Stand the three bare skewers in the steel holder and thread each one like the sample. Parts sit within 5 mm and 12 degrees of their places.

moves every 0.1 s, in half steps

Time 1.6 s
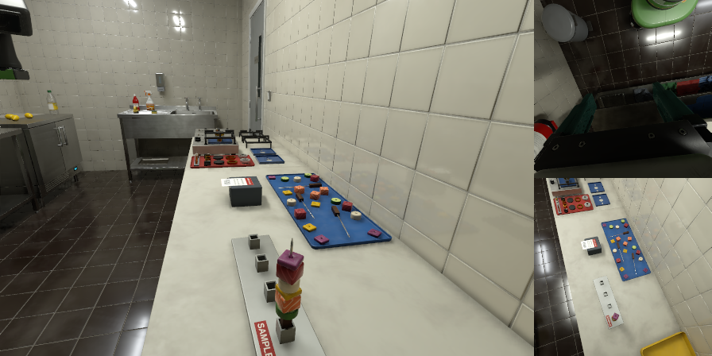C520 R364542264500600500478500598094e281487286

hold
E510503
E534509
E567518
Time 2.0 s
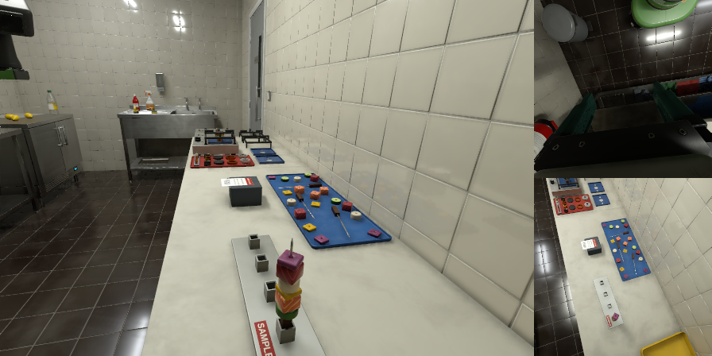C520 R364542264500600500478500598094e281487286

E598526
E616530
E616531
E599526
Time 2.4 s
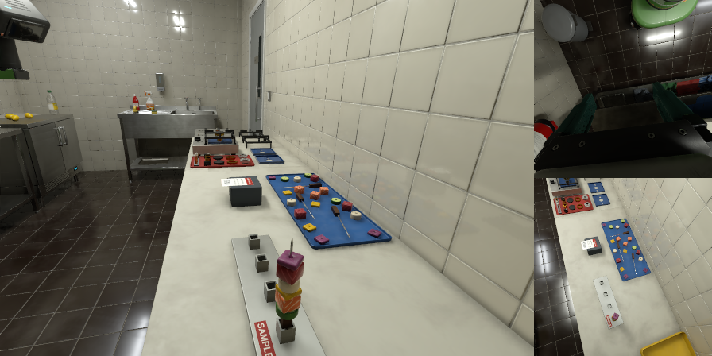C520 R364542264500600500478500598094e281487286

E566518
hold
hold
hold
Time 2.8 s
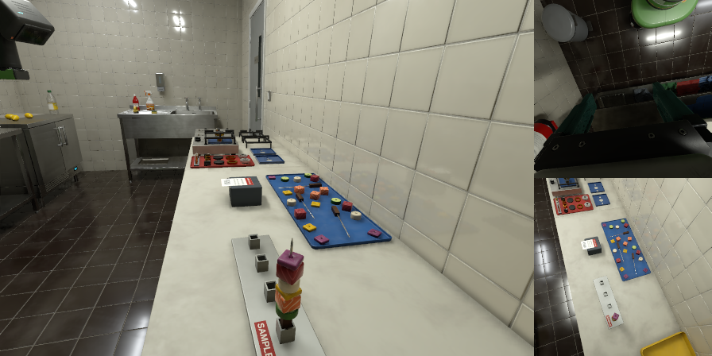C520 R364542264500600500478500598094e281487286

hold
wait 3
R502500500
R508498498498500498500
R520498495496500494500
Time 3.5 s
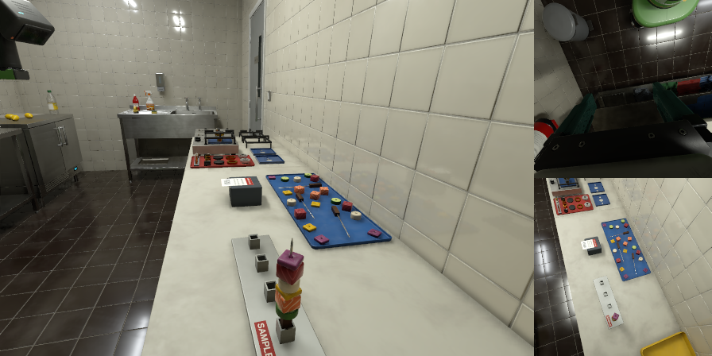C520 R365542264501600499478501598094e282487286

R534498493494500490500e510500494
R548496490489500486500e514498491
R560492490487498482500e518498489
R574488489487496478500e521500485
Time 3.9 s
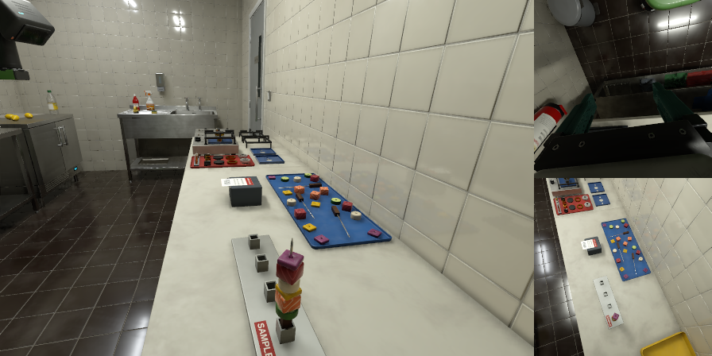C520 R374541262510599493478509597094e285487284

R588484491485496475500e527500483
R600476494483494469500e529502483
R612470502485492465500e533504481
R623460511484490459500e537504481
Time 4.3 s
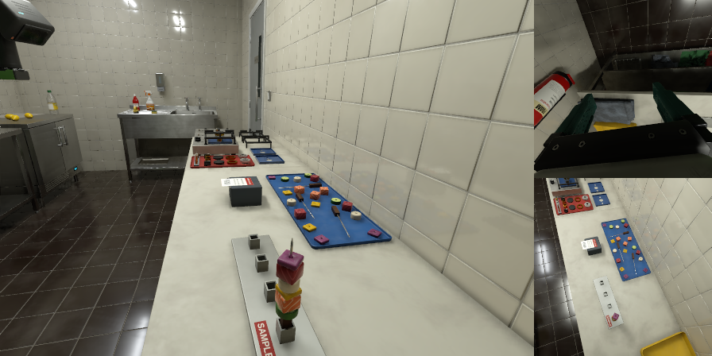C520 R398535261534592482477526594094e291487280

R633452525486486455500e541506478
R638440543486480453500e547504478
R641430560490476450500e551502478
R639422585492470446500e553504480
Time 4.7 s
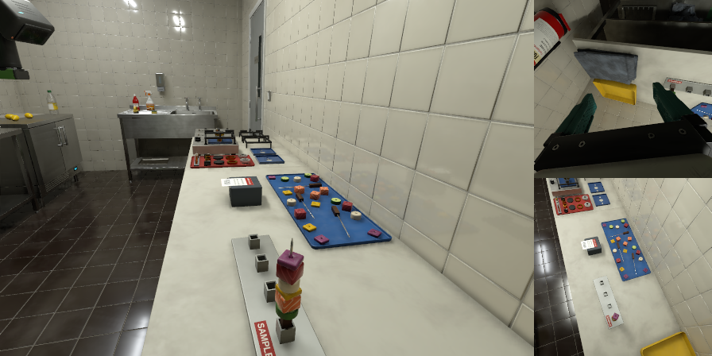C520 R427522271566573483476542587094e302487275

R634412607496464444500e557502482
R623404627500460444500e561506482
R608396646504454446500e567506483
R589392663506450446500e571506485
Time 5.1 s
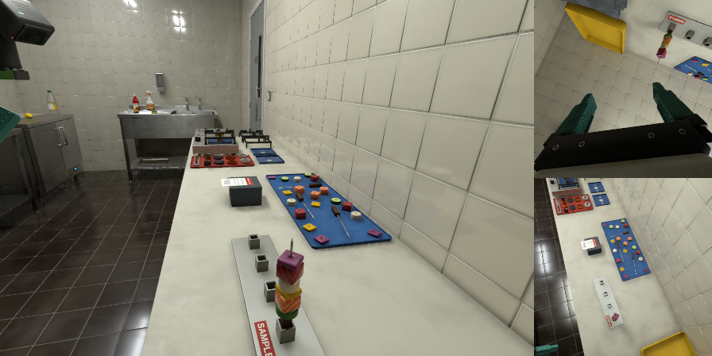C520 R450505294588547503471551581094e315487272

R567390675508444450500e574504487
R541396684508438454500e578500493
R516406690508434460500e580504495
R486422695507430466500e582504499
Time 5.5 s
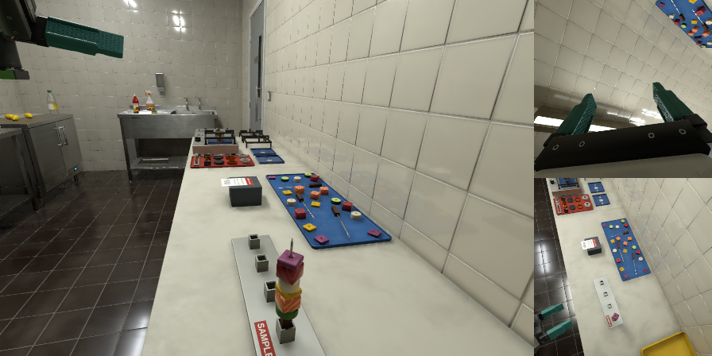C520 R460484332589516543457559568094e331486270

R458442696505426474500e582502503
R433468687499422482500e582500507
R419486669494422488500e584500511
R416508643486426495500e585498517
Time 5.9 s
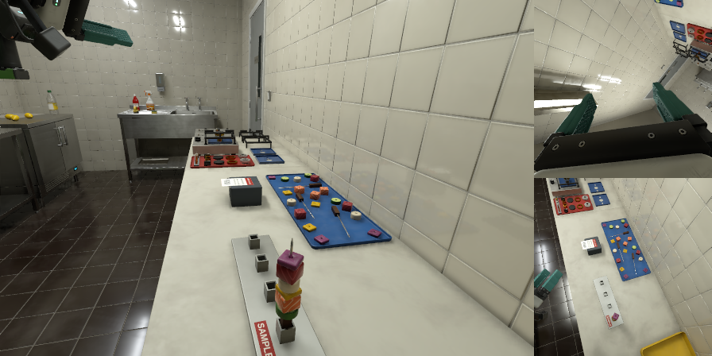C520 R445476375550506587434567533094e348486272

R421526615478432501500e583494521
R435544585472440505500e581490527
R452558560464450509500e579488531
R469570537457460514500e577488535
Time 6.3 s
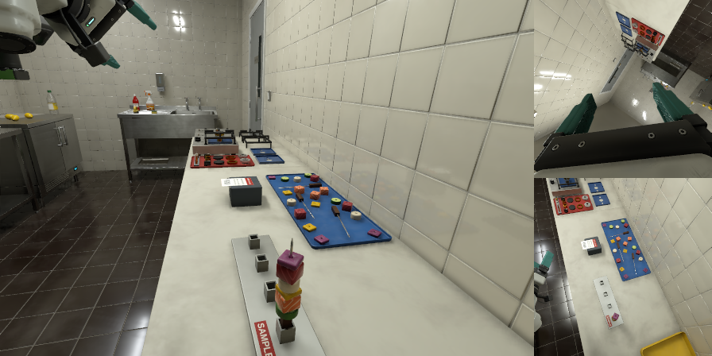C520 R433486391511528595426566489094e365484277

R483576521451468516500e574486537
R496578504447478516500e568486539
R506578492445486514500e562486540
R515574479445492514500e558488540
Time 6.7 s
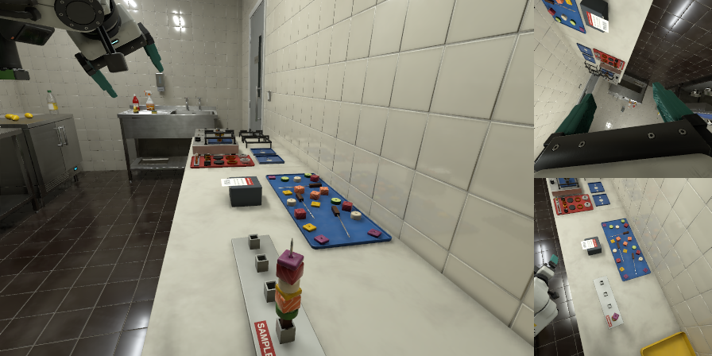C520 R433503392493562578423546456094e379482285

R521568471444498512500e552486540
R527558465446504510500e546486540
R531548463448508508500e542486538
R533540463452512506500e537488537
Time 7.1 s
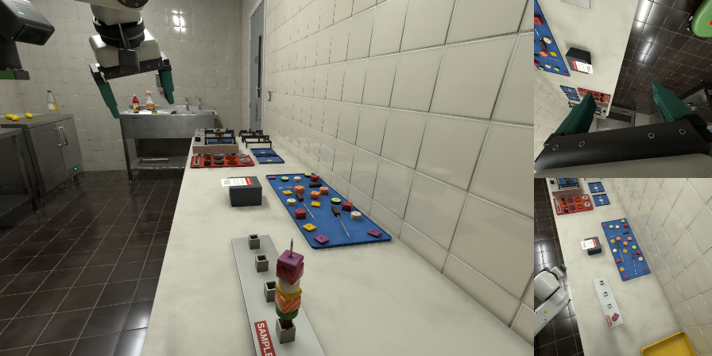C520 R439515384489586550418521446094e389480293

R531530463458514506500e531490533
R529522465462514504500e527492531
R525516469466514501500e523492527
R521510473472514501500e519492523
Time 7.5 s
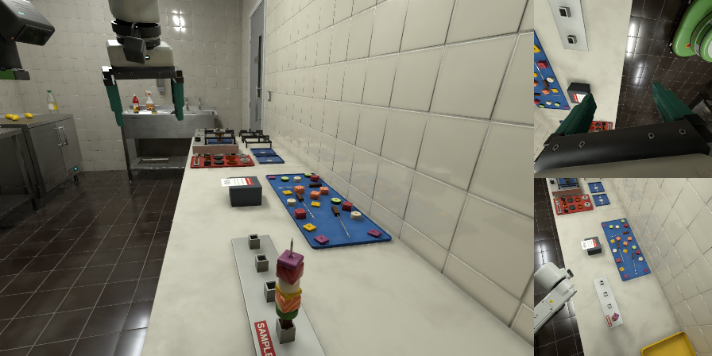C520 R445519377491596527413506452094e396478299

R517506477478512501500e515494519
R513504483482508501500e513496516
R510502490488506498500e508496512
R506500494494504498500e504498506
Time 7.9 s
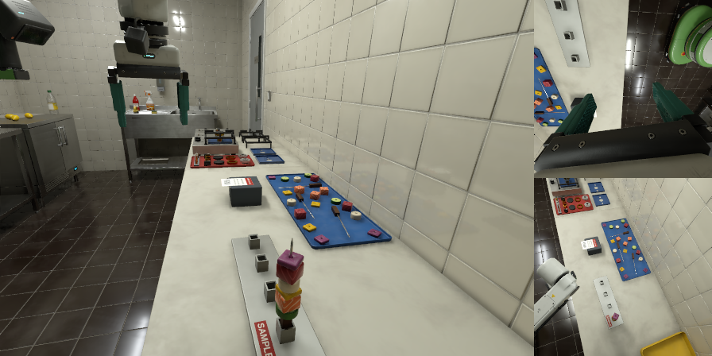C520 R447520374492598516410500457094e398477303

hold
hold
hold
B501502499
B504506498
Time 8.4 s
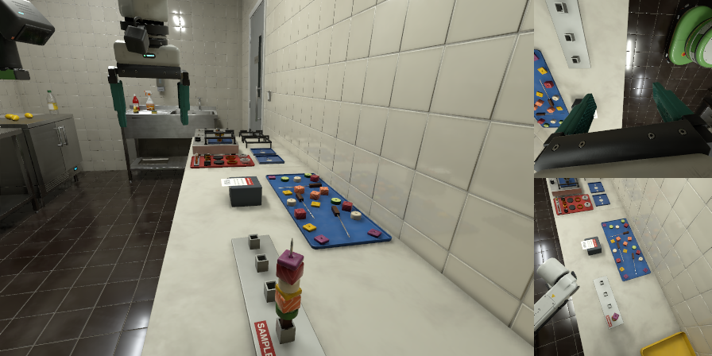C520 R448520374493598516410500457094e398477303

B509512496
B514518494
B518524492
B521529491
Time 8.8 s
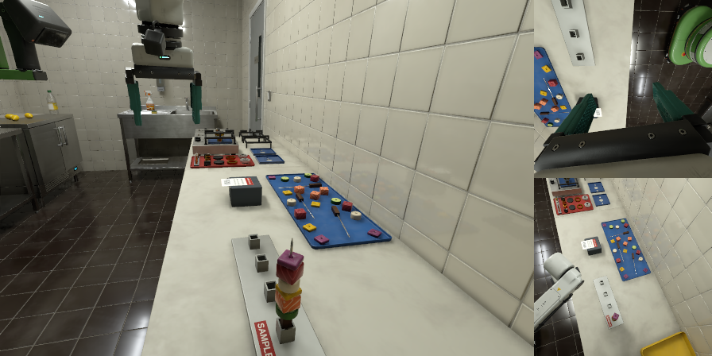C520 R453520380493598516409500459094e401477309

B525534489
B529539487
B532543485
B534547485
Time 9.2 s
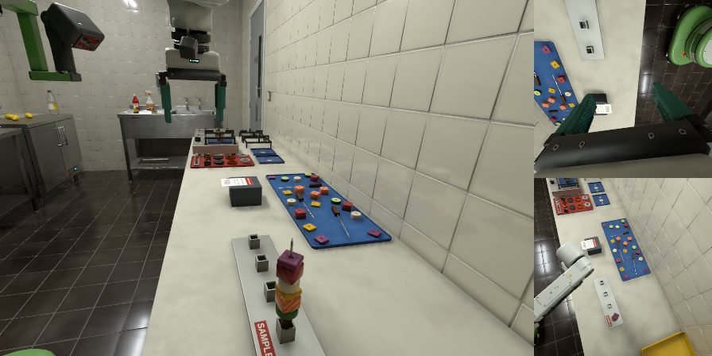C520 R463520392494598517407500463094e409477322

B537550484
B539552483
B540553482
B540554482
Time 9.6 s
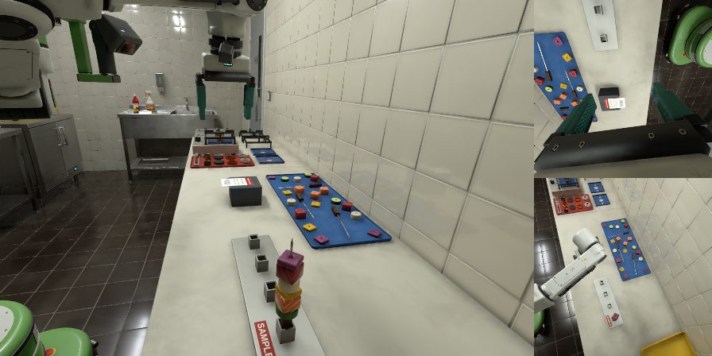C520 R477520407495598517405500468094e419477340

B541554482
B541554482
B540553482
B538552483
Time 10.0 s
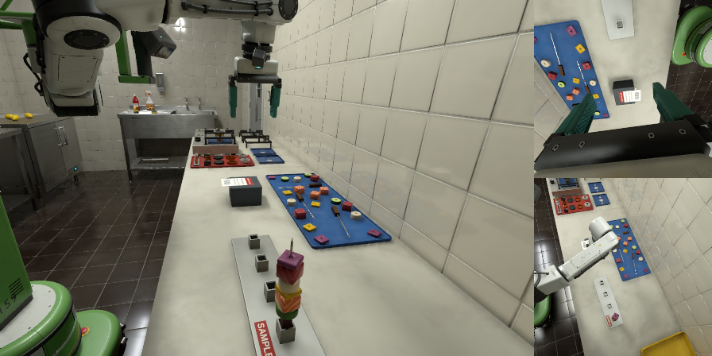C520 R493520421495598517404500473094e431477357

B536549484
B534546485
B531542486
B528538487
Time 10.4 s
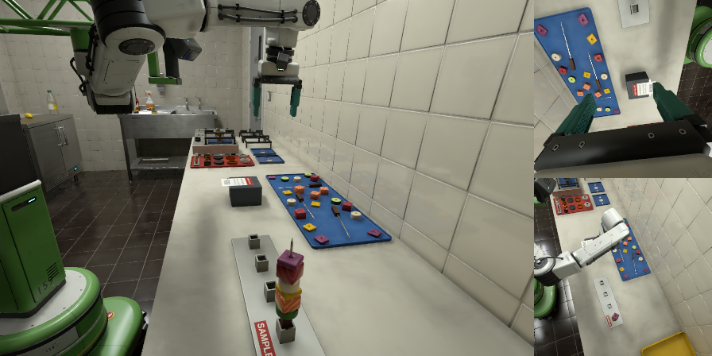C520 R506520433496598517403500477094e442477372

B525533489
B521528491
B517523493
B512518494
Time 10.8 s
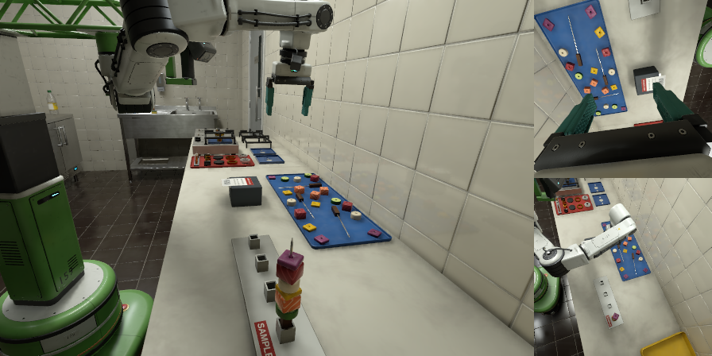C520 R515520439497598517402500480094e449477381

B508511496
B504505498
hold
hold
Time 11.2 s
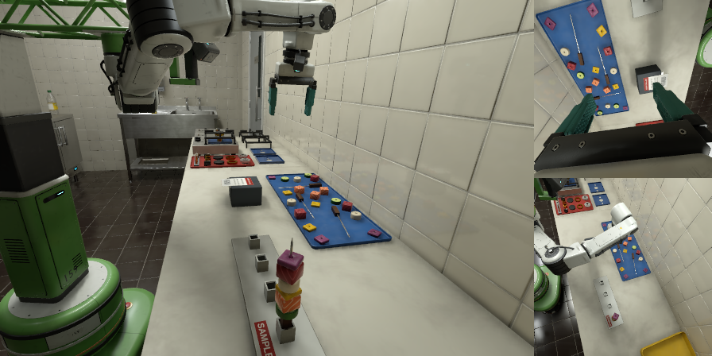C520 R516520440497598517402500480094e451477383

hold
hold
R505520511502500501460
R511544524506500500460
R520570538511500501460
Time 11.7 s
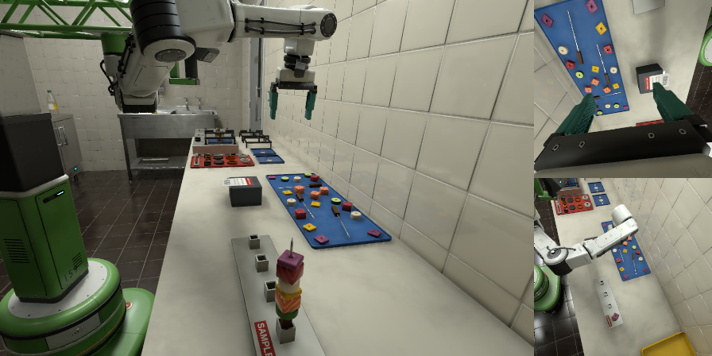C520 R517525442496598519402500481094e453480383

R522584546511502503500
R523594550513502502500
R524594551513502502460
R525594551513502502460
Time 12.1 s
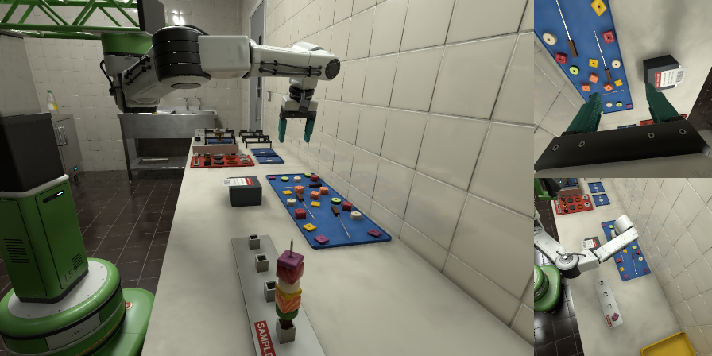C520 R521541451495596527402500482072e460493385

R525594551513502500461
R525594551513502500500
R525594551513500502500
R525594551513500502500
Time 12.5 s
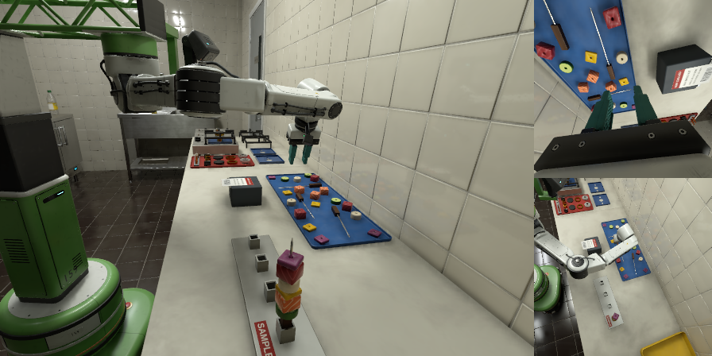C520 R528564463493593537402500482031e467508389

R525594549515502500500
R525594549515502500500
R524590547513502502500
R520572540509502502500
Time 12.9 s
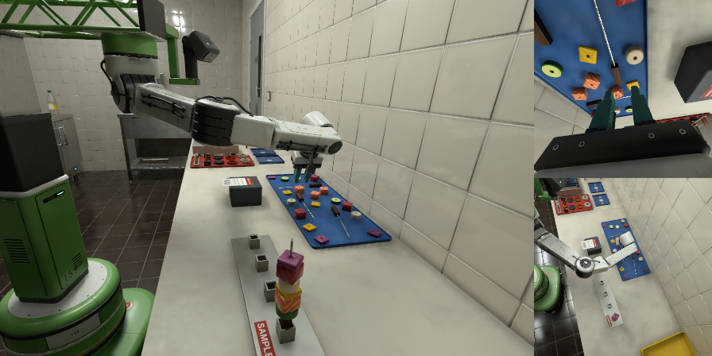C520 R532582472492589545401500483028e472524396

R512552528506502500500
R506526515
R501508504502500499500
hold
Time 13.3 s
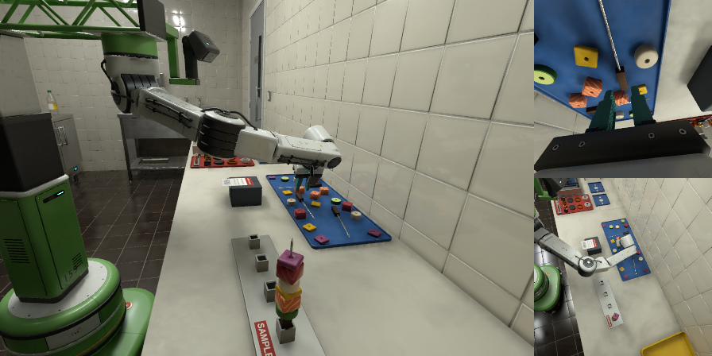C520 R535591477492587549401500484028e474529399

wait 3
R500498500
hold
R500498500
hold
hold
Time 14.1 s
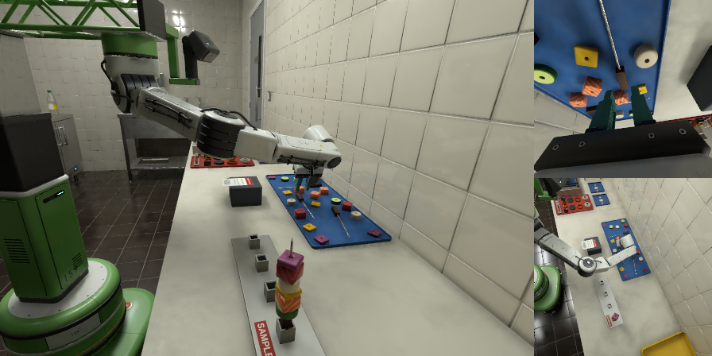C520 R535591477492587549401500484028e474529399

R501514496500498500500
R500530494
R501540496500498500500
R499540498500498500484
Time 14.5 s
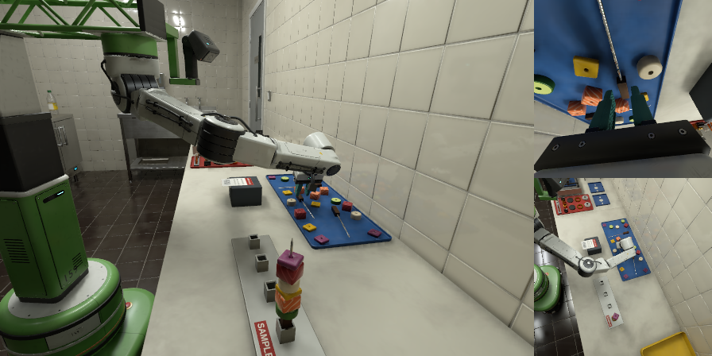C520 R535596476491587549402500483028e473532400

R499536498
R500528500
R500514500
hold
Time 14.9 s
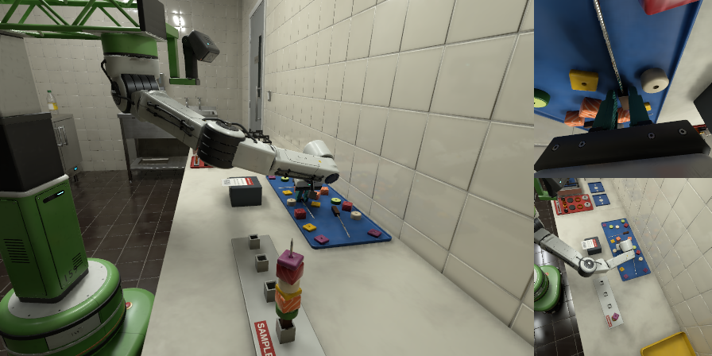C520 R535602476491587549402500482018e473535401

hold
hold
hold
R498500501500500500496
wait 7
R500476500e499494496
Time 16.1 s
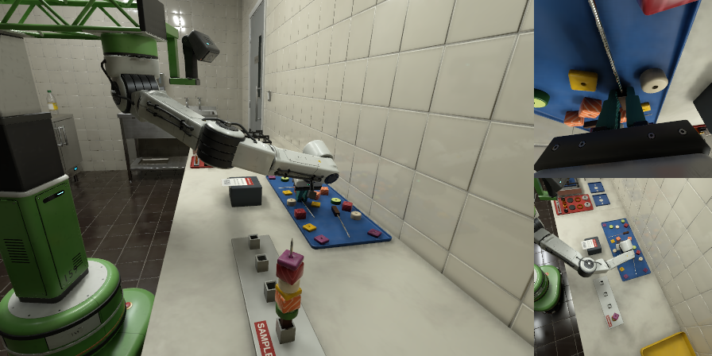C520 R535602476491587549402500482015e473535401

R499450498
R494424487501496496500
R488416472503492489500
R475434443506486477500
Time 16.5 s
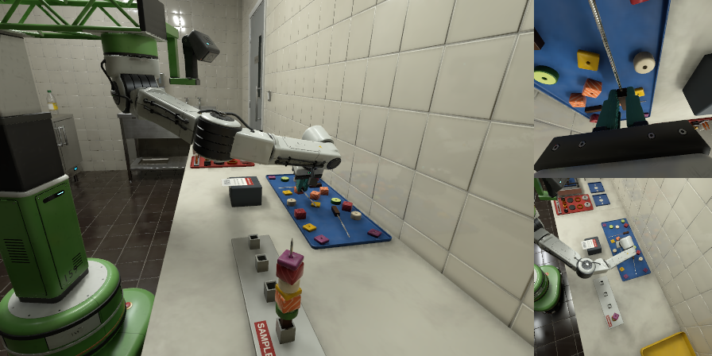C520 R534591474492587549402503480015e471529396

R462460422509478468500
R456480407510474462500
R455486405507474460500
R455488405505474459500
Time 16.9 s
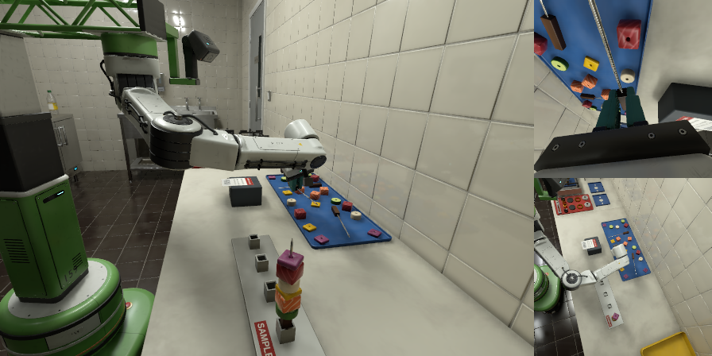C520 R525583455507584554412531465015e451531379

R457490402505474459500
R457490402502476458500
R457490402498476457500
R455488403493478456500e384538480
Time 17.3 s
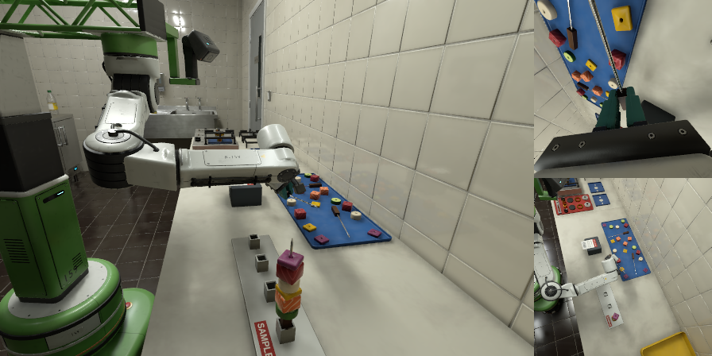C520 R516580434523578558433556451015e426537369

R455490403491478455500e385540490
R457490402488480453500
R458490400484480455500
R456490400481482456500
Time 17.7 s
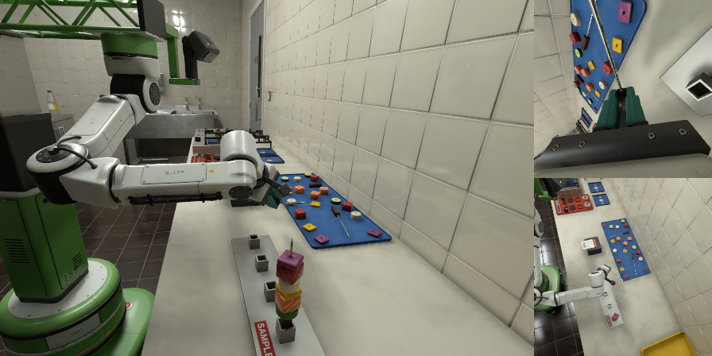C520 R507578413540573556463568437015e402545369

R456488400479482456500
R458488400474484455500
R458490400470486457500
R455490398467486458500
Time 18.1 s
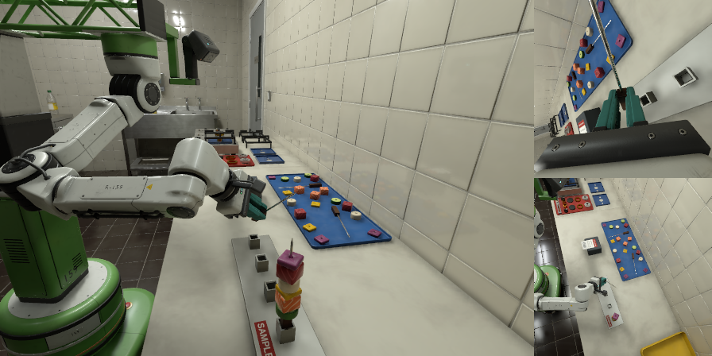C520 R497576392556567549492563423015e384551373

R455488398465488458500
R457488398461490461500
R457488396458490464500
R454490395456492465500
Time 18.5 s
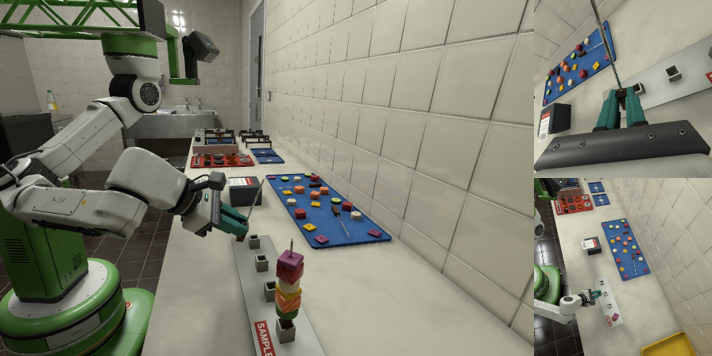C520 R488573370571560536514538409015e372556380

R458490400454492466500
R470494413457494469500
R488500431465496475500
R511510461477498484500
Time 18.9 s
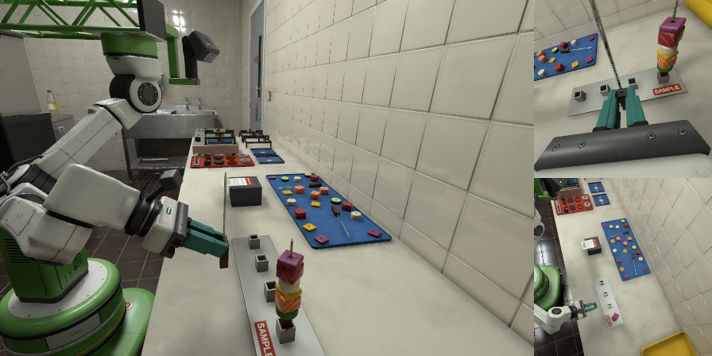C520 R482572352583551523523506403015e368562385

R530516487
R525512501496500499500
hold
hold
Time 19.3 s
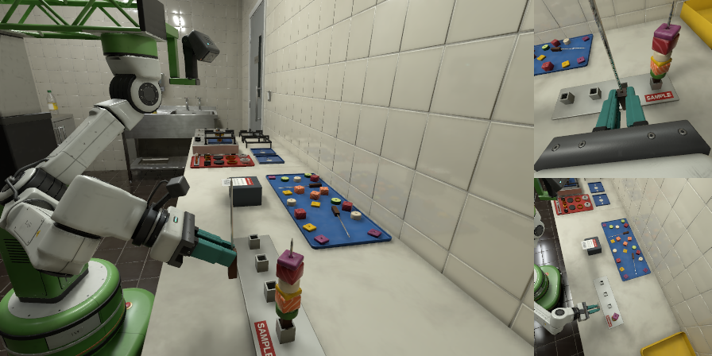C520 R486575350584550520524500403015e371563385

hold
R518504505
R541508511
R557510517
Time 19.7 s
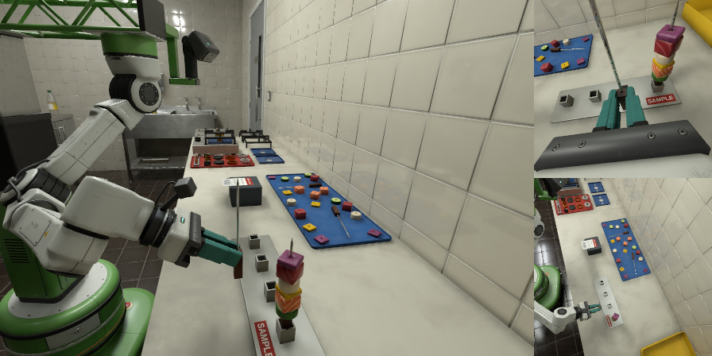C520 R490576351584550521524500403015e374564384

R561510517
R561514517499500498500
R555518515
R534524511
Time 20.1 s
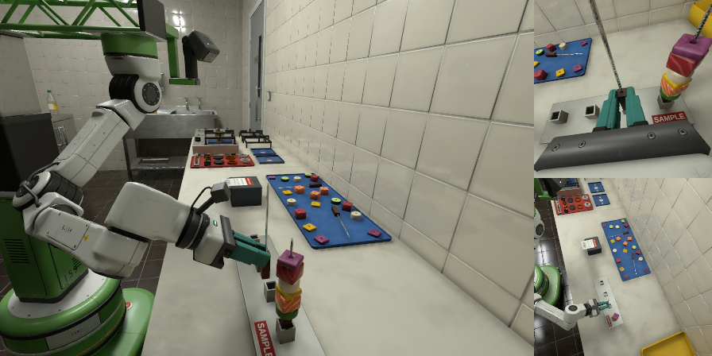C520 R502579355584550521524500403015e382564382

R516528504500500500500
R504528501
R501526502
R498528501
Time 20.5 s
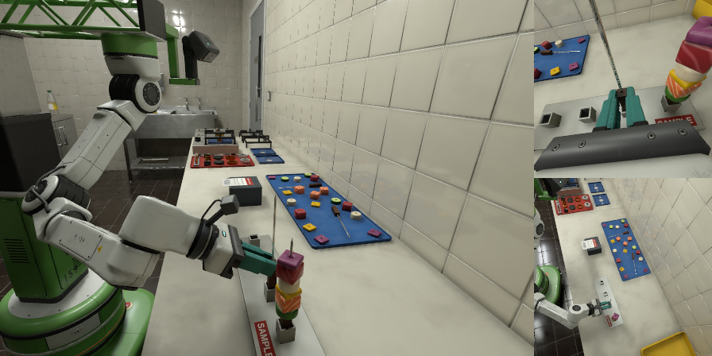C520 R504585355584550521524500403015e384567383

R499530498
R499532498
R500528500
R498518501
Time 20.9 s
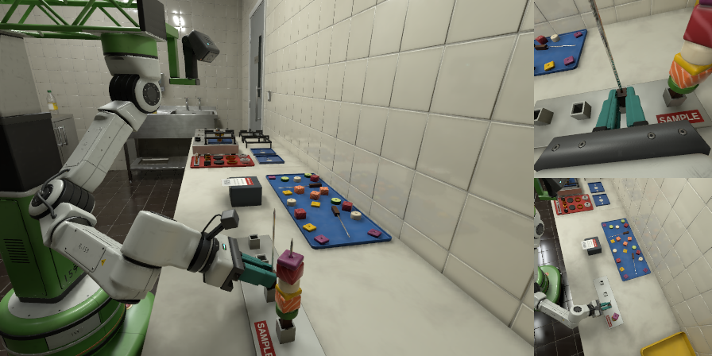C520 R505591355584550521524500403015e385570386

hold
hold
R500502500501500502520
hold
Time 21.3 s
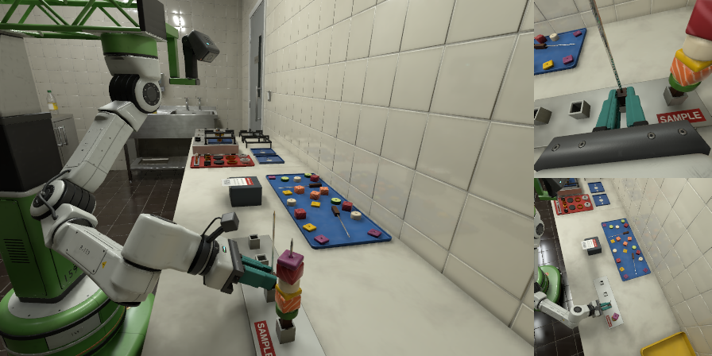C520 R505592355584550521524500403015e385570386

hold
hold
hold
hold
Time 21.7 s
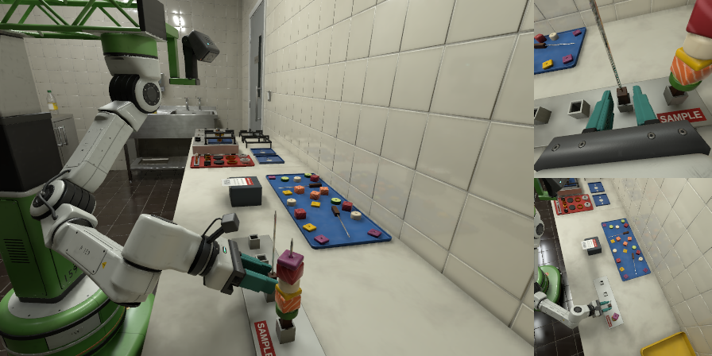C520 R504592355584550521524500403035e385570386

hold
hold
hold
hold
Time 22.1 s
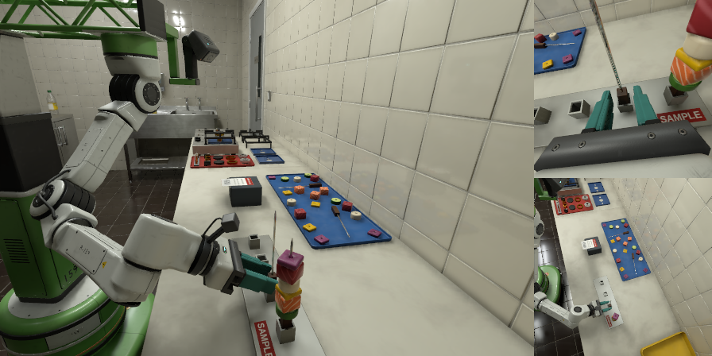C520 R504592355584550521524500403035e385570386

R480484496
R458468492
R438452495495496497500
R434446509489488497493
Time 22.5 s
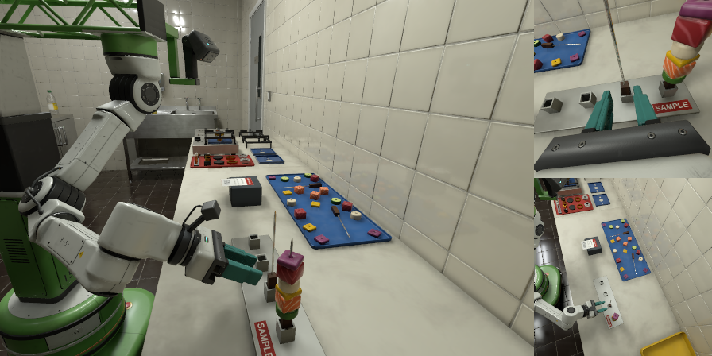C520 R495585354584550521526497404035e379569386

R456456542480478496500
R491474576471466492500
R521492600464460490500
R535502604459458489500
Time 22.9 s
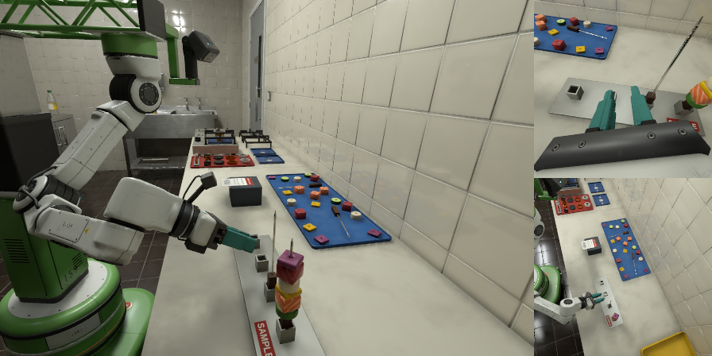C520 R494580371581551530547474416028e374569388

R541506609459458489500
R541506609462458490500
R541506609462458490500
R540508607459458489500
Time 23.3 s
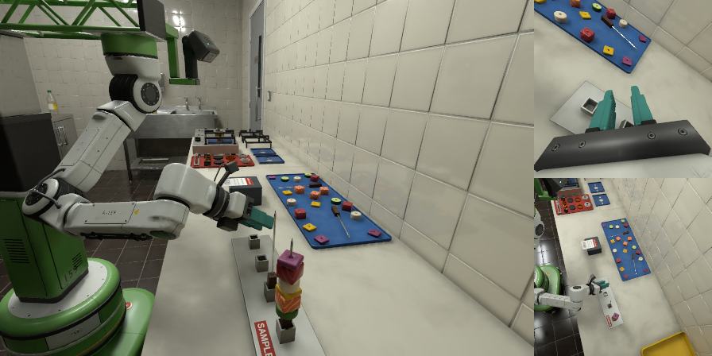C520 R503582393574555538566449445028e380570387

R540508607459460489500
R539506605462460490500e555492482
R539506605462458490500
R539508605461458489500
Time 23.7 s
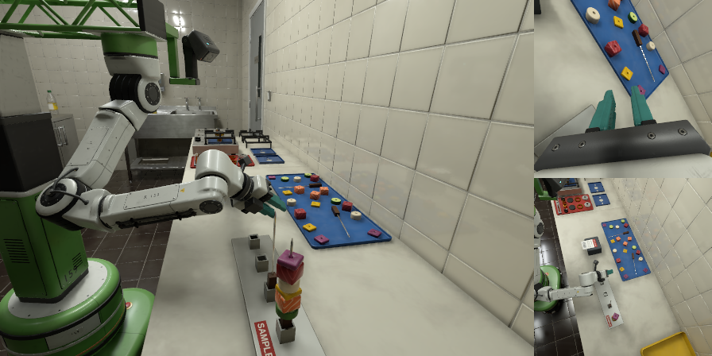C520 R511584416566562542573433484028e391568383

R539508605459460489500
R539508605460460491500
R541508605462458490500e602470485
R541508603461458489500e608470493
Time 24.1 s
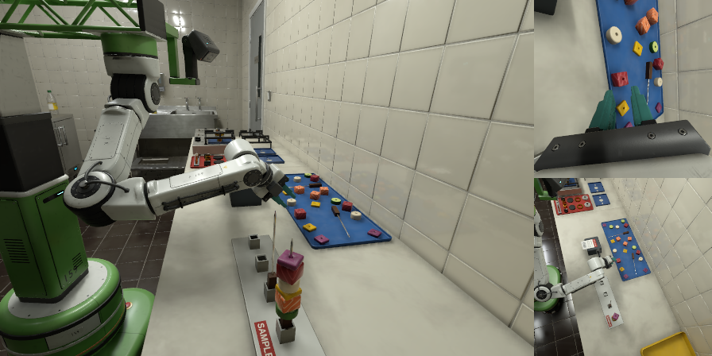C520 R519585435559569542568429521028e410562378

R541506603461460489500e615466501
R539506603459460489500e622460510
R541508603460460491500
R540508601462460490500
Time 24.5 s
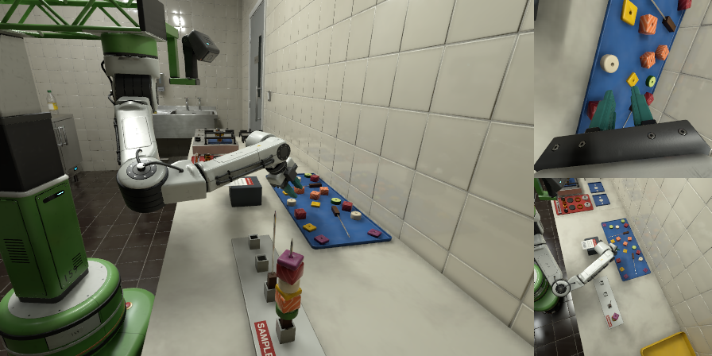C520 R528587457553576537550437559028e436554380

R540506601461460489500
R540506601461458489500
R541506603459458489500e618452574
R540506601459460489500
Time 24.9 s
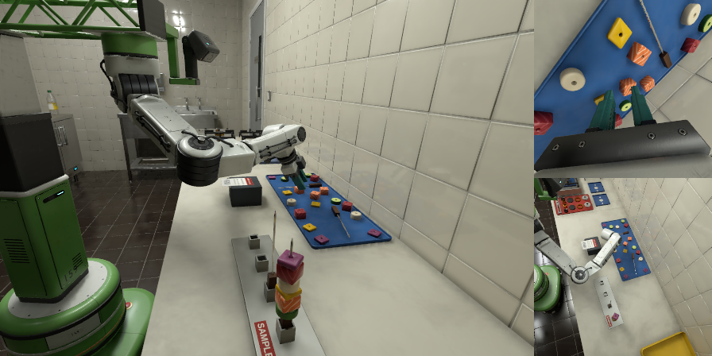C520 R538589482548583528519458589028e462543392

R541506603461460489500
R542506600462460490500
R542506600462460490500
R541504596462460490500
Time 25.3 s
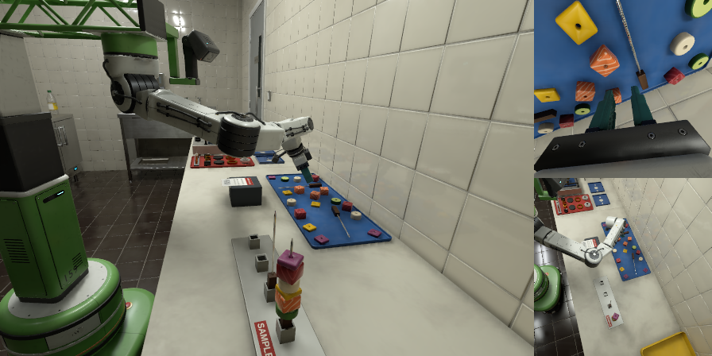C520 R547591503547586518489485598028e482532414

R532504580468466491500e548472600
R523502558477476492500e531484576
R513500530488488495500e514494540
hold
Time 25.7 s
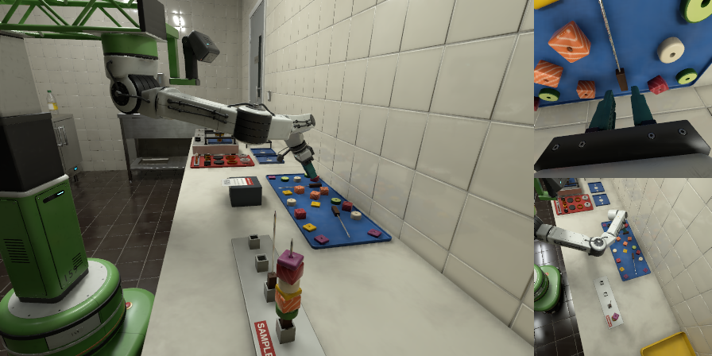C520 R551591513549586513474500597028e490527431

hold
hold
R498516501
R498530501
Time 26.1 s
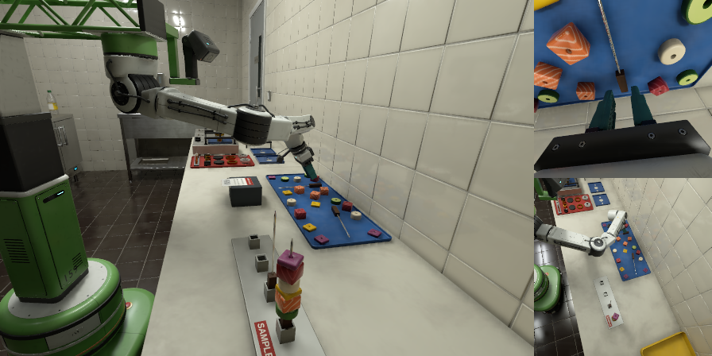C520 R551593513549586513474500597028e490528431

R498540501
R498540499500502500484
R498536499
R500528500
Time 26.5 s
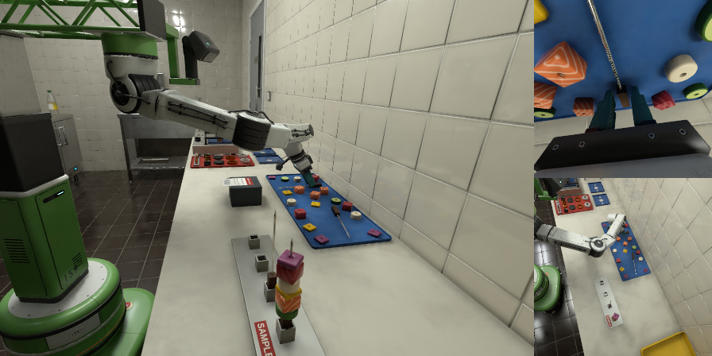C520 R551601513549586512475500597027e489532432

R500514500
hold
hold
R499500498
R499500498500500500496
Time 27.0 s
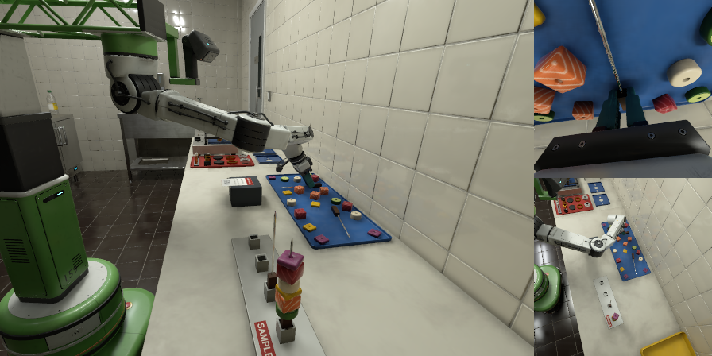C520 R551602513549586512475500597015e489533432

hold
hold
R500476500
R499448498
R493422490505506503500
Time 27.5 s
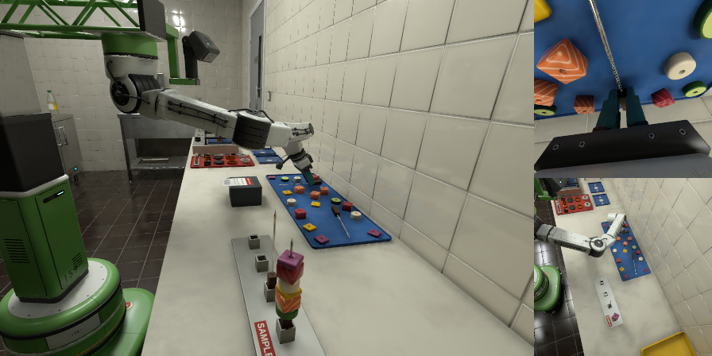C520 R551597513549586512475500597015e489530431

R484418473512512505500e493470456
R470434446524524505500e472496421
R456462423534536509500e449526392
R449482411541542511500e432540384
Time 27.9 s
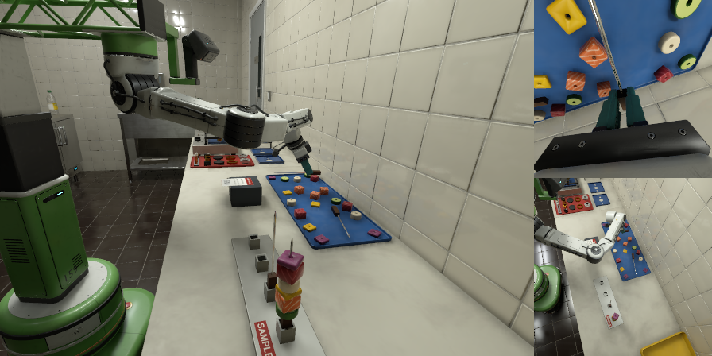C520 R545584503548586518492483598015e484529416

R446490410541542511500e421546388
R446492408543542510500e407556396
R448492407543542510500
R448490407541544511500
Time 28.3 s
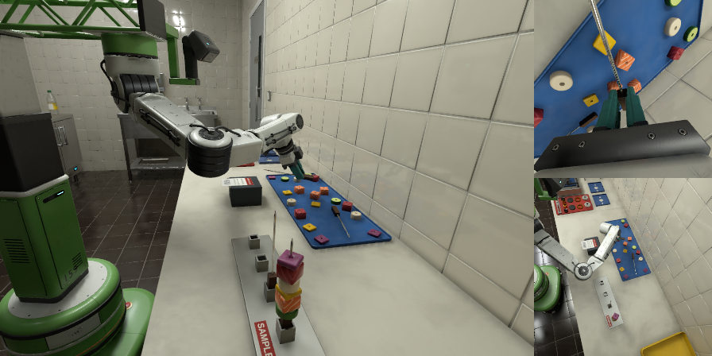C520 R533582483549582530523455586015e465540393

R448490407541544513500
R448490409541542511500
R449490406541542511500e364562455
R447490407541542511500
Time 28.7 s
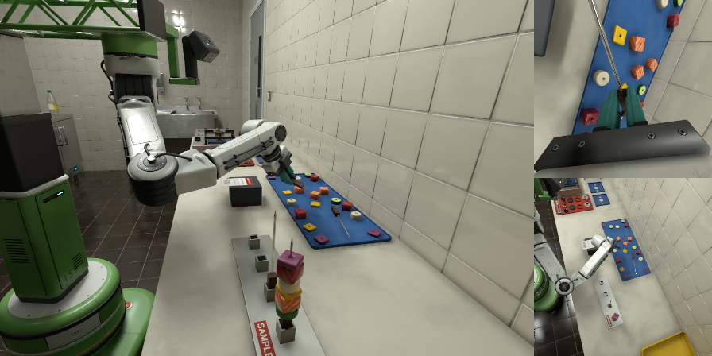C520 R524580466553577537548438562015e438552380

R449490407543542510500
R449492407541542511500
R449490405541542511500
R451490404541544511500e372544519
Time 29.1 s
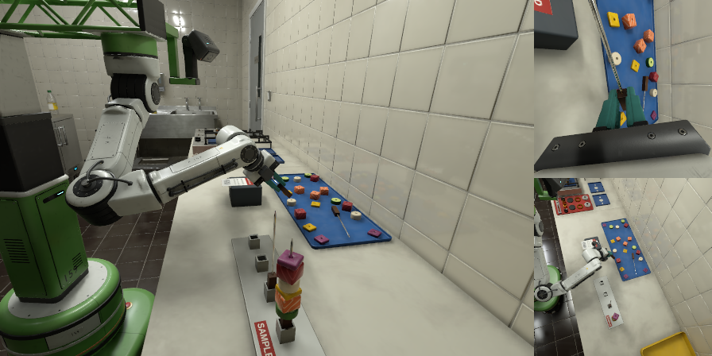C520 R511578443560568542568429517015e408562378

R451490404543542510500e380542531
R451490404543542510500e392534536
R450490402541542511500e401526540
R448490403541542513500e414520540
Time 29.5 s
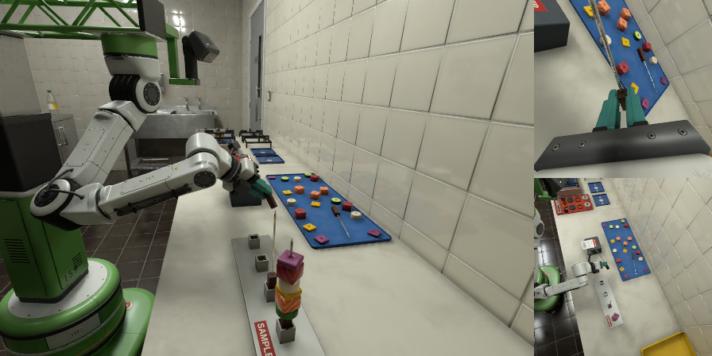C520 R502576425568560542572434478015e384570386

R448490403541542513500e425516541
R450492402541544511500e432514539
R450490402541544511500e442510536
R450490400541542511500e450504529
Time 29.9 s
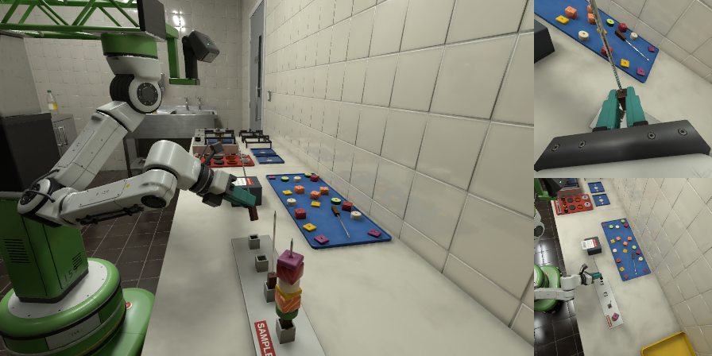C520 R490574402576554536561456435015e369573394

R450490400541542511500
R450492402541542511500
R451492404541542511500
R464498415536538508500
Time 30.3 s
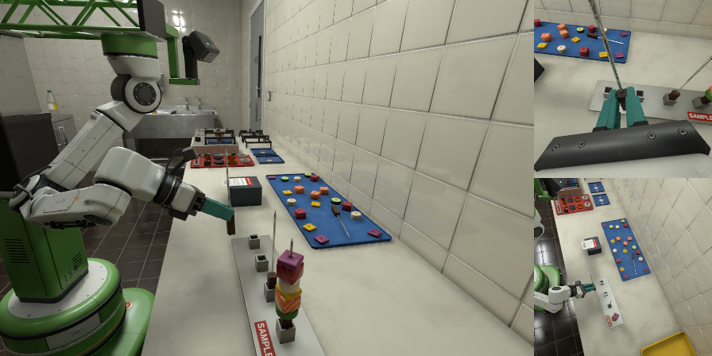C520 R479572381582550527540484409015e361572398

R482504432529532508500
R510512464518520505500
R528518488507510502500
R523514501
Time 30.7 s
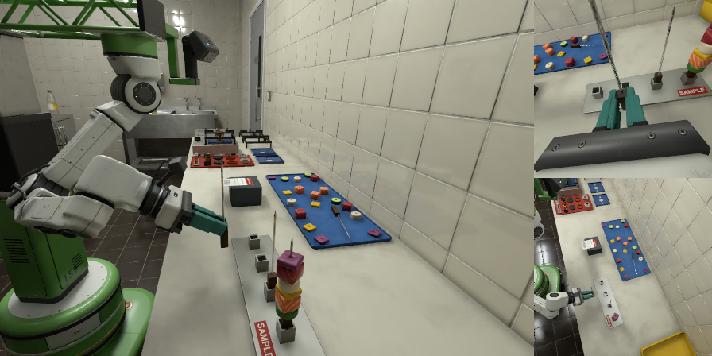C520 R480574372584550521525500403015e362571397

R509504502
R501500502500500500500
hold
R502500501
R518502505
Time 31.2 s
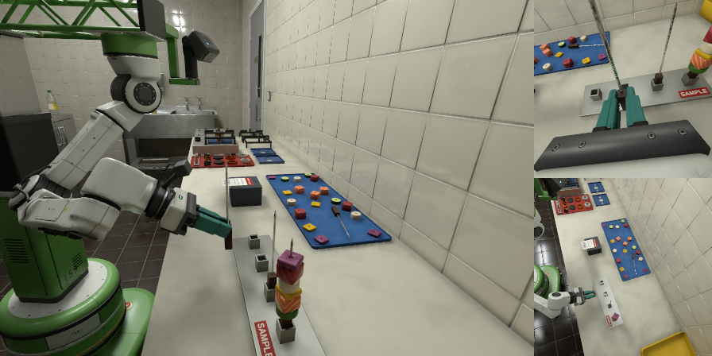C520 R481575372584550521524500403015e363572397

R538506510
R554510513
R561512515
R561516515
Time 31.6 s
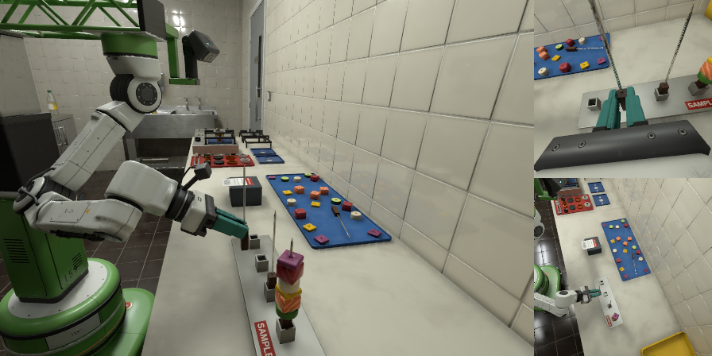C520 R489576374584550521525500403015e369572393

R554520513
R534522509
R514526504500500500500
R502526501
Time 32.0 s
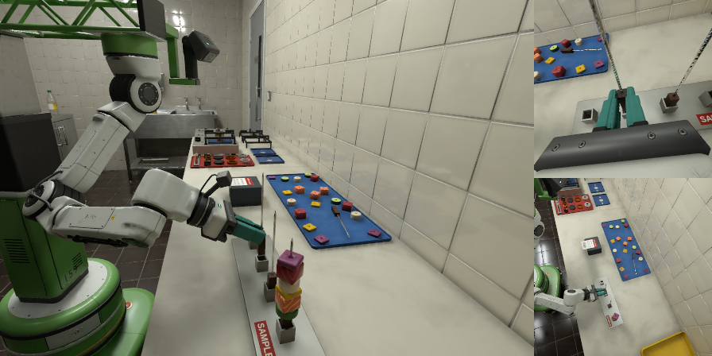C520 R499582377584550521525500403015e375573392

R500526500
R500528500
R500532500500500500520
R500532500
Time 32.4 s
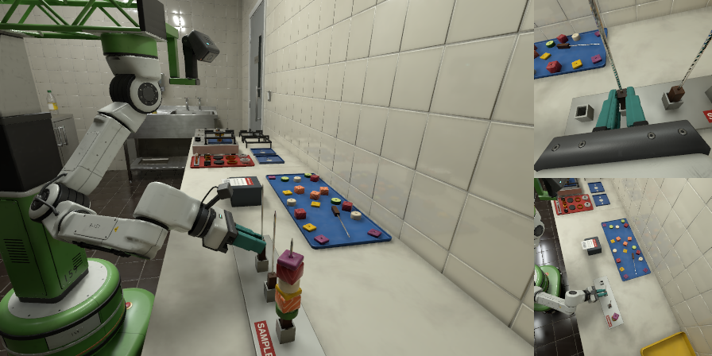C520 R499588377584550521525500403015e375576395

R500528500
R500518500
hold
hold
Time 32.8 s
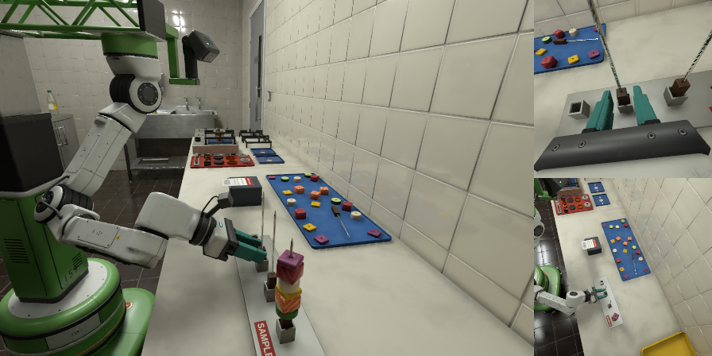C520 R499592377584550521524500403035e375578397

hold
hold
hold
hold
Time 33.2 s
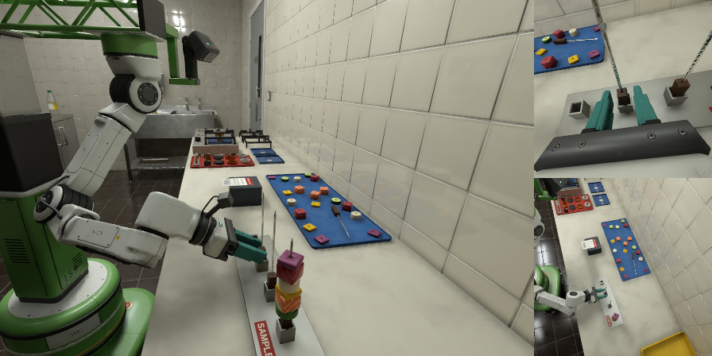C520 R499592377584550521524500403035e375578397

hold
hold
hold
hold
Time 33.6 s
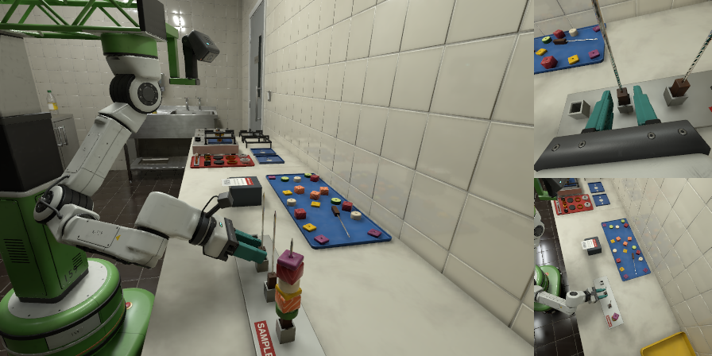C520 R499592377584550521525500403035e375578397

hold
hold
hold
hold
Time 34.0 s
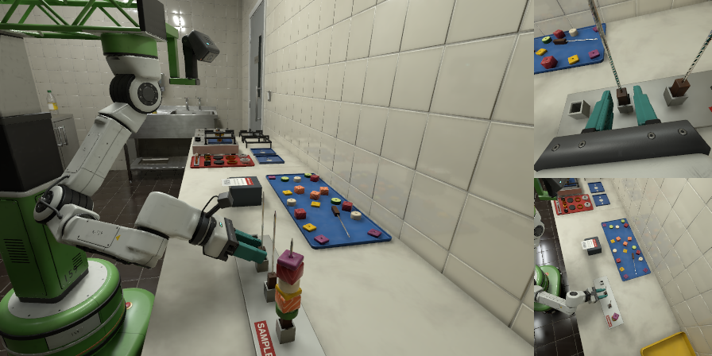C520 R499592377584550521525500403035e375578397

hold
hold
hold
hold
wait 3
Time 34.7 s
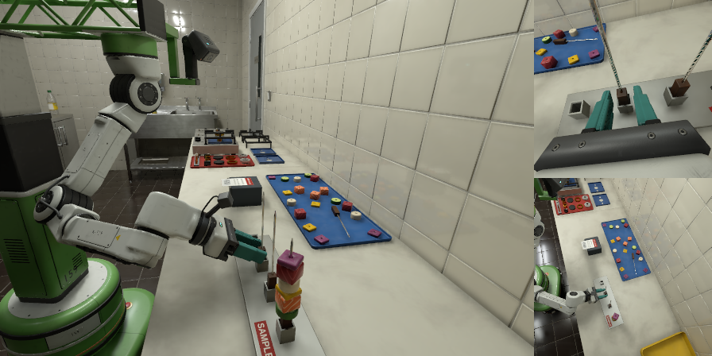C520 R499592377584550521524500403035e375578397

R480486496
R457470490
R435450486503502503500e456484505
R430438489506506507493e450474500
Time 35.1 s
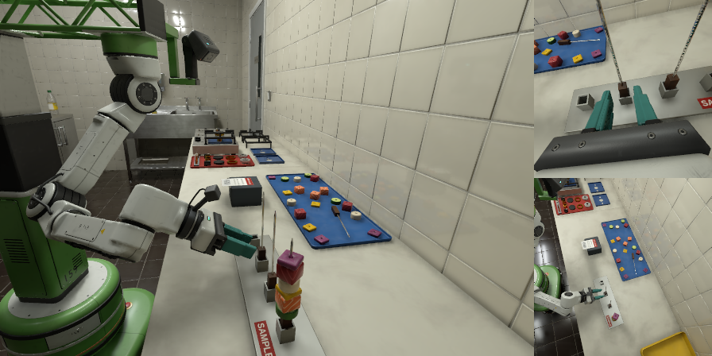C520 R491586375584550521524501403035e370576398

R445436504511516516500
R473442522519524523500
R513460544526530530500e511452447
R544476556529534535500e554458434
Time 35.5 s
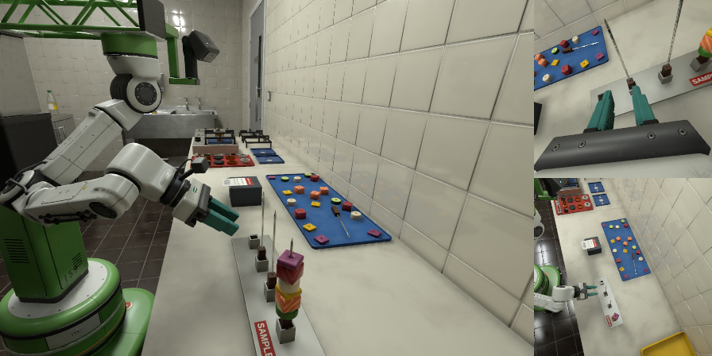C520 R485575379578561515507515401028e364566391

R565488564530538537500e588454424
R574494568530540537500e613450423
R579496570530540537500e635452433
R579496570532540537500
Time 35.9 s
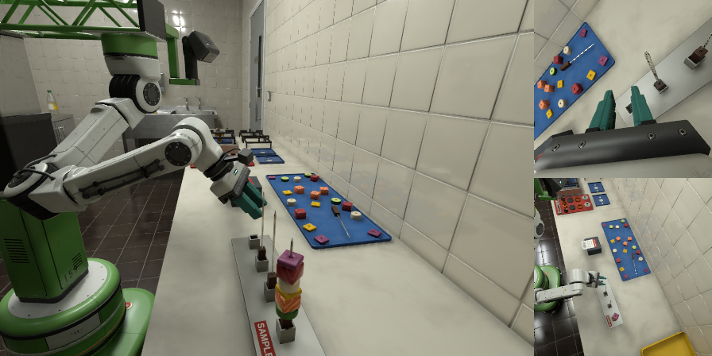C520 R500573393562577510474533409028e387557375

R577496571532540537500
R576498573530540537500
R578496575530538537500
R578494575530538537500
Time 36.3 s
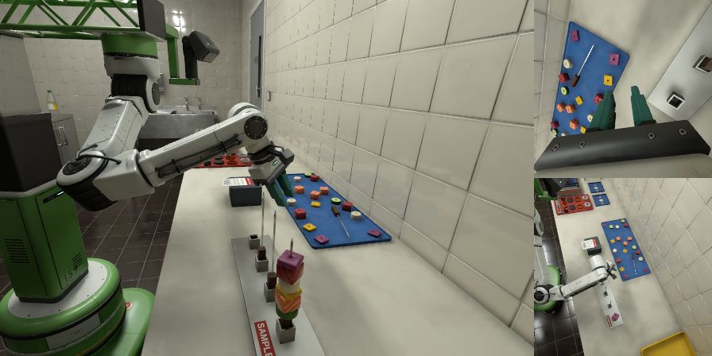C520 R517572408543589514440539430028e419548372

R578494575530540537500
R577494575530540537500
R577492577532538537500
R579492577532538537500
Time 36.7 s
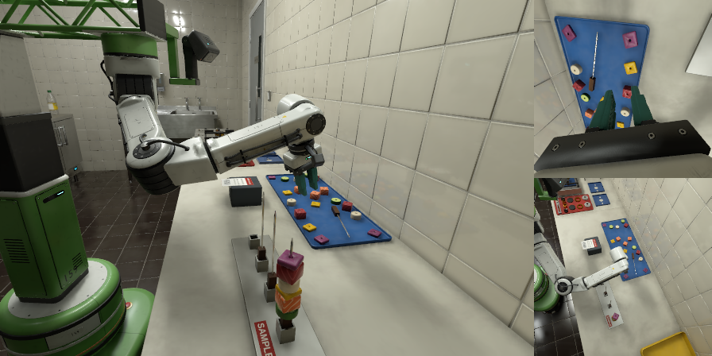C520 R533571424522594526414531459028e447542380

R579496577529538535500
R578502575529538535500
R577518571526536532500
R575538563523532529500
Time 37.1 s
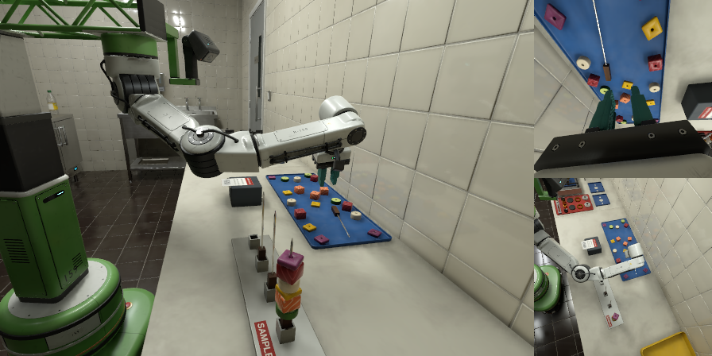C520 R550572440506591541401512489028e468538396

R565564550519524522500
R552580535512516513500
R535578519506508507500
R521564506
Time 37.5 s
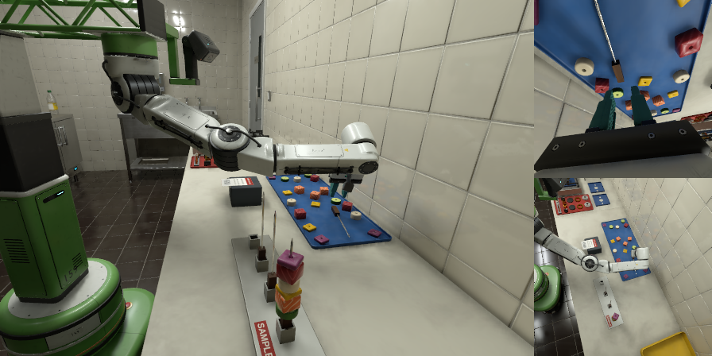C520 R561586449501587550400499502028e479539411

R508536498499502498500
R501514498
hold
hold
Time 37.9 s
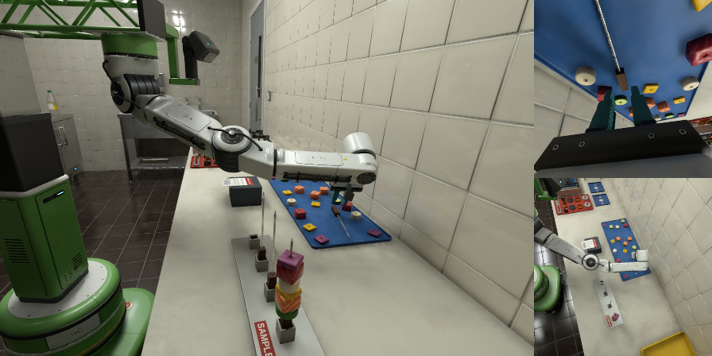C520 R562591449502587550400500503028e479540413

R502514499500498500500
R502528499
R500540500500496500500
R499542498499496498484
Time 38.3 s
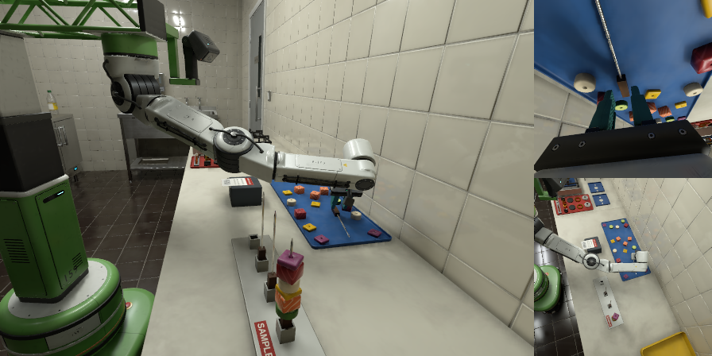C520 R562596449501587550400500502028e480542415

R499536498
R500526500
R500514500500500500500
hold
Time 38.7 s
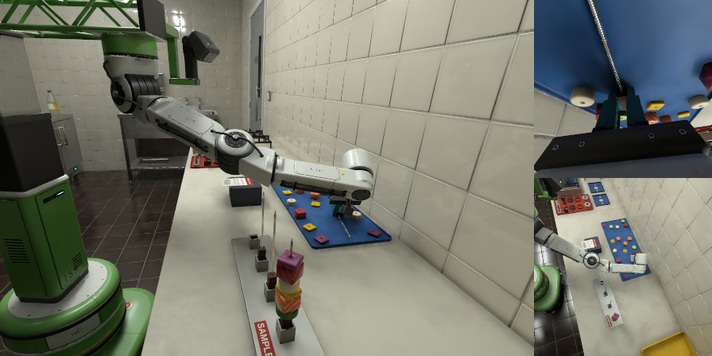C520 R562602449501587550400500500015e480543417

hold
hold
R498502499500500500496
hold
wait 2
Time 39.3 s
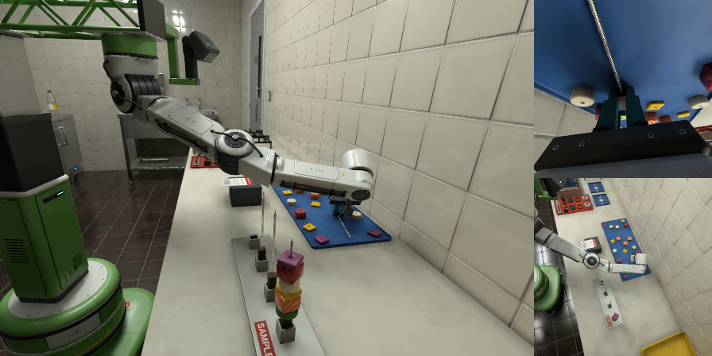C520 R562602449501586550400501500015e480543417

R500478500
R498454499
R492422494499496496500
R482410489496492493500
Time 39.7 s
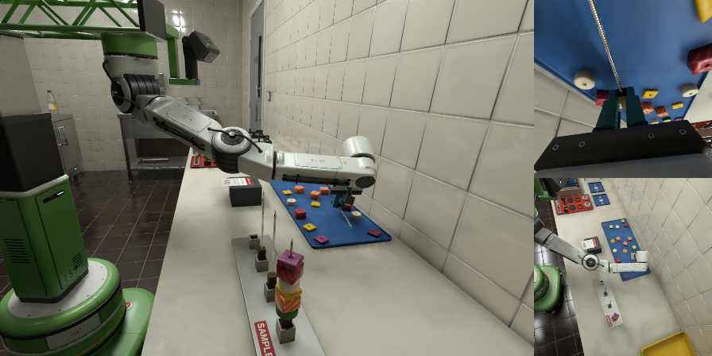C520 R561591448501587549400502499015e479541413

R462412476493484483500
R440428466491476476500e441510420
R427440457489470470500e426520418
R422448454487466469500
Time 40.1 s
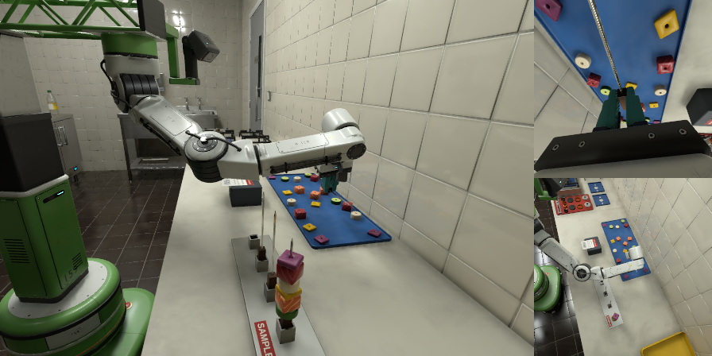C520 R551577442509589544403518484015e467542397

R419454451483466465500
R417458452483466465500
R416462450483464463500
R416466450483464463500
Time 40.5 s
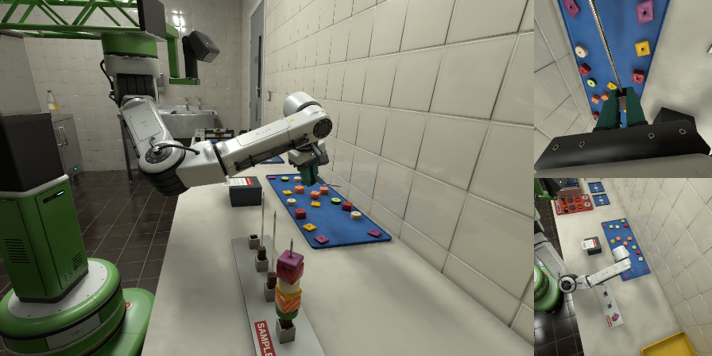C520 R532567430525590536421540454015e448545382

R416470448480464462500
R416476448478464461500
R414482448477464459500
R414488448475464457500
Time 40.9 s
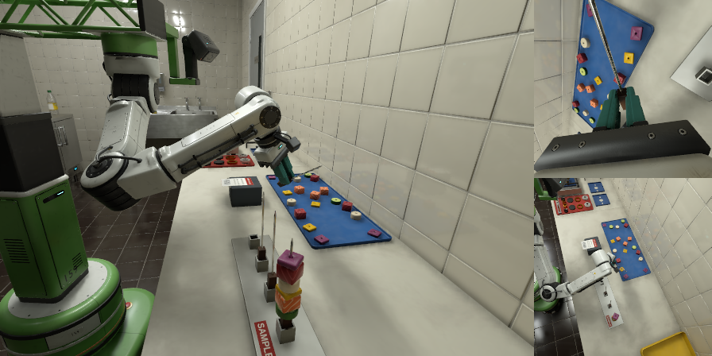C520 R514563419543585530449550430015e425550374

R414494450473466458500e368552504
R416498450473468458500
R416504450471468459500
R416508450469468459500
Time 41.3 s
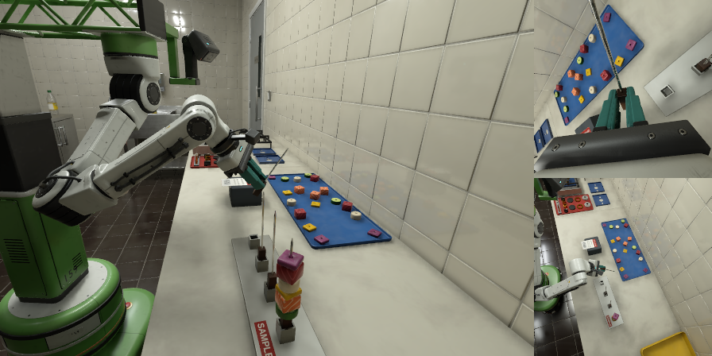C520 R496563409561575525483544412015e395562378

R416516450467470460500
R416520450465472460500
R417524452463474461500
R422526454462474463500
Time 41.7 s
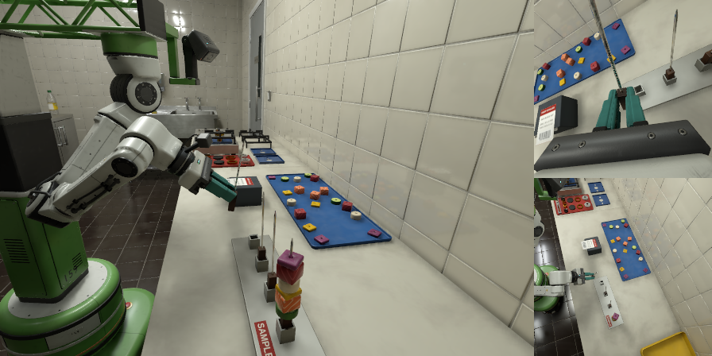C520 R478567398577560522512520403015e369577399

R441530461465478467500
R464532471474482474500
R496530487483488484500
R518526499
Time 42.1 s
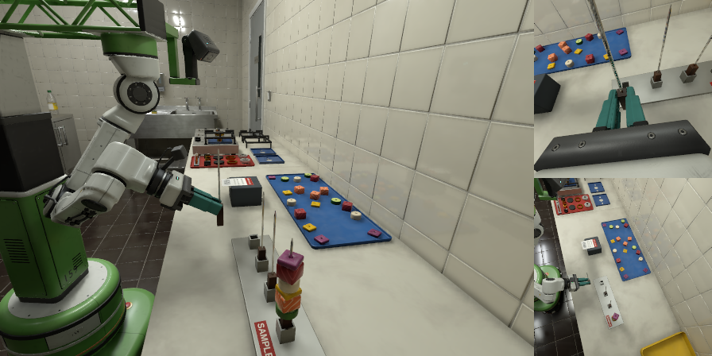C520 R473573394584550521524501403015e362585417

R520516504498498499500
hold
hold
hold
R520502504
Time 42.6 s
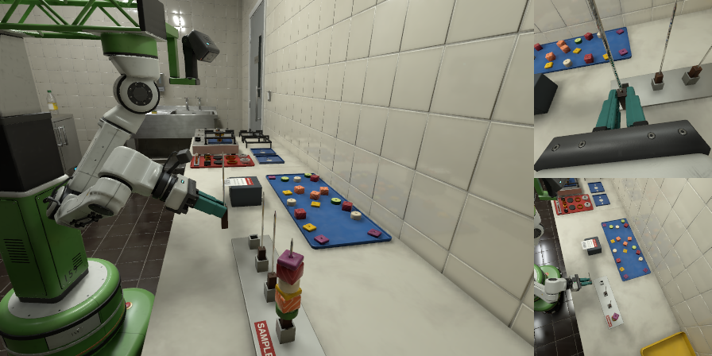C520 R475575394584550522525500403015e363586417

R540506509e528510490
R556510513
R561512515
R559516516
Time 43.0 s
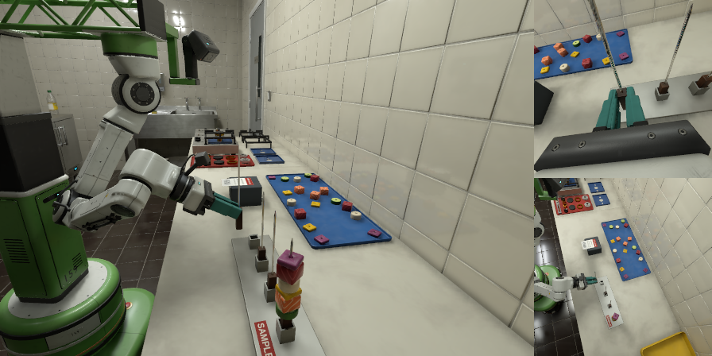C520 R486577397584550522525501403015e371588414

R552520514
R533522507
R515526502
R502526501
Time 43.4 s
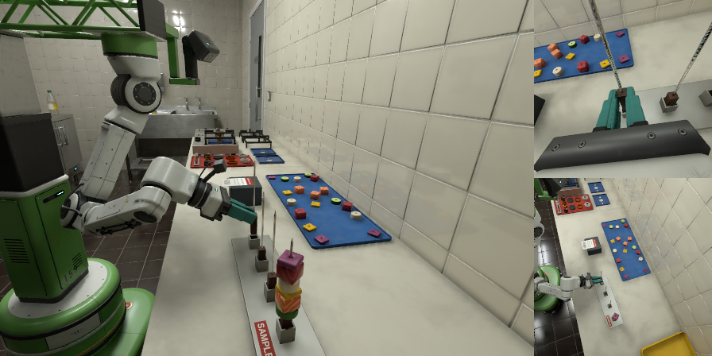C520 R493581398584550522525500403015e375589413

R501526502e501512525
R500528500e501512525
R500530500500500500520e498510521
R498532499
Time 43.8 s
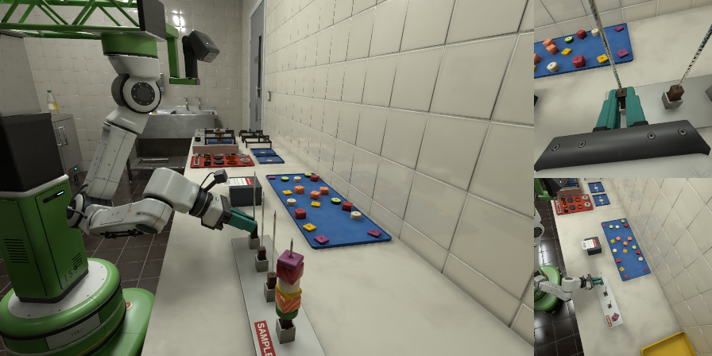C520 R493587399584550521525500403015e375591418

R498528501
R500518500
hold
hold
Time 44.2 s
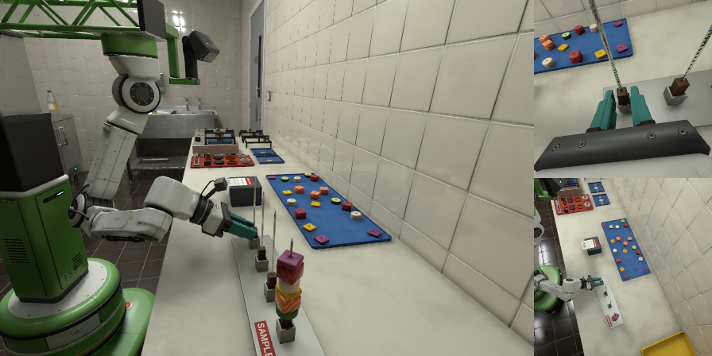C520 R493592399584550522525500403031e375592420

hold
hold
hold
hold
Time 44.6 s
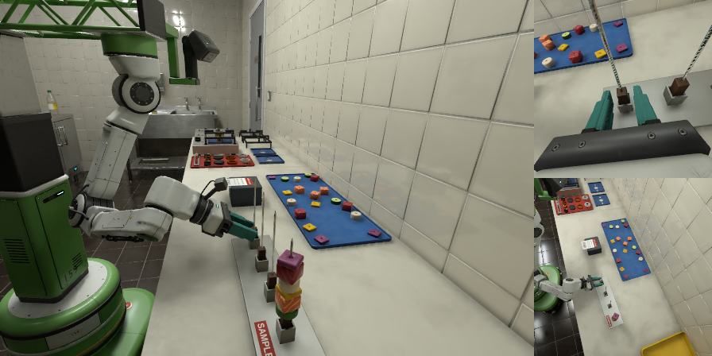C520 R493592399584550521525500403035e375592420

hold
hold
R498476499
R496448499
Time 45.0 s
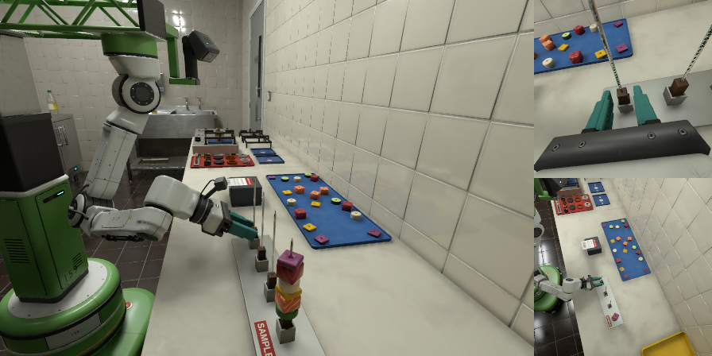C520 R493590398584550521524500403035e375592419

R494420500e506482457
R496402499e510474441
R496392499
R494388500
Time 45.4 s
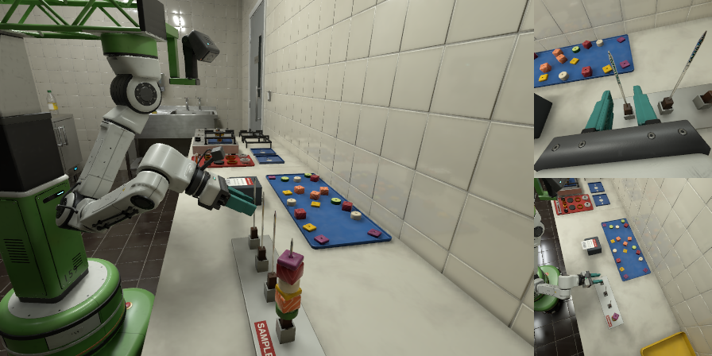C520 R492571398584550521525500403035e376586407

R493388498
R494390502
R500398521498500501500
R507410546499500502500
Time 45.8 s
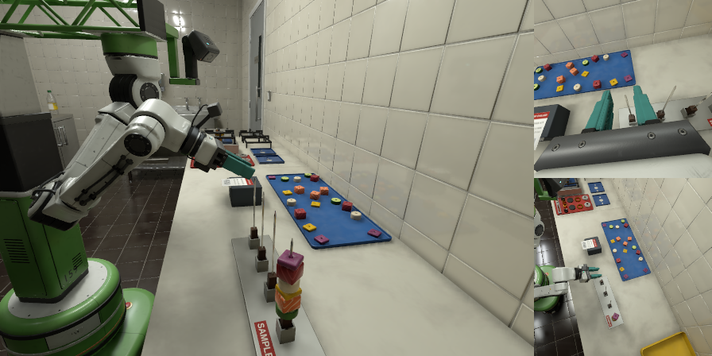C520 R491548400583551521525500403035e379571388

R517440572499500504500
R525470591500500506512
R530494602500500508500
R534510602500500508500
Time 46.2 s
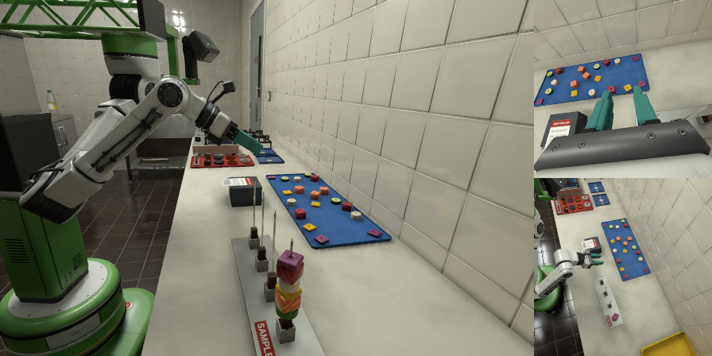C520 R496540418581555521525501403035e391560377

R538526599501500510500
R541536596501498512500
R540544592502498514500
R540546592501498512500
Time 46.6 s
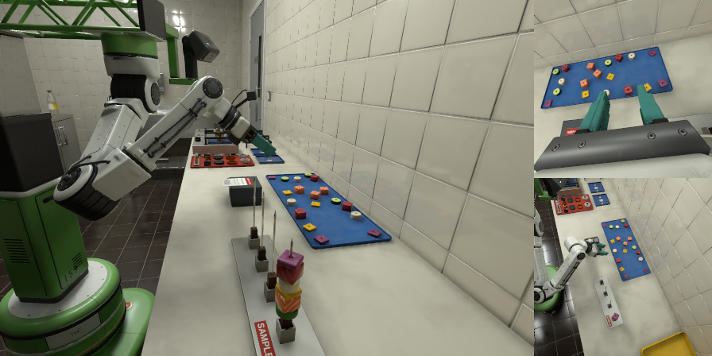C520 R504547438576562522525504403047e413556375

R538548593501500512500
R535548592501500510500
R532546593501500510500
R530546593498500509500
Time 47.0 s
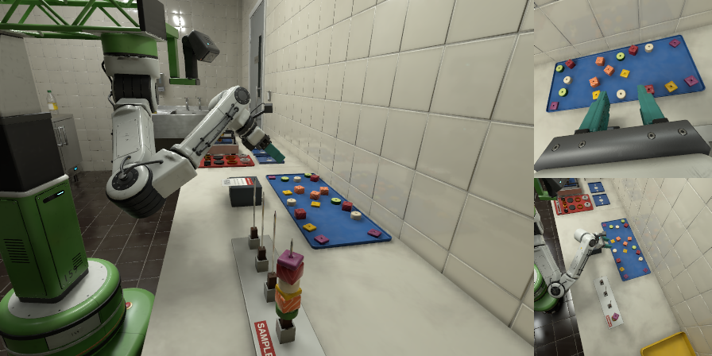C520 R512557458570568523525506403047e434558382

R528546596496500507500
R525546597496500507500
R522544596497500505500
R522544596497500503500
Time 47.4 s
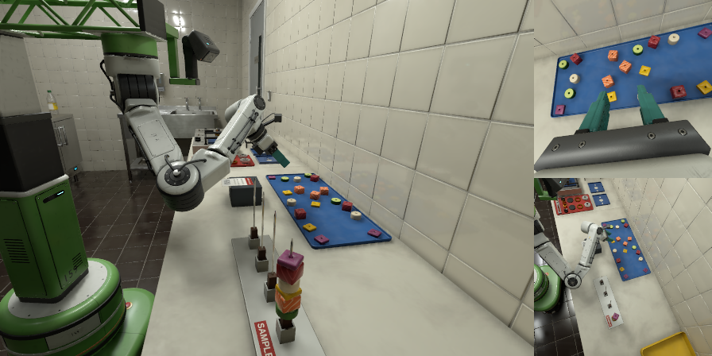C520 R518567478567572521525505403047e452560395

R520544596497502503500
R517544599496500501500
R514544598
R512544599498500499500
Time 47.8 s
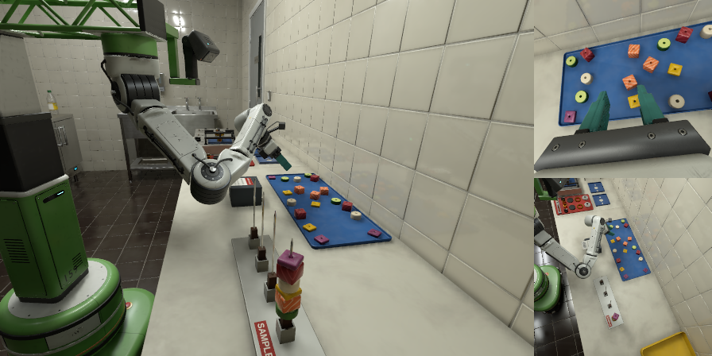C520 R522577499566573519524503403047e465562411

R512544599498500499500
R511544599497500497500e544494579
R511542599498500494500e549476573
R509540595e553460572
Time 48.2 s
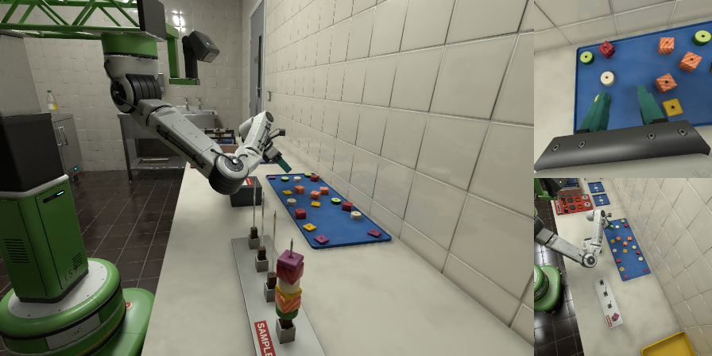C520 R524586520567572517524501403047e475561429

R506532577499498496500e545458560
R506522555e534462544
R502510529e518478524
R501502510502500499500e506492507
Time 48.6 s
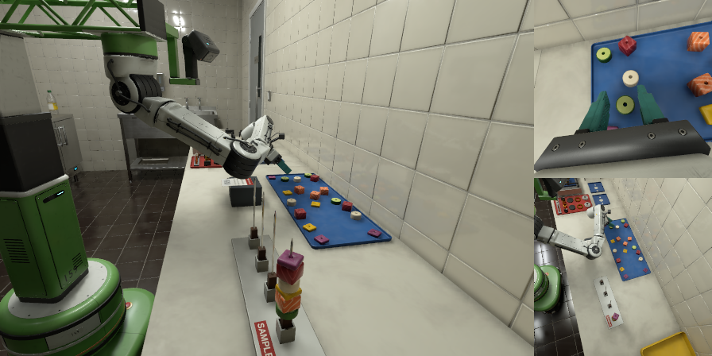C520 R525592532568571517524499403047e482554439

hold
hold
R499520498e503494497
R499542498500500500497e506490498
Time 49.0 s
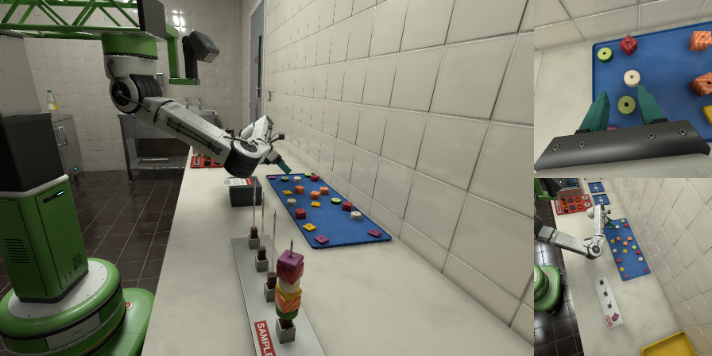C520 R525593533569571517524500403047e482553439

R501548498e500498500
R500538500
R500522500
R500508500500500500497
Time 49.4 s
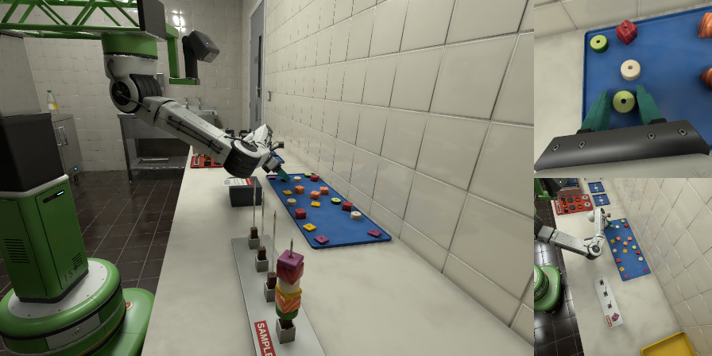C520 R526601532569571517524500403044e482554439

hold
R498500501500500500497
hold
R498498501500500500497
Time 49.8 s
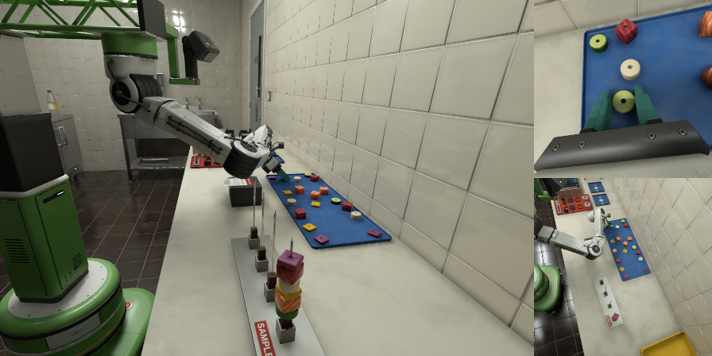C520 R526602532569571517524500403038e482554439

R500498500
hold
hold
R500476500
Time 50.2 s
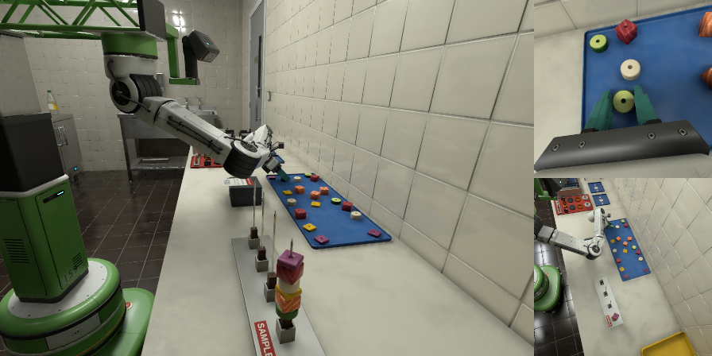C520 R526601532569571517524500403036e482554439

R499450496
R498428478
R495424456
R493438427
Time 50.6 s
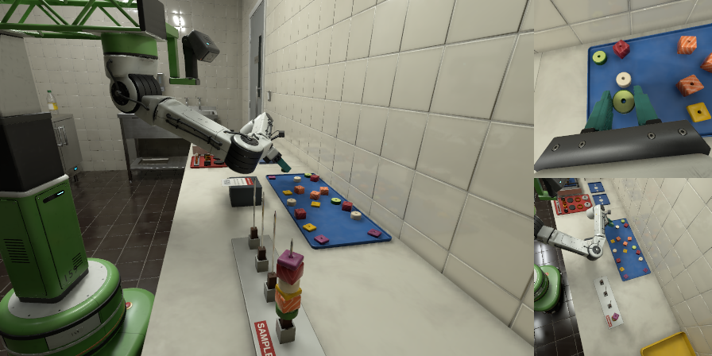C520 R525587526569571517524500403036e484549434

R491458407
R490468395
R487470393e461476397
R488470395
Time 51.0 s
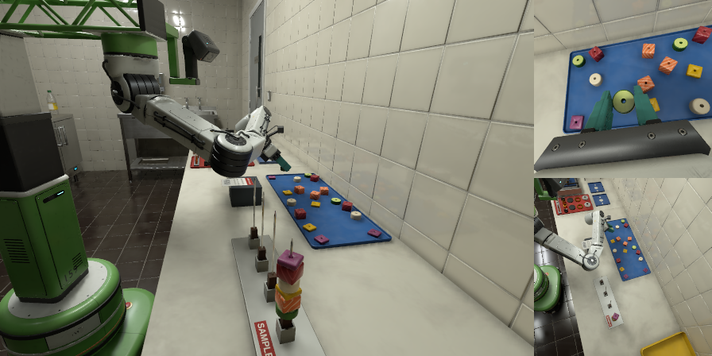C520 R522580504569570517524500403036e477545414

R490470395
R490472395
R489472393
R490472395
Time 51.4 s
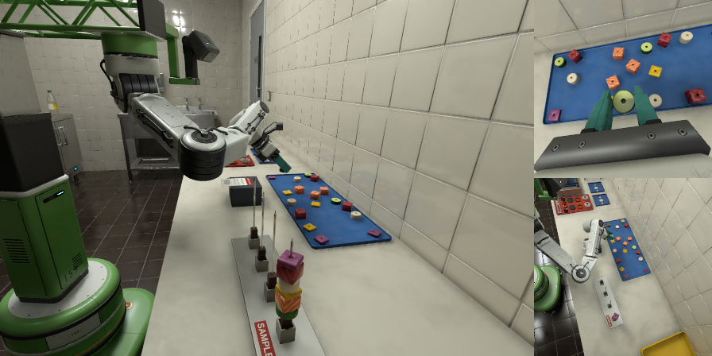C520 R520575484569571517524500403036e464540393

R490470395e418462414
R488470395
R488470395
R490470395
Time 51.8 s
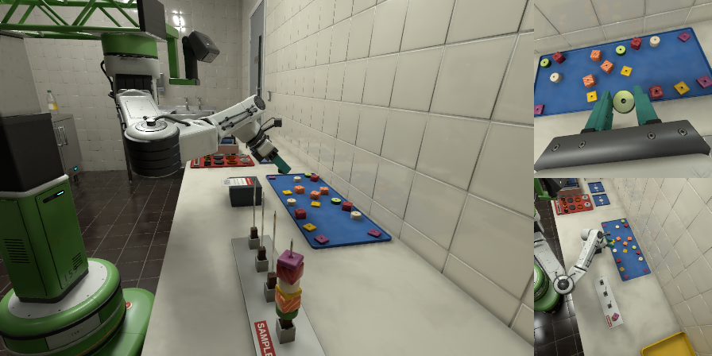C520 R518568459569571517524500403036e445532376

R490470395
R489470393e395462454
R490470395e397458462
R490470395
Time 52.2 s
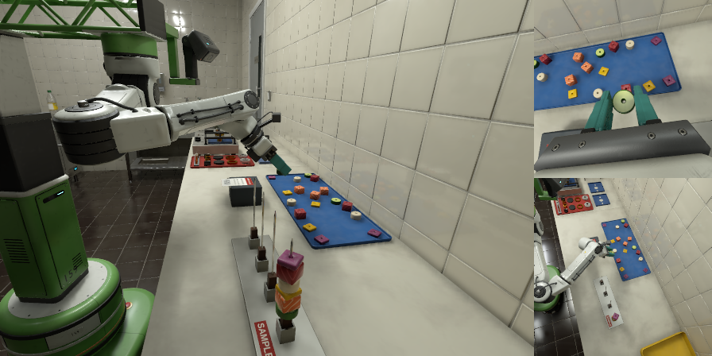C520 R515561437569571517524500403036e423524366

R490472395
R487472393
R488470395
R490470395
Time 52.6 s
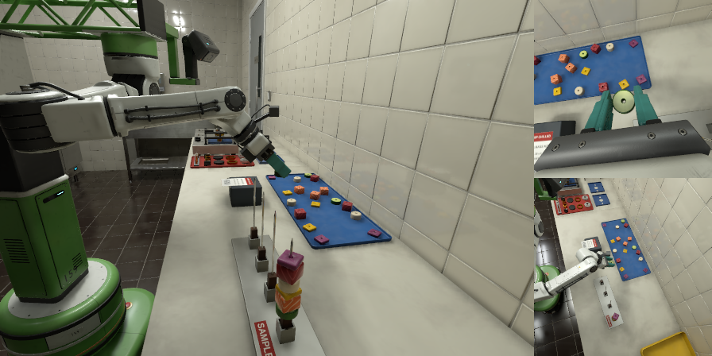C520 R513555415569571517524500403036e404519362

R490470395
R490472395
R488474395
R488480397
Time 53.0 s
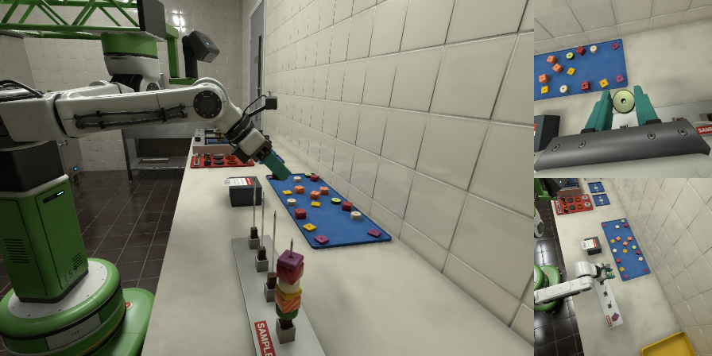C520 R510549392569571517524500403036e392518363

R489486399
R491490400
R489494401
R490500403
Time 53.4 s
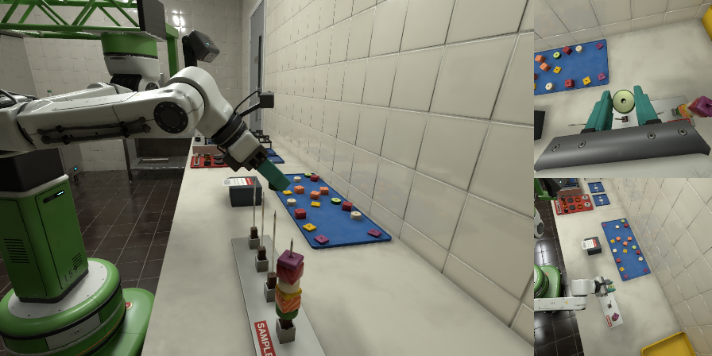C520 R508548371569571518524500403036e387522364

R490504409
R492504423
R494504443
R497504468
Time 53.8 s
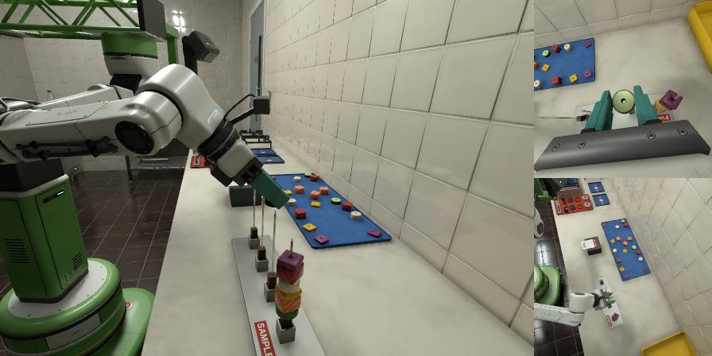C520 R507549356569571517524500403036e387524364

hold
hold
hold
hold
R501504502
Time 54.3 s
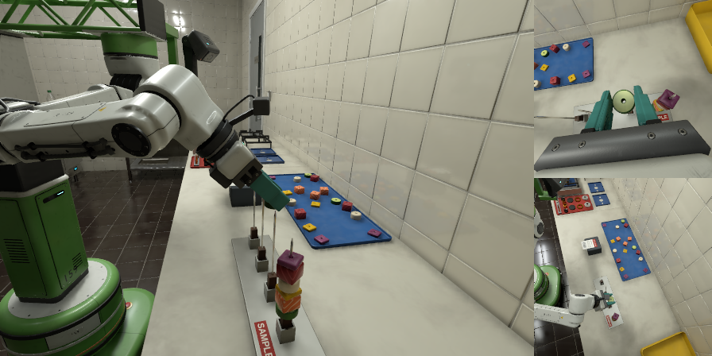C520 R507549356569571517524500403036e388525364

R501510502
R500512500
R500510500
R500512500
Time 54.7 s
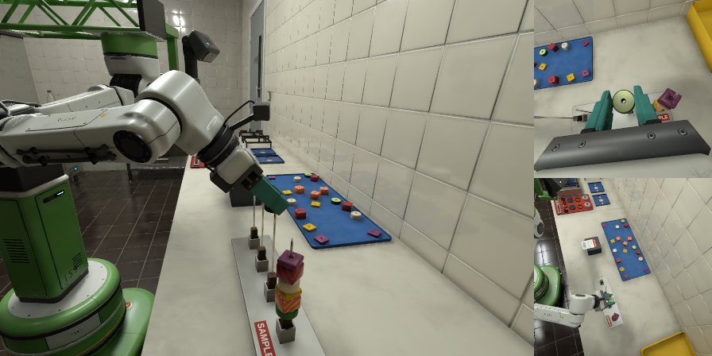C520 R507551356569571517524500403036e388526364

R500518500
R500530500
R500540500
R500556500
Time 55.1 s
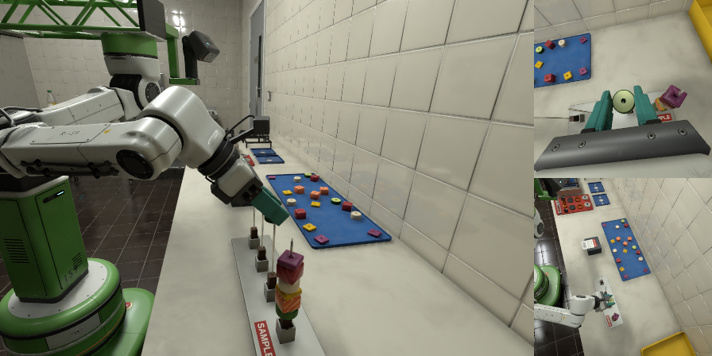C520 R507557356569571517524500403036e387529365

R498570501
R498576501
R498578501
R500576500
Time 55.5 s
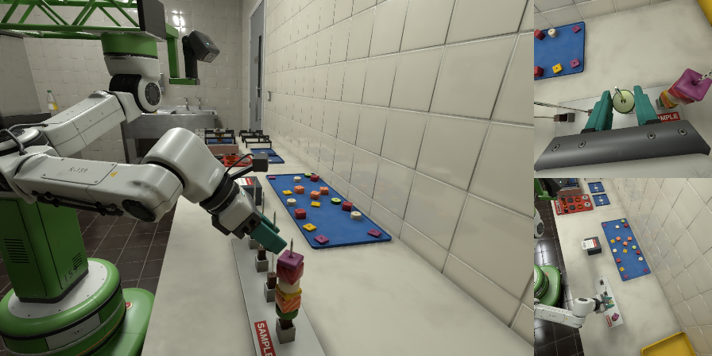C520 R507573356569571517524500403036e387539368

R500574500
R500558500
R500542500500500500511
R500520500
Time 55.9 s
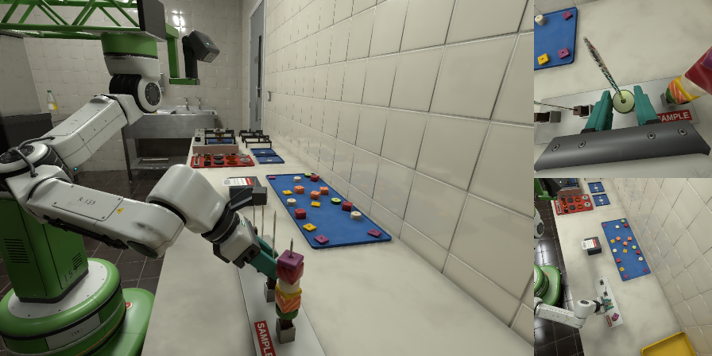C520 R507586356569571517524500403036e388546370

R500506500
hold
hold
hold
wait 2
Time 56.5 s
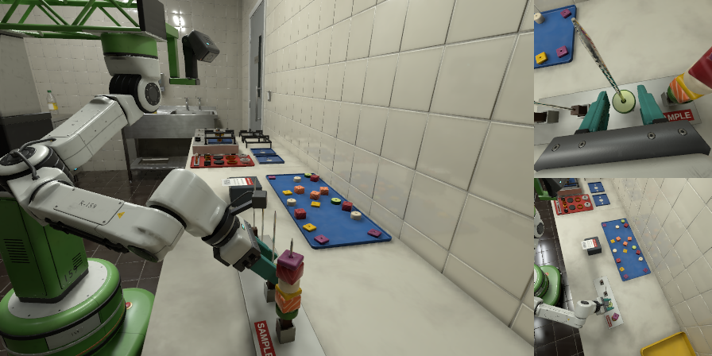C520 R507586356569571517524500403047e388546370

R498474499
R496446499
R493416498
R494398500
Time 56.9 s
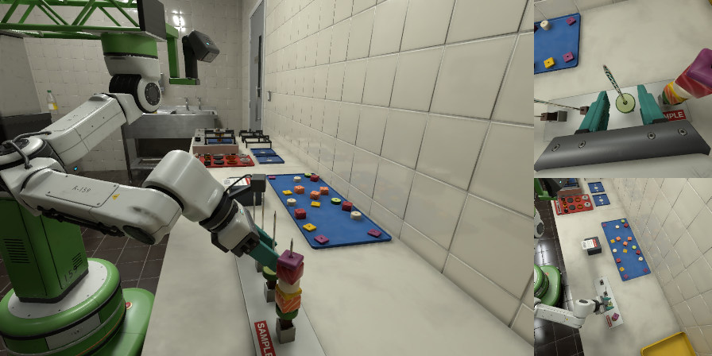C520 R506577356569571517524500403047e386541368

R493388498
R494388500
R499388511
R505394525500502500500
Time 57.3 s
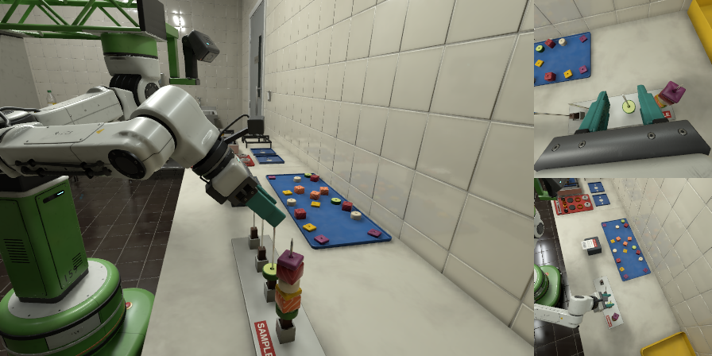C520 R505553356569571517524500403047e386527365

R518422553500504500500
R530450581500508500497
R541478596500508500496
R542498600500508500500
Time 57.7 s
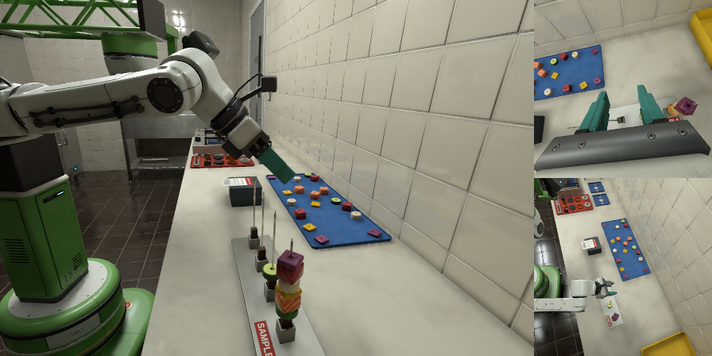C520 R511541371569571514519500402044e389516363

R542516600500508500497
R542524600500508500500
R542532598502506499500
R539538597502504499500
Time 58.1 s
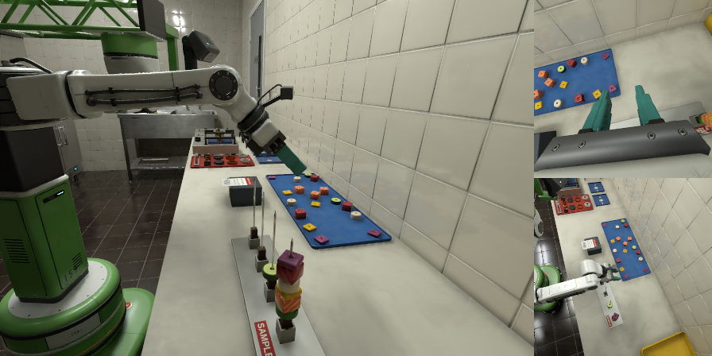C520 R520546392570571510514500401041e400510362

R539542597500504500500e575502501
R539540597500506500500
R539542597500506500500
R539540595500506500500
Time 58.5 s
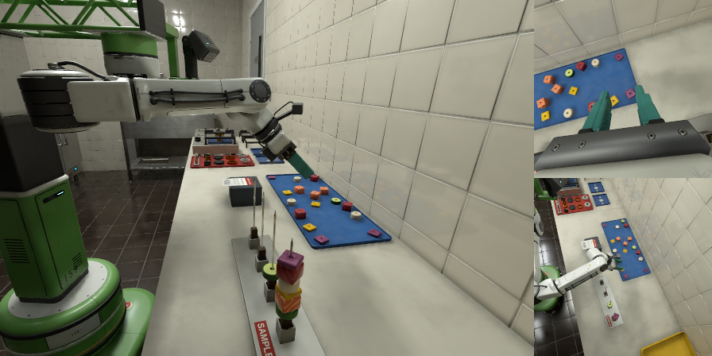C520 R528555412570571507511500401041e417511363

R541540596500506500500
R539540597500506500500
R539542597500506500500
R539540595500506500500
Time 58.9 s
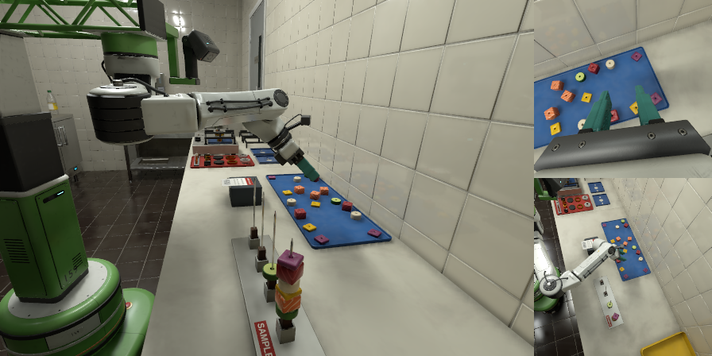C520 R537564433570571505507500400041e439517370

R540540594500506500500
R539540597500504500500e593530560
R539540597500504500500e588528566
R539540595500506500500e584530573
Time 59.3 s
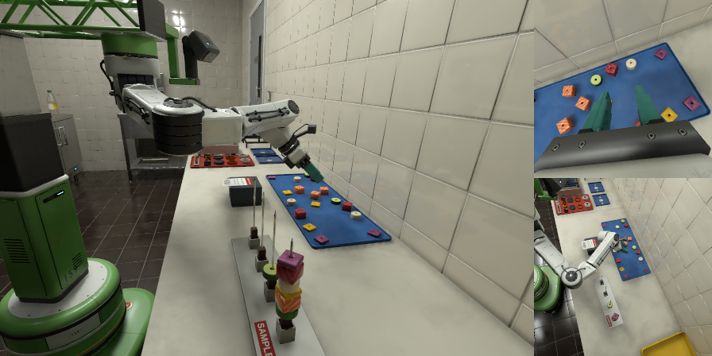C520 R544571451570571503503500400041e459524383

R540540594500506500500
R539542597500506500500
R539540595
R539540595499504498500
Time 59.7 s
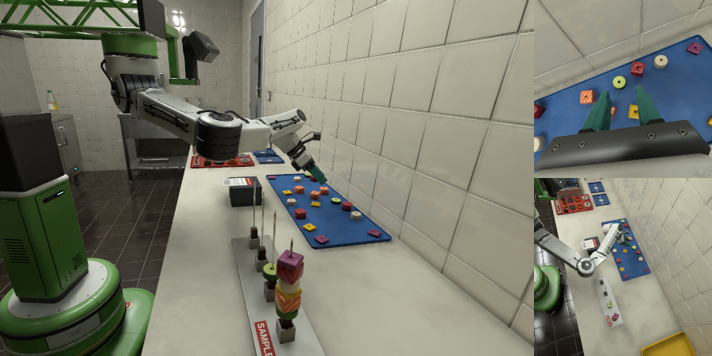C520 R554581474570571499499500400041e474531400

R539540595499506498500
R538538593500506500500
R531532576500504500500
R522522554
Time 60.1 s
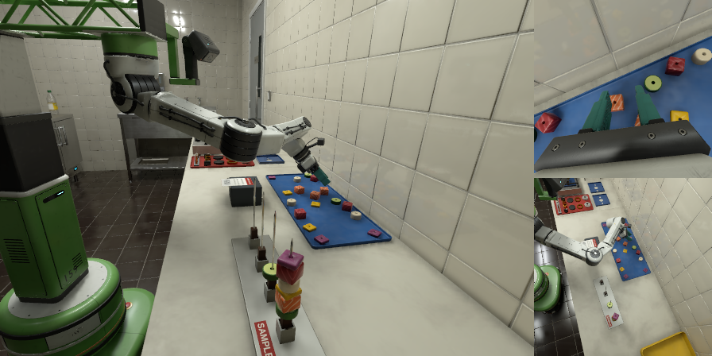C520 R562589492570571496495500400041e484536420

R510510528
hold
R500498500
hold
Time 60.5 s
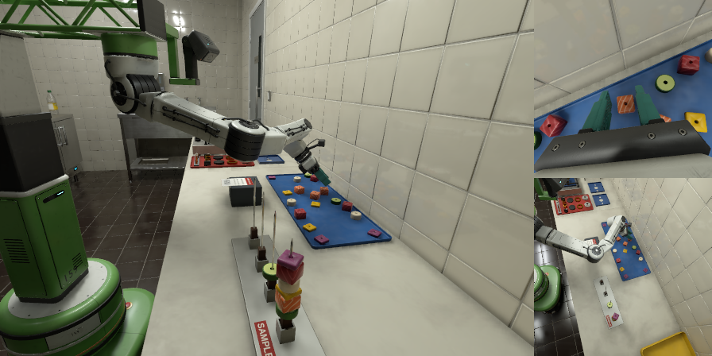C520 R563591496571571496495500400041e485537424

R500502500
R500520500e499506502
R500540500500502500497e498514507
R500546500
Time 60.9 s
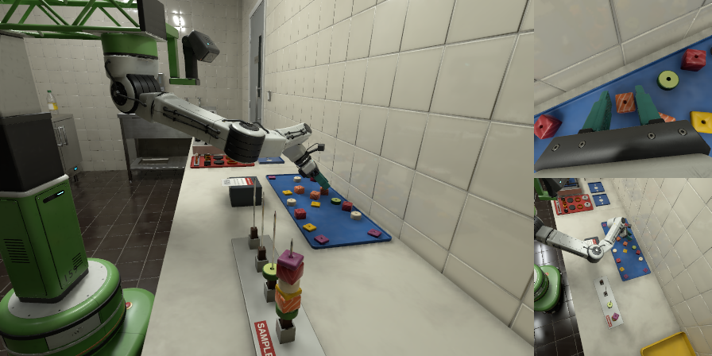C520 R563595496571571496495500400041e485538425

R499540498500500500500
R499524498500498500497
R499508498500500500500
R500500500500500500497
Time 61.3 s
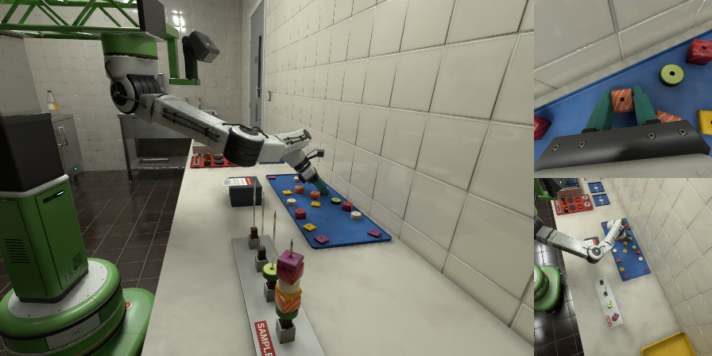C520 R563601496571571496494500400032e484541426

hold
R500498500500500500497
hold
hold
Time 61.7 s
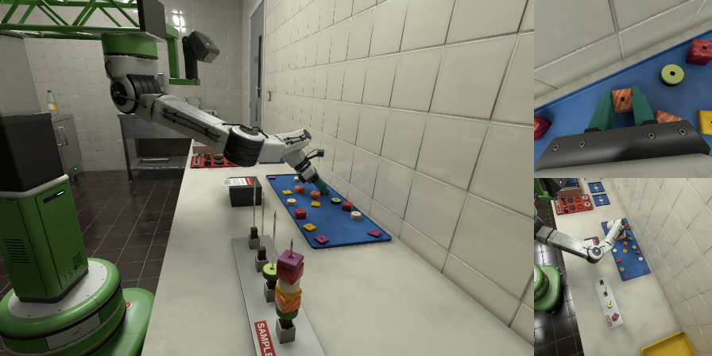C520 R563601496571571496495500400030e484541426

R500476500
R499450496
R492428481
R485424463500498500500
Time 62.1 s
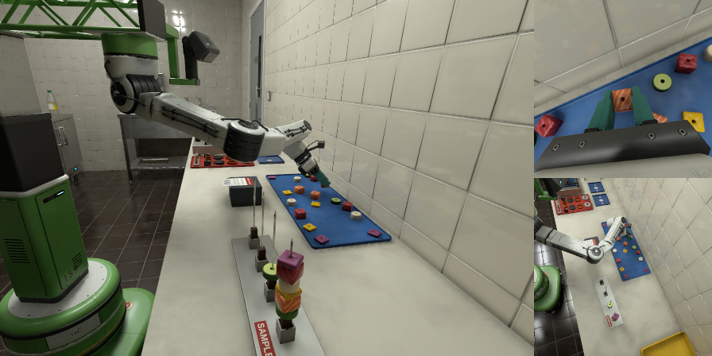C520 R562590493571571496495500400030e485537423

R476436438500496500500
R467458416500494500500
R461470405500494500500e448478401
R461470405500494500500e443474404
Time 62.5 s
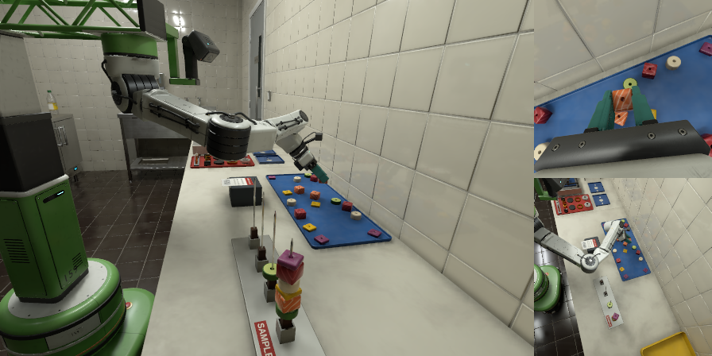C520 R555581476571570499499500400030e477531405

R461468405500494500500
R462472405501492502500
R462472405501492502500
R463470404500494500500
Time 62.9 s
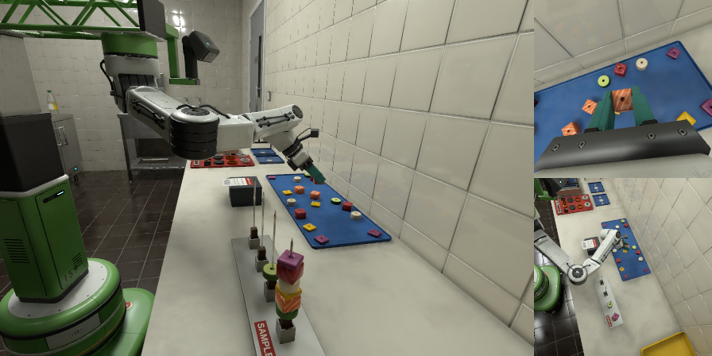C520 R547575456571571503504500400030e462527386

R463470404500494500500e417468431
R461470405500494500500e412464434
R462470405500494500500
R461470405500494500500
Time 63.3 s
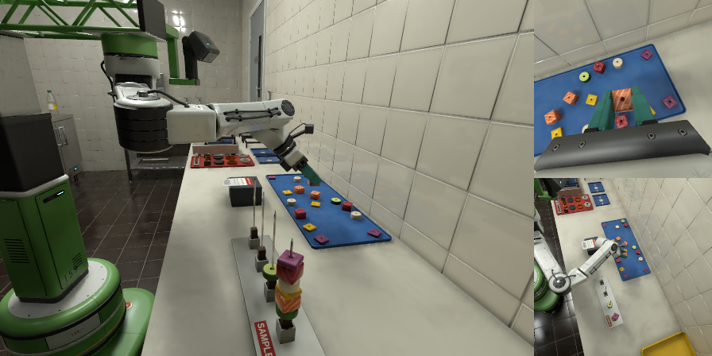C520 R539568435571571506509500400030e444520373

R463470404500494500500
R461470405500494500500
R461470405500492500500
R461470405500492500500
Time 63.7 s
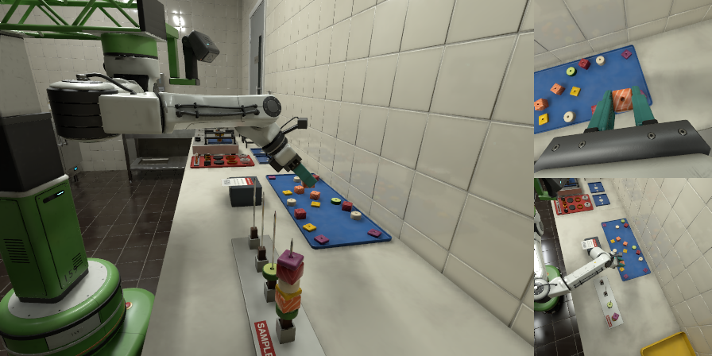C520 R531562415570571510514500401030e423514365

R463470404500494500500
R463470404500494500500
R461470405500494500500
R461470403500494500500
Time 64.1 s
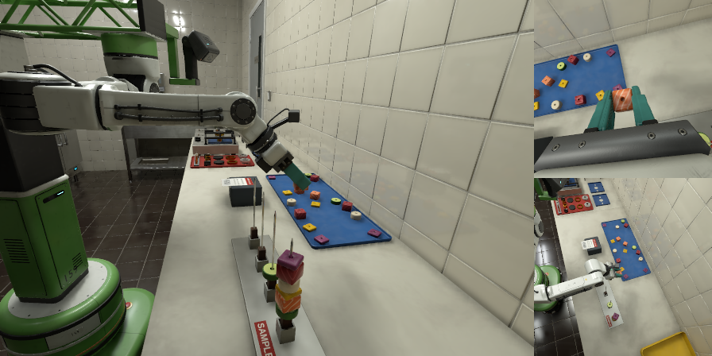C520 R523556395570571513518500402030e405512362

R461470405500492500500
R461472405500492500500
R462474407500494500500
R464474406500494500500
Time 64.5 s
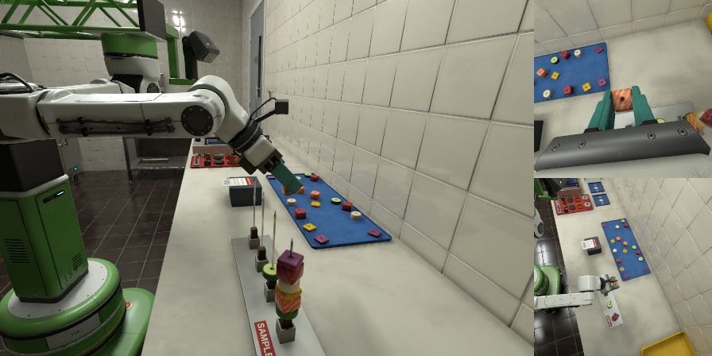C520 R514550375569571516523500403030e393516362

R465482408
R466490412498496501500
R471496429
R478500448500500500500
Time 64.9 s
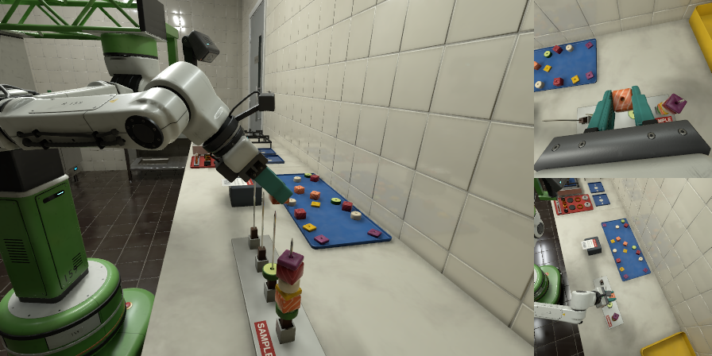C520 R508548358568571518525500403030e388519363

R490502472
hold
hold
hold
R498504501
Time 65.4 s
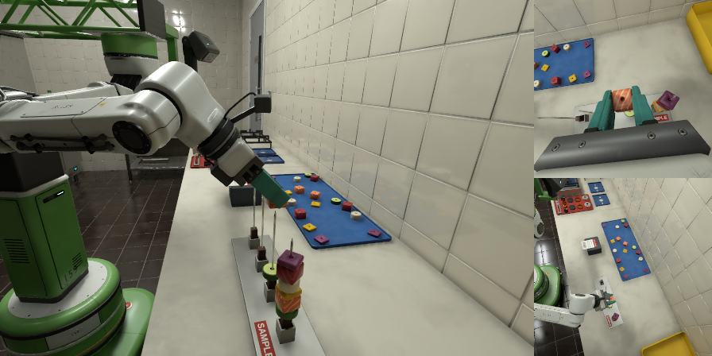C520 R507548356568571518525500403030e387520363

R498510501
R500512500
R500512500
R500514500
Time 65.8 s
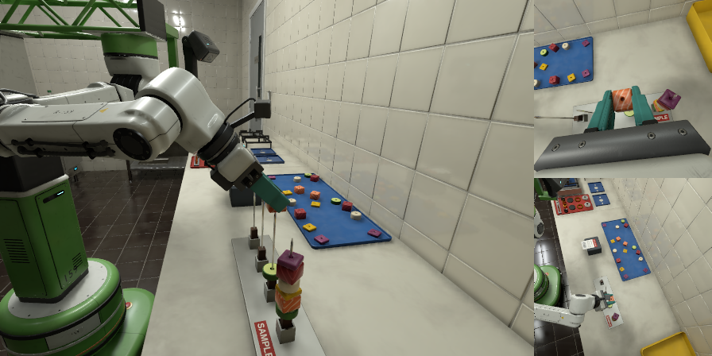C520 R507550356568571517525500403030e387521364

R500518500
R500526500
R500536500
R500550500
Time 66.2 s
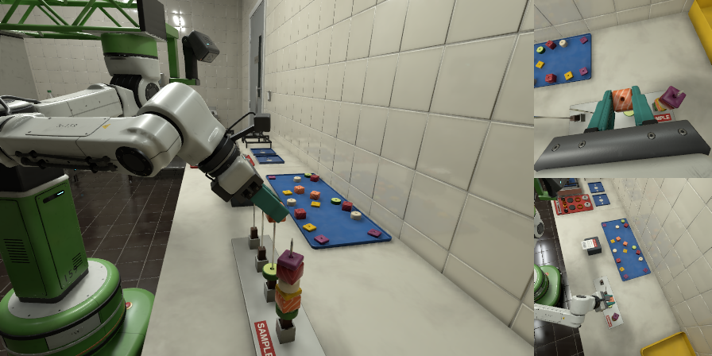C520 R507556356568571517525500403030e387525364

R498562501
R498568501
R500570500
R500570500
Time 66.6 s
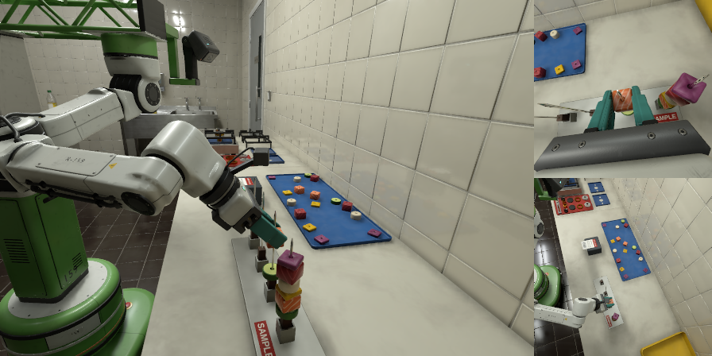C520 R507570356568571518525500403030e387533366

R500564500
R498552501
R500536500500500500510
R499518498
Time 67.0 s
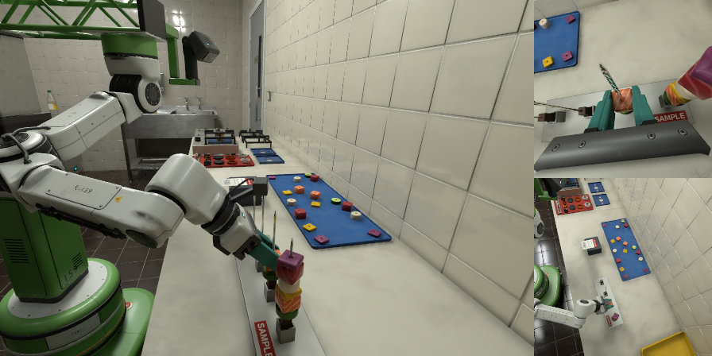C520 R507581356568571518525500403030e387540368

R500506500
hold
hold
hold
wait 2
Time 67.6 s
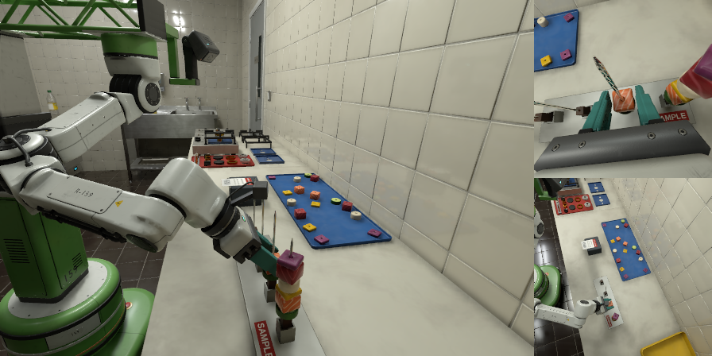C520 R507582356568571518525500403040e387540368

R498474501
R496446499
R493416498
R493398498
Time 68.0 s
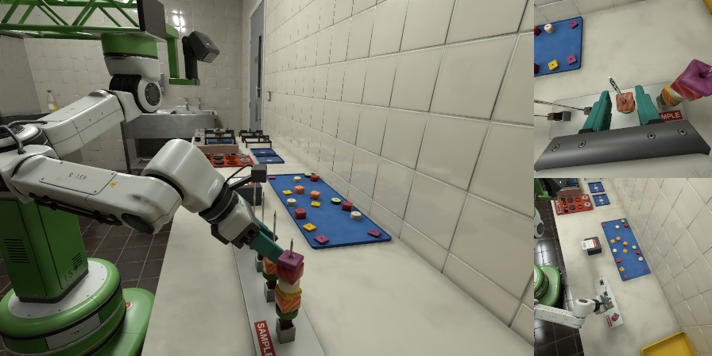C520 R506575355568571517525500403040e386534366

R491386498
R493386504500502500500
R499396523500510500500
R503412545500520500500
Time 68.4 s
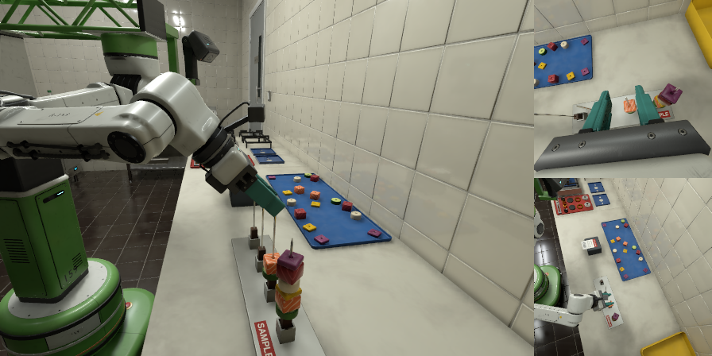C520 R505549357569571515522500402040e384520364

R509440566500530500500
R514470581500538500497
R520494594503538503500
R524508601506536505500
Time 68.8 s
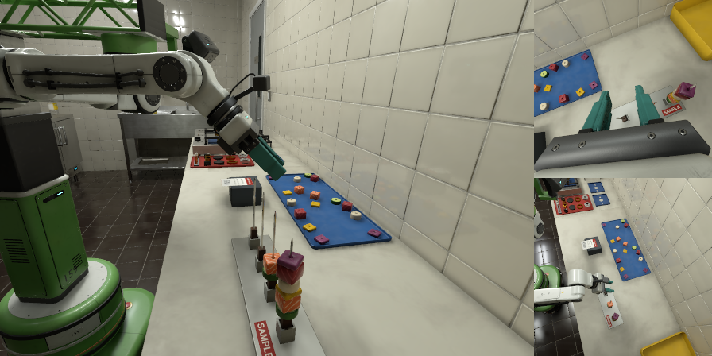C520 R508541373570572498497500400040e385500364

R528522602507532510500
R530532602510528514500
R531538599511526516500
R531542597510524514500
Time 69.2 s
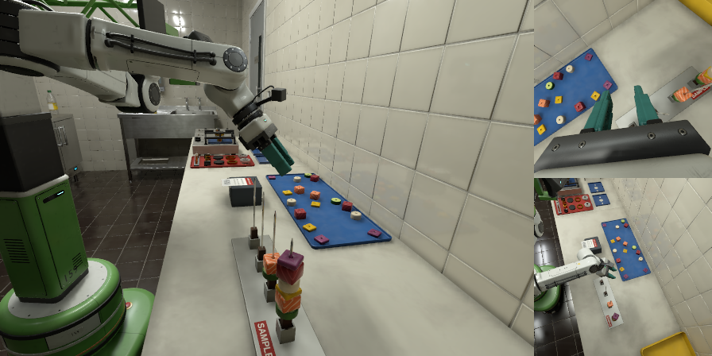C520 R514547395562578489476505403037e405487365

R527544598508524514500
R525544599506524515500
R521542600504526513500
R517544599502528514500
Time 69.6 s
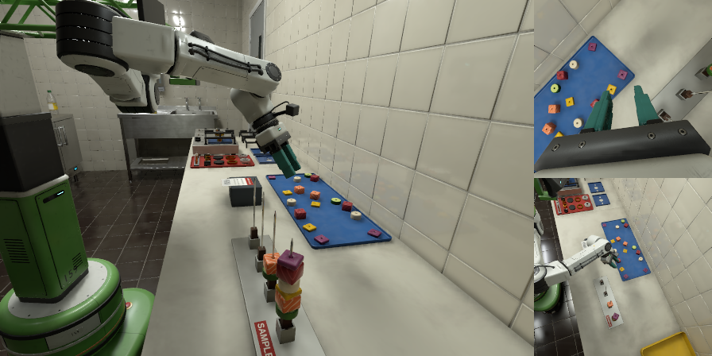C520 R519556413553583484462506408037e432487370

R515544600498528513500
R511544599495528512500
R509544600494528508500
R508544598493530504500
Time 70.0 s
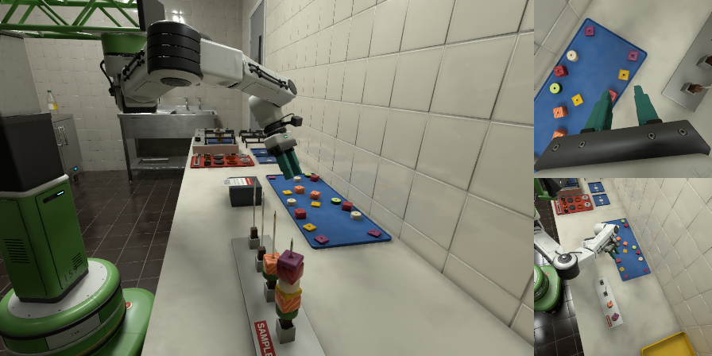C520 R522566437540587471441500419037e460491385

R506546598490530503500
R502546599488530501500
R502546599487530498500
R502544598488530493500
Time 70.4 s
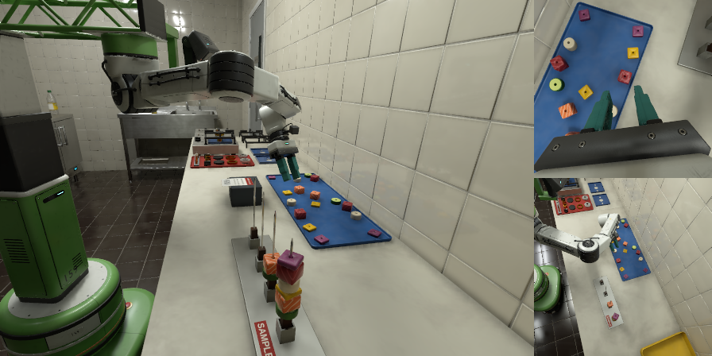C520 R523575455532585458427494432037e482499409

R502544598486530489500e566534637
R502544598488530487500e554526647
R502546599487528485500e539518653
R501544594487526483500e524524643
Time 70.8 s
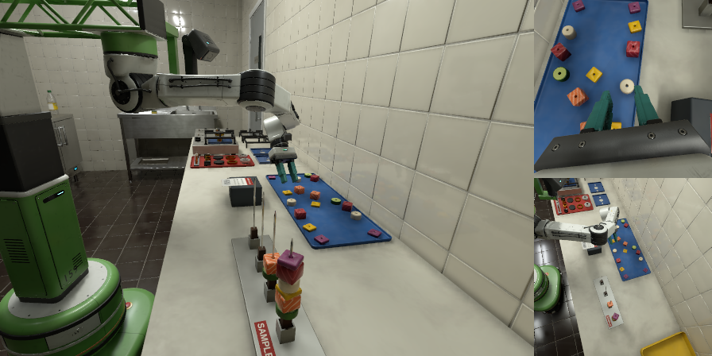C520 R524586478526577441412495453037e493506439

R502530579489520484500e514530617
R500524556493514490500e504530578
R500516529496508495500e500522542
Re500506513
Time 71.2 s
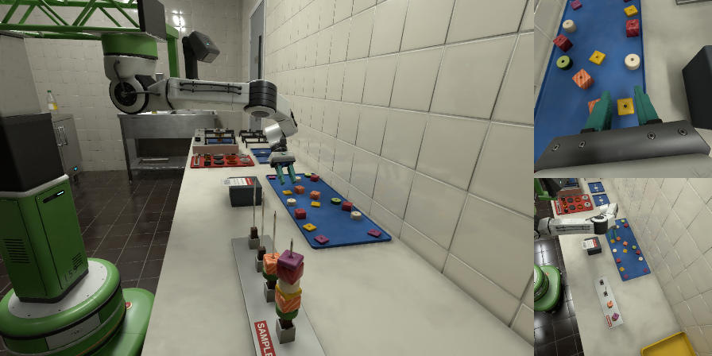C520 R524592490525571434407499464037e495512458

R500498500
hold
R498504501
R500522500
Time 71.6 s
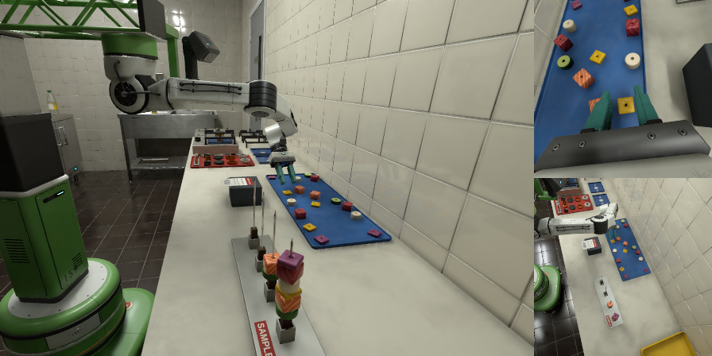C520 R524592491525571434407500464037e495512458

R500540500500500500497
R500546500
R500540500
R500524500500500500497
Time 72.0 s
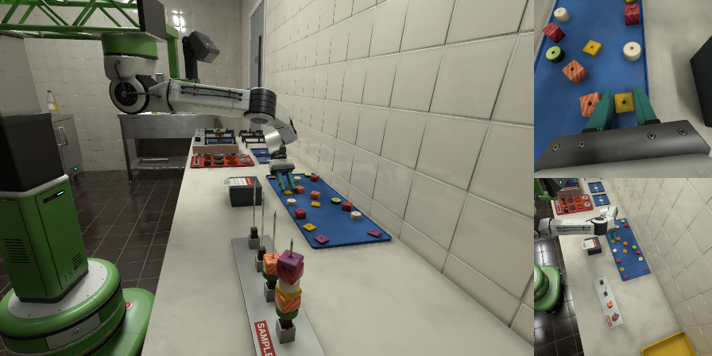C520 R524600491525570434407500464034e494517460

R500508500
R500502500502500499497
hold
hold
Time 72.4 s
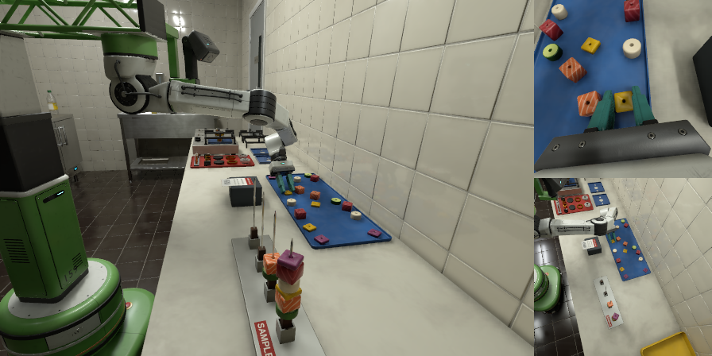C520 R524601491525571434407500464031e494518460

hold
R500476500
R499448496
R497420482503494503500
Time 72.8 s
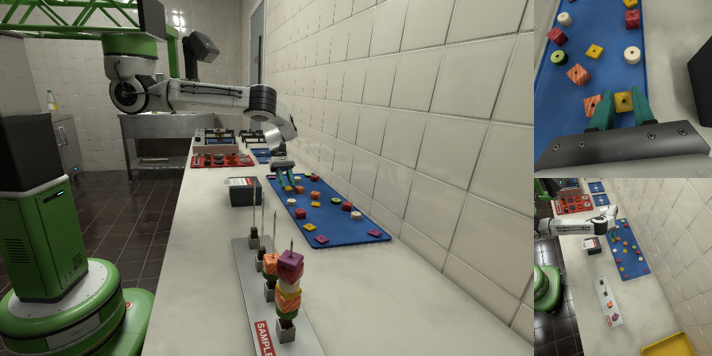C520 R524595490526571434407500464031e495515458

R496410464505488509500
R493416440506482515500
R489430420510476518500
R486438410511472517500
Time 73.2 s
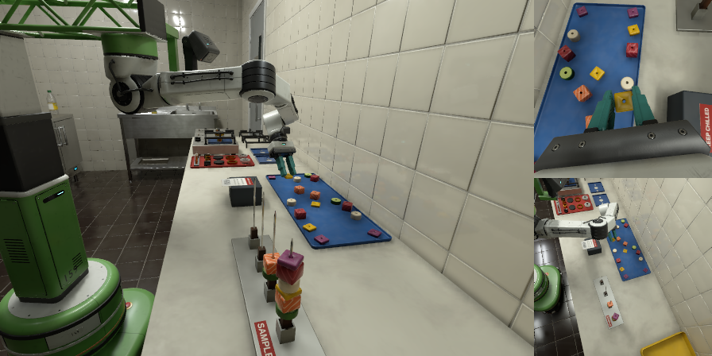C520 R522578476527578443414493450031e493500440

R486440410511472517500
R487442412511472517500
R488442410513470515500
R485444408514468513500
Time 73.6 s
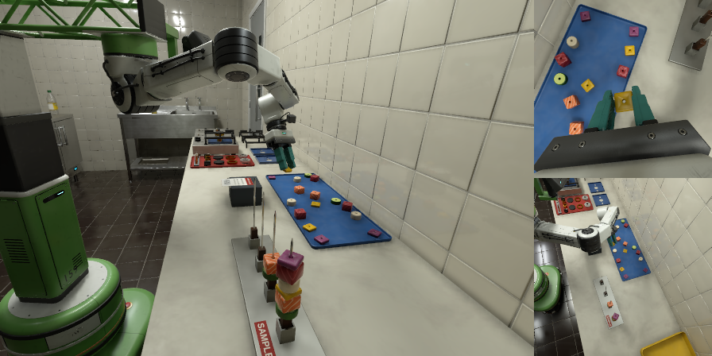C520 R519566458529585457428490431031e481486413

R487448406514468511500
R487452406515466508500
R489456405516464504500e380510375
R488460403516464499500e369530380
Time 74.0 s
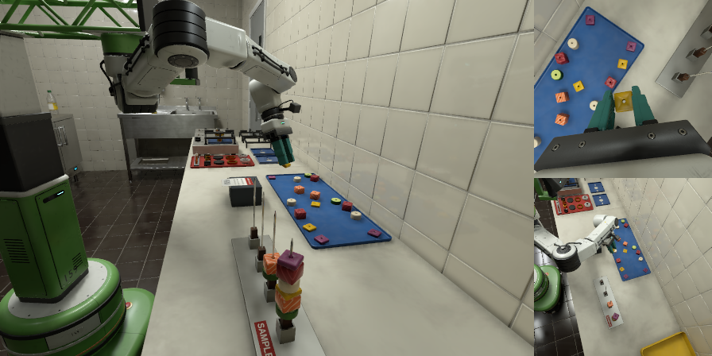C520 R516556438534591475448496415031e459481387

R489466401515464495500e362528399
R487468400512464492500e360522421
R487472400509464489500e359534433
R489476399509464487500
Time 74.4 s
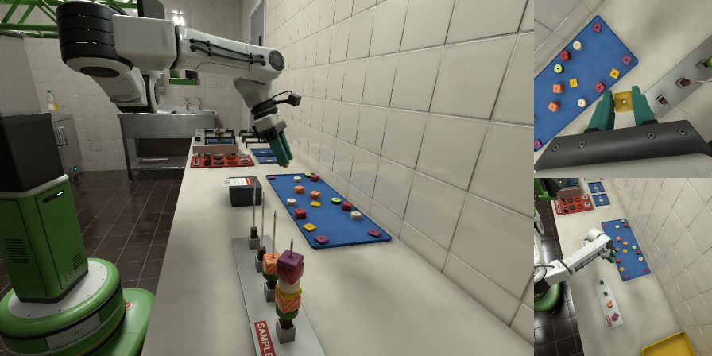C520 R514550419542590491469505405031e429487369

R489482399508464483500
R488486395503464480500
R488490395500466479500
R489496393496468478500
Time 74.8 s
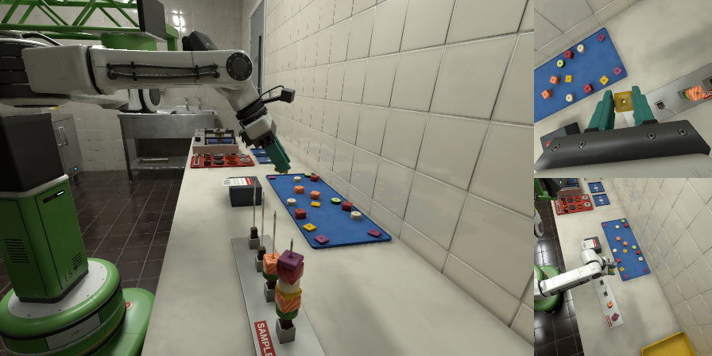C520 R512547398554584506495510401031e404501362

R489502391493468477500
R489504391491470476500
R487506393491472476500
R486508398492478481500
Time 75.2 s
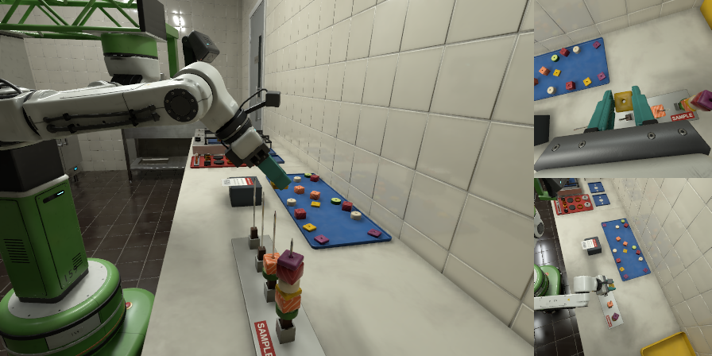C520 R509548372566573516520503402031e390518363

R488508403494486487500
R491504419496492493500
R491504440
R495500468
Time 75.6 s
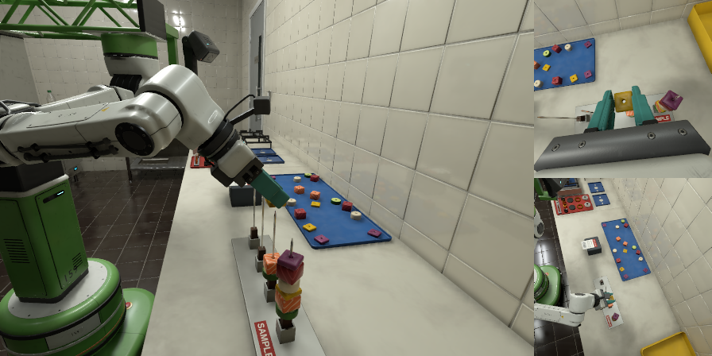C520 R507549357569570518525500403031e388526364

R499500490
hold
hold
R501504502
R500508500
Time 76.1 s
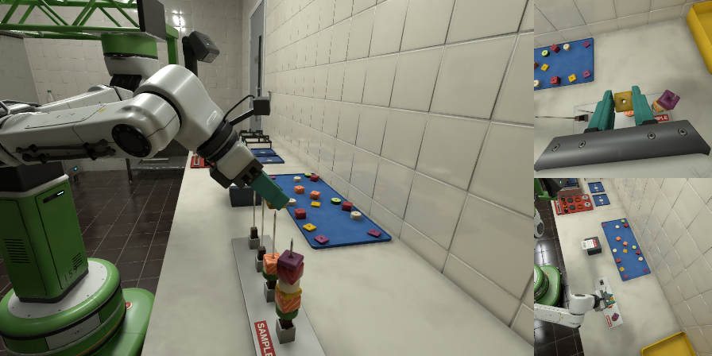C520 R507549356569571518525500403031e388526364

R500512500
R500512500
R500514500
R500516500
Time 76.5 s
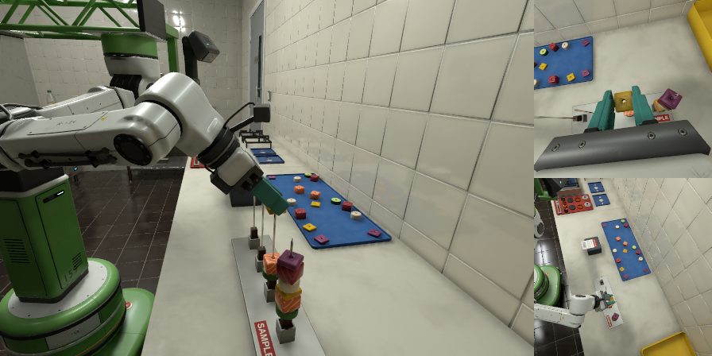C520 R507552356569570518525500403031e388527364

R500526500
R500538500
R500554500
R498564501
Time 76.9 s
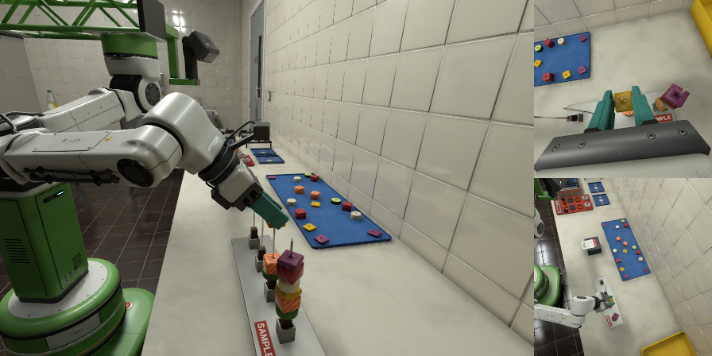C520 R507560356569570518525500403031e388532365

R498570501
R500568500
R500556500
R500538500498500501510
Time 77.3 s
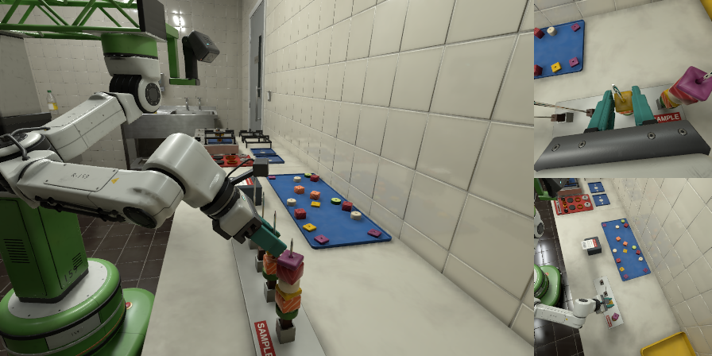C520 R507574356569570518525500403031e388540368

R500518500
R498506501500500500500
hold
R500500500
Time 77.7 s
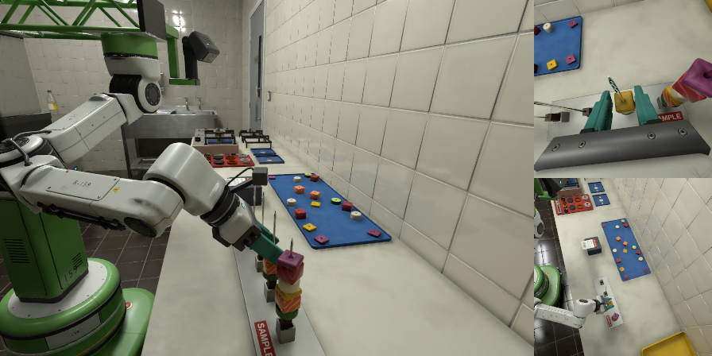C520 R507576356569571517525500403041e387541368

hold
hold
hold
R498474499
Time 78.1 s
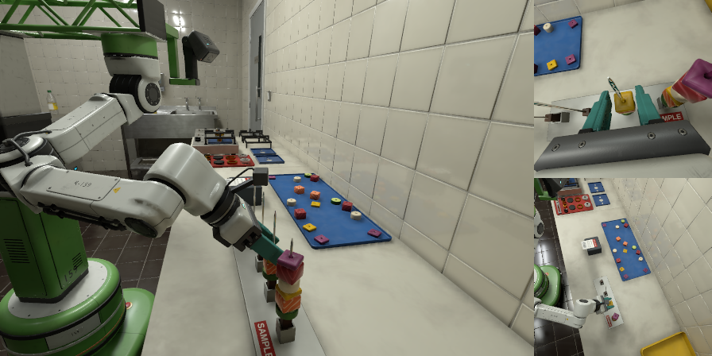C520 R507576356569571518525500403041e388542368

R496446499
R491418498
R491400498
R495390504500502500500
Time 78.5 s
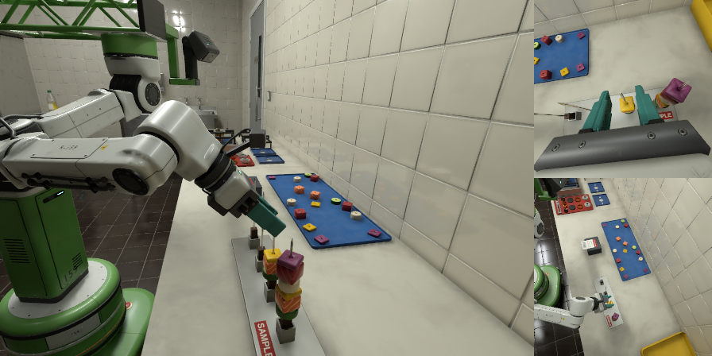C520 R505558355569571517524500403041e386533366

R504392513
R525412534500506500500
R546436557500510500500
R563462573500512500500
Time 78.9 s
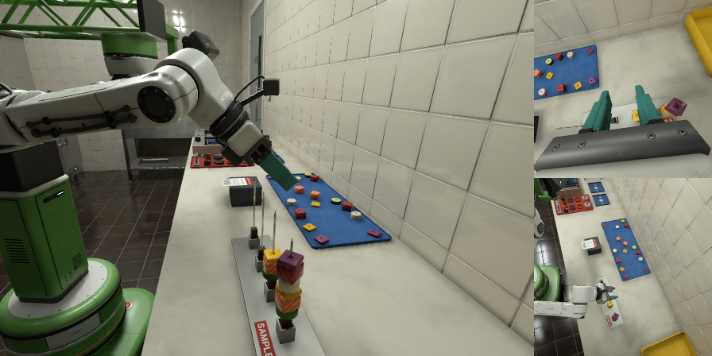C520 R512541364569571513519500402041e390519363

R573480577500512500503
R582488572500512500500
R587490568499512498500
R590492563499510498500
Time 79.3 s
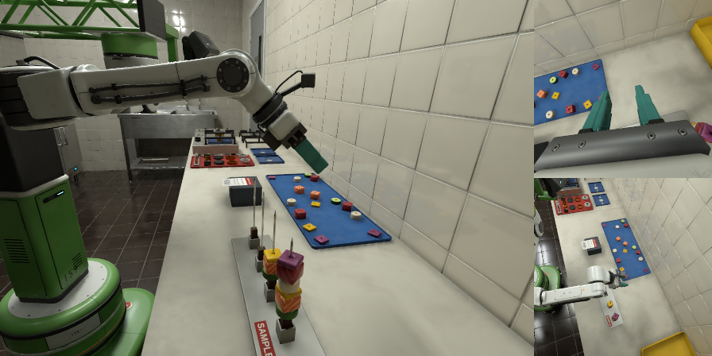C520 R527539377570571508512500401041e405510362

R591494561500510500500
R591496561500512500500
R588502564500512500500
R583508569500510500500
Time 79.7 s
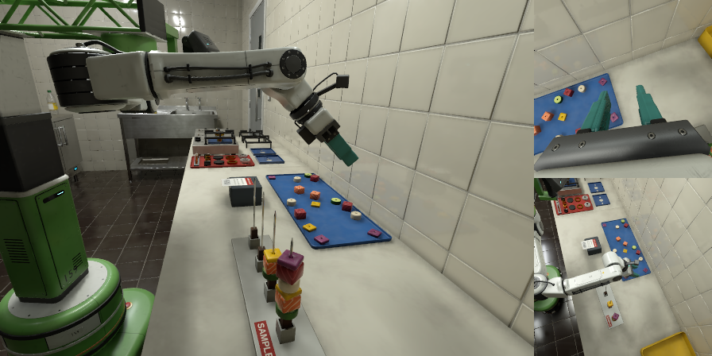C520 R549539392570571502503500400044e426503365

R578516575500510500500
R569526580499512498500
R560532582499512498500
R550540583500510500500
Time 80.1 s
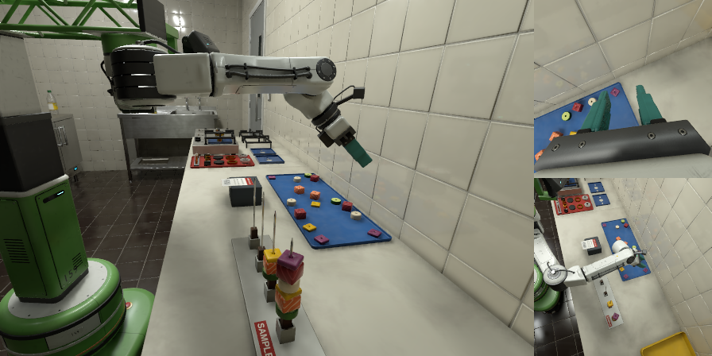C520 R563545409571571496495500400044e445500373

R542548586500510500500
R534556588500510500500
R530558589500508500500
R527566584500508500500
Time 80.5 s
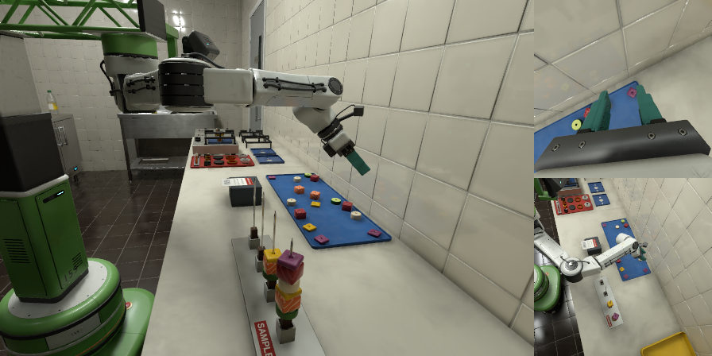C520 R570557428570571492489500401044e461503383

R525572576500508500500
R524580566500506500500
R525588557500506500500
R525596543
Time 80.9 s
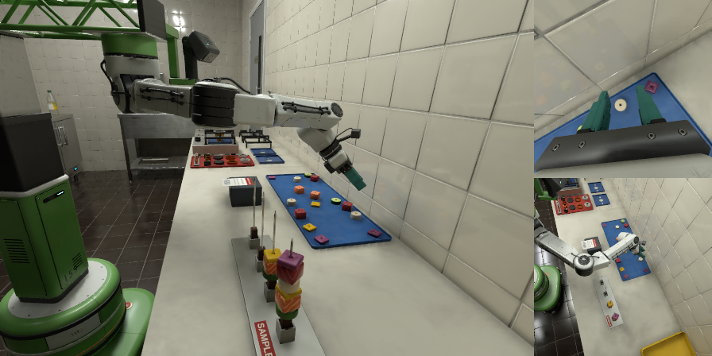C520 R576575441569571488484500401044e472513394

R524596531
R517582516
R511560507
R505530503
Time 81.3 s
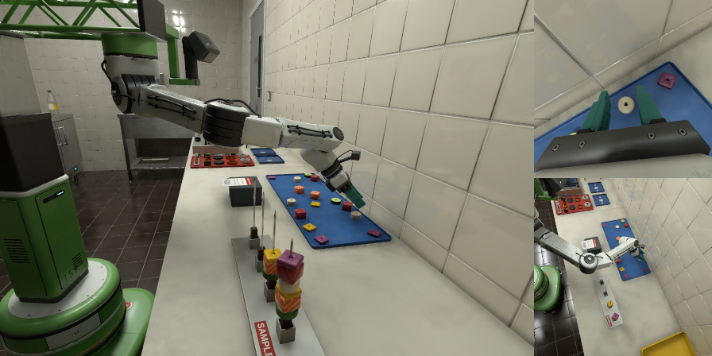C520 R579590444569571488483500401044e476523401

hold
R500498500
R499498498500502500500
hold
hold
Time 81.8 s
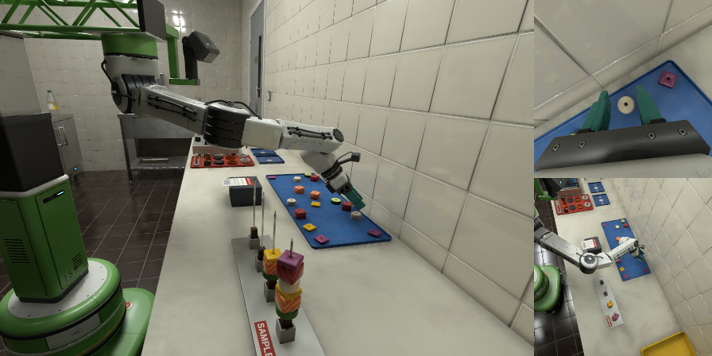C520 R579591444569571488483500401044e477524402

R500502500500492500500
R501506502499486498500
R501512502499480498500
R499518502500478500500
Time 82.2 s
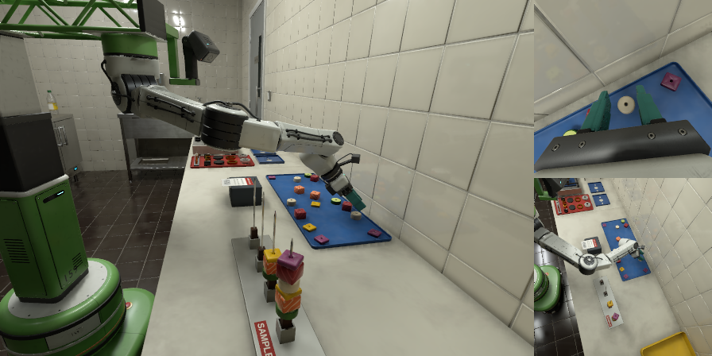C520 R580592445571570494492500400044e475525400

R500526500500482500500
R499534502500490500497
R499534502500496500496
R500526500
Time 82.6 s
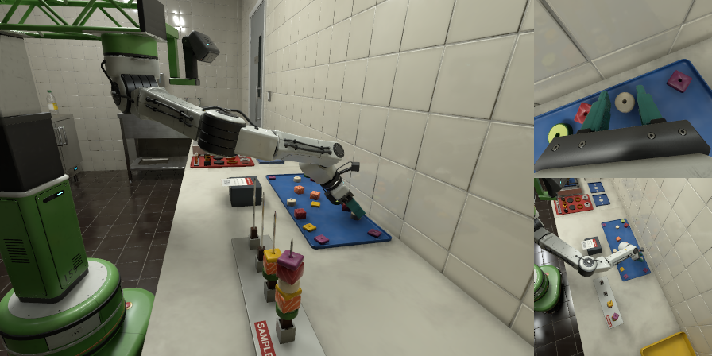C520 R579599445571571500500500400044e474529400

R500516500
R498506501500500500497
hold
R500498500500500500497
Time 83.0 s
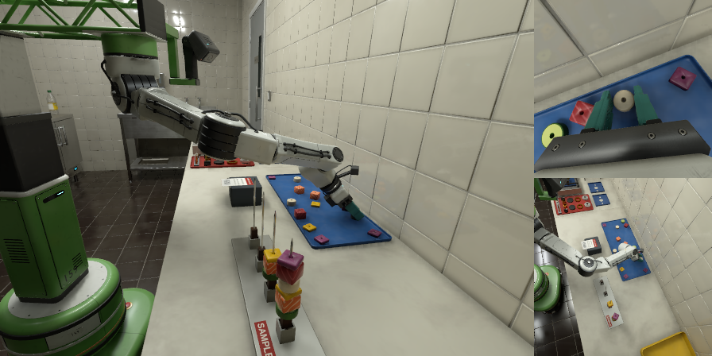C520 R579601445571571500500500400037e474530400

hold
R500498500500500500497
hold
hold
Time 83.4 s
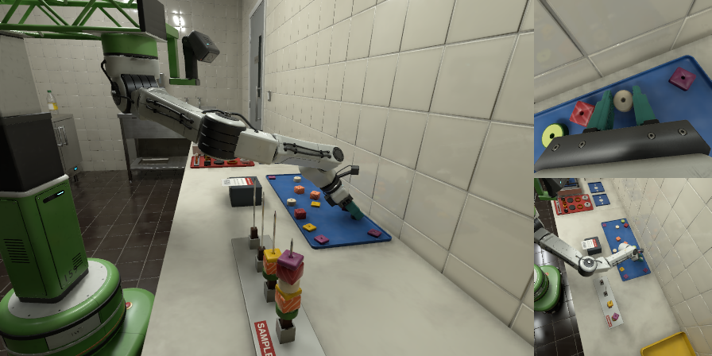C520 R579601445571571500500500400032e474530400

hold
R500476500
R498450499e499466488
R489428484500498500500e490452474
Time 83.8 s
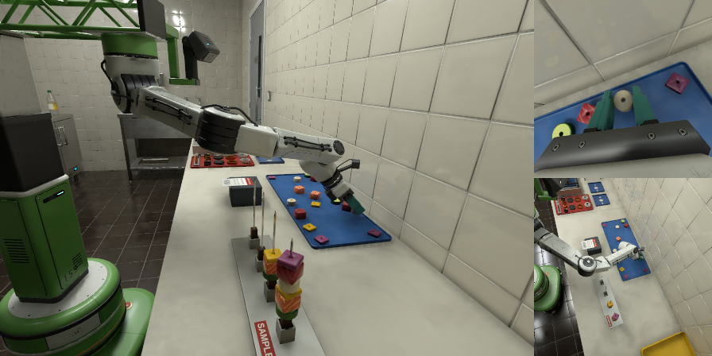C520 R579594445571570500501500400032e474527399

R476422469e475444457
R457430448500496500500e453452439
R443448434500494500500
R437460423501492502500
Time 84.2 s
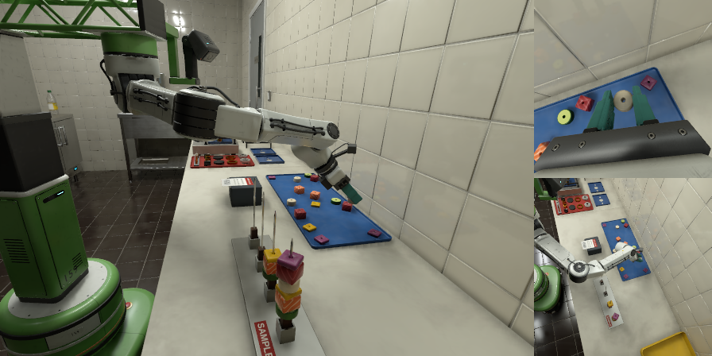C520 R571582435571570502503499400032e465517387

R437462423501492502500
R437460423500492500500
R437462423502494499500
R437462423500494500500
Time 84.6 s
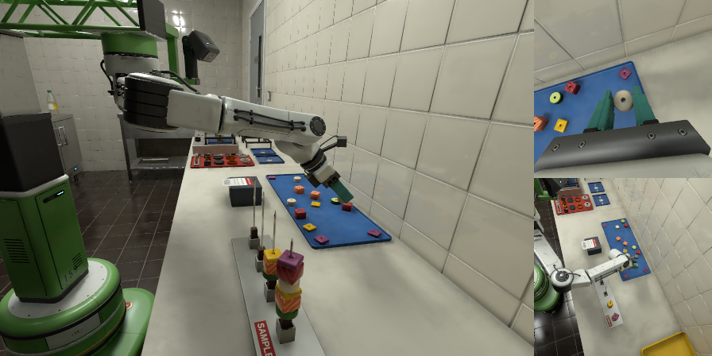C520 R558574419571571506508500400032e448511374

R437462423500492500500e415468458
R437460423500492500500
R437462423500494500500
R436462423500494500500
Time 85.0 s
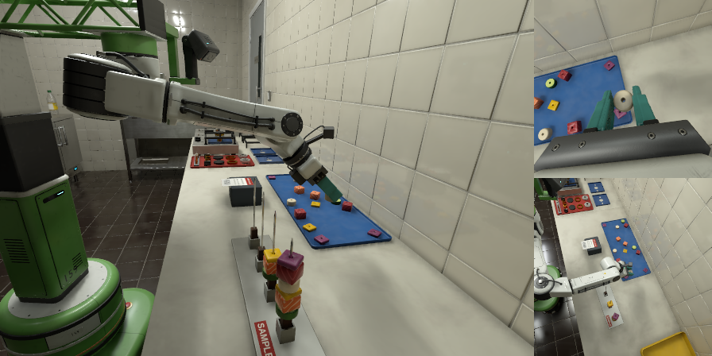C520 R543565400570571509514499401032e429505366

R437462423500492500500
R437460423502492499500
R438462424500492500500
R437462423500492500500
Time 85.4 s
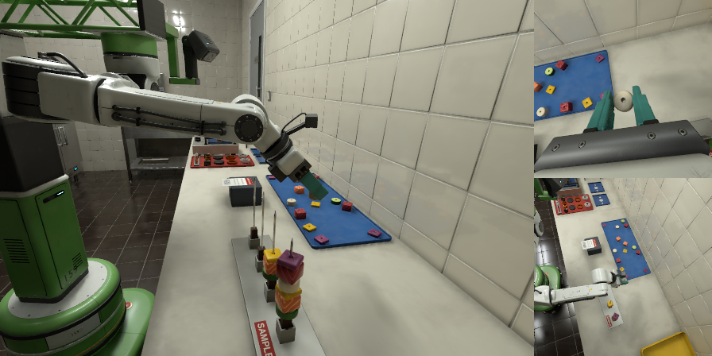C520 R529556384570571513519500402032e410507362

R438462424500492500500
R437462423500494500500
R438466424500494500500
R438476424
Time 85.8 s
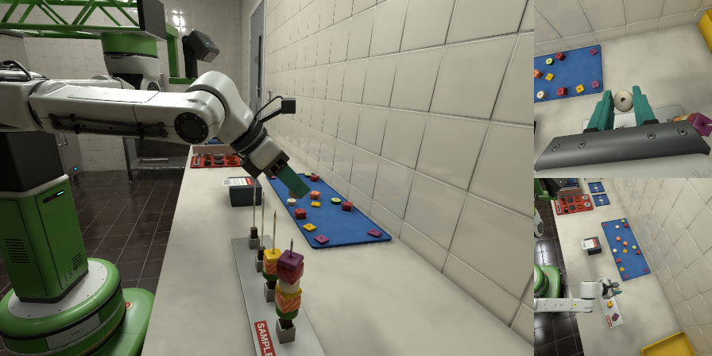C520 R516549368569570517524500403032e395511362

R441486428500496500500
R451494441
R464500456
R482500476
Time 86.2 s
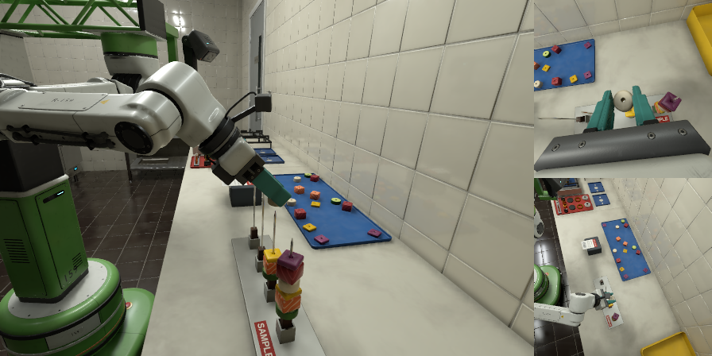C520 R507548356569570518525500403032e386515363

R493500492
hold
R500500500
hold
R500504500
R500510500
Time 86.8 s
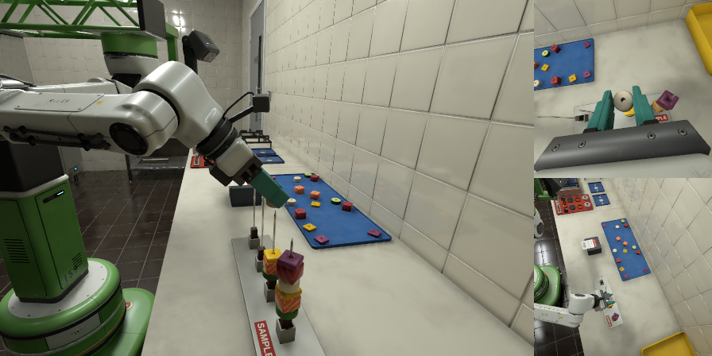C520 R507548356569570517525500403032e386515363

R500514500
R500512500
R500514500
R500516500
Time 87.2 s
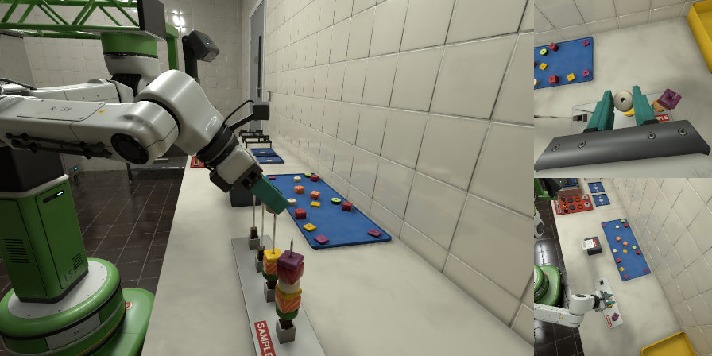C520 R507551356569570518525500403032e386517363

R500524500
R500534500
R500548500
R500558500
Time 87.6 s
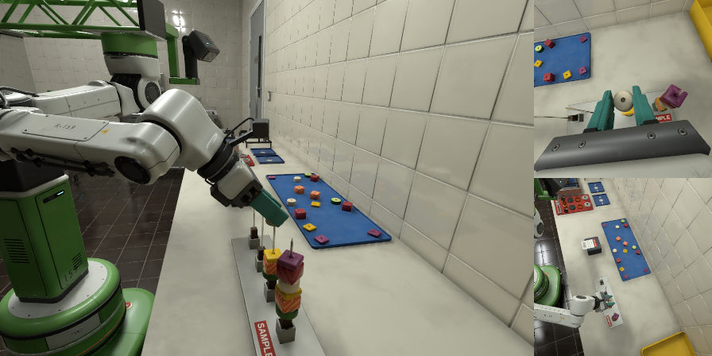C520 R507558356569570518525500403032e386521364

R500562500
R498562501500500500511
R500548500
R500534500
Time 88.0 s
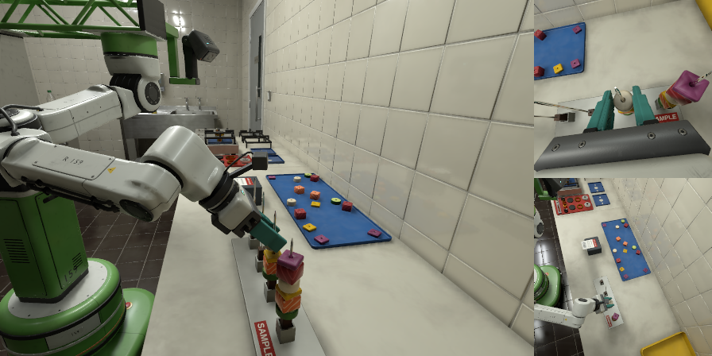C520 R507570356569570518525500403032e386529365

R501518502
hold
hold
hold
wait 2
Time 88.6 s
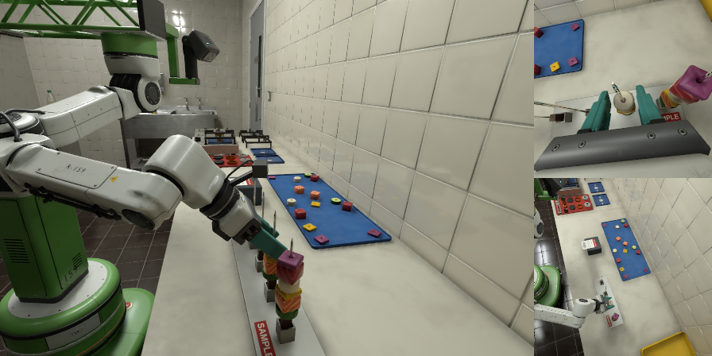C520 R507573356569570517525500403043e386530365

R498474499
R493446498
R491414497
R492398500
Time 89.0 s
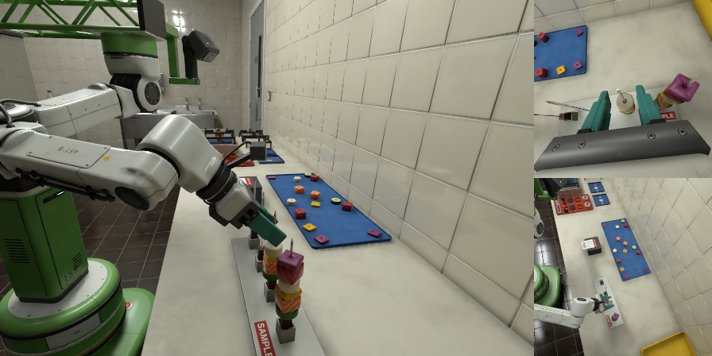C520 R506563355569570517525500403043e385524364

R500392513500504500500
R512400528500508500500
R532426553500514500500
R551456575500518500497
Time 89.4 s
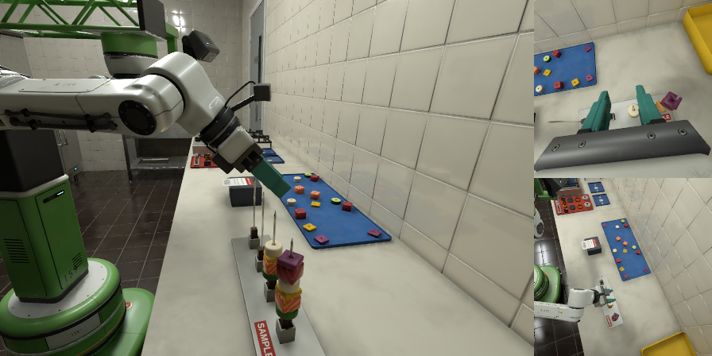C520 R508543361570571513519500402043e386509363

R561488586500520500500
R562506588500520500500
R560524589500518500500
R559534587502518499500
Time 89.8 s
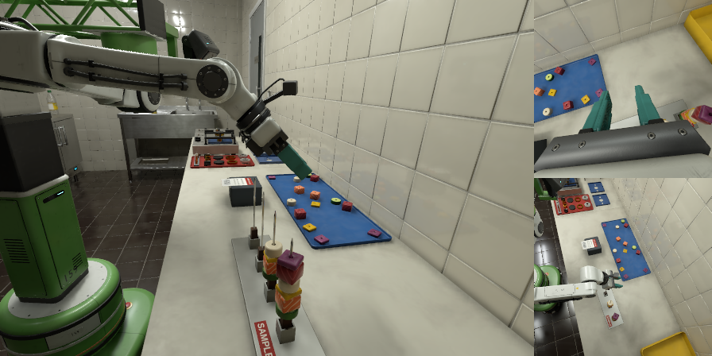C520 R521543379571571503505499400040e399493363

R558542585502516499500
R556546584500516500500
R555548582500516500500
R555548582500516500500
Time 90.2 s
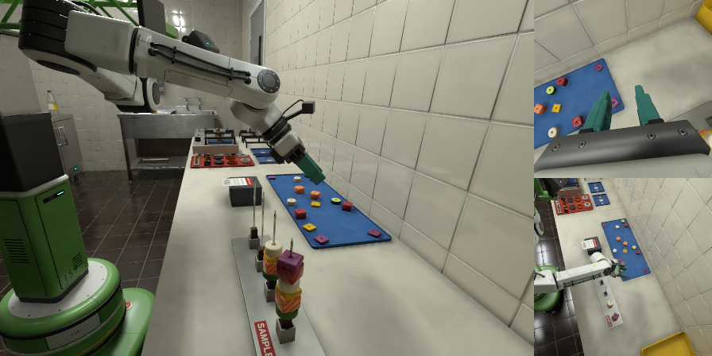C520 R534553397571570495494499400040e420487367

R555548580500516500500
R555548582500516500500
R555548582500516500500
R556548584500516500500e606544548
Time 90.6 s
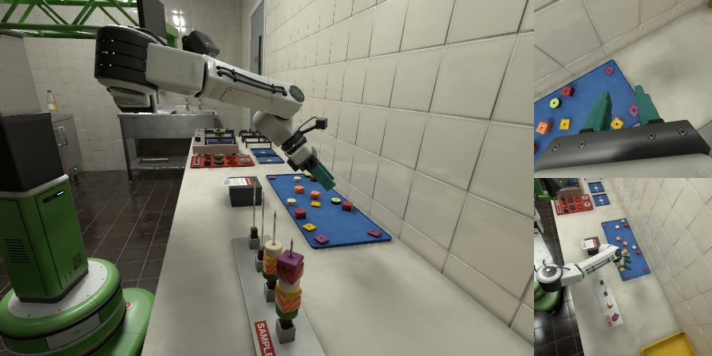C520 R544562412570571489484500401040e443496373

R555548582500516500500e605542559
R555548582500514500500e601544566
R555548582500514500500
R555548582500514500500
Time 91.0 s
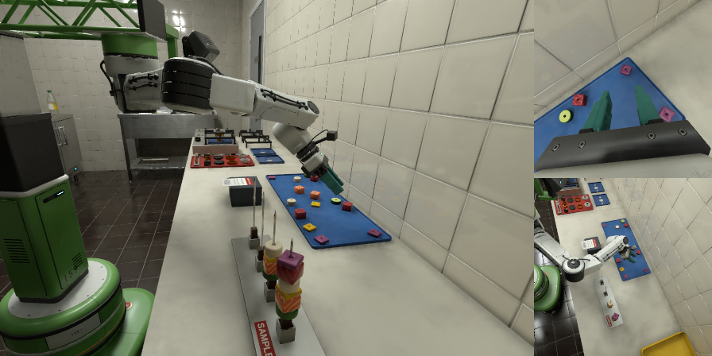C520 R558574432568571480472500404040e464505386

R554548582500516500500
R554548582500516500500
R553548582500514500500
R552546578500512500500
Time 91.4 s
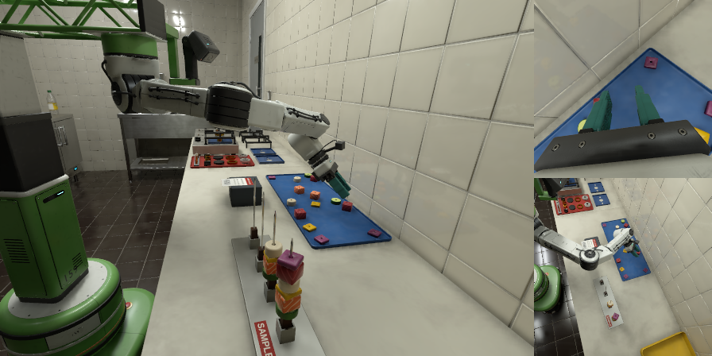C520 R569585449565571473462500408040e480515405

R543538567500510500500
R533526547499508498500
R518512524
hold
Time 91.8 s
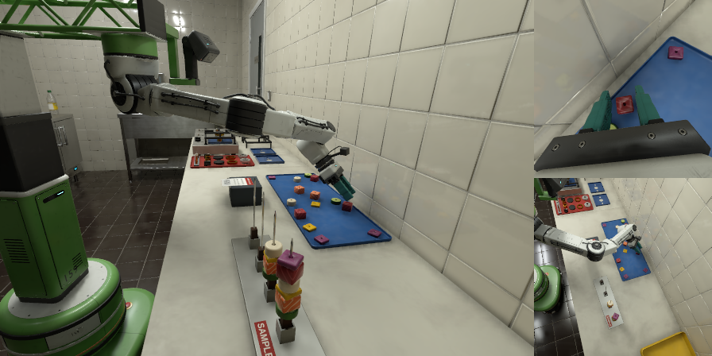C520 R576591459564571469456500410040e487521419

hold
hold
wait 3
R502498499
hold
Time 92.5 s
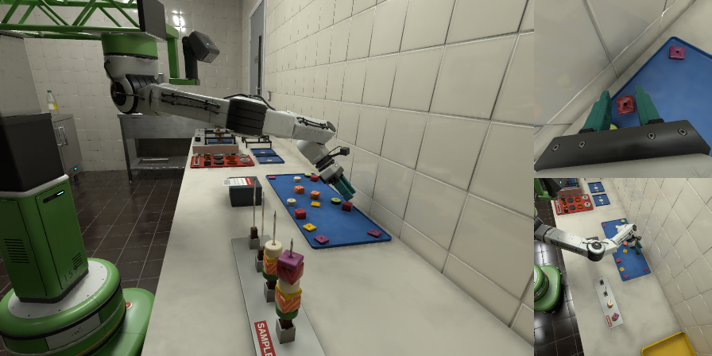C520 R577591460564570469456500410040e487521419

R500498500
hold
R498502501
R498522501
R498542501500500500497
R500548500
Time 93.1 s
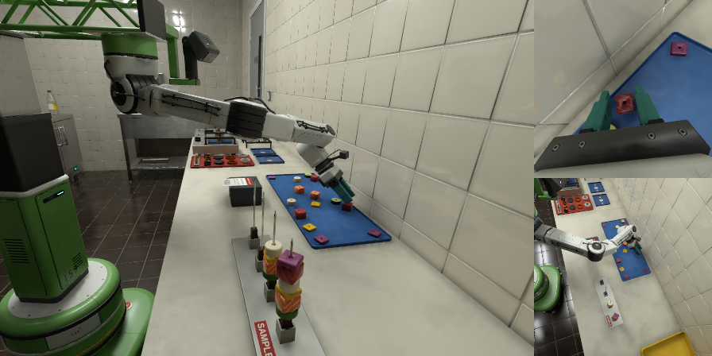C520 R576595460564570469456500410040e487524420

R500540500500500500496
R499524498
R498508501500498500497e501498502
hold
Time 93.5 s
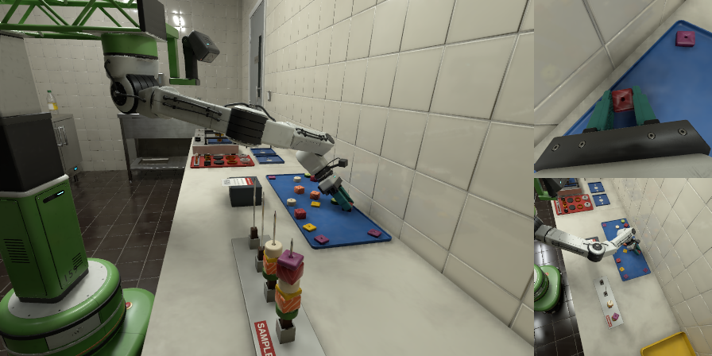C520 R576601460564570469457500410033e487527422

R500498500500500500497
hold
hold
R500474500501500502497
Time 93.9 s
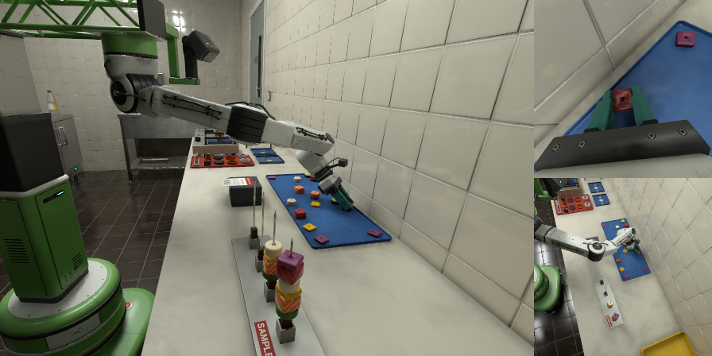C520 R576601460564570469457500410031e487526422

R497446497
R489420483500496500500
R477414465500490500500
R464422442500484500500
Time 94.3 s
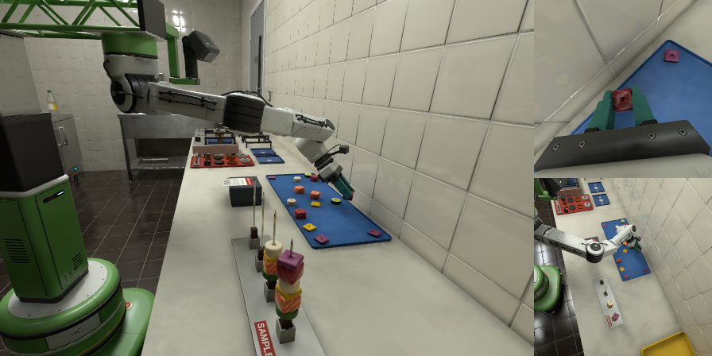C520 R574586456565571471460500408030e485517413

R451438427500478500500
R447446420500476500500
R447446420500476500500e421450402
R447446420502476499500e413446411
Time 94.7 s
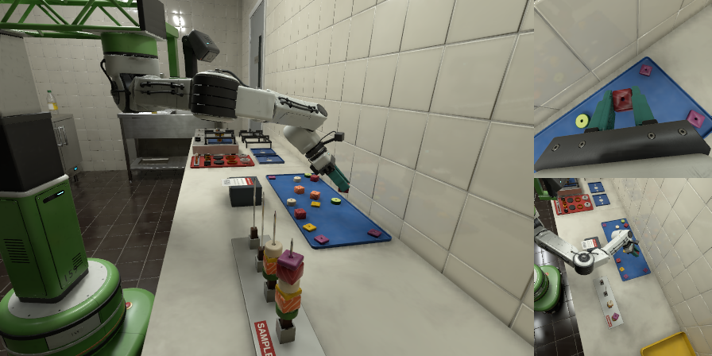C520 R564574440568571482475499403030e470507392

R445448418502476499500
R445450418500476500500
R445444420500476500500
R445448420500476500500
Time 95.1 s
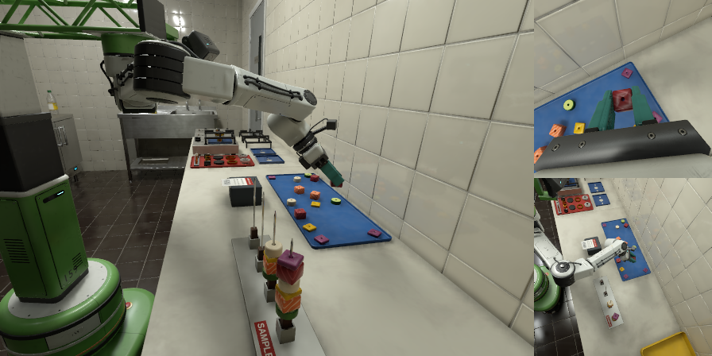C520 R552563423571570494492500400030e449497376

R445450418500478500500
R447454418500480500500
R447460418500480500500
R444464416502482499500
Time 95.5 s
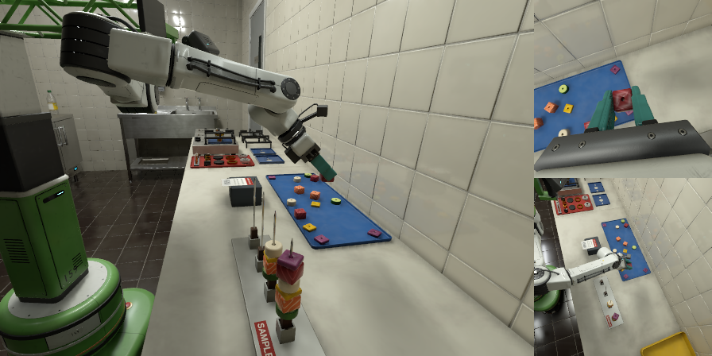C520 R542554408571571504506500400030e427491368

R444468416500484500500
R444474416500486500500
R445480418500486500500
R444486416500488500500
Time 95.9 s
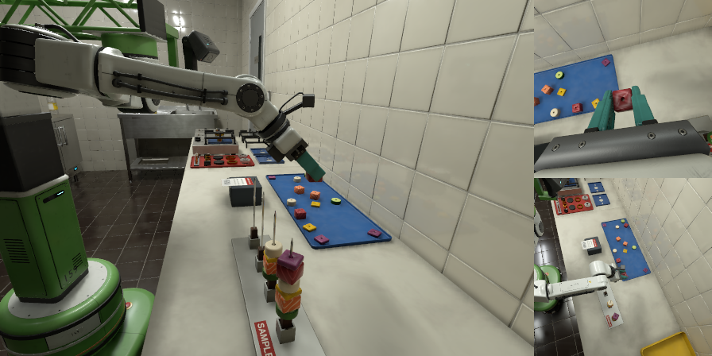C520 R530548391570571512517500401030e407498363

R447490418500490500500
R447494418500492500500
R447498420500494500500
R447502420
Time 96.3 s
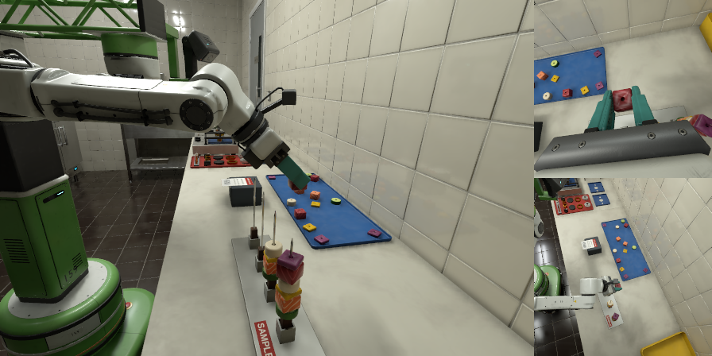C520 R517546371569570517524500403030e394508362

R448506424500498500500
R455508434
R466508449
R483502472
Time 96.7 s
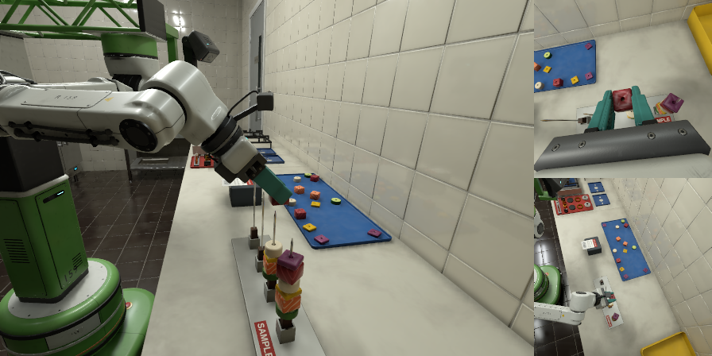C520 R507547357569570518525500403030e386514363

hold
hold
hold
R500506500
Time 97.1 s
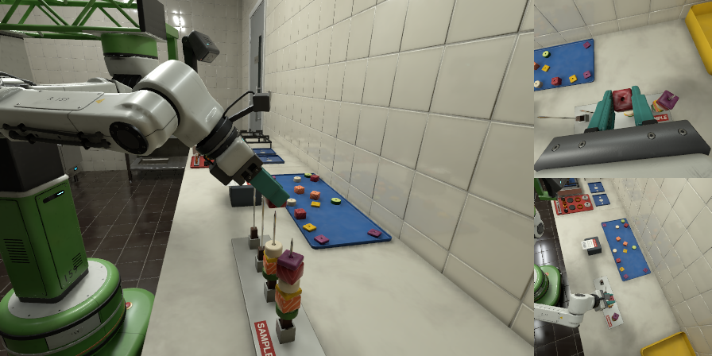C520 R507548356569570518524500403030e386514363

R500512500
R500514500
R500512500
R498514501
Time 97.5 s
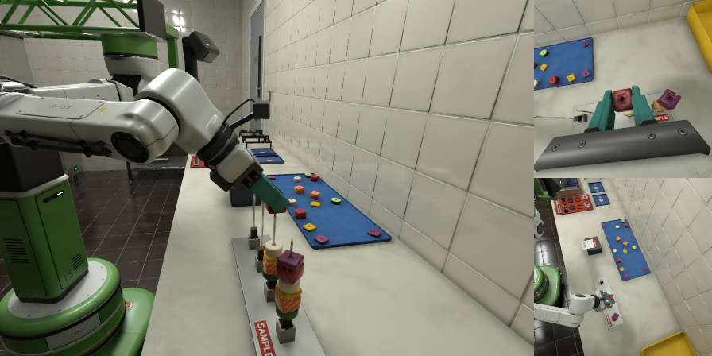C520 R507551356569570517524500403030e386515363

R498518501
R500528500
R500538500
R501552502
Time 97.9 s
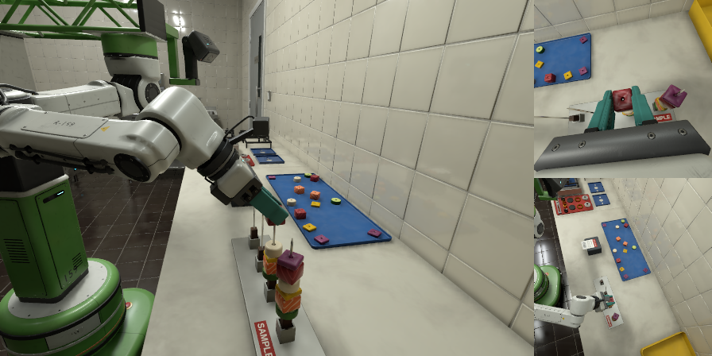C520 R507557356569570518524500403030e386519364

R500560500
R500556500
R500538500500500500511
R498520501
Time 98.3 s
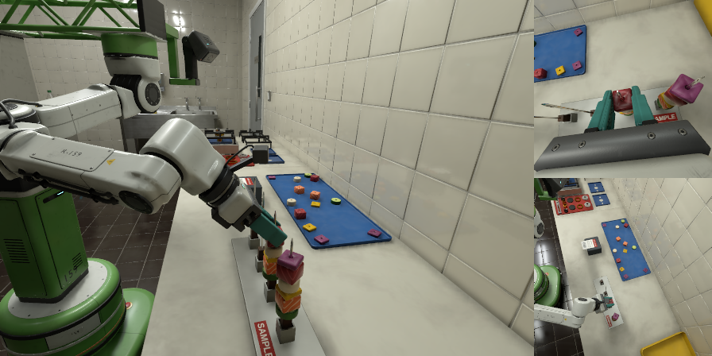C520 R507567356569570518524500403030e386526364

hold
hold
hold
hold
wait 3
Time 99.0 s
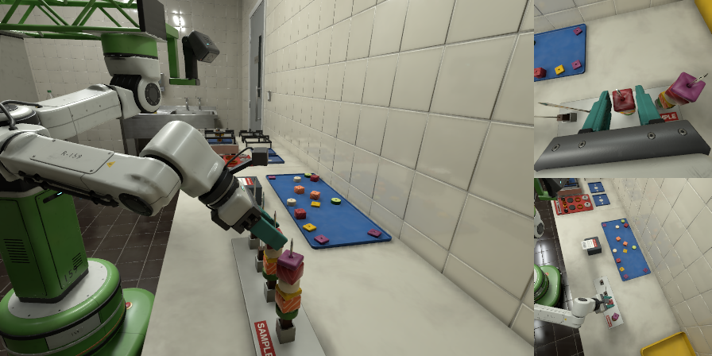C520 R507568356569571518524500403041e386526365

hold
R501500502
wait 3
R496476499
R493448498
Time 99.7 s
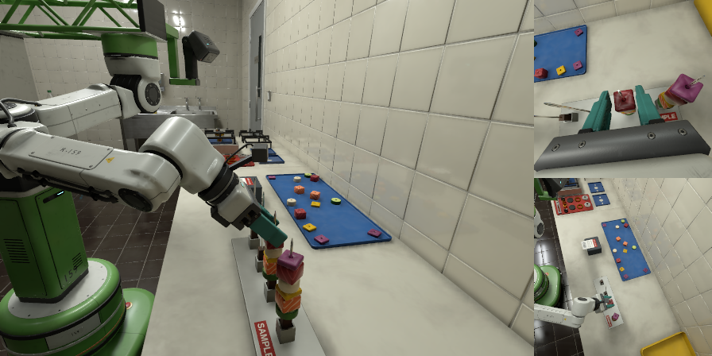C520 R506565356569570518524500403041e386525364

R491416498
R497402503500502500500
R516402518500510500500
R541418534500518500500
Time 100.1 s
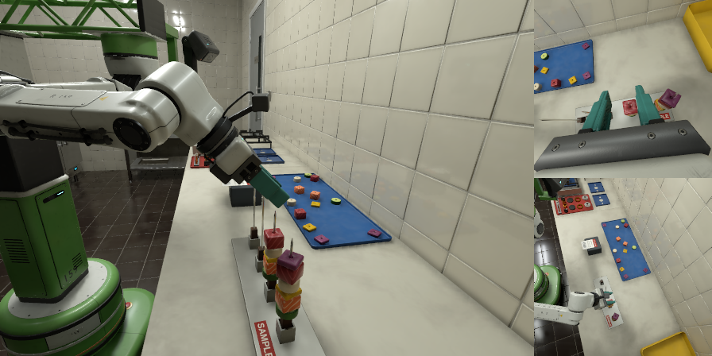C520 R508546358569571514520500402041e385513363

R565450552500526500500
R578482560500530500500
R584508565500532500500
R583524563500530500500
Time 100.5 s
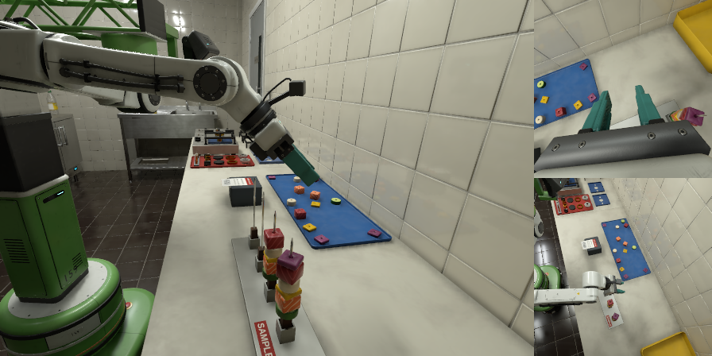C520 R524543370571571499498500400041e398495363

R578540560499528498500
R573550558500528500500
R571556556500528500500
R571558556500528500500
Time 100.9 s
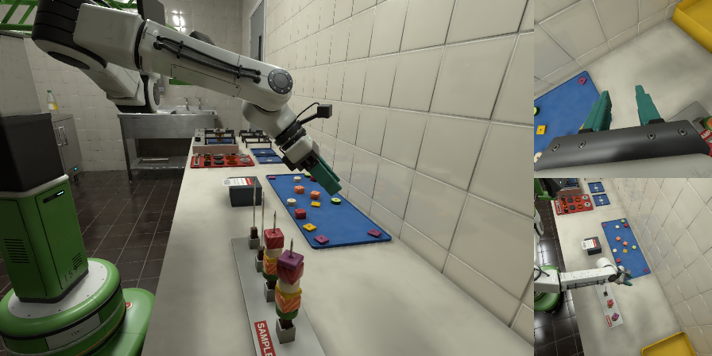C520 R540554383569571485479500402041e422484368

R570558554502528499500
R570560554500528500500
R570560554500528500500
R571560556500526500500
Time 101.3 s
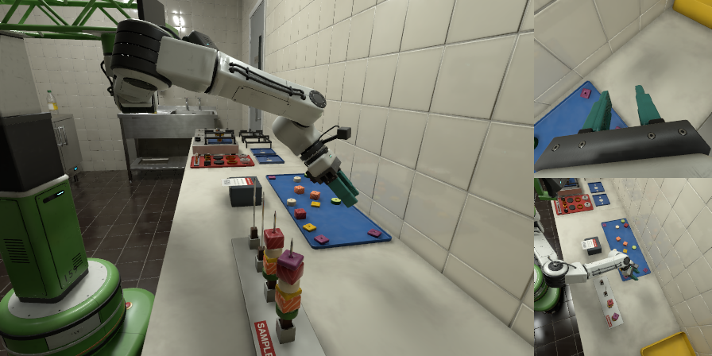C520 R556566394565570472461500408041e446492375

R568560555500526500500
R569562557501528502500
R569562557501528502500
R568562555500528500500
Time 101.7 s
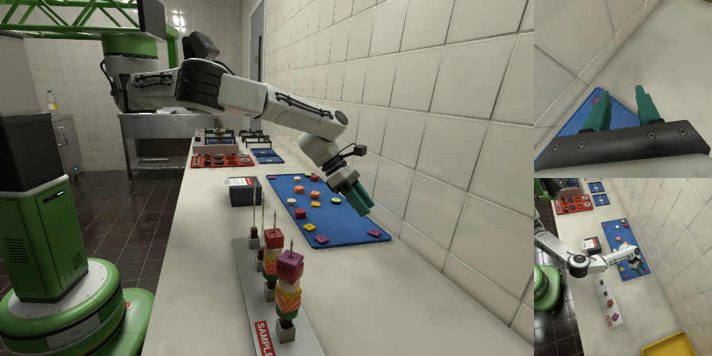C520 R571579406559571461445500417041e467504389

R566562555500526500500
R564560554500526500500
R553550545500522500500
R536536531501516502500
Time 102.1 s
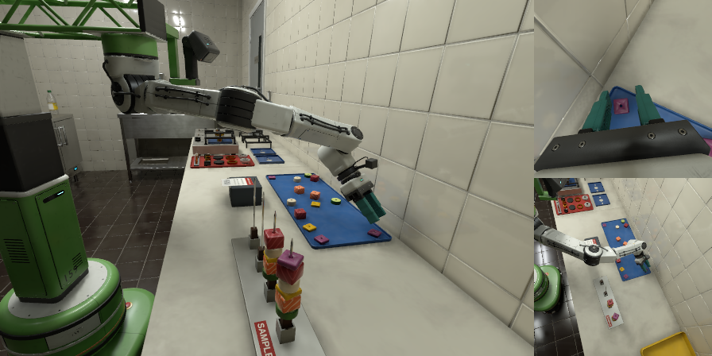C520 R583590417552570451432500427041e483516410

R517520514
hold
hold
hold
R500522500
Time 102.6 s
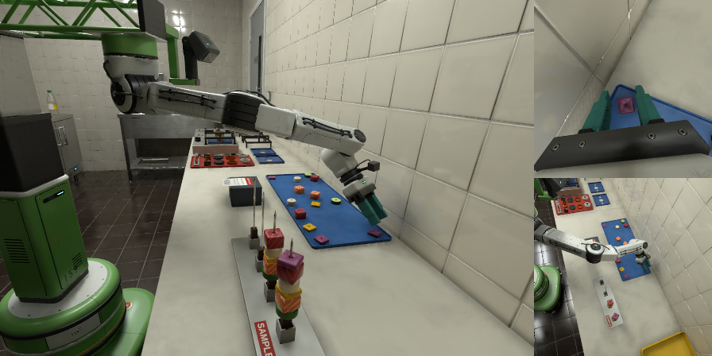C520 R585592418550571451430500428041e485519415

R500542500500500500497
R501550502
R500538500
R498524501500500500497
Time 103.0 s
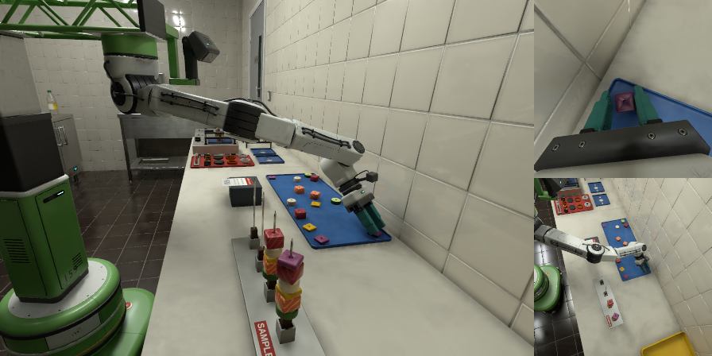C520 R585601418550571451430500428038e486524418

hold
R500500500500500500497
hold
R500498500500500500497
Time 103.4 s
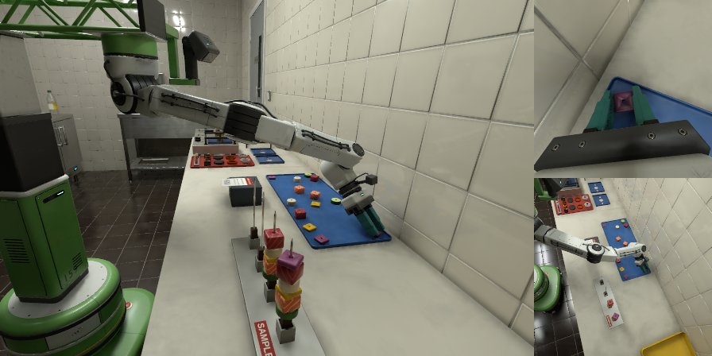C520 R585602418550571451430500428032e486525418

hold
hold
hold
R498476501
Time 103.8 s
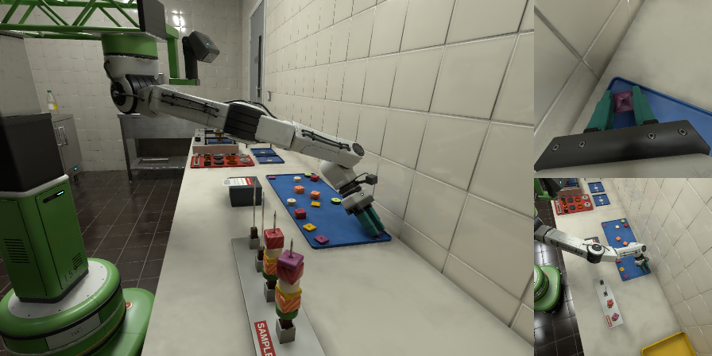C520 R585602418550571451430500428032e486525418

R498452499
R486426487499494498500
R472418477500488500500e469432430
R452426458500480500500
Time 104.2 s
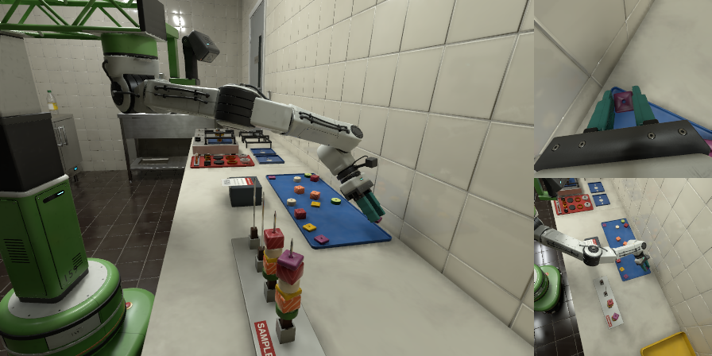C520 R581586415554570453435500424032e482515409

R437446448500472500500
R428456440501468502500
R426456441501468502500
R426456441500468500500
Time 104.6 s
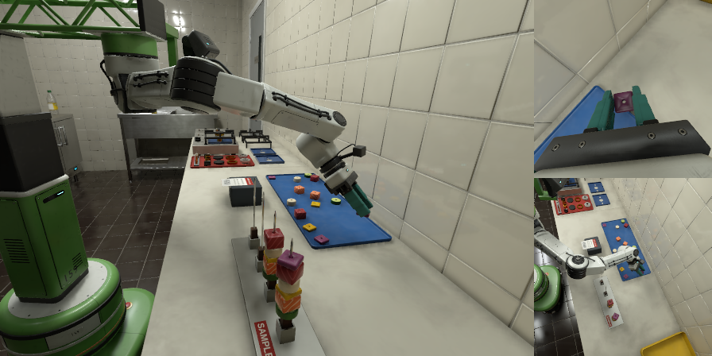C520 R566577403562571466453499412032e466503388

R426456440502468499500
R426456440502468499500e393454434
R426456440500468500500e392450446
R426456441500466500500
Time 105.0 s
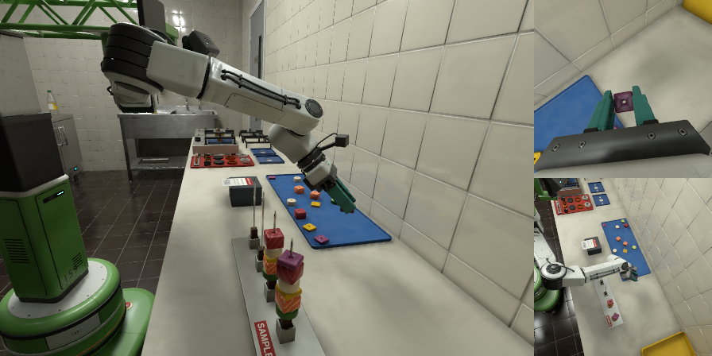C520 R550568390568571482474499403032e443493373

R426458440501466502500
R429458442501468502500
R432460445502470499500
R431458443502470499500e381558464
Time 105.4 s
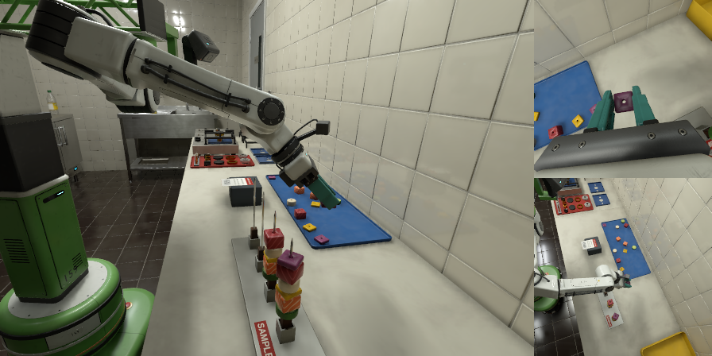C520 R535559378570571497497500400032e421488367

R427456442501468498500e378584469
R424456441501468498500e392582482
R424458441499470498500e412570493
R426470439500476500500
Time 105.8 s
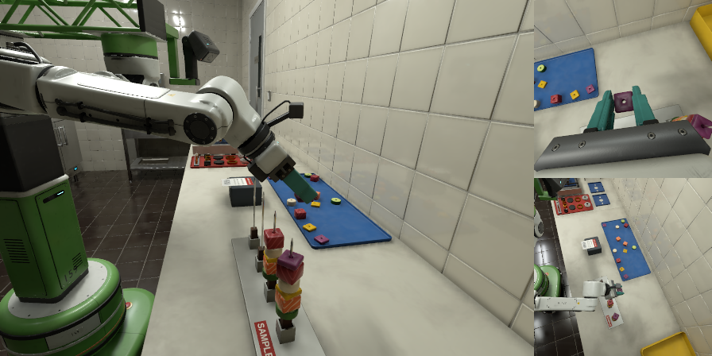C520 R521551368570571511516500401032e398504362

R428482440500482500500
R439492449500490500500
R453498462
R472500477
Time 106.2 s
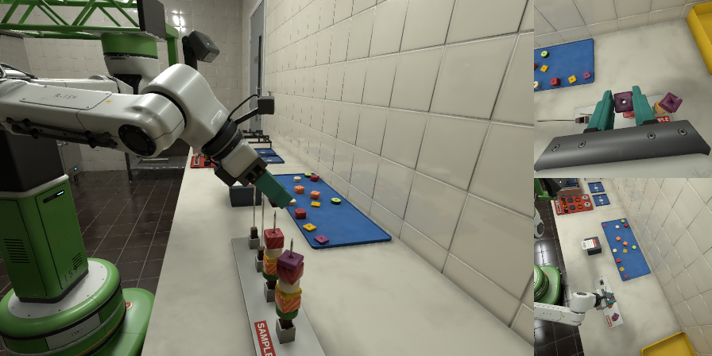C520 R508549357569571517524500403032e387510363

R489500491
hold
hold
R500506500
R502510499
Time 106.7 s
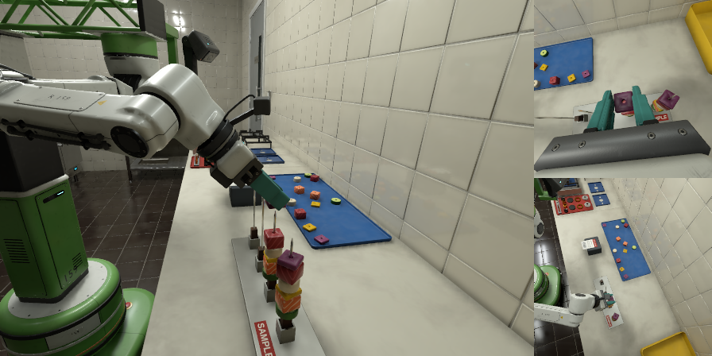C520 R507549356569571517524500403032e386511363

R502512499
R501512502
R500514500
R500518500
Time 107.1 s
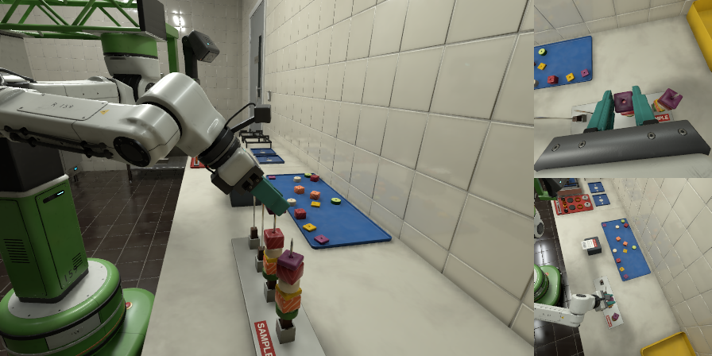C520 R507552356569571517524500403032e386513363

R500528500
R498540501
R498542501
R500536500500500500509
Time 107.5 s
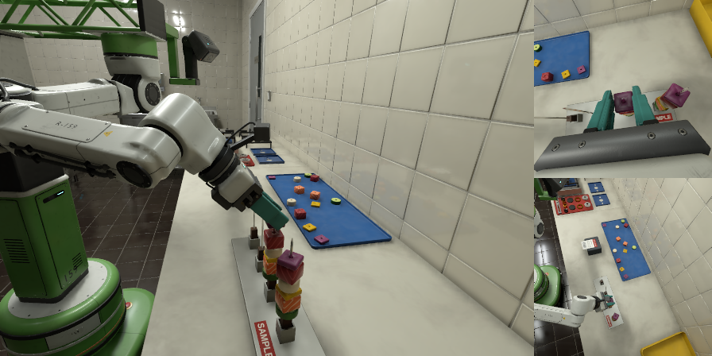C520 R507559356568571517524500403032e386517363

R500522500
hold
hold
hold
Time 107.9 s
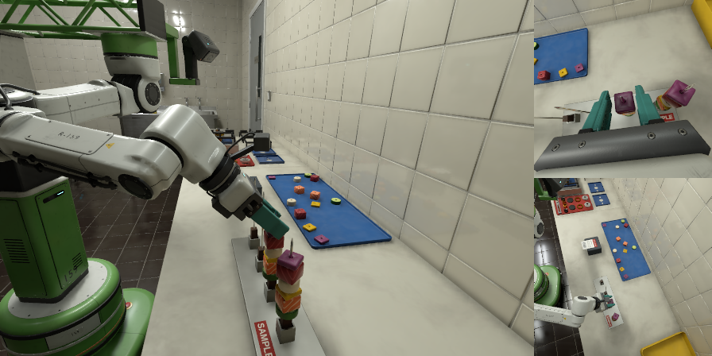C520 R507562356569571517524500403041e386519364

R500500500
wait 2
R496476499
R494448500
R493420506
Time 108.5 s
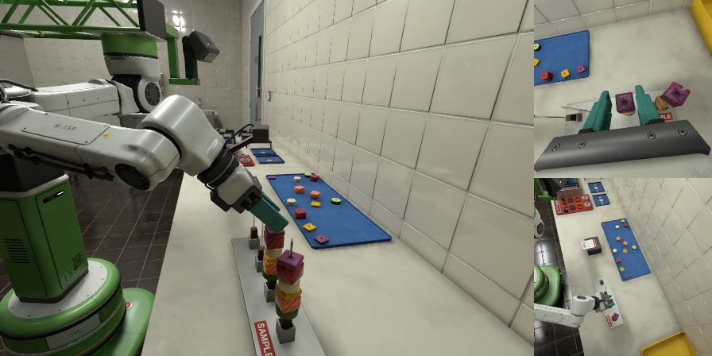C520 R506557355568571517524500403041e385516363

R500408521
R517422549
R537448575500500500506
R548478590
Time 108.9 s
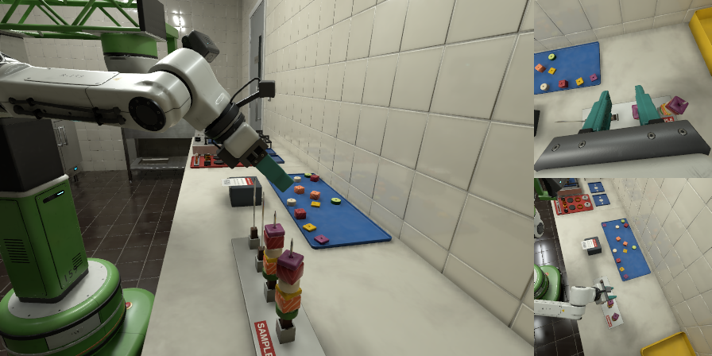C520 R510542365568571517524500403041e387504363

R551498594
R551516595
R551526595
R550536592
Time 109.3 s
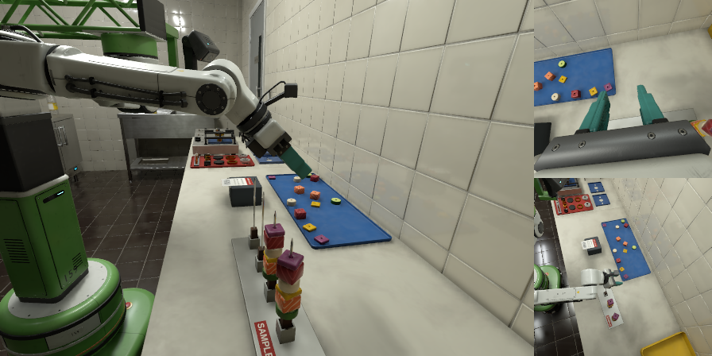C520 R520544385568571517524500403047e399497363

R549542588e577472506
R547546588e583470511
R546544586e586468516
R547544588e594472522
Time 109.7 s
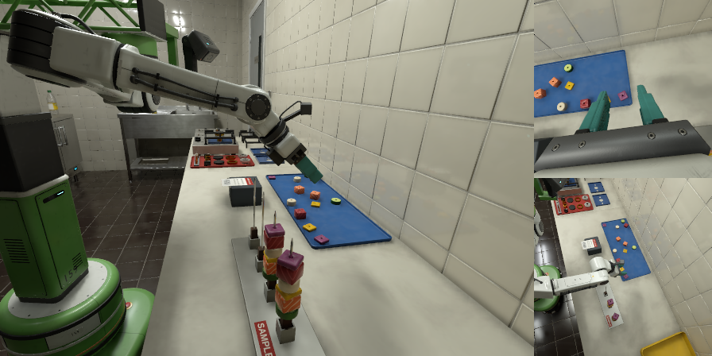C520 R531554403568571517524500403047e416491365

R547544588e598480527
R547546588e599494531
R548546586e595510532
R548544586e594528535
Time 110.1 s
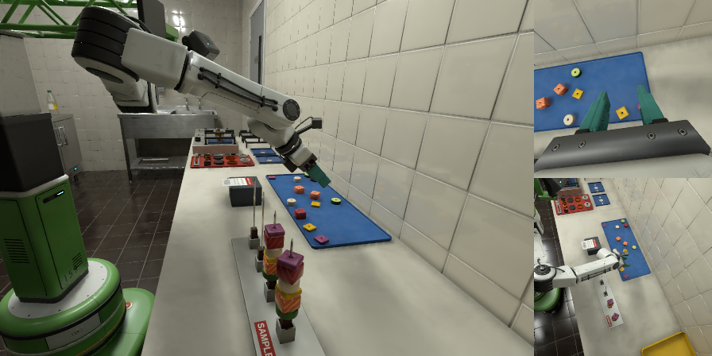C520 R541564422568571517525500403047e437490371

R547544588e587540535
R547544588e582548536
R547544588e579552541
R547546588500500500500e577550548
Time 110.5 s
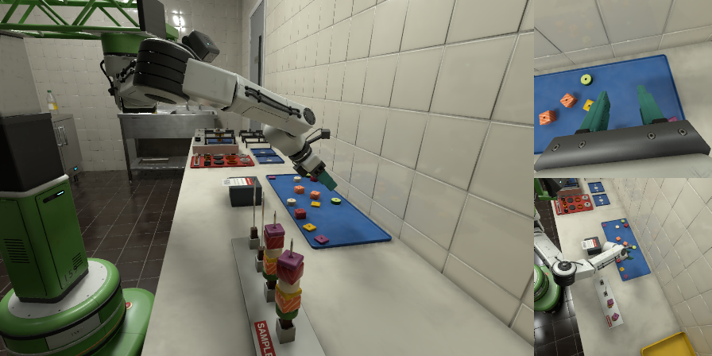C520 R550572438568571517524500403047e455499379

R548546586
R546546586
R547544588
R547544588e562548569
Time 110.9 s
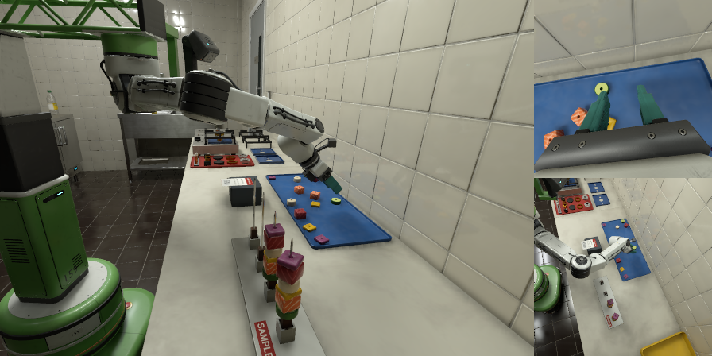C520 R562583459568571517525500403047e470510392

R545542583e557542573
R537534568e543530560
R527526548e531522547
R514512525
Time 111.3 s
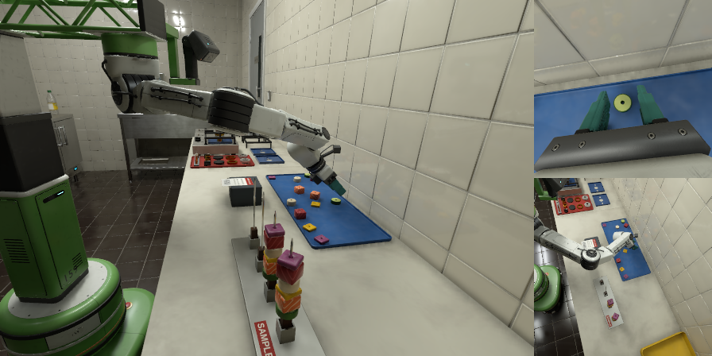C520 R570591474568571517524500403047e480517405

hold
hold
hold
R500520500
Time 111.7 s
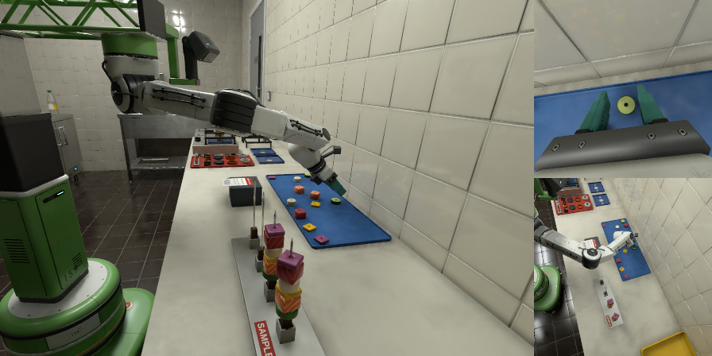C520 R570592475568571517524500403047e481518407

R500540500500500500497
R498548501
R498540499
R499524498
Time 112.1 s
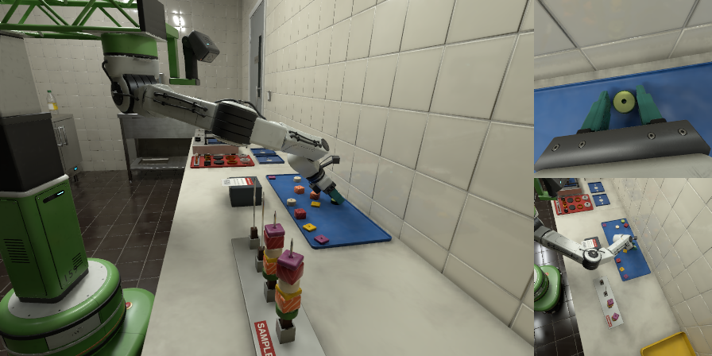C520 R570600475568571517524500403044e481524408

R500508500500500500497
hold
R498498501500500500497
hold
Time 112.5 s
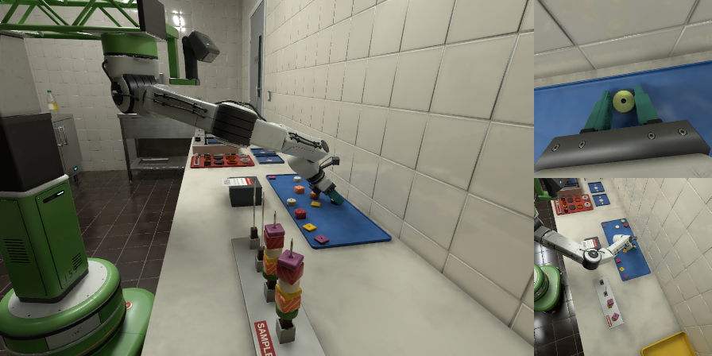C520 R570601475568571517524500403038e481525408

R500498500500500500497
hold
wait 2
R500476500
R497450497e499466490
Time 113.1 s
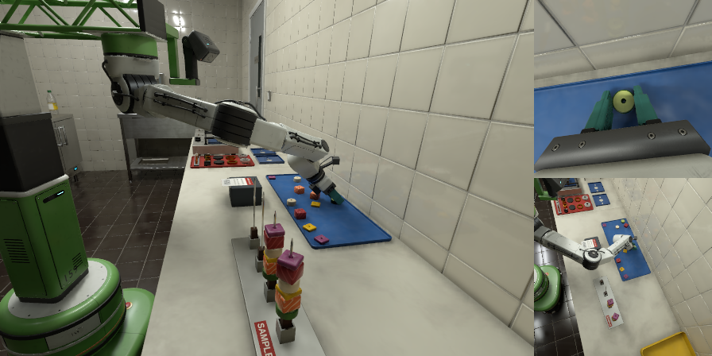C520 R570601475568571517524500403036e481524408

R489426483e490448474
R477420463e476440455
R460430443e460442435
R447450426
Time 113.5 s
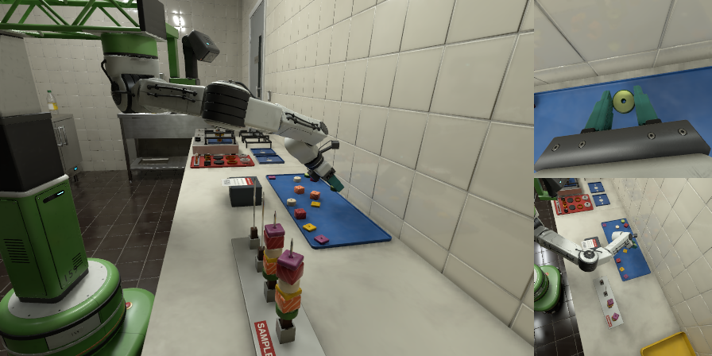C520 R565585468569571517524500403036e476512399

R440460418
R440462416e429456429
R440462416e421454431
R440462416e419456438
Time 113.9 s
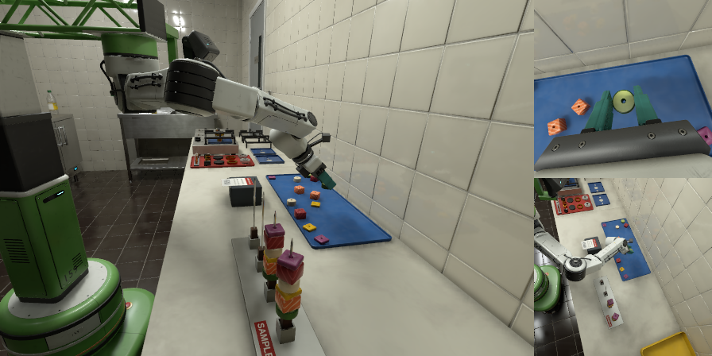C520 R554577453569571517524500403036e461503384

R442462415e415452444
R442462415e413448453
R442462415e411446460
R442462417e409444466
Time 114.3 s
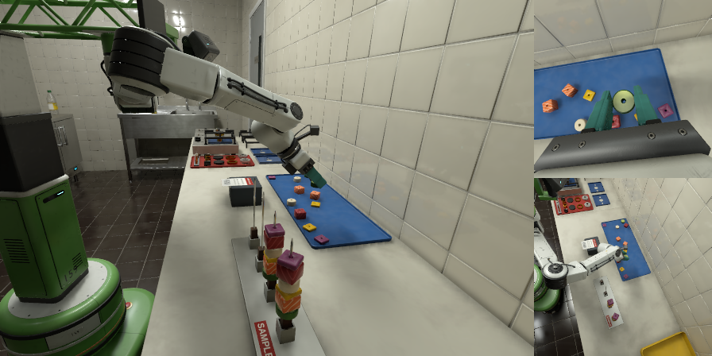C520 R540568432568571517524500403036e443493373

R440462418e407442475
R440462416e404450480
R442460415e392484474
R442462417e387512471
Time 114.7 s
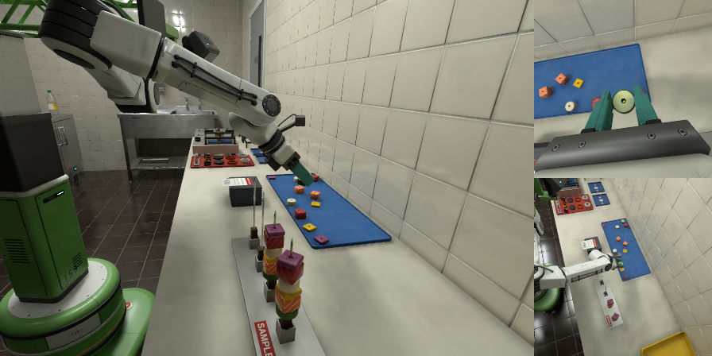C520 R527560415568571517524500403036e422484368

R442464417
R442462415
R442462415
R442466417
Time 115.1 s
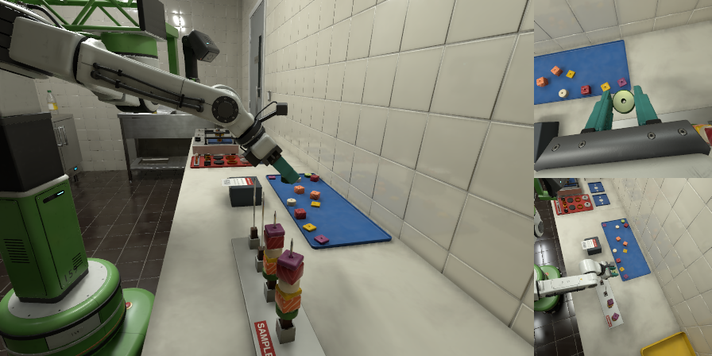C520 R516553399568571517524500403036e398490364

R443476421
R444486425
R454494434
R467500451
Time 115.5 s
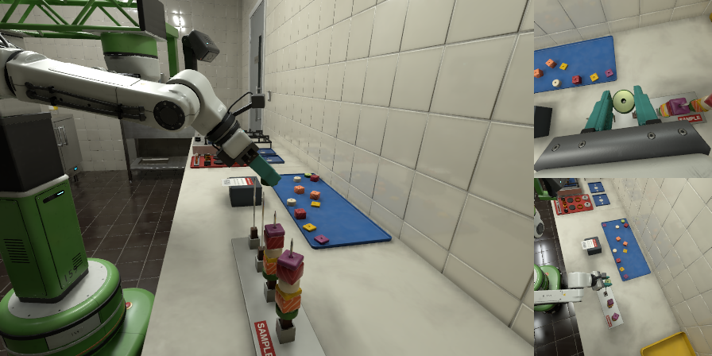C520 R503548381568571517524500403036e381498365

R482502474
hold
R500500500
hold
hold
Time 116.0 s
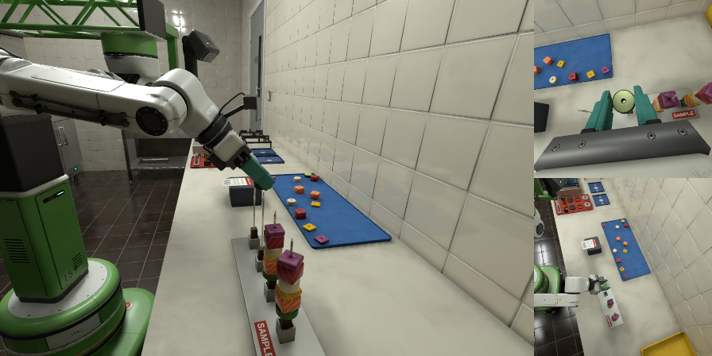C520 R501549377568571517524500403036e379501365

R500504500
R500510500
R500512500
R500512500
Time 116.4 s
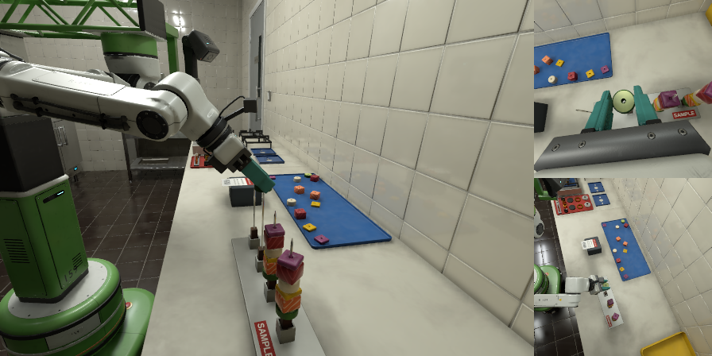C520 R501551377568571517524500403036e379501365

R500514500
R501518502
R501528502
R500540500
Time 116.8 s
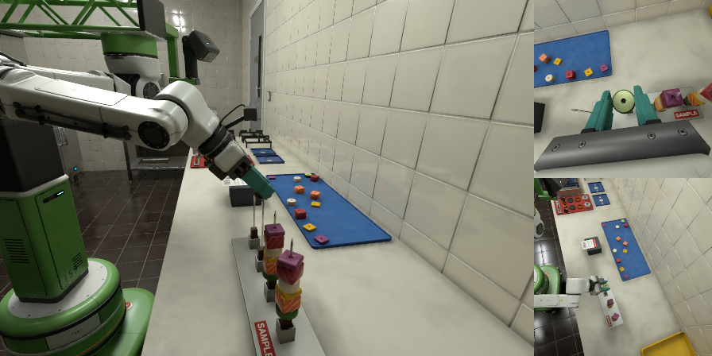C520 R501555378568571517524500403036e379504365

R500558500
R500570500
R500576500
R500576500
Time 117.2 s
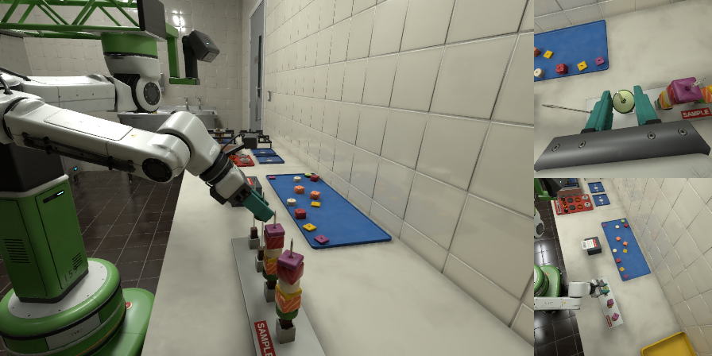C520 R501569377568571517525500403036e380512364

R500576500
R498572499
R498558501
R500542500500500500511
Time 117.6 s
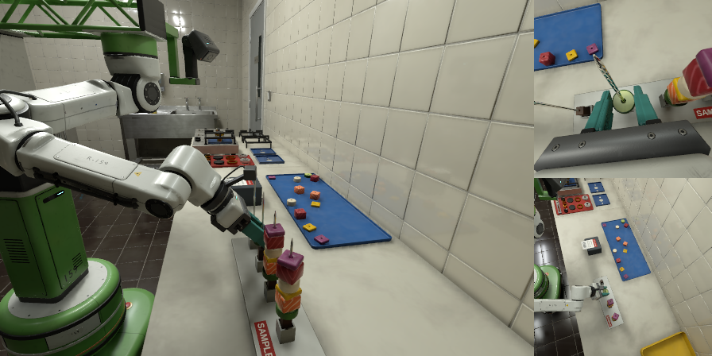C520 R501584378568571517525500403036e381522365

R500522500
hold
hold
R500500500
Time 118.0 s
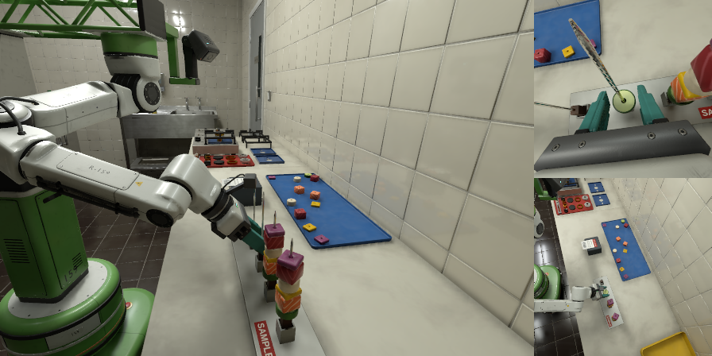C520 R501586377568571517525500403047e381524365

hold
hold
hold
R498476501
R496448499
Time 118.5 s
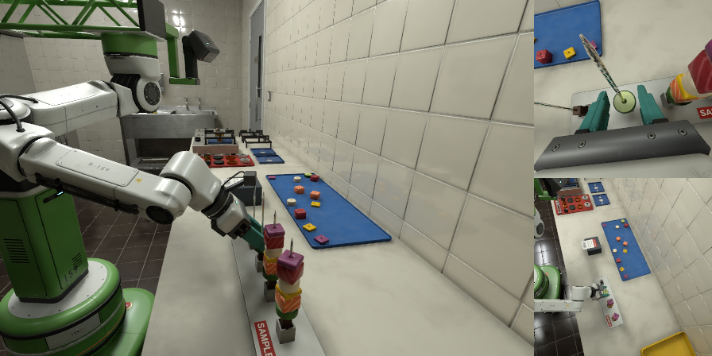C520 R501583378568571517525500403047e381523365

R493418498
R493400498
R491392498
R494392500500500500497
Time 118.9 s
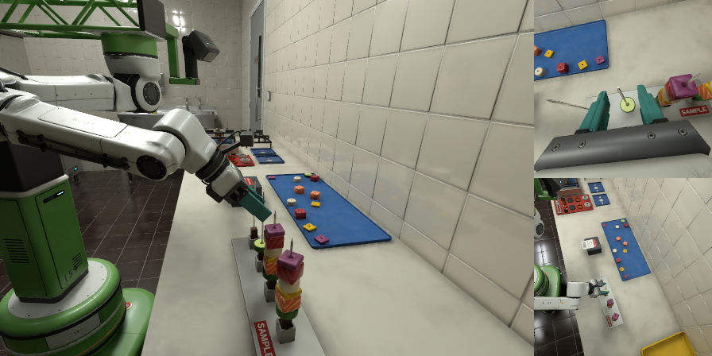C520 R500566377568571517524500403047e378511365

R502400508501502502500
R515412523501504504496
R536442546503510510500
R557470565504514513500
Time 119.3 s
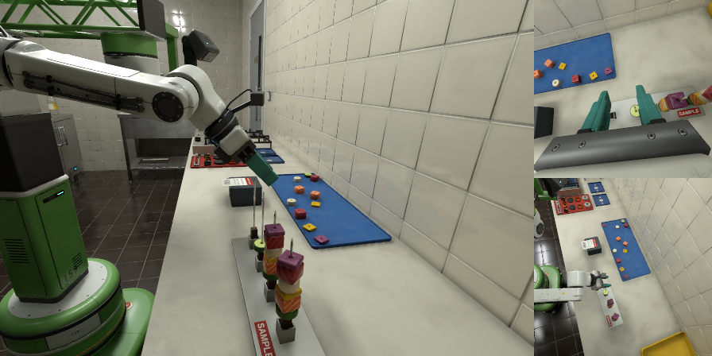C520 R505547384565574515519502402043e382494365

R567490578504516513500
R568496582504518513500e616430512
R564502583502520514500e616466512
R563506586500520513500e615496510
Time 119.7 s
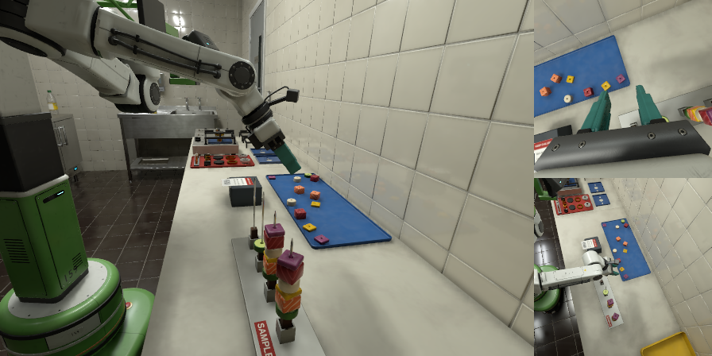C520 R517547399560580509508506400043e406480367

R559510587499522511497e616512512
R555514588499522511500e623500526
R551520587497524509500e622506533
R545526589493524506500e621506543
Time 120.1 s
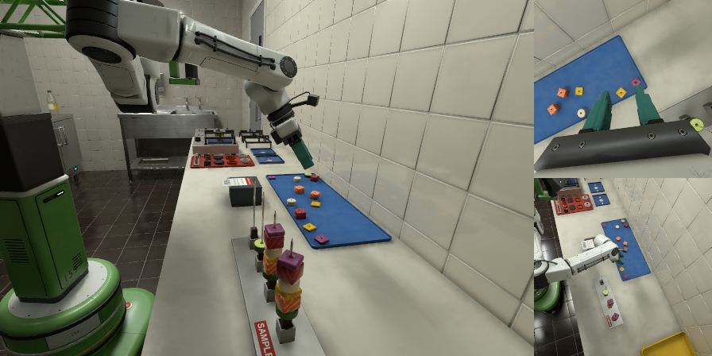C520 R529550417554584499492504400040e432481372

R541534590493524504500
R539538591492524502500
R536542587493524498500
R534546586493522496500
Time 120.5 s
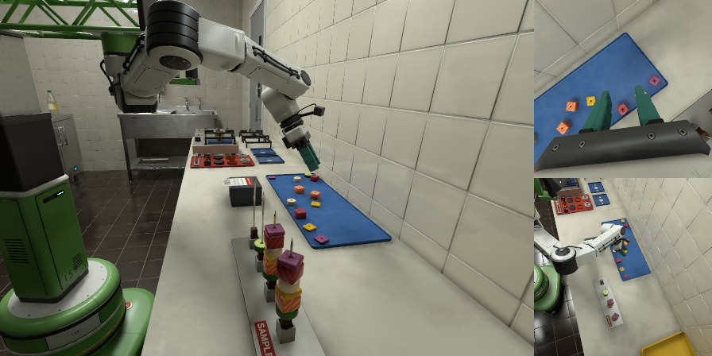C520 R538560438552584484473498404040e456482385

R529552585492522494500
R527554586493520492500
R527556586495518489500
R525558584497518488500
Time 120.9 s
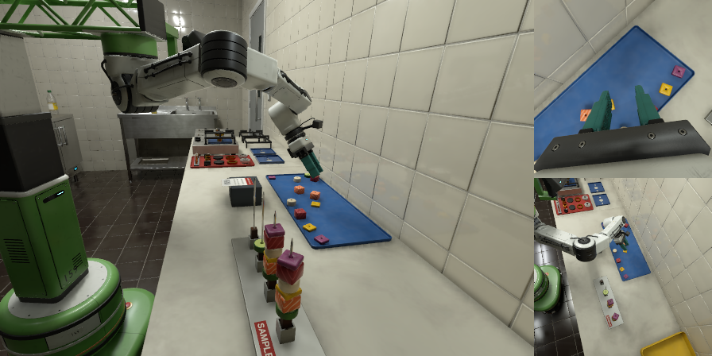C520 R545571456554580473459496409040e476490403

R522560583497518488500
R522560583497516488500
R521562584496516487500e549550602
R519560578498514486500e541544605
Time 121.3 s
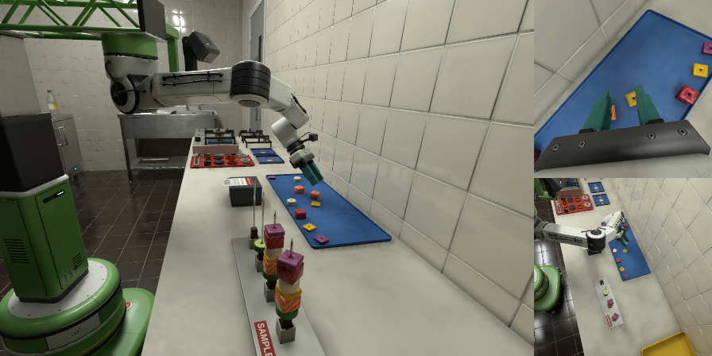C520 R549585474557574464448498415040e489501424

R517548564499510488500e527536584
R511534545498508492500
R505518524499504496500
R501502510
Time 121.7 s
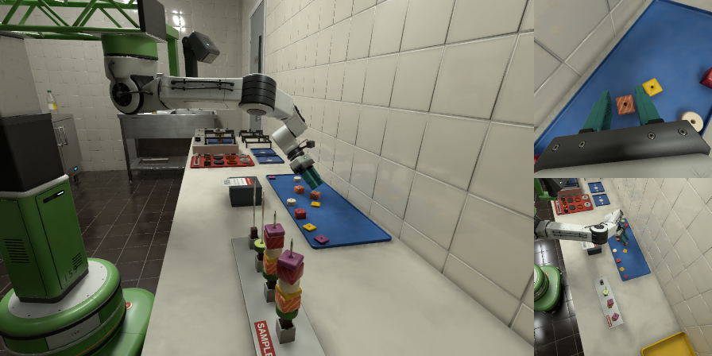C520 R551591482558571460444500417040e493508438

hold
R498500501
R500504500
R500522500
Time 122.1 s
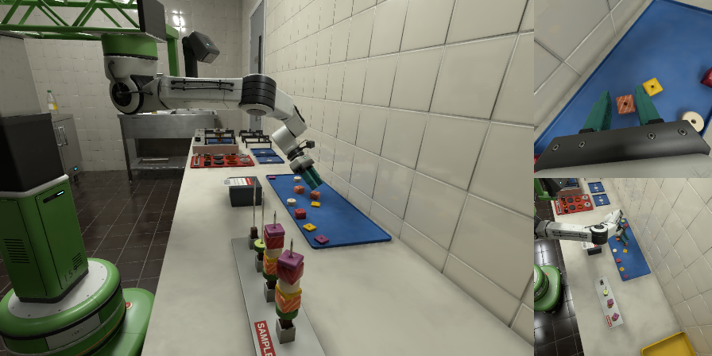C520 R551591482559571461444500417040e493508438

R500540500500500500497
R500546500
R500540500
R498524501500500500496
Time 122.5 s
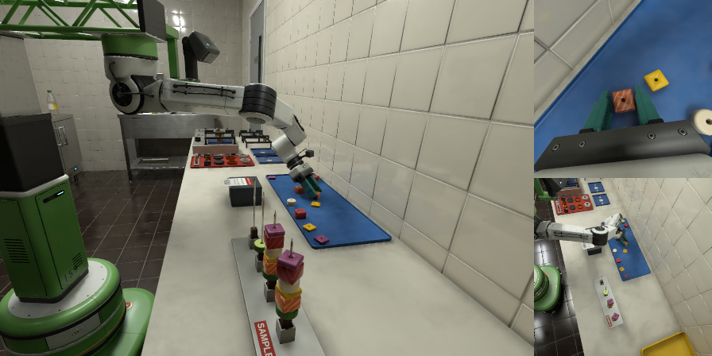C520 R551600482558571460444500417036e493514439

hold
R500500500500500500497
hold
R500500500500500500497
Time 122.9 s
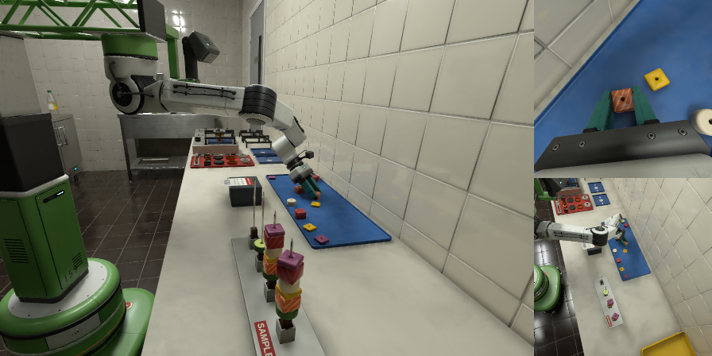C520 R551601482559571460444500417032e493515440

hold
hold
R499476498500500500497
R497450497
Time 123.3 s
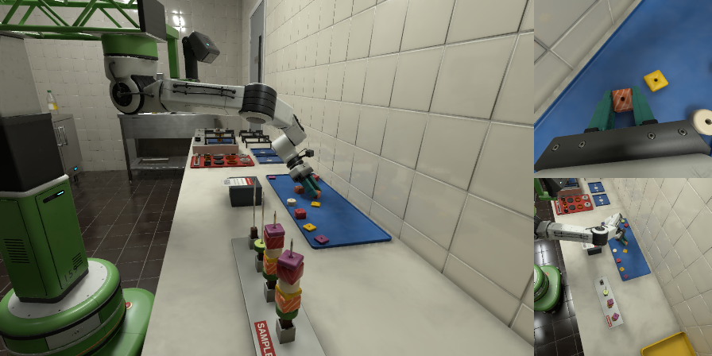C520 R551599482559571460444500417030e493514439

R494424485500496500500
R487414469500488500500
R475420445500480500500
R466434429500474500500
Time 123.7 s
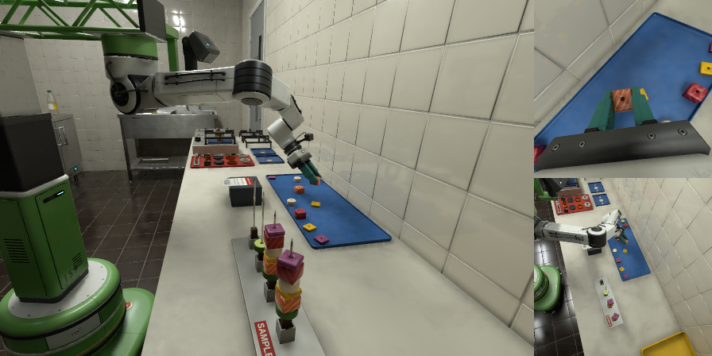C520 R547582474562571467453500412030e490501427

R464444421500472500500
R464446419500472500500e436428398
R462446420500470500500e422424400
R460446420500470500500e411446397
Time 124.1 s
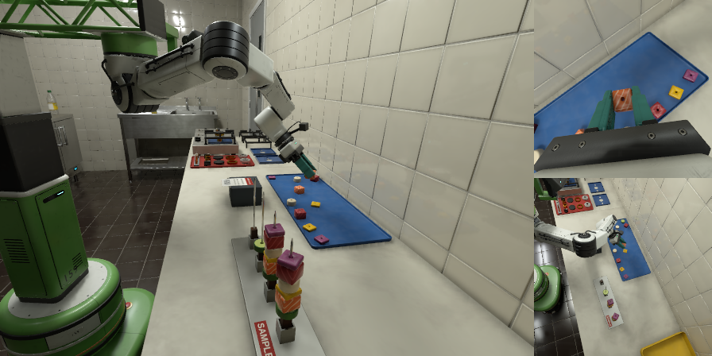C520 R540570457568570481473500404030e477485406

R460448420501472502500e394482381
R462446420500472500500e382498383
R461448418500472500500e371502394
R462450420500472500500e364504407
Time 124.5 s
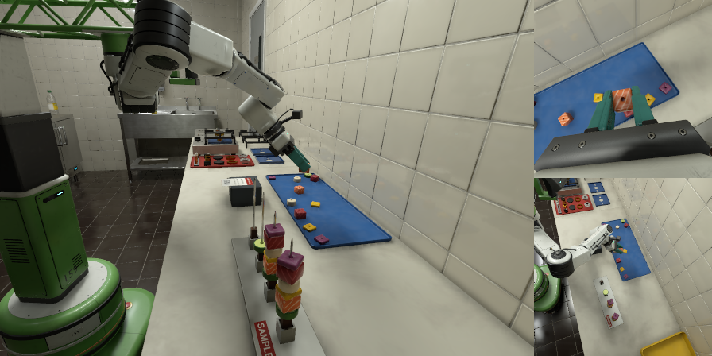C520 R532560442570571494491500400030e452482382

R461456418500474500500e366500427
R461460416500476500500e368500443
R460466414500480500500e372500456
R460470414500482500500e378498469
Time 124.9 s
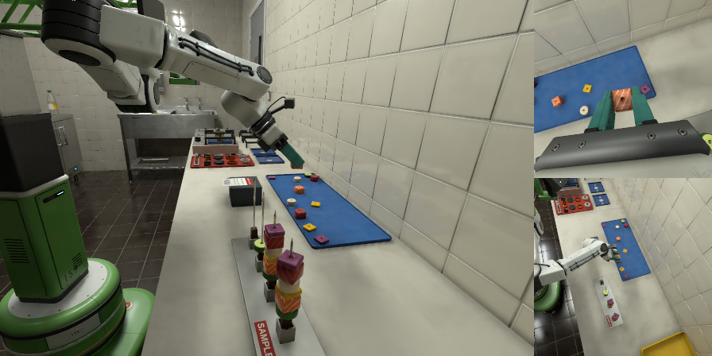C520 R523551422570571507510500400030e424482369

R459476416500482500500e384518474
R460480414500484500500e389530478
R460486414500486500500e399540484
R460490416500490500500
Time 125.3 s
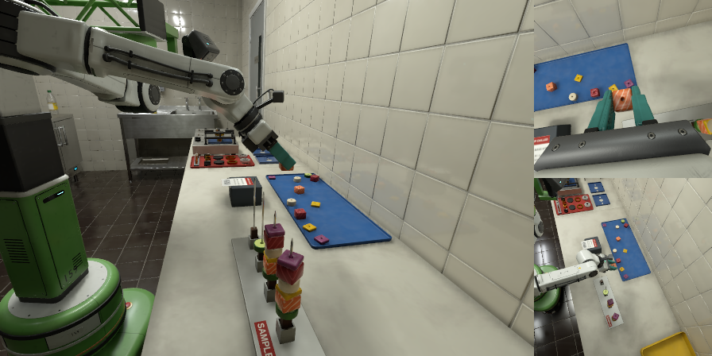C520 R514547404569571514520500402030e401487365

R460496416499492498500
R459500418499492498500
R459502418
R464504421500496500500
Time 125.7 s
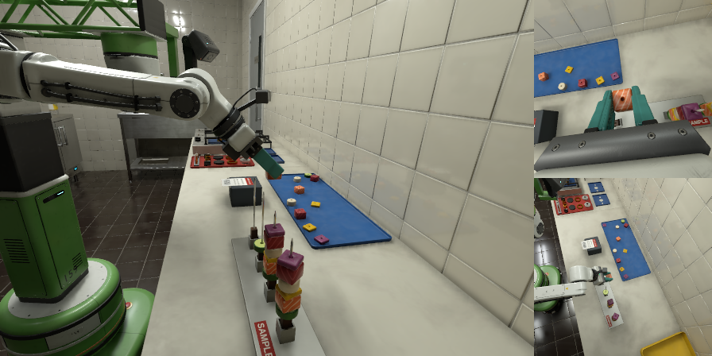C520 R505547386569570517524500403030e385500364

R469508432
R476508449
R486504473
R495500491
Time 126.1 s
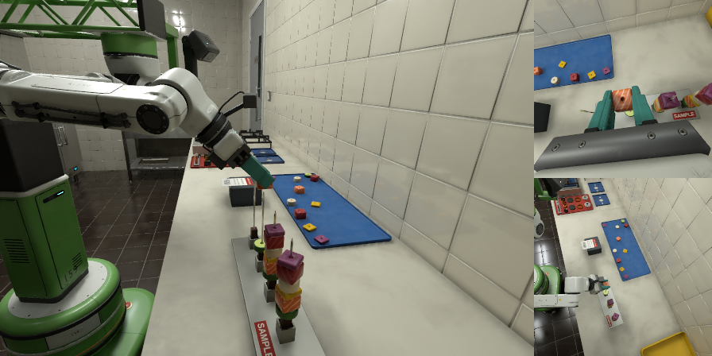C520 R501548378569570518525500403030e378507365

hold
hold
R501504502
R501510502
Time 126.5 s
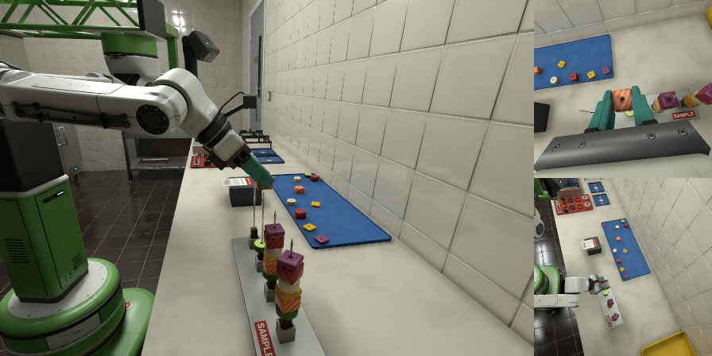C520 R501549378569571518525500403030e378507365

R500512500
R500512500
R500514500
R500518500
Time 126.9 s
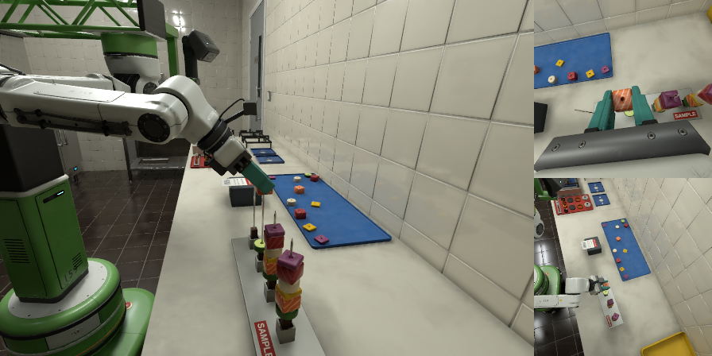C520 R501552377569570518525500403030e378508365

R500526500
R500536500
R500550500
R500562500
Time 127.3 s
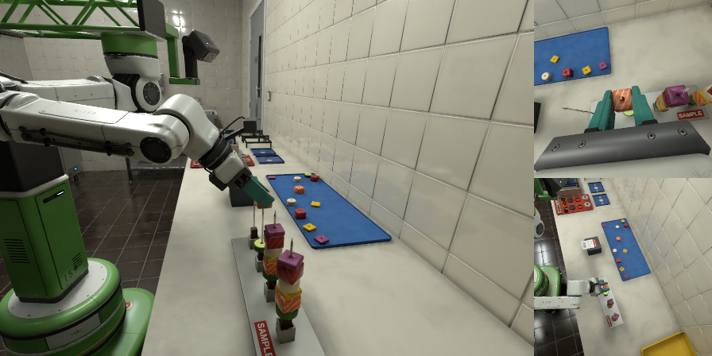C520 R501561377569571518525500403030e379513365

R500568500
R499570502
R499570502
R500564500
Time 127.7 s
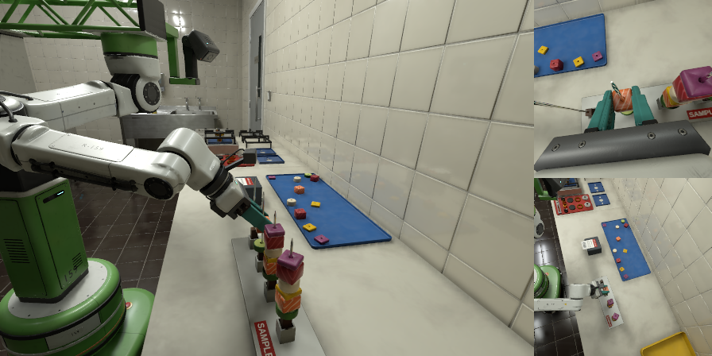C520 R501576378569570518525500403030e379522365

R500552500
R498536501500500500511
R500518500
hold
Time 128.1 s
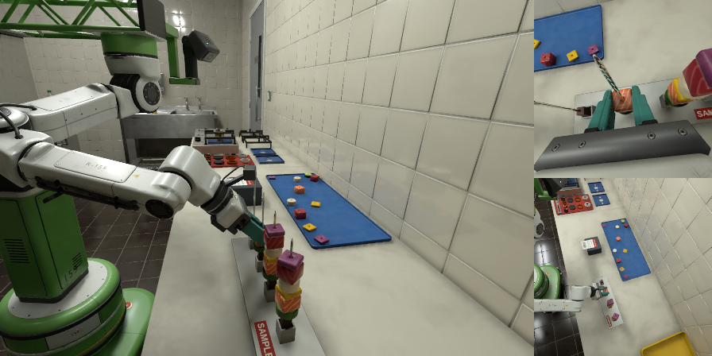C520 R501582378569570518525500403030e379528366

R500500500
hold
hold
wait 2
R498474499
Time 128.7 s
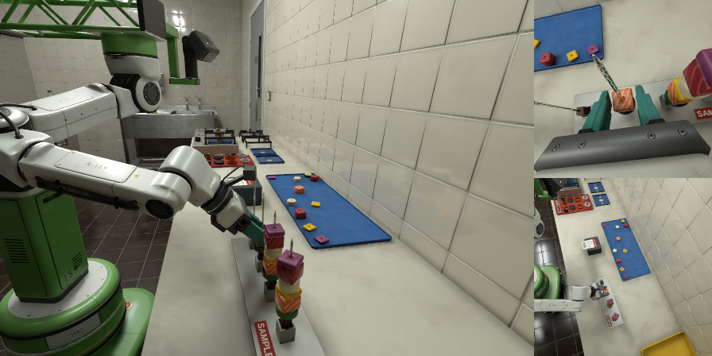C520 R501582378569570518525500403041e379527366

R496446499
R493416498
R493398498
R493388498
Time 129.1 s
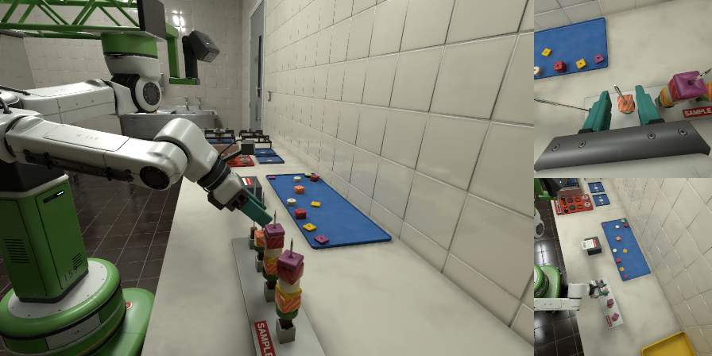C520 R500569377569570518525500403041e378518365

R495388504500502500500
R506396521500504500500
R519408544500508500500
R537440568500512500500
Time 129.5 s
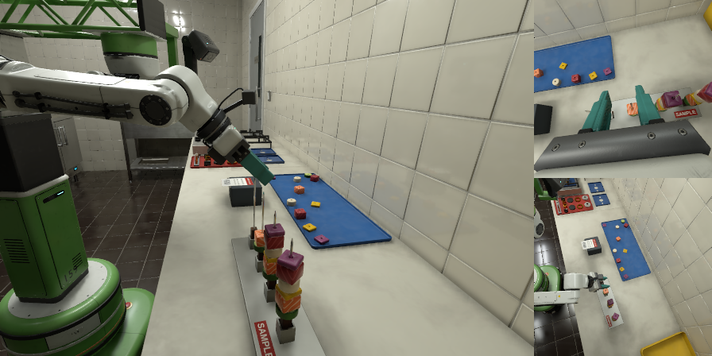C520 R501545381569571515521500402041e379501365

R548470584500516500500
R552502593500516500500
R551520594500514500500e600432508
R550536592502510499500e604484500
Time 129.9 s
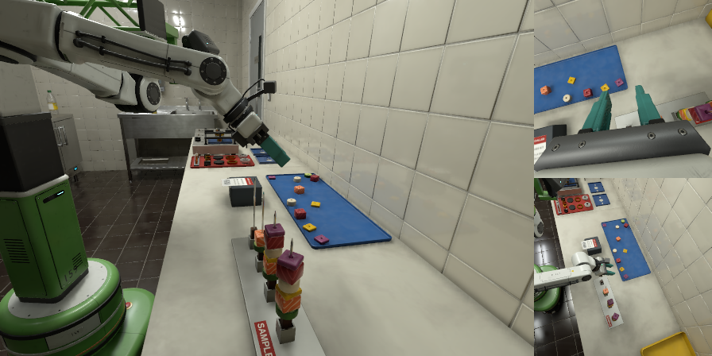C520 R512543400570571507511499401041e396482366

R550548585502510499500e608514497
R548556584500510500500e612534498
R545558583500510500500e614548504
R545560581500512500500e619560513
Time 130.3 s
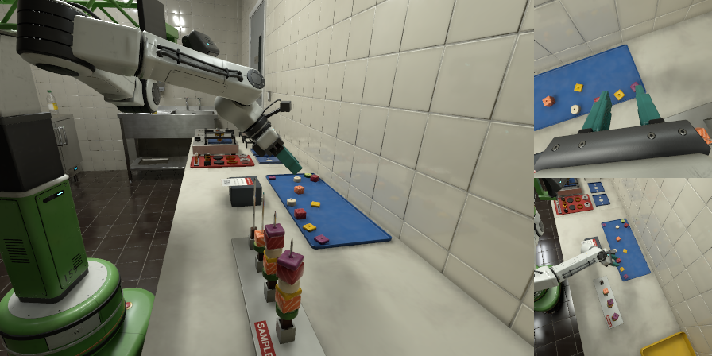C520 R522555418571571503505500400041e419488366

R545560581500514500500e616564520
R545560581500514500500e615566531
R546560578500516500500e617566545
R545560581500516500500e615558556
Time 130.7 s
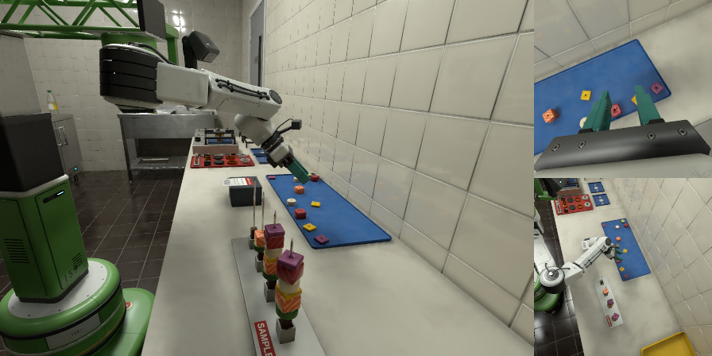C520 R532568435571571496494500400041e444502373

R545560581500516500500e614548568
R544560579500518500500
R544560579500520500500
R542560579500520500500e587558591
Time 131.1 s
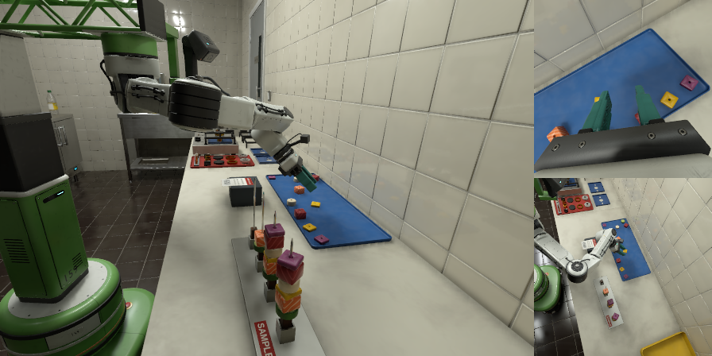C520 R542581452569571487481500402041e466514388

R542556577498518501500
R535546563498516501500
R524534545500512500500
R511518524
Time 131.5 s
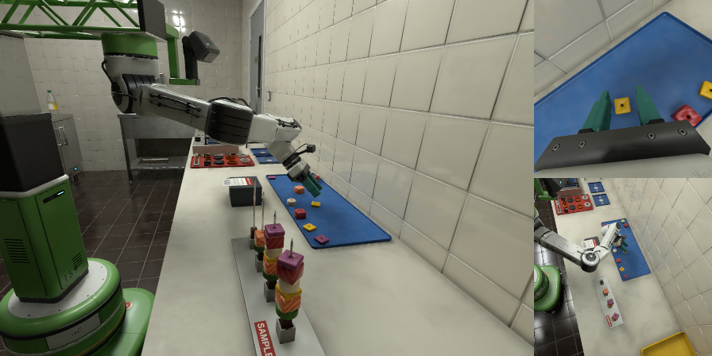C520 R549591465567571479470500405041e479523405

hold
hold
R500498500500500500500
R500502500
R500520500
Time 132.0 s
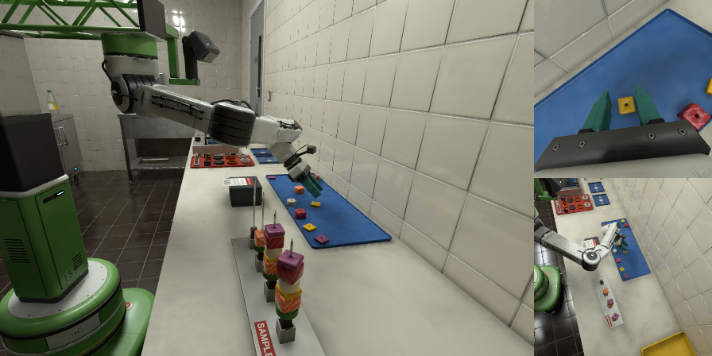C520 R550592466567571478469500405041e480524406

R500540500500500500497
R500546500500500500496
R500540500
R500524500
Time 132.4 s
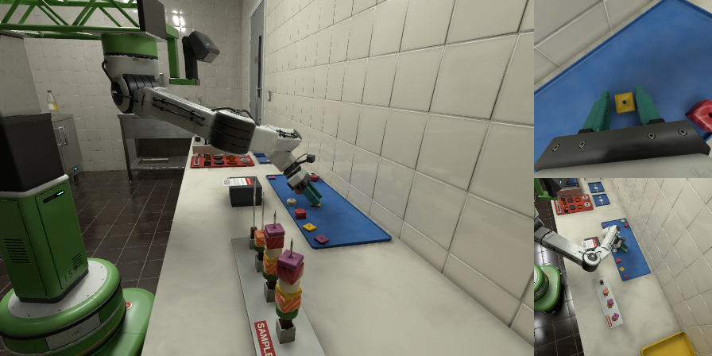C520 R550600466567571478469500405040e479530407

hold
R500500500500500500497
R500498500
R500498500500500500497
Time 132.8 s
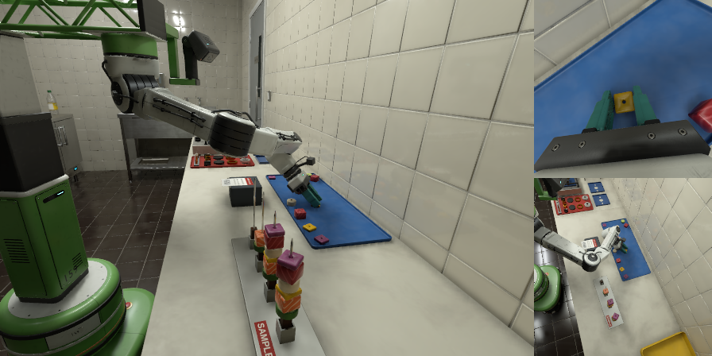C520 R550602466567571478469500405034e479530408

hold
R498498501500500500497
hold
hold
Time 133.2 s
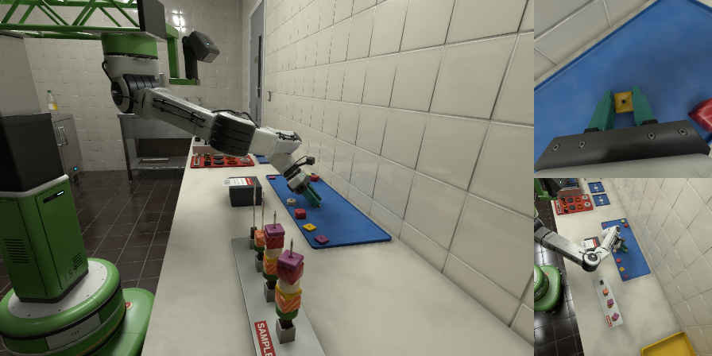C520 R550601466567571478469500405031e479530408

R500478500
R499452498
R494426487500496500500e495448474
R486414475500492500500
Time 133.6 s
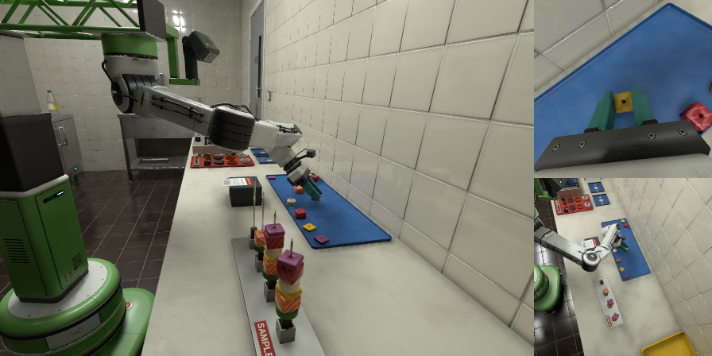C520 R549593466567571479470500405030e479525405

R476416453500486500500
R467428437500482500500
R462434428500478500500
R460436428500476500500
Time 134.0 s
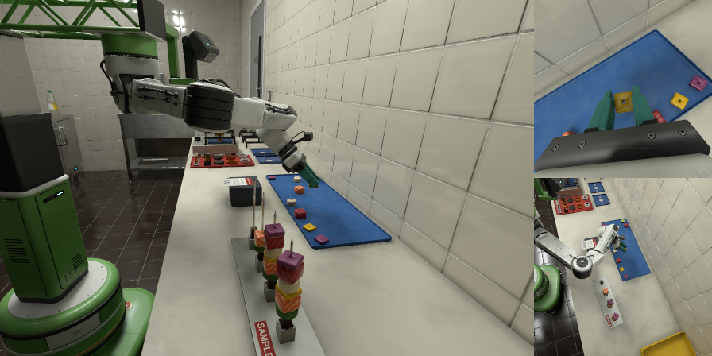C520 R544578455569571486480500402030e467512389

R462438428500478500500e409436425
R462438428500478500500e400434431
R460440428500478500500e398436443
R460444426500478500500e389440447
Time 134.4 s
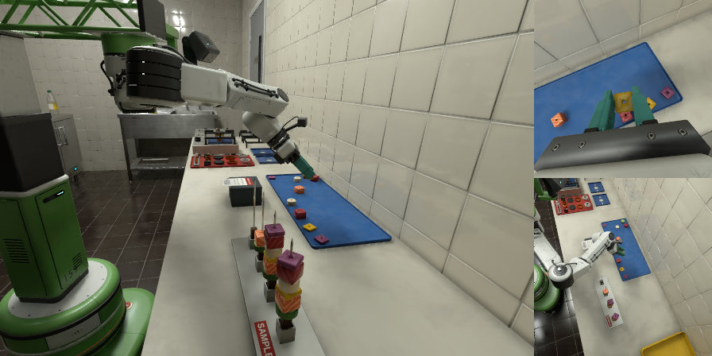C520 R534564438571571499499500400030e447499374

R459448425500480500500e388444458
R458454423500482500500e388448468
R458460423500484500500
R458464421502486501500
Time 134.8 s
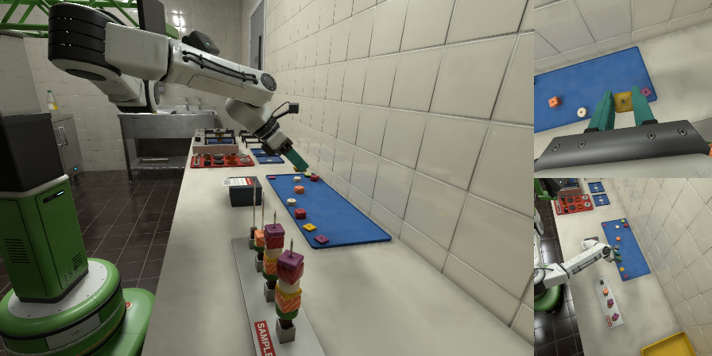C520 R525554422570571508512499401030e423487367

R457470419502488501500
R457474419500488500500
R455482419500490500500
R455488419500492500500
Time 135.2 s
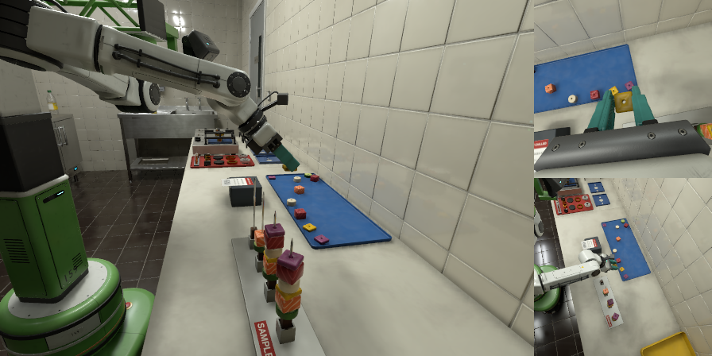C520 R516548405569571514520500402030e402486365

R458494421500492500500
R458498421
R458502421499496498500
R459504425
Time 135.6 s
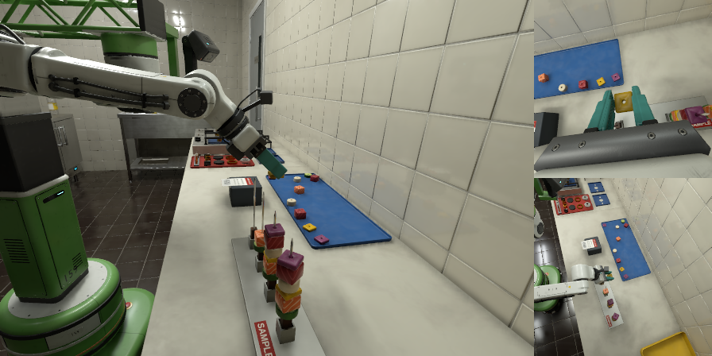C520 R507547388569571517524500403030e386498364

R467506437500498500500
R476506453
R486504475
R495502491
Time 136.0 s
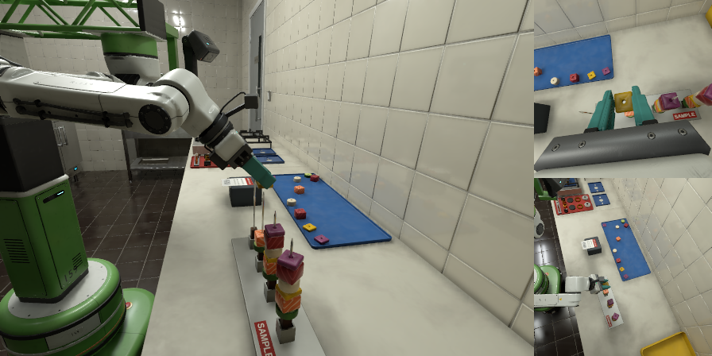C520 R502548378569571518524500403030e379505365

hold
hold
R500504500
R501510502
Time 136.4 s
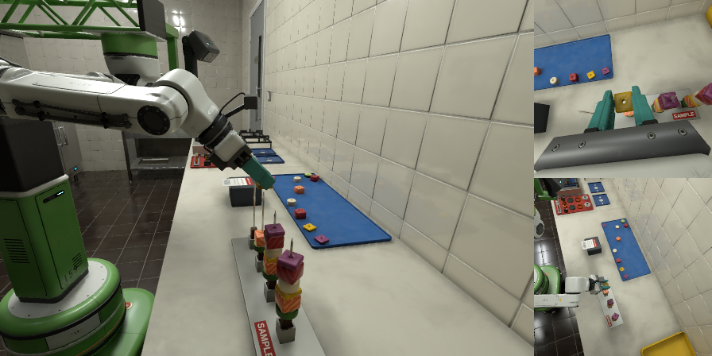C520 R502549377569571517524500403030e379505365

R501512502
R500512500
R500512500
R500516500
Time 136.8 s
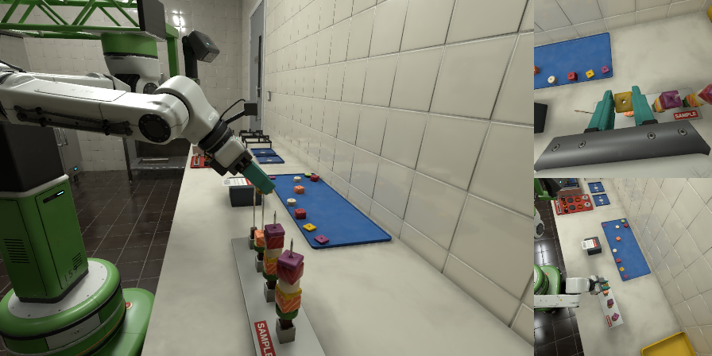C520 R502552378569571517524500403030e379507365

R500526500
R500538500
R500554500
R500564500
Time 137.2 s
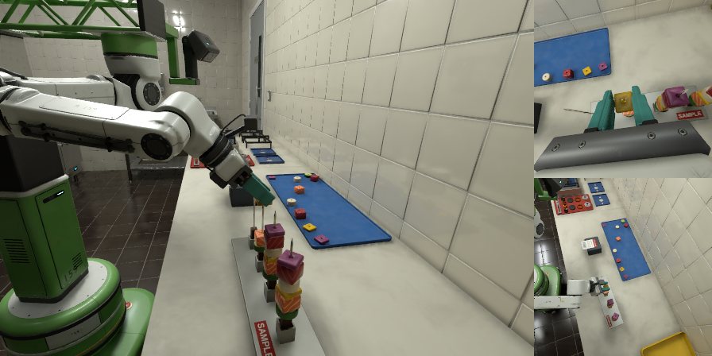C520 R502560378569571517525500403030e379512365

R498570501
R498568501
R500556500
R500538500500500500510
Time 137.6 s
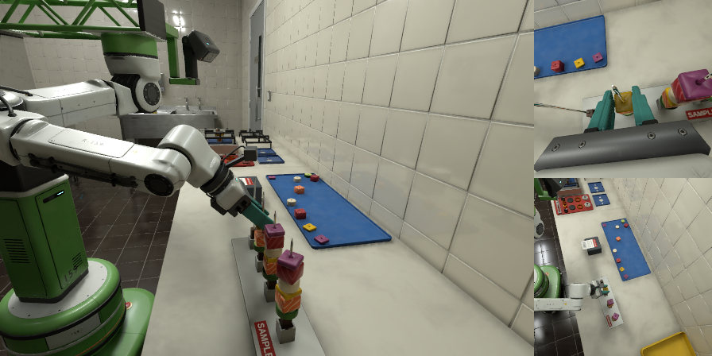C520 R502574378569571518525500403030e380520365

R500520500
hold
hold
hold
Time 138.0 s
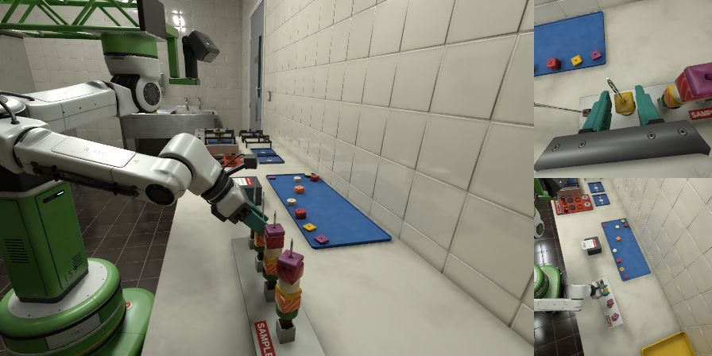C520 R502576378569571518525500403040e380522365

hold
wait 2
R498474499
R494444500
R491416498
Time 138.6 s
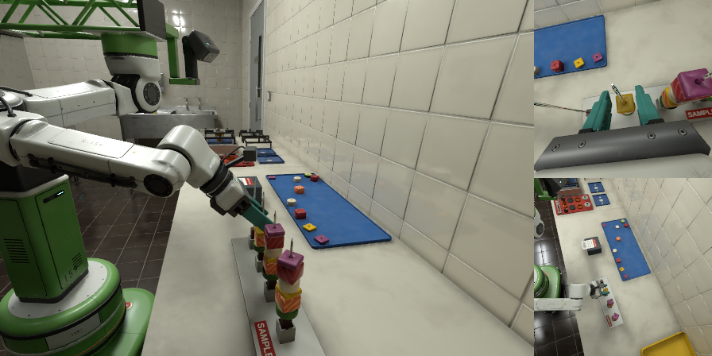C520 R501571377569571517524500403040e379519365

R491398498
R493388506
R497392518500502500500
R510416547500506500500
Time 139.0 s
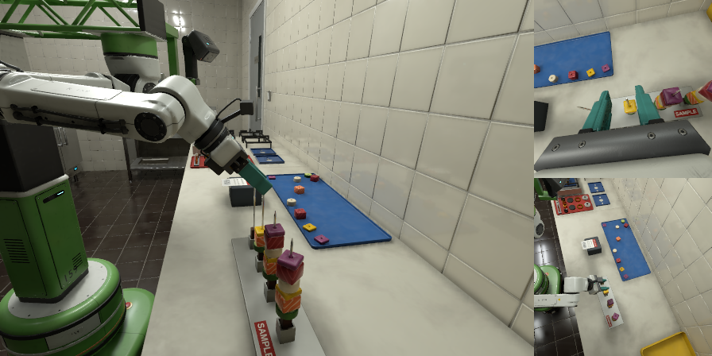C520 R500551378569571517524500403040e377505365

R523442577500510500503
R535474596500512500500
R542498598500514500500
R551522594500514500500e601440503
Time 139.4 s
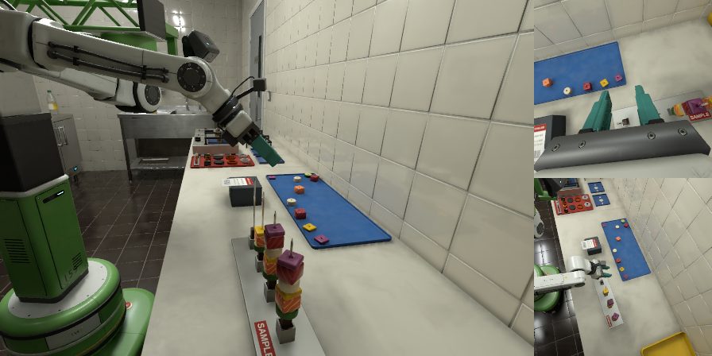C520 R506542397570571511515500401040e388484367

R557538585500512500500e612478498
R561552578502512499500e622510497
R559558574500512500500e623530499
R553562574500512500500
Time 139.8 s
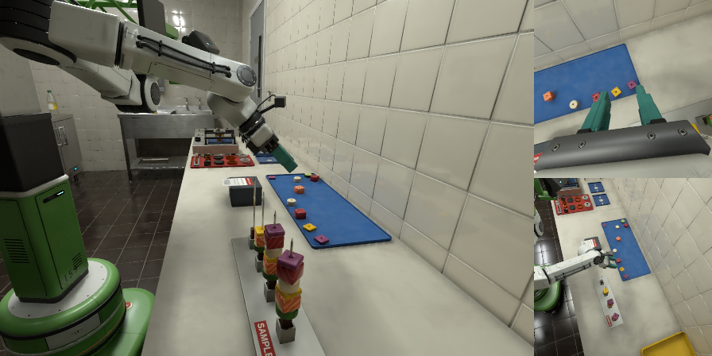C520 R519552414570571505507500400043e413484366

R546564578500514500500
R537564583500514500500
R529564585500512500500
R519564586500512500500e602570535
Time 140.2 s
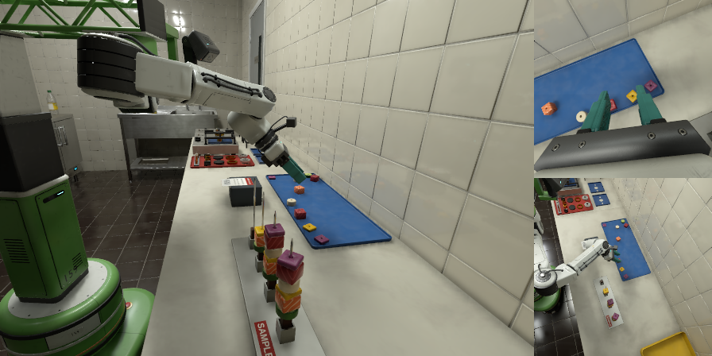C520 R527564429571571500499500400043e437500369

R513564588500512500500e603568547
R506564592500512500500e602556557
R502564591500512500500e597556567
R496562591500512500500e588562572
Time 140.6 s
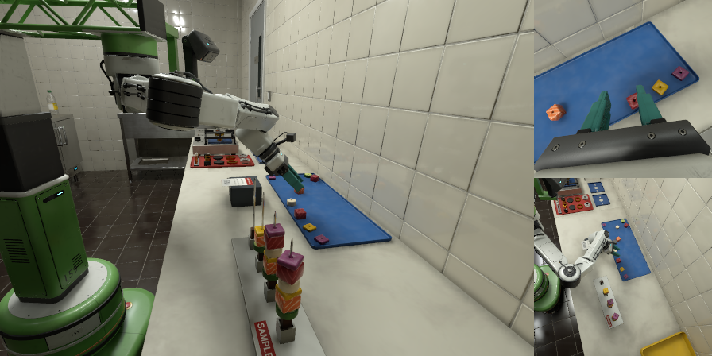C520 R529580451570571493490500401043e458512381

R491560588500510500500e577566575
R491548574500508500500
R491534553500506500500
R493516527500504500500
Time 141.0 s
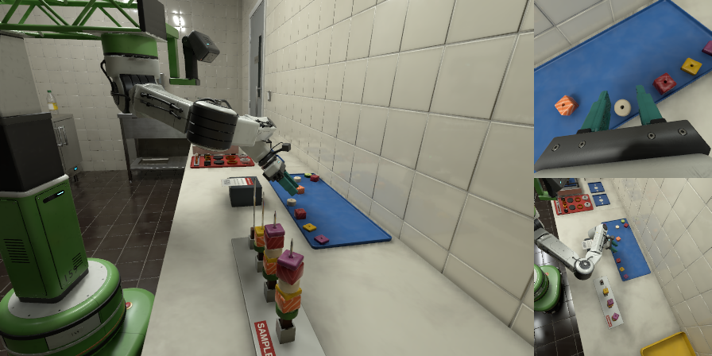C520 R528590466570571489484500401043e471524394

R497506509
R500500500
hold
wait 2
R500520500
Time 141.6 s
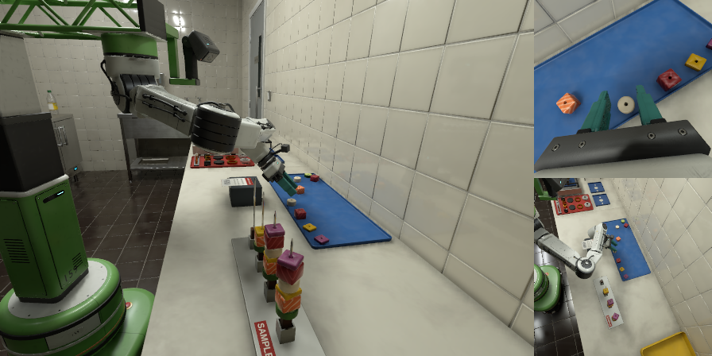C520 R527591467570571488483500401043e472525396

R502542499500500500497
R502550499
R500540500
R500522500500500500497
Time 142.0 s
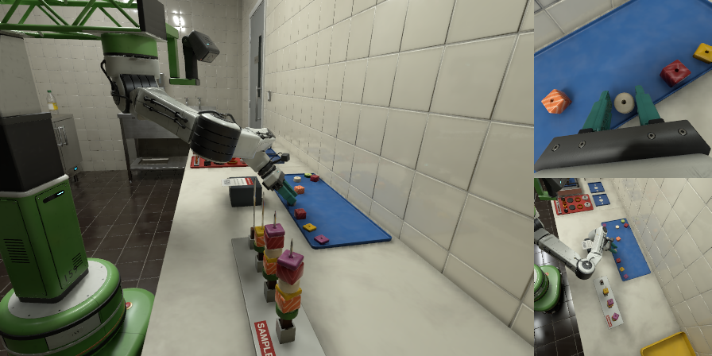C520 R528600467570571488483500401040e471531397

R498508501
R498502501500500500497
hold
R500500500499500498497
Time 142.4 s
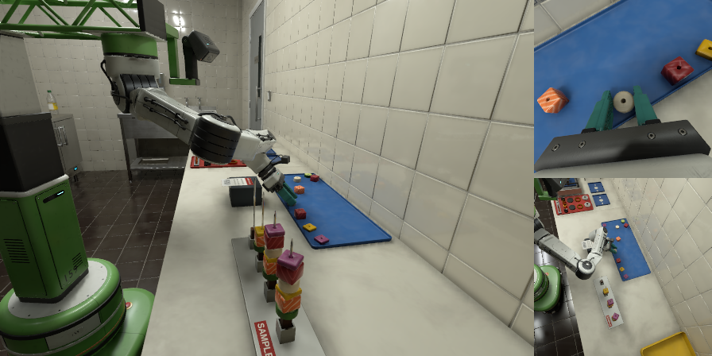C520 R528601467569572488483500402035e471532397

hold
hold
R500476500499500498497
R499448498e504464493
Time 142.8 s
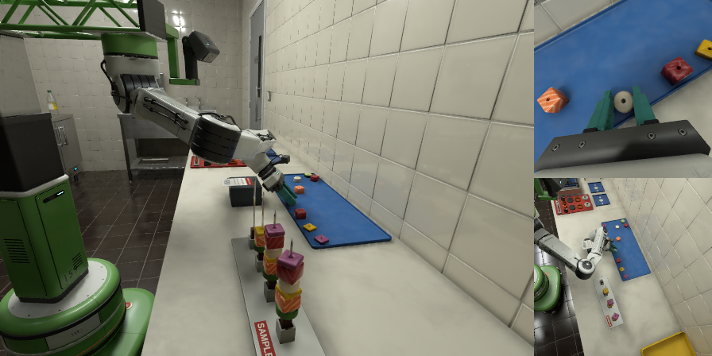C520 R528599467569571488483500401032e471531397

R502420487499498498500e496444478
R506406471499496498500e483428463
R510406449500492500500
R511414432500488500500
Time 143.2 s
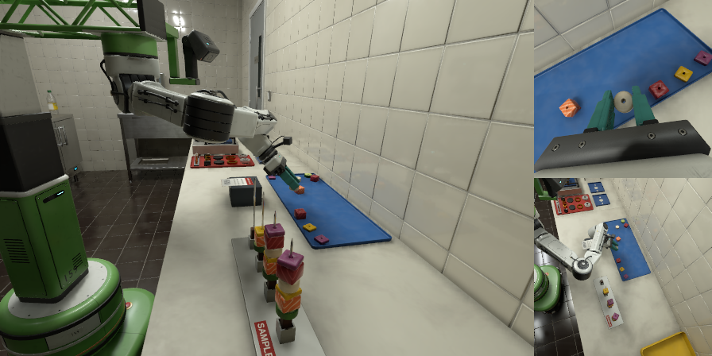C520 R528584463570571489485500401031e467517390

R510422422500488500500
R508424422500486500500
R506426421500486500500e413426444
R500426416500486500500
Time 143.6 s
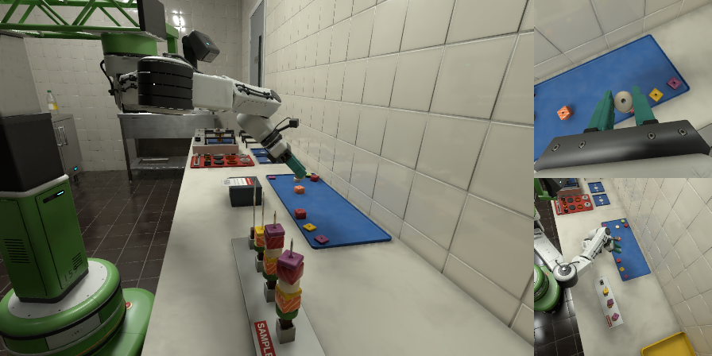C520 R530565445570571497496500400031e451502376

R494430416500486500500
R487434414500484500500
R476444413500484500500
R465450410502484499500e384460476
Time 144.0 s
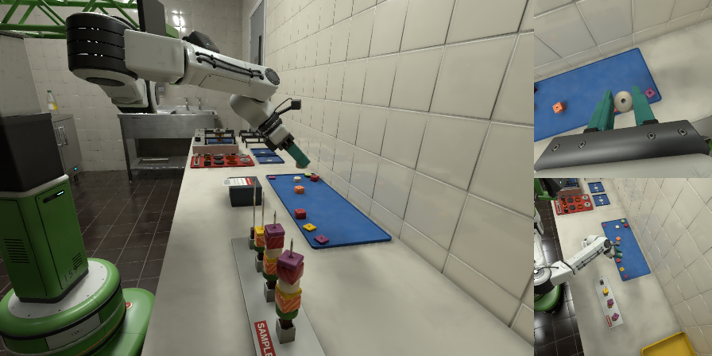C520 R528551427570571504507499400031e429490368

R450466415502484499500
R440480416500484500500
R436492417500484500500
R440496416500486500500
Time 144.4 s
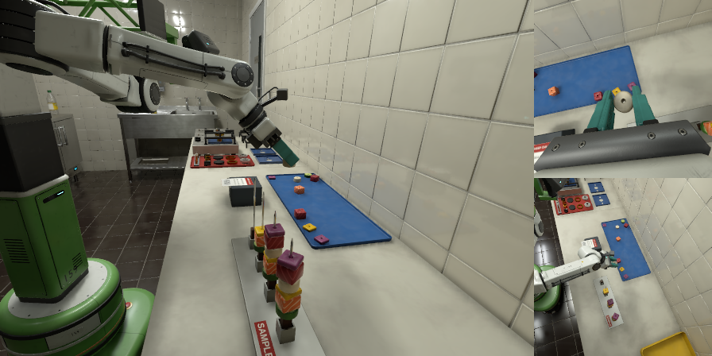C520 R516546408569571512518500402031e403488364

R447500413500490500500
R454504414498492501500
R459506412498494501500
R466508414500496500500
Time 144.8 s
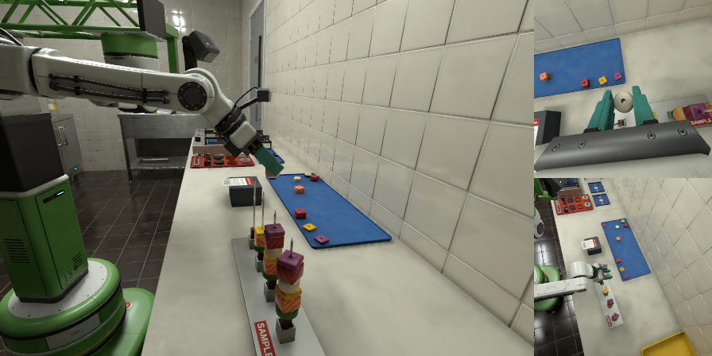C520 R506546392568571516523500403031e385500364

R474508426
R482506445
R491504469
hold
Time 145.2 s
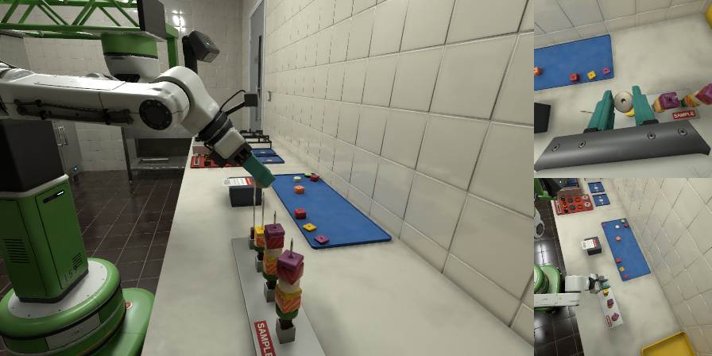C520 R501548378568571517524500403031e379507365

hold
hold
R500504500
R500508500
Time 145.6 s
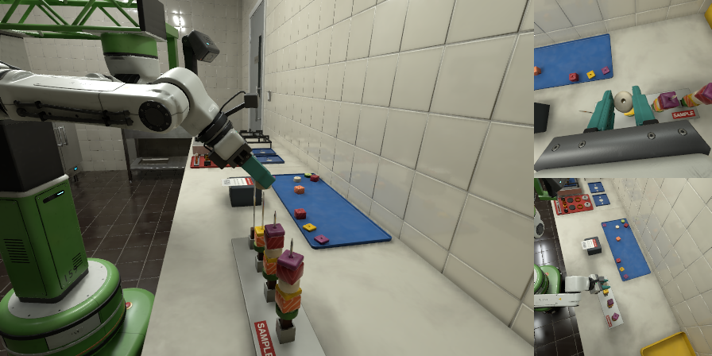C520 R501549378568571517524500403031e379507365

R500512500
R501512502
R501514502
R500516500
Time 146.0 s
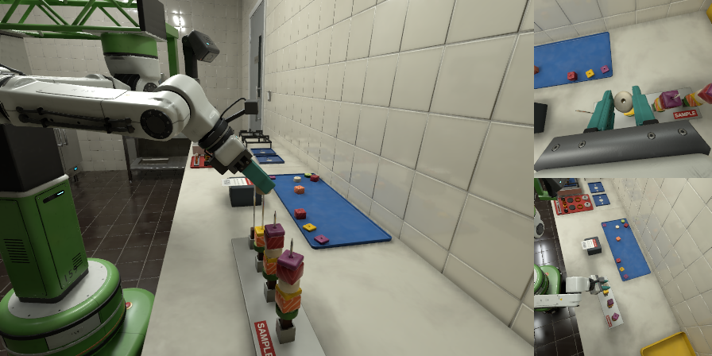C520 R502552378568571517524500403031e379509365

R500524500
R500534500
R500548500
R500558500
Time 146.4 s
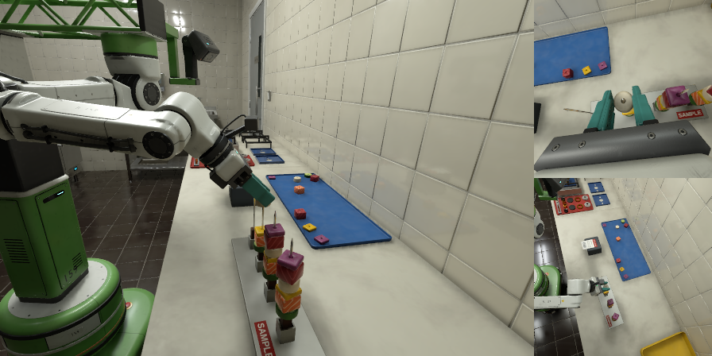C520 R502560378568571517524500403031e379513365

R500562500
R500560500500500500511
R500548500
R500534500
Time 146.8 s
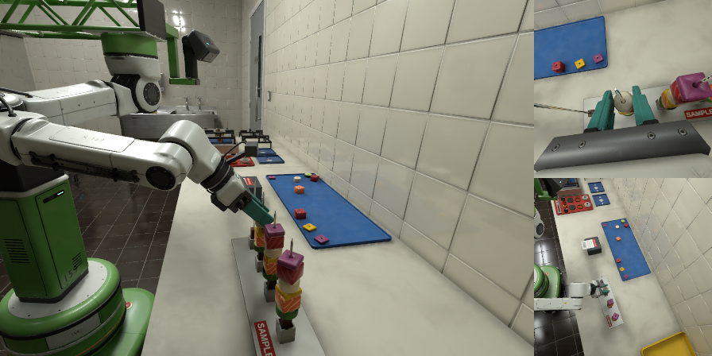C520 R502571378568571517524500403031e379520365

R498518501
R498506501
hold
hold
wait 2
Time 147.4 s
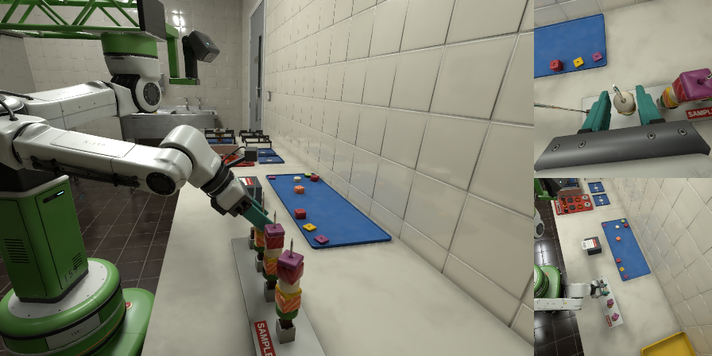C520 R502573378568571517524500403042e379522365

R498474499
R495446497
R491416498
R492400502
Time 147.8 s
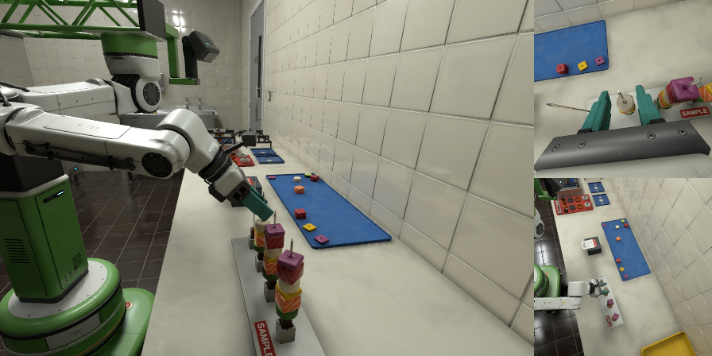C520 R501563377568571517524500403042e378516365

R496392514500496500500
R503400532500492500500
R519426563500486500500
R530456589500482500500
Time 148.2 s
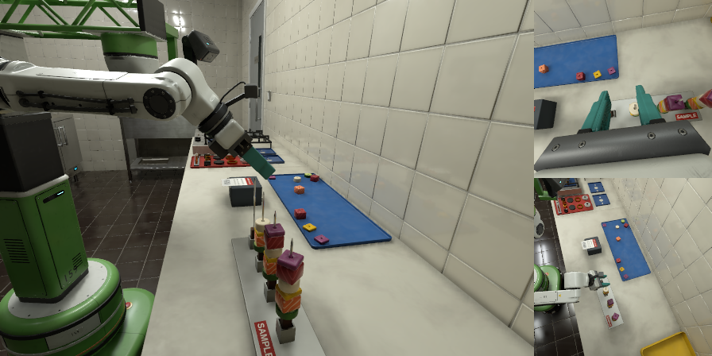C520 R501543384567571520529500404042e380504365

R539484603500480500500
R540502607500482500500
R540516607502484499500
R539524605502486499500
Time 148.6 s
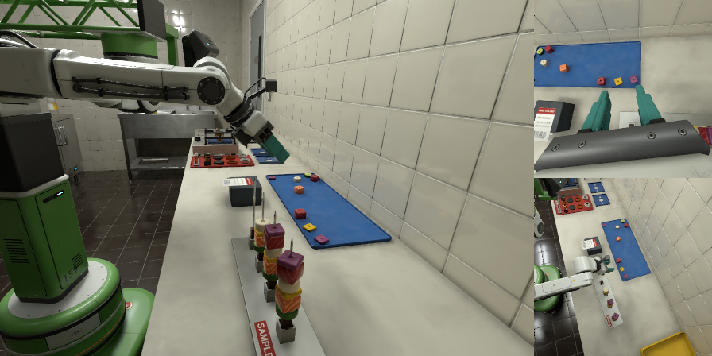C520 R510542407564571529542500409042e394500363

R538532601500488500500
R538536601500488500500
R538538599500488500500
R538538599499490498500
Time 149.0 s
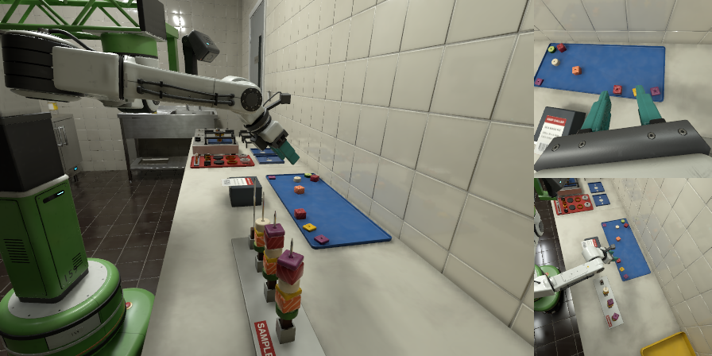C520 R517549425561571534549500413042e413498363

R538536599499490498500
R538536599500488500500
R538536599500488500500
R538536599500490500500
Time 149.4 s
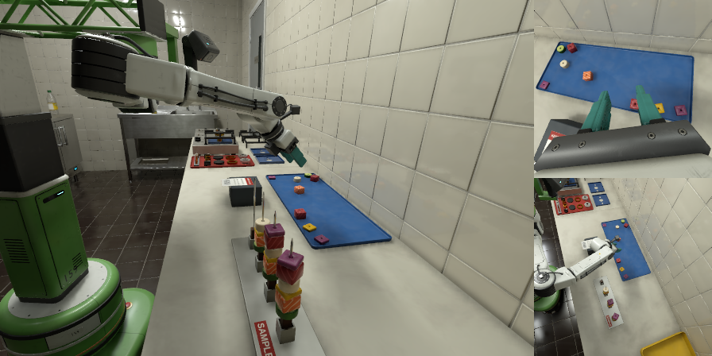C520 R525557447558571539556500417042e435499369

R538536599500490500500
R538538599500490500500
R536538600500490500500
R538536599500490500500
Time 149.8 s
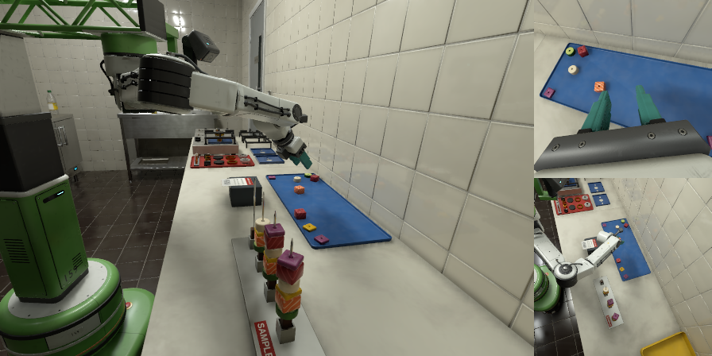C520 R534566470555571544563500422042e456504379

R538536599500490500500
R538536599499488498500e577530571
R536536600501488498500
R538536599502490499500
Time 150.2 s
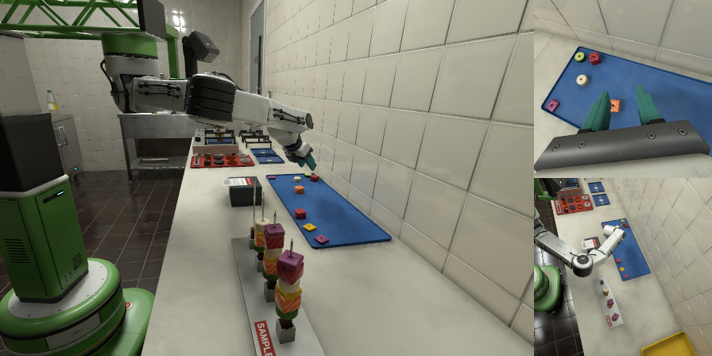C520 R542573489551571548568500427042e472511394

R538536599500490500500
R538536599500490500500
R537536597499490498500
R537536597499490498500
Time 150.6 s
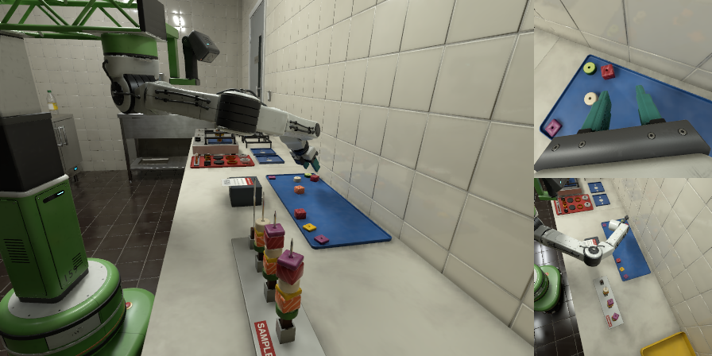C520 R551582513547571552574500433042e484519413

R538536599500488500500
R537534596502490499500
R529528577501492498500
R520520554501494498500
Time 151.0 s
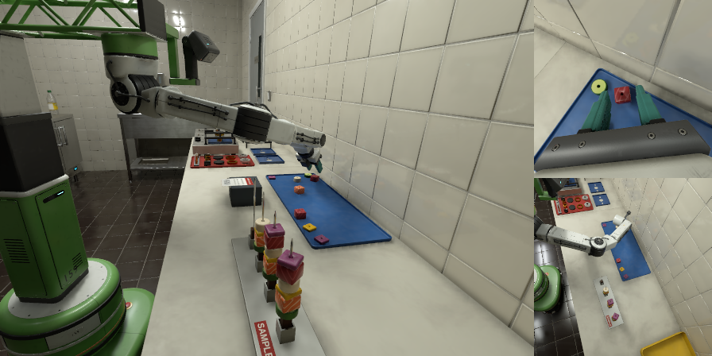C520 R558590533543571556579500439042e490528432

R512510528
R505500509500500500500
R502496499
hold
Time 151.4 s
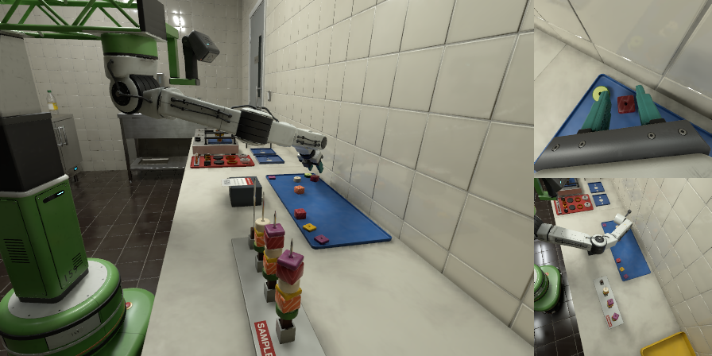C520 R559591536543571556580500440042e491529436

R500504500
R500520500500502500500
R500540500500506500497
R502546499
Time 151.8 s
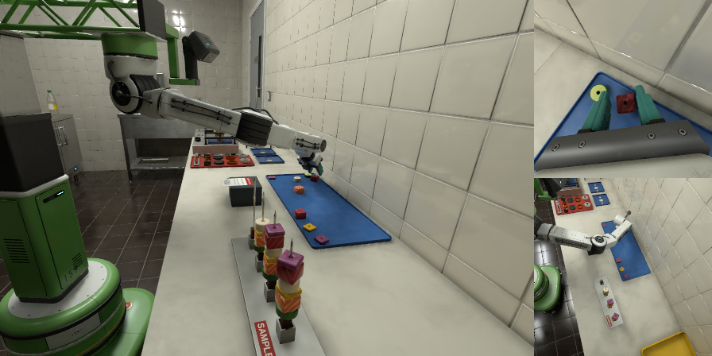C520 R559594536543571556579500439042e490531437

R501540498500504500500
R499524498
R500506500500502500497
hold
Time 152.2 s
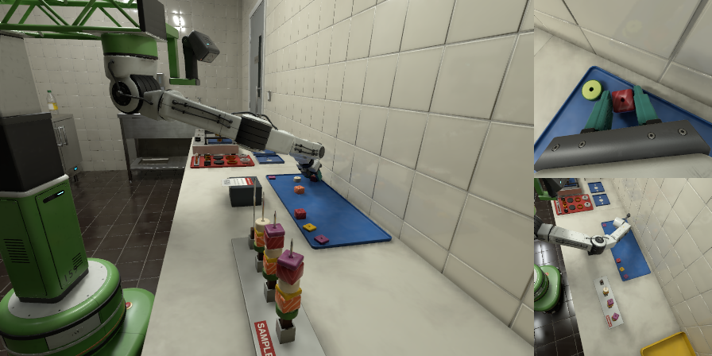C520 R560601536545571555577500437037e490534438

R500498500500500500497
hold
R500500500500500500497
hold
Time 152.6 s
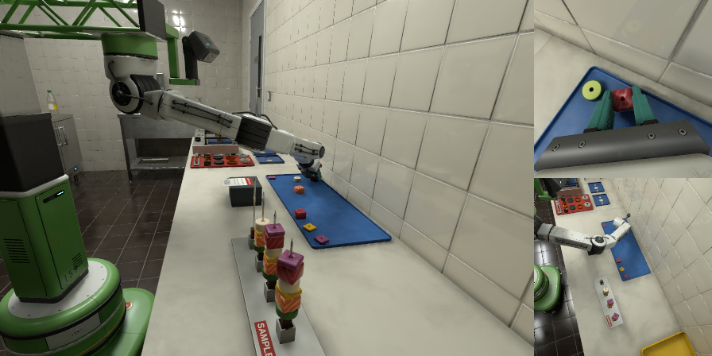C520 R560601536545571555577500437032e490534438

R500500500500500500497
hold
R500496500
R500476500
R499450496
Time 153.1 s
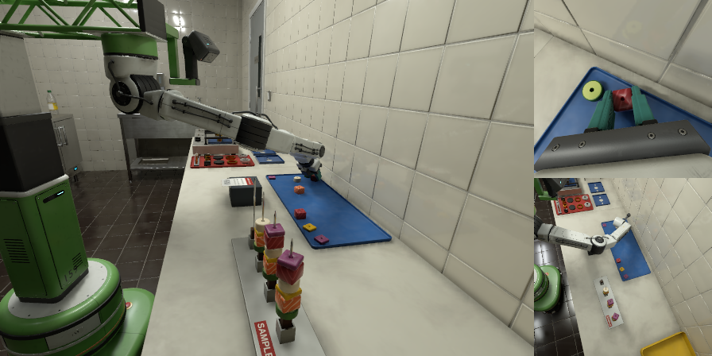C520 R560599536544571555577500437030e490533438

R492430479500502500500e505444467
R484424459500504500500
R476438432500508500500
R468460412500512500500
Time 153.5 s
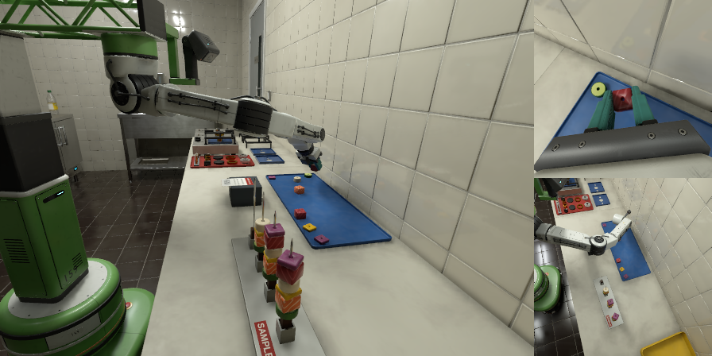C520 R557585528547571553575500434030e490521427

R463472403500512500500
R462472401500512500500
R464472398500512500500
R464472398500512500500
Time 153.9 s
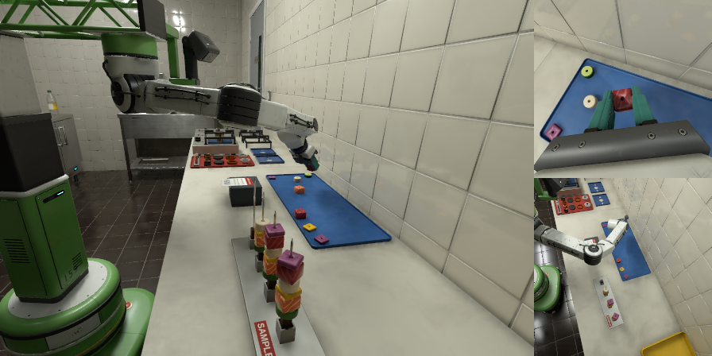C520 R549579507552570549569500427030e482514408

R462474401500512500500
R462472401501512502500e442468423
R464472398499512502500
R464472398498512501500
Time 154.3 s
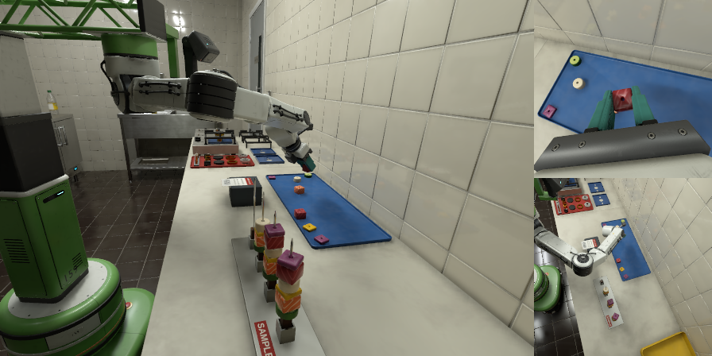C520 R542574488555571545563500422030e469508391

R464472400500512500500
R464472400500514500500
R464474400500514500500e419464445
R462474401500512500500e414462448
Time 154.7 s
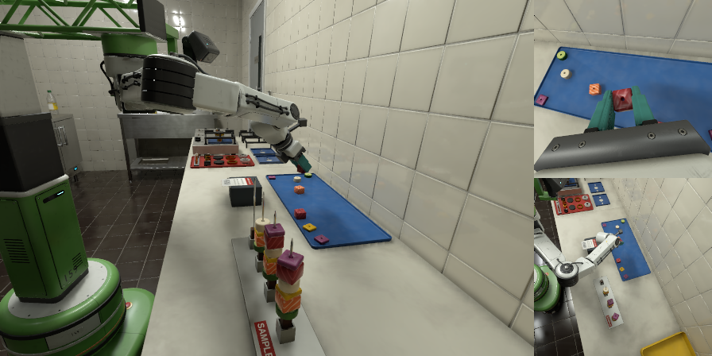C520 R534567464560571538554500416030e452502377

R462472399500512500500
R462472401501512502500
R464474400501512502500
R464472400500512500500
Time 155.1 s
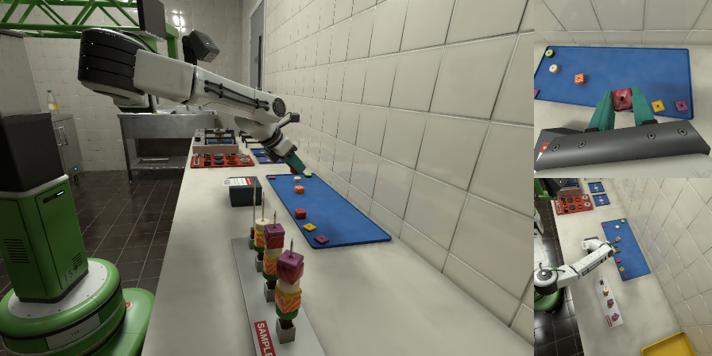C520 R526562443563571533546500411030e432495368

R462472399500512500500
R462472401500512500500
R464472400500512500500
R464472398500514500500
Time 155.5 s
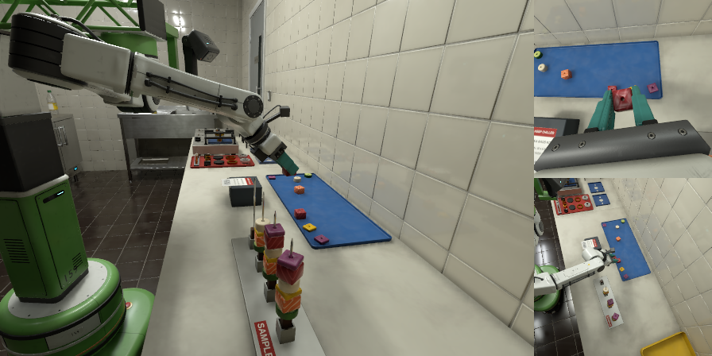C520 R518556422565571527538500408030e411493364

R464472398500514500500
R464474400500512500500
R462476401500512500500
R462476401500512500500
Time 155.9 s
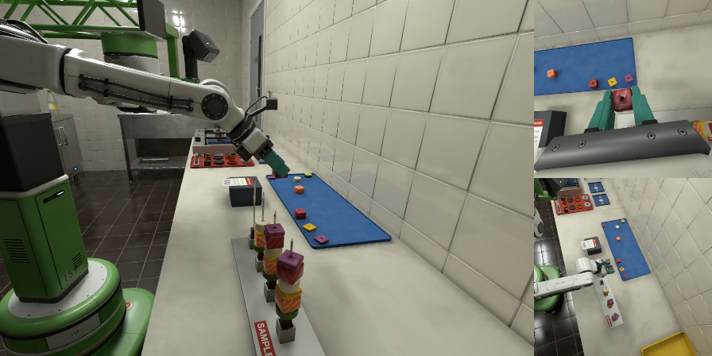C520 R510550400568571521529500404030e392496363

R463482404500508500500
R467490410500506500500
R472498425
R480500446
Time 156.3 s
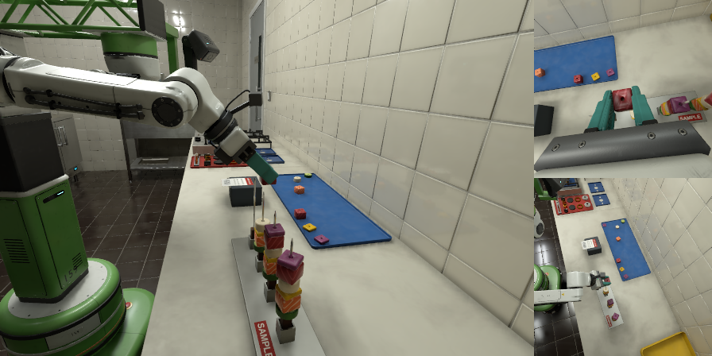C520 R503548381568571517525500403030e380502365

R489500470
hold
hold
hold
R500506500
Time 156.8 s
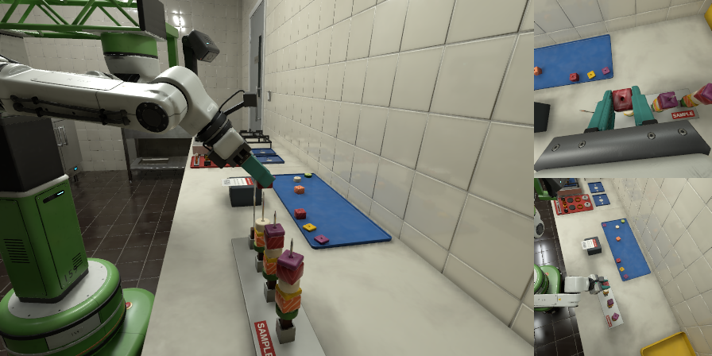C520 R501548377568571517525500403030e378504365

R500512500
R501514502
R501512502
R500514500
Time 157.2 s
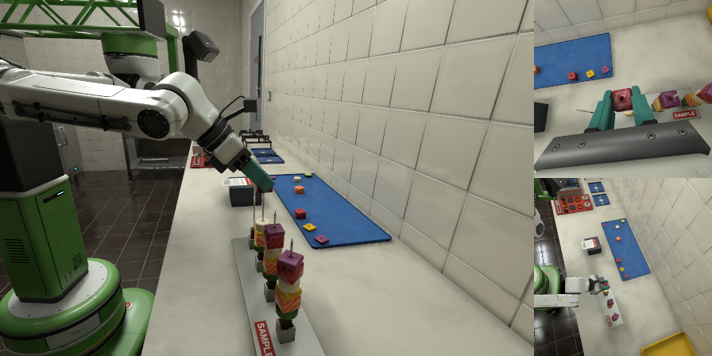C520 R501550378568571517525500403030e379505365

R500518500
R500526500
R498536501
R498552501
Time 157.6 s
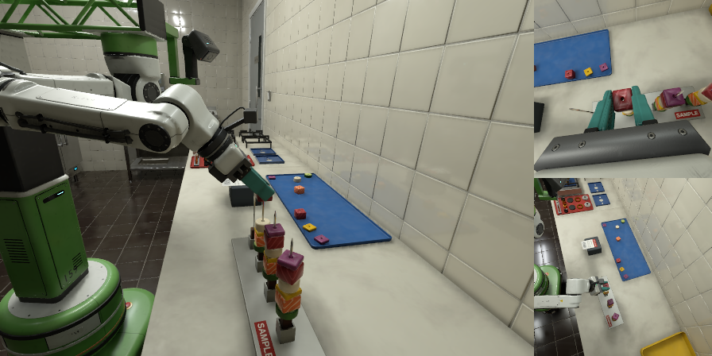C520 R501556378568571517525500403030e379509365

R500562500
R500554500
R500540500500500500511
R500520500
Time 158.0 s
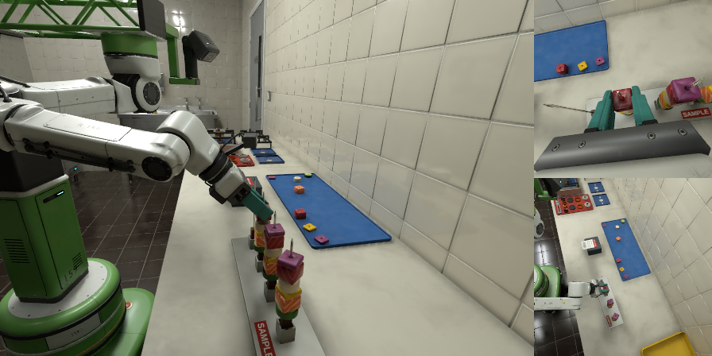C520 R501567377568571517525500403030e379516365

hold
hold
hold
hold
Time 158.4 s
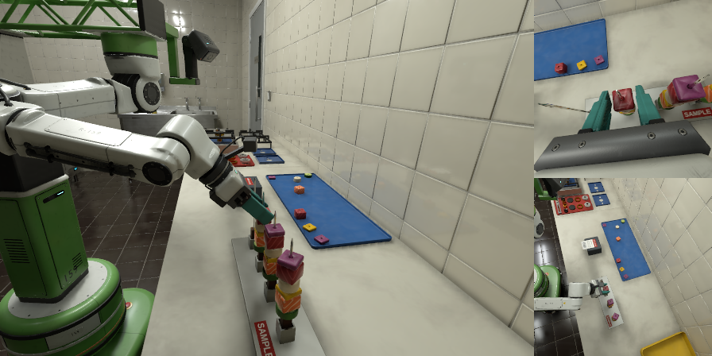C520 R501568377568571517525500403041e379516365

hold
hold
R496474499
R494448500
R491418498
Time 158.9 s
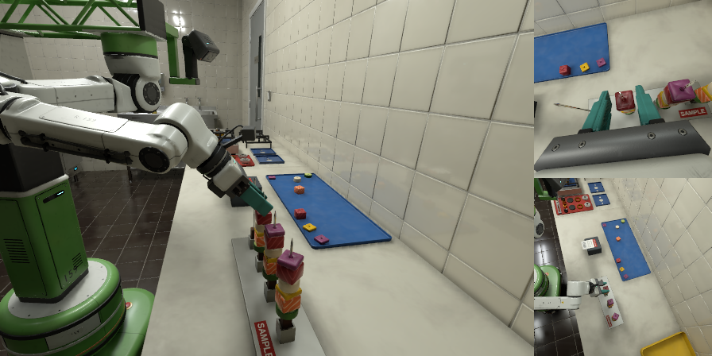C520 R500561377568571517525500403041e378513365

R496402501500502500500
R517402516500512500500
R541418532500522500500
R561448544500530500500e574366509
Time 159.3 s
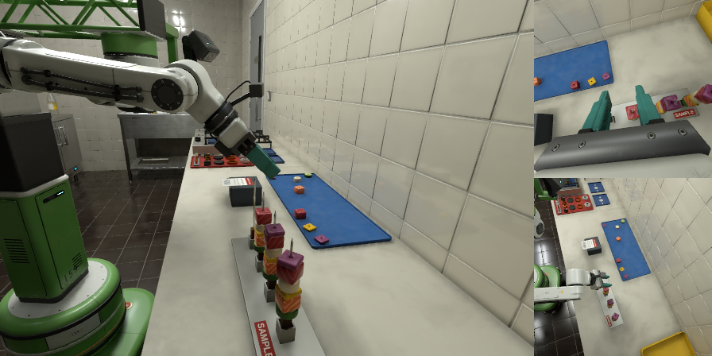C520 R504544380569571511516500401041e381495365

R569474550501534502497e600356522
R575488555504538507500e621386527
R573494558508542514500e629440520
R570504554510548520500e635488512
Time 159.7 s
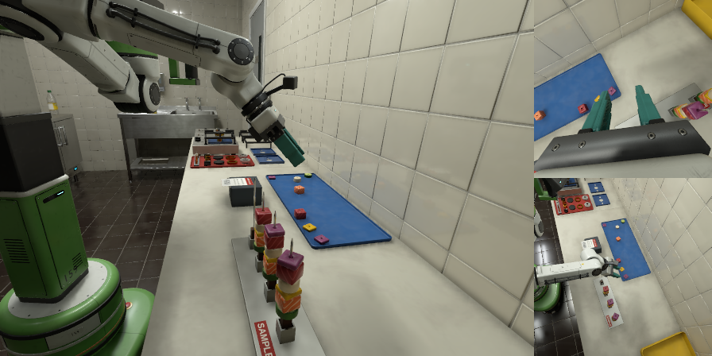C520 R521540393565576493486503401038e405473369

R563518552512552526500e641522511
R556542548509556524500e642546514
R546568543501558518500e643556526
R537588535493554511500
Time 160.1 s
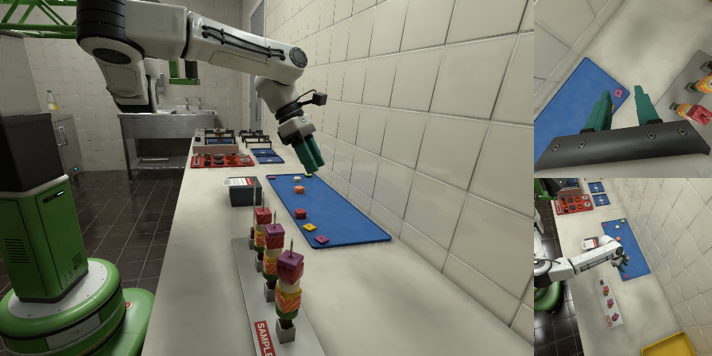C520 R532551403546585474448502415038e435481373

R530598524488548501500
R525602515486542496500
R524604510486536489500
R523604508486532487500
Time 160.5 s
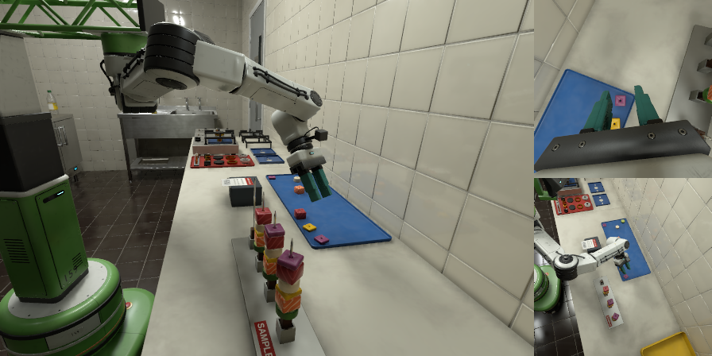C520 R538570406539581456427498431038e456491382

R523604506485528486500
R518594505485524486500
R514574504488518487500
R507546502493512492500
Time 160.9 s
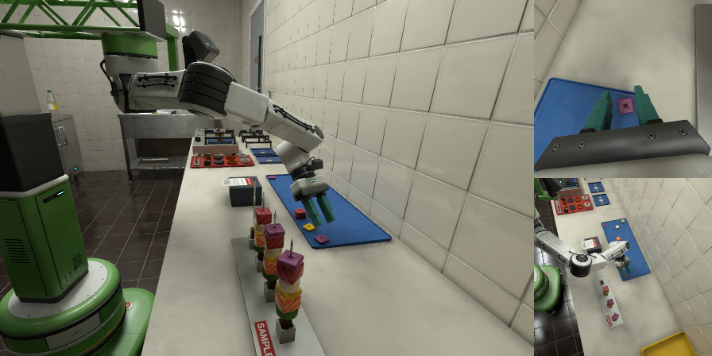C520 R542589407538572441416500445038e469506391

R502520499
hold
hold
R501520502
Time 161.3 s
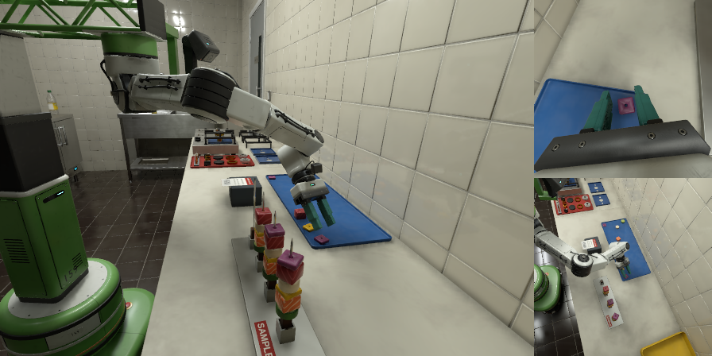C520 R542592407537571440415500447038e470508392

R501542502500500500497
R499550502
R498540501500500500496
R499522498
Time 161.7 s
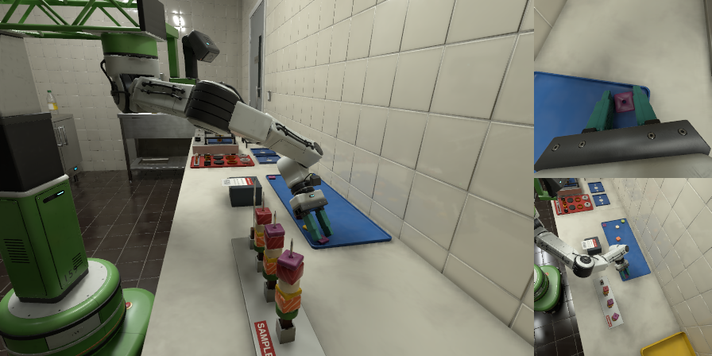C520 R542601407537571440415500448034e471514393

R500508500500498500497
hold
R500500500500500500497
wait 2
R498478501500500500496
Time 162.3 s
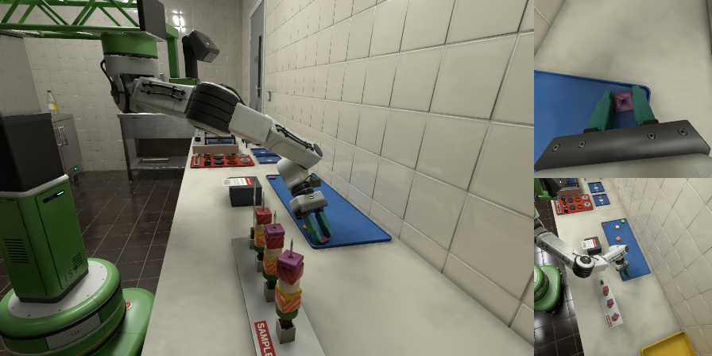C520 R543602407538570440415500447032e471515393

R498452501501498502508
R490428495505492509500
R481416487511484516500
R469424480518472524500
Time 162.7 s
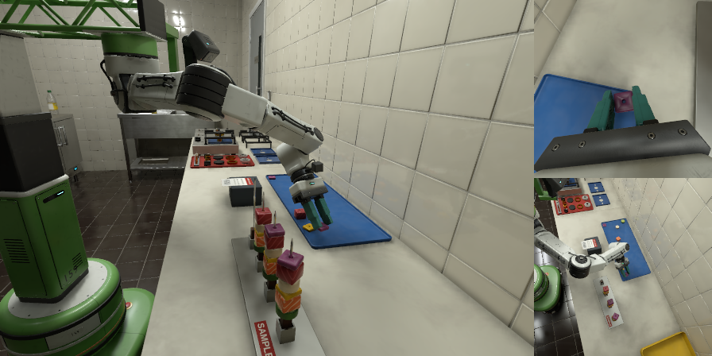C520 R541591406537573443417498444031e466505388

R460440476522462531500
R455450474524456531500
R454448472524452524500
R454448470523448514500
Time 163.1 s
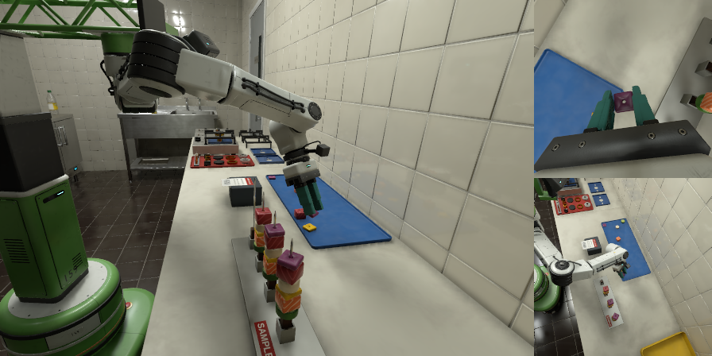C520 R532576401533589468441493420032e448494376

R454446470522444504500
R455444469519442494500
R457442469514444485500
R457442469510446476500
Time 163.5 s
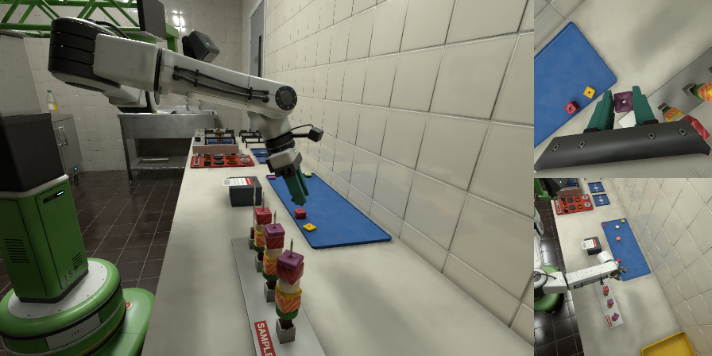C520 R522565395543590495478506403032e423494366

R459440468504450470500
R461442466496454466500
R458446464493458462500
R448458457492466467500
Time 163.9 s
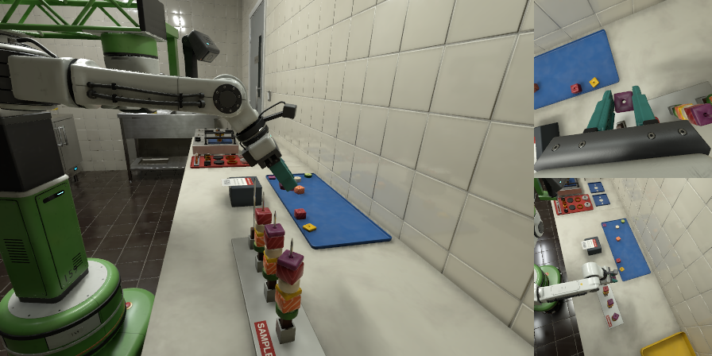C520 R515554388559580511509506401032e397504362

R440470451493476475500
R445486456496486487500
R459498466
R478502482
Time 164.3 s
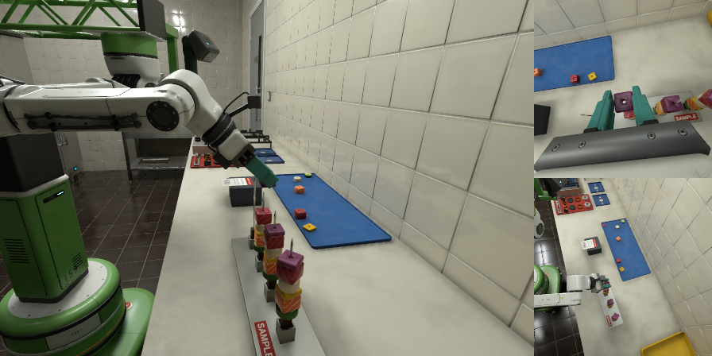C520 R503548379569570518525500403032e380515365

hold
hold
hold
hold
R500506500
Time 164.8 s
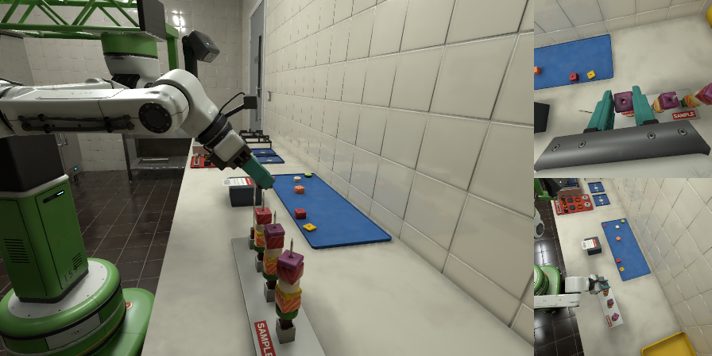C520 R501549378569571518525500403032e379515365

R500512500
R500512500
R500512500
R500514500
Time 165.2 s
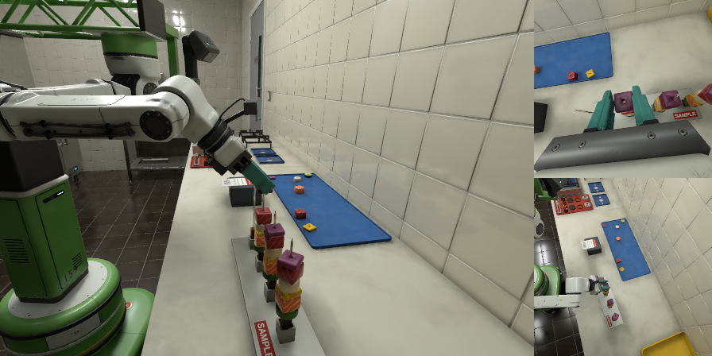C520 R501552378568571518525500403032e379516365

R500518500
R500528500
R500538500
R500542500
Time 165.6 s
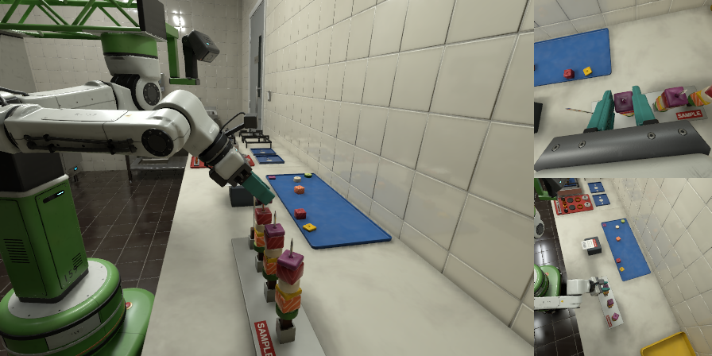C520 R502558378569571518525500403032e379520365

R500538500500500500510
R500522500
R498508501
hold
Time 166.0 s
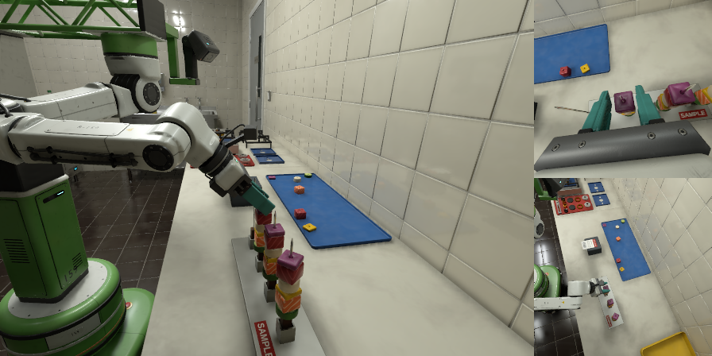C520 R501562378569571518525500403042e379523366

hold
hold
R498474499
R494446500
R493418511500496500500
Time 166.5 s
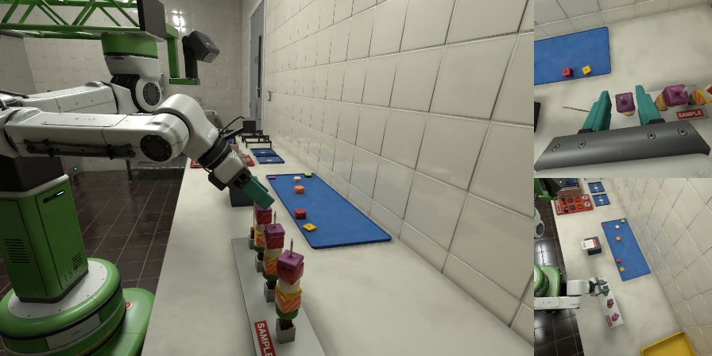C520 R501559377569571518525500403042e378520365

R495408526500492500500
R509422558500482500500
R522450587500474500505
R531478605500470500500
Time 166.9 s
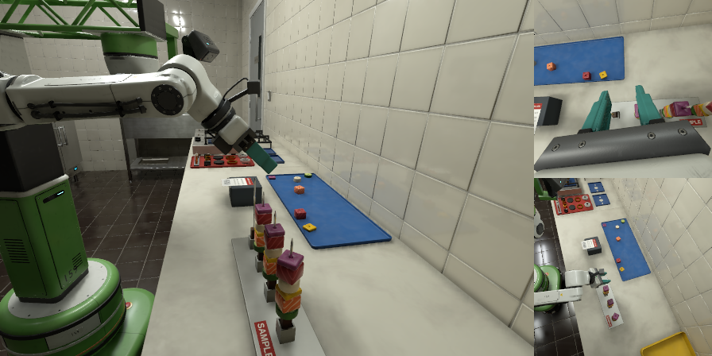C520 R501543386567571524533500406042e382512364

R533496611500470500500
R532512609500474500500
R534522609500478500500
R533530605502482499500
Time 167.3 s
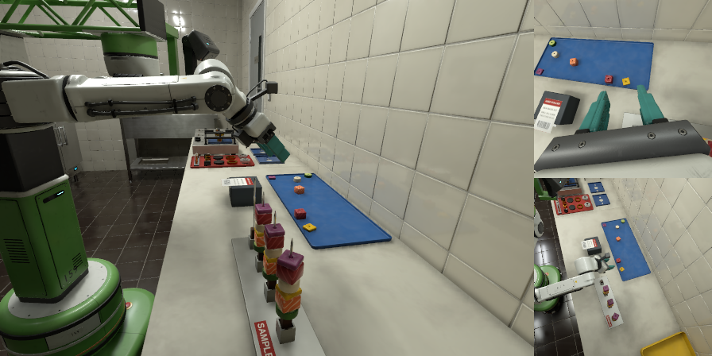C520 R509543412560571537553500415047e397511362

R533534605501484498500
R531534604500484500500
R531534605500484500500
R533536603500484500500
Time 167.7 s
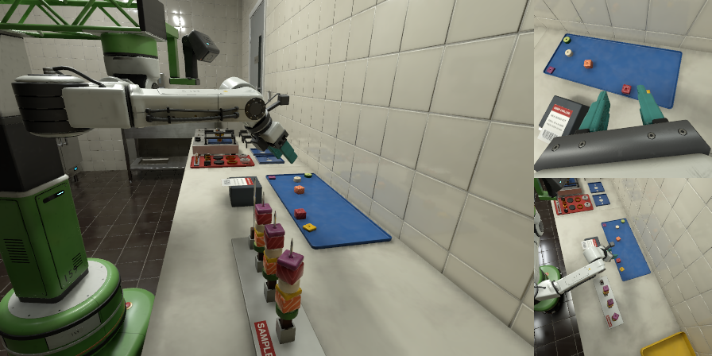C520 R516551434555571544563500422047e415513363

R533536603500484500500
R533534603500486500500
R531534604500486500500
R531534604500484500500
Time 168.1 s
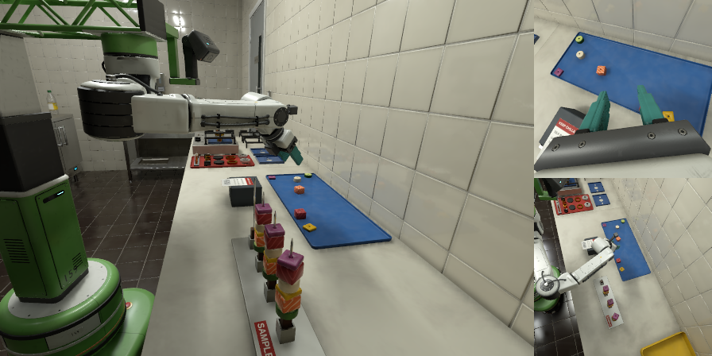C520 R523558456550571550571500430047e435514368

R532534601500484500500
R532536601500484500500
R533534603501484498500
R533534603499486498500
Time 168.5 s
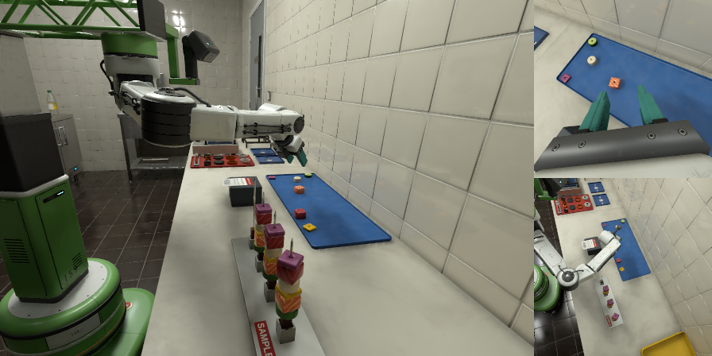C520 R530566478543571556579500439047e455519379

R530534602500486500500
R530536602500484500500
R532536601500484500500
R533534603500486500500
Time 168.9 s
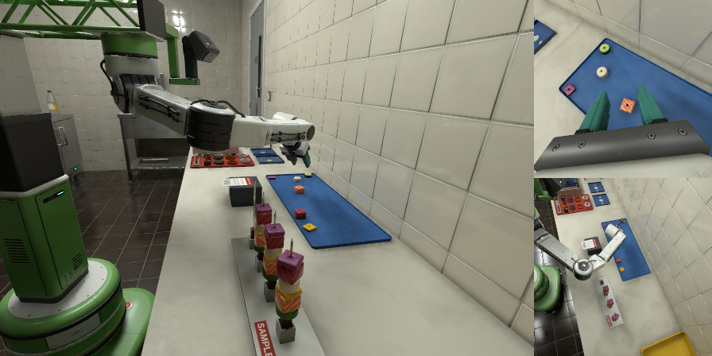C520 R537574500536571560586500448047e471525395

R533534603500486500500
R531534604502484499500
R532534601501484498500
R532534601499486498500
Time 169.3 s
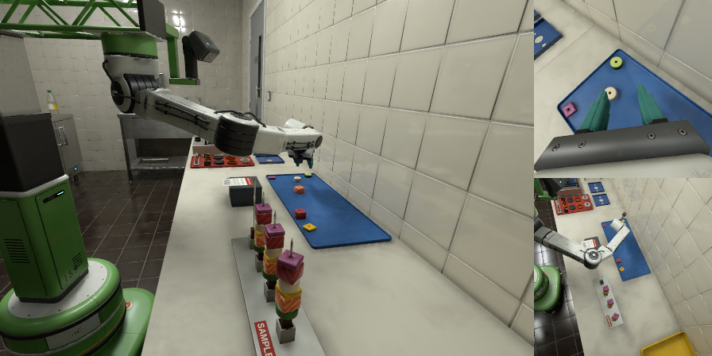C520 R544582521529571564591500459047e482532414

R532534601500486500500
R532532601500484500500
R531532597501486498500
R526526580501488498500
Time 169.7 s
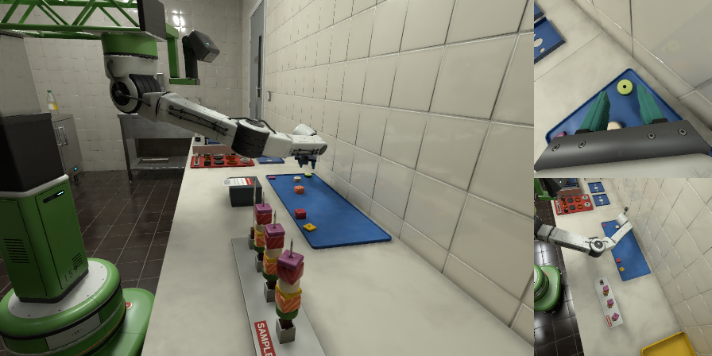C520 R550589543522571567595500469047e488539438

R518518555500492500500
R512508528
hold
hold
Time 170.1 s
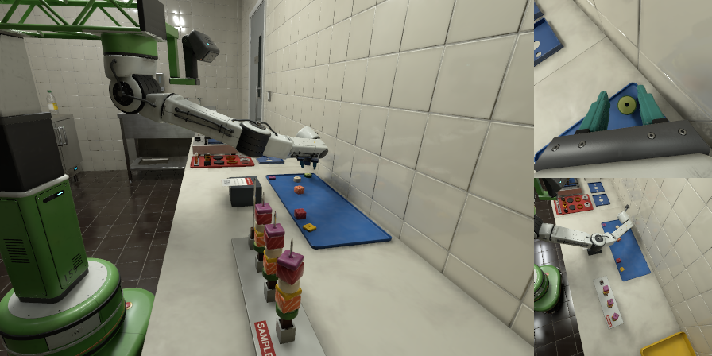C520 R553592551519571568596500473047e489541448

hold
R500520500
R500542500500500500497
R500548500
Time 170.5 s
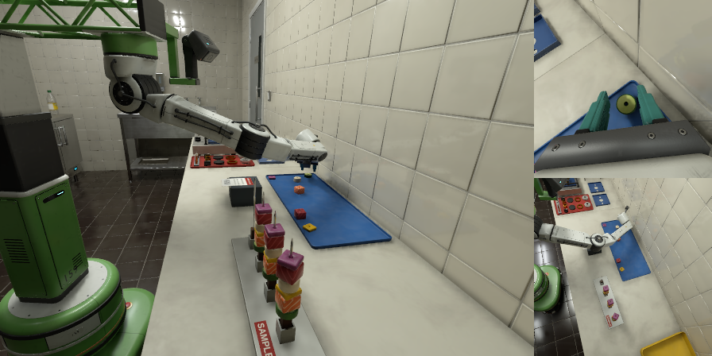C520 R553596551519571568596500473047e488543449

R502538499
R499524498
hold
R499500498499500498497
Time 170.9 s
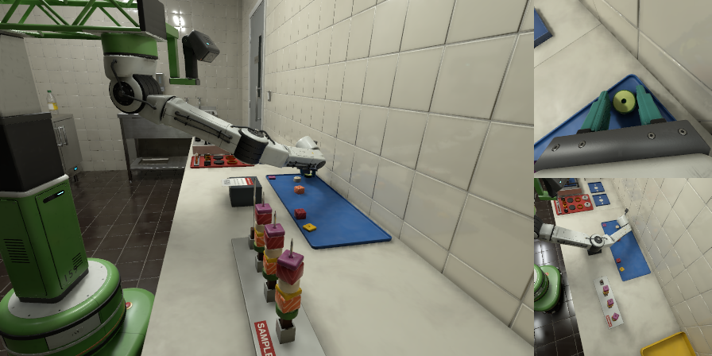C520 R553602550519571568596500473044e487547450

hold
R500498500500500500497
hold
R500498500500500500497
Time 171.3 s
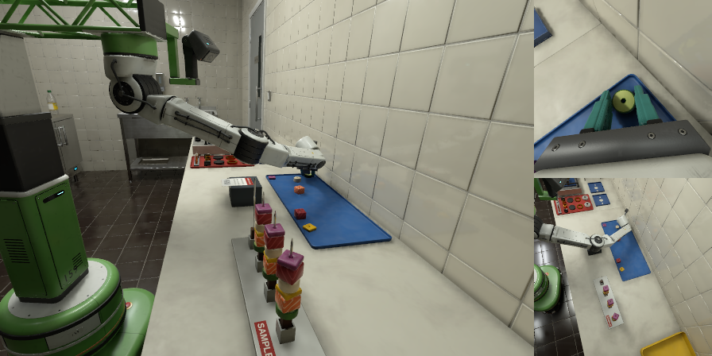C520 R553601550519571568596500473037e487546450

hold
hold
R500474500
R498448499
R492428479500504500500
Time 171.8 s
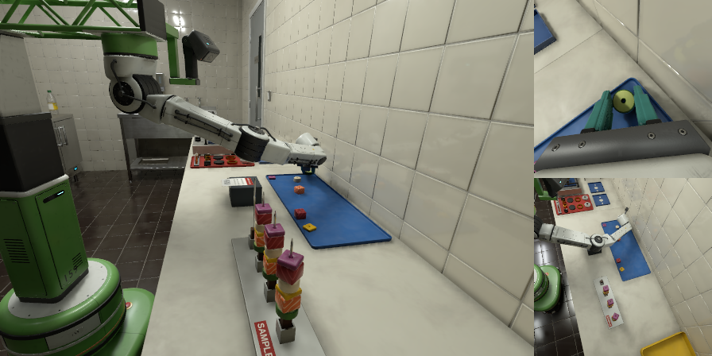C520 R553598551519571568596500473036e488543448

R483426457500510500500
R475436428500516500500
R465458410501518502500
R462470399501520502500
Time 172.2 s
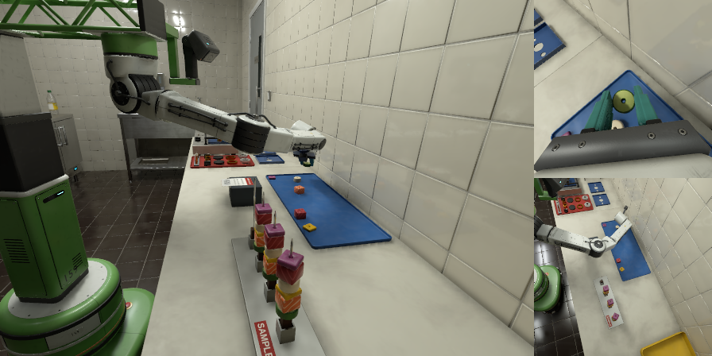C520 R548584537526571566593500463036e488533429

R461472397500522500500
R462470399500522500500
R462470399500522500500
R461470397501522502500
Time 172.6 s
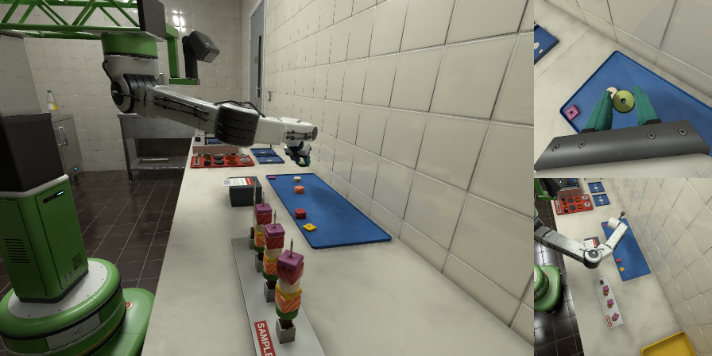C520 R540578515537570561586500448036e480524407

R461470397501522502500
R461470397498522501500
R462470399498522501500
R464470398500522500500
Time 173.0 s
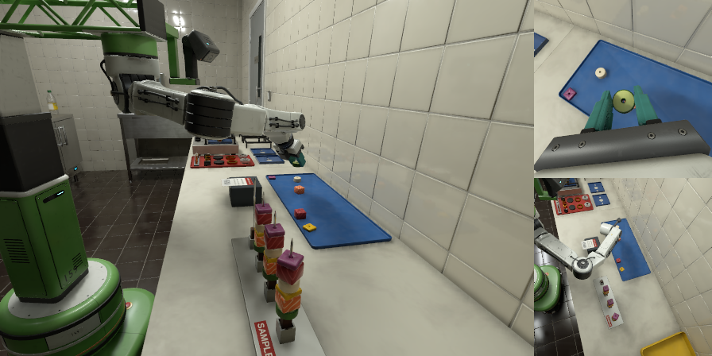C520 R532571494546571554576500435036e468516390

R463470396500522500500
R463470396500522500500
R461470397501522502500
R461470397500522500500e406470444
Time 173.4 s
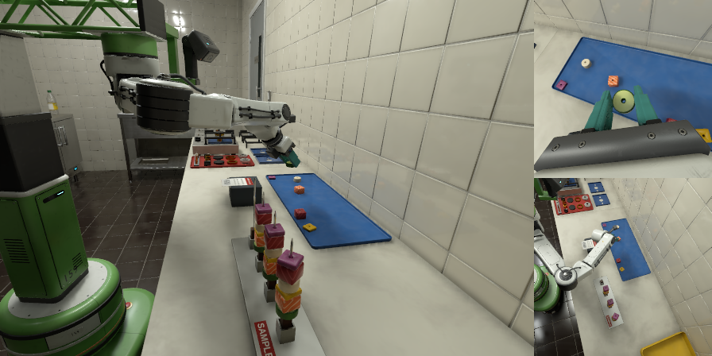C520 R524565472554571546564500423036e449512375

R461470397498522501500
R462472399500522500500
R462472399500520500500
R461470397500520500500
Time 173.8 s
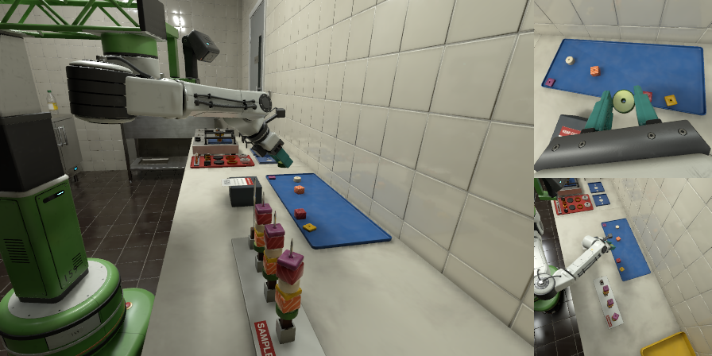C520 R515559450561570536551500414036e427506366

R461470397501522502500
R461472397501522502500e392468488
R461472397500522500500e392472494
R459472397498522501500
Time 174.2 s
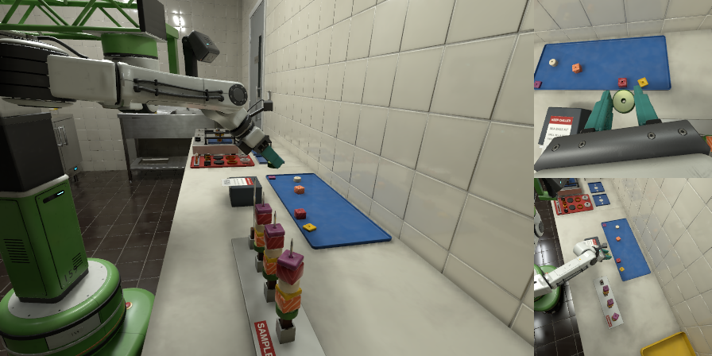C520 R507553428566571526537500407036e404500362

R460474399500520500500
R463482403500516500500
R464488406500510500500
R469494424500506500500
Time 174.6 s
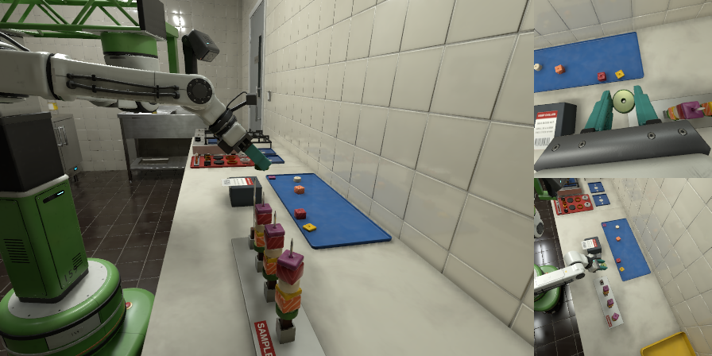C520 R500549410568571519526500403036e383500364

R477500442
R489502470
R495502489
R500500500
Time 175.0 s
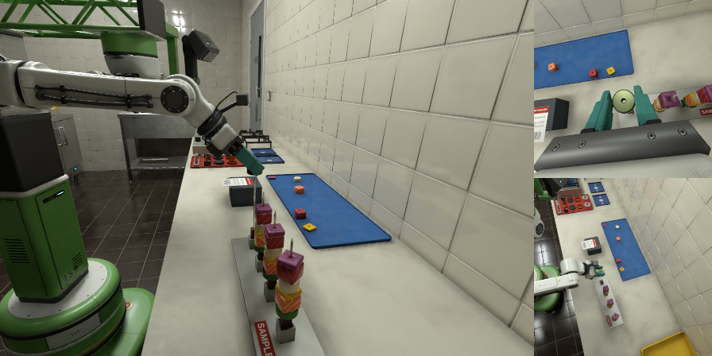C520 R496549399568571518525500403036e376504366

hold
hold
hold
R500504500
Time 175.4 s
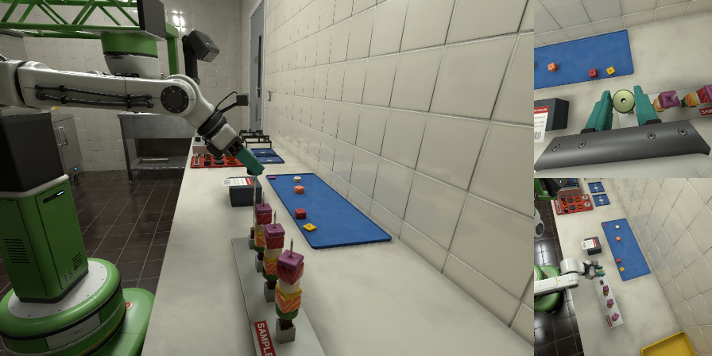C520 R496549399568571518524500403036e376503365

R500508500
R500512500
R500512500
R500514500
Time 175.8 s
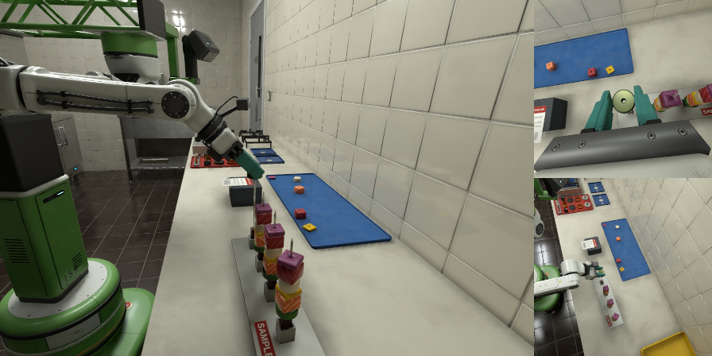C520 R496552399568571518525500403036e377505365

R500518500
R500528500
R500540500
R498556501
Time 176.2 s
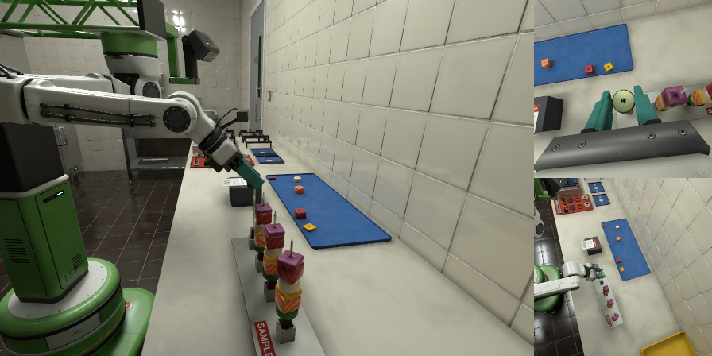C520 R496557399568571518525500403036e377508365

R498570501
R500576500
R500576500
R500576500
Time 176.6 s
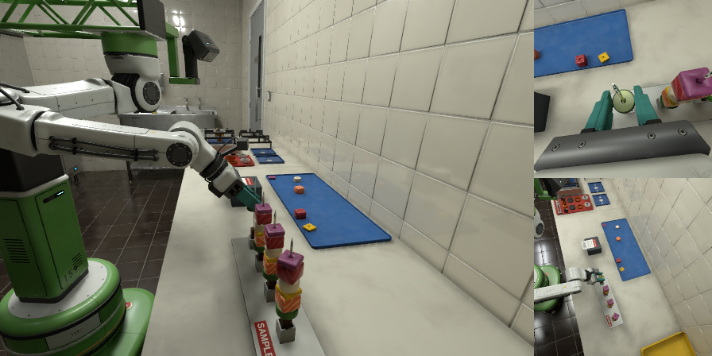C520 R496575399568571518525500403036e378518365

R500572500
R500558500
R500542500498500501511
R498522501
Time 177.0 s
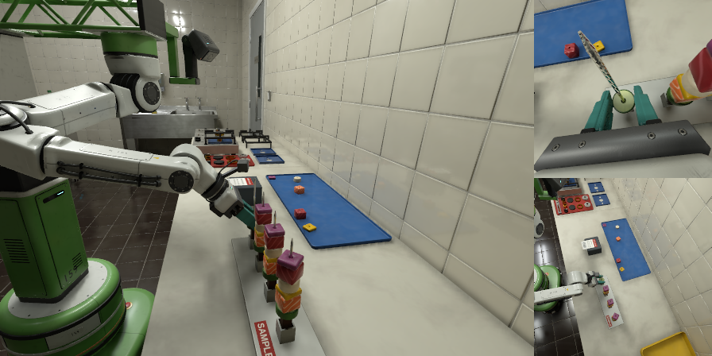C520 R496586400568571517525500403036e378526366

R498506501500500500500
hold
R500500500
hold
hold
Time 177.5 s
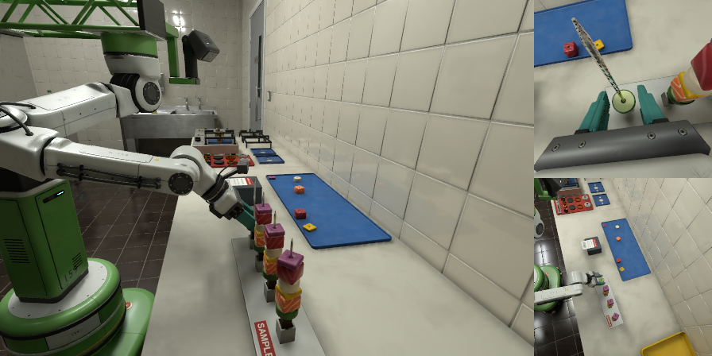C520 R496587399568571517525500403047e378527366

hold
R475496493
R449492488
R426486491
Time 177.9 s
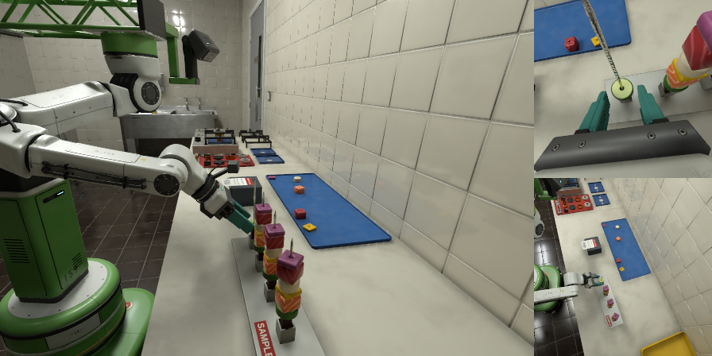C520 R489585398568571517525500403047e372525368

R423478500500498500497
R450468529500496500496
R490458559500494500500
R526456580500492500500
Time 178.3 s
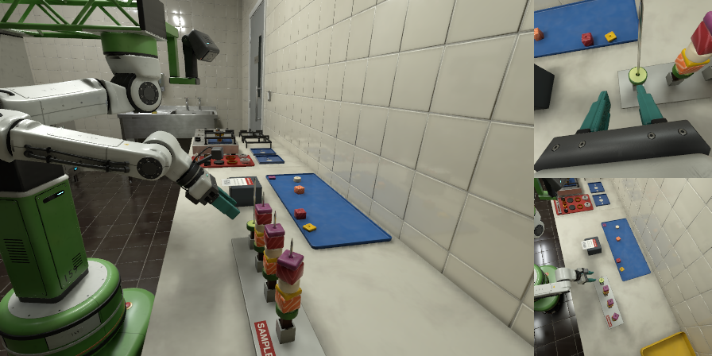C520 R481578406568571519528500404043e363520371

R543454589500492500500
R552458593500492500497
R553460595500494500500
R553462595500494500500
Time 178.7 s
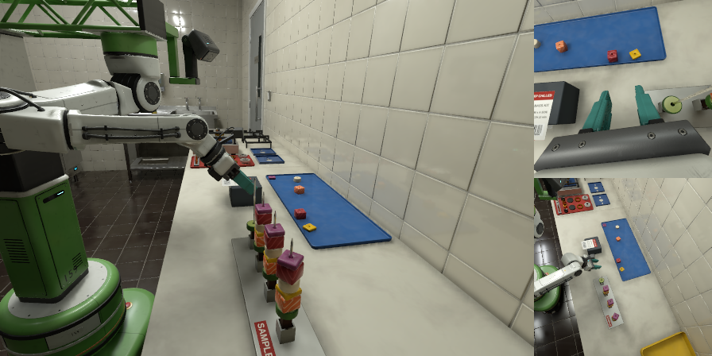C520 R492570425567571523532500405040e382521364

R555464594500492500500
R555470594500492500500e640504494
R554474599502492499500e641504504
R554478599502492499500
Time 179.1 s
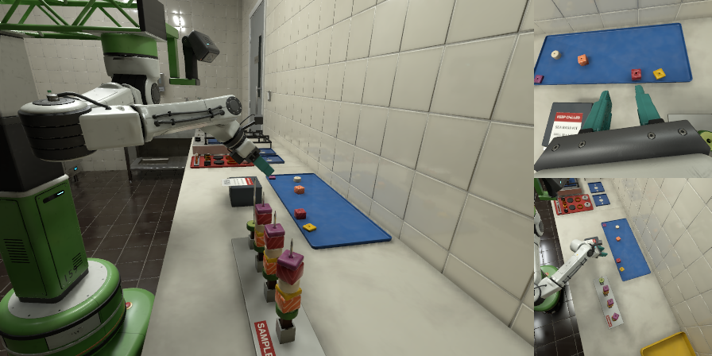C520 R504564446565571527538500408040e412522363

R556484598500492500500
R556492598500492500500
R556496598499492498500
R556504598499494498500
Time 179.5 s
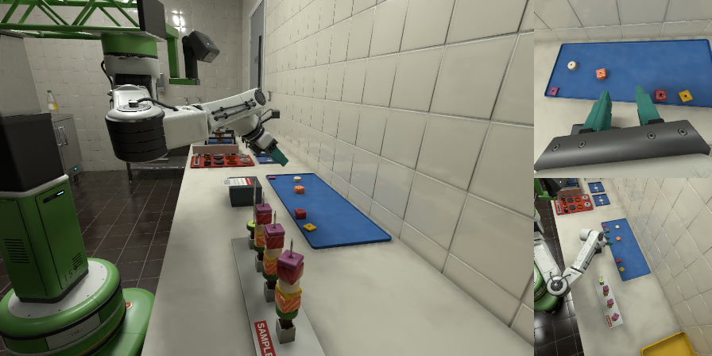C520 R516562466564571531543500410040e441524372

R554512599500494500500e611510565
R556520596500492500500e597512567
R554528592500492500500e586516571
R552546585500494500500e570528569
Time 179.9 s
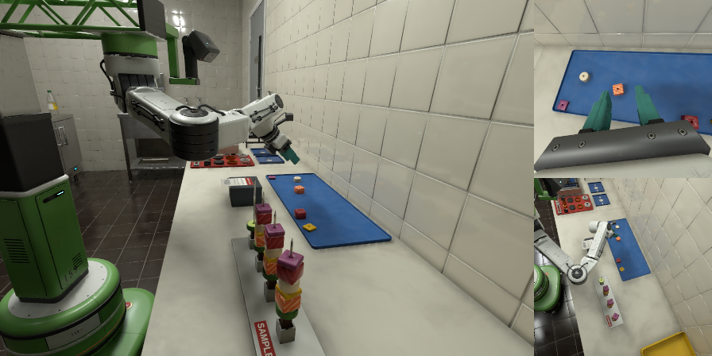C520 R527567487562571534548500412040e462527387

R551564573499494498500e552540564
R545580553e532550553
R536592537e516556541
R525582520502498499500e504546526
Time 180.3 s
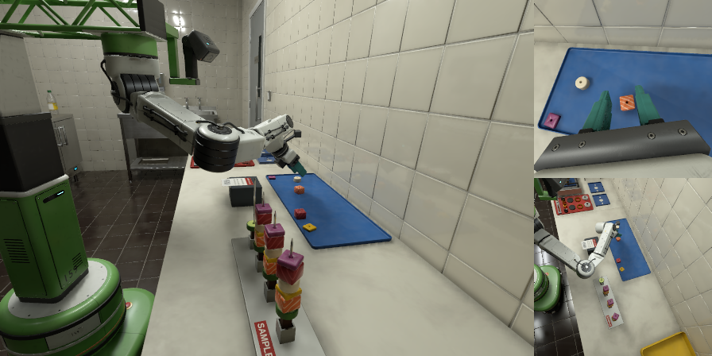C520 R535582497561571535550500413040e471537399

R515562508
R506532500
hold
hold
hold
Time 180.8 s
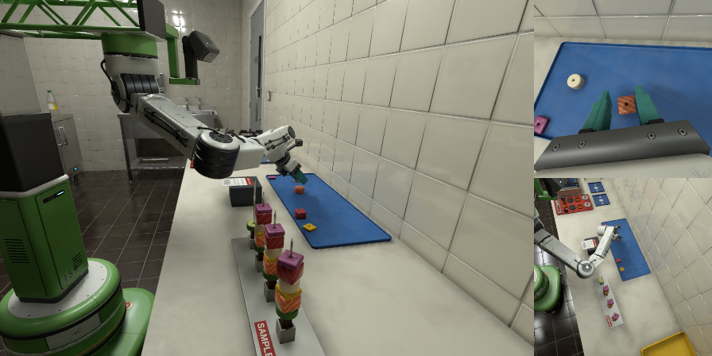C520 R538591498561571536550500414040e470541400

R499522498
R501542498500500500497
R502548499
R500540500
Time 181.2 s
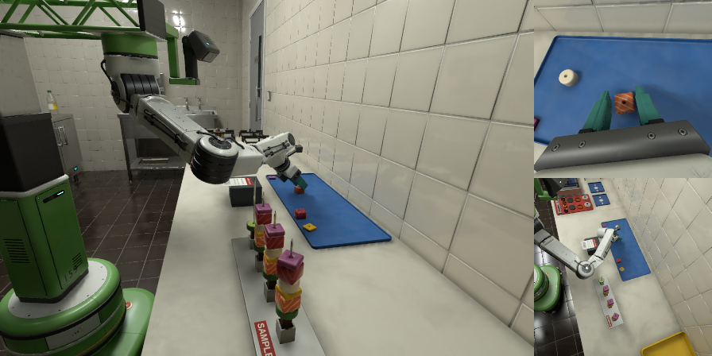C520 R538597498561571536550500414040e469545401

R498524501
R499508498500500500497
hold
R500500500498500501497
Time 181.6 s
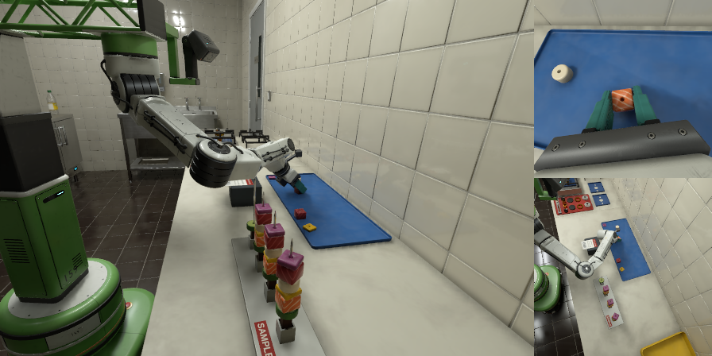C520 R538601498561571536551500414034e468547401

hold
R500498500500500500497
hold
hold
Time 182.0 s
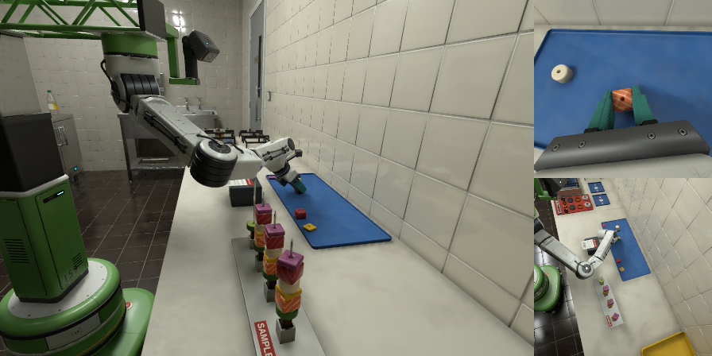C520 R538601498561571536550500414030e468547402

hold
R500476500
R497448497
R492422481500502500500e503454476
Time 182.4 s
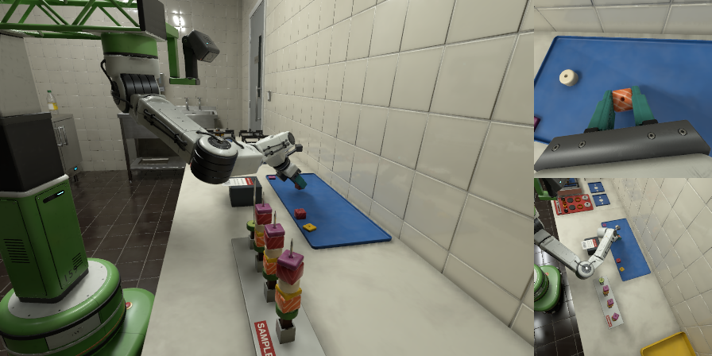C520 R537594497561571536550500414030e469544401

R482414461500504500500e491448461
R472422435500508500500e468454441
R465438417500510500500e449464432
R463446409500510500500e437464429
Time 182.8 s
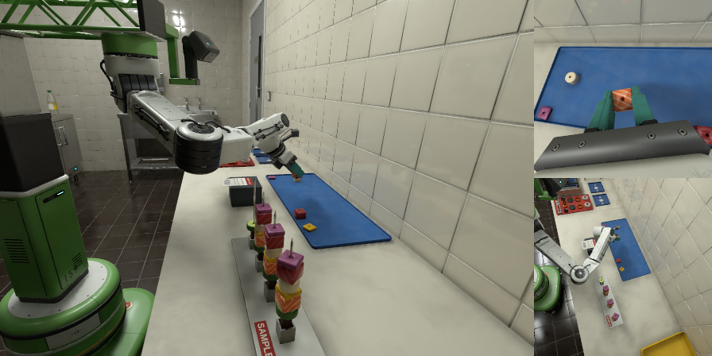C520 R531578483563571532545500411030e463535390

R460448408500510500500e431460431
R460450408500510500500
R461448405500510500500
R462448405500510500500
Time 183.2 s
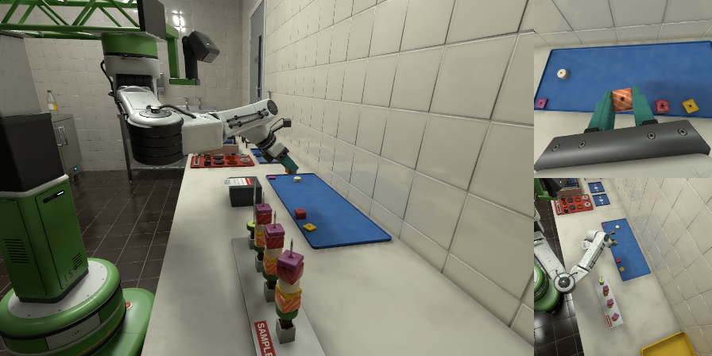C520 R523567463566570527539500408030e447527376

R460448407501510502500
R461448409500510500500
R462448407500508500500
R462450407500508500500e394456467
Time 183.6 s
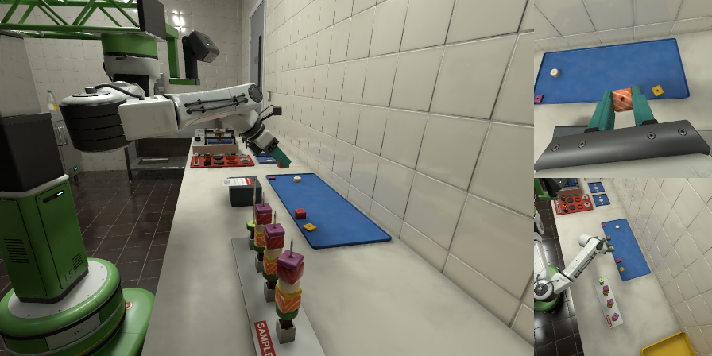C520 R515557443567571523532500405030e427519366

R462452407500510500500
R460460408500508500500
R460468406500506500500
R460476406500506500500
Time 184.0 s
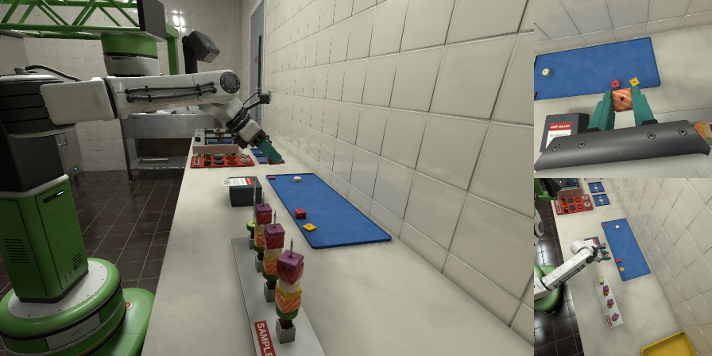C520 R506548423568570519527500404030e403513362

R460484408500506500500
R463492409
R464498413
R468504428
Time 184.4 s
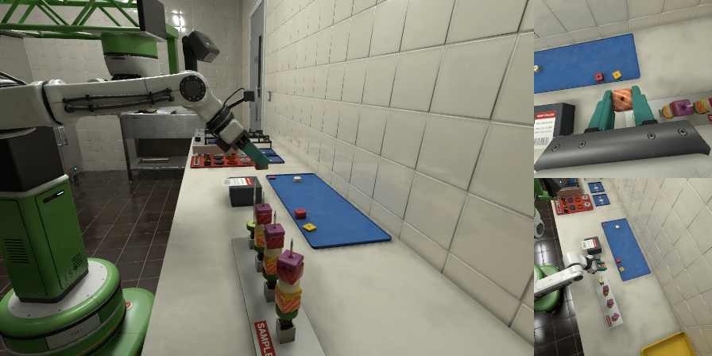C520 R498547405569570518525500403030e383515364

R476506447
R487504470
R495500489
hold
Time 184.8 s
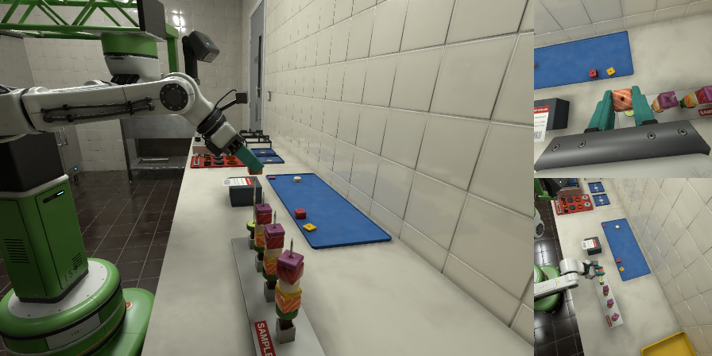C520 R496548399569570518525500403030e377518366

hold
R502506501
R502510501
R500512500
R500512500
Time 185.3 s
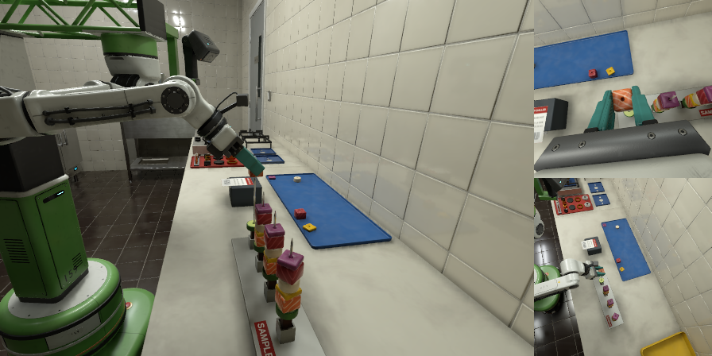C520 R496550399569570518525500403030e377519366

R500514500
R500518500
R498526501
R500536500
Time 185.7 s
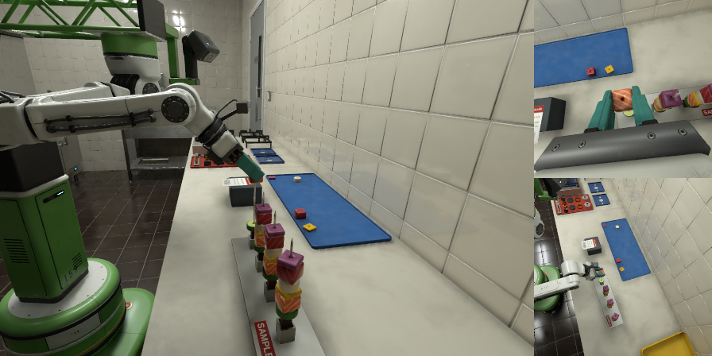C520 R496554399569570518525500403030e377521366

R500550500
R500562500
R498568501
R498570501
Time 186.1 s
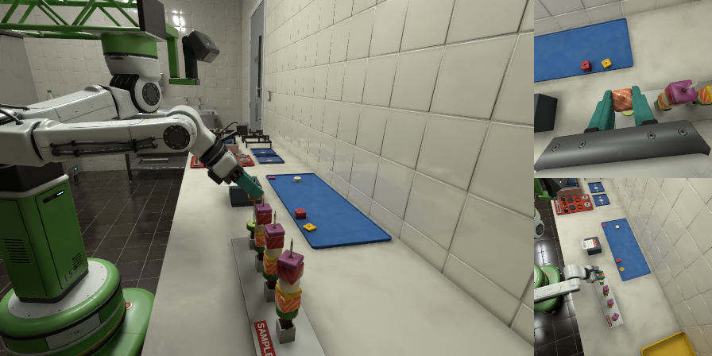C520 R496566399569570518525500403030e376529368

R500568500
R500564500
R500552500
R498538501501500502511
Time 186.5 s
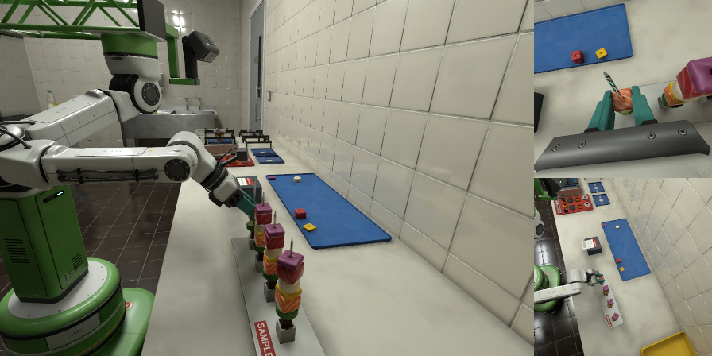C520 R496580399569570518525500403030e375537370

R500518500
R500506500
hold
hold
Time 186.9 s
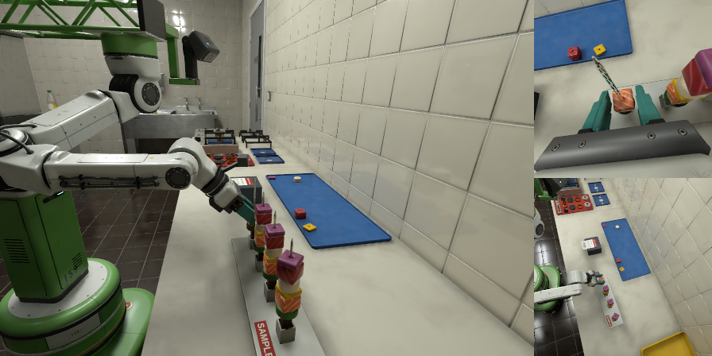C520 R496582399568571518525500403041e375539370

hold
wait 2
R498474499
R496448499
R493420498
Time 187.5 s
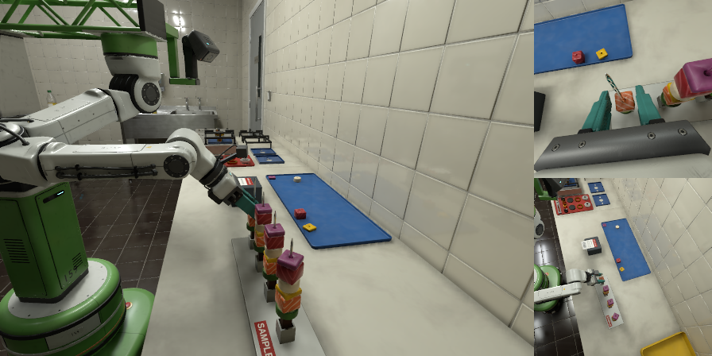C520 R495575399568571518525500403041e375535369

R491404498
R491394498500502500500
R494396500501504504500
R501412504509512516500
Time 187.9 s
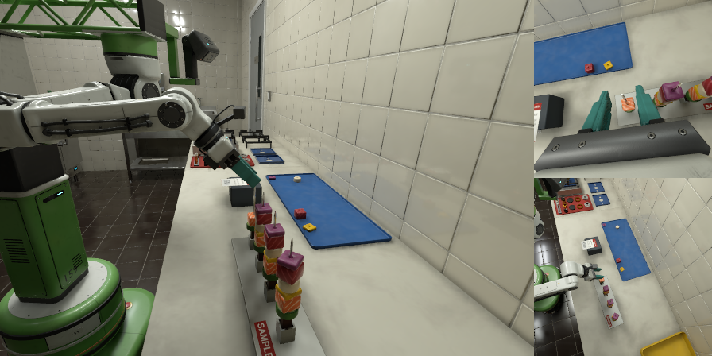C520 R494556399568572517523501403041e375522367

R509432510517520530500
R515454516522528539500
R518468518523532543500
R518478520522534546500
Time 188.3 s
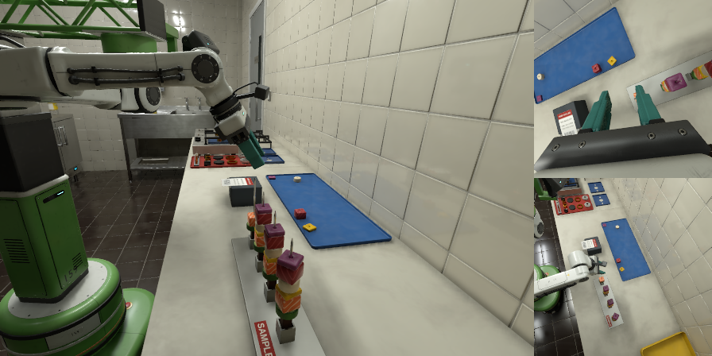C520 R496545401550585517502519402041e390502363

R520484519522536546500
R520488519517538545500
R520490517514540546500
R520492517507542546500
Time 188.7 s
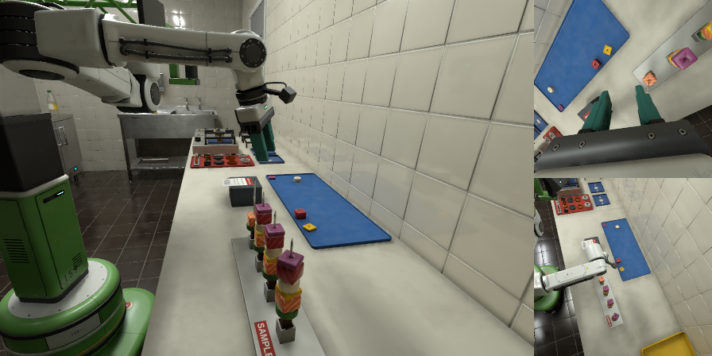C520 R501542406521596519463526411041e409489365

R520496517502544543500
R520498517495544541500
R520500517491544540500
R522502517487546539500e591488534
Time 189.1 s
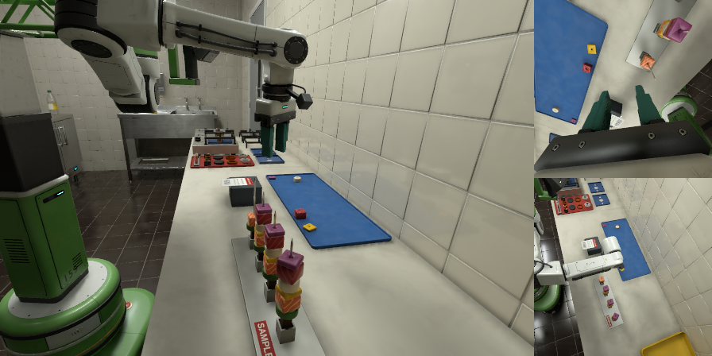C520 R505541409496599512431506428041e428479371

R521506515484546536500e590500536
R521510515479548533500e583492542
R521510515476548530500
R523512514470548526500
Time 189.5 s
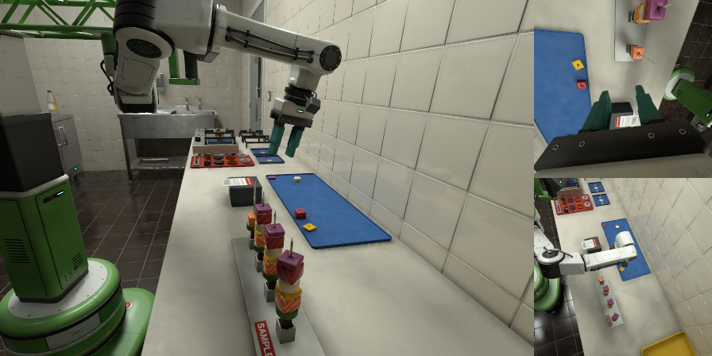C520 R510544412475597502412478457041e446478380

R523516514467546522500
R525518514464546519500
R525522514461546518500
R523524514460546514500
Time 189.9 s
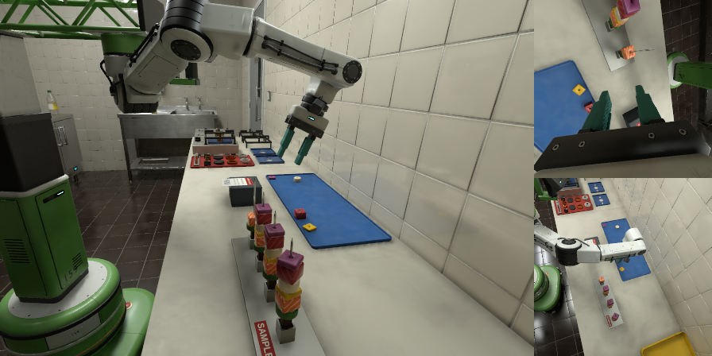C520 R515548415460591488409459497041e461477392

R523528514459544508500
R524530512457544504500
R525532514457544502500
R525536514456542498500
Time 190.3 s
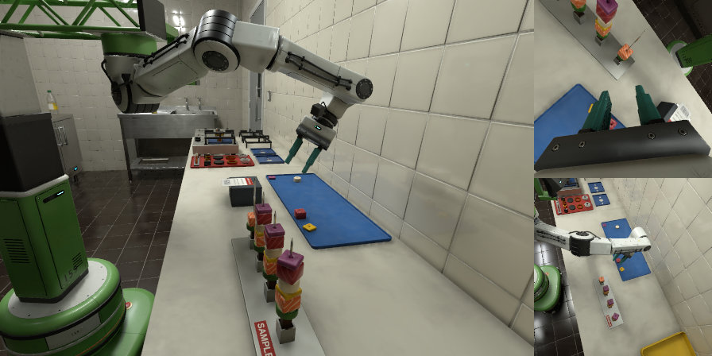C520 R520553418451584477415460534041e474481404

R525540514453540495500
R527546513452540493500
R529556514453538491500
R529574514457534490500
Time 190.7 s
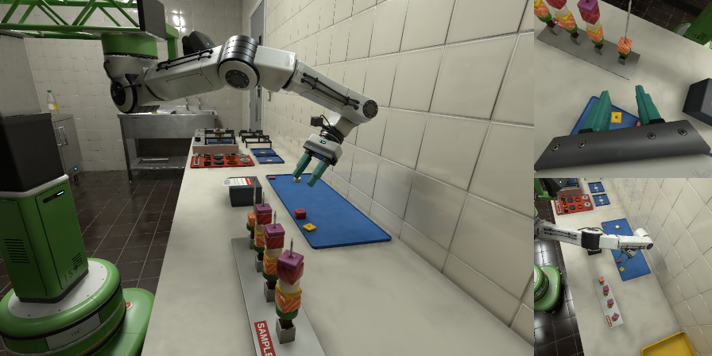C520 R526565421446575463431485571041e484490416

R529590514464530492500
R528600510476522495500
R526598509484512496500
R518580505e512584540
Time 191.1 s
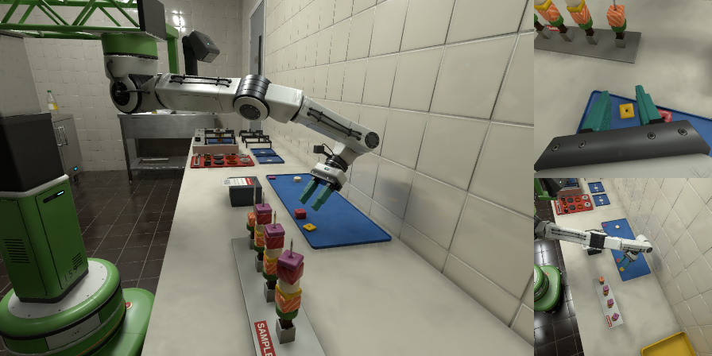C520 R532586423442570458441500581041e491510429

R513560502498500499500e502564529
R506532500e500534515
hold
hold
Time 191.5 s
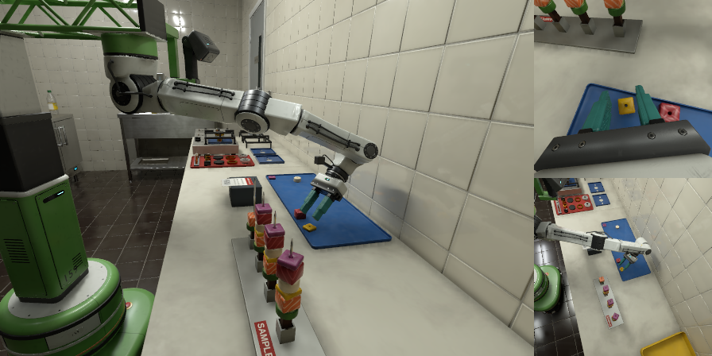C520 R533592424443570458441500581041e492519434

hold
R500520500
R500542500500500500497
R500550500
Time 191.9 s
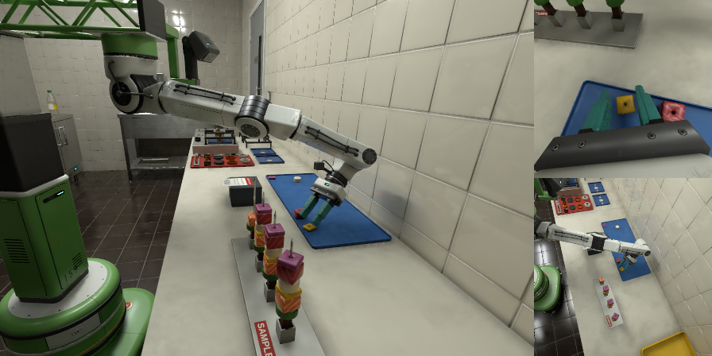C520 R533597424442570458441500581041e492523435

R500540500
R500522500
R500508500
R500500500500500500497
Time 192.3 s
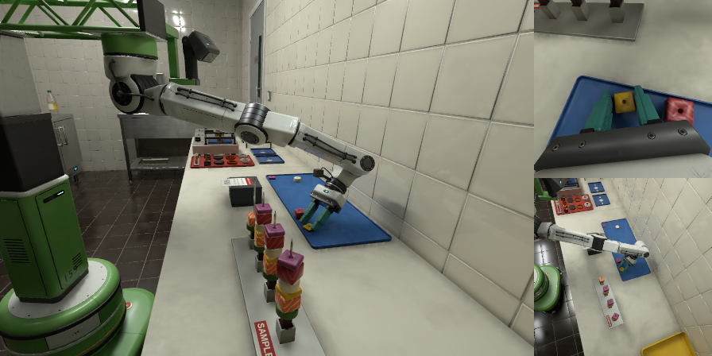C520 R533601424443570458441500581035e491528438

hold
R500498500500500500497
hold
R500498500500500500497
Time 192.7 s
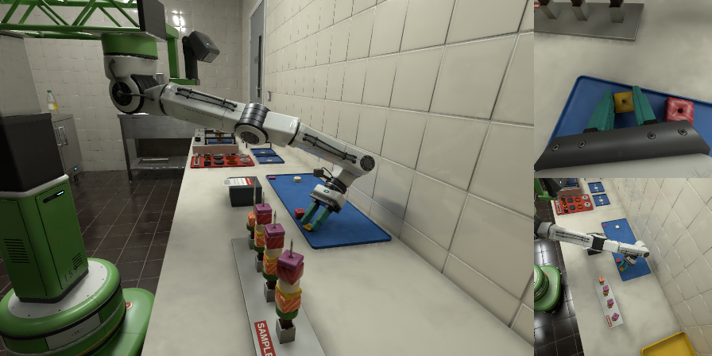C520 R533601424443570458441500581031e491528438

hold
hold
R500476500
R498452501502498499500
R494432495513490500500e495428439
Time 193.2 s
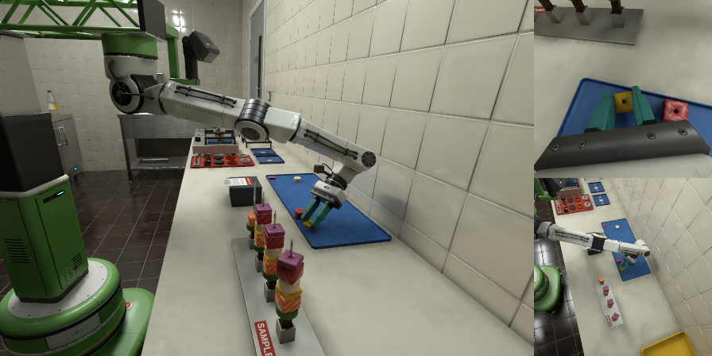C520 R533597424443571458441500581031e492523435

R489430493526478503500e485422421
R485440490537468506500
R481458491542462506500
R478470490544460508500
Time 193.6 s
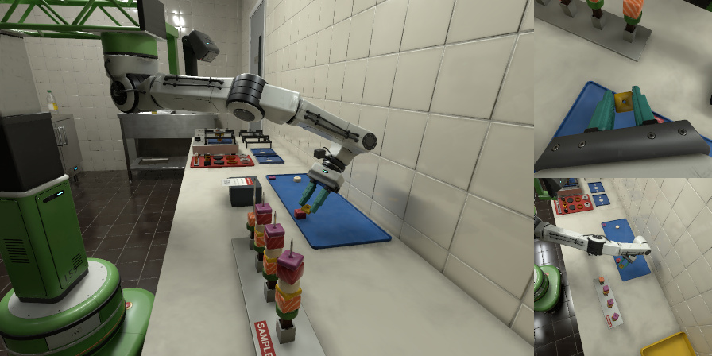C520 R530585422449578464425480564031e487508419

R478474490545458505500
R478478490545456503500
R480476489542456500500
R480476489541454496500
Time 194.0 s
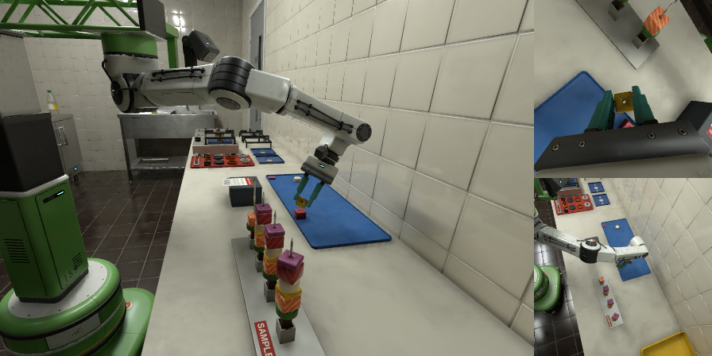C520 R526580420457587475411463528031e479501405

R480476489539454492500
R481476491537454491500
R481476491536452487500
R481474491535452483500
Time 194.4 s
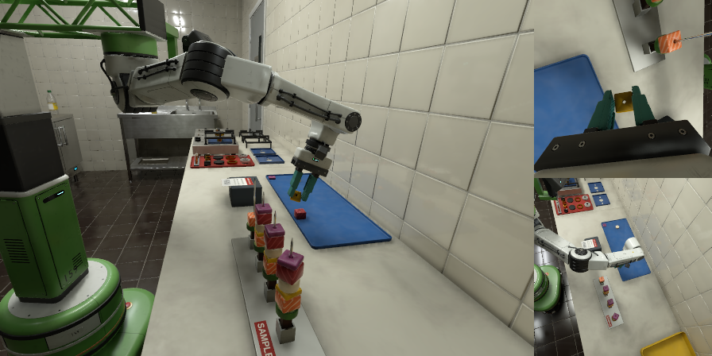C520 R522575418470594488406468485031e468496391

R482474489532452480500
R482474489527452478500
R482474489524450474500
R482474489521450471500
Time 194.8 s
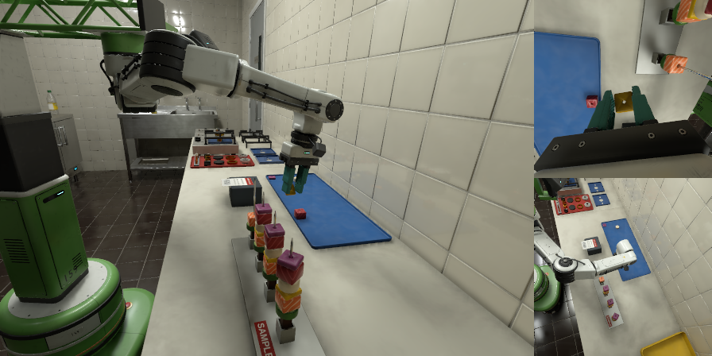C520 R518569415488599500415490448031e453494379

R484474488518450470500
R484472488513450467500
R484472488508452464500
R484472488505454461500
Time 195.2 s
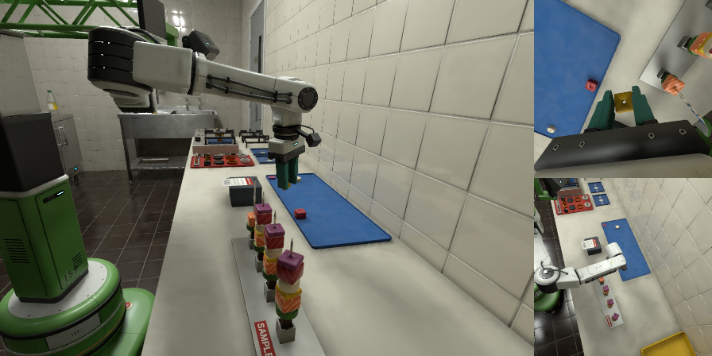C520 R515563413511599509440514421031e436495370

R484472488501454460500
R484470488494454460500
R484470488490456459500
R485470486486458458500
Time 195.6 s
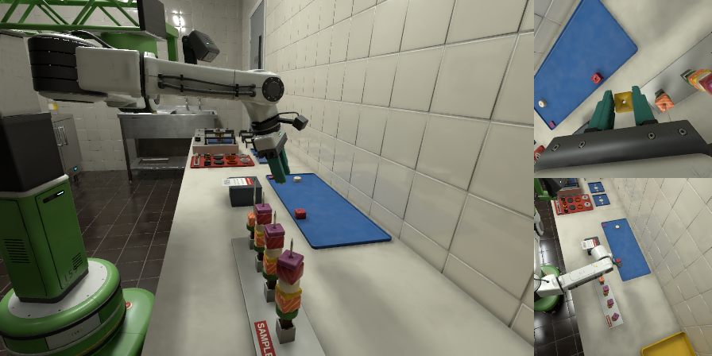C520 R511557410536592514475524406031e417499364

R485470484481460458500
R481470485479462458500
R476472482479462458500
R461474474480466460500
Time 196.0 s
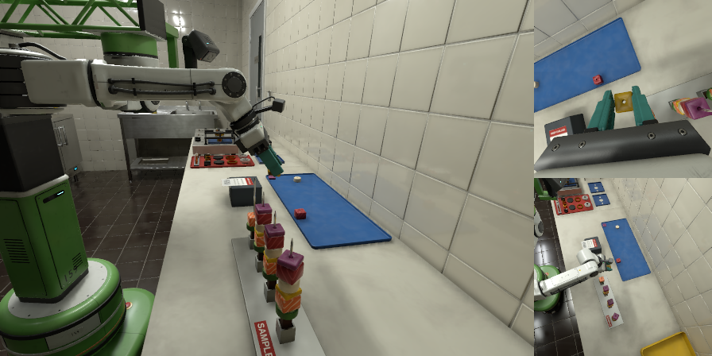C520 R507551407558580515509512401031e399505362

R448478465482472466500
R446488466487482479500
R457496473495492491500
R475500485
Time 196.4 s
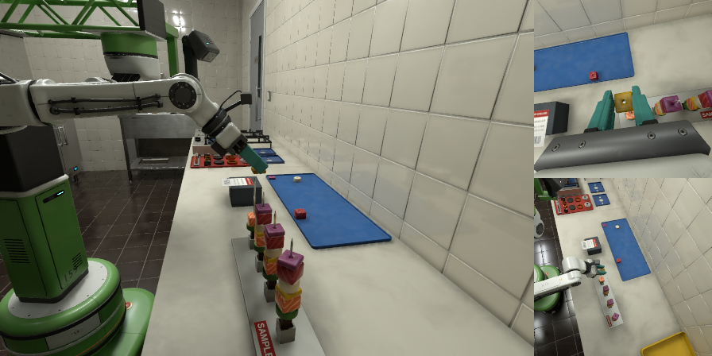C520 R497548400569570517524499403031e378514365

hold
hold
hold
R500506500
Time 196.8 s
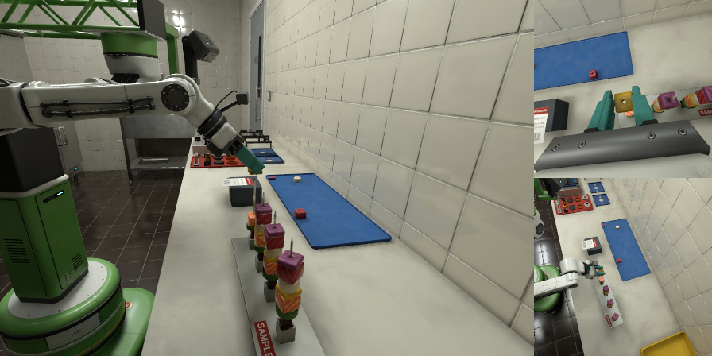C520 R496548399569570517524500403031e377515365

R500512500
R500514500
R500512500
R500514500
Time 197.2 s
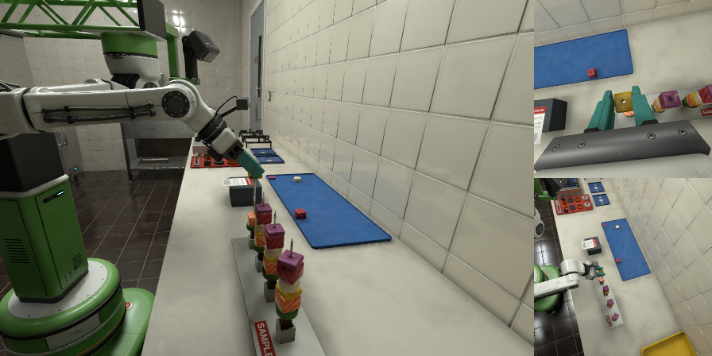C520 R496551399569570517524500403031e377516365

R500516500
R500526500
R498538501
R498554501
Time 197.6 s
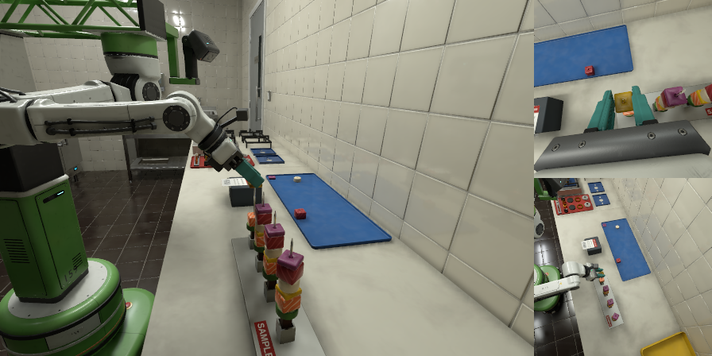C520 R496558399569570517524500403031e376520366

R500564500
R500570500
R500568500
R500554500
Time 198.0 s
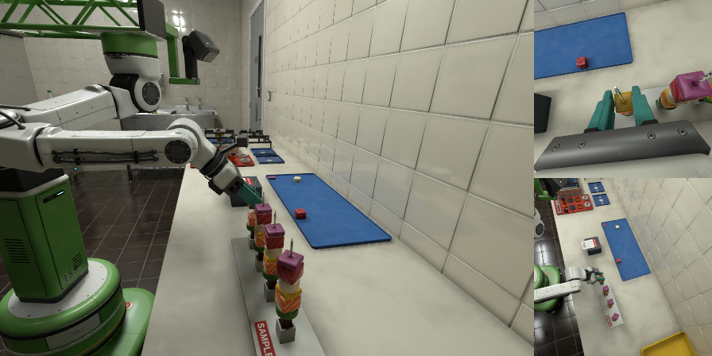C520 R496572399569570517524500403031e376529367

R500538500500500500510
R498520501
R498506501
hold
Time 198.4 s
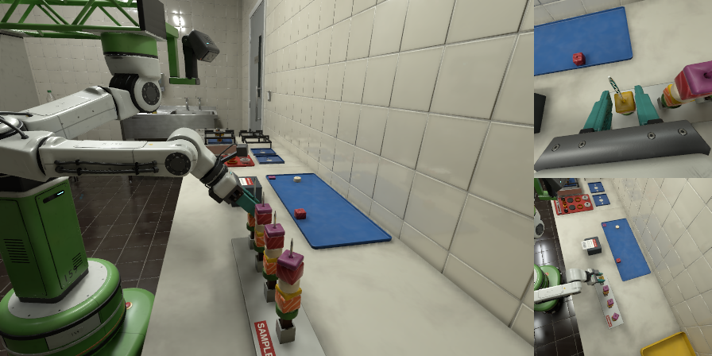C520 R496576399569570517524500403041e375532368

hold
hold
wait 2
R498474499
R496446499
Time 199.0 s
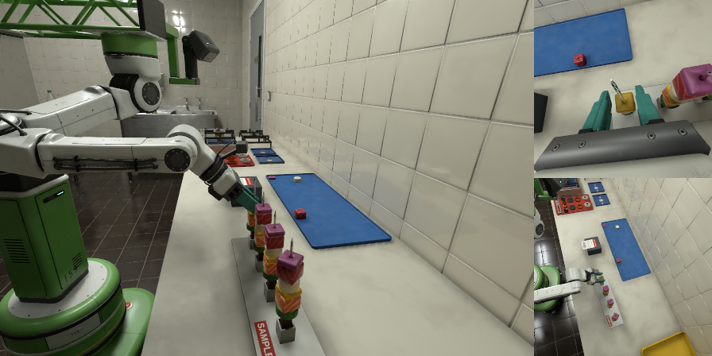C520 R496573399569570517524500403041e375531368

R493416498
R491398498
R493388506
R499394519
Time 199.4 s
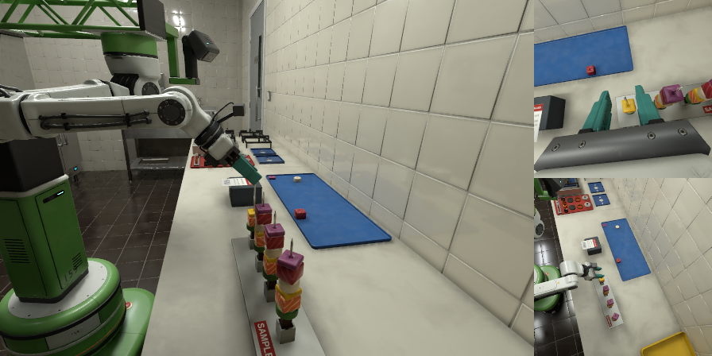C520 R494551400569570517524500403041e374518366

R512416549
R523440577
R533470597
R535494604500500500503
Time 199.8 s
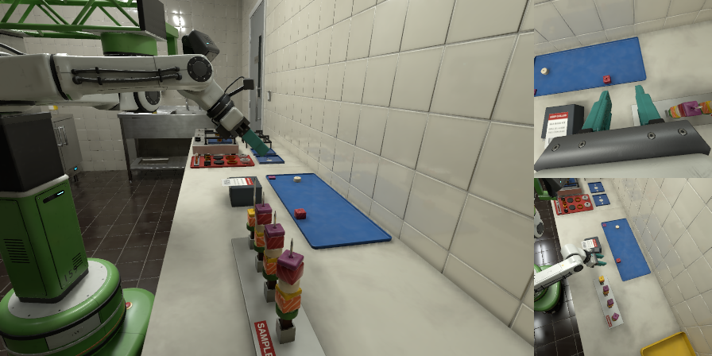C520 R499541416569570517524500403041e386504363

R537514606
R537526604
R536536600
R533542599
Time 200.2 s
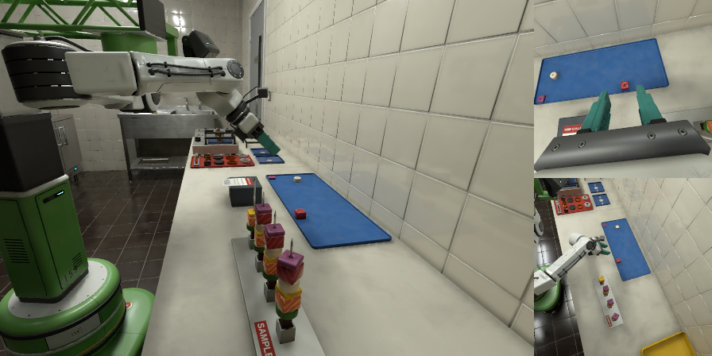C520 R507547438569570517524500403044e412501363

R533544599
R533544599
R533544599
R533546597
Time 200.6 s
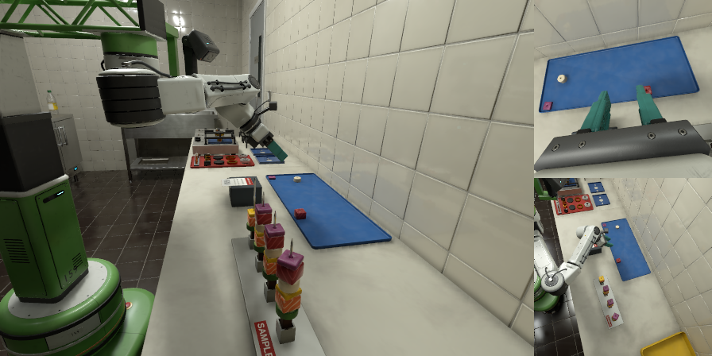C520 R514557459569570517524500403044e440509370

R533546597e616538568
R533546597e608536576
R533544599e601534581
R533544599
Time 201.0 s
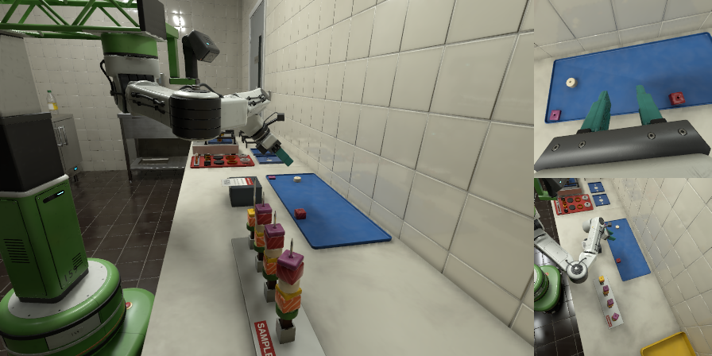C520 R522567480569570517524500403044e464517386

R533542597
R533544597
R533546597
R533546599
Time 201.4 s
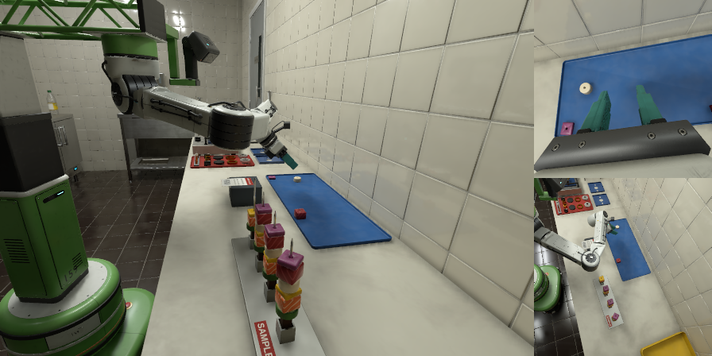C520 R529576501569571517524500403044e479526406

R535544596e545528595
R533544597
R533544597
R532544593
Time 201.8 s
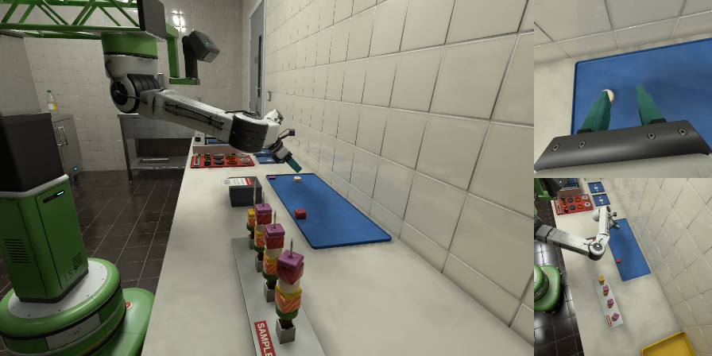C520 R536586521569571517524500403044e487532426

R527534578
R520524554
R512510528
hold
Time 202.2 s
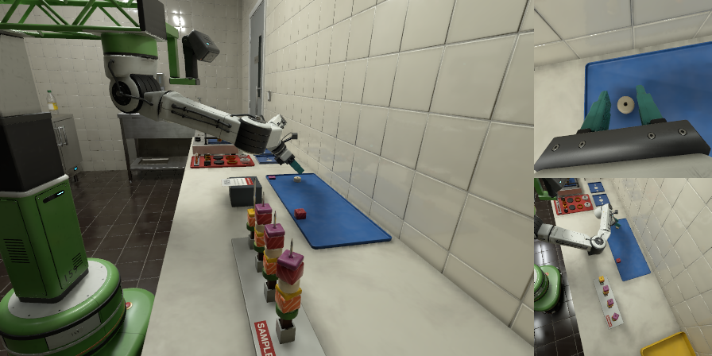C520 R540591531569571517524500403044e490536439

hold
hold
R500520500
R500542500501500502497
R500550500
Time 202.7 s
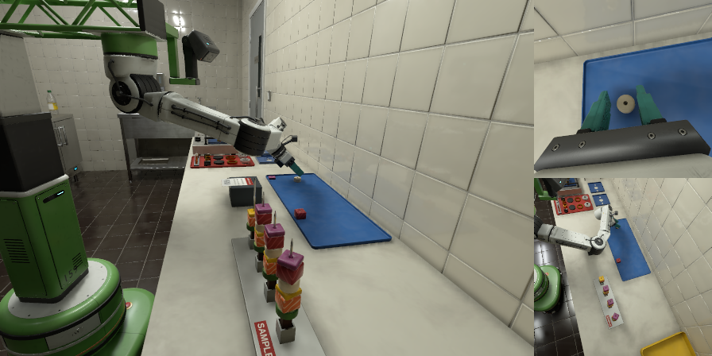C520 R539595531568571517524500403044e489538440

R502538499e497514503
R500522500
hold
R500500500500500500497
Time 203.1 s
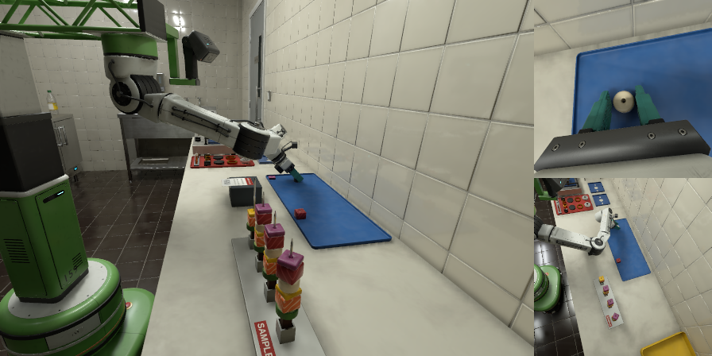C520 R540601531568571517524500403041e488541440

hold
R500500500500500500497
hold
R500498500500500500497
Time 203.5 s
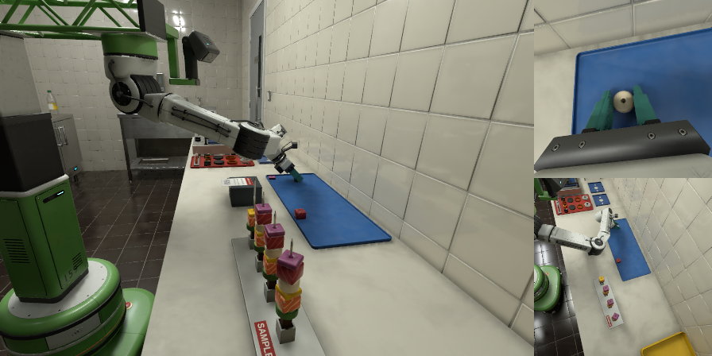C520 R540601531568571517524500403035e488541440

hold
hold
R498476501500500500497
R497452497
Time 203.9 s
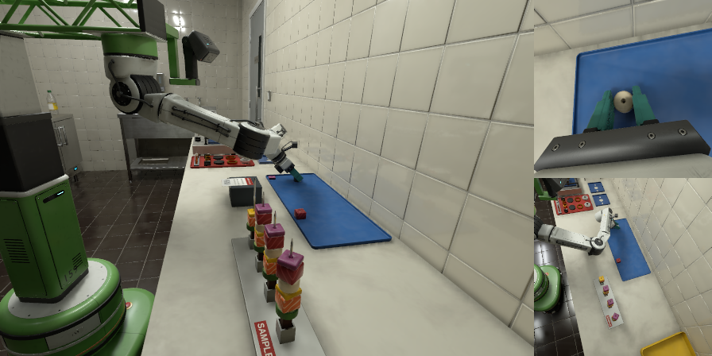C520 R540599531568571517524500403032e489540440

R494430481
R489424464
R479434437
R471454417
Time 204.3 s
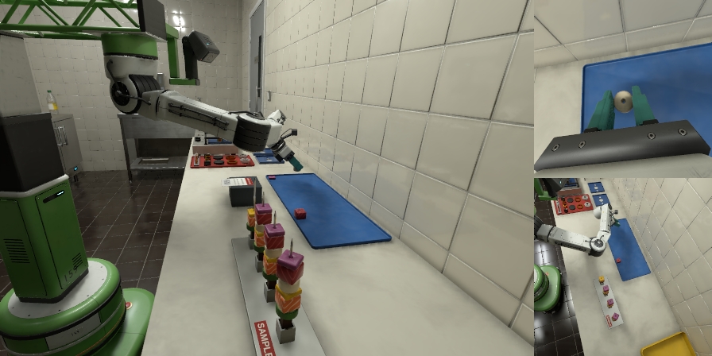C520 R537585524568571517524500403031e489533431

R469466403e472474406
R467468401e465472404
R467468403e459472404
R467470403e452476408
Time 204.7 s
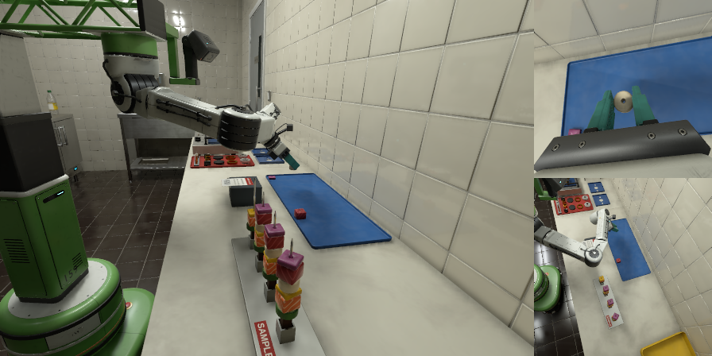C520 R531578506568571517524500403031e482527411

R469470403e445472406
R467468403e437470408
R467468403e430466410
R467468403
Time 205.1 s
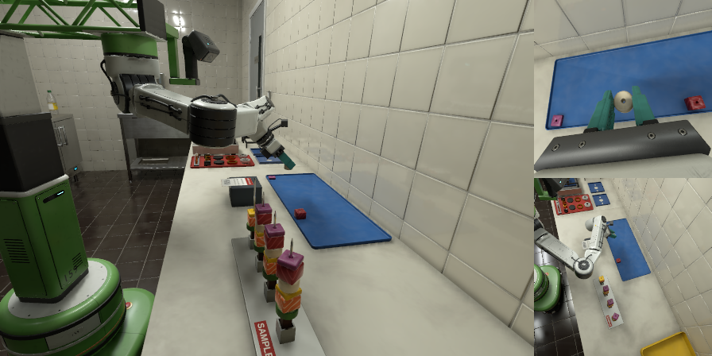C520 R523571483568571517524500403031e468521391

R469468403
R470468405
R468468405e398462430
R468468405e391456436
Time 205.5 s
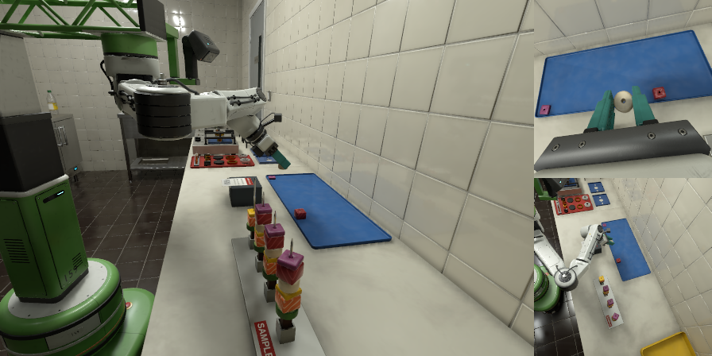C520 R517564462568571517524500403031e448514375

R467468403e384454445
R469468403e378456455
R469466403e375458464
R468466405e376458476
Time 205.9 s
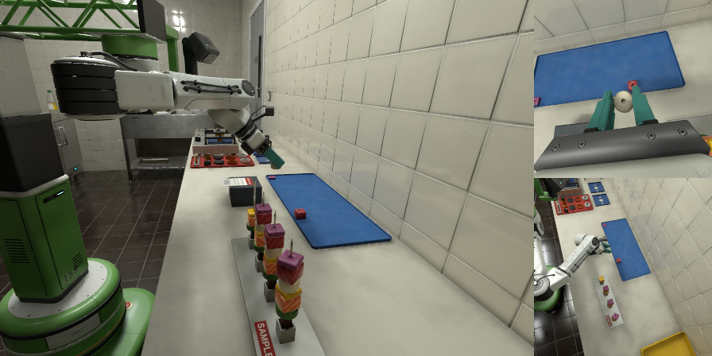C520 R510557442568571517524500403031e423505365

R467466403e375460485
R469470403e379466494
R470470405
R468474405
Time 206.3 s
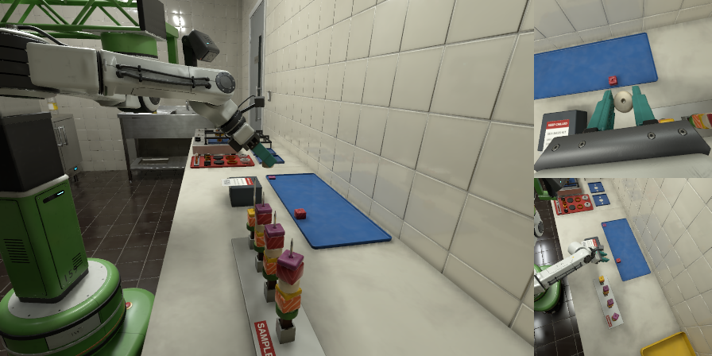C520 R503551421568571517524500403031e397497363

R468480407
R471488410
R477496428
R482500447
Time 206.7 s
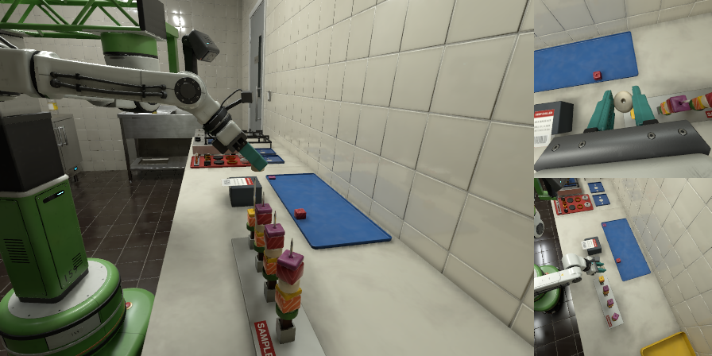C520 R497548403568571517524500403031e379500365

R490502472
R497502490
hold
hold
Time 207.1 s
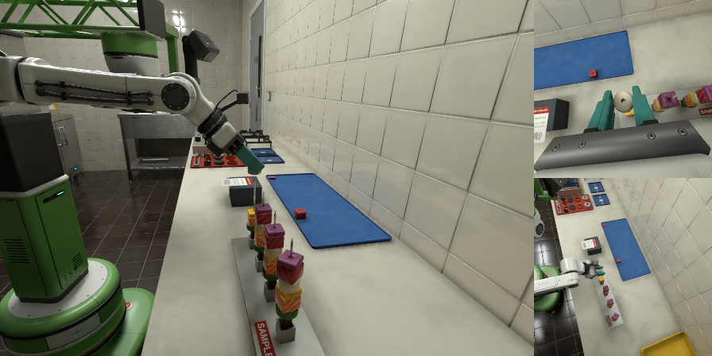C520 R496548400568571517524500403031e377502366

R500504500
R500510500
R500512500
R500512500
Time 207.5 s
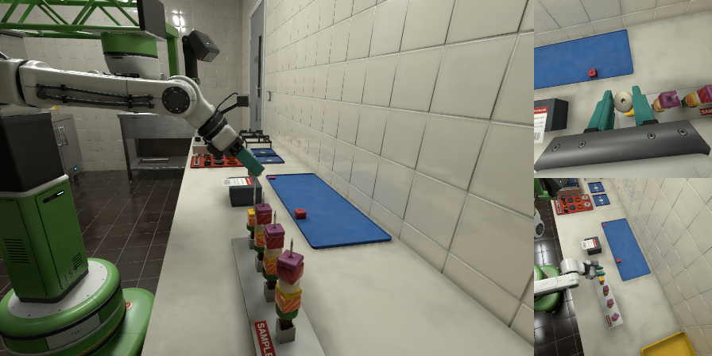C520 R496550399568571517524500403031e377503365

R500514500
R500516500
R500524500
R500534500
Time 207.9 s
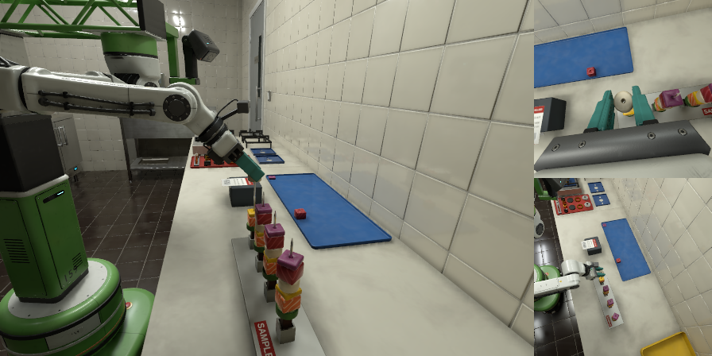C520 R496554399568571517524500403031e377505365

R500548500
R498558501
R498562501
R500560500500500500512
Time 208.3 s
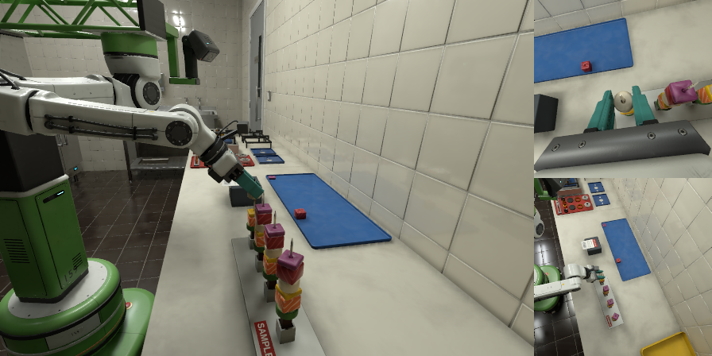C520 R496565399568571517524500403031e378512365

R500548500
R498534501
R498518501
hold
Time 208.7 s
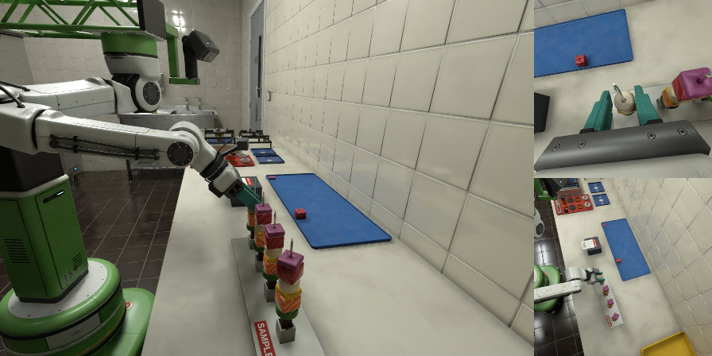C520 R496573400568571517524500403043e378517365

hold
hold
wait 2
R498474499
R495448497
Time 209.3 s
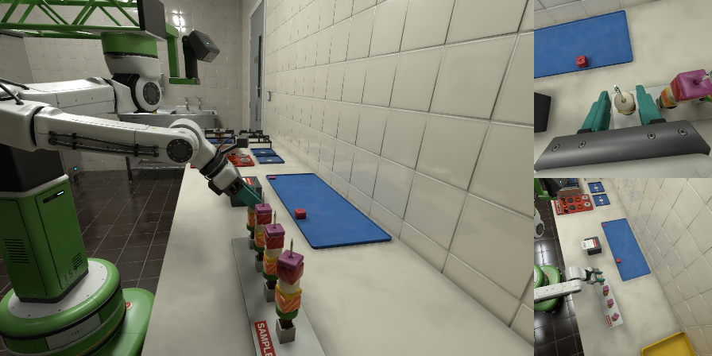C520 R495570399568571517524500403043e378516365

R491420498
R490406501500500500497
R499412511500500500496
R514436525
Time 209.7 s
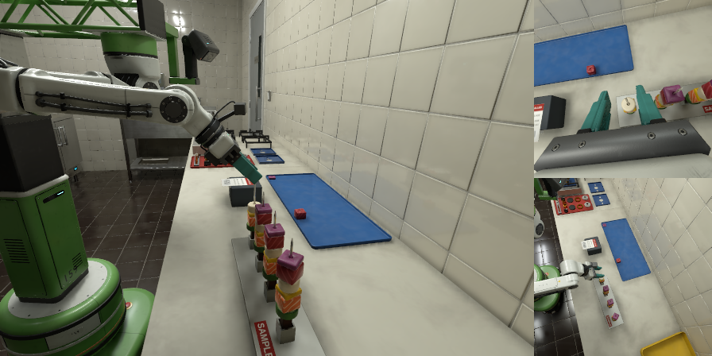C520 R495552400568571517524500403040e376505366

R536476550
R551510568
R561530580
R564534581
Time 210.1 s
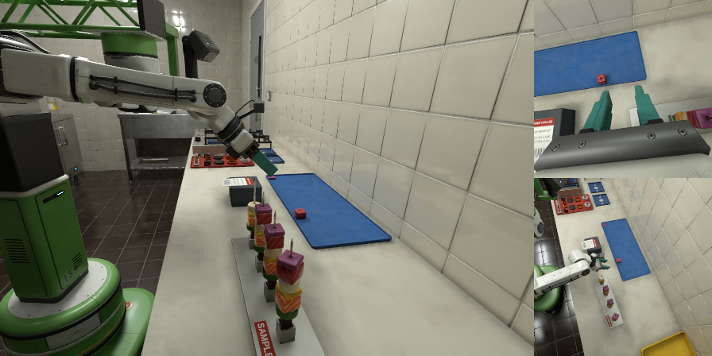C520 R506554415568571517524500403039e393499363

R564536581
R564538581
R561544578
R559550574
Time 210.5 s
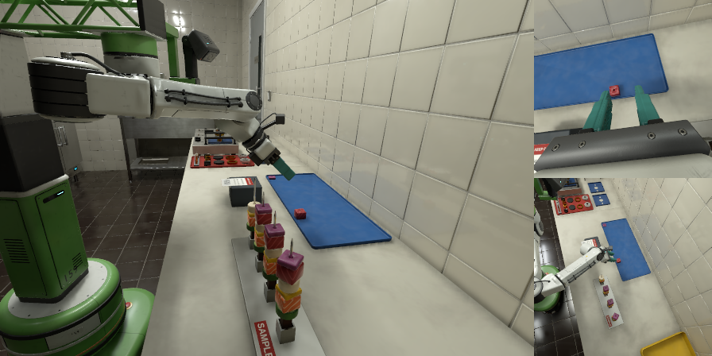C520 R517562430568571517524500403039e418506363

R557564565
R552576556e584568529
R544586541499502498500e562570527
R535590527e543570527
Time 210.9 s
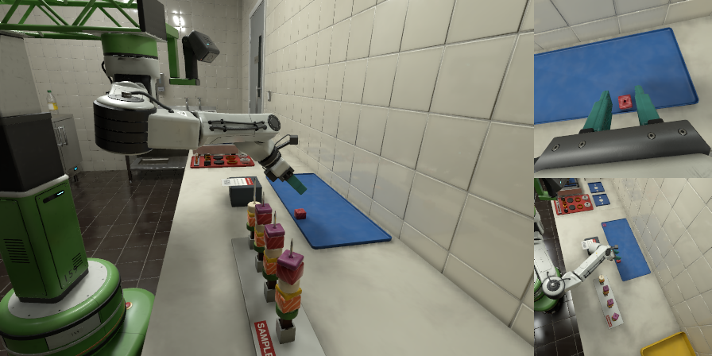C520 R529578442569571517524500403039e436520369

R523578514
R512560507
R505532503
hold
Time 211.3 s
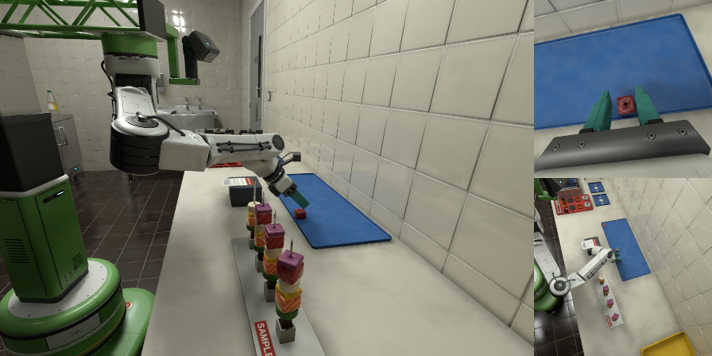C520 R532591444569570517523500403039e440530372

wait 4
R500498500
hold
R500498500
hold
hold
R500520500
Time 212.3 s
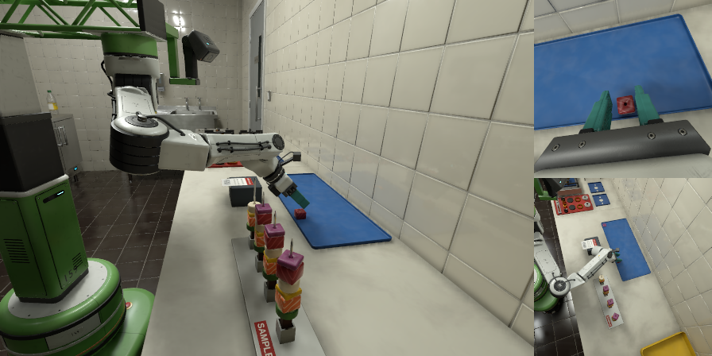C520 R532591444569571516523500403039e440530372

R500542500500500500497
R500550500
R499542498
R500524500500500500497
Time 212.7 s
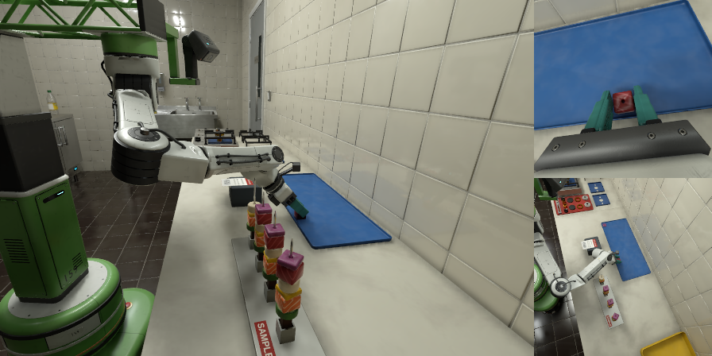C520 R532599444569570517523500403036e439537374

hold
R500500500500500500497
hold
hold
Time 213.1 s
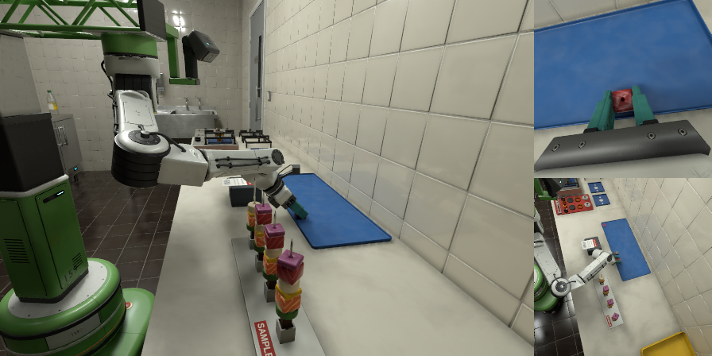C520 R532601444569570517523500403031e439537374

R500500500500500500497
hold
hold
R498476501e507472494
R498448499e505456488
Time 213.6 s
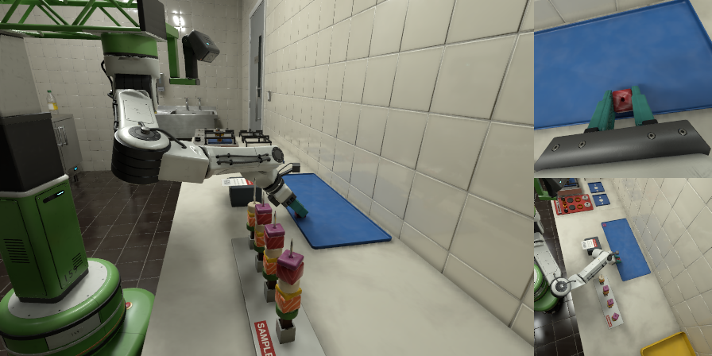C520 R532597444569570517523500403030e439535374

R486422489
R469410480
R449414469
R436426459
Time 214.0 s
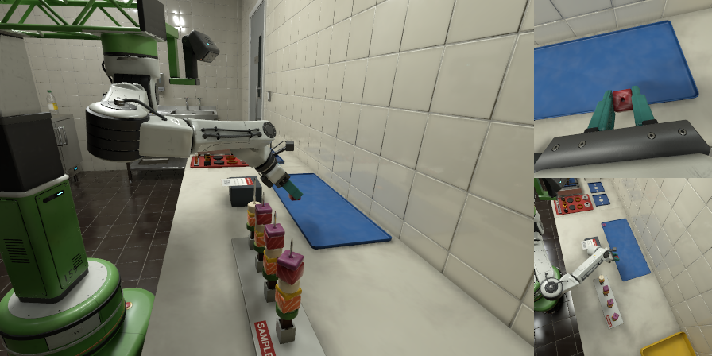C520 R524580439569571516523500403030e433523368

R428432453500498500500e414428469
R425434451e405424474
R425434451e399424482
R425434451e391424491
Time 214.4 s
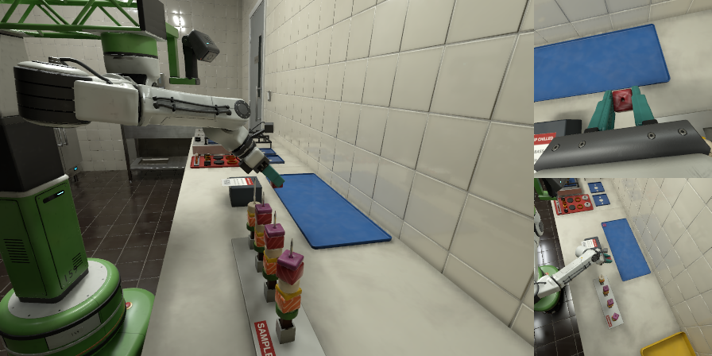C520 R511568430569571517524500403030e413508363

R425434451e385418500
R426434449
R433436443
R446444437
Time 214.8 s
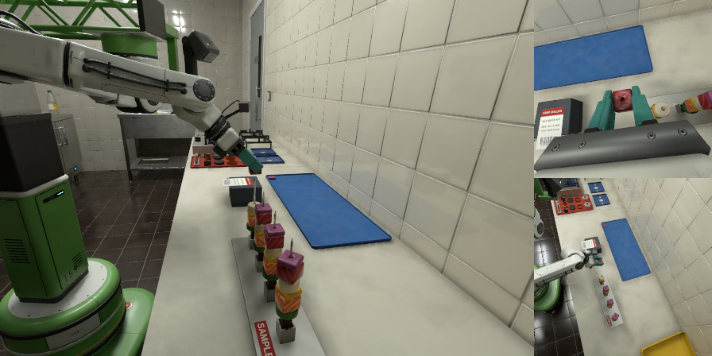C520 R494553417569571517524500403030e388491365

R475456424
R504472415
R522486427
R524496447
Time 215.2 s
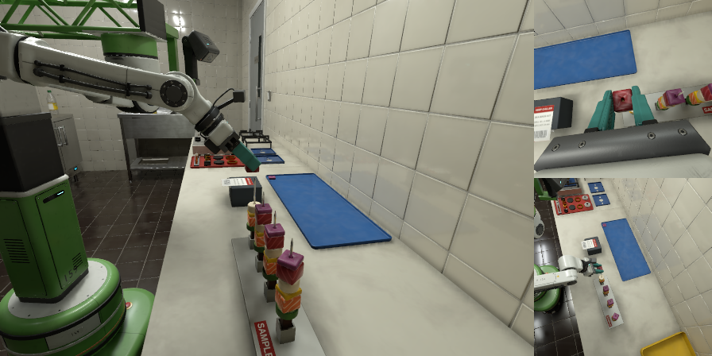C520 R494547402569571517524500403030e376491367

R517500472
hold
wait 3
R500500500
hold
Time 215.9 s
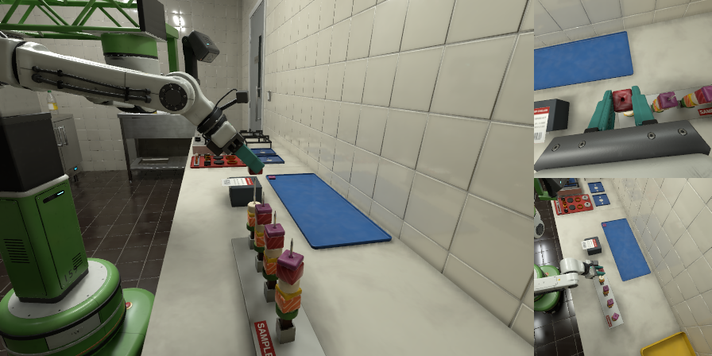C520 R496548399569571517524500403030e377494367

hold
R501506502
R499512502
R499512502
R500512500
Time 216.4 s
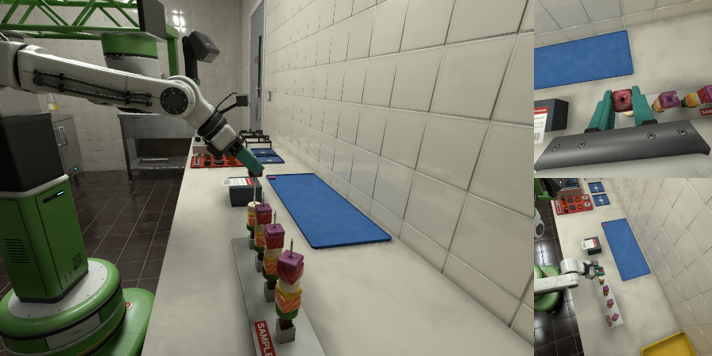C520 R496549400569570517524500403030e377495366

R500514500
R500518500
R500526500
R500538500
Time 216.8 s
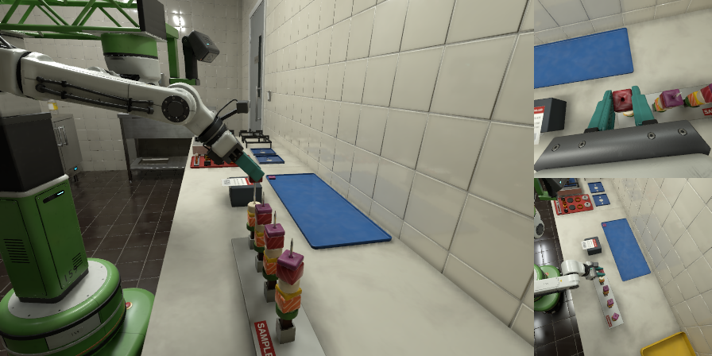C520 R496553400569570517524500403030e378497366

R499552498
R500560500
R498554501
R498540501500498500511
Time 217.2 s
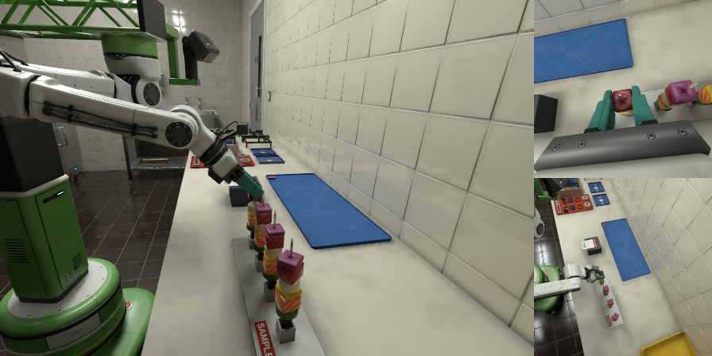C520 R496565399569570517524500403030e379503365

R498520501
R500506500500500500500
hold
hold
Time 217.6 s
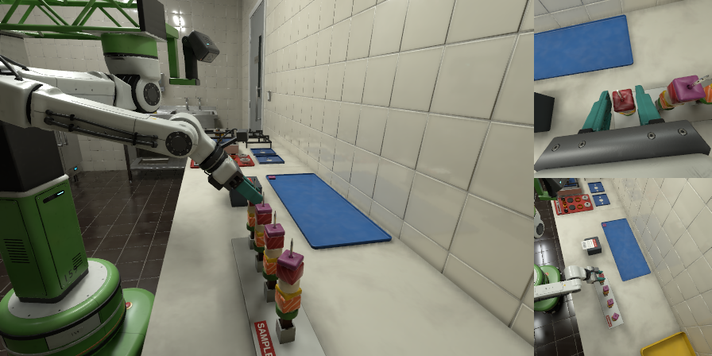C520 R496568399569570518525500403041e379505365

hold
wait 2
R498476501
R494448500
R492420500
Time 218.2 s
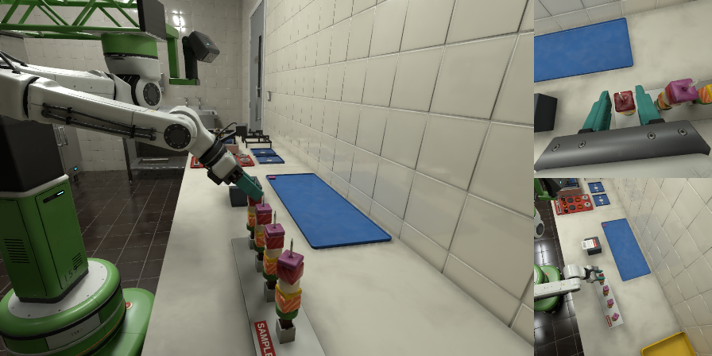C520 R495563399569570517525500403041e378502365

R491406505
R493406527500502500500
R497418555
R505448582500504500500
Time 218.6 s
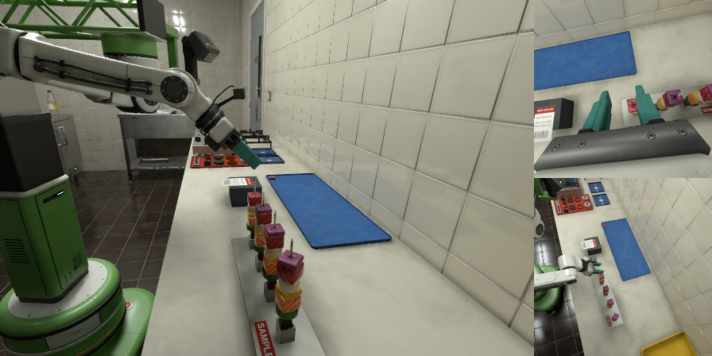C520 R494544405569571517524500403041e377488368

R511476599501504502497e568436503
R513500607502504506500e588484487
R512514605503504510500e608510483
R512528603506504513500
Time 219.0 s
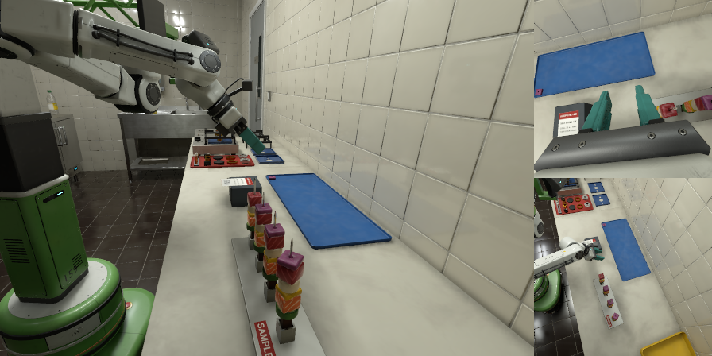C520 R496543426567573515521501402038e395481367

R510538603506504515500
R509544602505504517500
R509544600503504518500
R509546600501504516500
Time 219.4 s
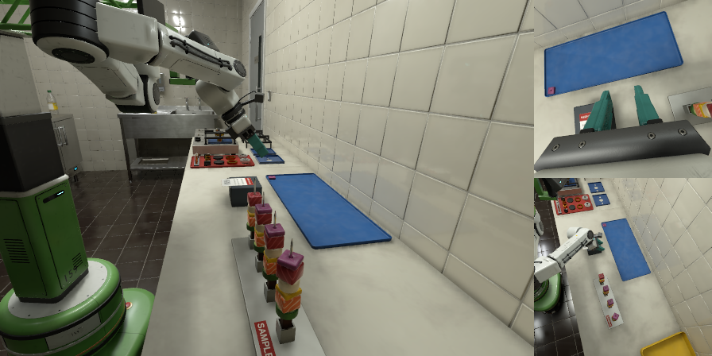C520 R498551448558580516518507402038e425482369

R509546600500504513497e651516553
R510546597499504511500e646520570
R510544597497504509500e638524580
R510544597496504507500e630526593
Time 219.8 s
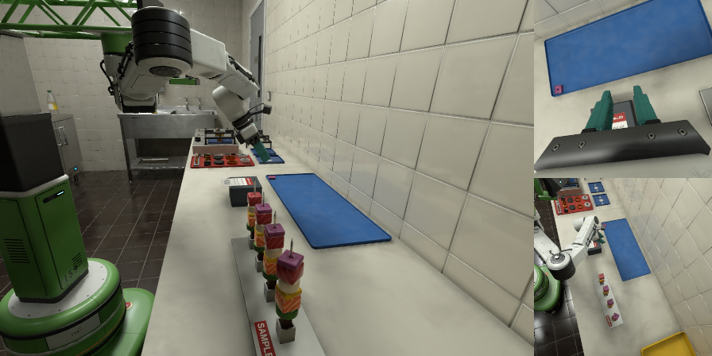C520 R501561468552585514514507401035e456486383

R511544599495504504500e620530604
R510544597494504502500
R512544597494504500500
R512542597494504495500
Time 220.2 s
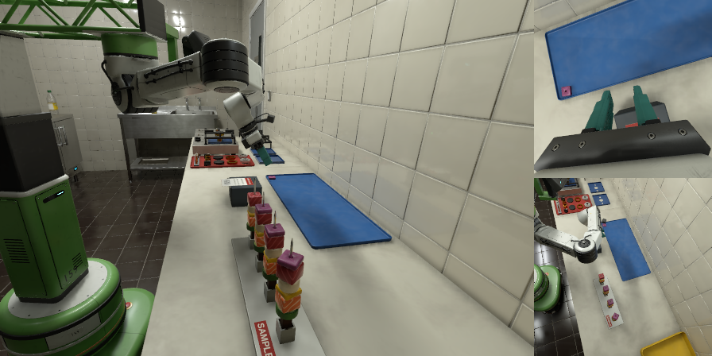C520 R503571489550586509511504401035e479494406

R512542599495504491500
R514540598497502488500
R514540598499502488500e543534625
R514542598500502485500e534524628
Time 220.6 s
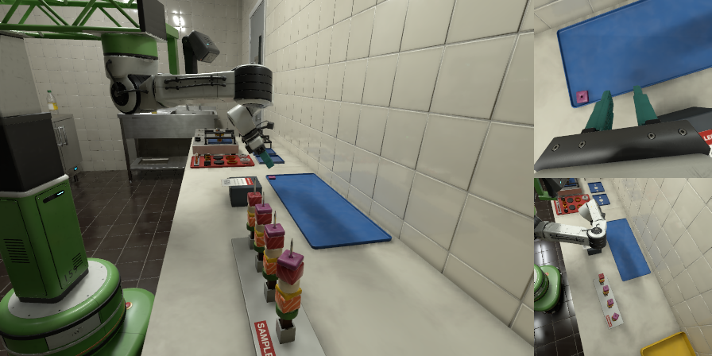C520 R506580510557582505509500400035e491503431

R515540600499500484500e524532622
R516540597501498483500e514540613
R515538594503498482500
R512530576504500484500
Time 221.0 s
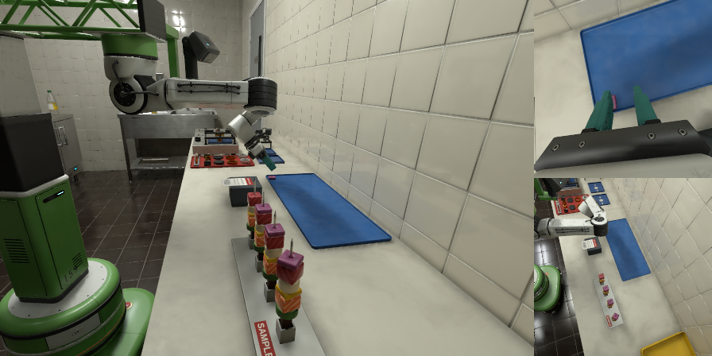C520 R510589531566575506509500400035e495510456

R508520556503500489500
R505510530500500494500
hold
hold
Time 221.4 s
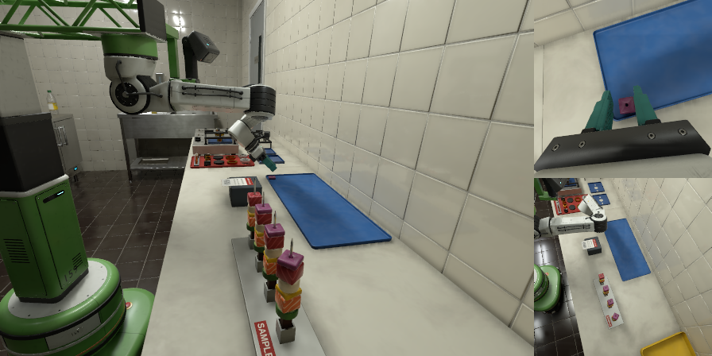C520 R511592538570571506508500400035e494514464

hold
R504520499
R508540498500500500497
R506548498500502500500
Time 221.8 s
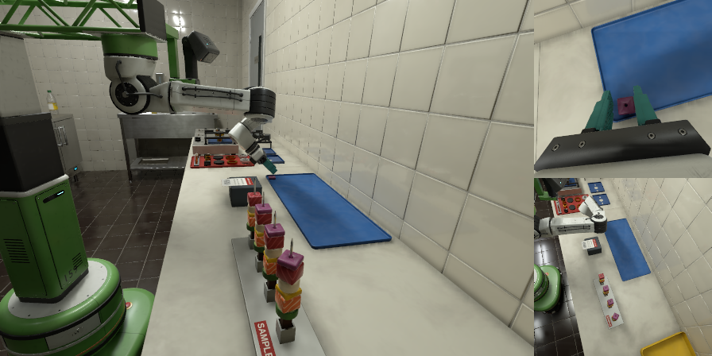C520 R512596538570571506509500400035e494517464

R502540501
R500524500
hold
R500500500500500500497
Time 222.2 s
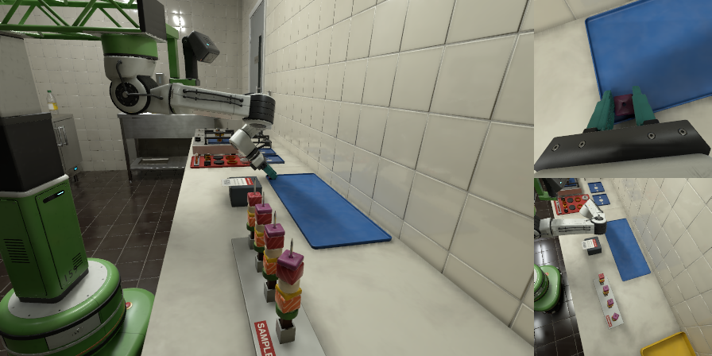C520 R512602538570571505508500400032e494521465

hold
hold
hold
R500474500
R499448496e505458490
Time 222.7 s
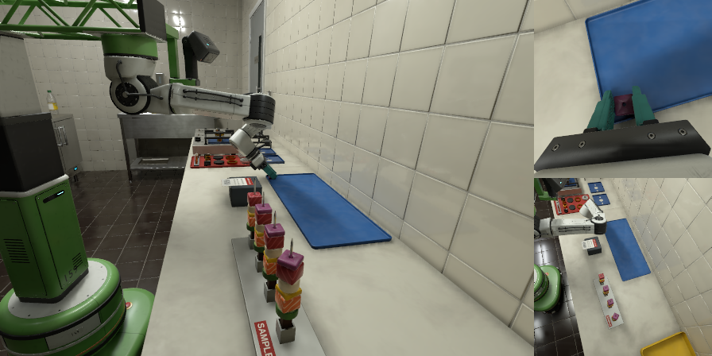C520 R512600538570571505508500400032e494520465

R498424478502498499500
R495416456
R493426427500496500500
R490442409
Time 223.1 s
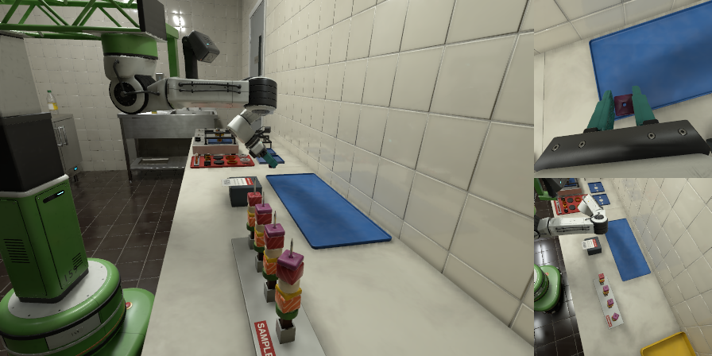C520 R511584529570571507510500400032e495507454

R489452401498496501500
R489454399500494500500e479440394
R491452398500494500500
R491452398500496500500
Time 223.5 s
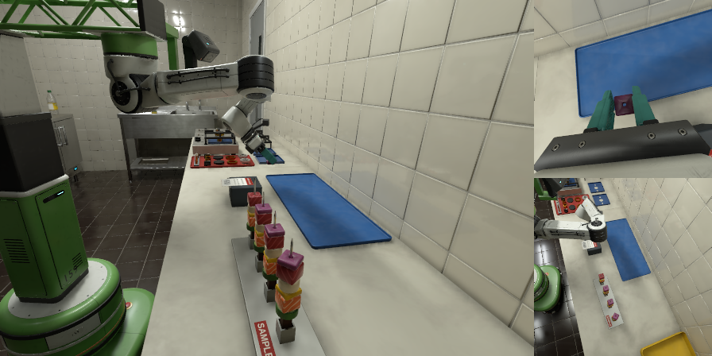C520 R509575511570571510513500401032e490495431

R489454399500496500500e447440391
R489454399498496501500e435434392
R489454399498496501500e421454380
R489454399500496500500e405478370
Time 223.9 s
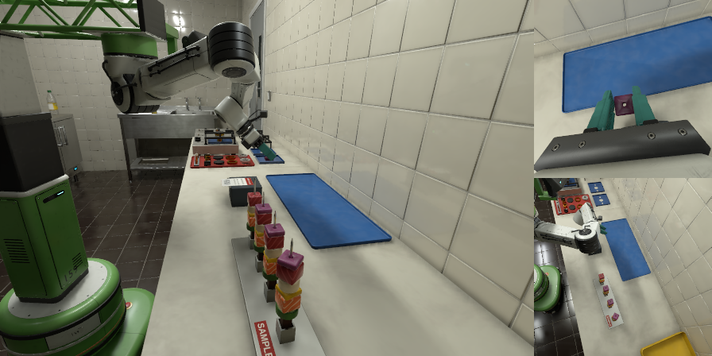C520 R507565489570571511516500401032e477484407

R489454399500494500500e387496364
R491456398500494500500e372490379
R491460398500496500500e361498391
R489464399500496500500e354498408
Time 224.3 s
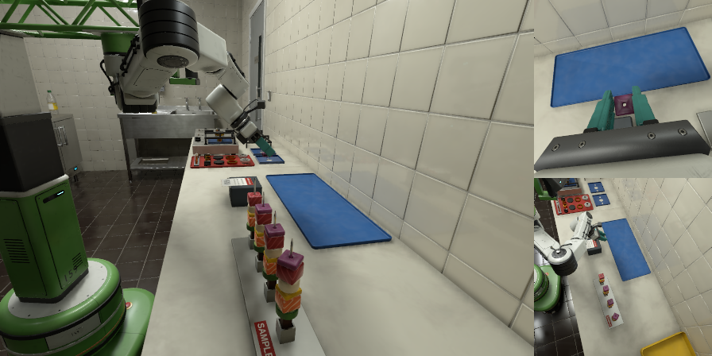C520 R504555465569571514521500402032e451482381

R489470399e348512418
R490474397500498500500
R490480397500498500500
R491482398500496500500e362506472
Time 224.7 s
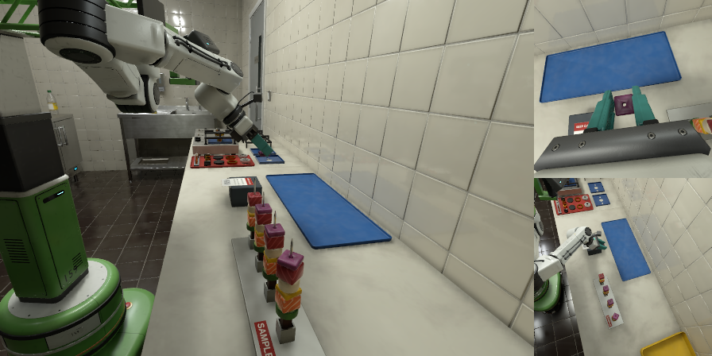C520 R502549444568571516522500403032e419481368

R489486401e373516481
R489490401e388504494
R489496401499498498500e403496504
R489500401e411510503
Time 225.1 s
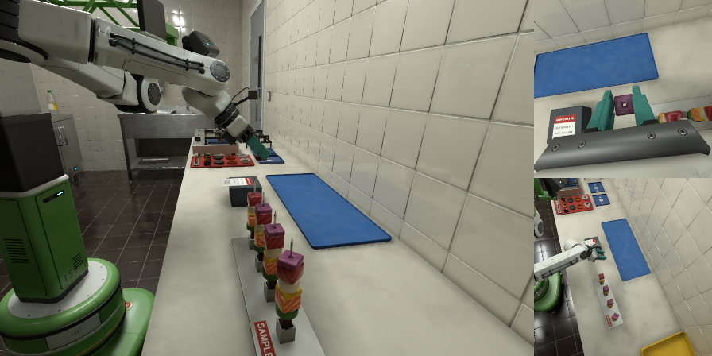C520 R500547423568571517524500403032e395482366

R490504403e425530501
R492506409e435544498
R492508423e451550498
R493508442
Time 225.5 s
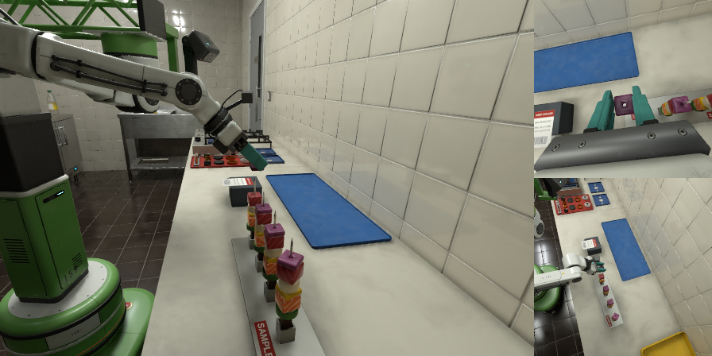C520 R498548404568571517524500403032e381490366

R497504468
hold
hold
hold
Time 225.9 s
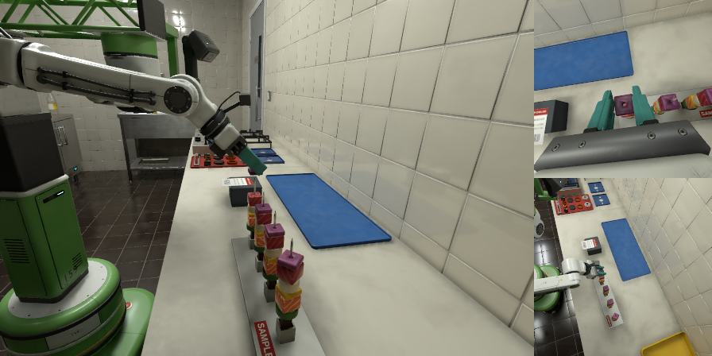C520 R497549399569571517524500403032e379494366

R498504501
R498510501
R500512500
R500512500
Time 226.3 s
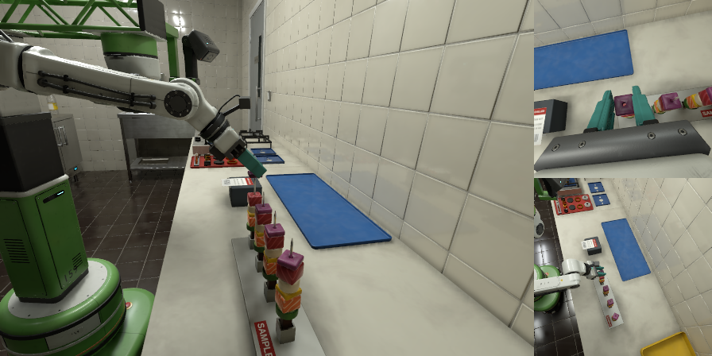C520 R497551400569571517524500403032e379494366

R500514500
R500518500
R501528502
R500538500
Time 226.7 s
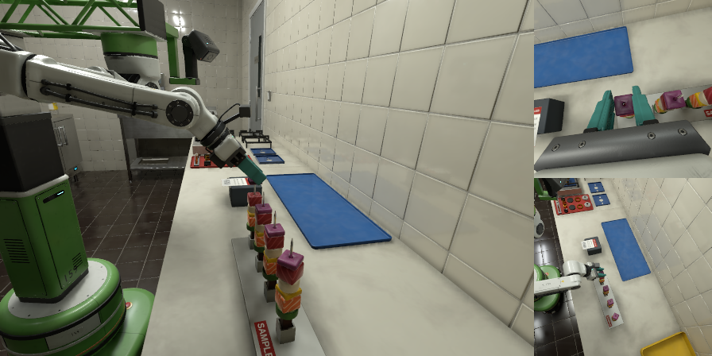C520 R497556400569571517524500403032e380497365

R500542500
R498538501500500500509
R498522501
hold
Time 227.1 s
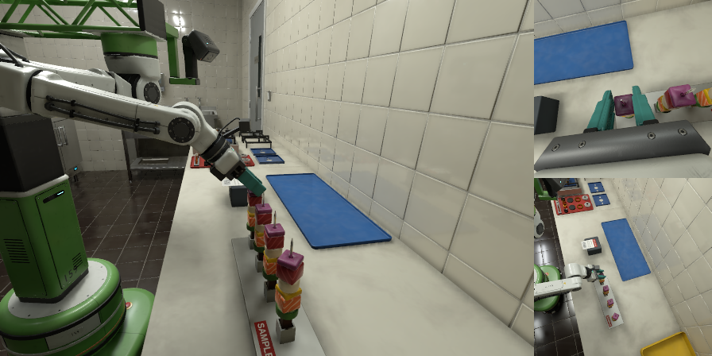C520 R497562400569571517525500403032e381501365

hold
hold
hold
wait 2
R482498497
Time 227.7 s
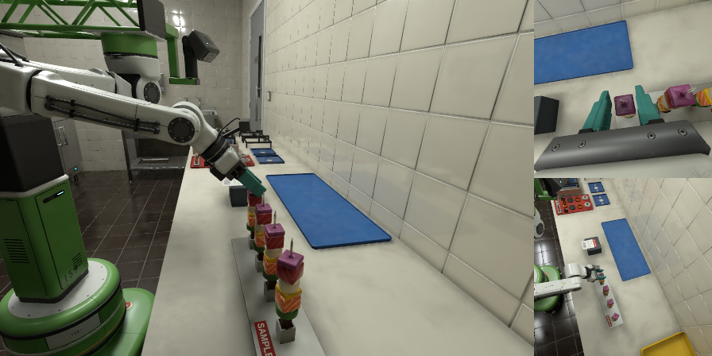C520 R497562400569571517524500403041e381501365

R462496490
R439490483
R423484481500500500519
R417472481
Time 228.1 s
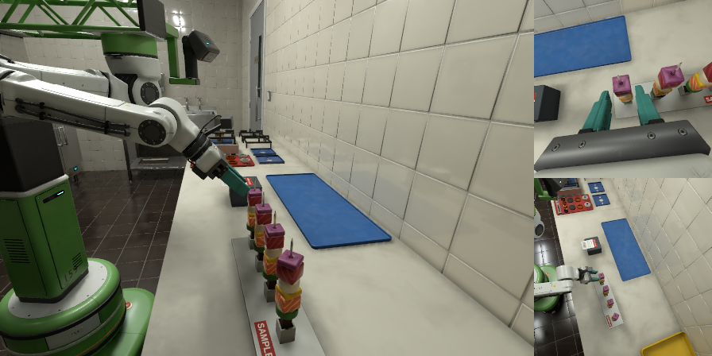C520 R485560397569571517524500403041e366502369

R419462480
R421456480
R428456482
R444464485
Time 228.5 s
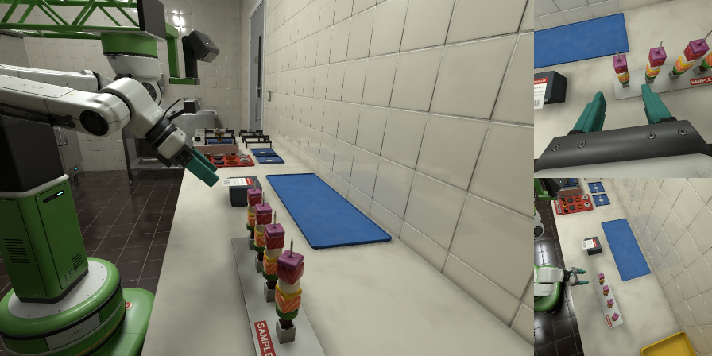C520 R469552392569571517524500403060e346503381

R462474490
R480486496
hold
hold
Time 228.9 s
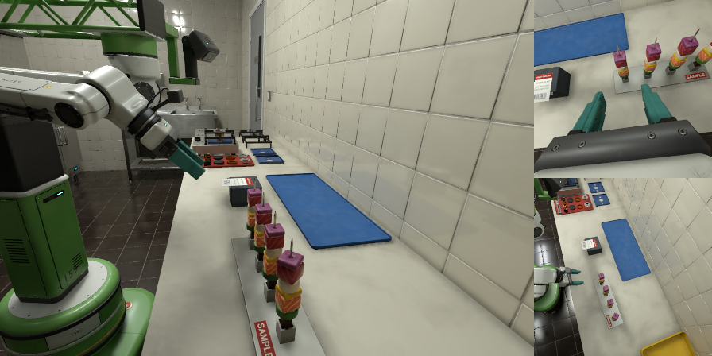C520 R463548391569571517525500403060e340503385

hold
hold
hold
hold
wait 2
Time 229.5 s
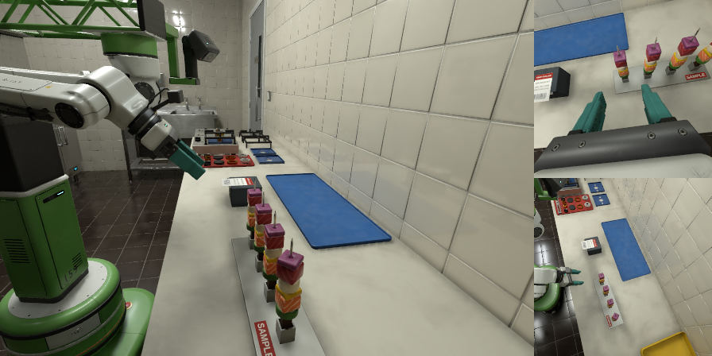C520 R463548391569571517524500403060e341503385

hold
hold
hold
hold
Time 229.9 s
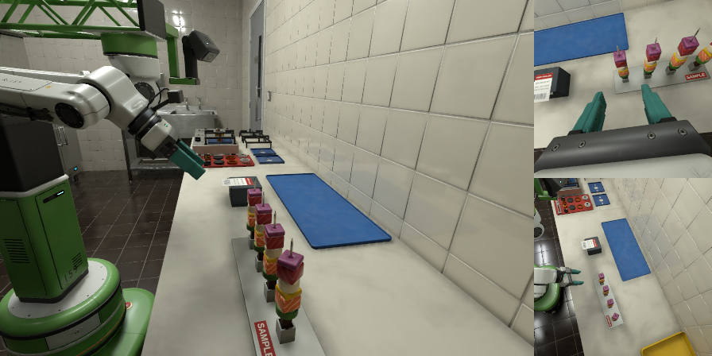C520 R463548391569571517524500403060e341503385

hold
hold
hold
hold
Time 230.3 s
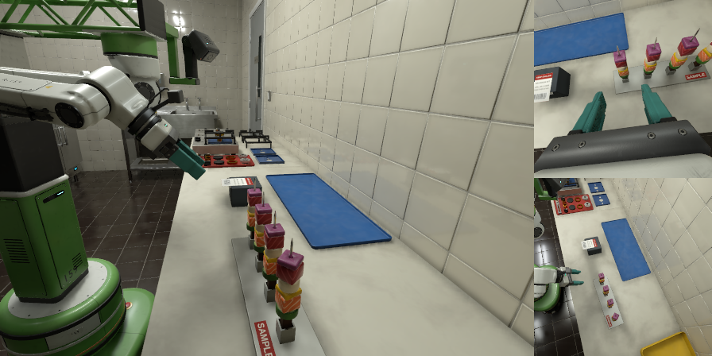C520 R463548391569571517524500403060e341503385

done
